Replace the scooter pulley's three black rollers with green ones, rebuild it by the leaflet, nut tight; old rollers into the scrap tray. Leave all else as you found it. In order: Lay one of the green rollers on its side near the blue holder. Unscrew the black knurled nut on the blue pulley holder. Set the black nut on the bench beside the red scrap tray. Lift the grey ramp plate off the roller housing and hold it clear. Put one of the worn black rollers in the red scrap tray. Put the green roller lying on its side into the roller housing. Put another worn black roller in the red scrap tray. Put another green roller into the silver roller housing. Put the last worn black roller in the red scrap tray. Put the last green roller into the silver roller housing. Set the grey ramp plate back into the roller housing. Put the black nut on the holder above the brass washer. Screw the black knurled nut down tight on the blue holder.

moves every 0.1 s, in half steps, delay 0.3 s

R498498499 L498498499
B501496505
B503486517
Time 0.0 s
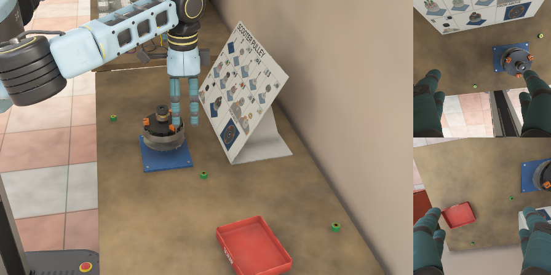C534 R488627469500600500494500600112t519434631i519566631m481566631r481434631e428583422 L476627575500600500506500400112t519566631i519434631m481434631r481566631e416584623

B507472533
B511459548
R500504487 B514450559
L501500492 B516445565
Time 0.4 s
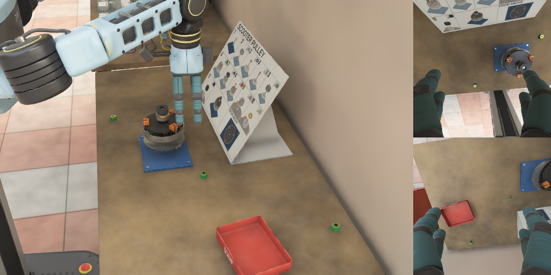C534 R490626471500600500491500600112t519434631i519566631m481566631r481434631e431583421 L474627577500600499509499400112t519566631i519434631m481434631r481566631e415584622

R498500499 B516445566
B515448562
B513456553
B510466540
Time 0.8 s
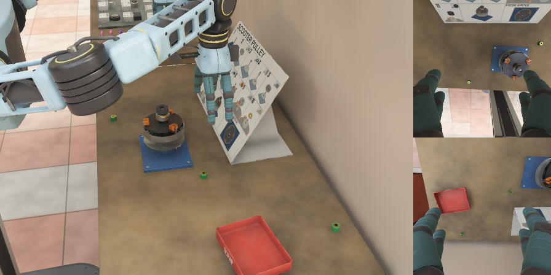C534 R503627472500600500476500597112t519434631i519566631m481566631r481434631e453584416 L472627574500600500524500403112t519566631i519434631m481434631r481566631e405584611

B505480524
hold
hold
hold
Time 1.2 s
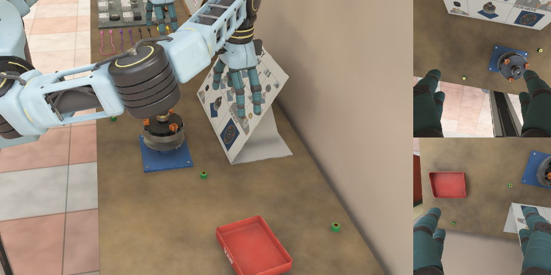C534 R516627478500600500461500592112t519434631i519566631m481566631r481434631e474583414 L469627574500600500539500408112t519566631i519434631m481434631r481566631e396584600

hold
hold
hold
hold
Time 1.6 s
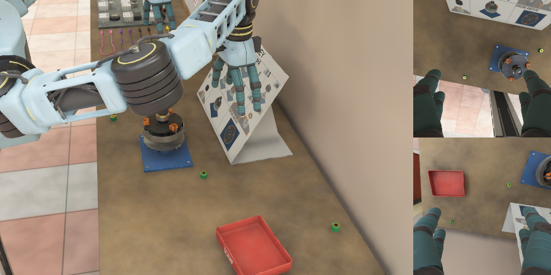C534 R515626480500600500460500592112t519434631i519566631m481566631r481434631e476583414 L467627575500600500540500408112t519566631i519434631m481434631r481566631e395584598

hold
hold
hold
hold
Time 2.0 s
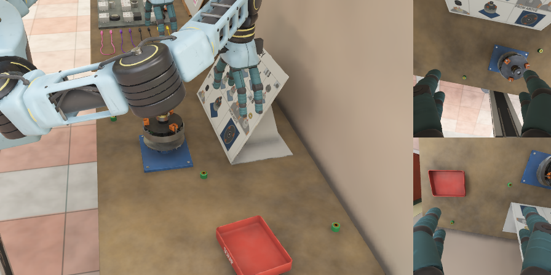C534 R516627479500600500460500592112t519434631i519566631m481566631r481434631e476583414 L468627574500600500540500408112t519566631i519434631m481434631r481566631e396584598

hold
L499512502501494496500t500490500i500510500m500510500r500490500
L501532509505486491500t500488500i500512500m500512500r500488500
L506566519511470483500t500489500i500511500m500511500r500489500
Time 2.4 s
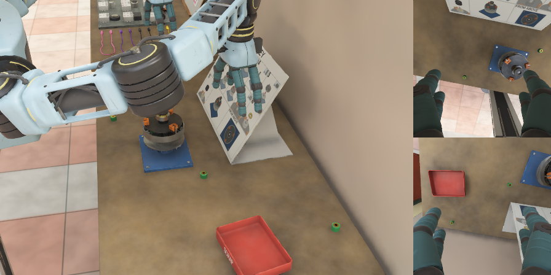C534 R516627479500600500460500592112t519434631i519566631m481566631r481434631e476583414 L468627574500600500540500408112t519566631i519434631m481434631r481566631e396584598

L510594530516456474500t500489500i500511500m500511500r500489500
L514620537522446470500t500489500i500511500m500511500r500489500
L512636541527440467500t500489500i500511500m500511500r500489500
L503644537534436466500t500489500i500511500m500511500r500489500
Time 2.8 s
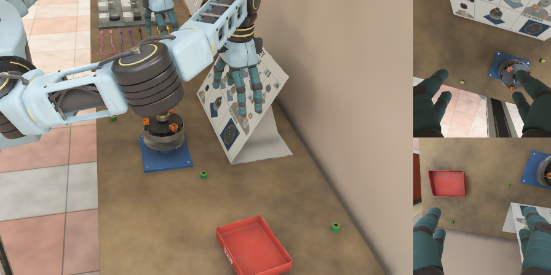C534 R516627479500600500460500592112t519434631i519566631m481566631r481434631e476583414 L469634576506600504550501414092t519554631i519446631m481446631r481555631e394586600

L488644532541434466500t500489500i500511500m500511500r500489500e520538499
L462636522548434469500t500489500i500511500m500511500r500489500
L436628512551436472500t500488500i500511500m500511500r500489500
L407610497556442476500t500488500i500512500m500512500r500488500
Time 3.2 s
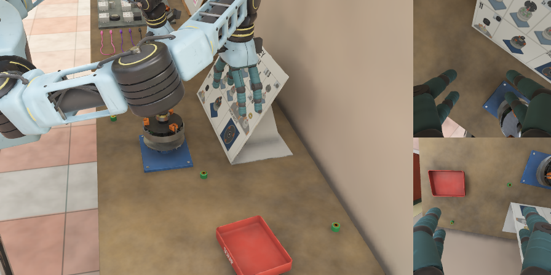C534 R516627479500600500460500592112t519434631i519566631m481566631r481434631e476583414 L471658584519595526579502438065t519540631i519458632m481458631r481542631e392593602

L385592487556450481500t500494500i500512500m500512500r500488500
L371570475554458486500t500495499i500506499m500506499r500494499
L362554469550464491500i500506499m500506499r500494499
L363542466547468494500t500494499i500507498m500507498r500493498
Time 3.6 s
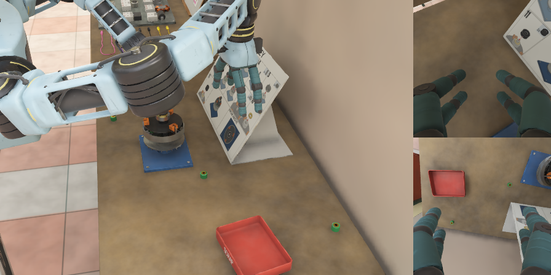C534 R516627479500600500460500592112t519434631i519566631m481566631r481434631e476583414 L460680587517578560596501472038t519525632i519471632m481471632r481529632e399601600

L372536465544472497500t500499500i500502500m500502500r500497500e556560448
L400526471534478500500t500496499i500507498m500507498r500493498e562530444
L431516480525484501500t500501501i500499501m500499501r500501501e558506449
L463508490e536500467
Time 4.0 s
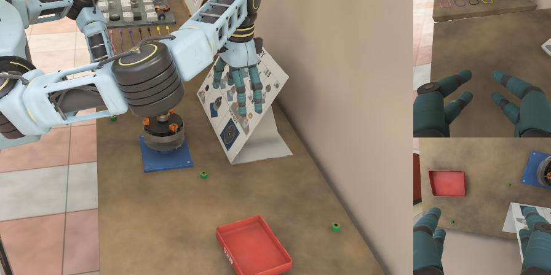C534 R516627479500600500460500592112t519434631i519566631m481566631r481434631e476583414 L436689583505556583600499494025t519521631i519479630m481479630r481521630e406613595

L482502497t500502501
hold
hold
hold
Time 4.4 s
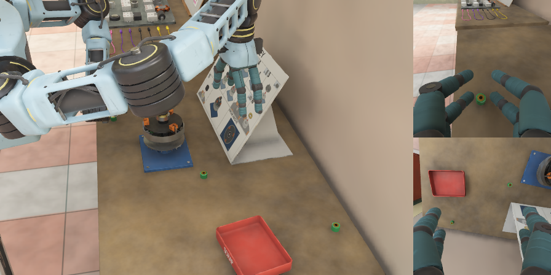C534 R516627479500600500460500592112t519434631i519566631m481566631r481434631e476583414 L424692580499544590600499502025t519521631i519480631m481480631r481520631e415617587

hold
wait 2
L496498499
hold
hold
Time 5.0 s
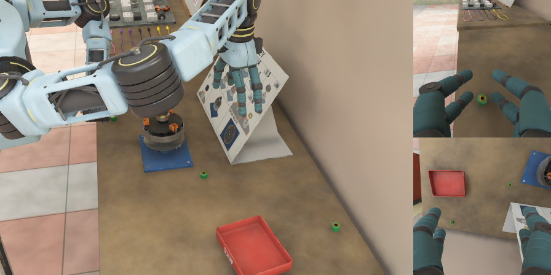C534 R516627479500600500460500592112t519434631i519566631m481566631r481434631e476584414 L424692580498544590600500503026t519521631i519479631m481479631r481521631e415617587

hold
L499510504
L499522508
L500534513
L500542513
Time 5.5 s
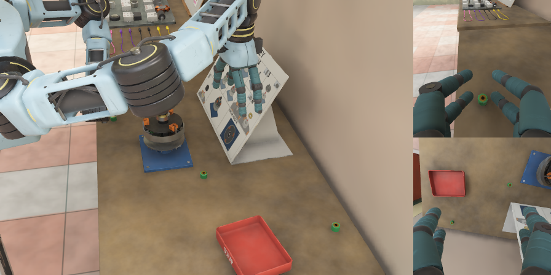C534 R516627479500600500460500592112t519434631i519566631m481566631r481434631e476584414 L424692580498544590600500503026t519521631i519479631m481479631r481521631e415617587

L498540512500500500500
L498532510t500494500i500505500m500505500r500495500
L498520506
Lt500494500i500506500m500506500r500495500
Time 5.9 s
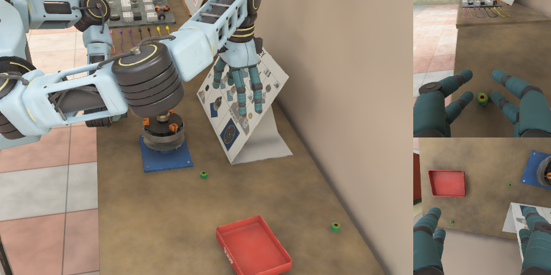C534 R516627479500600500460500592112t519434631i519566631m481566631r481434631e476584414 L424698582498544590600500503026t519521631i519479631m481479631r481521631e415620586

Lt500494500i500506500m500506500r500495500
Lt500494500i500505500m500501500r500499500
Lt500494500i500505500
Lt500494500i500505500
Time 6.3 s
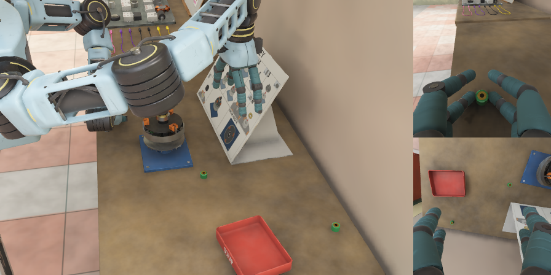C534 R516627479500600500460500592112t519434631i519566631m481566631r481434631e476584414 L424702583497543590600500503015t519515631i519484631m481483631r481517631e415622585

Lt500494499i500505499
Lt500496500i500506500
Li500505500
L498496499t500496498i500506497m500508497r500492497
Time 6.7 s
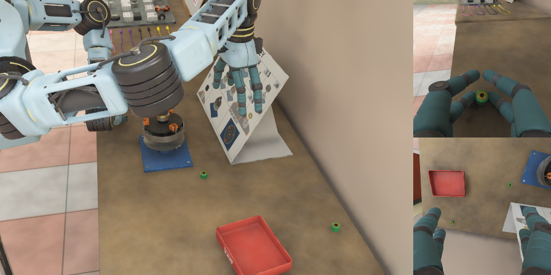C534 R516627479500600500460500592112t519434631i519566631m481566631r481434631e476584414 L424702583497544590600500503001t519508631i519490631m481483632r481517632e415622585

L498482499494500500500t500495497i500507496m500510497r500490497
L500464494485500499500t500497498i500503497m500507498r500494498
L503442480467498498500m500506498r500494498
L508432460449498498500
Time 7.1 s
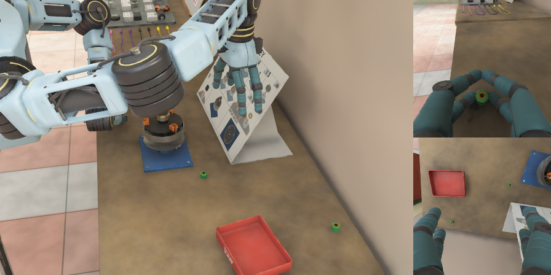C534 R516627479500600500460500592112t519434631i519566631m481566631r481434631e476584414 L424701583498544590600500503000t519505631i519493631m481484631r481516631e415622585

L513444443435500497500
L515466431429500497500i500504499
L517490425427500496500
L518506423426500498500
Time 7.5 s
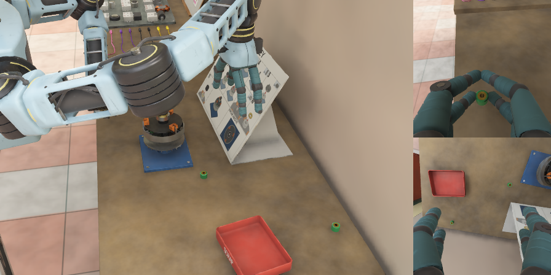C534 R516627479500600500460500592112t519434631i519566631m481566631r481434631e476584414 L425692578497563578600500503000t519505631i519492630m481484631r481516631e411612592

L518518423424500497500t500498499
L518528423424500497500e443508526
L517542427427500496500
L516554435431500495500t500498499
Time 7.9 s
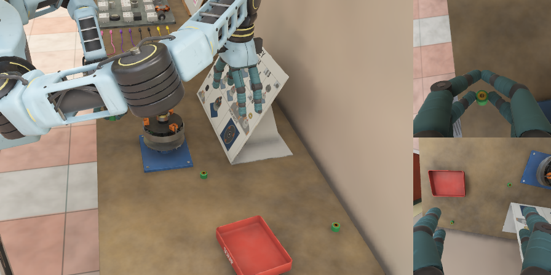C534 R516627479500600500460500592112t519434631i519566631m481566631r481434631e476584414 L428691566498587549600500503000t519505631i519492631m481484631r481516631e400606600

L511558455448500495500i500503498
L505554474465500496500
L500536487482500497500
Li500503499
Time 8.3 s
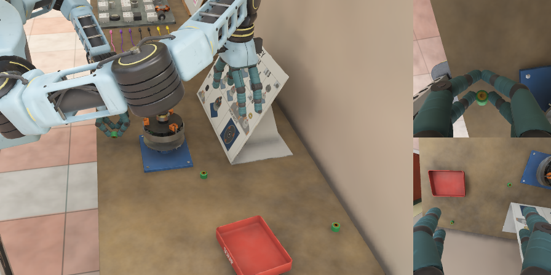C534 R516627479500600500460500592112t519434631i519566631m481566631r481434631e476583414 L431699551499600503600501503000t519505631i519492631m481484631r481516631e391609604

Lt500504500i500498500m500502499r500498499
Lt500513501i500489501m500496500r500504500
Lt500519501i500484501m500492500r500508500
L498498499m500491500r500508500
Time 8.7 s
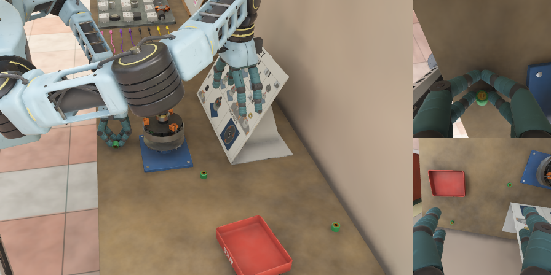C534 R516627479500600500460500592112t519434631i519566631m481566631r481434631e476583414 L432705549500600492600500503000t519505630i519492630m481484631r481516631e389613604

L498490499i500488500m500494500
L498478499t500505500
L498458499t500502500i500497500
L498442499i500501500
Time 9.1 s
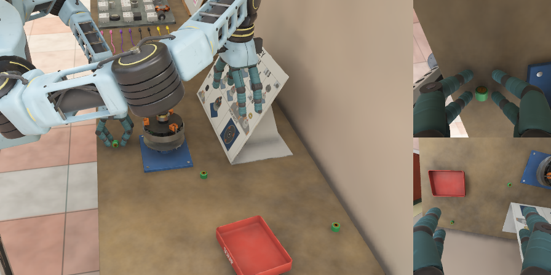C534 R516627479500600500460500592112t519434631i519566631m481566631r481434631e476583414 L432705549500600492600500503028t519523631i519478631m481477631r481523631e389613604

L498444499i500501500
L499456497
L498476499
hold
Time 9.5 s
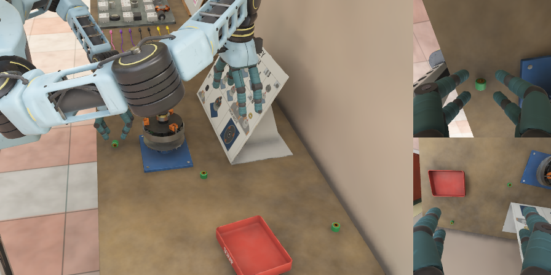C534 R516627479500600500460500592112t519434631i519566631m481566631r481434631e476583414 L432697549500600491600500503035t519526631i519474631m481475631r481525631e386610605

hold
hold
R484504513t500512500i500488500m500488500r500512500 L503484510t500511500i500489500m500488500r500512500e497486501
R471514532 L508466524t500523500i500477500m500476500r500524500
R444528562t500511500i500489500m500489500r500511500 L515436551503498499500t500533500i500466500m500466500r500534500
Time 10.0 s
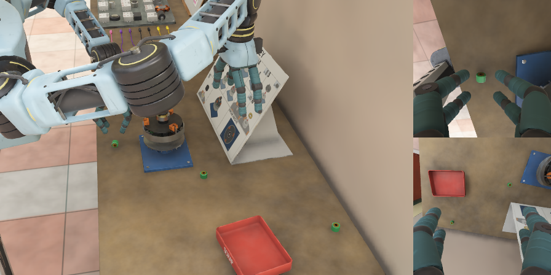C534 R516627479500600500460500592112t519434631i519566631m481566631r481434631e476583414 L432693549500600491600500503035t519526631i519475631m481475631r481525631e385608606

R424540589t500510499i500490499m500490499r500510499 L521412574504498500500t500528500i500470500m500469500r500530500
R407548610t500511500i500490500m500490500r500510500 L526392589506500500500t500517499i500478499m500479499r500521499
R400552618t500511500i500489500m500489500r500511500 L529386599506500502500t500509499i500489499
R397554619t500512500i500489500m500489500r500511500 L531390604506500502500
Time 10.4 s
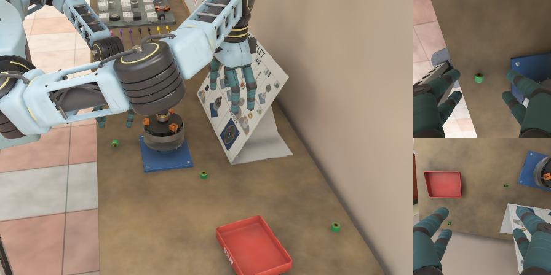C534 R512629484500600500460500592092t519446631i519555632m481555632r481445632e477583417 L433688552500600492600500503075t519547632i519456632m481455632r481545632e382605607

R397556619t500511500i500489500m500489500r500511500 L535400611508500501500
R398556618t500512500i500489500m500489500r500511500 L535414616508500501500
R400560618t500512500i500489500m500489500r500511500 L536430614508500501500
R402564613t500507500i500488500m500488500r500512500 L531452595e510482497
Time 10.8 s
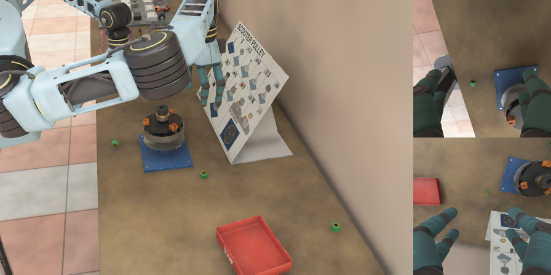C534 R498637502500600499460501592071t519457631i519545631m481545631r481455631e479584430 L438671567500600494600500504112t519565631i519435631m481435631r481565631e372600608

R409566605t500506500i500495500m500495500r500505500 L521470568506500500500
R427556581i500494500m500494500r500506500 L512484537
R449540556t500504499i500495499m500495499r500505499
R473520526t500508498i500487497m500487497r500513497 L500496500
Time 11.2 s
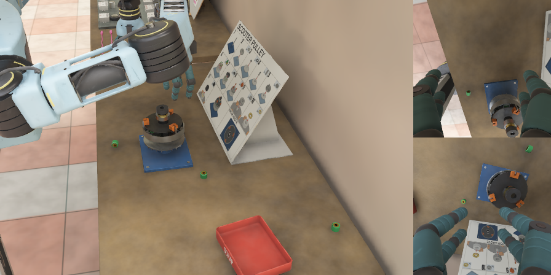C534 R481647523500600499460501592044t519472631i519532632m481532632r481468632e478588450 L444657587500600498600500504112t519566631i519434631m481434631r481566631e371597608

R488508508t500501500i500498500m500498500r500502500
Rt500498500
Rt500496501
hold
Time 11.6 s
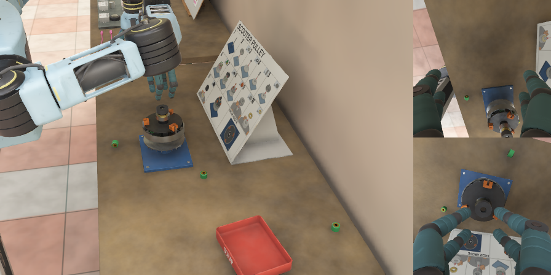C534 R469657538500600499460501592028t519479630i519523631m481523631r481477631e474592462 L447654594500600500600500504112t519566631i519434631m481434631r481566631e371596608

Ri500501500m500501500r500499500
hold
R500498496 L500498496
R498498493
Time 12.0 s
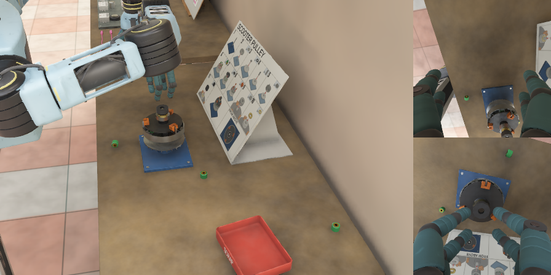C534 R469657538500600500460500592031t519477631i519523631m481523631r481477631e474592462 L447654594500600500600500504112t519566631i519434631m481434631r481566631e371596608

hold
hold
R499498497
hold
hold
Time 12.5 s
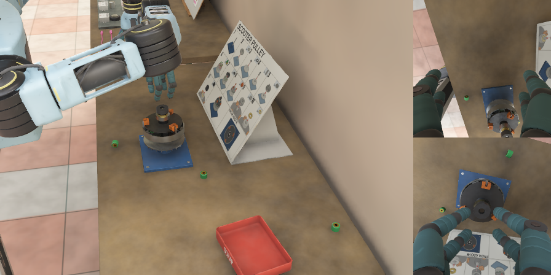C534 R469657538500600500460500592031t519476631i519524631m481524631r481476631e474592462 L447654594500600500600500504112t519566631i519434631m481434631r481566631e371596608

R499514497
R501532498
R501550496
R501558496
R500556496
R499544497t500506500i500494500m500494500r500506500
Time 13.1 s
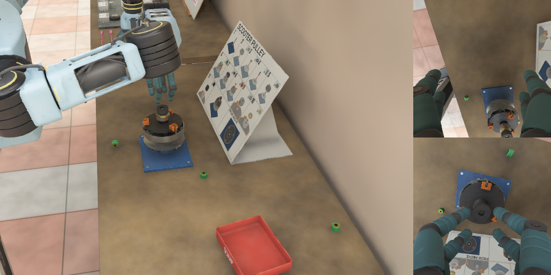C534 R469660538500600500460500592031t519476631i519524631m481524631r481476631e474593462 L447654594500600500600500504112t519566631i519434631m481434631r481566631e371596608

R499526497t500504499i500496499m500496499r500504499
Rt500509498i500486496m500486496r500514496
R499502497t500505500i500495500m500495500r500505500
Rt500503501i500497501m500497501r500503501
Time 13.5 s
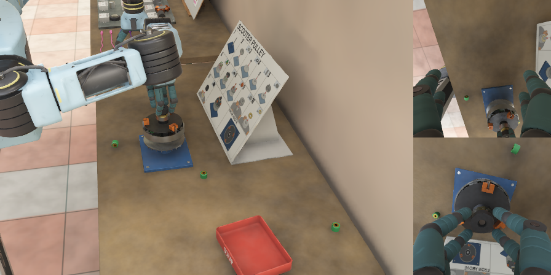C534 R469670538500600500460500592026t519479631i519521631m481521631r481479631e474597463 L447654594500600500600500504112t519566631i519434631m481434631r481566631e371596608

Rt500502499i500495499m500495499r500505499
Rt500510495i500482492m500483492r500518492
Rt500517491i500472484m500472484r500528484
Rt500517492
Rm500475486
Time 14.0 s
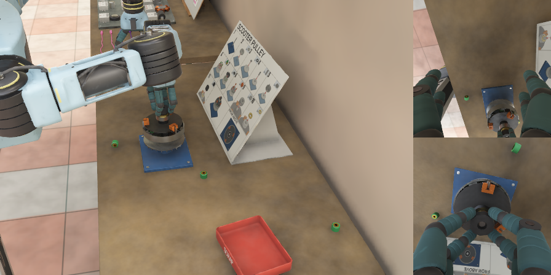C534 R469670538500600500460500592016t519484631i519516631m481516631r481484631e474598463 L447654594500600500600500504112t519566631i519434631m481434631r481566631e371596608

R499498497500474500500 L498498495
R499498497500426500500t499515493m500476487r500525486
R499498497501384498500
R500496496503362499500
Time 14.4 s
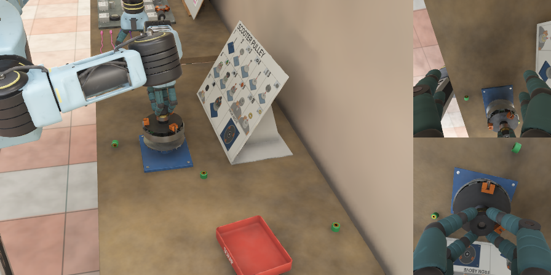C534 R469671538500600500460500592011t519486629i519513629m481513629r481487629e474598463 L447654594500600500600500504112t519566631i519434631m481434631r481566631e371596608

R500496496500356500500
R500496496500354500500
R500496496500354500500
R500496496501354498500
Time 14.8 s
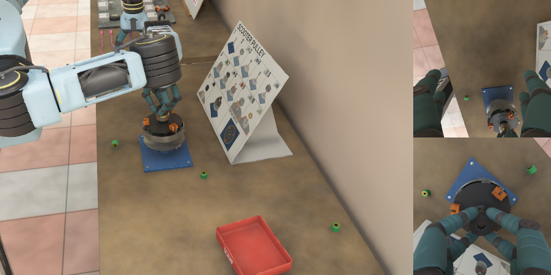C534 R469671538500600500417500556010t520487629i519513629m481510629r481487629e474599463 L447654594500600500600500504112t519566631i519434631m481434631r481566631e371596608

R501496496501356498500
R501496496501356498500
R501496496500356500500
R501496498500354500500t498513494i501474485m501478488r501525486
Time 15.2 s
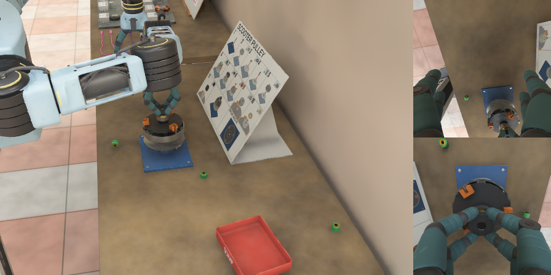C534 R469671538500600500405500470010t520487629i519513629m481511629r481487629e475601463 L447654594500600500600500504112t519566631i519434631m481434631r481566631e371596608

R501496498500354500500
R501496498502356501500
R501496498502356501500
R501496498502356501500
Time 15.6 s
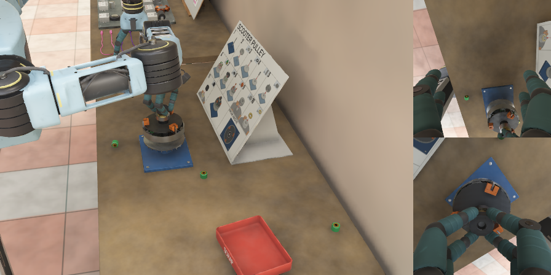C534 R469671538500600500453500412010t520487629i519513629m481511629r481487629e475602462 L447654594500600500600500504112t519566631i519434631m481434631r481566631e371596608

R500496500501354498500
R500496500501354498500
R500496500500354500500
R498496499500356500500
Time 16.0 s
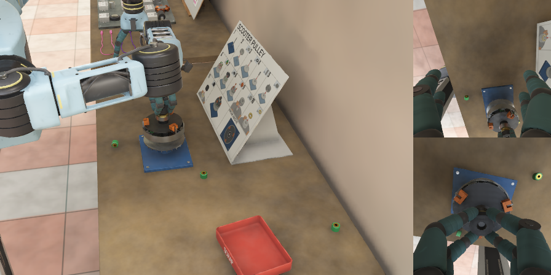C534 R469671538500600500548500413010t520487629i519513629m481511629r481488629e475604462 L447654594500600500600500504112t519566631i519434631m481434631r481566631e371596608

R498496499500356500500
R498496499502356501500
R498496499500354500500
R498496499500354500500i501474485m501478487r501525486
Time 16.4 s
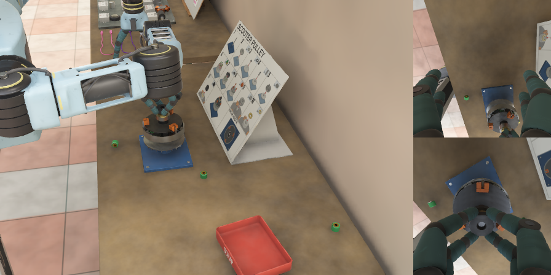C534 R469670538500600500598500483010t520487629i519513629m481511629r481488629e475604462 L447654594500600500600500504112t519566631i519434631m481434631r481566631e371596608

R496496499500354500500i501474485m501478487r501525486
R497496497500356500500i501474485m501478487r501525486
R497496497500382500500t499507498i501486494m501488495r501513495
R497496497500428500500t500499500i500499500m500499500r500499500
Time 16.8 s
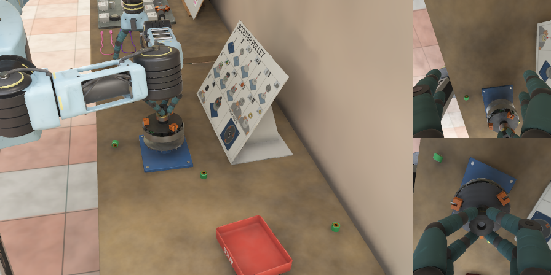C534 R470670538501600500582499557010t520487629i519513629m481511629r481488629e475605462 L447654594500600500600500504112t519566631i519434631m481434631r481566631e371596608

Rt500498500i500502500m500502500r500498500
Rt500496500i500504500m500504500r500497500
Rt499494500i500506500m500508500r500494500
Rt499492502i500507501m500511501r500492501
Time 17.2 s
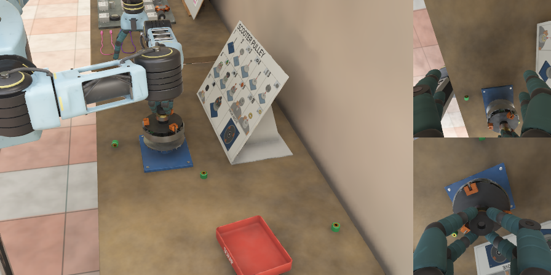C534 R469670538500600500516500599011t520487629i519514630m481511629r481487629e475605462 L447654594500600500600500504112t519566631i519434631m481434631r481566631e371596608

Rt499492502i500506501m500511501r500491501
R499500497t499496501m500506501r500495501
Rm500502501r500498501
Rt500501500
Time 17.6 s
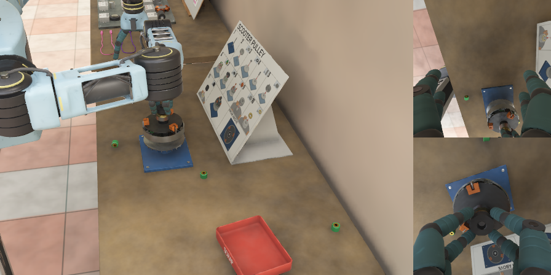C534 R469670538500600500510500600024t519480630i519520630m481519630r481481630e475605462 L447654594500600500600500504112t519566631i519434631m481434631r481566631e371596608

R501500496
Rm500499500
hold
R499500497
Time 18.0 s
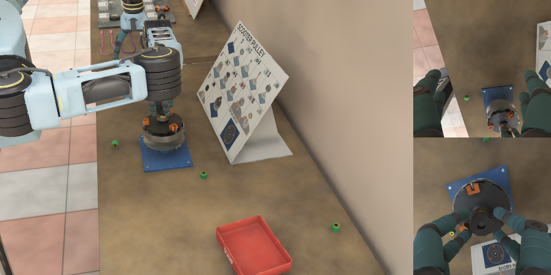C534 R469670538500600500510500600031t519477631i519524631m481524631r481476631e475605462 L447654594500600500600500504112t519566631i519434631m481434631r481566631e371596608

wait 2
R499498497500548500500e499494504
R497498497500598500500
R497498497500634500500
R499498497500642500500
R499498497500644500500
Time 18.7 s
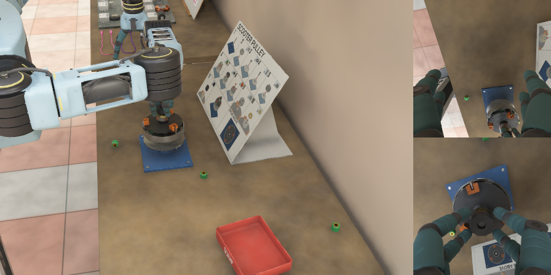C534 R470670538500600500516500599031t519477631i519524631m481524631r481476631e475605462 L447654594500600500600500504112t519566631i519434631m481434631r481566631e371596608

R499498497500646500500
R499500497500646500500
R499500497501646498500
R499498497501644498500e498490499
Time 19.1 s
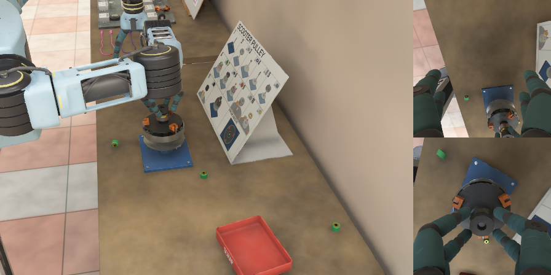C534 R469670538500600500584500554031t519477631i519524631m481524631r481476631e475604462 L447654594500600500600500504112t519566631i519434631m481434631r481566631e371595608

R499498497501644498500
R500498496502644501500
R500498496502644501500
R500498496500646500500
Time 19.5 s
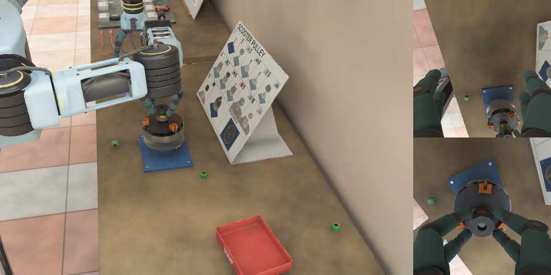C534 R469670538500600500595500468031t519477631i519524631m481524631r481476631e475604462 L447654594500600500600500504112t519566631i519434631m481434631r481566631e371596608

R499500497500646500500
R497500497500646500500
R499500497500644500500
R499498497500644500500
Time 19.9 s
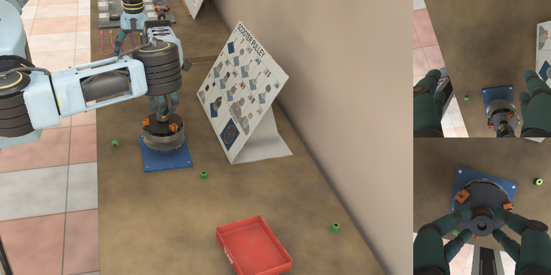C534 R469670538500600500535500406031t519477631i519524631m481524631r481476631e475603462 L447654594500600500600500504112t519566631i519434631m481434631r481566631e371596608

R499498497500644500500
R499498497500644500500e497488503
R499500497500644500500
R499498497500646500500
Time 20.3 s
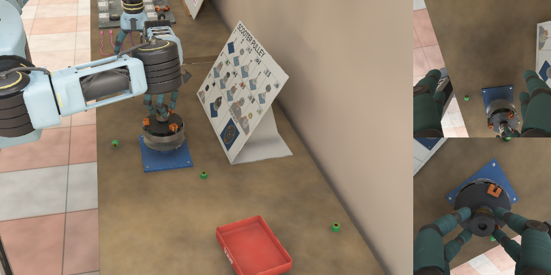C534 R469670538500600500450500414031t519477631i519524631m481524631r481476631e475602462 L447654594500600500600500504112t519566631i519434631m481434631r481566631e371596608

R497498497500646500500
R499498497500646500500
R499500497500644500500
R499500497502644501500
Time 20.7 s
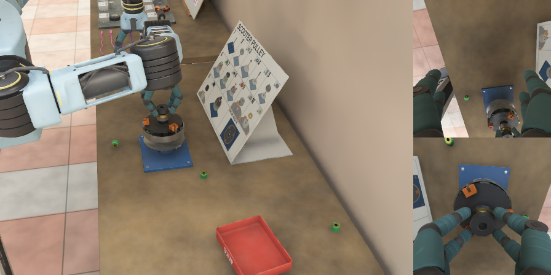C534 R469670538500600500401500485031t519477631i519524631m481524631r481476631e475600463 L447654594500600500600500504112t519566631i519434631m481434631r481566631e371596608

R499498497502636501500t500505500i500494500m500494500r500506500
R499498497502596501500t500511500i500488500m500488500r500512500
Rt500509500i500491500m500491500r500509500
Rt500504499i500494498m500494498r500507498
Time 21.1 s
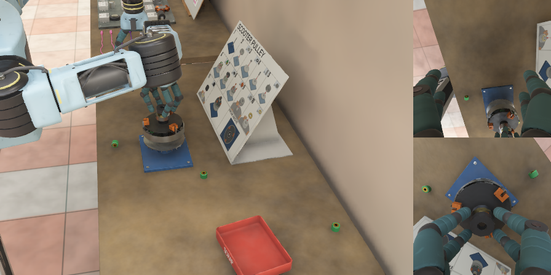C534 R469671538500600500426501567031t519477631i519524631m481524631r481476631e474599463 L447654594500600500600500504112t519566631i519434631m481434631r481566631e371596608

Rt500507497i500489495m500489495r500512495
Rt500511495i500484492m500483492r500516492
R499498497500500500500t500508497i500488495m500488495r500512495
Rm500490496
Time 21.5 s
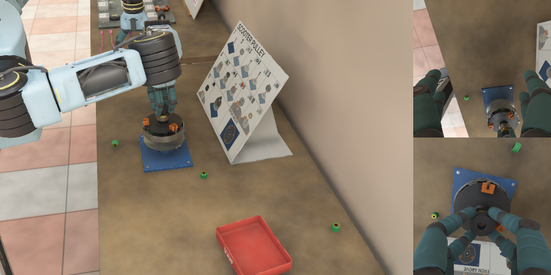C534 R469670538500600500460500592016t519484631i519516631m481516631r481484631e474598463 L447654594500600500600500504112t519566631i519434631m481434631r481566631e371596608

R499496497500492500500m500489496
R499496497500450500500
R499496497500404500500
R499496497500370500500
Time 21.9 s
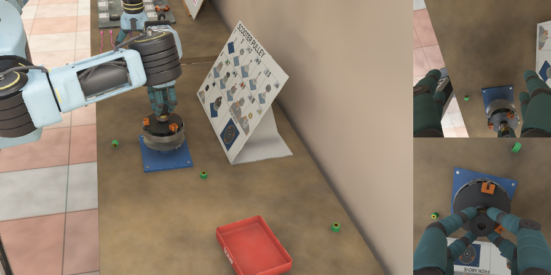C534 R469671538500600500460500592013t519486630i519514630m481514630r481486630e474598463 L447654594500600500600500504112t519566631i519434631m481434631r481566631e371596608

R499496497500358500500t499508497i500487495m500487495r500514494
R500496496500356500500t499509496i500485493m500485493r500516493
R500496496500354500500t499510495i500483492m500483492r500518491
R499496497501354498500
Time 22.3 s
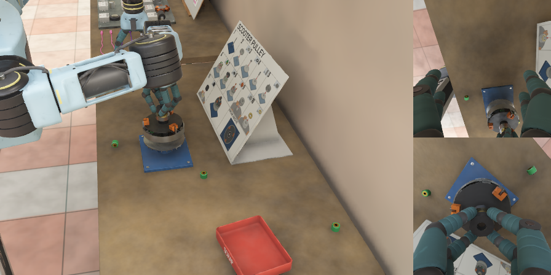C534 R469671538500600500423500564013t519486630i519514630m481513630r481486630e474599463 L447654594500600500600500504112t519566631i519434631m481434631r481566631e371596608

R499496497501354498500r500517492
R499496497500356500500
R499496497500356500500
R499496497500356500500
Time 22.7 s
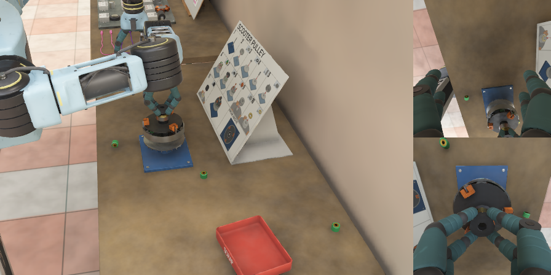C534 R469671538500600500405500470012t519486629i519514630m481513630r481487630e475601463 L447654594500600500600500504112t519566631i519434631m481434631r481566631e371596608

R499496497503354499500
R499496497503354499500
R499496497501354498500
R499496497500356500500
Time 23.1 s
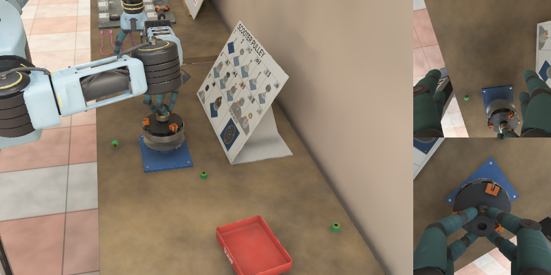C534 R469671538500600499463499407012t519486629i519514630m481513630r481487630e475602463 L447654594500600500600500504112t519566631i519434631m481434631r481566631e371596608

R499496497500356500500
R499496497500356500500
R499496497502354501500
R499496497502354501500
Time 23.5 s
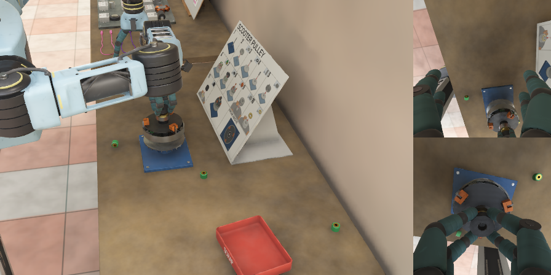C534 R469670538500600499549500413012t519486629i519514630m481513630r481487630e475603462 L447654594500600500600500504112t519566631i519434631m481434631r481566631e371596608

R499496497502356501500
R499496497500356500500
R499496497500356500500
R499496497500354500500
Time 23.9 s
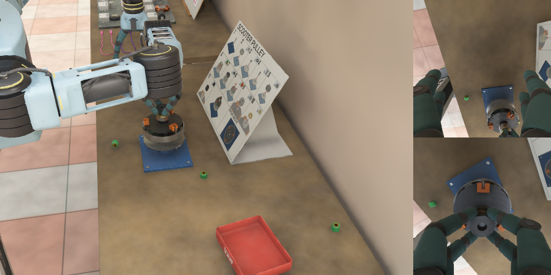C534 R469670538500600500596500472012t519486629i519514630m481513630r481487630e475604462 L447654594500600500600500504112t519566631i519434631m481434631r481566631e371596608

R499496497502354501500
R499496497500354500500
R499496497500364500500i500484493m500484493
R499496497500404500500t499505498i500489495m500490495r500510495
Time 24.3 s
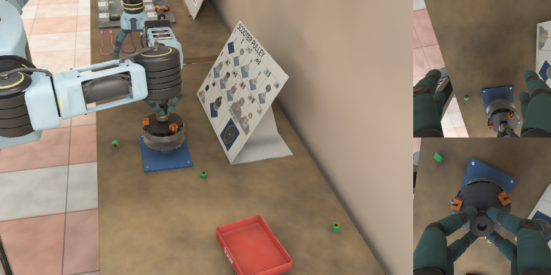C534 R469670538500600500575500566012t519486629i519514630m481513630r481487630e475605462 L447654594500600500600500504112t519566631i519434631m481434631r481566631e371596608

Rt499497501i500501500m500501500r500499500
R499496497500484500500t499491501i500508501m500509501r500491501
Rt500491501i500510501m500511501r500490501
Rt500492501i500510501m500511501r500490501
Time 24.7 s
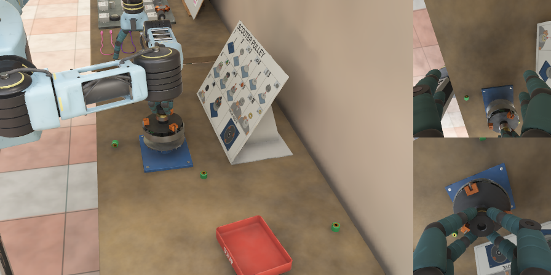C534 R469670538500600500512500599013t519485629i519514630m481513630r481486630e475605462 L447654594500600500600500504112t519566631i519434631m481434631r481566631e371596608

Rt500497501i500505501m500505501r500495501
Ri500501500r500499500
R499500497500510500500t500501500i500499500m500499500e499496502
R497500497500550500500e499494504
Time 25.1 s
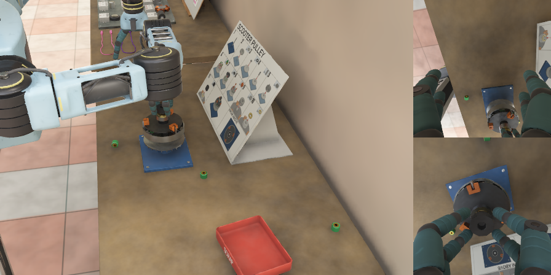C534 R469670538500600500509500600030t519476631i519523631m481523631r481477631e475605462 L447654594500600500600500504112t519566631i519434631m481434631r481566631e371596608

R497498497500598500500
R499498497500630500500
R500498496500642500500
R500498496500644500500
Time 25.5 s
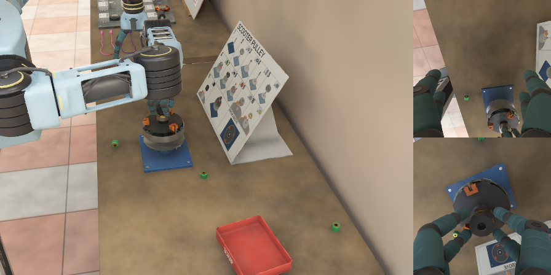C534 R469670538500600500525500597031t519476631i519524631m481524631r481476631e475605462 L447654594500600500600500504112t519566631i519434631m481434631r481566631e371596608

R500498496502646501500
R499498497502646501500
R499498497500644500500
R499498497500644500500e498492506 Le503498499
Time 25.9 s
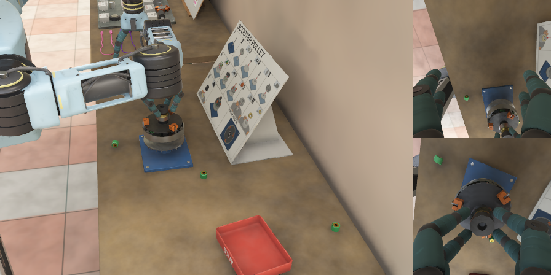C534 R469670538500600499584500554031t519476631i519523631m481524631r481476631e475604462 L447654594500600500600500504112t519566631i519434631m481434631r481566631e371595608

R499498497500644500500
R499500497500646500500
R499498497500646500500
R499498497498644499500
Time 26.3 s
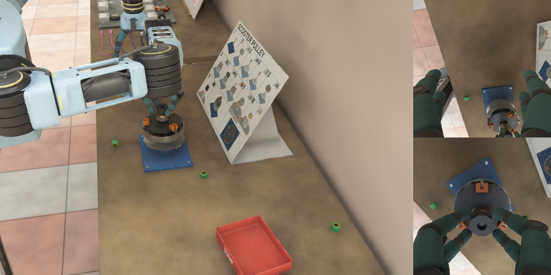C534 R469670538500600500591500458031t519476631i519523631m481524631r481476631e475604462 L447654594500600500600500504112t519566631i519434631m481434631r481566631e371595608

R499498497498644499500
R499500497500644500500
R499500497500646500500
R500500496500646500500
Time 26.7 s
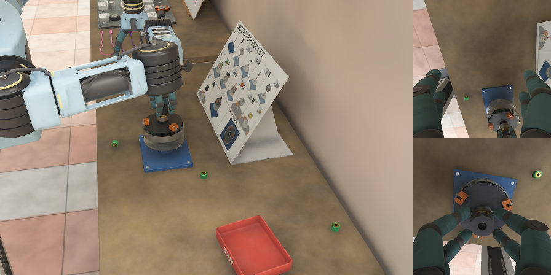C534 R469670538500600500524500403031t519476631i519523631m481524631r481476631e475603462 L447654594500600500600500504112t519566631i519434631m481434631r481566631e371595608

R500498496500646500500
R499498497500644500500
R499498497500644500500e497486503
R499498497500644500500
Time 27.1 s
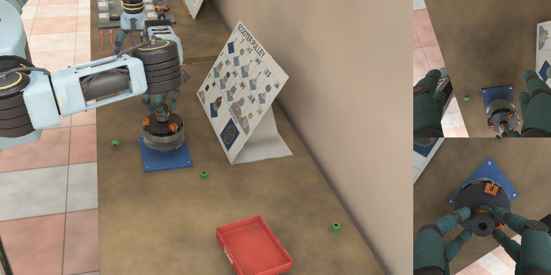C534 R469670538500600500440500420031t519476631i519523631m481524631r481476631e475602462 L447654594500600500600500504112t519566631i519434631m481434631r481566631e371595608

R497498497500644500500
R497498497500644500500
R499498497499646502500
R499500497499646502500
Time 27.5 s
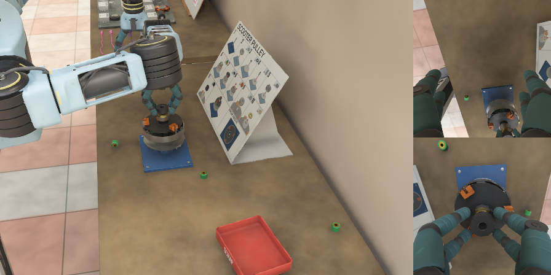C534 R469670538500600500400500496031t519476631i519523631m481524631r481476631e475600462 L447654594500600500600500504112t519566631i519434631m481434631r481566631e371595608

R499500497500636500500t500506500i500495500m500494500r500506500
R499500497500594500500t500512500i500489500m500488500r500512500
R499498497500548500500t500509500i500491500m500491500r500509500
Rt500504498i500493498m500493498r500506498
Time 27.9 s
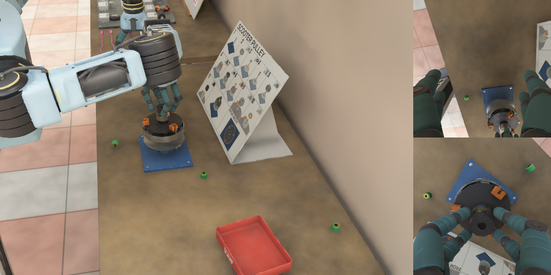C534 R469670538500600500434500575031t519476631i519523631m481523631r481476631e474598463 L447654594500600500600500504112t519566631i519434631m481434631r481566631e371595608

Rt500507496i500489495m500488495r500511495
Rt500512494i500482491m500481491r500518491
Rr500518492
Ri500484493
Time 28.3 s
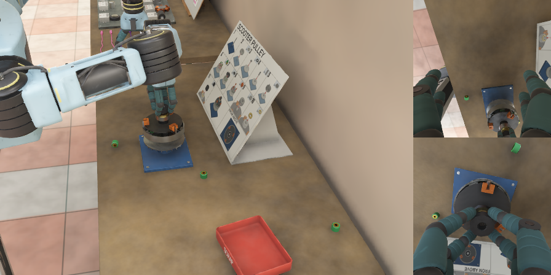C534 R469670538500600500461500592015t519484631i519516631m481516631r481484631e474597463 L447654594500600500600500504112t519566631i519434631m481434631r481566631e371595608

hold
hold
R500494496
R497492497
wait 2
R497492497500450500500
R497492497500402500500
R497492497502366501500
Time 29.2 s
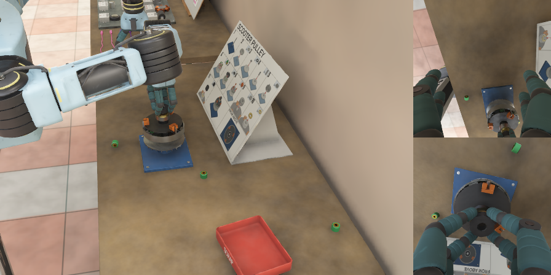C534 R469670538500600500460500592012t519486630i519514630m481514630r481486630e474597463 L447654594500600500600500504112t519566631i519434631m481434631r481566631e371595608

R497492497502358501500
R498492495500354500500
R498492495501354498500
R497492497501354498500
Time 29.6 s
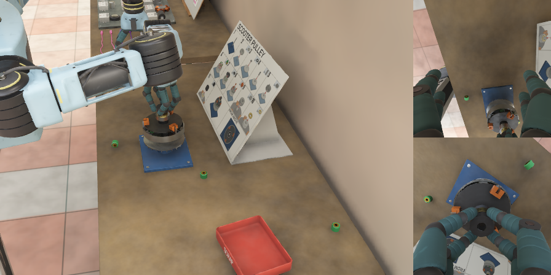C534 R469670538500600500424500564012t519486630i519514630m481514630r481486630e474598463 L447654594500600500600500504112t519566631i519434631m481434631r481566631e371595608

R499492497500356500500
R500492496500356500500
R499492497500356500500
R499492497502354501500
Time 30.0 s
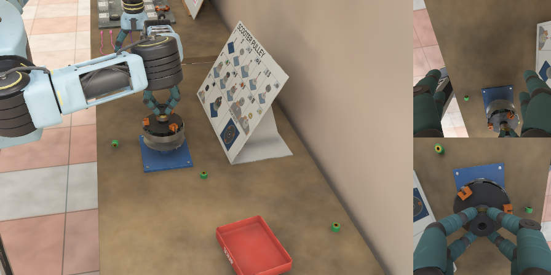C534 R469670538500600500402500481012t519486630i519514630m481514630r481486630e475600462 L447654594500600500600500504112t519566631i519434631m481434631r481566631e371595608

R499492497502354501500
R499492497503354499500
R499492497501356498500
R499492497501356498500
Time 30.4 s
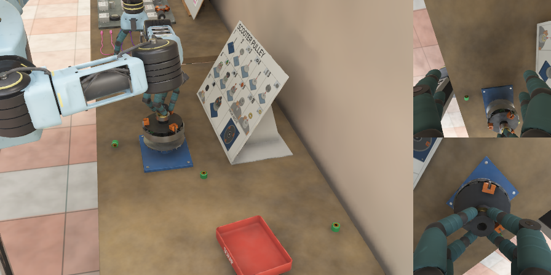C534 R469670538500600499453499412012t519486629i519514630m481514630r481486630e475602462 L447654594500600500600500504112t519566631i519434631m481434631r481566631e371595608

R499492497500356500500
R499492497502354501500
R499492497502354501500
R497492497502354501500
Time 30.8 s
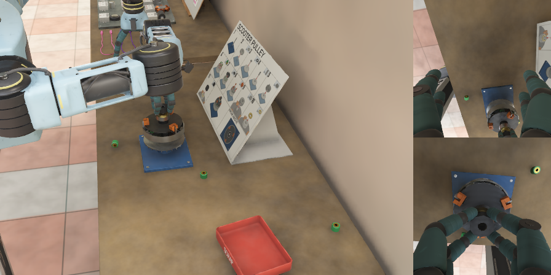C534 R469670538500600500538500408012t519486629i519514630m481514630r481486630e475603462 L447654594500600500600500504112t519566631i519434631m481434631r481566631e371595608

R497492497500356500500
R497492497500356500500t499509497i501483492
R497492497500356500500
R497492497500354500500
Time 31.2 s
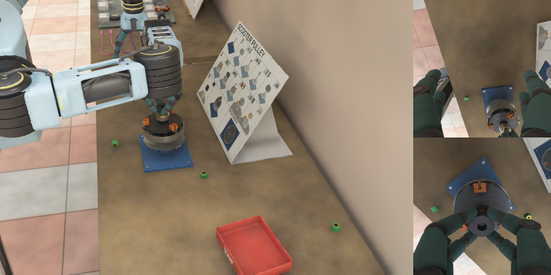C534 R469670538500600500596500472012t519486629i519514630m481514630r481486630e475604462 L447654594500600500600500504112t519566631i519434631m481434631r481566631e371595608

R497492497500354500500
R497492497500354500500
R497492497500364500500t500507497i500487494m500487494r500513494
R497492497500404500500t500502499i500496498m500495498r500505498
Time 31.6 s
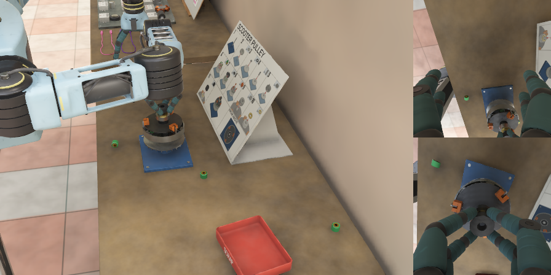C534 R469670538500600500583500556012t519486630i519514630m481514630r481486630e475605462 L447654594500600500600500504112t519566631i519434631m481434631r481566631e371595608

Rt500499500i500501500m500501500r500499500
R497492497500484500500t500497500i500503500m500503500r500497500
Rt500495500i500504500m500505500r500495500
Rt500493500i500507500m500507500r500493500
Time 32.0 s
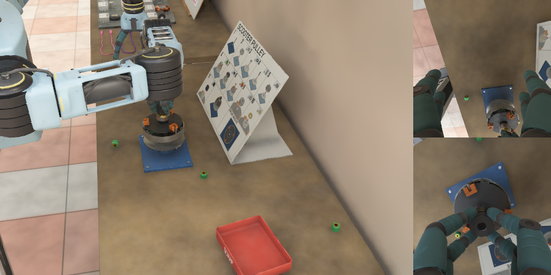C534 R469670538500600500516500599013t519485630i519515630m481514630r481485630e475605462 L447654594500600500600500504112t519566631i519434631m481434631r481566631e371595608

Rt500494501i500506501m500508501
hold
Rm500502501
hold
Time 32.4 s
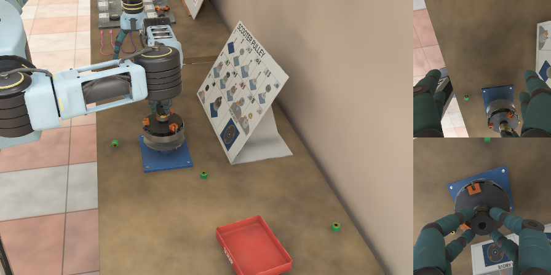C534 R469669538500600500509500600023t519480630i519519630m481519631r481480630e475605462 L447654594500600500600500504112t519566631i519434631m481434631r481566631e371595608

R500502496
Rm500499499
hold
R499500497
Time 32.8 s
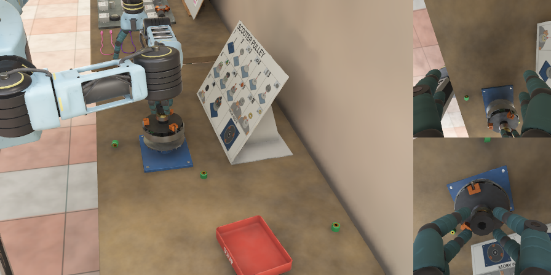C534 R469669538500600500509500600030t519477631i519523631m481524632r481477631e475605462 L447654594500600500600500504112t519566631i519434631m481434631r481566631e371595608

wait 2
R499500497502550501500e501496503
R501500498502600501500
R501498498500636500500
R501498496500644500500
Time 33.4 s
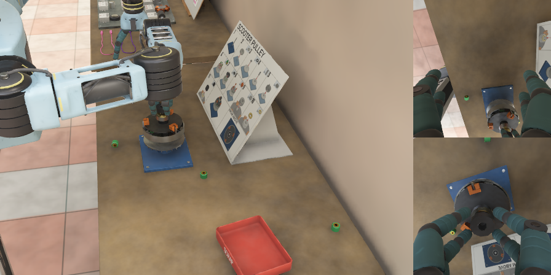C534 R469669538500600500509500600030t519477631i519523631m481523631r481477631e475605462 L447654594500600500600500504112t519566631i519434631m481434631r481566631e371595608

R499498497500644500500
R500498496500644500500
R499498497500644500500
R499498497500644500500
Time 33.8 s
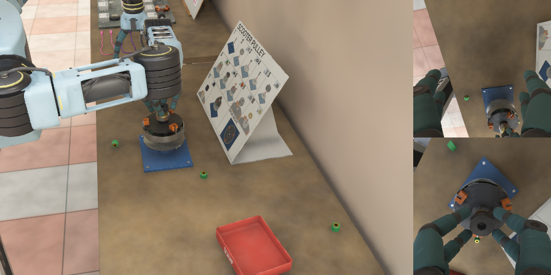C534 R469669538500600500571500571030t519477631i519523631m481523631r481476631e475604462 L447654594500600500600500504112t519566631i519434631m481434631r481566631e371595608

R499500497500646500500e499490504 Le503498499
R499500497500646500500 Le506508500
R497498497500646500500
R499498497500644500500
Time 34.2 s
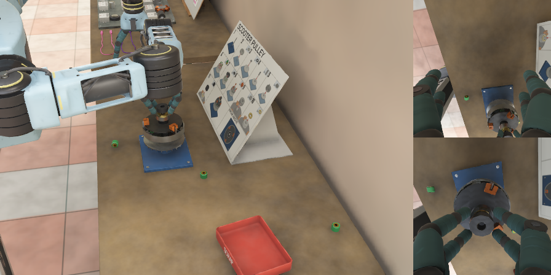C534 R469669538500600500599500490030t519477631i519523631m481523631r481476631e475604462 L447654594500600500600500504112t519566631i519434631m481434631r481566631e371595608

R499498497500644500500
R499498497500644500500
R499498497500644500500
R499500497500646500500
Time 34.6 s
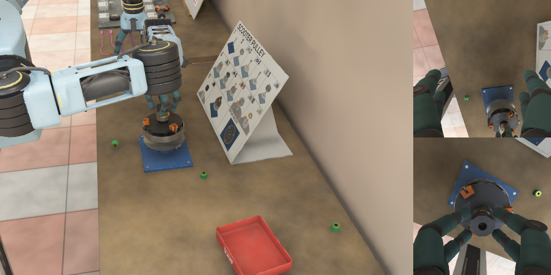C534 R469669538500600500555500416030t519477631i519523631m481523631r481476631e475602462 L447654594500600500600500504112t519566631i519434631m481434631r481566631e371596608

R500500496500646500500
R500498496500646500500
R500498496500644500500
R499498497499644502500
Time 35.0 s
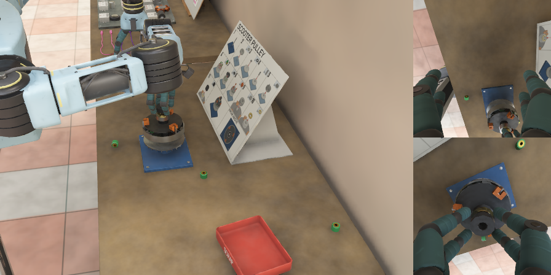C534 R469669538500600500480500402030t519477631i519523631m481523631r481476631e475601462 L447654594500600500600500504112t519566631i519434631m481434631r481566631e371596608

R497498497499644502500
R499498497499644502500
R499500497500644500500
R499500497500646500500
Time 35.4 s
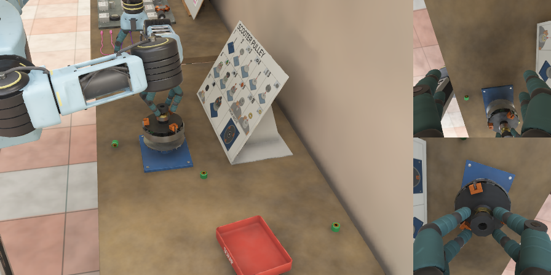C534 R470669538500600501407500464030t519477631i519523631m481523631r481476631e475600462 L447654594500600500600500504112t519566631i519434631m481434631r481566631e371596608

R499498497500646500500
R499498497499636502500t500506500i500494500m500495500r500505500
R499498497500594500500t500512500i500488500m500489500r500511500e496490505
R499500497500548500500i500489500
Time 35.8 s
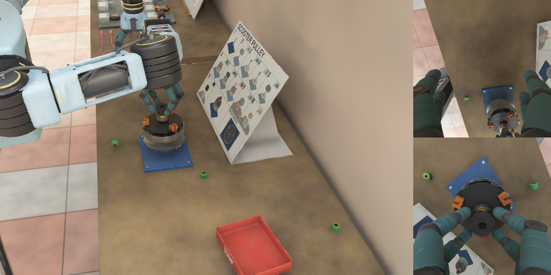C534 R469670538500600500408500539030t519477631i519523631m481523631r481476631e475599463 L447654594500600500600500504112t519566631i519434631m481434631r481566631e371596608

Rt500505500i500495500m500496500r500504500
R499498497
Rt499507497i500490496m500492497r500508497
Rt499512494i500482492m500483493r500516493
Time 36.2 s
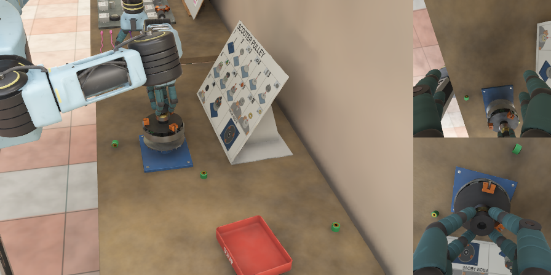C534 R469669538500600500459500591015t519485632i519516632m481516631r481484631e474597463 L447654594500600500600500504112t519566631i519434631m481434631r481566631e371596608

Rt500515493i500477489m500479490r500520491
R499498497500492500500t500514494i500479490m500481491
R499498497500450500500t500511495i500482492m500485493r500515494
R499498497500404500500t499509497i500486494m500489496r500511496
R499496497500370500500
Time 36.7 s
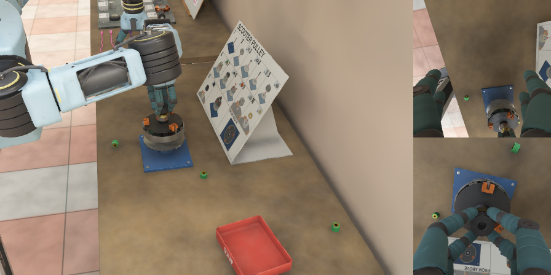C534 R469670538500600500460500592011t519487630i519514631m481514630r481486630e474597463 L447654594500600500600500504112t519566631i519434631m481434631r481566631e371596608

R499496497500358500500t499510496i500483493m500487494r500514494
R499498497500356500500t499512495i500481491m500484493r500516493
R499498497502354501500t499513494i500479490m500482492r500518492
R499498497502354501500
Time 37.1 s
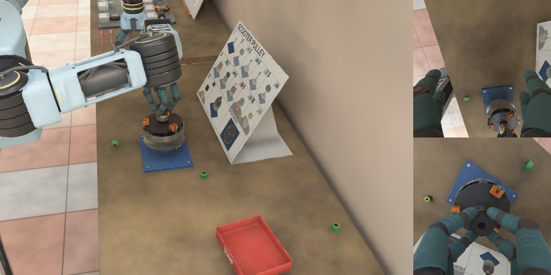C534 R469670538500600500431500572011t520487631i519514631m481513630r481486630e474599463 L447654594500600500600500504112t519566631i519434631m481434631r481566631e371596608

R499496497501354498500m500483492r500517492
R499496497501356498500
R499496497501356498500
R499496497502356501500
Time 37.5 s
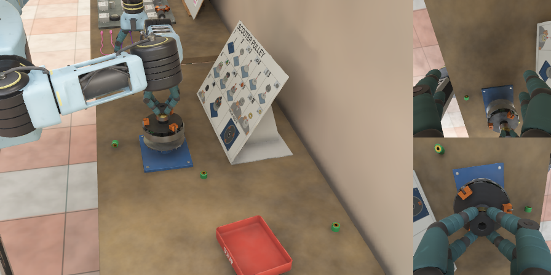C534 R469670538499600500402499481010t519487630i519514631m481513630r481487630e475601462 L447654594500600500600500504112t519566631i519434631m481434631r481566631e371596608

R499498497502354501500
R499496497500354500500
R499496497501356498500
R499496497503356499500
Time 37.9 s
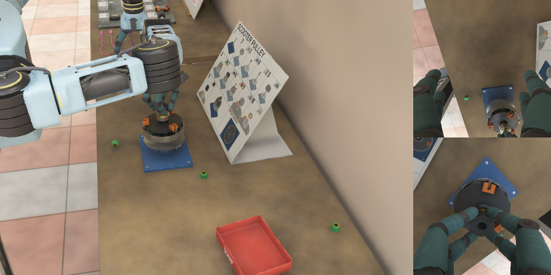C534 R469669538500600500443500418010t519487630i519514631m481513630r481487630e475602462 L447654594500600500600500504112t519566631i519434631m481434631r481566631e371596608

R499496497502356501500
R501496498502354501500
R499498497500354500500
R499496497503354499500
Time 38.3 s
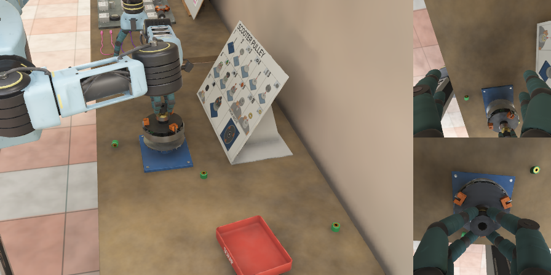C534 R469669538500600499528500404010t519488630i519514631m481513630r481487630e475603462 L447654594500600500600500504112t519566631i519434631m481434631r481566631e371596608

R499496497502356501500
R499496497502356501500
R499496497500356500500
R499496497501354498500
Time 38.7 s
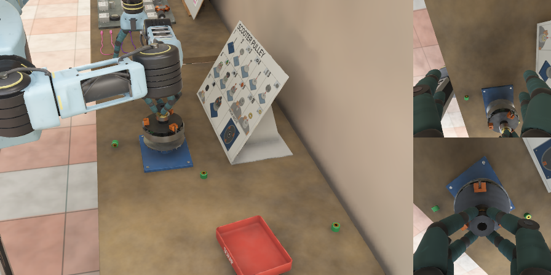C534 R469669538500600500596500472010t519487630i519514631m481513630r481487630e475604462 L447654594500600500600500504112t519566631i519434631m481434631r481566631e371596608

R499496497501354498500
R499496497500354500500
R499496497500364500500t499509496i500484493m500487494r500513494
R499498497500404500500t500503499i500494498m500495498r500504498
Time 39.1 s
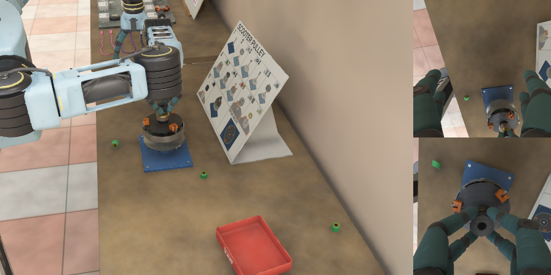C534 R469669538500600500583500556010t519487630i519514631m481513630r481487630e475605462 L447654594500600500600500504112t519566631i519434631m481434631r481566631e371596608

Rt500499500i500501500m500501500r500499500
R499498497500484500500t500497500i500503500m500503500r500497500
Rt500495500i500505500m500505500r500496500
R499498497t499491500i500508500m500510500r500491500
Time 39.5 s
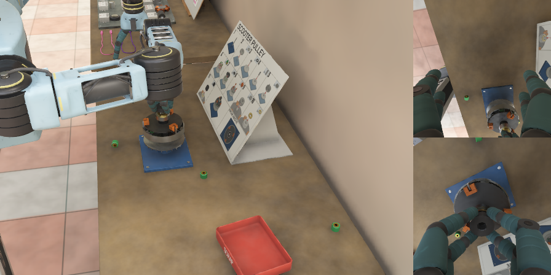C534 R469669538500600500516500599011t519487630i519514631m481513630r481486630e475605462 L447654594500600500600500504112t519566631i519434631m481434631r481566631e371596608

Rt499490501i500509500m500511501r500490501
Rt499494500i500505500m500506501r500494501
R499498497500508500500t500499500i500501500r500499501
R499498497500548500500t500501500m500499500r500501500
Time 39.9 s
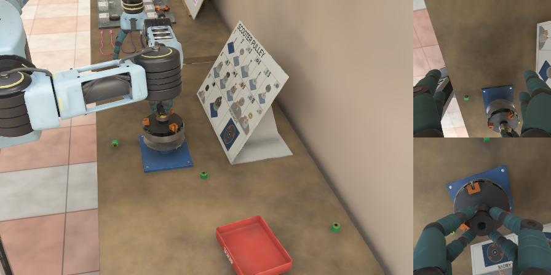C534 R469669538500600500509500600022t520481631i519520631m481518630r481481630e475605462 L447654594500600500600500504112t519566631i519434631m481434631r481566631e371596608

R499498497500592500500m500499500
R500498496500624500500e499492502 Le504500500
R500500496500634500500
R499500497500636500500
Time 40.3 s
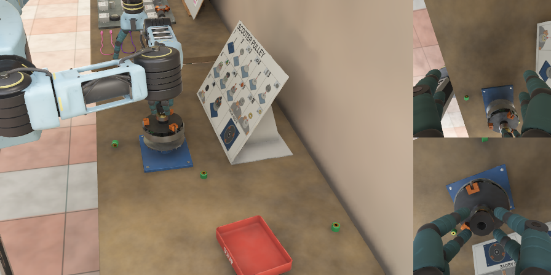C534 R469669538500600500517500598032t519476631i519524631m481524631r481476631e475605462 L447654594500600500600500504112t519566631i519434631m481434631r481566631e371596608

R499498497500636500500
R499498497500636500500
R498498495500636500500
R498500495500636500500
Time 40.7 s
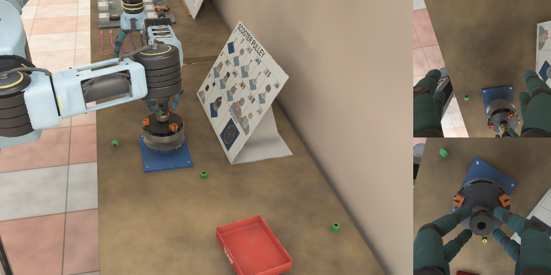C534 R469669538500600500582500558031t519476631i519524631m481524631r481477631e475604462 L447654594500600500600500504112t519566631i519434631m481434631r481566631e371596608

R499498497500636500500
R499498497500636500500
R499498497500636500500
R499500497501636498500
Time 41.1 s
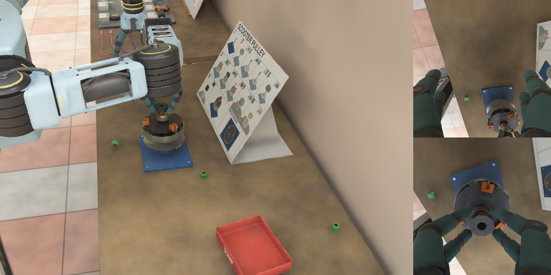C534 R469669538500600500598500478031t519476631i519524631m481524631r481477631e475604462 L447654594500600500600500504112t519566631i519434631m481434631r481566631e371596608

R499500497501628498500t500506500i500494500m500494500r500506500e498492506
R499498497500590500500t500512500i500488500m500488500r500512500
Rt500503500i500498500m500498500r500502500
Rt500506498i500490497m500490497r500509497
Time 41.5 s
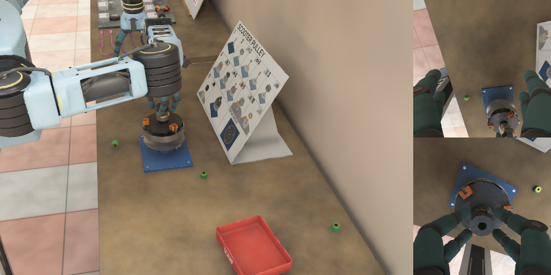C534 R469669538499600500549500413031t519476631i519524631m481524631r481477631e475603462 L447654594500600500600500504112t519566631i519434631m481434631r481566631e371596608

Rt500503499i500495499m500495499r500504499
Rt500509497i500488496m500488496r500512496
Rt500510497i500485495m500485495r500515495
Ri500486494m500485494r500515494
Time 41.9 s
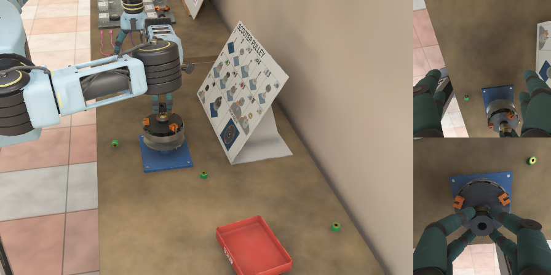C534 R469669538499600500512500401018t519483631i519517631m481518631r481483631e475602462 L447654594500600500600500504112t519566631i519434631m481434631r481566631e371595608

R499498497500492500500i500486494
R499498497501454498500i500485494m500485494r500515494
R499498497501410498500t499509497
R499496497500378500500i500484493m500484493r500516493
R499496497500368500500t499510496i500482492m500482492r500518492
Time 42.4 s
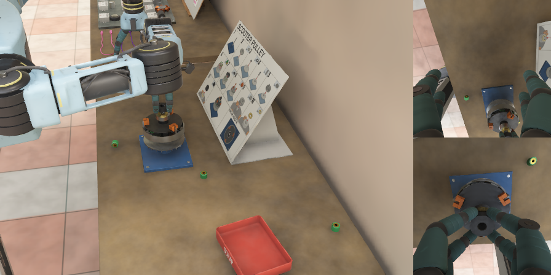C534 R469669538499600500515500401011t519487630i519514631m481514631r481485630e475602462 L447654594500600500600500504112t519566631i519434631m481434631r481566631e371595608

R499496497502364501500t500512495i500481491m500480491r500520491
R500496496502364501500
R499496497502364501500i500481491
R499494497500364500500m500481491
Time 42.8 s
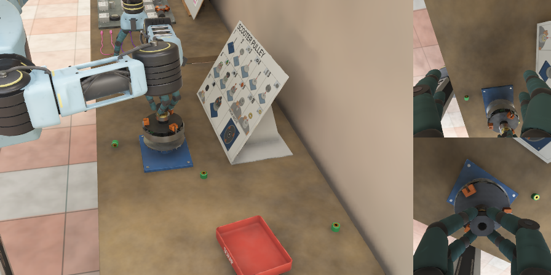C534 R469669538500600499576500435011t519487630i519514631m481514631r481485630e475603462 L447654594500600500600500504112t519566631i519434631m481434631r481566631e371595608

R499494497500364500500
R499494497500364500500
R499494497502364501500
R499494497502364501500
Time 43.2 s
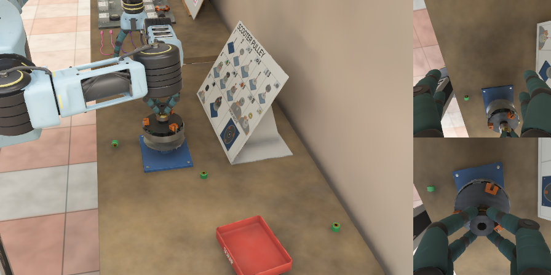C534 R469669538500600500599500513010t519487630i519514630m481513631r481485630e475604462 L447654594500600500600500504112t519566631i519434631m481434631r481566631e371595608

R500494496502364501500
R500494496501370498500
R499498497500410500500
R499498497500454500500
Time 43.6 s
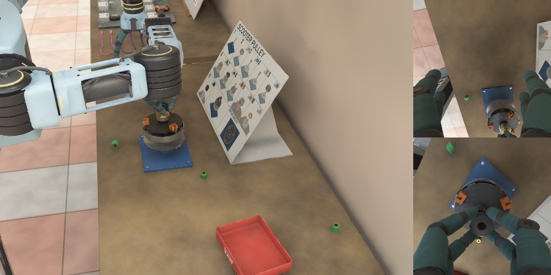C534 R469668538500600500557500582010t520487630i519514630m481513631r481485630e475604462 L447654594500600500600500504112t519566631i519434631m481434631r481566631e371595608

hold
hold
hold
R499482497 L504500482500498500500
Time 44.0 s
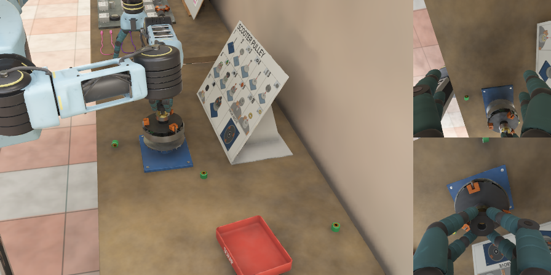C534 R469668538500600500511500599010t520487630i519514630m481514631r481485630e475604462 L447654594500600500600500504112t519566631i519434631m481434631r481566631e371595608

R501466492500502500500 L514504463
R516462474500512500500 L529508430500494500500
R534474449500522500500 L540512400500492500500
R561490418500538500500 L549516375500490500500
R579502393500548500500 L553516364500488500500e601486470
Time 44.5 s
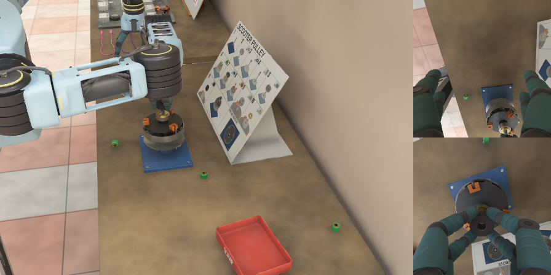C534 R469666538500600500510500599010t520487630i519514630m481514631r481485630e476603461 L448654592500600500600500504112t519566631i519434631m481434631r481566631e373595608

R591510378500556500500e528498387 L555516358500488500500e607484459
R593514373500558500500e518498383 L555518358498488499500e611488448
R594518371497560501500 L554520362498488499500
R591526372497560501500 L551526370499488497500
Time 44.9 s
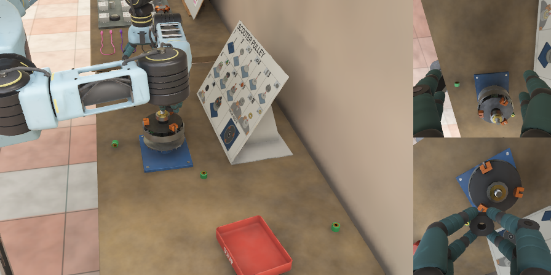C534 R478663526500600501529500596010t520487630i519514630m481514631r481485630e480602449 L456657572500600501599500510112t519566631i519434631m481434631r481566631e387593604

R586544379497558501500 L541540391499490497500
R581566387498554499500 L530554421
R572592401498550499500 L516558457
R563608413498544499500 L507550481
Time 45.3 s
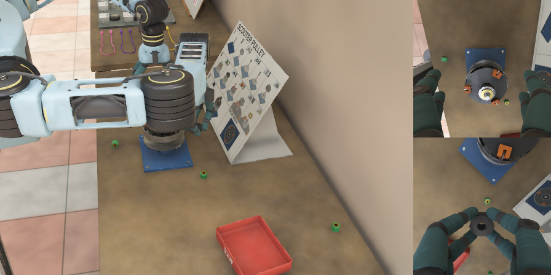C534 R495666503499600501561500579010t520487630i519514630m481514631r481485630e482602428 L465661548499600501598501517112t519566631i519434631m481434631r481566631e406592594

R553612426498540499500 L500532496
R545608436499534497500
R530594454499524497500 L496504500
R517578472
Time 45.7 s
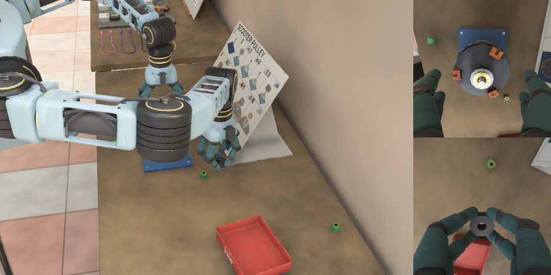C534 R508681485499600500583501556010t520487630i519513630m481513631r481485630e480608415 L470670537499600501598501520112t519566631i519434631m481434631r481566631e415596588

R505562491501504498500t499511495i501481491m501481491r501520490
R501548498t499508497i501486494m501486494r501516494
R497530501t500503499i500495498m500495498r500505498
Rt500499500i500501500m500501500r500499500
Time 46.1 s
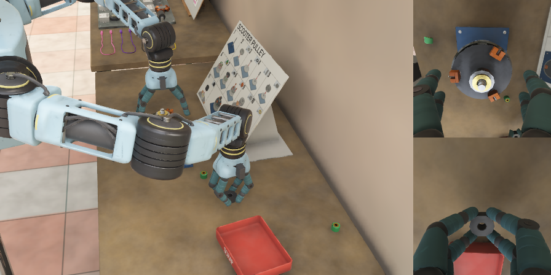C534 R515698475499600500591501541010t520487630i519513630m481513631r481485630e479615414 L469672537500600500598500520112t519566631i519434631m481434631r481566631e415597588

Rt500497500i500503500m500503500r500497500
Rt500495500i500504500m500505500r500495500
Rt499491500i500508500m500508500r500491500
Rt499492500i500509500m500509500
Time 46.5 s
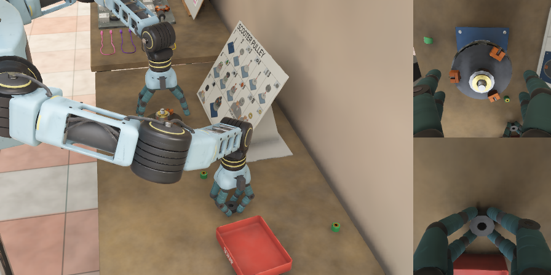C534 R515705475499600500591500541013t520486630i519515631m481515631r481484631e479618415 L469672537500600500598500520112t519566631i519434631m481434631r481566631e415597588

Rt499495500i500505500m500505500r500496500
Rm500503500
Rm500500501r500501500
R497498501m500499500 L497498501
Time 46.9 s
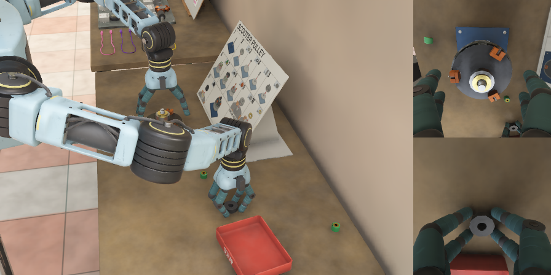C534 R515705475500600500591500541028t519478631i519522631m481522631r481477631e479618415 L469672537500600500598500520112t519566631i519434631m481434631r481566631e415597588

R497498503m500499500 L497500503
hold
hold
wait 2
R498480499 L497510501
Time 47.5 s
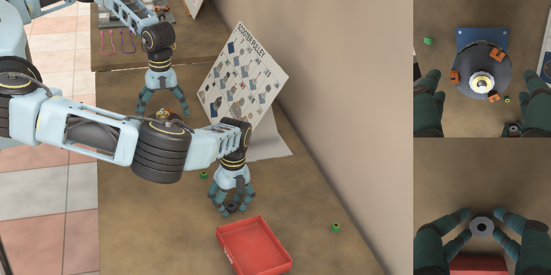C534 R515705475500600500591500541032t518476631i519524631m481524631r481477631e479618415 L469673538500600500598500520112t519566631i519434631m481434631r481566631e415597588

R498458499e502480494 L497524501
R499422502e501464485 L497534501
R499394502e501454481 L497534501
R498376499e500448478 L496532500
R498374499 L496526500t500494500i500506500m500506500r500494500
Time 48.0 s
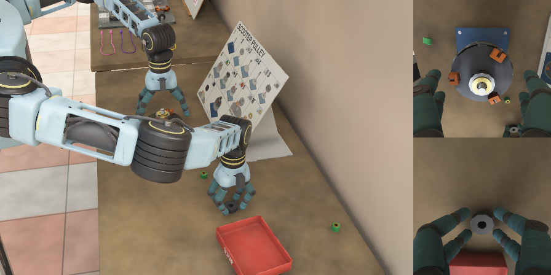C534 R515702475500600500591500541032t518476631i519524631m481524631r481477631e479617415 L469674538500600500598500520112t519566631i519434631m481434631r481566631e415598588

R497376501 L497516501t500488500i500512500m500512500r500488500
R497384501 Lt500489500i500512500r500489500
R497404501 Lt500498500i500504501m500504501r500496501
R497430501 Lt500492503i500516504m500516504r500484504
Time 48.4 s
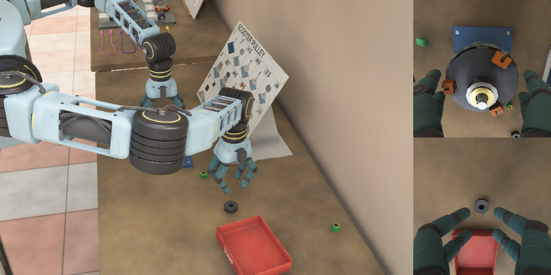C534 R515683475500600501591499541032t518476631i519524631m481524631r481477631e479608410 L469680538500600500598500520112t519565631i519435631m481435631r481565631e416600587

R498460499 Lt500482503i500531503m500531503r500470503
Lt500477502i500537501m500537501r500463501
Lt500478502i500536501m500536501
Lm500536501
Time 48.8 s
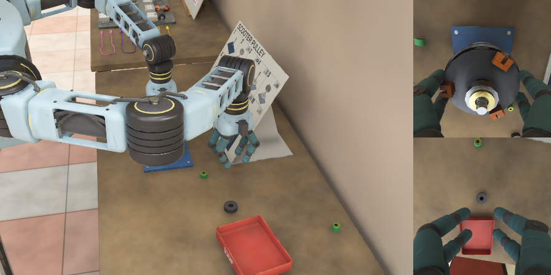C534 R515665475500600500591500541032t518476631i519524631m481524631r481477631e478602408 L469681538500600500598500520100t519558632i519442632m481442632r481558632e416601587

R497498501 Lt499479502
hold
hold
L498492499
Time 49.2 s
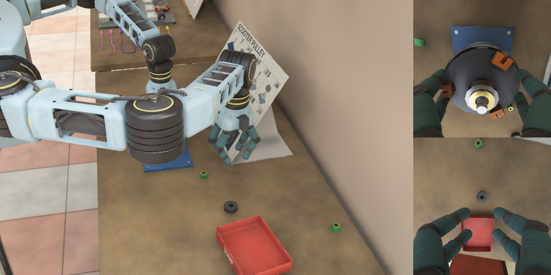C534 R515663475500600500591500541032t518476631i519524631m481524631r481477631e478602408 L469681538500600500598500520097t520556632i519443632m481443632r481557632e416601587

L498484499
L498472499
L496464500
L496450500
L497444501
L498444499
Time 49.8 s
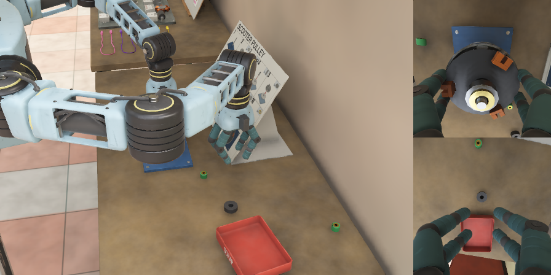C534 R515663476500600500591500541032t518476631i519524631m481524631r481477631e478602408 L469679538500600500598500520097t520556632i519443632m481443632r481557632e416600587

L498454499
L498470499
hold
hold
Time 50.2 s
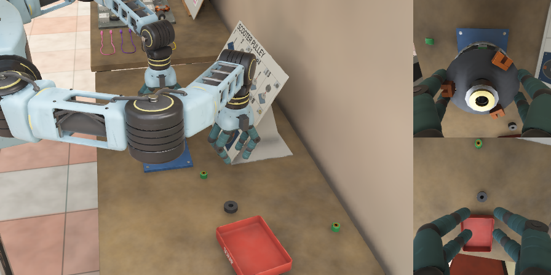C534 R515663475500600500591500541032t518476631i519524631m481524631r481477631e478602408 L469671538500600500598500520097t520556632i519443632m481443632r481557632e414596588

hold
R486496514502496501500t500504500i500496500m500495500r500504500 L494498511500498500500
R474496531504490501500 L491498524500494500500t498479502i501536501m501536501r501464501
R450494560506480502500i500496500r500504500 L488498549500488500500i501536501m501536501r501464501
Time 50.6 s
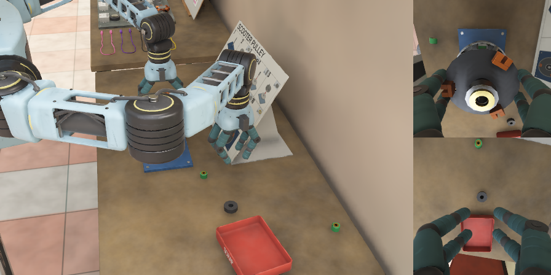C534 R515663475500600500591500541032t518476631i519524631m481524631r481477631e478602408 L469667538500600500598500520097t520556632i519443632m481443632r481557632e414595588

R427492586507470503500t500501500r500502500 L485498573500482500500i501536501m501536501r501464501
R407490606511464506500t500505499i500492498m500491497r500508498e514496559 L481500595500474500500i501536501m501536501r501464501e447498540
R397488615512460509500t500501500i500497499m500496499r500503499 L478504609500470500500i501536501m501536501r501464501e440500541
R394488618511460511500t500506499i500490497m500489497r500510497 L477516613500468500500i501536501m501536501r501464501e440510539
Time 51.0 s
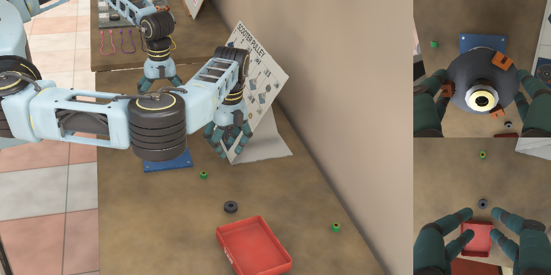C534 R510663482499600502588500548024t518480630i519520631m481519631r481481631e479602410 L468667543500600500597500524097t519556632i519443632m481443632r481557632e412595591

R394488618511458511500t500499501i500503501m500504501r500497501 L477526613500470500500i502536501m502536501r502464501e444514535
R392492617511458511500 L476540609502470501500i502536501m502536501r502464501
R392494616511458511500i500505502m500507502r500494502 L478550605502472501500i502536501m502536501r502464501
R393496614510458512500 L480558597502472501500i502536501m502536501r502464501
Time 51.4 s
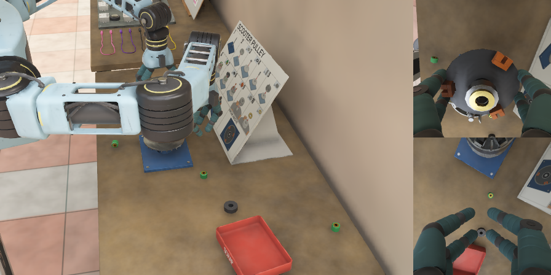C534 R495661500494600507576500565016t518483630i519515629m481513629r481486629e481601422 L466668560500600500592500539097t519556632i519443632m481443632r481557632e401595598

R394498612508458512500 L481566591500474500500i502536501m502536501r502464501
R398504607508460512500 L482572581503478499500i502536501m502536501r502464501
R403514598507464511500 L485574567503482499500i502536501m502536501r502464501
R425534574505472508500 L489574545503488499500i502536501m502536501r502464501
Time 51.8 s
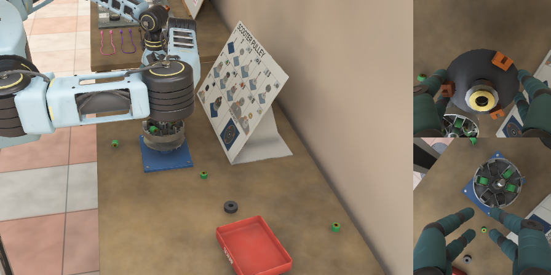C534 R475660524484598509554501584020t518482631i519518631m481518631r481482631e482602439 L462678581499600499583501556097t519556632i519443632m481443632r481557632e393599603

R450554547504482506500 L495572526501492498500i502536501m502536501r502464501
R477562521504490501500 L496558509i502536501m502536501r502464501
R492556505 L500542500i502536501m502536501r502464501
R498534499 L500520496i502536501m502536501r502464501
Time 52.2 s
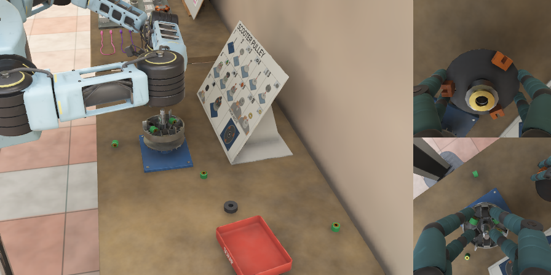C534 R459664541476597508535501593021t518482631i519518631m481518631r481482631e477606458 L460692593499600499576501565097t519556632i519443632m481443632r481557632e391605604

Li502536501m502536501r502464501
R499502497 Li502536501m502536501r502464501
Li502536501m502536501r502464501
Li502536501m502536501r502464501
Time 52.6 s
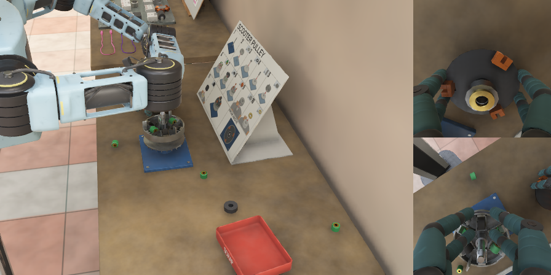C534 R458672542476597508533500595021t518482631i519518631m481518631r481482631e475611462 L460699594500600500576500566097t519556632i519443632m481443632r481557632e392609603

Li502536501m502536501r502464501
Li502536501m502536501r502464501
R500498496 L500496496i502536501m502536501r502464501
R500498494 L500496494i502536501m502536501r502464501
Li502536501m502536501r502464501
Li502536501m502536501r502464501
Li502536501m502536501r502464501
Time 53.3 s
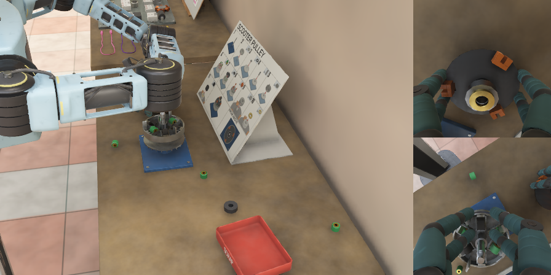C534 R458673543476597508533500594021t518482631i519518631m481518631r481482631e475611462 L460699594500600500576500566097t519556632i519443632m481443632r481557632e392609603

Li502536501m502536501r502464501
R497500497 Li502536501m502536501r502464501
R497508497 Lt498478502i502536501m502536501r502464501
R498520495 Li502536501m502536501r502464501
R498530495 Li503536501m503536501r503464501
R500532496 Li503536501m503536501r503465501
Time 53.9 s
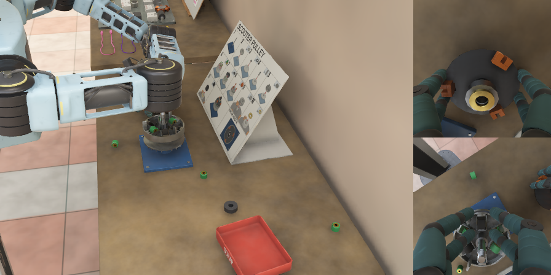C534 R458673542476597508533500594021t518482631i519518631m481518631r481482631e475611461 L460699593500600500576500566097t519556632i519443632m481443632r481557632e392609603

R499530497502498501500 Li503536501m503537501r503465501
R499528497 Li503536501m503536501r503465501
R497522497t500505500i500495500m500495500r500504500 Li503536501m503536501r503465501
R499510497500500500500 Li503536501m503537501r503465501
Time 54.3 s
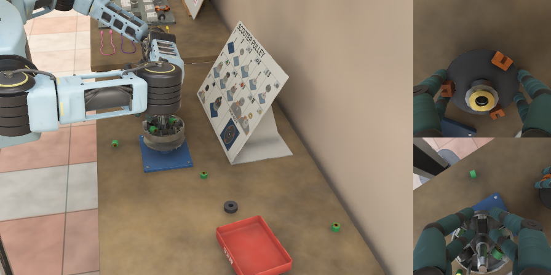C534 R458677542476597508533500594021t518482631i519518631m481518631r481482631e475613461 L460699593500600500576500566097t519556632i519443632m481443632r481557632e392609603

R499502497t500505500i500495500m500495500r500505500 Li503536501m503537501r503465501
Rt500505500i500495500m500495500r500505500 Li503536501m503537501r503465501
Rt500505500i500495500m500499500r500499500 Li503536501m503537501r503465501
Rt500505500i500495500m500500499r500499500 Li503536501m503537501r503465501
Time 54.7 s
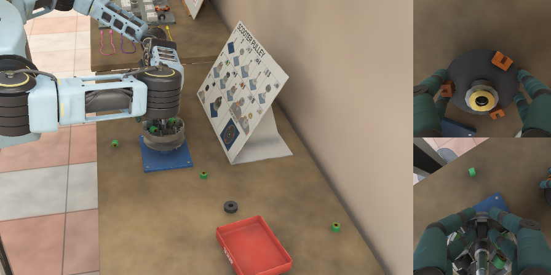C534 R458681542475597508532500595016t518484631i519516631m481516631r481483631e474616461 L460699593500600500576500566097t519556632i519443632m481443632r481557632e392609603

Rt500505500i500495500m500500499 Li503536501m503537501r503465501
Rt500505500i500495500 Li503536501m503537501r503465501
Rt500501500i500499500m500499500r500502500 Li503536501m503537501r503465501
Rt500504497i500492496m500491497r500510496 Li503536501m503537501r503465501
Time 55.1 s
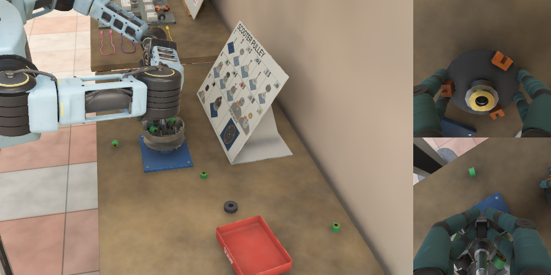C534 R458681542475597508532500595004t518490631i519511631m481514632r481485631e474616462 L460699593500600500576500566097t519556632i519443632m481443632r481557632e392609603

R499494497t500506496i500490494m500488495r500513495 Li503536501m503537501r503465501
R499484497t500512493i500481489m500480490r500521490 Li503536501m503537501r503465501
R499462497t500506497i500490495m500488495r500512495 Li503536501m503537501r503465501
R498434495t501500500i500499499m500497499r500504499 Li503536501m503537501r503465501
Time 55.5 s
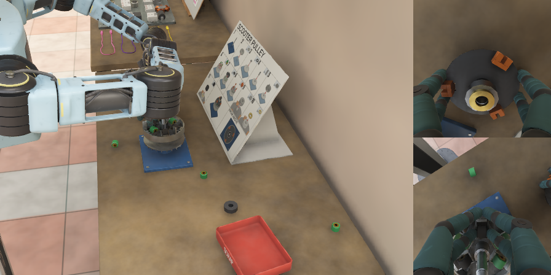C534 R458681542475597508532500595000t518494631i519507631m481514631r481485631e474616462 L460699593500600500576500566097t519556632i519443632m481443632r481557632e392609603

R504412491500504500500t500499500 Li503536501m503537501r503465501
R511404483500514500500i500499499 Li503536501m503537501r503465501
R529420464500534500500e523454455 Li503536501m503537501r503465501
R549452437500560500500 Li503536501m503537501r503465501e510494497
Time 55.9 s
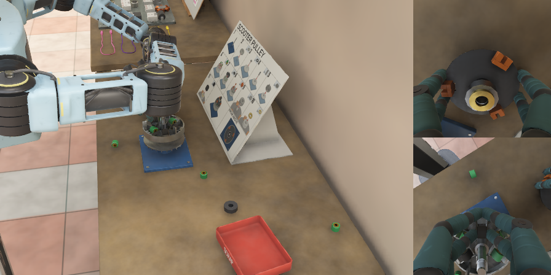C534 R458676542475597508532500595000t518494630i519506630m481513630r481486631e475613461 L460699593500600500576500566097t519556632i519443632m481443632r481557632e392609603

R571480413499584502500t500502500 Li503536501m503537501r503465501
R588498396499602502500t500509496i500487494m500485494r500515493 Li503536501m503537501r503465501
R596504387499610502500t500516492i500477487m500474487r500526487 Li503536501m503537501r503465501
R598506383500614500500t500510495i500484492m500482492r500518492 Li503536501m503537501r503465501
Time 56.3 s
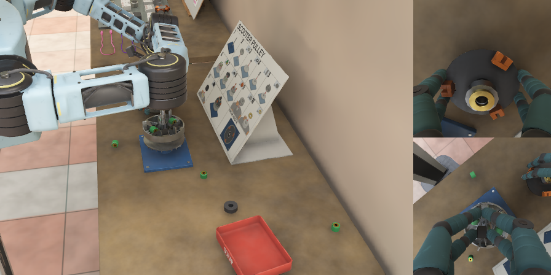C534 R462662537478597513549499587000t518493630i519507630m481513631r481486631e479605453 L460699593500600500576500566097t519556632i519443632m481443632r481557632e392609603

R599508379497614501500t500502499i500495498m500492497r500508497 Li503536501m503537501r503465501
R600508377497614501500t500499500i500501500m500497499r500503499 Li503536501m503537501r503465501
R600508375497614501500t500499500 Li503535501m503537501r503465501
R601506373498614499500 Li503535501m503537501r503465501
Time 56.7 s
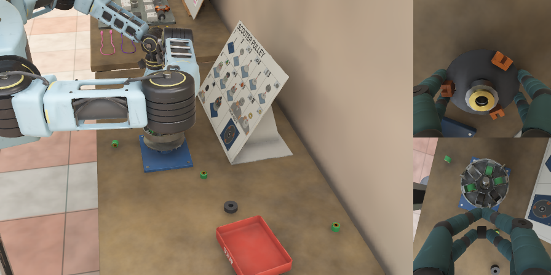C534 R476662521488596523588500548000t518495629i519505629m481512630r481487630e482603428 L460699593500600500576500566097t519556632i519443632m481443632r481557632e393608603

R600508371498614499500 Li503536501m503537501r503465501
R599510368501614498500t500508497i500488494m500485494r500515494e466500425 Li503536501m503537501r503465501
R594518371502616494500t500515492i500478487m500475487r500526487e466502432 Li503535501m503537501r503465501
R585526376506616489500t500515492i500477486m500474486r500527486e466504442 Li503535501m503537501r503465501
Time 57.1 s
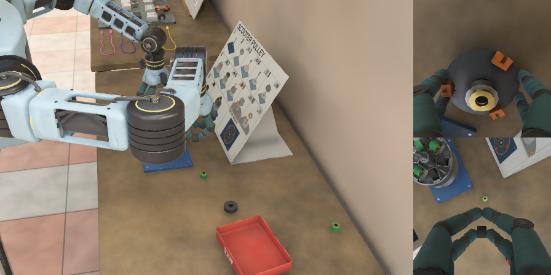C534 R496663497507596525596501472000t518493630i519507630m481513631r481486631e478603408 L460699593500600500576500566097t519556632i519443632m481443632r481557632e393608603

R574540383506616483500t500507496i500487493m500483492r500518492 Li503535501m503537501r503465501
R562554393506614472500t500500499i500497498m500493497r500508497 Li503535501m503537501r503465501
R551566404503612465500t500497501i500502500m500497499r500503499 Li503535501m503537501r503465501
R540576417497608456500 Li503535501m503537501r503465501
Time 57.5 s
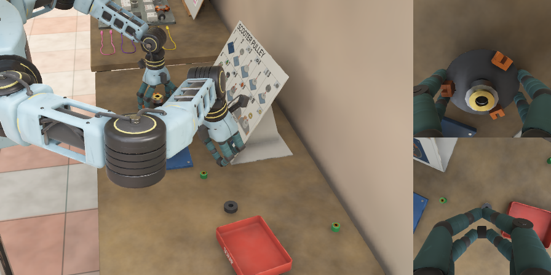C534 R513666474524596517554501416000t518495629i519505629m481512631r481487631e471603394 L460699593500600500576500566097t519556632i519443632m481443632r481557632e393608603

R531582428492602454500 Li503535501m503537501r503465501
R527580440486594456500t500507497i500489495m500485494r500515494 Li503535501m503537501r503465501
R519578454486576465500t500515491i500478487m500474486r500526486 Li503535501m503537501r503465501
R511574470488552476500t500517490i500475484m500470483r500530483 Li503535501m503537501r503465501
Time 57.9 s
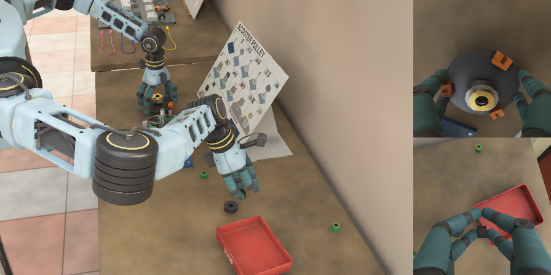C534 R524677455545589495489500401000t518492630i519507629m481514631r481486631e469608391 L460699593500600500576500566097t519556632i519443632m481443632r481557632e393608603

R504568484492528488500t500511495i500484491m500478489r500522489 L498498499i503535501m503537501r503465501
R500558494496512494500t500503499i500494497m500488495r500512495e511528538 Li503535501m503537501r503465501
R499542497t500501499i500496497m500490495r500511495e507516526 Li503535501m503537501r503465501
Rt500493501i500506501m500497498r500503498 Li503535501m503537501r503465501
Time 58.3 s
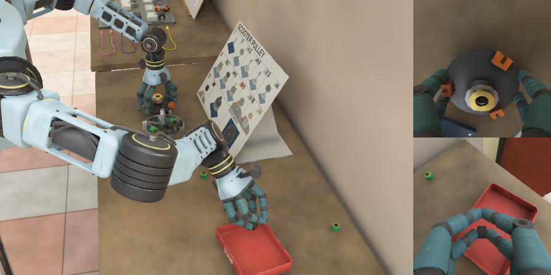C534 R528691445553577464443500418000t518495628i519505628m481512631r481487631e474615401 L460699593500600500576500566097t519556632i519443632m481443632r481557632e393608603

R496508499t500484502i500517503m500505500r500495500 Li503535501m503537501r503465501
Rt500482502i500520503m500508501r500492501 Li503535501m503537501r503465501
Rt500488501i500515502m500509501r500492501 Lt498478502i503535501m503537501r503465501
Rt500496500i500507500m500506500 Li503535501m503537501r503465501
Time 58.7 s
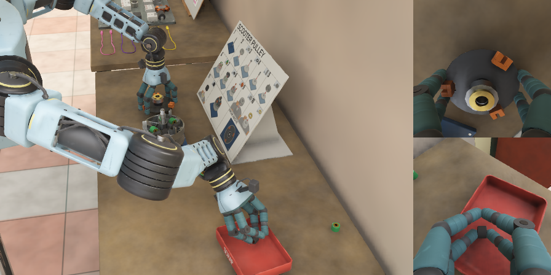C534 R529699444553574459438500421000t518492629i519506628m481513631r481486631e476619405 L460699593500600500576500566097t519556632i519443632m481443632r481557632e393608603

Ri500501500m500502500r500498500 Li503535501m503537501r503465501
Rt500501500 Li503535501m503537501r503465501
Rt500501500 Li503535501m503537501r503465501
Rt500501500i500499500 Li503535501m503537501r503465501
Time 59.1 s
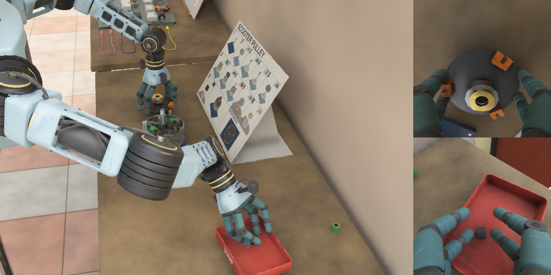C534 R528699444553575459439500421032t518476631i519524631m481521631r481479631e476619405 L460699593500600500576500566097t519556632i519443632m481443632r481557632e393608603

R497498501t500501500 Li503535501m503537501r503465501
Rt500501500i500499500 Li503535501m503537501r503465501
Li503535501m503537501r503465501
Rt500501500i500499500 Li503535501m503537501r503465501
Li503535501m503537501r503465501
Li503535501m503537501r503465501
R498496499 Li503535501m503537501r503465501
R498480499 Li503535501m503537501r503465501
R497458501 Li503535501m503537501r503465501
R485430507500498500500 Li503535501m503537501r503465501
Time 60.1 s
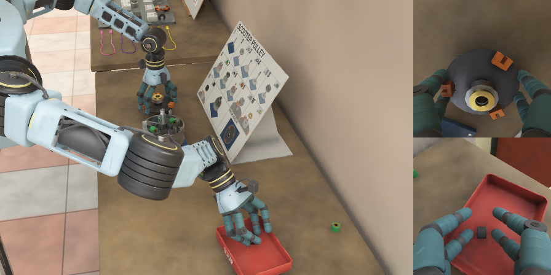C534 R528699445553575459439500421028t518478631i519522631m481521631r481478631e476619405 L460699593500600500576500566097t518556632i519443632m481443632r481557632e393608603

R466416517499496502500r500501500 Li503535501m503537501r503465501
R430428538500490504500t500504499i500494499m500493498r500507498 Li503535501m503537501r503465501
R397454557504486508500t500502500i500497500m500498500r500502500 Li503535501m503537501r503465501
R373476570505484508500t500505499i500492498m500491498r500509498 Li503535501m503537501r503465501
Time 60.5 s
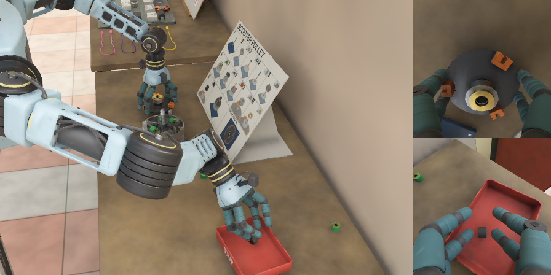C534 R528693445553575460439500421028t518478631i519522631m481521631r481478631e475617403 L460699593500600500576500566097t518556632i519443632m481443632r481557632e393608603

R365486575505482508500t500499501i500501501m500501501r500499501e514506535 Li503535501m503537501r503465501
R360490578504482508500t500499501m500502501r500498501e521510553 Li503535501m503537501r503465501
R360490578503482510500i500503501r500496501e522516566 Li503535501m503537501r503465501
R360490578505482510500e523508586 Li503535501m503537501r503465501
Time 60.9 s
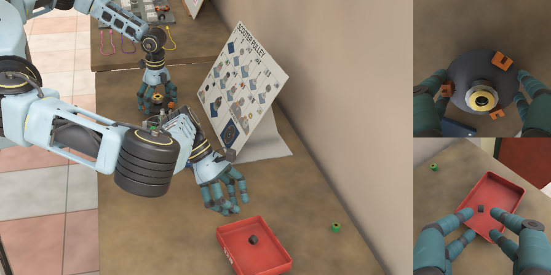C534 R513683454554577466445500416021t518481631i519518630m481517630r481483630e475614402 L460699593500600500576500566097t518556632i519443632m481443632r481557632e393608603

R359490579504482512500e527484609 Li503535501m503537501r503465501
R359490579504482512500e525456638 Li503535501m503537501r503465501
R359490579502482511500e516450651 Li503535501m503537501r503465501
R363492581502480511500e496458659 Li503535501m503537501r503465501
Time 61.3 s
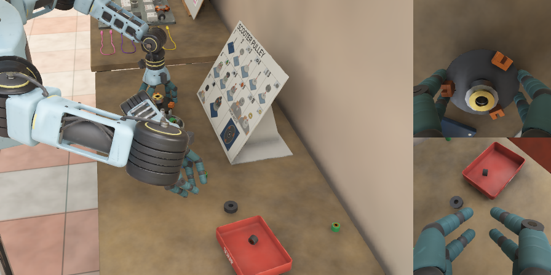C534 R489681469553580474455500410023t518480631i519519631m481519631r481481631e479616412 L460699593500600500576500566097t518556632i519443632m481443632r481557632e393608603

R367496587504480512500e479462659 Li503535501m503537501r503465501
R376504597503480514500e464486647 Li503535501m503537501r503465501
R386512609504480517500e457508627 Li503535501m503537501r503465501
R401522621505478521500 Li503535501m503537501r503465501
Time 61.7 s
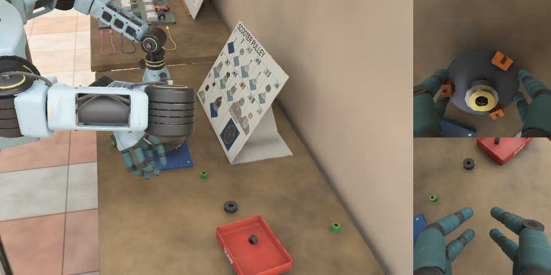C534 R465680484551584482466500406023t518480631i519520631m481519631r481481631e482609438 L460699593500600500576500566097t518556632i519443632m481443632r481557632e393608603

R417530631504478523500 Li503535501m503537501r503465501
R435538638506478524500 Li503535501m503537501r503465501
R452544644506478524500e446548565 Li503535501m503537501r503465501
R469550644506478524500e445550556 Li503535501m503537501r503465501
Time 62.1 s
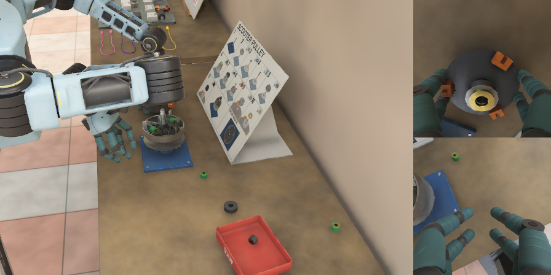C534 R445682503546588489478499402023t518480631i519520631m481519631r481481631e475609462 L460699593500600500576500566097t518556632i519443632m481443632r481557632e393608603

R483550637504480523500 Li503535501m503537501r503465501
R493542609506484517500 Li503535501m503537501r503465501
R497528576506488513500 Li503535501m503537501r503465501
R498516540 Li503535501m503537501r503465501
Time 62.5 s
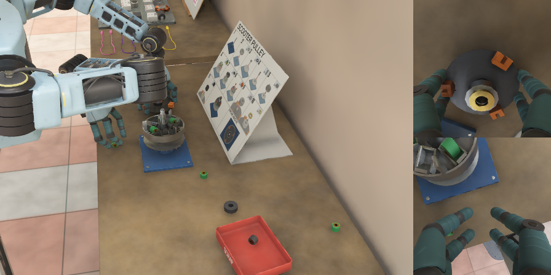C534 R436689528534594495491498400023t518480631i519520631m481519631r481481631e465617476 L460699593500600500576500566097t518556632i519443632m481443632r481557632e393608603

Li503535501m503537501r503465501
Li503535501m503537501r503465501
Li503535501m503537501r503465501
Li503535501m503537501r503465501
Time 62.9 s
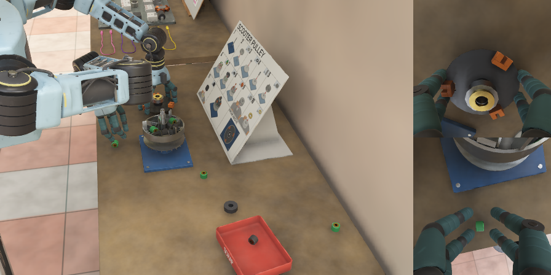C534 R435695544526596498498498400023t518480631i519520631m481519631r481481631e458621482 L460699593500600500576500566097t518556632i519443632m481443632r481557632e393608603

R501500498 Li503535501m503537501r503465501
R501512498 Li503535501m503537501r503465501
R501524498 Li503535501m503537501r503465501
R501534498500498500500 Li503535501m503537501r503465501
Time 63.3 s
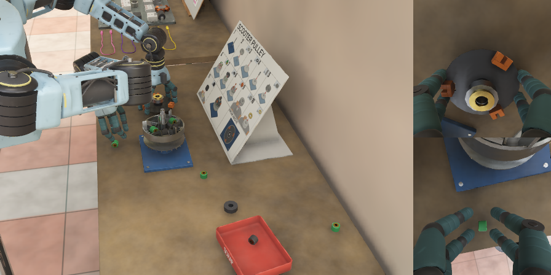C534 R435696545526597499499500400023t518480631i519520631m481519631r481481631e458621482 L460699593500600500576500566097t518556632i519443632m481443632r481557632e393608603

R501534498t500506500i500495500m500495500r500505500 Li503535501m503537501r503465501
R500522496502498501500 Li503535501m503537501r503465501
R500510496502498501500t500506500m500494500r500505500 Li503535501m503537501r503465501
Rt500506500i500495500m500494500r500505500 Li503535501m503537501r503465501
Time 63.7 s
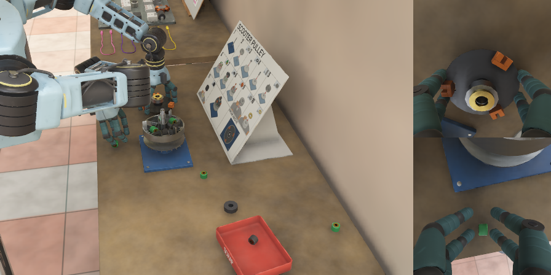C534 R435700545526597499499499400023t518480632i519520631m481519631r481481631e457623482 L460699593500600500576500566097t518556632i519443632m481443632r481557632e393608603

Rt500506500i500495500m500494500r500505500 Li503535501m503537501r503465501
Rt500506499i500495500m500500499r500500499 Li503535501m503537501r503465501
Rt500506499i500495500m500500499r500500499 Li503535501m503537501r503465501
Rt500505500i500495500 Li503535501m503537501r503465501
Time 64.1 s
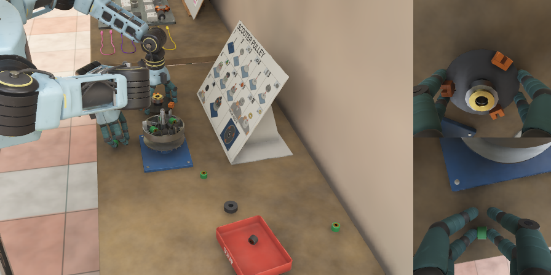C534 R435702545525597500500500400009t518488632i519514631m481514632r481485632e457624481 L460699593500600500576500566097t518556632i519443632m481443632r481557632e393608603

Ri500495500 Li503535501m503537501r503465501
Rt501500500i500497500 Li503535501m503537501r503465501
Rt500505497i500492496m500491497r500509497 Li503535501m503537501r503465501
Rt500503498i500495497m500494498r500506498 Li503535501m503537501r503465501
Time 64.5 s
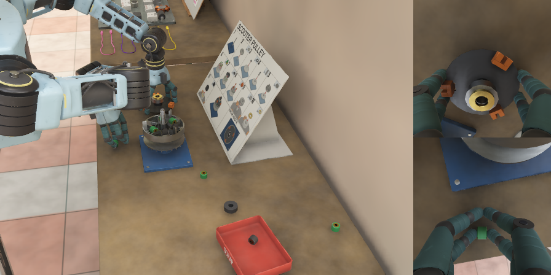C534 R436703545525597500500500400000t518495631i519509631m481514631r481485631e457624481 L460699593500600500576500566097t518556632i519443632m481443632r481557632e393608603

Rt500504498m500494498 Li503535501m503537501r503465501
Rt500503499 Li503535501m503537501r503465501
Li503535501m503537501r503465501
Li503535501m503537501r503465501
Li503535501m503537501r503465501
Li503535501m503537501r503465501
Li503535501m503537501r503465501
R500490496 Li503535501m503537501r503465501
R500472496 Li503535501m503537501r503465501
R505446498501486498500i500496498 Li503535501m503537501r503465501
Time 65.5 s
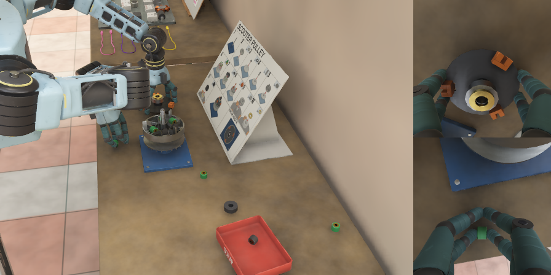C534 R435703545525597500500500400000t519495631i519508631m481513631r481486631e457624481 L460699593500600500576500566097t518556632i519443632m481443632r481557632e393608603

R511420500501466498500 Li503535501m503537501r503465501
R521402501500438500500 Li503535501m503537501r503465501
R529394502500412500500t500502498 Li503535501m503537501r503465501
R535394504498396499500t500502498 Li503535501m503537501r503465501
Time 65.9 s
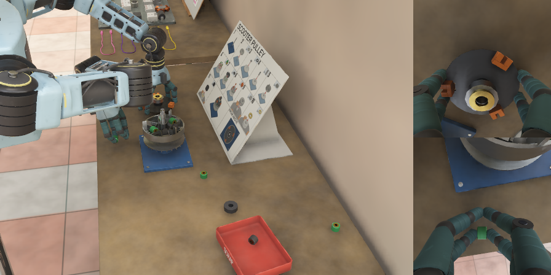C534 R436698545526597501502500400000t519495631i519508631m481513631r481486631e458622481 L460699593500600500576500566097t518556632i519443632m481443632r481557632e393608603

R535396504500388500500t500502499 Li503535501m503537501r503465501
R533404504500386500500 Li503535501m503537501r503465501
R530416501500384500500 Li503535501m503537501r503465501
R529434498500384500500t500502499 Li503535501m503537501r503465501
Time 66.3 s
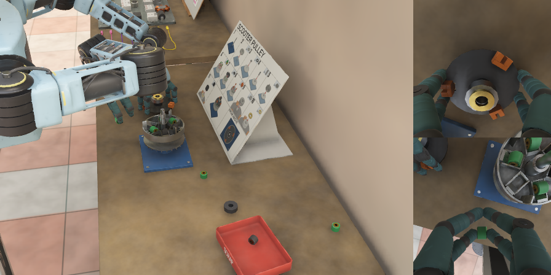C534 R440681546523597513547500412000t519495630i519508631m481513631r481486631e467611475 L460699593500600500576500566097t518556632i519443632m481443632r481557632e393608603

R529448496500384500500 Li503535501m503537501r503465501
R530464494500386500500 Li503535501m503537501r503465501
R529476492500386500500 Li503535501m503537501r503465501
R528486489500384500500 Li503535501m503537501r503465501
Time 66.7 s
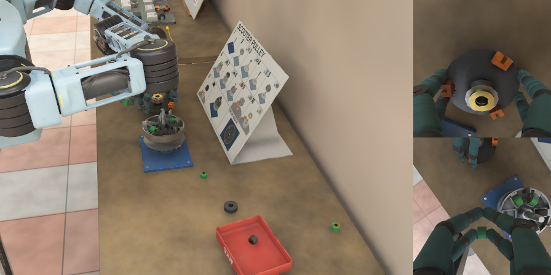C534 R446665547507597525596500472000t519495630i519508630m481513631r481486631e474603465 L460699593500600500576500566097t518556632i519443632m481443632r481557632e393608603

R528494487500384500500 Li503535501m503537501r503465501
R529500485502384501500 Li503535501m503537501r503465501
R532506482502386501500 Li503535501m503537501r503465501
R528520483502400501500 Li503535501m503537501r503465501
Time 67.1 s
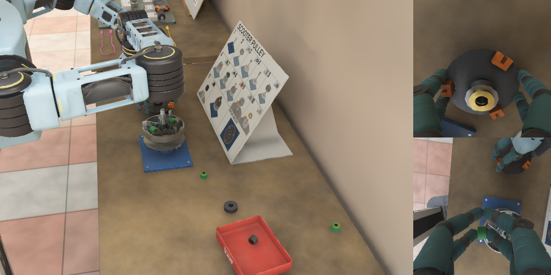C534 R450661546492597524595500532000t519495630i519508630m481513631r481486631e477604459 L460699593500600500576500566097t518556632i519443632m481443632r481557632e393608603

R521544484501422498500 Li503535501m503537501r503465501
R512558490501450498500 Li503535501m503537501r503465501
R505560493501474498500 Li503535501m503537501r503465501
R501546496 Li503535501m503537501r503465501
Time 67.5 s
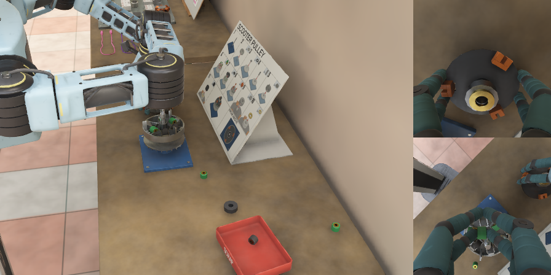C534 R456662543476596512548500588000t519495630i519508630m481513631r481486631e476608459 L460699593500600500576500566097t518556632i519443632m481443632r481557632e393608603

Li503535501m503537501r503465501
R500508496 Li503535501m503537501r503465501
Ri500497498 Li503535501m503537501r503465501
R498498495500500500500 Li503535501m503537501r503465501
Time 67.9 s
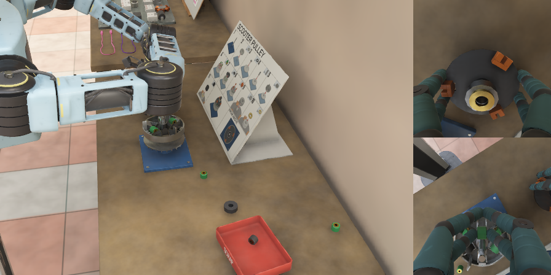C534 R457672542475597508532500595000t519495630i519508630m481513631r481486631e475613461 L460699593500600500576500566097t518556632i519443632m481443632r481557632e393608603

R499498497 Li503535501m503537501r503465501
Ri500497499 Lt499477502i503535501m503537501r503465501
Li503535501m503537501r503465501
Li503535501m503537501r503465501
R499506497 Li503535501m503537501r503465501
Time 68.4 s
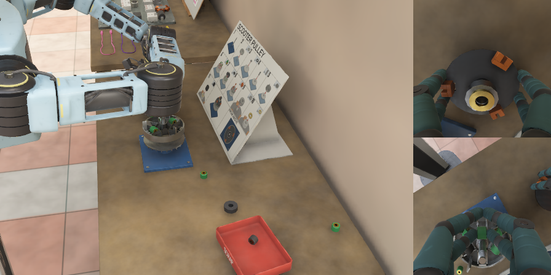C534 R457673542475597508532500595000t519495630i519508630m481513631r481486631e475613461 L460699593500600500576500566097t518556632i519443632m481443632r481557632e393608603

R499520497 Li503535501m503537501r503465501
R499530497 Li503535501m503537501r503465501
R499532497 Li503535501m503537501r503465501
R498528499 Li503535501m503537501r503465501
R499526497 Li503535501m503537501r503465501
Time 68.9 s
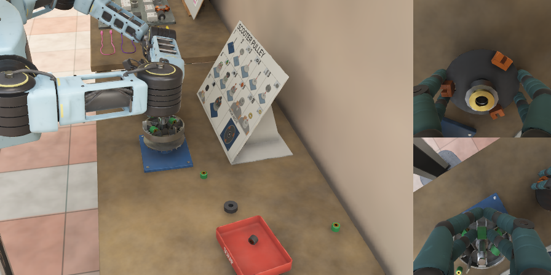C534 R458674542475597508532500595000t519495630i519508630m481513631r481486631e475614461 L460699593500600500576500566097t519556632i519443632m481443632r481557632e393608603

R499522497 Li503535501m503537501r503465501
Li503535501m503537501r503465501
Rt500500499i500497499m500495499 Li503535501m503537501r503465501
Rt500494500i500503500m500499499r500501499 Li503535501m503537501r503465501
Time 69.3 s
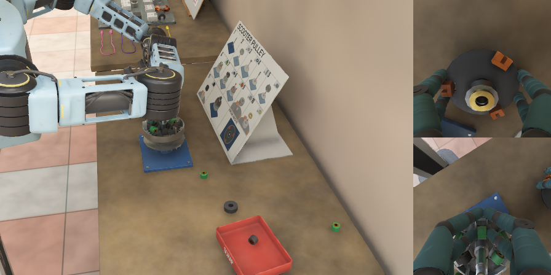C534 R458680542475597508532500595000t519495630i519508630m481513631r481486631e474616461 L460699593500600500576500566097t519556632i519443632m481443632r481557632e393608603

Rt500488501i500509501m500504500r500497500 Li503535501m503537501r503465501
Rt500487501i500511501m500505500r500496500 Li503535501m503537501r503465501
R499488497m500505500 Li503535501m503537501r503465501
R500472496t500496500m500503500 Li503535501m503537501r503465501
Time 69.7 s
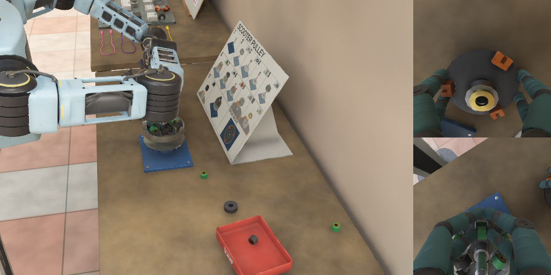C534 R458681542475597508532500595000t519493630i519508630m481513631r481485631e474617462 L460699593500600500576500566097t519556632i519443632m481443632r481557632e393608603

R501458498500508500500 Li503535501m503537501r503465501
R504452501500522500500t500501500i500500499 Li503535501m503537501r503465501
R508462512500548500500i500499500 Li503535501m503537501r503465501
R515476523500576500500 Li503535501m503537501r503465501
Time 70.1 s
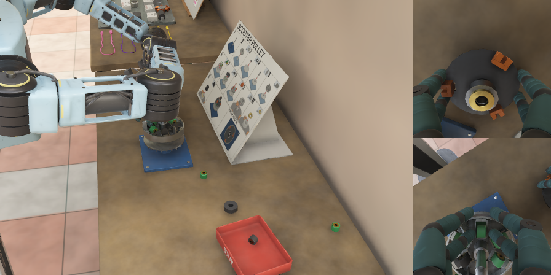C534 R458680542475597509532500595021t519481631i519519631m481518631r481482631e474616461 L460699593500600500576500566097t519556632i519443632m481443632r481557632e393608603

R524490528500600500500 Li503535501m503537501r503465501
R532496529500612500500 Li503535501m503537501r503465501
R538498523500618500500 Li503535501m503537501r503465501
R543498516503618499500 Li503535501m503537501r503465501
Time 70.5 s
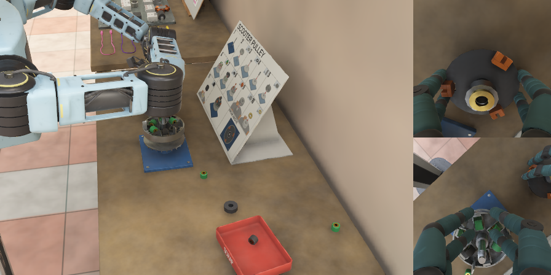C534 R459673545478597514555500584020t519482631i519518631m481519631r481481631e475613460 L460699593500600500576500566097t519556632i519443632m481443632r481557632e393608603

R544500508503620499500 Li503535501m503537501r503465501
R545500500501620498500 Li503535501m503537501r503465501
R546498492500620500500 Lt498477502i503535501m503537501r503465501
R545498483501618498500i500501500 Li503535501m503537501r503465501
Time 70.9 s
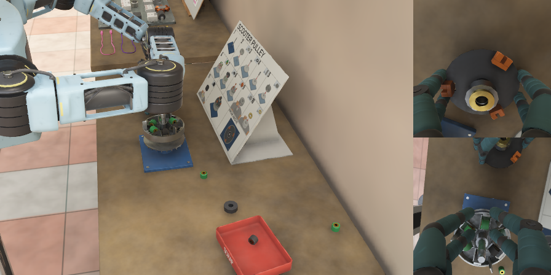C534 R466673550492597524596501529020t519482631i519518631m481519631r481481631e476611460 L460699593500600500576500566097t519556632i519443632m481443632r481557632e393608603

R542498473501618498500 Li503535501m503537501r503465501
R536498467501618498500 Li503535501m503537501r503466501
R528498459500620500500 Li503535501m503537501r503466501
R521498455500620500500 Li503535501m503537501r503466501
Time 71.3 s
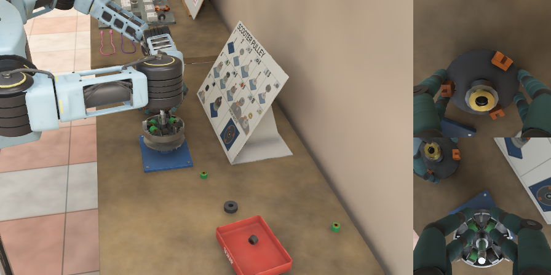C534 R475673549510597523590500457020t519482631i519518631m481519631r481481631e476609461 L460699593500600500576500566097t519556632i519443632m481443632r481557632e393608603

R514500452498618499500 Li503535501m503537501r503465501
R506500451498616499500 Li503535501m503537501r503466501
R499500457498600499500 Li503535501m503537501r503466501
R494498466498576499500 Li503535501m503537501r503466501
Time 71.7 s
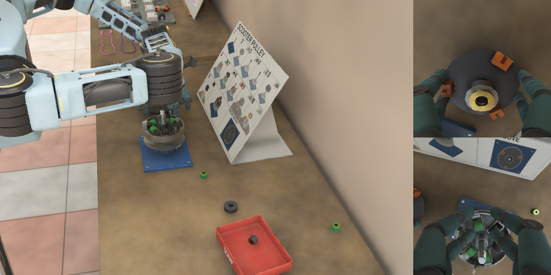C534 R481673543523597511539501408021t519482631i519519631m481519631r481481631e476608461 L460699593500600500576500566097t518556632i519443632m481443632r481557632e393608603

R494498476498548499500 Li503535501m503537501r503466501
Li503535501m503537501r503466501
R498500493500508500500 Li503535501m503537501r503466501
R499500497500502500500 Li503535501m503537501r503466501
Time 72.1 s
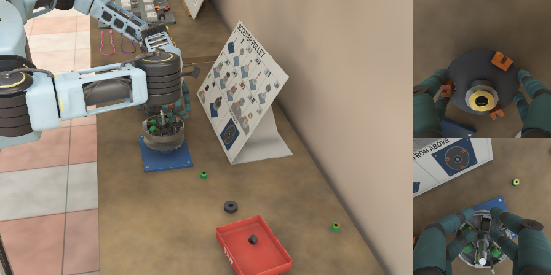C534 R482673535525597495478500402021t519482631i519519631m481519631r481481631e475608462 L460699593500600500576500566097t518556632i519443632m481443632r481557632e393608603

Li503535501m503537501r503466501
Li503535501m503537501r503466501
R497506497 Li503535501m503537501r503466501
R497518497 Li503535501m503537501r503466501
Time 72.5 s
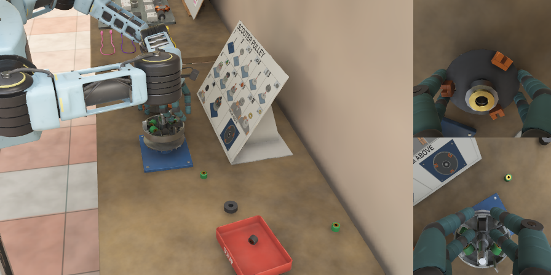C534 R481673534525597492468500405021t519482631i519519631m481519631r481481631e475608463 L460699593500600500576500566097t518556632i519443632m481443632r481557632e393608603

R497528497 Li503534501m503537501r503466501
R497532497 Li503534501m503537501r503466501
R497530497 Li503535501m503537501r503466501
R497528497 Li503535501m503537501r503466501
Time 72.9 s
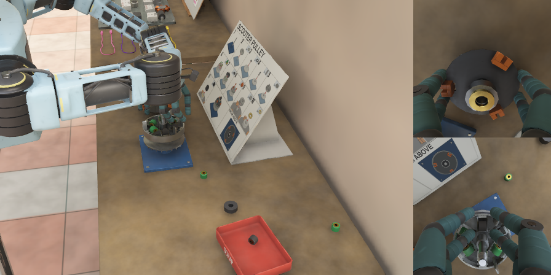C534 R481673534525597491467500405021t519482631i519519631m481519631r481481631e475609463 L460699593500600500576500566097t518556632i519443632m481443632r481557632e393608603

R499520497t500505500i500495500m500495500r500505500 Li503534501m503537501r503466501
Li503534501m503537501r503466501
Rt500505500i500495500m500495500 Li503534501m503537501r503466501
Rt500505500i500494500m500495500r500505500 Li503534501m503537501r503466501
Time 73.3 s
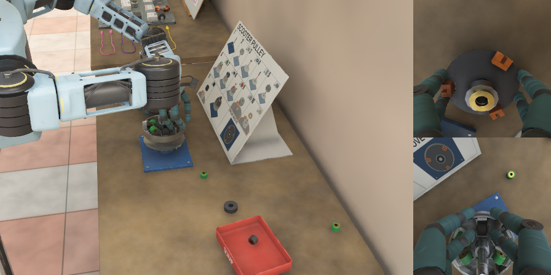C534 R481680534525597491467500405021t519482631i519519631m481519631r481481631e474612463 L460699593500600500576500566097t518556632i519443632m481443632r481557632e393608603

Rt500505500i500495500m500499500r500501500 Li503534501m503537501r503466501
Rt500505500i500495500r500499500 Li503534501m503537501r503466501
Rt500505500i500494500r500500499 Li503534501m503537501r503466501
Rt500505500i500494500 Li503534501m503537501r503466501
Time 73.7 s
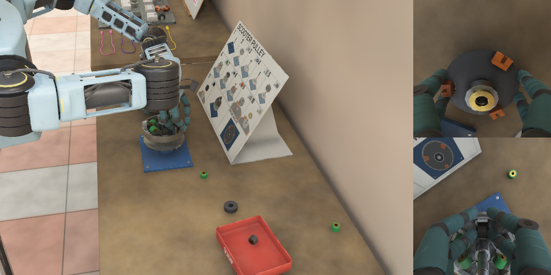C534 R481681534525597492468500405011t519487631i519514631m481515631r481485631e474612463 L460699593500600500576500566097t518556632i519443632m481443632r481557632e393608603

Rt500501500i500497499m500496499r500504499 Li503534501m503537501r503466501
Rt500507496i500489494m500486494r500514495 Li503534501m503537501r503466501
R497494497t500502498i500496497m500494498r500506498 Li503534501m503537501r503466501
R497486497 Li503534501m503537501r503466501
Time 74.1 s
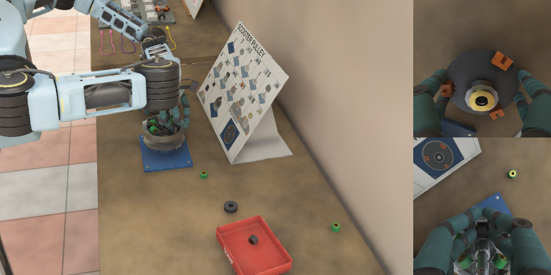C534 R481681534525597492468500405000t519493631i519508631m481515631r481485631e474612463 L460699593500600500576500566097t518556632i519443632m481443632r481557632e393608603

R499464497 Li503534501m503537501r503466501
R499438497 Li503534501m503537501r503466501
R504416491 Li503534501m503537501r503466501
R508406478499502497500 Li503534501m503537501r503466501
R523418451496506492500 Li503534501m503537501r503466501
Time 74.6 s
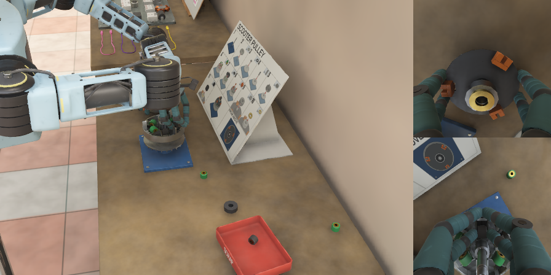C534 R481679534525597492467500405000t519494630i519507630m481513631r481486631e474611463 L460699593500600500576500566097t518556632i519443632m481443632r481557632e393608603

R540446417494510487500 Li503534501m503537501r503466501
R556476386492514482500 Li503534501m503537501r503466501
R565494368490518481500 Li503534501m503537501r503466501
R567502363490520481500 Li503534501m503537501r503466501
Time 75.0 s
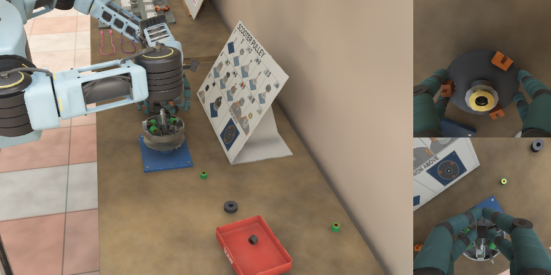C534 R482666532526596492467501406000t519494630i519507630m481513631r481486631e476604459 L460699593500600500576500566097t518556632i519443632m481443632r481557632e393608603

R567504361489520479500 Li503534501m503537501r503466501
R567504361489518479500 Li503534501m503537501r503466501
R567506361486518480500 Li503534501m503537501r503466501
R567506361486520480500 Li503534501m503537501r503466501
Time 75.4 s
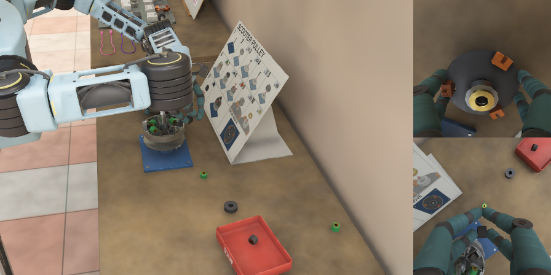C534 R493661510535592484458501409000t519494630i519507630m481513631r481486631e481600443 L460699593500600500576500566097t518556632i519443632m481443632r481557632e393608603

R569506362486520480500 Li503534501m503537501r503466501
R569508363486520480500 Li503534501m503537501r503466501
R569514363486518482500 Li503534501m503537501r503466501
R567528367487518484500e480506428 Li503534501m503537501r503466501
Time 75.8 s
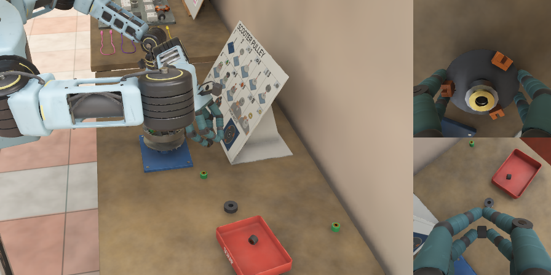C534 R505662486544586474448501414000t519494630i519507630m481513631r481486631e482599425 L460699593500600500576500566097t518556632i519443632m481443632r481557632e393608603

R566546371488516487500 Li503534501m503537501r503466501
R563568378491514490500 Li503534501m503537501r503466501
R559588390494512493500 Li503534501m503537501r503466501
R554600401497510497500 Li503534501m503537501r503466501
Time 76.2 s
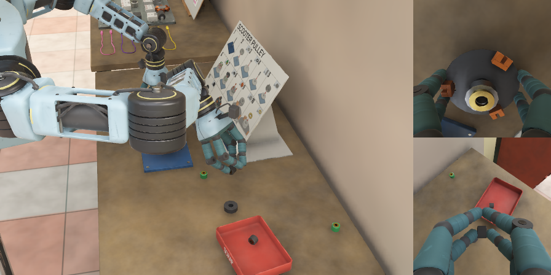C534 R517664462549578462439500421000t519494630i519507630m481513631r481486631e478600409 L460699593500600500576500566097t518556632i519443632m481443632r481557632e393608603

R548602413499508497500 Li503534501m503537501r503466501
R536596432 Li503534501m503537501r503466501
R523584455501502498500 Li503534501m503537501r503466501
R511570476 Li503534501m503537501r503466501
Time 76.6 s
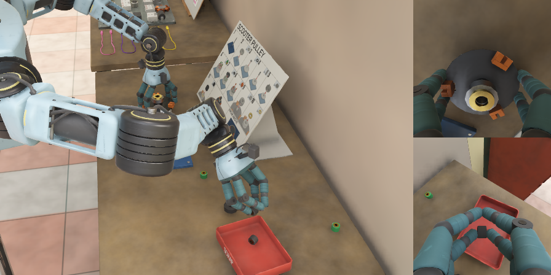C534 R528678442549575455433500426000t519494630i519507630m481513631r481486631e475605402 L460699593500600500576500566097t518556632i519443632m481443632r481557632e393608603

R502558488e510520525 Lt499477502i503534501m503537501r503466501
R498542495500500500500t500500499i500499499m500496499r500504499e509514522 Li502534501m502537501r503466501
Rt500494500i500505500m500501499r500499499e505508515 Li502534501m502537501r502466501
R498508499t500487501i500512501m500506500r500494500 Li502534501m502537501r502466501
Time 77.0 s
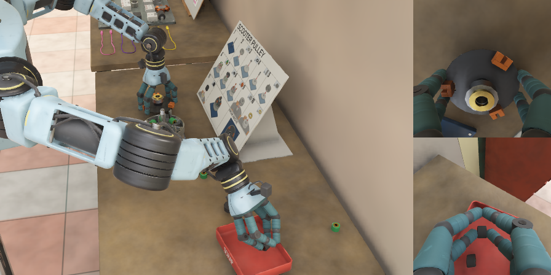C534 R533694433548575454431500428000t519494630i519507630m481513631r481486631e475611402 L460699593500600500576500566097t518556632i519443632m481443632r481557632e393608603

R498500499t500486501i500514501m500508500r500493500 Li502534501m502537501r503466501
Li503534501m503537501r503466501
Li503534501m503537501r503466501
Li503534501m503537501r503466501
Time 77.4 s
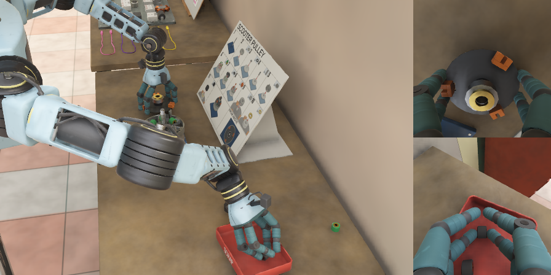C534 R533699432548574454431500428007t519488630i519511630m481515631r481484631e476613404 L460699593500600500576500566097t519556632i519443632m481443632r481557632e393608603

Li503534501m503537501r503466501
Li503534501m503537501r503466501
Li503534501m503537501r503466501
Li503534501m503537501r503466501
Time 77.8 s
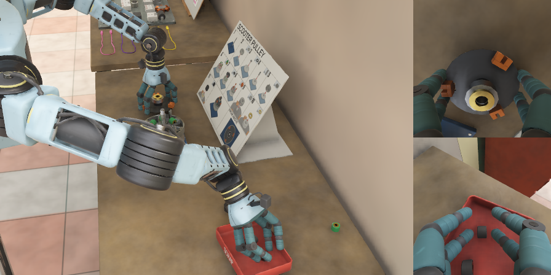C534 R533699432548575454431500428027t519478631i519522631m481522631r481479631e476613404 L460699593500600500576500566097t519556632i519443632m481443632r481557632e393608603

R497498501 Li503534501m503537501r503466501
Li503534501m503537501r503466501
Li503534501m503537501r503466501
Li503534501m503537501r503466501
Li503534501m503537501r503466501
R498496499 Li503534501m503537501r503466501
R498484499 Li503534501m503537501r503466501
R498464499 Li503534501m503537501r503466501
R506436502499496497500 Li503534501m503537501r503466501
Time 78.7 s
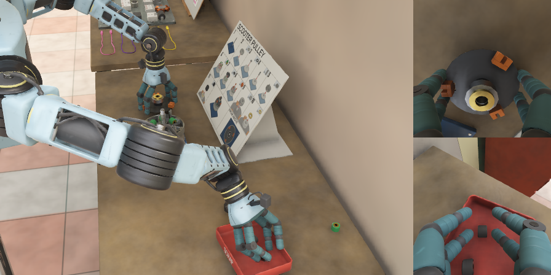C534 R533699433548575454431500428027t519478631i519522631m481522631r481479631e476613404 L460699593500600500576500566097t519556632i519443632m481443632r481557632e393608603

R517416511496492494500 Li503534501m503537501r503466501
R546424530491480490500 Li503534501m503537501r503466501
R574444547487470484500 Li503534501m503537501r503466501
R598470563484458479500 Li503534501m503537501r503466501
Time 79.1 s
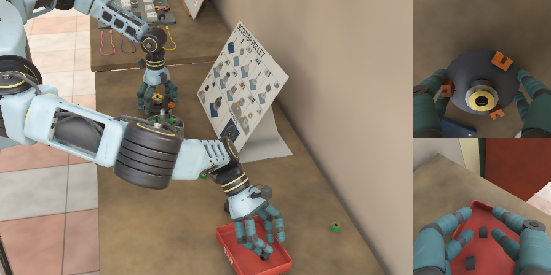C534 R534692433549574454432500427027t519478631i519522631m481522631r481479631e475611402 L460699593500600500576500566097t519556632i519443632m481443632r481557632e393608603

R608488571484454475500e524510567 Li503534501m503537501r503466501
R612510572487450472500e522522572 Li503534501m503537501r503466501
R608526571490450470500e517536575 Li503534501m503537501r503466501
R600538563492452471500e510548574 Li503534501m503537501r503466501
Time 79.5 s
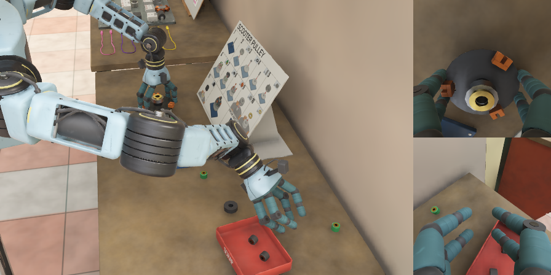C534 R548683441564566459447500415027t519478631i519522631m481522631r481479631e477608406 L460699593500600500576500566097t519556632i519443632m481443632r481557632e393608603

R590544557495458474500 Li503534501m503537501r503466501
R567538544497466480500 Li503534501m503537501r503466501
R542528531499476487500 Li503534501m503537501r503466501
R520514516499486491500 Li503534501m503537501r503466501
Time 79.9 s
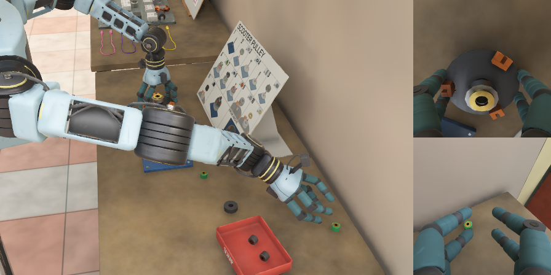C534 R568687453582551476472499404027t519478631i519522631m481522631r481479631e481613419 L460699593500600500576500566097t519556632i519443632m481443632r481557632e393608603

Li503534501m503537501r503466501
Li503534501m503537501r503466501
Li503534501m503537501r503466501
Li503534501m503537501r503466501
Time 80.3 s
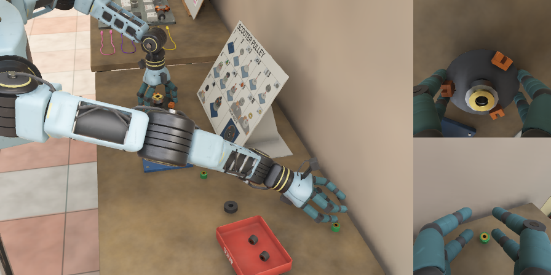C534 R577691459589544486485500401027t519478631i519522631m481522631r481479631e480620427 L460699593500600500576500566097t519556632i519443632m481443632r481557632e393608603

R499500497 Li503534501m503537501r503466501
R498510493 Li503534501m503537501r503466501
R499520491 Li503534501m503537501r503466501
R504532491 Li503534501m503537501r503466501
R507540492 Li503534501m503537501r503466501
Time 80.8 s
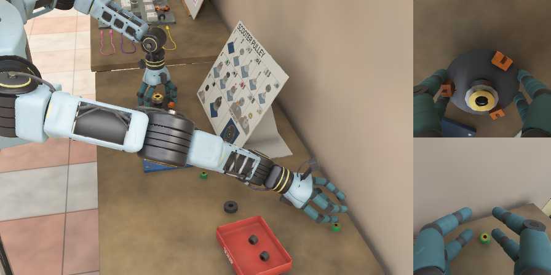C534 R577692459589544487485500401027t519478631i519522631m481522631r481479631e480621427 L460699593500600500576500566097t519556632i519443632m481443632r481557632e393608603

R508540495 Li503534501m503537501r503466501
R506532496t500505500i500495500m500494500r500504500 Li503534501m503537501r503466501
R501518496 Li503534501m503537501r503466501
R499508497t500505500i500495500r500504500 Li503534501m503537501r503466501
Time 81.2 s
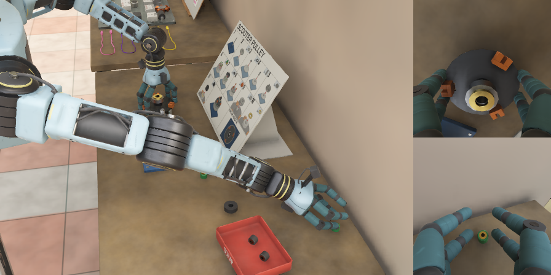C534 R578697458589544487485500401027t519478631i519522631m481522631r481479631e479625430 L460699593500600500576500566097t519556632i519443632m481443632r481557632e393608603

Rt500505500i500495500m500494500r500504500 Li503534501m503537501r503466501
Rt500505500i500495500m500494500r500504500 Li503534501m503537501r503466501
Rt500505500i500495500m500499500r500499500 Li503534501m503537501r503466501
Rt500505500i500495500m500500499r500499500 Li503534501m503537501r503466501
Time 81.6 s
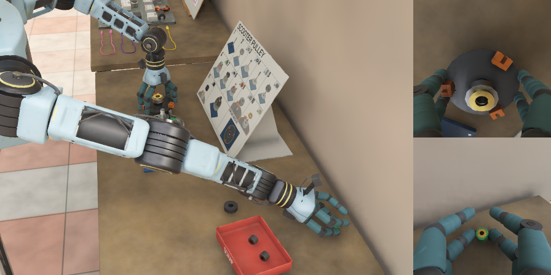C534 R579701457589544487485500401018t519483631i519518631m481517631r481482631e478630434 L460699593500600500576500566097t519556632i519443632m481443632r481557632e393608603

Rt500505500i500495500 Li503534501m503537501r503466501
Rt500505500i500495500r500501500 Li503534501m503537501r503466501
Rt500505500i500495500 Li503534501m503537501r503466501
Rt500501500i500499500m500499500r500502500 Li503534501m503537501r503466501
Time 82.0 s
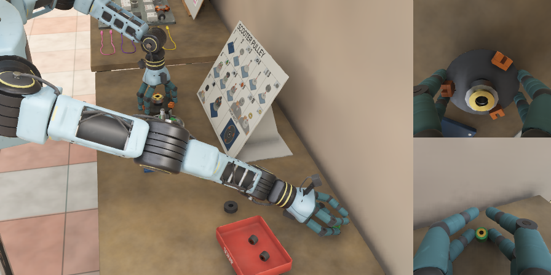C534 R579701457589544487485500401007t519489631i519512631m481516632r481481631e478630434 L460699593500600500576500566097t519556632i519443632m481443632r481557632e393608603

Rt500504498i500492496m500490497r500510497 Li503534501m503537501r503466501
R497496497t500511493i500482489m500480491r500520491 Li503534501m503537501r503466501
Rt500517489i500473482m500471484r500530484 Li503534501m503537501r503466501
Rt500512494i500481489m500478490r500522490 Li503534501m503537501r503466501
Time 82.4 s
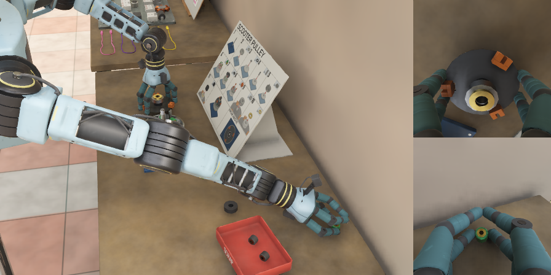C534 R579701458589544487485500401000t519494631i519508632m481516631r481482631e478630434 L460699593500600500576500566097t519556632i519443632m481443632r481557632e393608603

Rt500504498i500491496m500488496r500512496 Li503534501m503537501r503466501
Rt500498500i500500499m500497499r500504499 Li503534501m503537501r503466501
Rm500496499r500504499 Li503534501m503537501r503466501
Li503534501m503537501r503466501
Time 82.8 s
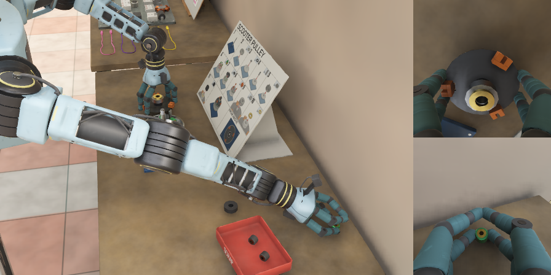C534 R579701457589544487485500401000t519495629i519506630m481514630r481484631e478630434 L460699593500600500576500566097t519556632i519443632m481443632r481557632e393608603

Li503534501m503537501r503466501
Rt500508496i500487494m500483493r500517493 Li503534501m503537501r503466501
Rt500516491i500477486m500472485r500527486 Li503534501m503537501r503466501
Rt500514493m500473486 Li503534501m503537501r503466501
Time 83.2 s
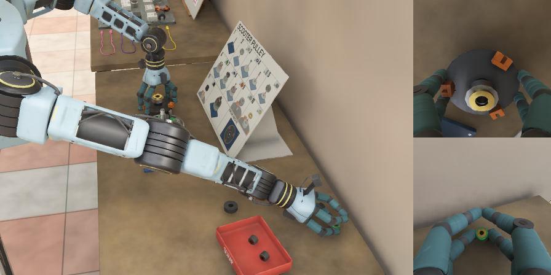C534 R579701457589544487485500401000t519493630i519507630m481515631r481483631e478630434 L460699593500600500576500566097t519556632i519443632m481443632r481557632e393608603

Rt500507497i500488494m500483493r500517493 Li503534501m503537501r503466501
Rt500501500i500498499m500493497r500507498 Li503534501m503537501r503466501
Rt500498501i500502501m500496499r500504499 Li503534501m503537501r503466501
Ri500502500 Li503534501m503537501r503466501
Rt500499500 Li503534501m503537501r503466501
Rt500504498i500494497m500489496r500511496 Li503534501m503537501r503466501
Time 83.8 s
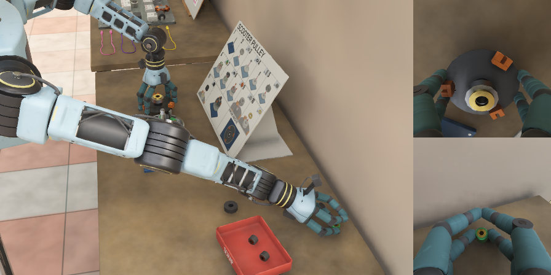C534 R579701457589544487485500401000t519494629i519506629m481515631r481483631e478630434 L460699593500600500576500566097t519556632i519443632m481443632r481557632e393608603

Rt500512494i500482490m500478489r500522490 Li503534501m503537501r503466501
R492486499500500504500t500517490i500474483m500469482r500531483 Li503534501m503537501r503466501
R489472502501502509500t500512493i500481488m500475487r500525487 Li503534501m503537501r503466501
R471450508504510518500t500505497i500491495m500484493r500516493 Li503534501m503537501r503466501
R449432517506520530500t500498501i500501500m500494498r500506498 Li503534501m503537501r503466501
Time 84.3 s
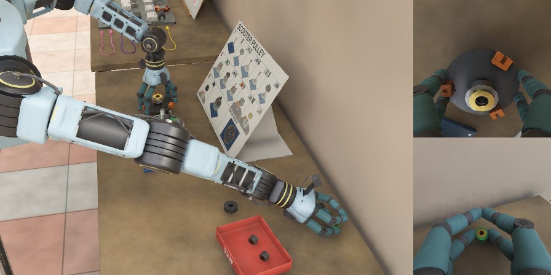C534 R579701457589544487485500401000t519494629i519506629m481514631r481484631e478630434 L460699593500600500576500566097t519556632i519443632m481443632r481557632e393608603

R417436527510530540500t500497501i500503501m500496499r500504499 Li503534501m503537501r503466501
R392454536513538545500i500503501m500496499r500504499 Li503534501m503537501r503466501
R375476543515542546500i500501500m500494498r500506498 Li503534501m503537501r503466501
R368488544517546545500t500509496i500487493m500482492r500518492e504474512 Li503534501m503537501r503466501
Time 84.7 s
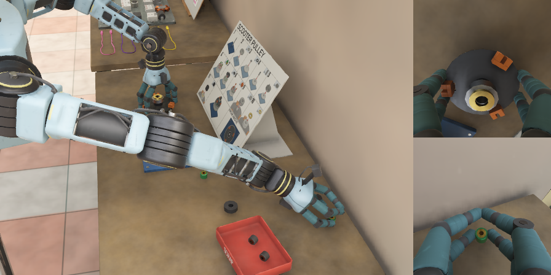C534 R575695459584552483480500402000t519493629i519506628m481514631r481483631e480621428 L460699593500600500576500566097t519556632i519443632m481443632r481557632e393608603

R366496544520546544500t500516492i500476486m500472485r500529486e503482514 Li503534501m503537501r503466501
R364500543522546545500t500516491i500477485m500471483r500530484 Li503534501m503537501r503466501
R363504540526546544500t500509496i500487493m500480490r500521491 Li503534501m503537501r503466501
R361508540529548541500t500502499i500496498m500489495r500511496 Li503534501m503537501r503466501
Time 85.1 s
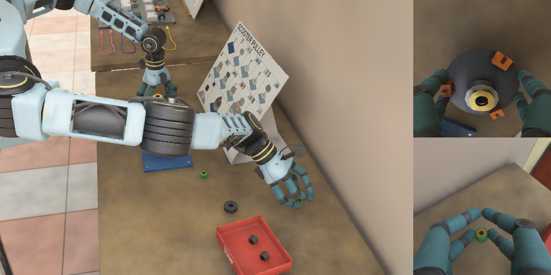C534 R558689465565571473461501408000t519492629i519508629m481515631r481483631e482613425 L460699593500600500576500566097t519556632i519443632m481443632r481557632e393608603

R362514538534548541500t500497502i500504502m500497499r500503499 Li503534501m503537501r503466501
R360520537535548539500t500497501m500496499 Li503534501m503537501r503466501
R360522537538546536500r500504499 Lt498476502i503534501m503537501r503466501
R360524537541546533500t500505498i500493497m500488496r500512496 Li503534501m503537501r503466501
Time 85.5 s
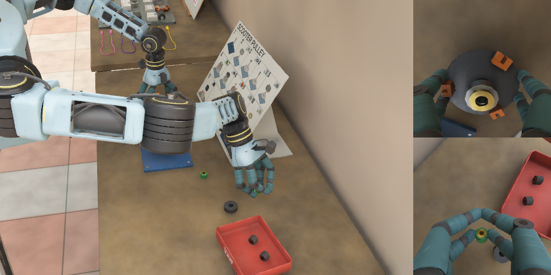C534 R530690474534590472434501424000t519494629i519505628m481514631r481484631e482612424 L460699593500600500576500566097t519556632i519443632m481443632r481557632e393608603

R373532531539542527500t500513494i500481490m500477489r500523490 Li503534501m503537501r503466501
R392542526536536522500t500517490i500475483m500469482r500531483 Li503534501m503537501r503466501
R422548520528526517500t500512494i500482489m500475487r500525488 Li503534501m503537501r503466501
R449546511521516512500t500505497i500492495m500484493r500516493 Li503534501m503537501r503466501
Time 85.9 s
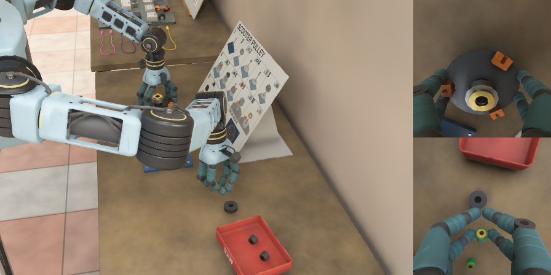C534 R506694481509599488416501446000t519492629i519507629m481515631r481483631e480615418 L460699593500600500576500566097t519556632i519443632m481443632r481557632e393608603

R473534505t500498501i500501500m500494498r500506498 Li503534501m503537501r503466501
Rt500496501i500504501m500496499r500503499 Li503534501m503537501r503466501
Rt500494502i500506502m500498499r500502499 Li503534501m503537501r503466501
R498500499502500501500t500488502i500513503m500503500r500498500 Li503534501m503537501r503466501
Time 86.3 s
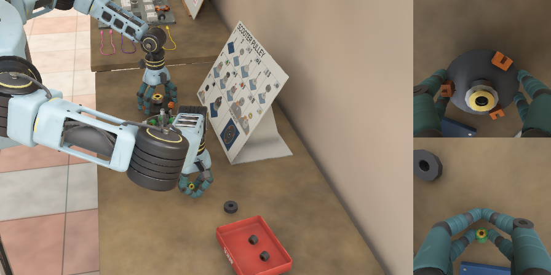C534 R491701486499600504408501461000t519494628i519505628m481514631r481484631e478621412 L460699593500600500576500566097t518556632i519443632m481443632r481557632e393608603

Rt500483501i500519502m500509500r500494500 Li503534501m503537501r503466501
Rt500485501i500517501m500509500r500493500 Li503534501m503537501r503466501
R501488498498494499500i500510500r500494500 Li503534501m503537501r503466501
R503476499493482497500t500501500i500499500m500498500r500502500e508482514 Li503534501m503537501r503466501
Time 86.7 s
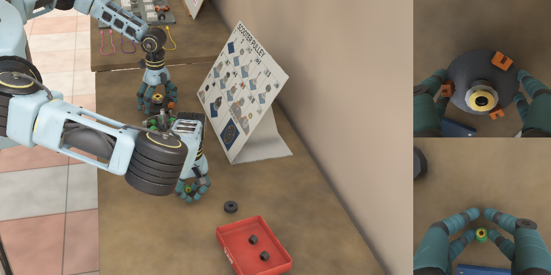C534 R489704486497600508407500462008t519487630i519511630m481516631r481482631e477622412 L460699593500600500576500566097t518556632i519443632m481443632r481557632e393608603

R504466501488458493500i500497500e512474524 Li503534501m503537501r503466501
R506464507483432487500t500504500 Li503534501m503537501r503466501
R507470509482410485500t500504500i500497500 Li503534501m503537501r503466501
R508480514484394481500t500503499i500495499m500495499r500505499 Li503534501m503537501r503466501
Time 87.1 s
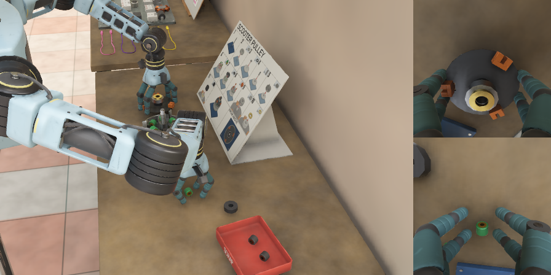C534 R489703486497600507408500461037t519473631i519526631m481524631r481476631e478621412 L460699593500600500576500566097t518556632i519443632m481443632r481557632e393608603

R505488515488388481500t500501500i500500501m500499500r500501500 Li503534501m503537501r503466501
R503490516491384479500t500504499i500495499m500495499r500505499 Li503534501m503537501r503466501
R499490515496386477500t500500501i500500501m500502501r500499501 Li503534501m503537501r503466501
R495492513498388476500t500503500i500495499m500496499r500504499e502478494 Li503534501m503537501r503466501
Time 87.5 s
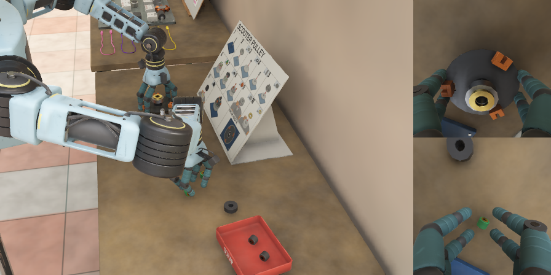C534 R491698487503600498433500426028t519478631i519522631m481520631r481480631e480617418 L460699593500600500576500566097t518556632i519443632m481443632r481557632e393608603

R494492511501406481500t500500501i500500501m500503501r500497501 Li503534501m503537501r503466501
R493494506503430486500 Li503534501m503537501r503466501
R495496502503460493500 Li503534501m503537501r503466501
Ri500501500m500502500 Li503534501m503537501r503466501
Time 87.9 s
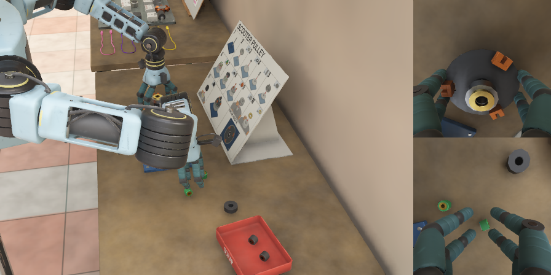C534 R492696491520598501505500400023t519480631i519519631m481517631r481483631e481614419 L460699593500600500576500566097t518556632i519443632m481443632r481557632e393608603

R498498499501494498500 Li503534501m503537501r503466501
Li503534501m503537501r503466501
Li503534501m503537501r503466501
Li503534501m503537501r503466501
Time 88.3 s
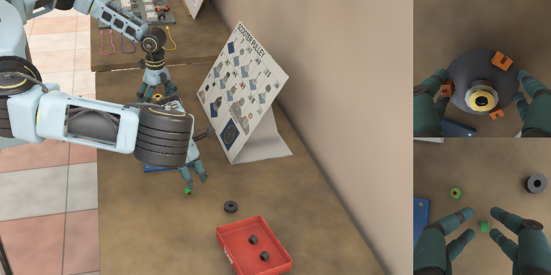C534 R491695492524597509537500407023t519480632i519519631m481519631r481481631e480612417 L460699593500600500576500566097t518556632i519443632m481443632r481557632e393608603

Li503534501m503537501r503466501
R499500497 Li503534501m503537501r503466501
R501502498 Li503534501m503537501r503466501
Li503534501m503537501r503466501
Li503534501m503537501r503466501
Li503534501m503537501r503466501
Li503534501m503537501r503466501
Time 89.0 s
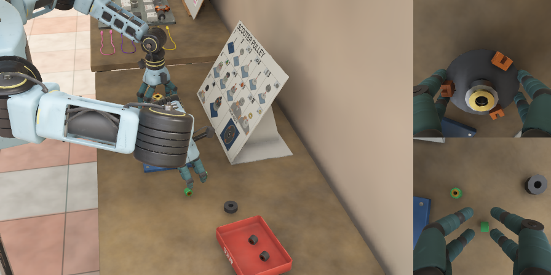C534 R491696492524597510538500407023t519480632i519520631m481520631r481480631e480612417 L460699593500600500576500566097t518556632i519443632m481443632r481557632e393608603

Li503534501m503537501r503466501
R499502497 Li503534501m503537501r503466501
R500514494 Li503534501m503537501r503466501
R500526489 Li503534501m503537501r503466501
R500534489 Li503534501m503537501r503466501
R498532493t500506500i500495500m500495500r500506500 Li503534501m503537501r503466501
R499522497 Li503534501m503537501r503466501
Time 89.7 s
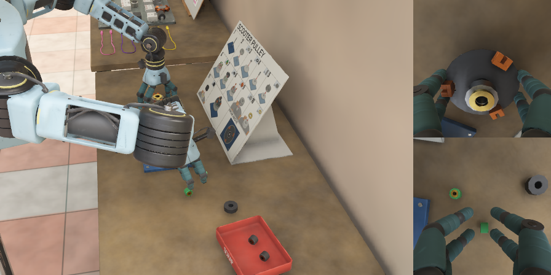C534 R492697492524597510538500407023t519480632i519520631m481520631r481480631e480612417 L460699593500600500576500566097t518556632i519443632m481443632r481557632e393608603

Rt500506500i500495500m500495500r500506500 Li503534501m503537501r503466501
Rt500506500i500495500m500495500r500506500 Li503534501m503537501r503466501
Rt500506500i500495500m500495500r500506500 Li503534501m503537501r503467501
Rt500506500i500495500m500500499r500501500 Li503534501m503537501r503467501
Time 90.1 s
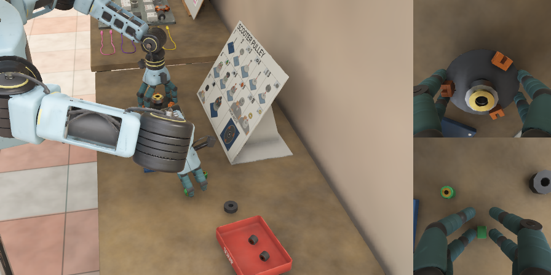C534 R492702491524597510538500407018t519483632i519518631m481518631r481483631e480615417 L460699593500600500576500566097t518556632i519443632m481443632r481557632e393608603

Rt500506499i500495500m500500499r500500499 Li503534501m503537501r503466501
Ri500495500 Li503534501m503537501r503466501
Ri500495500 Li503534501m503537501r503467501
Rt500503499i500495498m500494499r500508498 Li503534501m503537501r503467501
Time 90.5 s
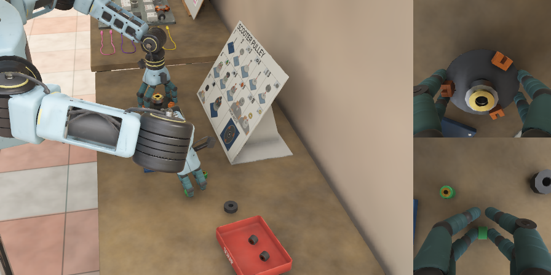C534 R492702491524597510538500407003t519492632i519511631m481515632r481487632e480615417 L460699593500600500576500566097t518556632i519443632m481443632r481557632e393608603

R496494499t500509496i500487493m500486495r500516494 Li503534501m503537501r503467501
R496478499t500503498i500496497m500495498r500507497 Li503534501m503537501r503466501
R496456505502502501500r500506498 Li503534501m503537501r503466501
R494428521500510500500t500502499 Li503534501m503537501r503467501
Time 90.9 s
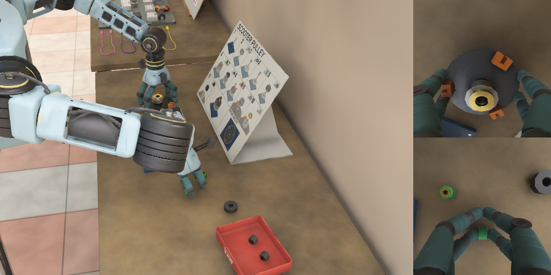C534 R492702491524597510538500407000t519495631i519508632m481515631r481487631e480615417 L460699593500600500576500566097t518556632i519443632m481443632r481557632e393608603

R488406543499522502500 Li503534501m503537501r503467501
R482394566499532502500e513458563 Li503534501m503537501r503467501
R478392581500540500500t500502499 Li503534501m503537501r503467501
R476394591500544500500 Li503534501m503537501r503467501
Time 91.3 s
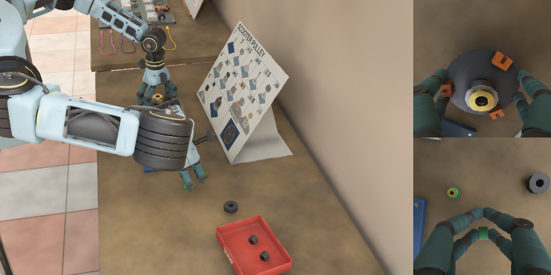C534 R492696492524596510536500407000t519495630i519508631m481515631r481488631e480613416 L460699593500600500576500566097t518556632i519443632m481443632r481557632e393608603

R474396593500544500500 Li503534501m503537501r503467501
R471398594500546500500 Li503534501m503537501r503467501
R470412598500548500500i500497498 Li503534501m503537501r503467501
R468444603500550500500 Li503534501m503537501r503467501
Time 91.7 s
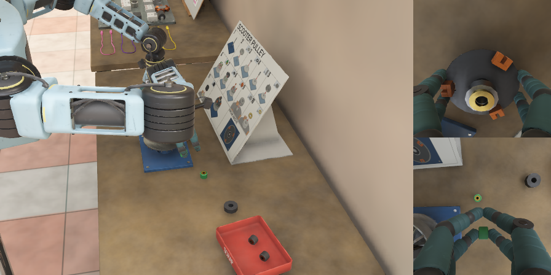C534 R489677505526597504514500401000t519495631i519508631m481516631r481488631e482606429 L460699593500600500576500566097t518556632i519443632m481443632r481557632e393608603

R470484598500548500500i500497499 Li503534501m503537501r503467501
R476526574501536498500 Li503534501m503537501r503467501
R485554546503522499500 Li503534501m503537501r503467501
R494560517503510499500 Li503534501m503537501r503467501
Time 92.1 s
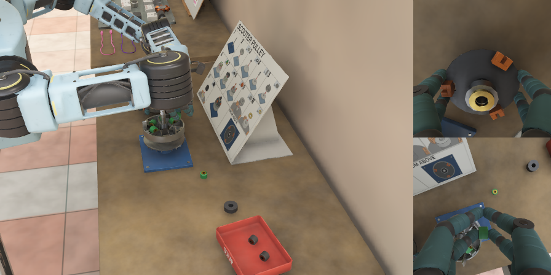C534 R484662523525597496485500401000t519495630i519508630m481516631r481488631e480601449 L460699593500600500576500566097t518556632i519443632m481443632r481557632e393608603

R499550502 Li503534501m503537501r503467501
R500530496 Li503534501m503537501r503467501
Li503534501m503537501r503467501
Li503534501m503537501r503467501
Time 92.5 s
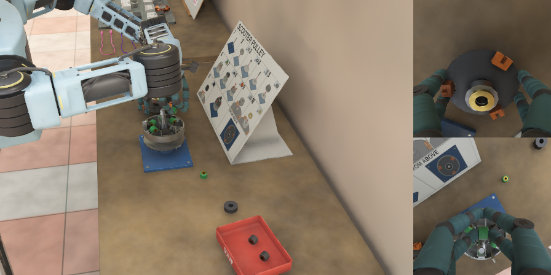C534 R481667534524597491468499405000t519495630i519508631m481516631r481488631e475605463 L460699594500600500576500566097t518556632i519443632m481443632r481557632e393608603

Li503533501m503537501r503467501
Li503533501m503537501r503467501
Li503534501m503537501r503467501
Li503534501m503537501r503467501
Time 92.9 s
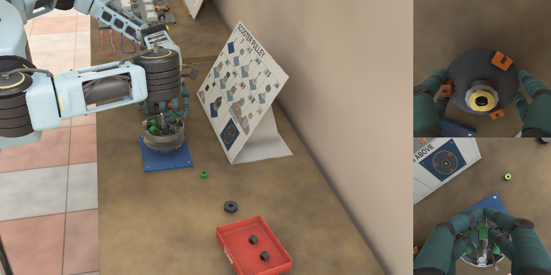C534 R481672534524597492468500405000t519495630i519508631m481516631r481488631e475607463 L460699593500600500576500566097t518556632i519443632m481443632r481557632e393608603

R500498496 Li503533501m503537501r503467501
Li503533501m503537501r503467501
Ri500496498 Li503533501m503537501r503467501
Rt500503499 Li503534501m503537501r503467501
Li503533501m503537501r503467501
Rt500502500 Li503533501m503537501r503467501
R500500496 Li503533501m503537501r503467501
R501510498t500502499 Li503533501m503537501r503467501
R500524500 Li503533501m503537501r503467501
R500532500 Lt499476502i503533501m503537501r503467501
R498532499 Li503533501m503537501r503467501
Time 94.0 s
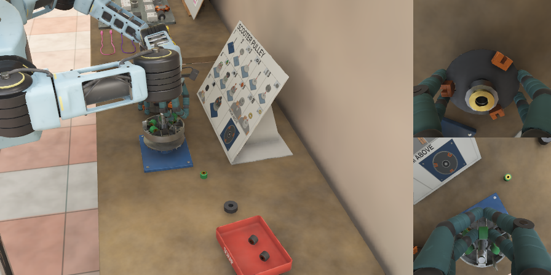C534 R481672534524597492468500405000t519495631i519508630m481516631r481488631e475607463 L460699593500600500576500566097t518556632i519443632m481443632r481557632e393608603

R497528497 Li503533501m503537501r503467501
R497526497 Li503533501m503537501r503467501
R499518497 Li503533501m503537501r503467501
Li503533501m503537501r503467501
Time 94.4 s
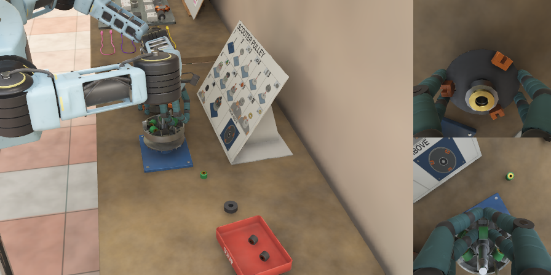C534 R481677534524597492468500405000t519495630i519508630m481516631r481488631e474609463 L460699593500600500576500566097t519556632i519443632m481443632r481557632e393608603

Rt500499500i500499499m500496499r500504498 Li503533501m503537501r503467501
Rt500493500i500505500m500499499r500499499 Li503533501m503537501r503467501
Rt500487501i500510501m500502500r500495500 Li503533501m503537501r503467501
Rt500488500i500510501m500503500r500494500 Li503533501m503537501r503467501
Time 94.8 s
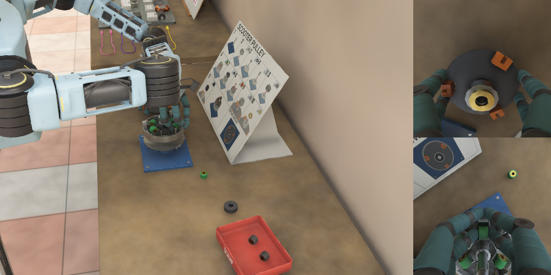C534 R481681534524597492468500405000t519495630i519508630m481515631r481488631e474611464 L460699593500600500576500566097t519556632i519443632m481443632r481557632e393608603

R499488497t500492500r500495500 Li503533501m503537501r503467501
R498474495t500497500i500503500 Li503533501m503537501r503467501
R496460492500506500500r500499500 Li503533501m503537501r503467501
R495450490500514500500 Li503533501m503537501r503467501
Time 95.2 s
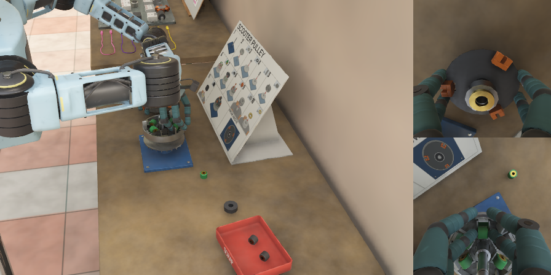C534 R481681534524597492468500405015t519484631i519516631m481517631r481484631e474611464 L460699593500600500576500566097t519556632i519443632m481443632r481557632e393608603

R489460483500536500500 Li503533501m503537501r503467501
R486476475500560500500 Li503533501m503537501r503467501
R480492469500582500500 Li503533501m503537501r503467501
R476498467500596500500 Li503533501m503537501r503467501
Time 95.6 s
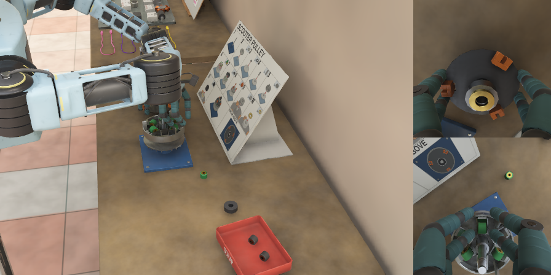C534 R481675533524597491465500406021t519481631i519519631m481519631r481481631e475608463 L460699593500600500576500566097t519556632i519443632m481443632r481557632e393608603

R470498472499600502500 Li503533501m503537501r503467501
R466498477497596501500 Li503533501m503537501r503467501
R468500482497578501500 Li503533501m503537501r503467501
R477500487498558499500 Li503533501m503537501r503467501
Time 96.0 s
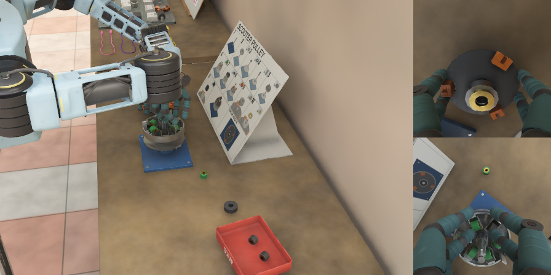C534 R478673529518597482428501430021t519481631i519519631m481519631r481481631e475608463 L460699593500600500576500566097t519556632i519443632m481443632r481557632e393608603

R486500491500534500500 Li503533501m503537501r503467501
Li503533501m503537501r503467501
Li503533501m503537501r503467501
R499498497 Li503533501m503537501r503467501
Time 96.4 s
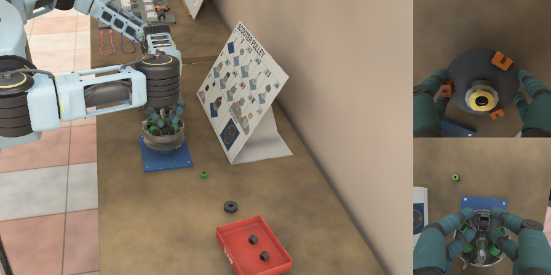C534 R472673526507597475403500474021t519481631i519519631m481519631r481481631e474610463 L460699593500600500576500566097t519556632i519443632m481443632r481557632e393608603

Li503533501m503537501r503467501
Li503533501m503537501r503467501
Li503533501m503537501r503467501
R499504497 Li503533501m503537501r503467501
R499516497500502500500 Li503533501m503537501r503467501
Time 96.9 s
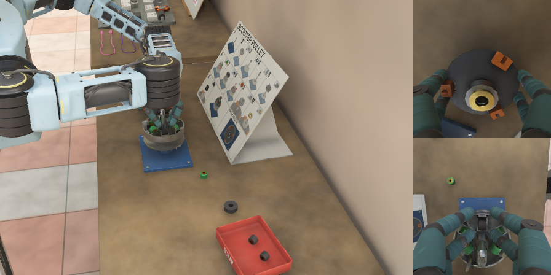C534 R472673525505597475402500480021t519481631i519519631m481519631r481481631e474610463 L460699593500600500576500566097t519556632i519443632m481443632r481557632e393608603

R497526497 Li503533501m503537501r503467501
R497532497500502500500 Li503533501m503537501r503467501
R497532497 Li503533501m503537501r503467501
R497528497 Li503533501m503537501r503467501
R499522497t500505500i500495500m500495500r500505500 Li503533501m503537501r503467501
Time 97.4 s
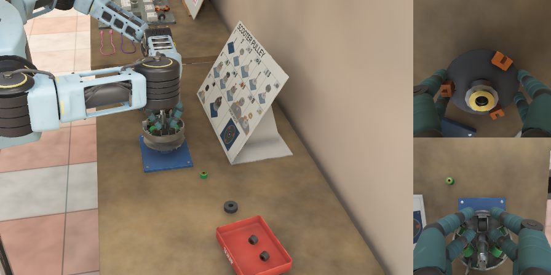C534 R472675525505597474402500481021t519481631i519519631m481519631r481481631e474612463 L460699593500600500576500566097t519556632i519443632m481443632r481557632e393608603

R499514497 Li503533501m503537501r503467501
Rt500505500i500495500r500505500 Li503533501m503537501r503467501
Rt500505500i500495500m500495500r500505500 Li503533501m503537501r503467501
Rt500505500i500495500m500501500r500501500 Li503533501m503537501r503467501
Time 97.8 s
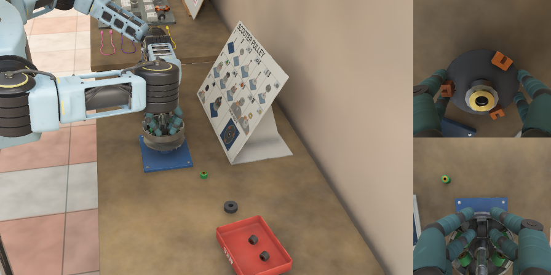C534 R471680525505597474402500482020t519482631i519518631m481518631r481482631e474614464 L460699593500600500576500566097t519556632i519443632m481443632r481557632e393608603

Rt500505500i500495500m500501500 Li503533501m503537501r503467501
Rt500505500i500495500r500500499 Li503533501m503537501r503467501
Rt500505500i500495500 Li503533501m503537501r503467501
Rt500503500i500497500m500499500r500502500 Li503533501m503537501r503467501
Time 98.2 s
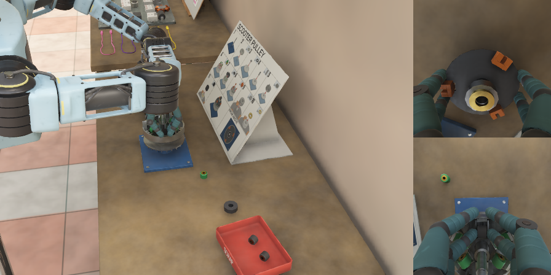C534 R471681526505597474402500481008t519488631i519512631m481514631r481486632e473614464 L460699593500600500576500566097t519556632i519443632m481443632r481557632e393608603

Rt500505497i500492496m500490496r500511496 Li503533501m503537501r503467501
R499496497t500510494i500483491m500481492r500520492 Li503533501m503537501r503467501
R499488497t500503498i500493496m500492497r500509497 Li503533501m503537501r503467501
R499470497t500501500i500498499m500496499r500504499 Li503533501m503537501r503467501
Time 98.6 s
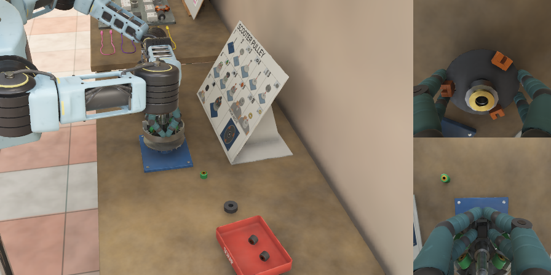C534 R471681526505597474402500482000t519494632i519508632m481516631r481485631e473614464 L460699593500600500576500566097t519556632i519443632m481443632r481557632e393608603

R499446497 Li503533501m503537501r503467501
R502422494t500501499r500505498 Li503533501m503537501r503467501
R508408484498496499500 Li503533501m503537501r503467501
R520412463496492499500m500495498e514446473 Li503533501m503537501r503467501e503504499
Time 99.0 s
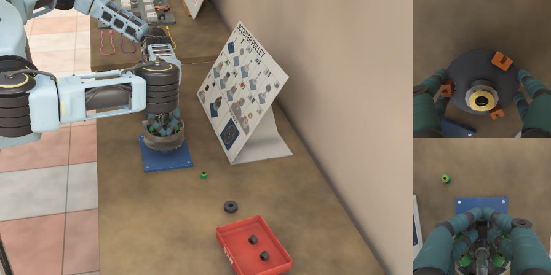C534 R471679526505597474402500481000t519494631i519507631m481514631r481487631e474614464 L460699593500600500576500566097t519556632i519443632m481443632r481557632e393608603

R541438432493482497500e523440451 Li503533501m503537501r503467501
R559468400488476498500e529452423 Li503533501m503537501r503467501
R573490380486470497500 Li503533501m503537501r503467501
R578502371484468496500 Li503533501m503537501r503467501
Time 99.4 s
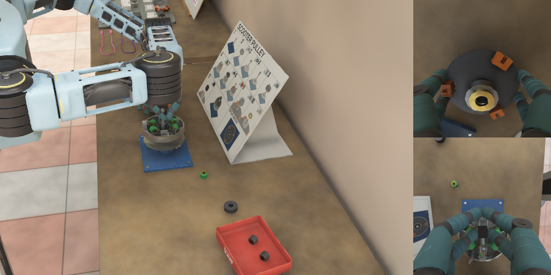C534 R473665523506596474402500479000t519493630i519507631m481515631r481487631e476606461 L460699593500600500576500566097t519556632i519443632m481443632r481557632e393608603

R579506369485466494500 Li503533501m503537501r503467501
R579508369485466494500 Li503533501m503537501r503467501
R579508369486466492500 Li503533501m503537501r503467501
R580508368486466492500 Lt498476502i503533501m503537501r503467501
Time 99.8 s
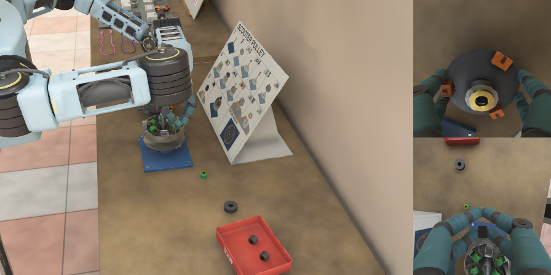C534 R485661505513594470407501464000t519493630i519507631m481515631r481487631e481599445 L460699593500600500576500566097t519556632i519443632m481443632r481557632e393608603

R578512367486466491500 Li503533501m503537501r503467501
R576520371486466491500 Li503533501m503537501r503467501
R571538373488468491500 Li503533501m503537501r503467501
R568560380492472493500 Li503533501m503537501r503467501
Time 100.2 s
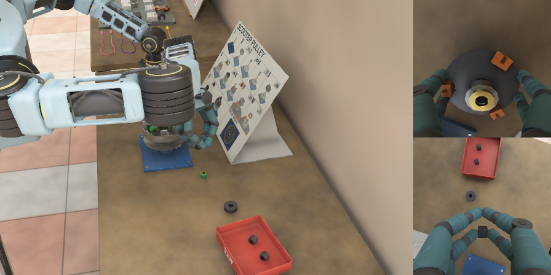C534 R499663482523591466416500445000t519493630i519507631m481515631r481487631e482598425 L460699593500600500576500566097t519556632i519443632m481443632r481557632e393608603

R561584390496478494500 Li503533501m503537501r503467501
R552600402497482497500 Li503533501m503537501r503467501
R545606414497484497500 Li503533501m503537501r503467501
R535602430498486499500 Li503533501m503537501r503467501
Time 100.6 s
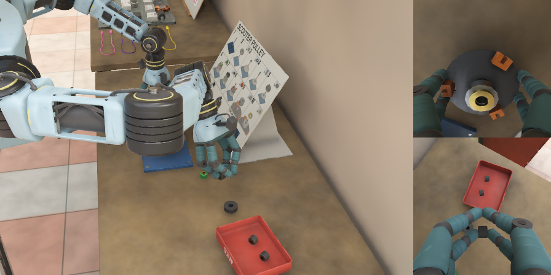C534 R512668460534588466428500430000t519493630i519507631m481515631r481487631e477600407 L460699593500600500576500566097t518556632i519443632m481443632r481557632e393608603

R523590451 Li503533501m503537501r503467501
R511576472 Li503533501m503537501r503467501
R503562486501498498500 Li503533501m503537501r503467501
R500548496501498498500r500504498 Li503533501m503537501r503467501
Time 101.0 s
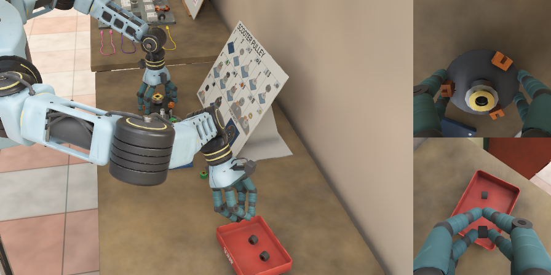C534 R521686445538587468436500424000t519493630i519507631m481515631r481487631e473606398 L460699593500600500576500566097t518556632i519443632m481443632r481557632e393608603

R499530497t500496500i500503499m500499499r500500499 Li503533501m503537501r503467501
Rt500489501i500510500m500504500r500495500 Li503533501m503537501r503467501
Rt500486501i500514501m500507500r500492500 Li503533501m503537501r503467501
Ri500512501m500507500r500492500 Li503533501m503537501r503467501
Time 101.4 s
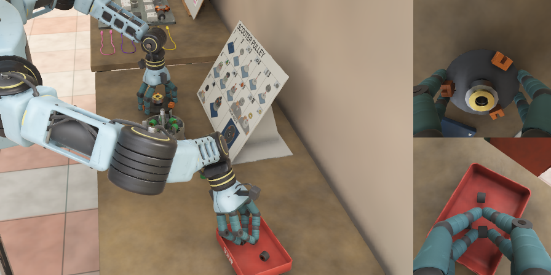C534 R522698441538587468437500422000t519493630i519507631m481515631r481487631e474611399 L460699593500600500576500566097t518556632i519443632m481443632r481557632e393608603

Rm500504500r500495500 Li503533501m503537501r503467501
Li503533501m503537501r503467501
R498498499 Li503533501m503537501r503467501
Li503533501m503537501r503467501
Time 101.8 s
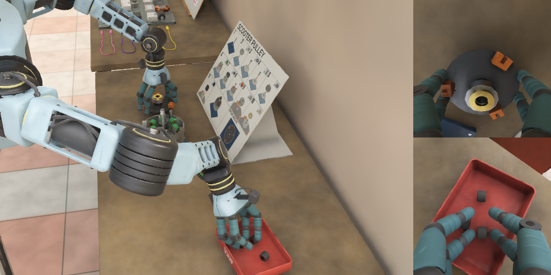C534 R522700441539587469437500422022t519481631i519518631m481520631r481480631e474611399 L460699593500600500576500566097t518556632i519443632m481443632r481557632e393608603

Li503533501m503537501r503467501
R496498500 Li503533501m503537501r503467501
Li503533501m503537501r503467501
Li503533501m503537501r503467501
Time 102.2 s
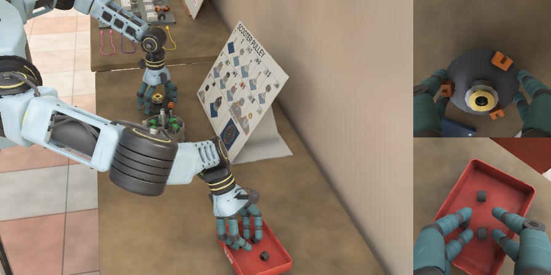C534 R522700441539587469437500422026t519479631i519521631m481521631r481478631e474611399 L460699593500600500576500566097t518556632i519443632m481443632r481557632e393608603

R497498501 Li503533501m503537501r503467501
Li503533501m503537501r503467501
Li503533501m503537501r503467501
Li503533501m503537501r503467501
R499488497 Li503533501m503537501r503467501
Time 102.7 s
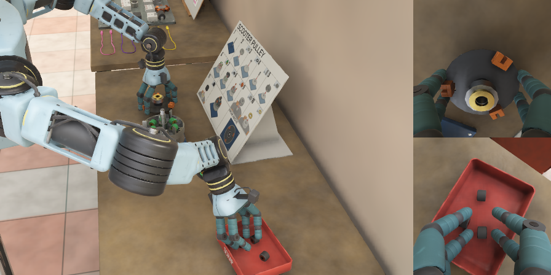C534 R522700441539587469437500422026t519479631i519522631m481521631r481478631e474611399 L460699593500600500576500566097t518556632i519443632m481443632r481557632e393608603

R498470499 Li503533501m503537501r503467501
R495444507e497474490 Li503533501m503537501r503467501
R491420518503502503500 Li503533501m503537501r503467501
R482420547507506509500 Li503533501m503537501r503467501
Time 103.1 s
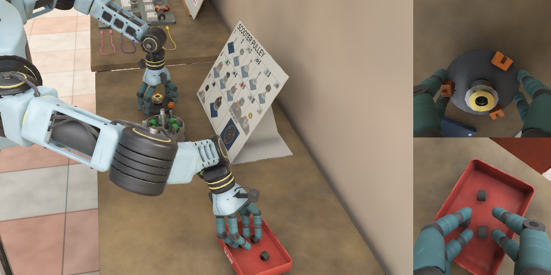C534 R522699442539587469437500422027t519479631i519522631m481521631r481478631e474611399 L460699593500600500576500566097t518556632i519443632m481443632r481557632e393608603

R472440581513512516500 Li503533501m503537501r503467501
R460468611516514521500 Li503533501m503537501r503467501
R456484629519516524500 Li503533501m503537501r503467501
R452498634521514525500e530506584 Li503533501m503537501r503467501
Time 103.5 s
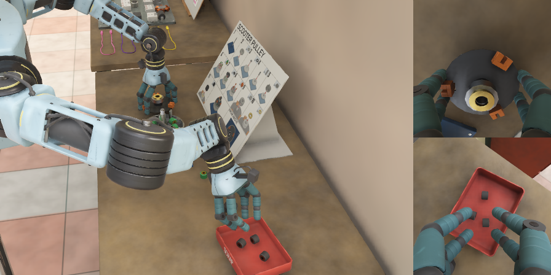C534 R520686447536589471436501423027t519479631i519522631m481521631r481478631e473607397 L460699593500600500576500566097t518556632i519443632m481443632r481557632e393608603

R450510633523514524500e525512586 Li503533501m503537501r503467501
R451524631526510523500e520522589 Li503533501m503537501r503467501
R451538629526508523500 Li503533501m503537501r503467501
R453546625524504522500 Li503533501m503537501r503467501
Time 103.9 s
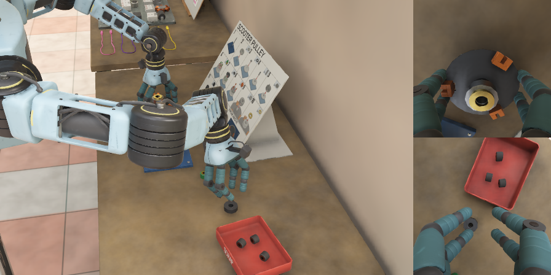C534 R513684469521595479429499429027t519479631i519522631m481521631r481478631e479606410 L460699593500600500576500566097t518556632i519443632m481443632r481557632e393608603

R456550618523504519500 Li503533501m503537501r503467501
R463542597520502516500 Li503533501m503537501r503467501
R474532569515502510500 Li503533501m503537501r503467501
R485516539511500506500 Li503533501m503537501r503467501
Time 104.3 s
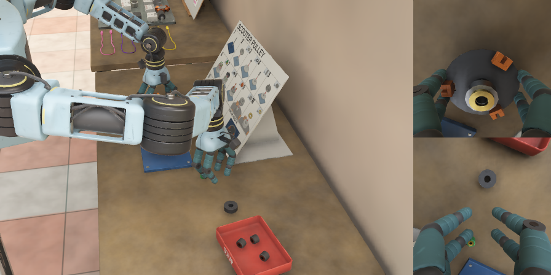C534 R505691492507599491426499433027t519479631i519522631m481521631r481478631e482611425 L460699593500600500576500566097t518556632i519443632m481443632r481557632e393608603

R492508516 Li503533501m503537501r503467501
Li503533501m503537501r503467501
Li503533501m503537501r503467501
Li503533501m503537501r503467501
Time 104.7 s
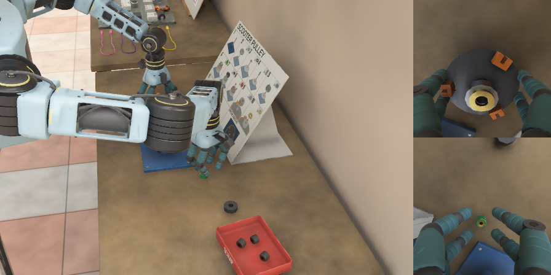C534 R501696505500600499425499433027t519479631i519522631m481521631r481478631e481617434 L460699593500600500576500566097t518556632i519443632m481443632r481557632e393608603

Li503533501m503537501r503467501
Li503533501m503537501r503467501
Li503533501m503537501r503467501
R500500496 Li503533501m503537501r503467501
Li503533501m503537501r503467501
Li503533501m503537501r503467501
R499498497 Li503533501m503537501r503467501
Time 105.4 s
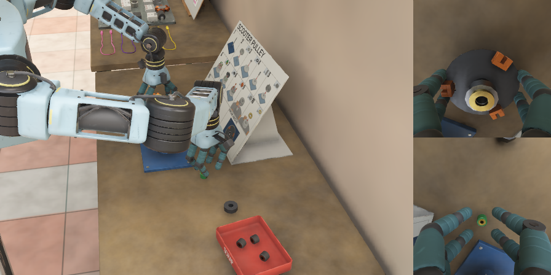C534 R501696505500600500425500433027t519479631i519522631m481521631r481478631e481617435 L460699593500600500576500566097t518556632i519443632m481443632r481557632e393608603

Li503533501m503537501r503467501
Li503533501m503537501r503467501
R499504497 Li503533501m503537501r503467501
R499518497 Li503533501m503537501r503467501
R500532496 Li503533501m503537501r503467501
R500542496 Li503533501m503537501r503467501
R500540496t500505500i500495500m500496500r500505500 Li503533501m503537501r503467501
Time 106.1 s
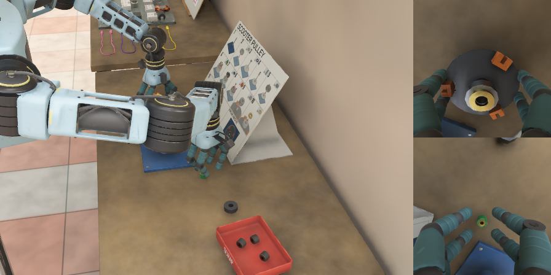C534 R501697505500600500425500433027t519479631i519522631m481521631r481478631e481617435 L460699593500600500576500566097t518556632i519443632m481443632r481557632e393608603

R499526497 Li503533501m503537501r503467501
Rt500505500i500495500m500496500 Li503533501m503537501r503467501
Rt500505500i500495500m500496500r500505500 Li503533501m502537501r503467501
Rt500505500i500495500m500496500r500505500 Li502533501m502537501r502467501
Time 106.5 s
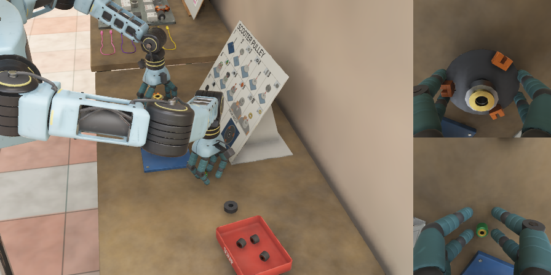C534 R501704505500600500425499433022t519481631i519520631m481520631r481480631e480620436 L460699593500600500576500566097t518556632i519443632m481443632r481557632e393608603

Rt500505500i500495500m500500501r500499500 Li502533501m502537501r502467501
Rt500506500i500495500m500501500r500499500 Li502533501m502537501r502467501
Rt500505500i500495500 Li502533501m502537501r502467501
Rt500506500i500495500 Li502533501m502537501r502467501
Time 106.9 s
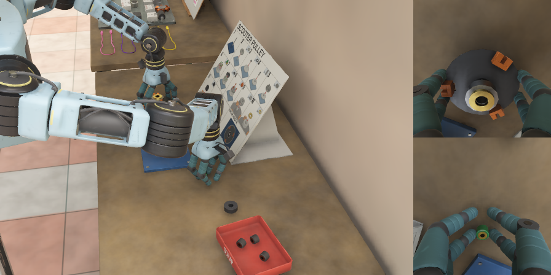C534 R501704505500600500425500433010t519487631i519514631m481517631r481484631e480621436 L460699593500600500576500566097t518556632i519443632m481443632r481557632e393608603

Ri500495500 Li502533501m502537501r502467501
R499498497499498497500t500502499i500498499m500497499r500503499 Li502533501m502537501r502467501
R496492494491492490500t500507496i500489495m500487496r500513496 Li502533501m502537501r502467501
R491484490480482480500t500502500i500496500m500495500r500505500 Lt499475502i502533501m502537501r502467501
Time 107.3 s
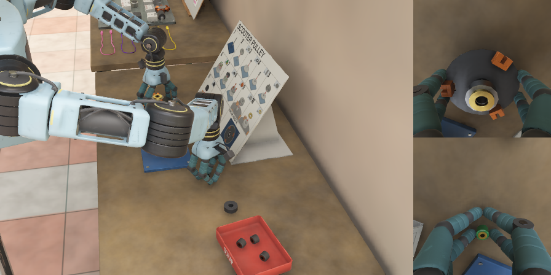C534 R501704505500600500425500433000t519494631i519509631m481518631r481483631e480621436 L460699593500600500576500566097t518556632i519443632m481443632r481557632e393608603

R482476485468472465500t500502499i500496498m500497499r500503499 Li502533501m502537501r502467501
R475472480460464453500t500503499i500495498m500496498r500504498 Li502533501m502537501r502467501
R472474479457460443500 Li502533501m502537501r502467501
R470478478459460438500 Li502533501m502537501r502467501
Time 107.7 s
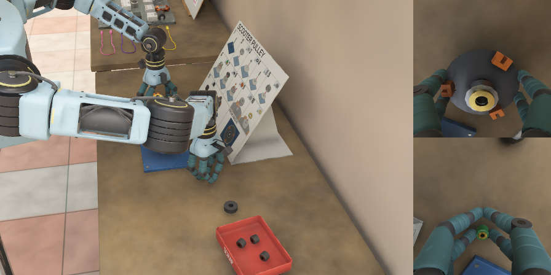C534 R501703503508599493430500429000t519494631i519507632m481517632r481484632e480620437 L460699593500600500576500566097t519556632i519443632m481443632r481557632e393608603

R468486477463460435500e486480572 Li502533501m502537501r502467501
R467492475465462433500e480492576 Li502533501m502537501r502467501
R466500472468464432500e474510576 Li502533501m502537501r502467501
R464506471473466430500e466532573 Li502533501m502537501r502467501
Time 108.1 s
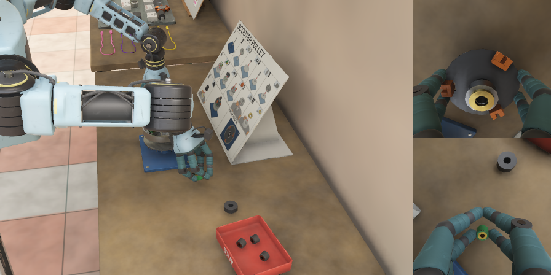C534 R497699500544587475449501414000t519495631i519507631m481517631r481484631e480615445 L460699593500600500576500566097t519556632i519443632m481443632r481557632e393608603

R464514470477468430500i500496498 Li502533501m502537501r502467501
R464518470481470431500t500503499 Li502533501m502537501r502467501
R469518475488474442500 Li502533501m502537501r502467501
R477514483493480457500t500502499 Li502533501m502537501r502467501
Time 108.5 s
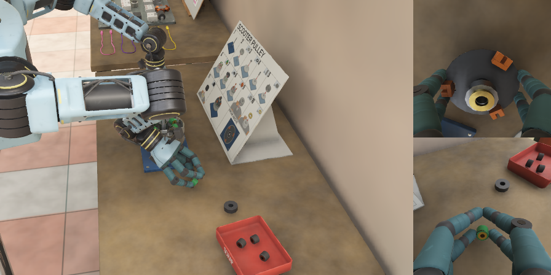C534 R492698495579556475470500405000t519495631i519507631m481517631r481484631e476615458 L460699593500600500576500566097t519556632i519443632m481443632r481557632e393608603

R487508489497490475500 Li503533501m502537501r503467501
Rt500501499i500497498m500496499 Li503533501m503537501r503467501
R498500495t500495500i500503500m500500499r500500499 Li503533501m503537501r503467501
R499500497500500500500t500485500i500513500m500505500r500494500 Li503533501m503537501r503467501
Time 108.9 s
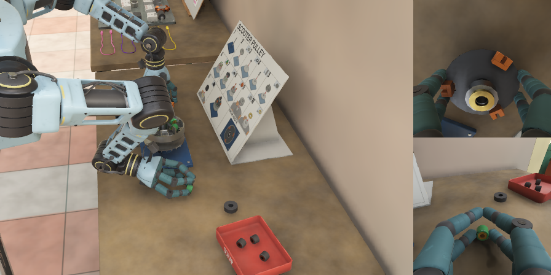C534 R488700492596525485485500401000t519495631i519507631m481517631r481484631e469625467 L460699593500600500576500566097t519556632i519443632m481443632r481557632e393608603

Rt500481500i500518500m500508500r500491500 Li503533501m503537501r503467501
R499496497501502503500t500485500 Li503533501m503537501r503467501
R501486496502508511500 Li503533501m503537501r503467501
R505476498504520523500 Li503533501m503537501r503467501
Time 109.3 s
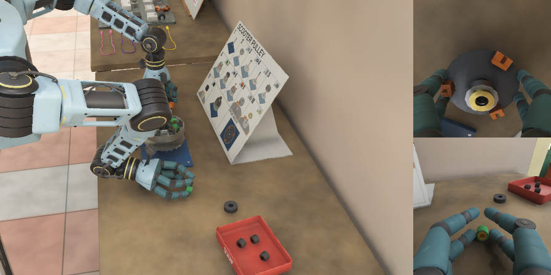C534 R487701491596522486485500401012t519485631i519514631m481519630r481481631e467627468 L460699593500600500576500566097t519556632i519443632m481443632r481557632e393608603

R511466498510538540500t499500500i500501500 Li503533501m503537501r503467501
R514462497517558551500t500505500i500495500m500496500r500504500 Li503533501m503537501r503467501
R515470495526576557500i500495500 Li503533501m503537501r503467501
R513482494532588552500t500505500 Li503533501m503537501r503467501
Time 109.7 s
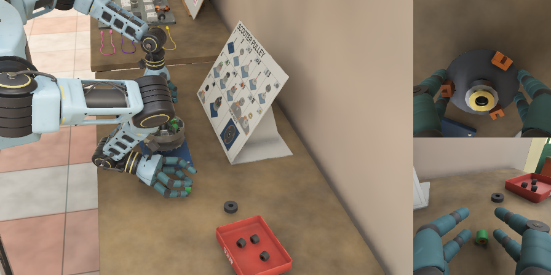C534 R488699491594528482481500402035t519474631i519525631m481525631r481475631e469625467 L460699593500600500576500566097t519556632i519443632m481443632r481557632e393608603

R510492491537594548500t500503499i500496499m500496499r500504499 Li503533501m503537501r503467501
R507496488544596542500t500501500i500499500m500500501r500500501 Li503533501m503537501r503467501
R504498484551598534500t500504499i500495499m500495499r500505499 Li503533501m503537501r503467501
R500500483554596527500t500508497i500488496m500488496r500512496 Li503533501m503537501r503467501
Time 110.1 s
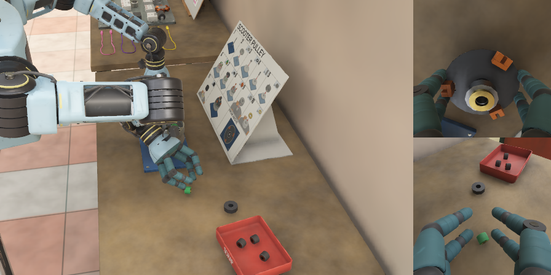C534 R489695490560563451436501423025t518480631i519521631m481521631r481479631e476619457 L460699593500600500576500566097t519556632i519443632m481443632r481557632e393608603

R496500483557596519500t500499500i500500501m500499500r500501500 Li503533501m503537501r503467501
R493502485553588512500m500503501r500497501 Li503533501m503537501r503467501
R494500487541570505500t500495502i500506502 Li503533501m503537501r503467501
R495500492528546500500 Li503533501m503537501r503467501
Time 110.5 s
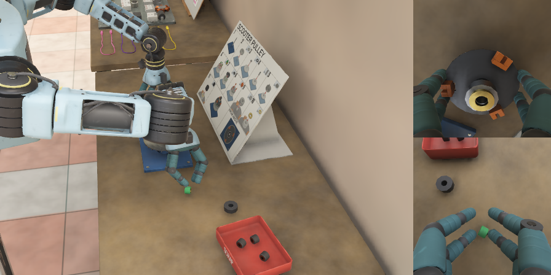C534 R489695488514587452404501472012t518485629i519514629m481514629r481486629e479620444 L460699593500600500576500566097t519556632i519443632m481443632r481557632e393608603

R495500496515524499500 Li503533501m503537501r503467501
Li503533501m503537501r503467501
Li503533501m503537501r503467501
Li503533501m503537501r503467501
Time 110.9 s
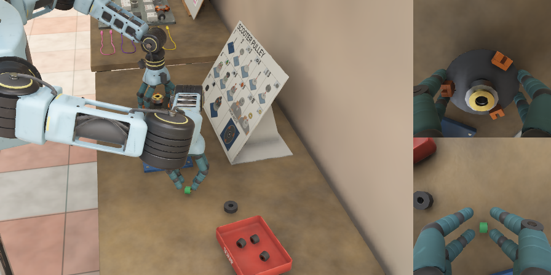C534 R488695487497596473401500512022t518480631i519519631m481519631r481481631e480622429 L460699593500600500576500566097t519556632i519443632m481443632r481557632e393608603

Li503533501m503537501r503467501
R497504497 Li503533501m503537501r503467501
R497516497 Li503533501m503537501r503467501
R497528497 Li503533501m503537501r503467501
R497534497 Li503533501m503537501r503467501
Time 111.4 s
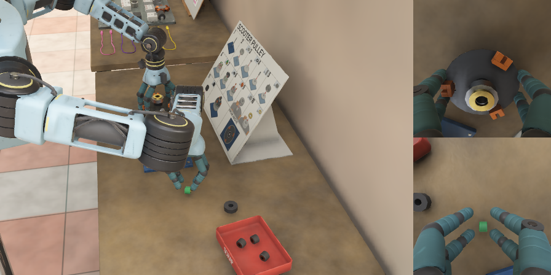C534 R488696487496597474401500514023t518480631i519519631m481519631r481481631e480622428 L460699593500600500576500566097t519556632i519443632m481443632r481557632e393608603

R496532499t500505500i500495500m500496500r500504500 Li503533501m503537501r503467501
R496522499 Li503533501m503537501r503467501
Rt500505500 Li503533501m503537501r503468501
Rt500505500i500495500m500496500r500504500 Li503533501m503537501r503468501
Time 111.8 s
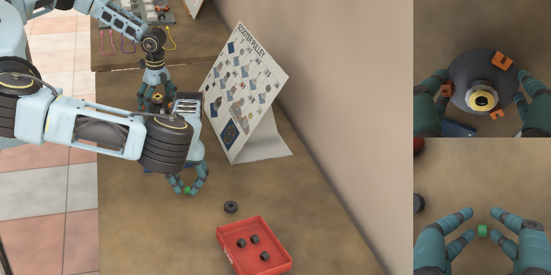C534 R487700487496597474401500514023t518480631i519519631m481519631r481481631e480624428 L460699593500600500576500566097t519556632i519443632m481443632r481557632e393608603

R499498497t500505500i500495500m500496500r500504500 Li503533501m503537501r503467501
Rt500505500i500495500m500496500r500504500 Li503533501m503537501r503467501
Rt500505500i500495500m500501500r500499500 Li503533501m503537501r503467501
Rt500505500i500495500 Li503533501m503537501r503468501
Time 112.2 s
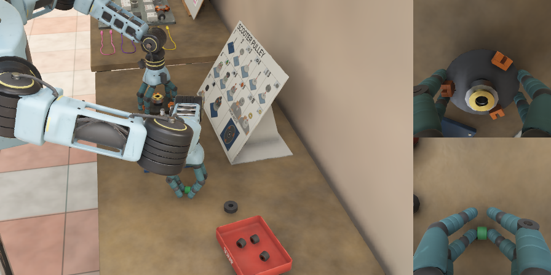C534 R487702487496597474401500514010t518487631i519513631m481515631r481485631e479625429 L460699593500600500576500566097t519556632i519443632m481443632r481557632e393608603

Rt500505500i500495500 Li503533501m503537501r503468501
Rt500501499i500499499m500498499r500502499 Li503533501m503537501r503468501
R499494497t500507497i500489495m500487496r500513496 Li503533501m503537501r503467501
R498476499t500506497i500490495m500488496r500512496 Li503533501m503537501r503467501
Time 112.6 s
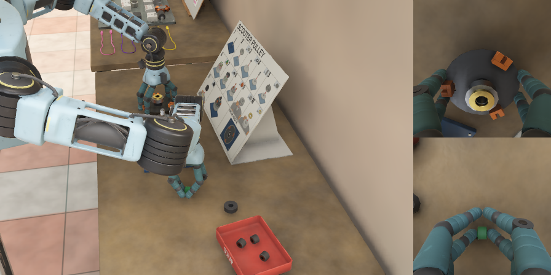C534 R487702487496597474401500514000t518493631i519508631m481515631r481485631e479625429 L460699593500600500576500566097t519556632i519443632m481443632r481557632e393608603

R495450507500498500500t500503499i500495498m500494499r500506499 Li503533501m503537501r503468501
R486414527500494500500 Li503533501m503537501r503468501
R477390551500488500500 Li503533501m503537501r503468501
R466376575500482500500 Li503533501m503537501r503468501
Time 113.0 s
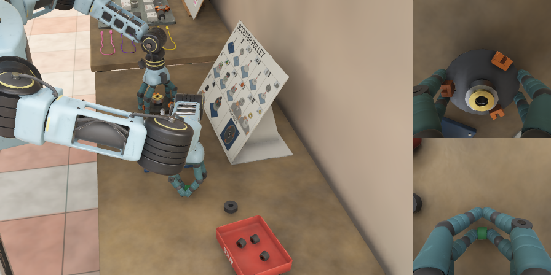C534 R487700487496597474401500514000t518495631i519506631m481513631r481487631e480625429 L460699593500600500576500566097t519556632i519443632m481443632r481557632e393608603

R461374588500478500500t500502499i500496498 Li503533501m503537501r503468501
R456374595500476500500e497434593 Li503533501m503537501r503468501
R454384598500474500500e488428600 Li503533501m503537501r503468501
R449412607499472502500e475432612 Li503533501m503537501r503468501e503502499
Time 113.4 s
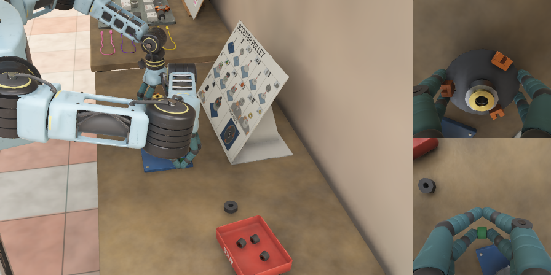C534 R483681497499597475400500506000t518494631i519507631m481514631r481486631e481618433 L460699593500600500576500566097t519556632i519443632m481443632r481557632e393608603

R450452605499474502500t500502499e464448613 Li503533501m503537501r503468501e503502499
R459506585500480500500i500497499e464478591 Li503533501m503537501r503468501
R474542557503486499500e473508560 Li503533501m503537501r503468501
R488560526503492499500 Li503533501m503537501r503468501
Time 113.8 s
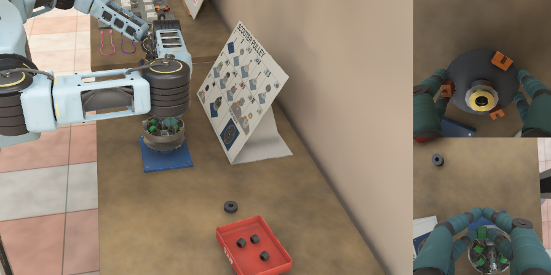C534 R477664513502597474400500492000t518494631i519507631m481514631r481486631e480607450 L460699593500600500576500566097t519556632i519443632m481443632r481557632e393607603

R495556507 Li503533501m503537501r503468501
R499534497 Li503533501m503537501r503468501
Li503533501m503537501r503468501
R499502497 Li503533501m503537501r503468501
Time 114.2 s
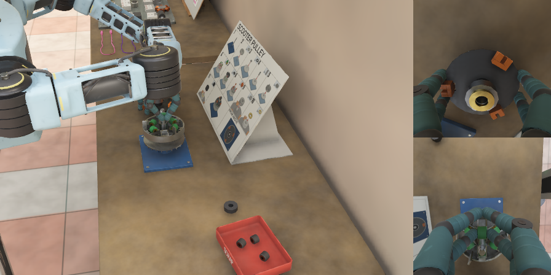C534 R471668525504596474402500482000t518494631i519507631m481514631r481486631e475606463 L460699593500600500576500566097t519556632i519443632m481443632r481557632e392609603

Li503533501m503537501r503468501
Li503533501m503537501r503468501
R499504497 Li503533501m503537501r503468501
R499516497 Li503533501m503537501r503468501
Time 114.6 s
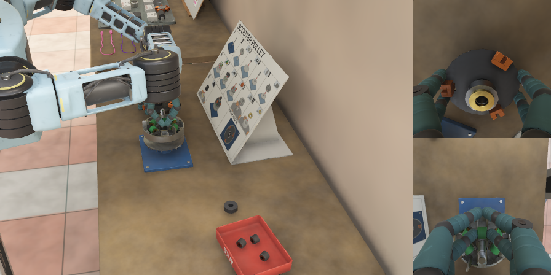C534 R471673525505597474402500482000t518494631i519507631m481514631r481486631e474608464 L460699593500600500576500566097t519556632i519443632m481443632r481557632e392609603

R497528497500502500500 Li503533501m503537501r503468501
R497532497 Li503533501m503537501r503468501
R497532497 Li503533501m503537501r503468501
R499528497 Li503533501m503537501r503468501
R499522497 Li503533501m503537501r503468501
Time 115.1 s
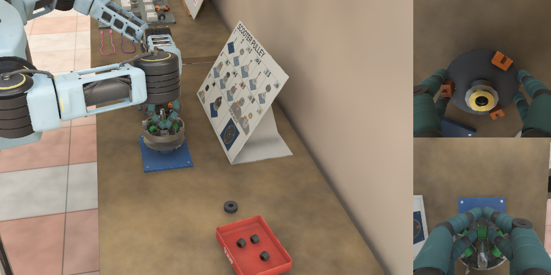C534 R471675526505597474402500482000t518494631i519507631m481514631r481486631e474609464 L460699593500600500576500566097t519556632i519443632m481443632r481557632e392609603

R499514497 Li503533501m503537501r503468501
Rt500501499m500495498 Li503533501m503537501r503468501
Rt500497500i500502500m500498499r500502499 Li503533501m503537501r503468501
Rt500490500i500509500m500502499r500498499 Li503533501m503537501r503468501
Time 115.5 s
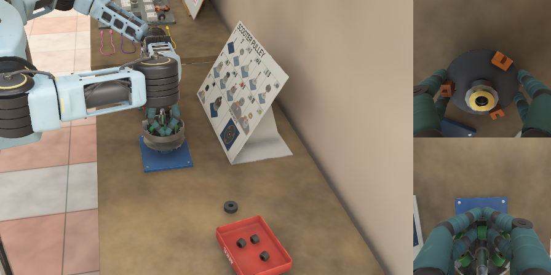C534 R471680526504596474401500483000t518494631i519507631m481514631r481486631e474612465 L460699593500600500576500566097t519556632i519443632m481443632r481557632e392609603

Rt500488501i500512501m500505500r500495500 Li503533501m503537501r503468501
R499492497 Li503533501m503537501r503468501
R499474497t500495500i500506500 Li503533501m503537501r503468501
R499456497t500499500i500502500 Li503533501m503537501r503468501
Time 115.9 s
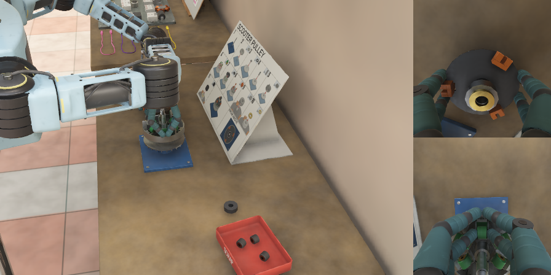C534 R471681526504597474401500483003t518490631i519509631m481514631r481485631e473612465 L460699593500600500576500566097t519556632i519443632m481443632r481557632e392609603

R500446496 Li503533501m503537501r503468501
R499448497 Li503533501m503537501r503468501
R499466497 Li503533501m503537501r503468501
R499484497 Li503533501m503537501r503468501
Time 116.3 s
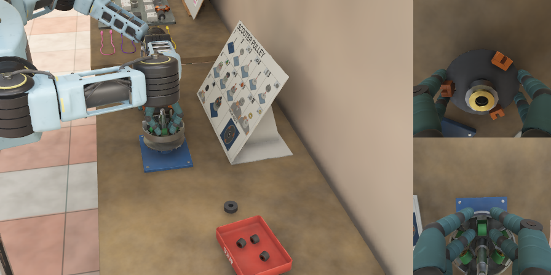C534 R471678526505597474401500483021t518481631i519519631m481518631r481482631e474610464 L460699593500600500576500566097t519556632i519443632m481443632r481557632e392609603

Li503533501m503537501r503468501
Li503533501m503537501r503468501
Li503533501m503537501r503468501
R499494497 L499494497i503533501m503537501r503468501
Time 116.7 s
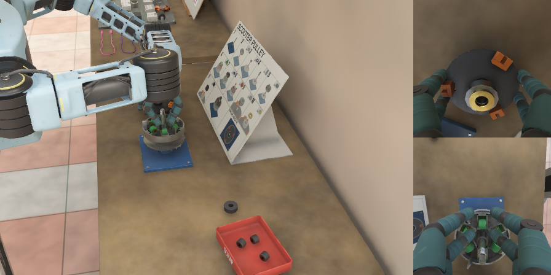C534 R471671526505597474401500483021t518482631i519519631m481519631r481481631e474607464 L460699593500600500576500566097t519556632i519443632m481443632r481557632e392609603

R500476496 L499484497i503533501m503537501r503468501
R505456491502494501500t500495500i500505500m500505500r500495500 L499470497i503533501m503537500r503468501
R520446475504482501500 L498448493i503533501m503537500r503468501
R542450456507466503500 L500428487502502501500i503533501m503537501r503468501
R570474428513444505500 L503416469501508503500i503533501m503537501r503468501
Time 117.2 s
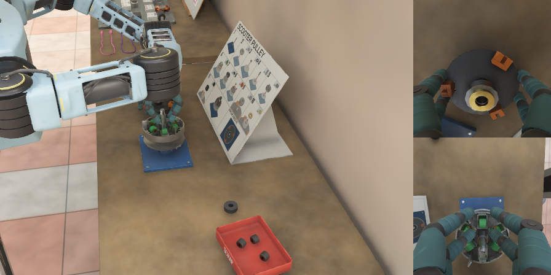C534 R472669526505597474402500483021t518481631i519519631m481519631r481481631e474606464 L460698593500600500576500566097t519556632i519443632m481443632r481557632e392608603

R591500406517428506500 L508412452499514502500i503533501m503537501r503468501
R602518393515418510500 L511414431500520500500i503533501m503537501r503468501e515464493
R602530389513416511500 L513418419500524500500i503533501m503537501r503468501
R597544391510416512500 L513424413500526500500i503533501m503537501r503468501
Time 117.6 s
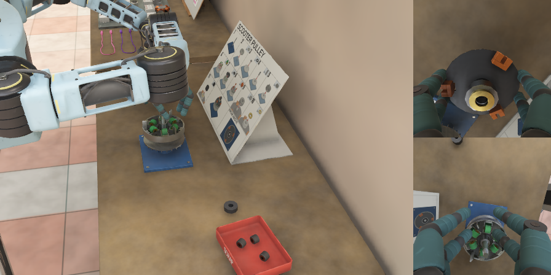C534 R480662518508598482409500460031t518477631i519524631m481523631r481477631e478602454 L460686591500600500577500564097t519556632i519443632m481443632r481557632e390604604

R591562393510420512500 L513432409499528502500i503533501m503537501r503468501
R584580397508426512500 L515442403499528502500i503533501m503537501r503468501
R577594403505432508500 L518452396499530502500i503533501m503537501r503468501
R568604410504440506500 L517468391499530502500i503533501m503537500r503468501
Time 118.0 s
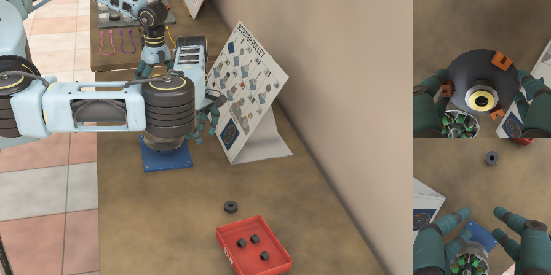C534 R498668499507600494440499420031t518477631i519524631m481523631r481477631e482604429 L463672577501600500586499552097t519556632i519443632m481443632r481557632e392598603

R555602422502450505500 L516480389500530500500i503532501m503537500r503468501
R539580442501464503500 L517490391498528499500i503532501m503537501r503468501e564490456
R523554462499478502500 L515498397498526499500i503533501m503537501r503468501e560492454
R511526483500488500500 L513502415498522499500i503533501m503537501r503468501
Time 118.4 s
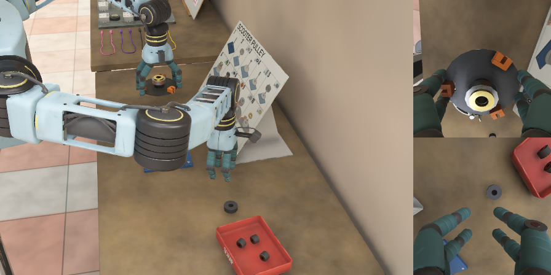C534 R510683484502600500473500404031t518477631i519524631m481523631r481477631e480611415 L465665561500600501593500538097t519556632i519443632m481443632r481557632e401594598

R503510493 L507506436498516499500i503532501m503537500r503468501
L503512463498510499500i503532501m503537500r503468501
L501516481i503532501m503537501r503468501
L498512495i503533501m503537501r503468501
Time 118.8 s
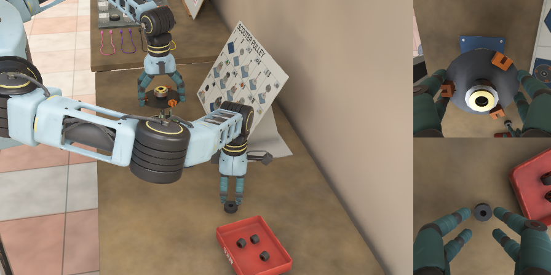C534 R516694475499600500490500401031t518477631i519524631m481523631r481477631e479615412 L469664543500600501598500522097t519556632i519443632m481443632r481557632e411593591

Li503533501m503537501r503468501
R497498501 Li503532501m503537500r503468501
Li503532501m503537500r503468501
L498498499i503532501m503537501r503468501
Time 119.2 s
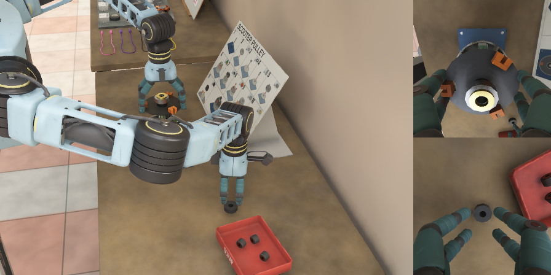C534 R516695475500600500490500400031t518477631i519524631m481523631r481477631e479616412 L469667538500600500598500518097t519556632i519443632m481443632r481557632e414594588

Li503532501m503537501r503468501
Li503532501m503537501r503468501
R497498503 L497500503i503532501m503537500r503468501
Li503532501m503537500r504468501
Li504532501m503537501r504468501
Li504532501m504537501r504468501
Li504532501m504537501r504468501
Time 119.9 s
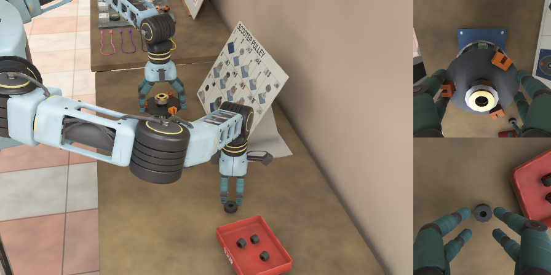C534 R516695475500600500490500400031t518477631i519524631m481523631r481477631e479616412 L469667538500600500598500518097t519556632i519443632m481443632r481557632e414594588

Li504532501m504537500r504468501
Li504532501m504537500r504468501
L496504500i504532501m504537501r504468501
L496512500i504532501m504537501r504468501
L496522500i504532501m504537501r504468501
L498528499i504532501m504537500r504468501
L498532499i504532501m504537500r504468501
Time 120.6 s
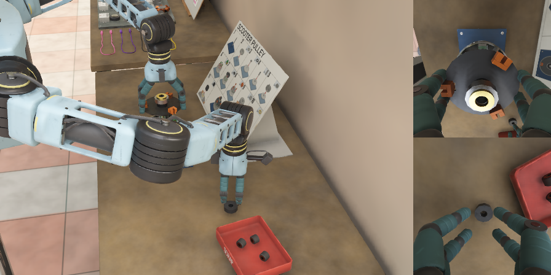C534 R516695476500600500490500400031t518477631i519524631m481523631r481477631e479616413 L469667538500600500598500518097t519556632i519443632m481443632r481557632e414594588

L498532499i504532501m504537501r504468501
L496532500i504532501m504537501r504468501
L496528500t498475502i504532501m504537500r504468501
L496522500i504532501m504537500r504468501
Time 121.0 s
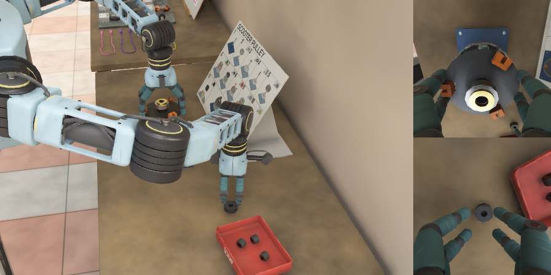C534 R516695476500600500490500400031t518477631i519524631m481523631r481477631e479616413 L469672538500600500598500518097t519556632i519443632m481443632r481557632e415597588

L498512499501496498500i504532501m504537500r504468501
R496504499 L498504499501498498500i504532501m504537501r504468501
R496516499 L498500499500502500500i504532501m504537501r504468501
R494530498 L496498500500506500500i504532501m504537501r504468501
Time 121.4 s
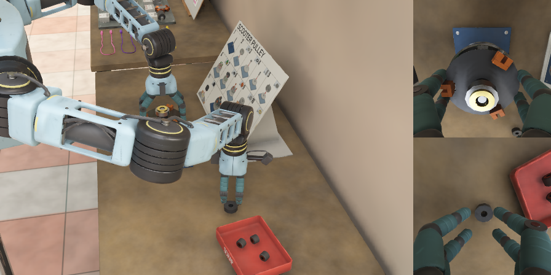C534 R516695476500600500490500400031t518477631i519524631m481523631r481477631e479616412 L469678538500600500598500518097t519556632i519443632m481443632r481557632e415599588

R497542497 L497500501500508500500i504532501m504537500r504468501
R497542497 L497502501500504500500i504532501m504537500r504468501
R497538497t500503500i500497500m500497500r500503500 L498504499500500500500i504532501m504537501r504468501
R494524498t500510500i500490500m500490500r500510500 L496506499500496500500i504532501m504537501r504468501
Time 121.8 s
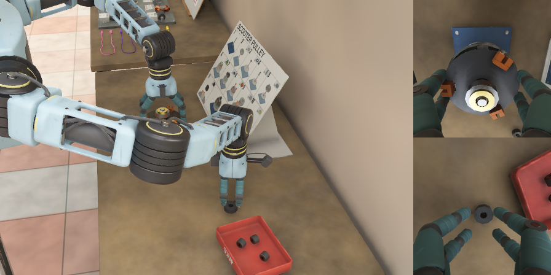C534 R516697476500600500490500400031t518477631i519524631m481523631r481477631e479617413 L469679538500600500599500517097t519556632i519443632m481443632r481557632e416600587

R496512499t500505499i500492498m500492498r500508498 L496510499i504532501m504537501r504468501
Rt500506500i500494500m500494500r500506500 Li504532501m504537500r504468501
Rt500501500i500495500m500499500r500505500 Li504532501m504537500r504468501
Rt500504499i500495499m500495499r500505499 Li504532501m504537500r504468501
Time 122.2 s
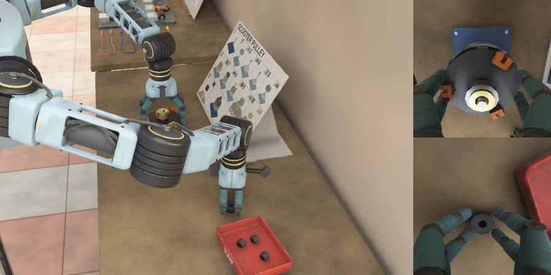C534 R515704475500600500490500400025t518480631i519521631m481521631r481479631e478620414 L469680538500600500599500516097t519556632i519443632m481443632r481557632e416600587

Rt500508497i500488495m500487495r500513495 Li504532501m504537501r504468501
Rt500510496i500486494m500484494r500514494 Li504532501m504537501r504468501
Rm500486494 L497500501t499478502i503529501m503534501r503471501
R497484501t500508497 Lt499490502i501513502m501515502r501487502
R496464500 L497500501501498498500t500501500i500499500m500499500r500501500
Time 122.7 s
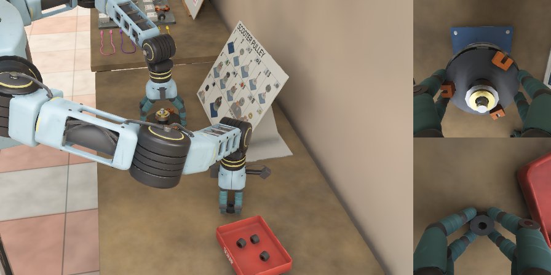C534 R515705475500600500490500400013t519485631i519515631m481515631r481485631e478620414 L469681538500600500599500517097t519556632i519443632m481443632r481557632e416601587

R493434506500490500500 Lt500503500i500498500m500498500r500503500
R485408516500474500500 L496498499t500504500i500496500m500496500r500504500
R473396533500444500500t500509497i500486494m500486494r500514494 L496486499t500507500i500495500m500495500r500506500
R459398551498416499500t500510496i500484493m500484493r500516493e510458519 L497468501t500506500i500494500m500495500r500505500
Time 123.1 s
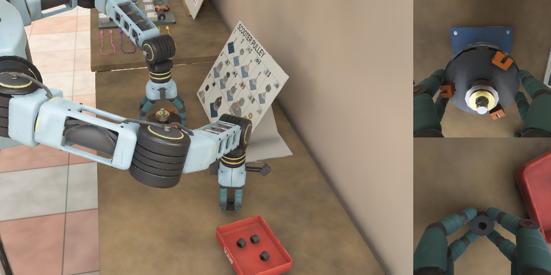C534 R515703475500600500490500400012t519485630i519514631m481514630r481486631e478619414 L469681538500600500599500517099t519557632i519442632m481442632r481558632e416601587

R450406565498394499500t500511495i500482491m500482491r500518491e511458528 L497440501t500504499r500504499
R445408571500384500500t499511495r500519491 L497416501m500498499
R443410572499380502500i500483492m500483492 L495408513
R443412572499380502500 L493408529
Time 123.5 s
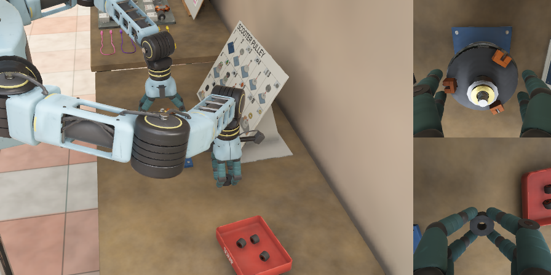C534 R511684481501600500526500404011t519487630i519513630m481514630r481486631e479612412 L469678538500600500598499518112t519565632i519435632m481435632r481564632e416600588

R440422576499380502500t499507497m500488494 L489432569e456472531
R438436579500382500500 L483462607i500500499e441484542
R433454588500382500500 L480484638499500502500
R428470595500382500500 L478496650
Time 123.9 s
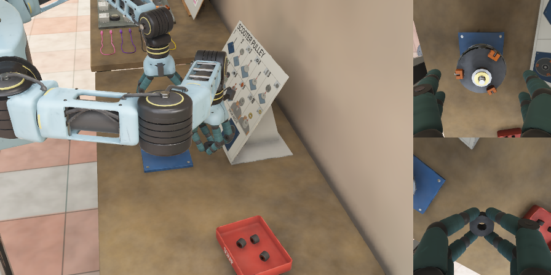C534 R502671492500600500579500438007t519489629i519513630m481510628r481486630e481606419 L469664540501600500598499518112t519566631i519434632m481434631r481566631e412594590

R422484599500382500500 L478496654
R420492600500382500500 L478498654
R419498602500382500500 L478498650
R420500600502382501500 L480498644
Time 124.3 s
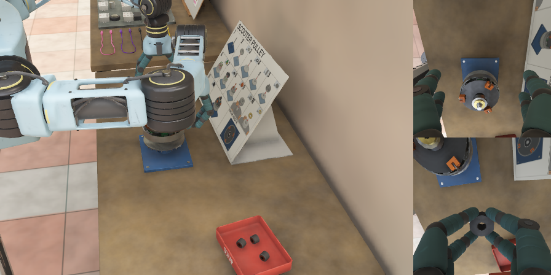C534 R490661510500600500599500516008t520488629i519513630m481512629r481487630e482603432 L466659565500600499598500518112t519566631i519434631m481434631r481566631e400592598

R427502592502394501500 L483498620
R437506577502410501500 L487498587
R457518552502436501500 L492498548
R475530527502462501500
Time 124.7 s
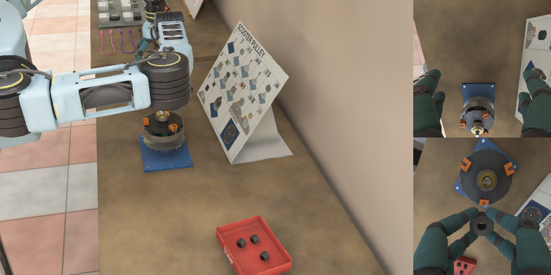C534 R478661526500600499570500571008t520488629i519513630m481512629r481487630e480603450 L463659588500600499598500518112t519566631i519434631m481434631r481566631e388595604

R490528509 L499498502
Rt499508497i500484493m500486495r500517492
R499506497t499505499i500489496m500491498r500512495
Rm500491497
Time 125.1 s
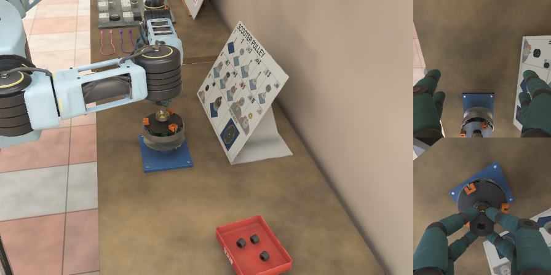C534 R469664538500600499532501595008t520488629i519513630m481512629r481487630e476605461 L462659600500600499598500518112t519566631i519434631m481434631r481566631e385596605

Rt499505498i500489495
R499498497
hold
R500498496
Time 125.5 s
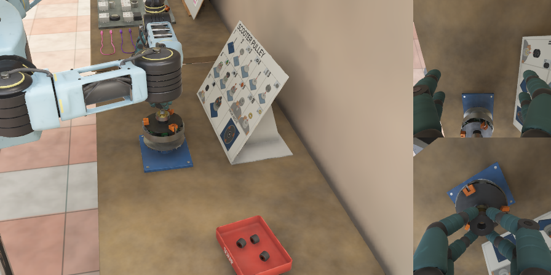C534 R469666538500600500530500595009t520488630i519513630m481512630r481487630e475606462 L462659600500600500598500518112t519566631i519434631m481434631r481566631e385596605

R500498494 L500498494
hold
hold
hold
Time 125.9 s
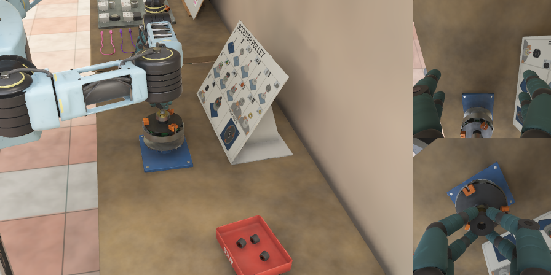C534 R469666538500600500531500595009t520488629i519513630m481512630r481487630e475606462 L462659600500600500598500518112t519566631i519434631m481434631r481566631e385596605

hold
R501502498
R503508497
R501512496
R501512496
R499512497
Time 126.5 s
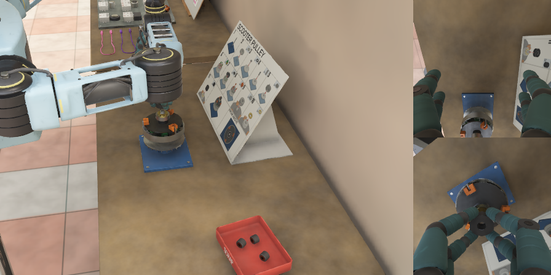C534 R469666538500600500531500595009t520488629i519513630m481512630r481487630e475606461 L462659600500600500598500518112t519566631i519434631m481434631r481566631e386596605

R499510497
R499508497
R501502496501500498500 L499498497
R501502496t499506498i500486494m500489496r500515494
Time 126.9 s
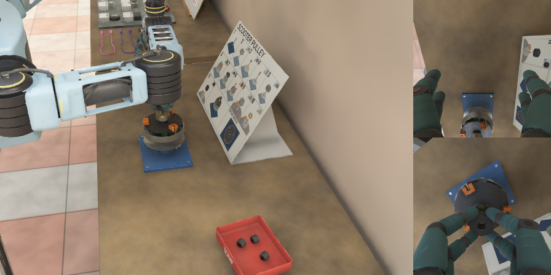C534 R470668538500600500531500595009t520488629i519513630m481512630r481487630e475607461 L462659600500600500598500518112t519566631i519434631m481434631r481566631e386596605

Rt499508497i500484493m500487494r500516492
Rt499509496i500482491m500485493r500518491
R501502496500508500500
R501502496500546500500
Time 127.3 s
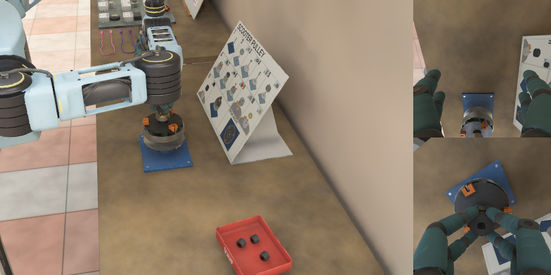C534 R469669538500600500530500595009t520488629i519513630m481512630r481487630e475607462 L462659600500600500598500518112t519566631i519434631m481434631r481566631e386596605

R501502496500592500500i500483492
R501502496502626501500
R500502496502638501500
R500502496502640501500
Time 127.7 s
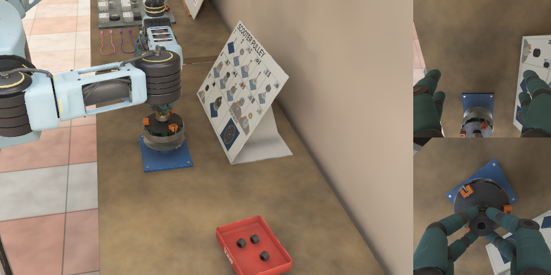C534 R469669538501600500544500590008t520488629i519513630m481512629r481487630e475607462 L462659600500600500598500518112t519566631i519434631m481434631r481566631e386596605

R500502496500640500500
R500502496500642500500e499498504
R500502496500642500500
R500502496502640501500
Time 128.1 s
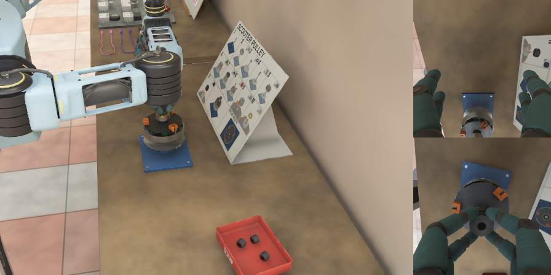C534 R469669538500600500592500539008t520488629i519513630m481512629r481487630e475607461 L462659600500600500598500518112t519566631i519434631m481434631r481566631e386596605

R500502496503640499500
R498502495501640498500
R498502495500642500500
R497502497500642500500
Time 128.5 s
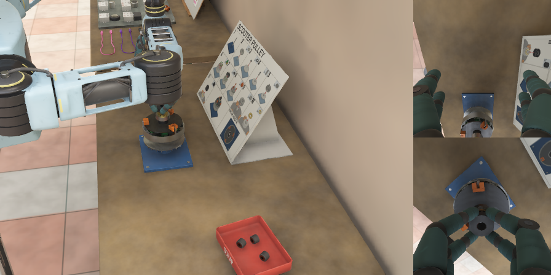C534 R469669538500600500585500447008t520488629i519513630m481512629r481487630e475607461 L462659600500600500598500518112t519566631i519434631m481434631r481566631e386596605

R499502497502640501500
R499502497500640500500
R499502497500640500500
R499502497500642500500
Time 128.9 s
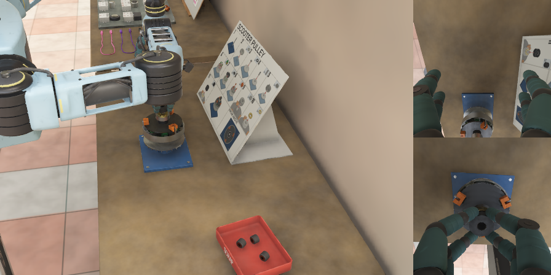C534 R469669538500600500515500401008t520488629i519513630m481512629r481487630e475607461 L462659600500600500598500518112t519566631i519434631m481434631r481566631e386596605

R499502497500640500500
R499502497500640500500e499496504
R499502497500640500500
R501502498500642500500
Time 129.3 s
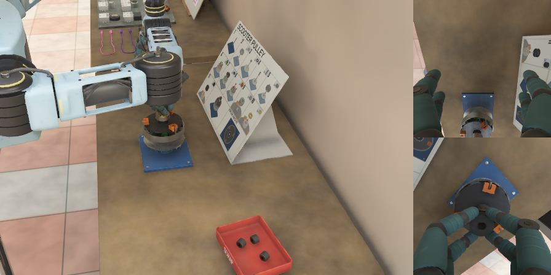C534 R469669538500600500435500424008t520488629i519513630m481512629r481487630e475608461 L462659600500600500598500518112t519566631i519434631m481434631r481566631e386596605

R501502498500642500500t498508497i501483491m501486494r501518491
R501502498500640500500
R501502498500640500500
R501502498500640500500
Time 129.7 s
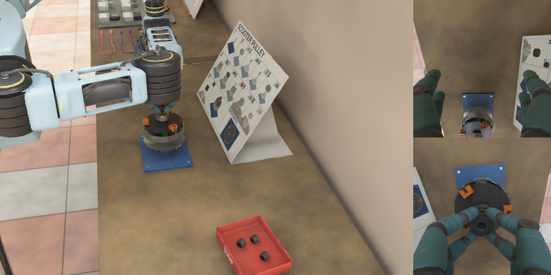C534 R469669538500600500400500499008t520488629i519513630m481512629r481487630e475607461 L462659600500600500598500518112t519566631i519434631m481434631r481566631e386596605

R501502498500634500500t499507498i501487494m501489496r501514494
R501502498500594500500t500502499i500495498m500496499r500505498
Rt500499500i500501500m500501500r500499500
Rt500497500i500503500m500503500r500497500
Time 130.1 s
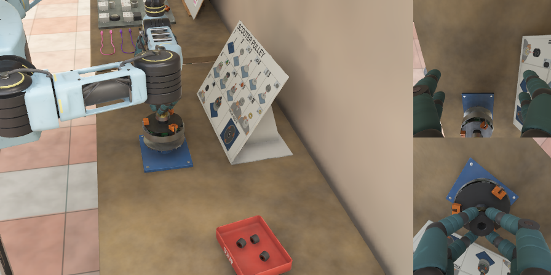C534 R469669538501600500433500574009t520488629i519512629m481512629r481487630e475607462 L462659600500600500598500518112t519566631i519434631m481434631r481566631e386596605

Rt499495500i500505500m500505500r500495500
Rt499491501i500509501m500510501r500492500
Rt499490502i500511502m500512502r500491501
Rt499491502i500510502m500510502
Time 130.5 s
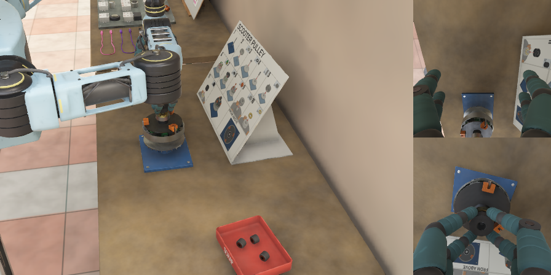C534 R469669538501600500458501591012t520486629i519514630m481513629r481485630e475607462 L462659600500600500598500518112t519566631i519434631m481434631r481566631e386596605

R500498496502492501500t499497501i500504501m500504501r500497501
R500498496502452501500t500501500i500499500m500500501
R500498496500406500500t500502500i500498500m500499500
R499498497500370500500m500499500r500501500
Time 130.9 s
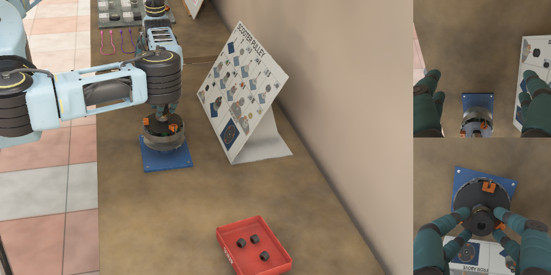C534 R470670538501600500458501591034t519475631i519525631m481524631r481476631e475607462 L462659600500600500598500518112t519566631i519434631m481434631r481566631e386596605

R499498497500358500500
R497498497500356500500
R497498497500356500500
R497498497501356498500
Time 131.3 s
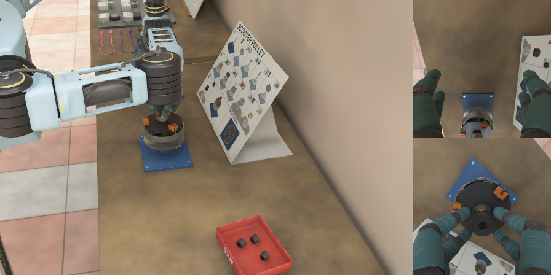C534 R470670538500600500422500563031t519476631i519524631m481524631r481476631e475607461 L462659600500600500598500518112t519566631i519434631m481434631r481566631e386596605

R499498497501354498500
R500498496501354498500
R500498496500354500500
R499498497500356500500
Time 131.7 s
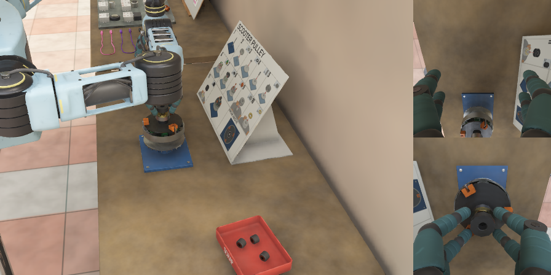C534 R469670538500600500402500480031t519477631i519523631m481524631r481476631e475607461 L462659600500600500598500518112t519566631i519434631m481434631r481566631e386596605

R499498497500356500500
R499498497501356498500
R499498497501356498500
R499498497501356498500
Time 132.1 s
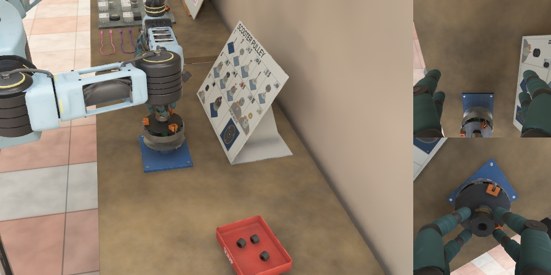C534 R470669538500600500464500407031t519477631i519523631m481524631r481476631e475607461 L462659600500600500598500518112t519566631i519434631m481434631r481566631e386596605

R499498497500356500500
R500498496500354500500
R500498496500354500500
R499498497500354500500
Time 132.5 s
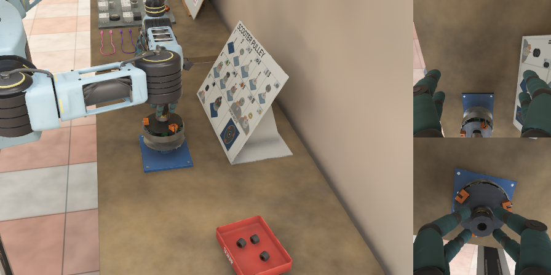C534 R470669538500600500540500408031t519477631i519523631m481524631r481476631e475607462 L462659600500600500598500518112t519566631i519434631m481434631r481566631e386596605

R499500497500356500500
R499500497500356500500
R499500497500356500500
R499498497500356500500
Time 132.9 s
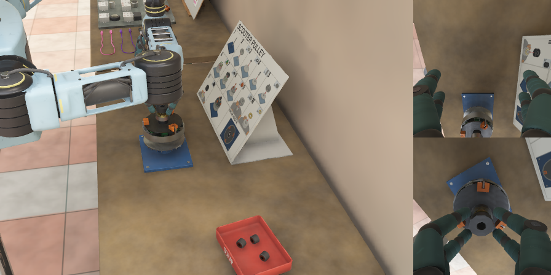C534 R470669538500600500596500473031t519477631i519523631m481524631r481476631e475607462 L462659600500600500598500518112t519566631i519434631m481434631r481566631e386596605

R499498497500356500500
R499498497500356500500
R499498497500362500500t500506500i500493500m500494500r500506500
R497500497500404500500t500504499i500497499m500497499r500503499
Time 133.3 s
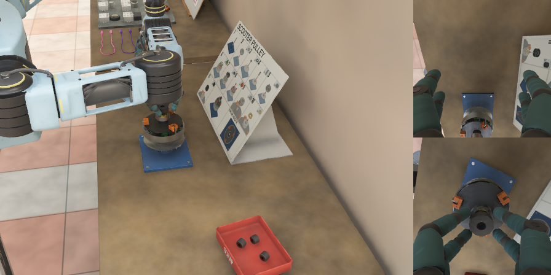C534 R470669538500600500575500566031t519477631i519523631m481524631r481476631e475607462 L462659600500600500598500518112t519566631i519434631m481434631r481566631e386596605

R497500497500450500500t500506498i500490497m500490497r500509497
Rt500505500i500495500m500495500r500505500
R500498496t500503501r500503501
Rt500500501i500503501m500498501r500497501
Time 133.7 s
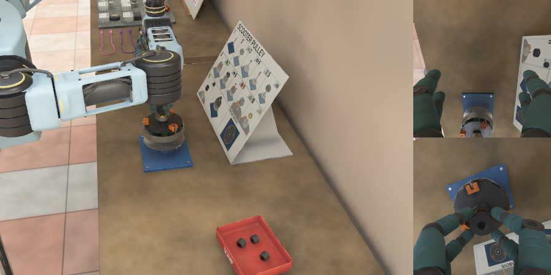C534 R469669538500600500511500599023t519481631i519520631m481520631r481480631e475607461 L462659600500600500598500518112t519566631i519434631m481434631r481566631e386596605

Rt500502499i500495498m500496499r500504499
Rt500507497i500486494m500488495r500512495
Rt500512494i500478490m500481491r500520491
Rt500511495i500480491r500517492
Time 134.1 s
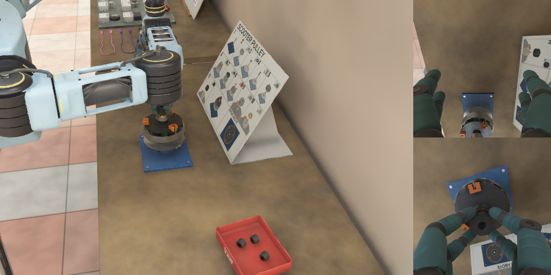C534 R469669538500600500508500600018t519483631i519518631m481516631r481482631e475607461 L462659600500600500598500518112t519566631i519434631m481434631r481566631e386596605

R499498497500528500500r500516493
R499498497500574500500i500482492
R499498497500616500500
R500498496500638500500
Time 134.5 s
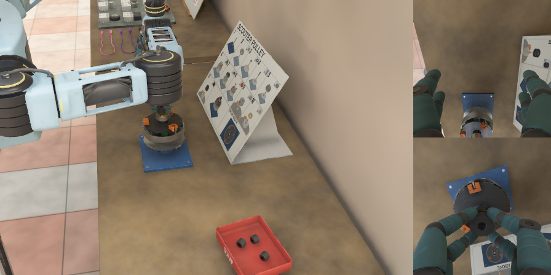C534 R469669538500600500509500600012t519486629i519514630m481513629r481486629e475607461 L462659600500600500598500518112t519566631i519434631m481434631r481566631e386596605

R500498496500644500500
R499498497502646501500
R499498497502646501500
R499498497502646501500
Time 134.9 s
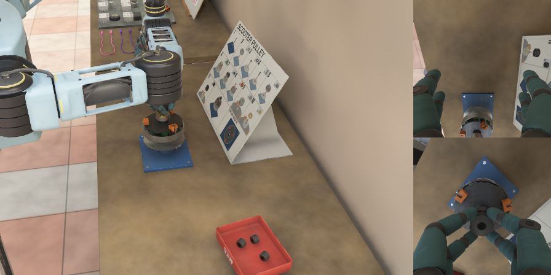C534 R469670538500600500570500572012t519486629i519514630m481513629r481486629e475607462 L462659600500600500598500518112t519566631i519434631m481434631r481566631e386596605

R499498497500644500500
R499498497500644500500
R499498497500644500500
R499498497500646500500
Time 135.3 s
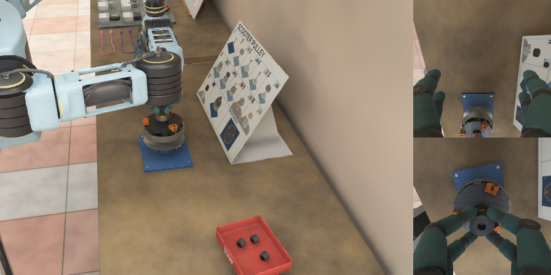C534 R469670538500600500600500502012t519486629i519514630m481513629r481486629e475607461 L462659600500600500598500518112t519566631i519434631m481434631r481566631e386596605

R499498497500646500500
R501498498500646500500
R501498498500644500500
R501498498500644500500
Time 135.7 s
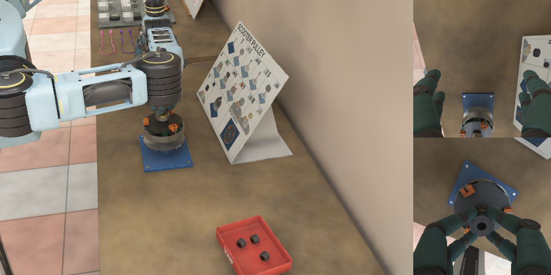C534 R469670538500600500556500417012t519486629i519514630m481513629r481486629e475608461 L462659600500600500598500518112t519566631i519434631m481434631r481566631e386596605

R501498498500646500500e499494504
R501498498500646500500 Le505492498
R501498498500646500500
R501498496500644500500
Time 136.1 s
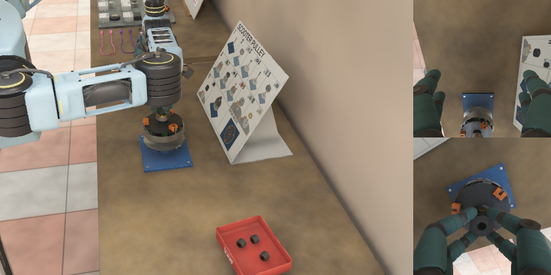C534 R469670538500600500471500404012t519486629i519514630m481513629r481486629e475608461 L462659600500600500598500518112t519566631i519434631m481434631r481566631e386596605

R501498496500646500500
R501498496500646500500r500515494
R501498496500646500500
R501498496500644500500
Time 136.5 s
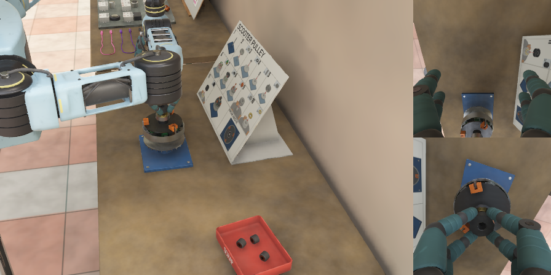C534 R469670538500600500407500462011t519486629i519514630m481513629r481486629e475607462 L462659600500600500598500518112t519566631i519434631m481434631r481566631e386595605

R501498496500644500500
R500498496500646500500
R500498496500620500500t500505499i500491497m500492497r500507498
R500498496500572500500t500501500i500501500m500501500r500500499
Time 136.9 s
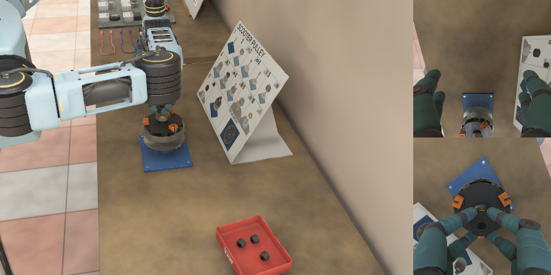C534 R469670538500600500412500548012t519486629i519514630m481513629r481486629e475607461 L462659600500600500598500518112t519566631i519434631m481434631r481566631e386595605

Rt500498500i500502500m500502500r500498500
Rt500496500i500504500m500504500r500496500
Rt500495500i500503500m500503500r500496500
Ri500503500m500503500
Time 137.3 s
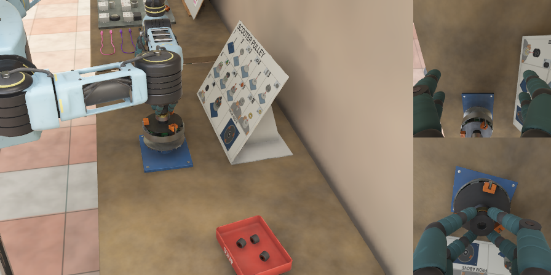C534 R469670538500600500458500591014t519485630i519516630m481515630r481485630e475607462 L462659600500600500598500518112t519566631i519434631m481434631r481566631e386595605

R499498497t500499500r500498500
hold
R499498497500472500500t500498500i500502500m500503500r500498500
R499498497502426501500t499497501i500503501m500504501r500497501
R499498497502384501500r500497501
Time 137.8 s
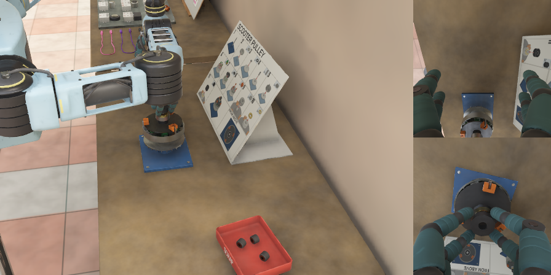C534 R469670538500600500459500591023t519480630i519520630m481518630r481481630e475607462 L462659600500600500598500518112t519566631i519434631m481434631r481566631e386595605

R499500497500362500500t499498501r500497501
R499500497500356500500
R499500497501356498500t500499500i500501500m500501500
R499498497501356498500
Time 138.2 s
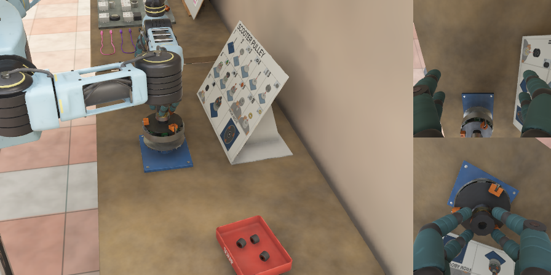C534 R469670538500600500430500571028t519478631i519522631m481522631r481479630e476607461 L462659600500600500598500518112t519566631i519434631m481434631r481566631e386595605

R497498497501356498500
R497498497500354500500
R499498497500354500500
R499498497500354500500
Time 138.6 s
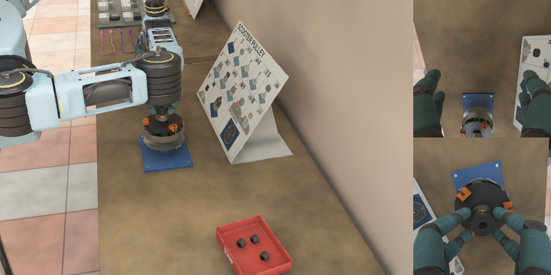C534 R469670538500600500400500491030t518477631i519523631m481523631r481477631e475607461 L462659600500600500598500518112t519566631i519434631m481434631r481566631e386595605

R499498497501356498500
R499500497501356498500
R499500497503356499500
R500498496502356501500
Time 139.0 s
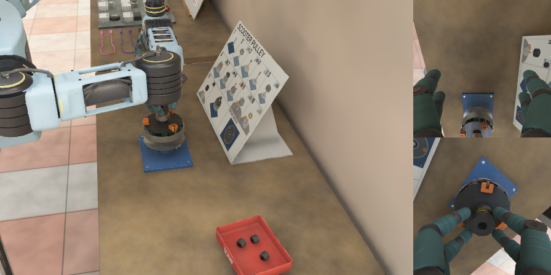C534 R469670538500600500436500423030t518477631i519523631m481523631r481477631e475607462 L462659600500600500598500518112t519566631i519434631m481434631r481566631e386595605

R500498496500356500500
R500498496500356500500
R499500497501354498500
R499500497500354500500
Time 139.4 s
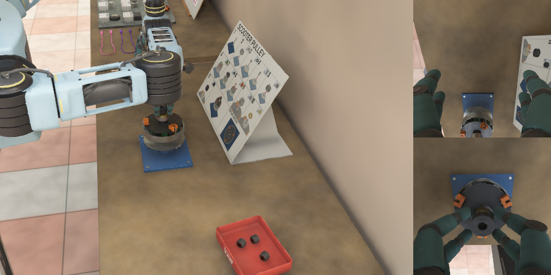C534 R469670538500600500529500404030t518477631i519523631m481523631r481477631e475607461 L462659600500600500598500518112t519566631i519434631m481434631r481566631e386595605

R499498497500354500500
R499498497500356500500
R499498497502356501500
R499500497502356501500
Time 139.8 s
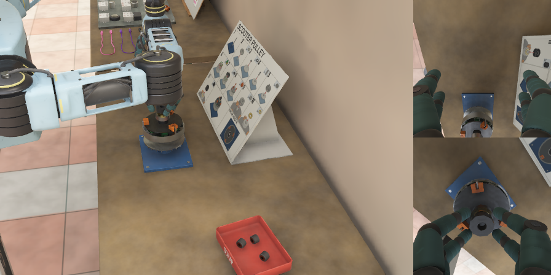C534 R469670538500600500593500463030t518477631i519523631m481523631r481477631e475607462 L462659600500600500598500518112t519566631i519434631m481434631r481566631e386595605

R499500497500356500500
R499498497501356498500
R499498497501356498500
R499498497500382500500t500511500i500488500m500489500r500511500
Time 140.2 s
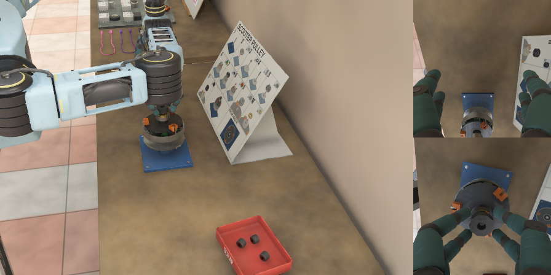C534 R469670538500600500587500548030t518477631i519523631m481523631r481477631e475607461 L462659600500600500598500518112t519566631i519434631m481434631r481566631e386595605

R499500497500428500500
R497500497500470500500t500502500i500497499m500498500r500502500
Rt500503498i500493497m500494497r500507497
R499498497t500508496i500487493m500488494r500513494
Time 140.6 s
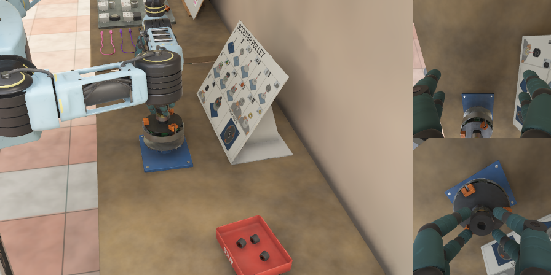C534 R469670538500600500521500598026t518479631i519521631m481521631r481478631e475607461 L462659600500600500598500518112t519566631i519434631m481434631r481566631e386595605

Ri500487495
Rm500489496
Rt500506498
hold
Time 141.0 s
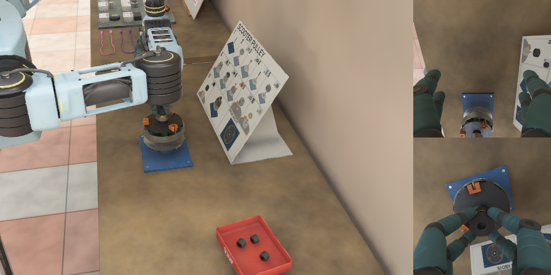C534 R469670538500600500508500600013t519485630i519514630m481514630r481485630e475607461 L462659600500600500598500518112t519566631i519434631m481434631r481566631e386595605

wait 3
R499496497500550500500
R499496497500598500500
R499496497500634500500
R498496495500642500500t500508497i500488495m500488495r500513495
R497496497502646501500t500509496i500486494m500486494r500515493
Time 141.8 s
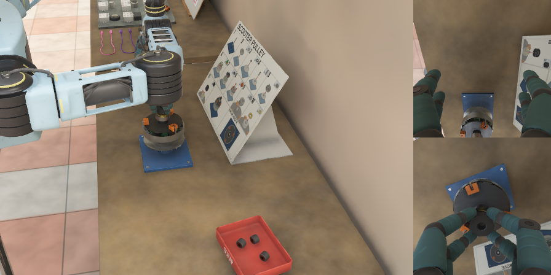C534 R469670538500600500523500597013t519485630i519514630m481514630r481485630e475607462 L462659600500600500598500518112t519566631i519434631m481434631r481566631e386595605

R497496497502646501500t500510496i500484493m500484493r500517493
R499496497502646501500
R499496497500644500500
R499496497500644500500
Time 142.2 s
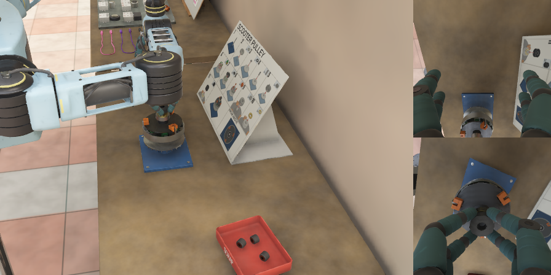C534 R469670538500600500584500555012t519485630i519514630m481514630r481486630e475607462 L462659600500600500598500518112t519566631i519434631m481434631r481566631e386595605

R497496497500646500500
R499496497500646500500
R499496497500646500500
R499496497500644500500
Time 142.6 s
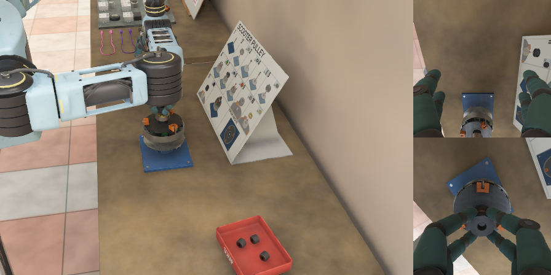C534 R469670538500600500591500460011t519486629i519513630m481514630r481486630e475608461 L462659600500600500598500518112t519566631i519434631m481434631r481566631e386595605

R499496497500644500500i500483492r500517492
R499496497500646500500
R499496497500646500500e499490502
R499496497500646500500
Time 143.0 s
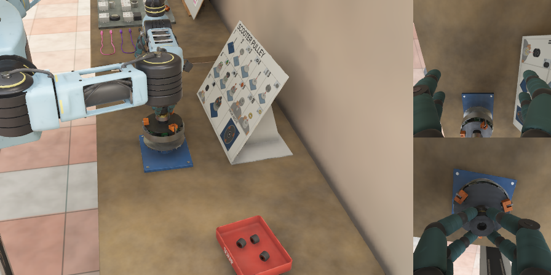C534 R469670538500600500526500403011t519486629i519513630m481514630r481486630e475608461 L462659600500600500598500518112t519566631i519434631m481434631r481566631e386595605

R499496497500644500500
R499496497500644500500
R499496497500646500500
R499496497500646500500
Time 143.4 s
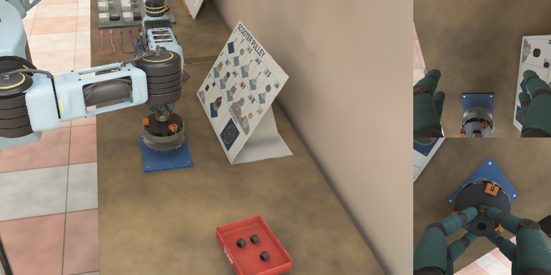C534 R469670538500600500441500419011t519486629i519513630m481514630r481486630e475607461 L462659600500600500598500518112t519566631i519434631m481434631r481566631e386595605

R499496497500646500500
R499496497500644500500
R499496497500644500500
R499496497500644500500
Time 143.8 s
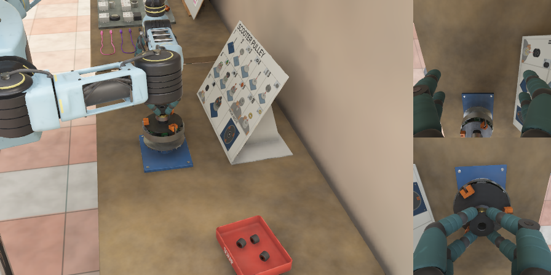C534 R469670538500600500400500495011t519486629i519513630m481514630r481486630e475607461 L462659600500600500598500518112t519566631i519434631m481434631r481566631e386595605

R499496497502638501500i500484493r500516493
R500496496502596501500t499504498i500490495m500490495r500510495
R500496496502548501500t499496500i500501499m500501499r500499499
R500496496500514500500t499491501i500509501m500508501r500492501
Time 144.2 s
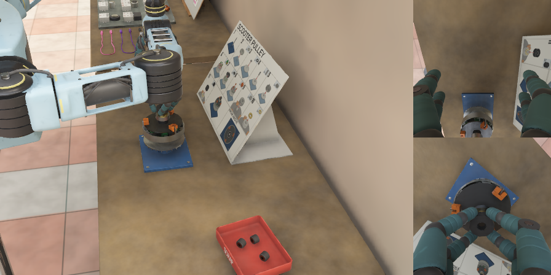C534 R469670538500600500433500574011t519486629i519513630m481514630r481486630e475607462 L462659600500600500598500518112t519566631i519434631m481434631r481566631e386595605

Rt500491502i500510502m500509502r500491502
R499496497t500493502i500510502m500509502r500491502
Rt500497501i500505501m500505501r500495501
Rm500501500r500498500
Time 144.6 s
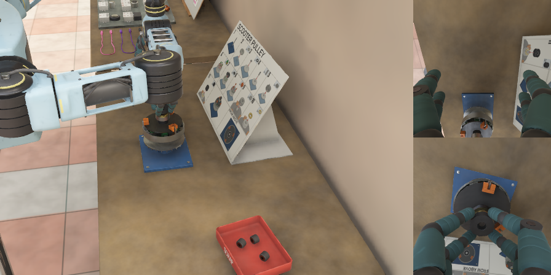C534 R469670538500600500459500591021t519480630i519518630m481518630r481482630e476607461 L462659600500600500598500518112t519566631i519434631m481434631r481566631e386595605

Rt500501500i500500499
Rr500501500
R498500495
R498502495
hold
R499500497
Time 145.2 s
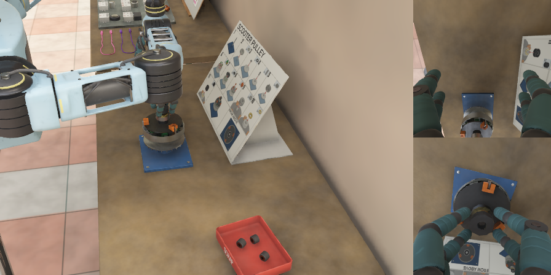C534 R469670538500600500459500591031t519476631i519524631m481524631r481476631e475607462 L462659600500600500598500518112t519566631i519434631m481434631r481566631e386595605

hold
hold
R499498497500450500500
R499498497500402500500
R499498497500366500500
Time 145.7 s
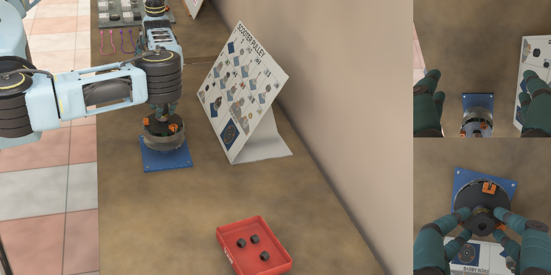C534 R469670538500600500459500591031t519477631i519524631m481524631r481477631e475607461 L462659600500600500598500518112t519566631i519434631m481434631r481566631e386595605

R499498497500358500500
R499498497500356500500
R499498497500354500500
R499500497500354500500
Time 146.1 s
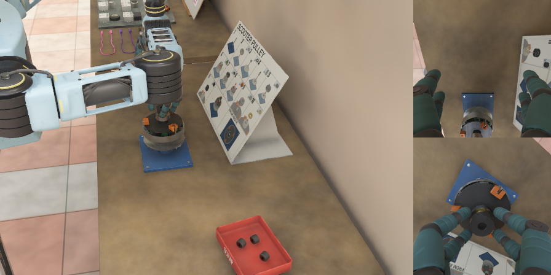C534 R469670538500600500422500563031t519477631i519524631m481524631r481477631e475607461 L462659600500600500598500518112t519566631i519434631m481434631r481566631e386595605

R499500497501354498500
R499500497503356499500
R499498497503356499500
R499498497500356500500
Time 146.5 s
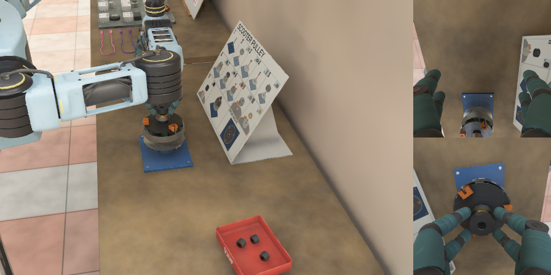C534 R469670538500600500400500491031t519477631i519524631m481524631r481477631e475607462 L462659600500600500598500518112t519566631i519434631m481434631r481566631e386595605

R499498497501356498500
R499498497501356498500
R500498496501356498500
R500498496500354500500
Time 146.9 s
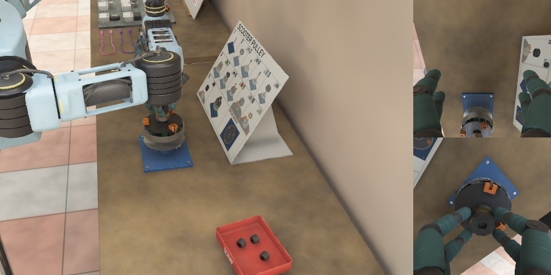C534 R469670538500600500454500411031t519477631i519524631m481524631r481477631e475607462 L462659600500600500598500518112t519566631i519434631m481434631r481566631e386595605

R500500496500354500500
R499500497500356500500
R499500497502356501500
R499498497502356501500
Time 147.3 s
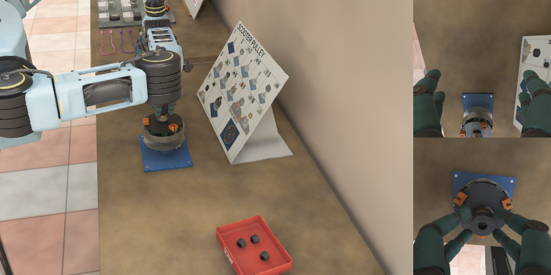C534 R469670538500600500529500404031t519477631i519524631m481524631r481477631e475607462 L462659600500600500598500518112t519566631i519434631m481434631r481566631e386595605

R499498497502354501500
R499498497501356498500
R499498497501356498500
R499498497500356500500
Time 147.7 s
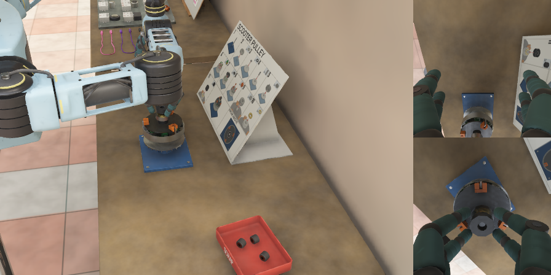C534 R469670538500600500596500473031t519477631i519524631m481524631r481477631e475607462 L462659600500600500598500518112t519566631i519434631m481434631r481566631e386595605

R499500497500354500500
R499500497500354500500
R499500497500364500500t500506500i500495501m500494500r500507500
R500498496500404500500t500512500i500489501m500488500r500512500
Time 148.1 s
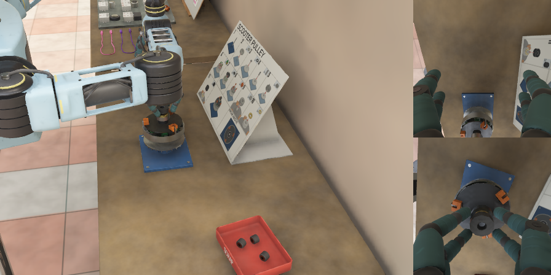C534 R469670538500600500582500558031t519477631i519524631m481524631r481477631e475607462 L462659600500600500598500518112t519566631i519434631m481434631r481566631e386595605

Rt500508500i500489500r500506500
Rt500503500i500494500m500495500r500506500
R499498497500498500500t500504498i500496498m500496498r500505498
Rt500509496i500489495m500488495r500514494
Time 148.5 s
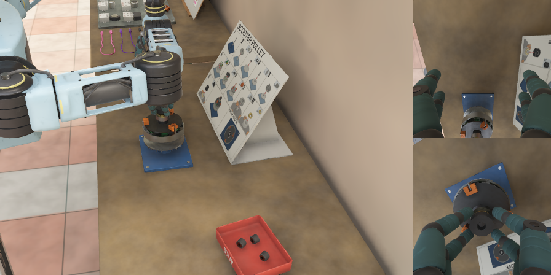C534 R469670538500600500515500599022t519482631i519520631m481519631r481482632e475608462 L462659600500600500598500518112t519566631i519434631m481434631r481566631e386595605

Rt500514494i500481491m500481491r500520490
R499498497t499515494i500479491m500479490r500522490
Ri500480491
Rr500520491
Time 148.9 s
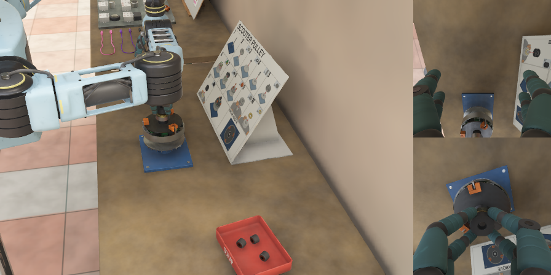C534 R469670538500600500508500600013t519486631i519515631m481515631r481486631e475608462 L462659600500600500598500518112t519566631i519434631m481434631r481566631e386595605

hold
R498494499
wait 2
R498494499500550500500
R498494499500598500500
R499496497500634500500
R499496497501644498500
R499496497501646498500
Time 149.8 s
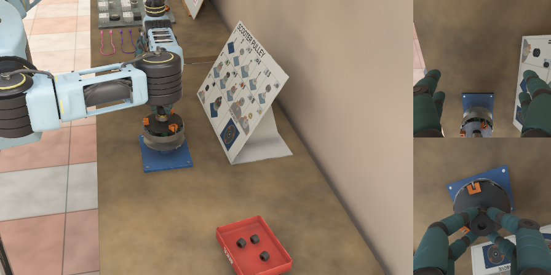C534 R469670538500600500515500599010t519487631i519514630m481514630r481487631e475608462 L462659600500600500598500518112t519566631i519434631m481434631r481566631e386595605

R499496497500646500500
R501496498502646501500
R501496498502646501500
R499496497500646500500
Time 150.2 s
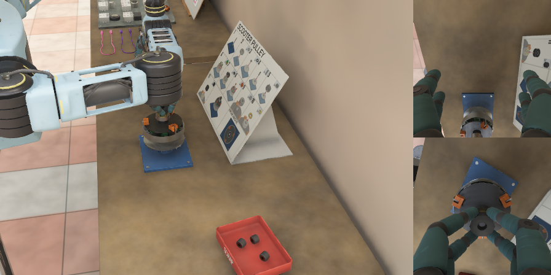C534 R469670538500600500584500555010t519487631i519514630m481514630r481487631e475608462 L462659600500600500598500518112t519566631i519434631m481434631r481566631e386595605

R499496497500646500500
R501496498500644500500
R501494498500644500500
R501496498500644500500
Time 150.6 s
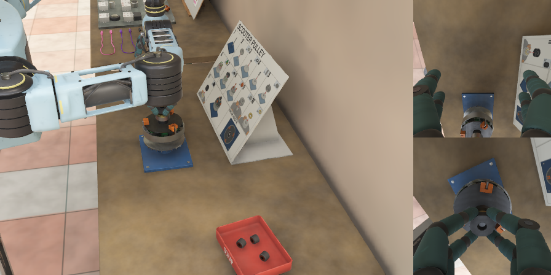C534 R469670538499600500598501480010t519487631i519514630m481514630r481487631e475608461 L462659600500600500598500518112t519566631i519434631m481434631r481566631e386595605

R499496497498646499500
R499496497498646499500
R499496497500646500500
R499496497500646500500
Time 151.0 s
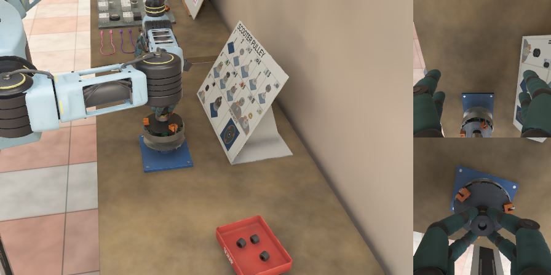C534 R469670538499600500537501407010t519487631i519514630m481514630r481487631e475608461 L462659600500600500598500518112t519566631i519434631m481434631r481566631e386595605

R499496497500644500500e498496506
R499496497500644500500
R499494497500644500500
R499496497500646500500
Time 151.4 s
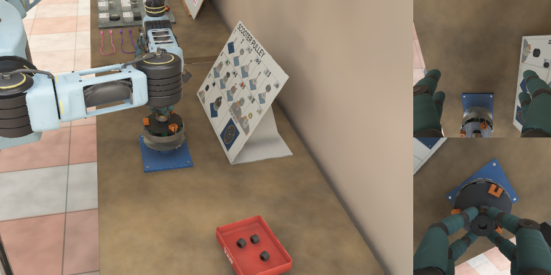C534 R469670538500600500450500413010t519487631i519514630m481514630r481487631e475608461 L462659600500600500598500518112t519566631i519434631m481434631r481566631e386595605

R499496497499646502500
R499496497499646502500
R499496497500646500500
R499496497500644500500
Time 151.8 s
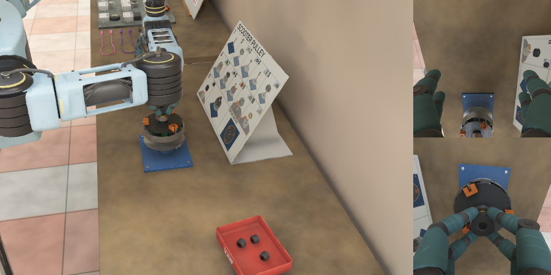C534 R469671538500600500404500472010t519487631i519514631m481514630r481487631e475608462 L462659600500600500598500518112t519566631i519434631m481434631r481566631e386595605

R499496497500636500500t500510496i500485494m500485493r500515494
R498494499502596501500t500503499i500495498m500495498r500505498
Rt500499500i500501500m500501500r500499500
Rt500497500i500503500m500503500r500497500
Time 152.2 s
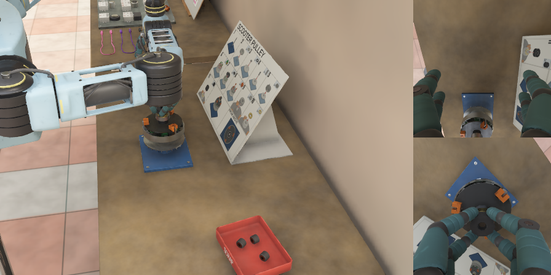C534 R469671538500600500425500566010t519487631i519514630m481514630r481487631e475608462 L462659600500600500598500518112t519566631i519434631m481434631r481566631e386595605

R499496497500502500500t500496500i500505500m500505500r500496500
Rt499491500i500509500m500509500r500491500
Rt499491500i500510500m500508500r500491499
Ri500505500m500505500
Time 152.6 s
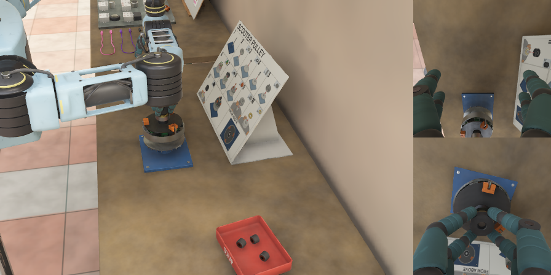C534 R469670538500600500459500591014t519485631i519515631m481515631r481485631e475608462 L462659600500600500598500518112t519566631i519434631m481434631r481566631e386595605

Rt500499500i500501500m500501500r500498500
hold
R499500497
R500502496i500499500r500501500
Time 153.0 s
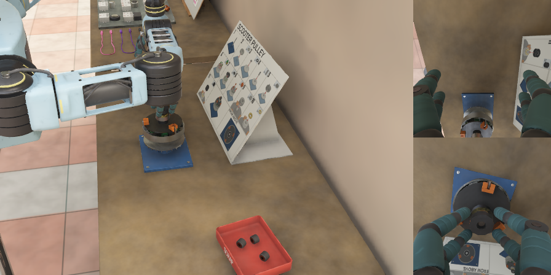C534 R469670538500600500459500591033t519475631i519525631m481524631r481476631e475608462 L462659600500600500598500518112t519566631i519434631m481434631r481566631e386595605

hold
hold
hold
R497498497500454500500
R497498497500410500500
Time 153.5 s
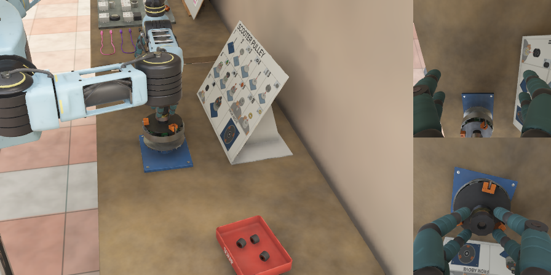C534 R469670538500600500459500591031t519476631i519524631m481523631r481476631e475608461 L462659600500600500598500518112t519566631i519434631m481434631r481566631e386595605

R498498499500378500500
R499498497500370500500
R499498497500368500500
R499498497503368499500
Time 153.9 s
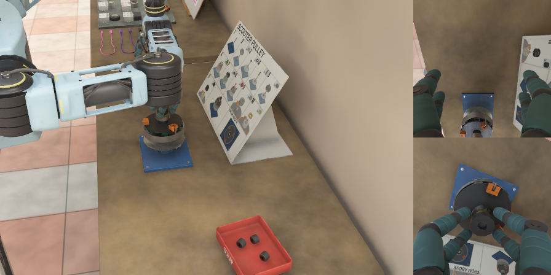C534 R469670538500600500439500579031t519476631i519524631m481523631r481476631e475608461 L462659600500600500598500518112t519566631i519434631m481434631r481566631e386595605

R499498497503368499500
R499498497501368498500
R499500497500368500500
R499500497500368500500
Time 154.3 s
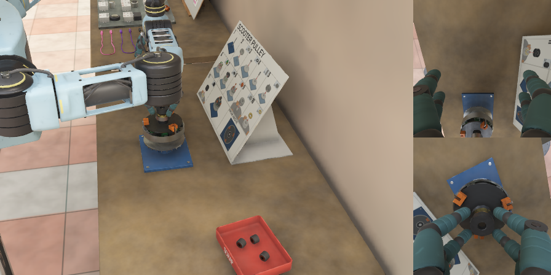C534 R469670538500600500402500522031t519476631i519524631m481523631r481476631e475608462 L462659600500600500598500518112t519566631i519434631m481434631r481566631e386595605

R499500497500368500500
R498498495501368498500
R498498495501368498500
R499498497502368501500
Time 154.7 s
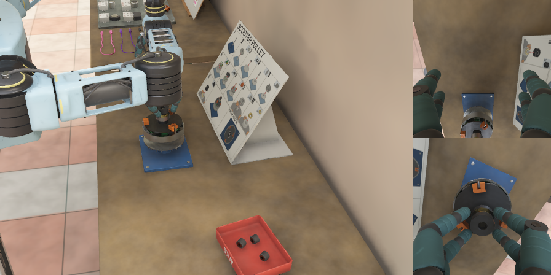C534 R469670538499600500423500436031t519476631i519524631m481523631r481476631e475608462 L462659600500600500598500518112t519566631i519434631m481434631r481566631e386595605

R499498497502368501500
R499500497500368500500
R499500497501368498500
R499498497501368498500
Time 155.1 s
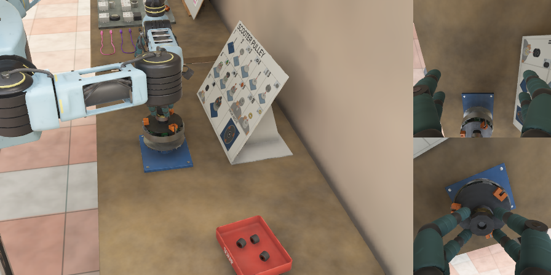C534 R469670538500600500493500400031t519476631i519524631m481523631r481476631e475608462 L462659600500600500598500518112t519566631i519434631m481434631r481566631e386595605

R499498497502368501500
R500498496500376500500t500506500i500494500m500495500r500506500
R500500496500412500500t500512500i500488500m500489500r500512500
Rt500507500i500494500m500494500r500507500
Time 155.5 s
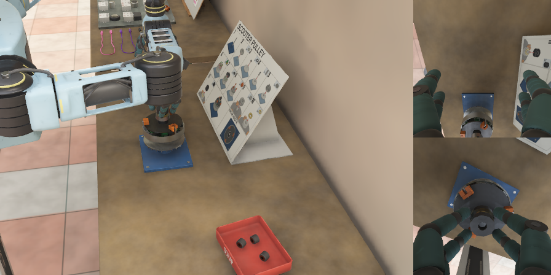C534 R469670538500600500568500427031t519476631i519524631m481523631r481476631e475608462 L462659600500600500598500518112t519566631i519434631m481434631r481566631e386595605

Rt500506498i500491497m500490497r500510497
R499498497t500511495i500482492m500482492r500518492
Rt500517492i500474487m500475487r500525487
Rt500512494i500480491m500481491r500519491
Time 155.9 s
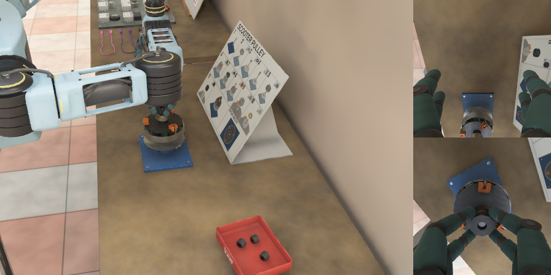C534 R469670538500600500597500476016t519484632i519516631m481517631r481484631e475608462 L462659600500600500598500518112t519566631i519434631m481434631r481566631e386595605

Rt499511495i500482491m500482492
Ri500482491
hold
hold
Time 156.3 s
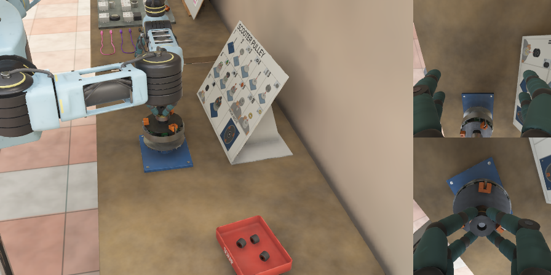C534 R469671538500600500597500477010t520487630i519513630m481513630r481486630e475608462 L462659600500600500598500518112t519566631i519434631m481434631r481566631e386595605

R498494499
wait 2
R498494499502542501500t499513494i500478488m500477488r500523488
R498494499502586501500t499515493i500475486m500475486r500526486
R498494499500618500500t499516492i500474485m500473485r500527485
R498494499500628500500r500526485
R498494499500630500500
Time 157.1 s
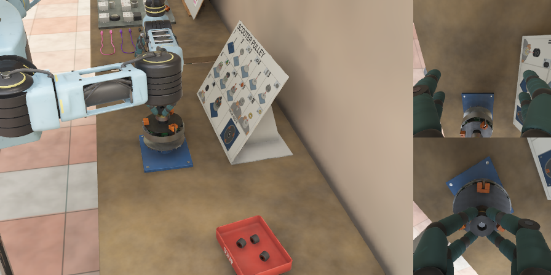C534 R469671538500600500593500464010t519487629i519513630m481514630r481487630e475608462 L462659600500600500598500518112t519566631i519434631m481434631r481566631e386595605

R498494499500630500500
R498494499500628500500
R498494499501628498500
R498494499501630498500
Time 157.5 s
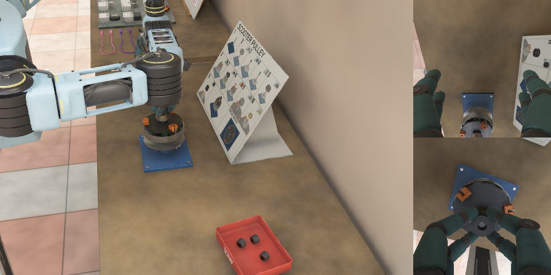C534 R469671538500600500543500410009t519487629i519513630m481513630r481487630e475608462 L462659600500600500598500518112t519566631i519434631m481434631r481566631e386595605

R498492499500626500500
R498492499500602500500
R498494499500576500500
R498494499501558498500
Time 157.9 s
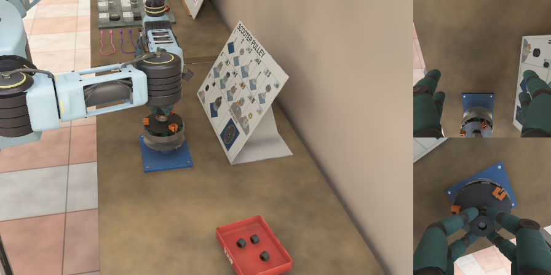C534 R469671538500600500467500406009t519487629i519513630m481513630r481487630e475608462 L462659600500600500598500518112t519566631i519434631m481434631r481566631e386595605

R499492497503550499500
R499492497502548501500
R498492499500548500500e499490504
R498494499500550500500
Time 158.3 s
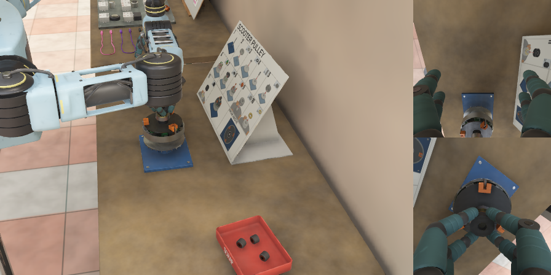C534 R469671538500600500428500431009t519487629i519513630m481513630r481488629e475608462 L462659600500600500598500518112t519566631i519434631m481434631r481566631e386595605

R498492499500548500500
R498492499500540500500
R498492499500528500500
R498494499501522498500
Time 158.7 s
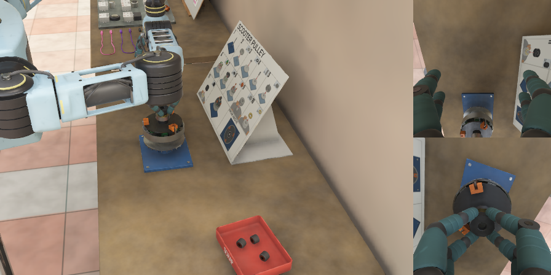C534 R469671538500600500411500454009t519487629i519513630m481513630r481488629e475607462 L462659600500600500598500518112t519566631i519434631m481434631r481566631e386596605

R497498497500494500500t500518492i500474486m500472485r500525486
hold
hold
R499498497
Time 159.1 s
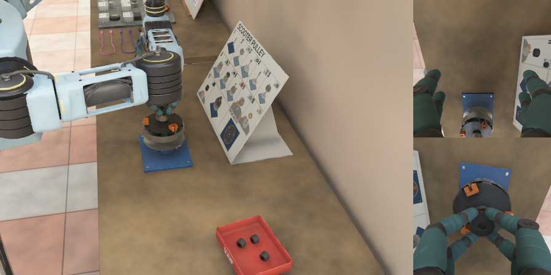C534 R469671538500600500405500468008t519487629i519512629m481513630r481489629e475607462 L462659600500600500598500518112t519566631i519434631m481434631r481566631e386596605

hold
Rt499510496i500485493m500485493r500515493
R499498497501504498500t500501500i500498500m500498500r500501500
Rt500498500i500502500m500502500r500498500
Rt500496500i500504500m500503500r500496500
R499492497t500491500i500511500m500509500r500490500
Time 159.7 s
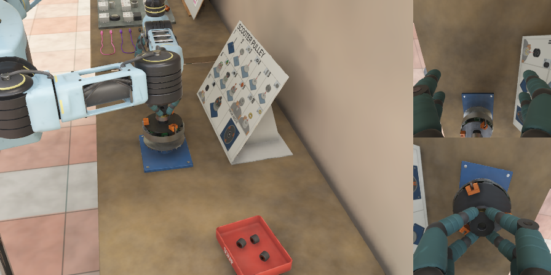C534 R469671538499600500408499462008t519488629i519512630m481512630r481488630e475607462 L462659600500600500598500518112t519566631i519434631m481434631r481566631e386596605

R499474497t499486501i500516501m500514501r500484501
R504454491i500518501m500516501r500482501
R517438477t499494501i500509501m500508501r500490501
R540440455t500492500i500509500m500509500r500490500
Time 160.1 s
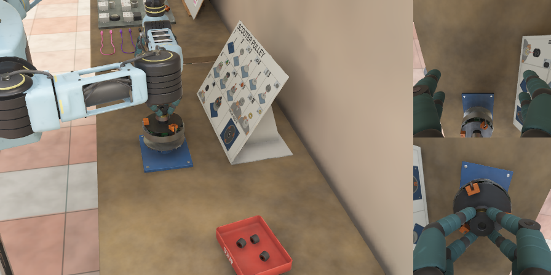C534 R469671538500600500407500462017t520482630i519515630m481517630r481485630e475607462 L462659600500600500598500518112t519566631i519434631m481434631r481566631e386596605

R572458429t500481500i500517500m500518500r500483500
R595480407t500471500i500528500m500529500r500472500
R606494395t500470500i500531500m500531500r500469500
R610498390
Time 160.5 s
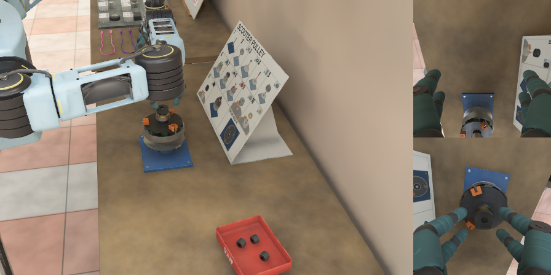C534 R471663536500600500407500463043t519471631i519530631m481529631r481470631e477603458 L462659600500600500598500518112t519566631i519434631m481434631r481566631e386596605

R610498390m500512499
R609498392t500497500
R603498396r500499500
R590498408
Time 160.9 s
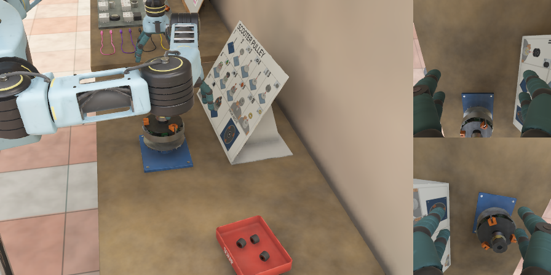C534 R490659518500600501407500463109t519437631i519562632m481562632r481438632e482602441 L462659600500600500598500518112t519566631i519434631m481434631r481566631e386596605

R569498430
R545498455
hold
R505498491
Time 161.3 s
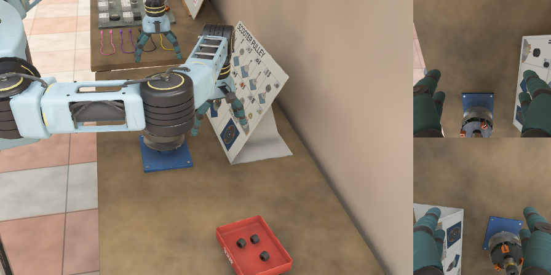C534 R508659500500600500407500463112t519434631i519566631m481566631r481434631e482603427 L462659600500600500598500518112t519566631i519434631m481434631r481566631e386596605

hold
hold
hold
hold
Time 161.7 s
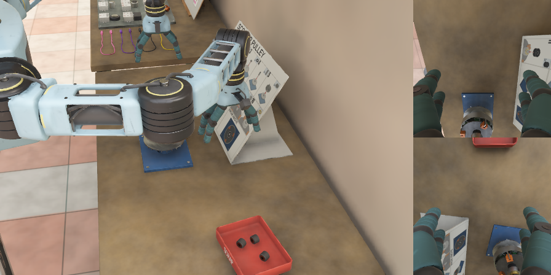C534 R514659494500600500407500463112t519434631i519566631m481566631r481434631e482603424 L462659600500600500598500518112t519566631i519434631m481434631r481566631e386596605

hold
R498502499
hold
R498502499
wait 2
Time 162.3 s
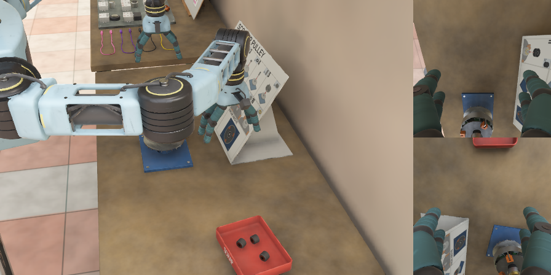C534 R514659494500600500407500463112t519434631i519566631m481566631r481434631e482603424 L462659600500600500598500518112t519566631i519434631m481434631r481566631e386596605

hold
hold
hold
hold
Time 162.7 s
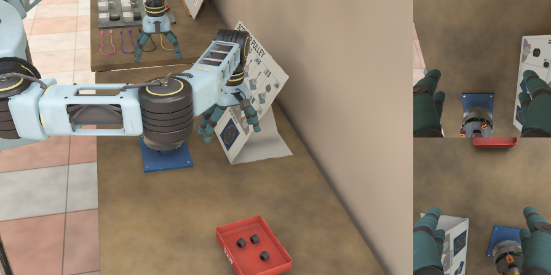C534 R514659494500600500407500463112t519434631i519566631m481566631r481434631e482603424 L462659600500600500598500518112t519566631i519434631m481434631r481566631e386596605

hold
hold
hold
hold
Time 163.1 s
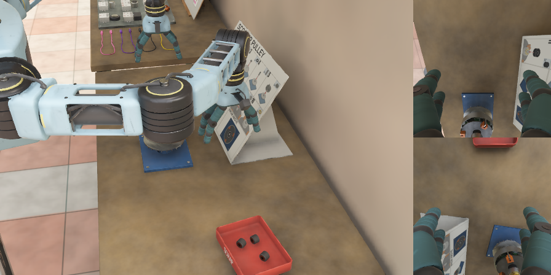C534 R514659494500600500407500463112t519434631i519566631m481566631r481434631e482603424 L462659600500600500598500518112t519566631i519434631m481434631r481566631e386596605

done
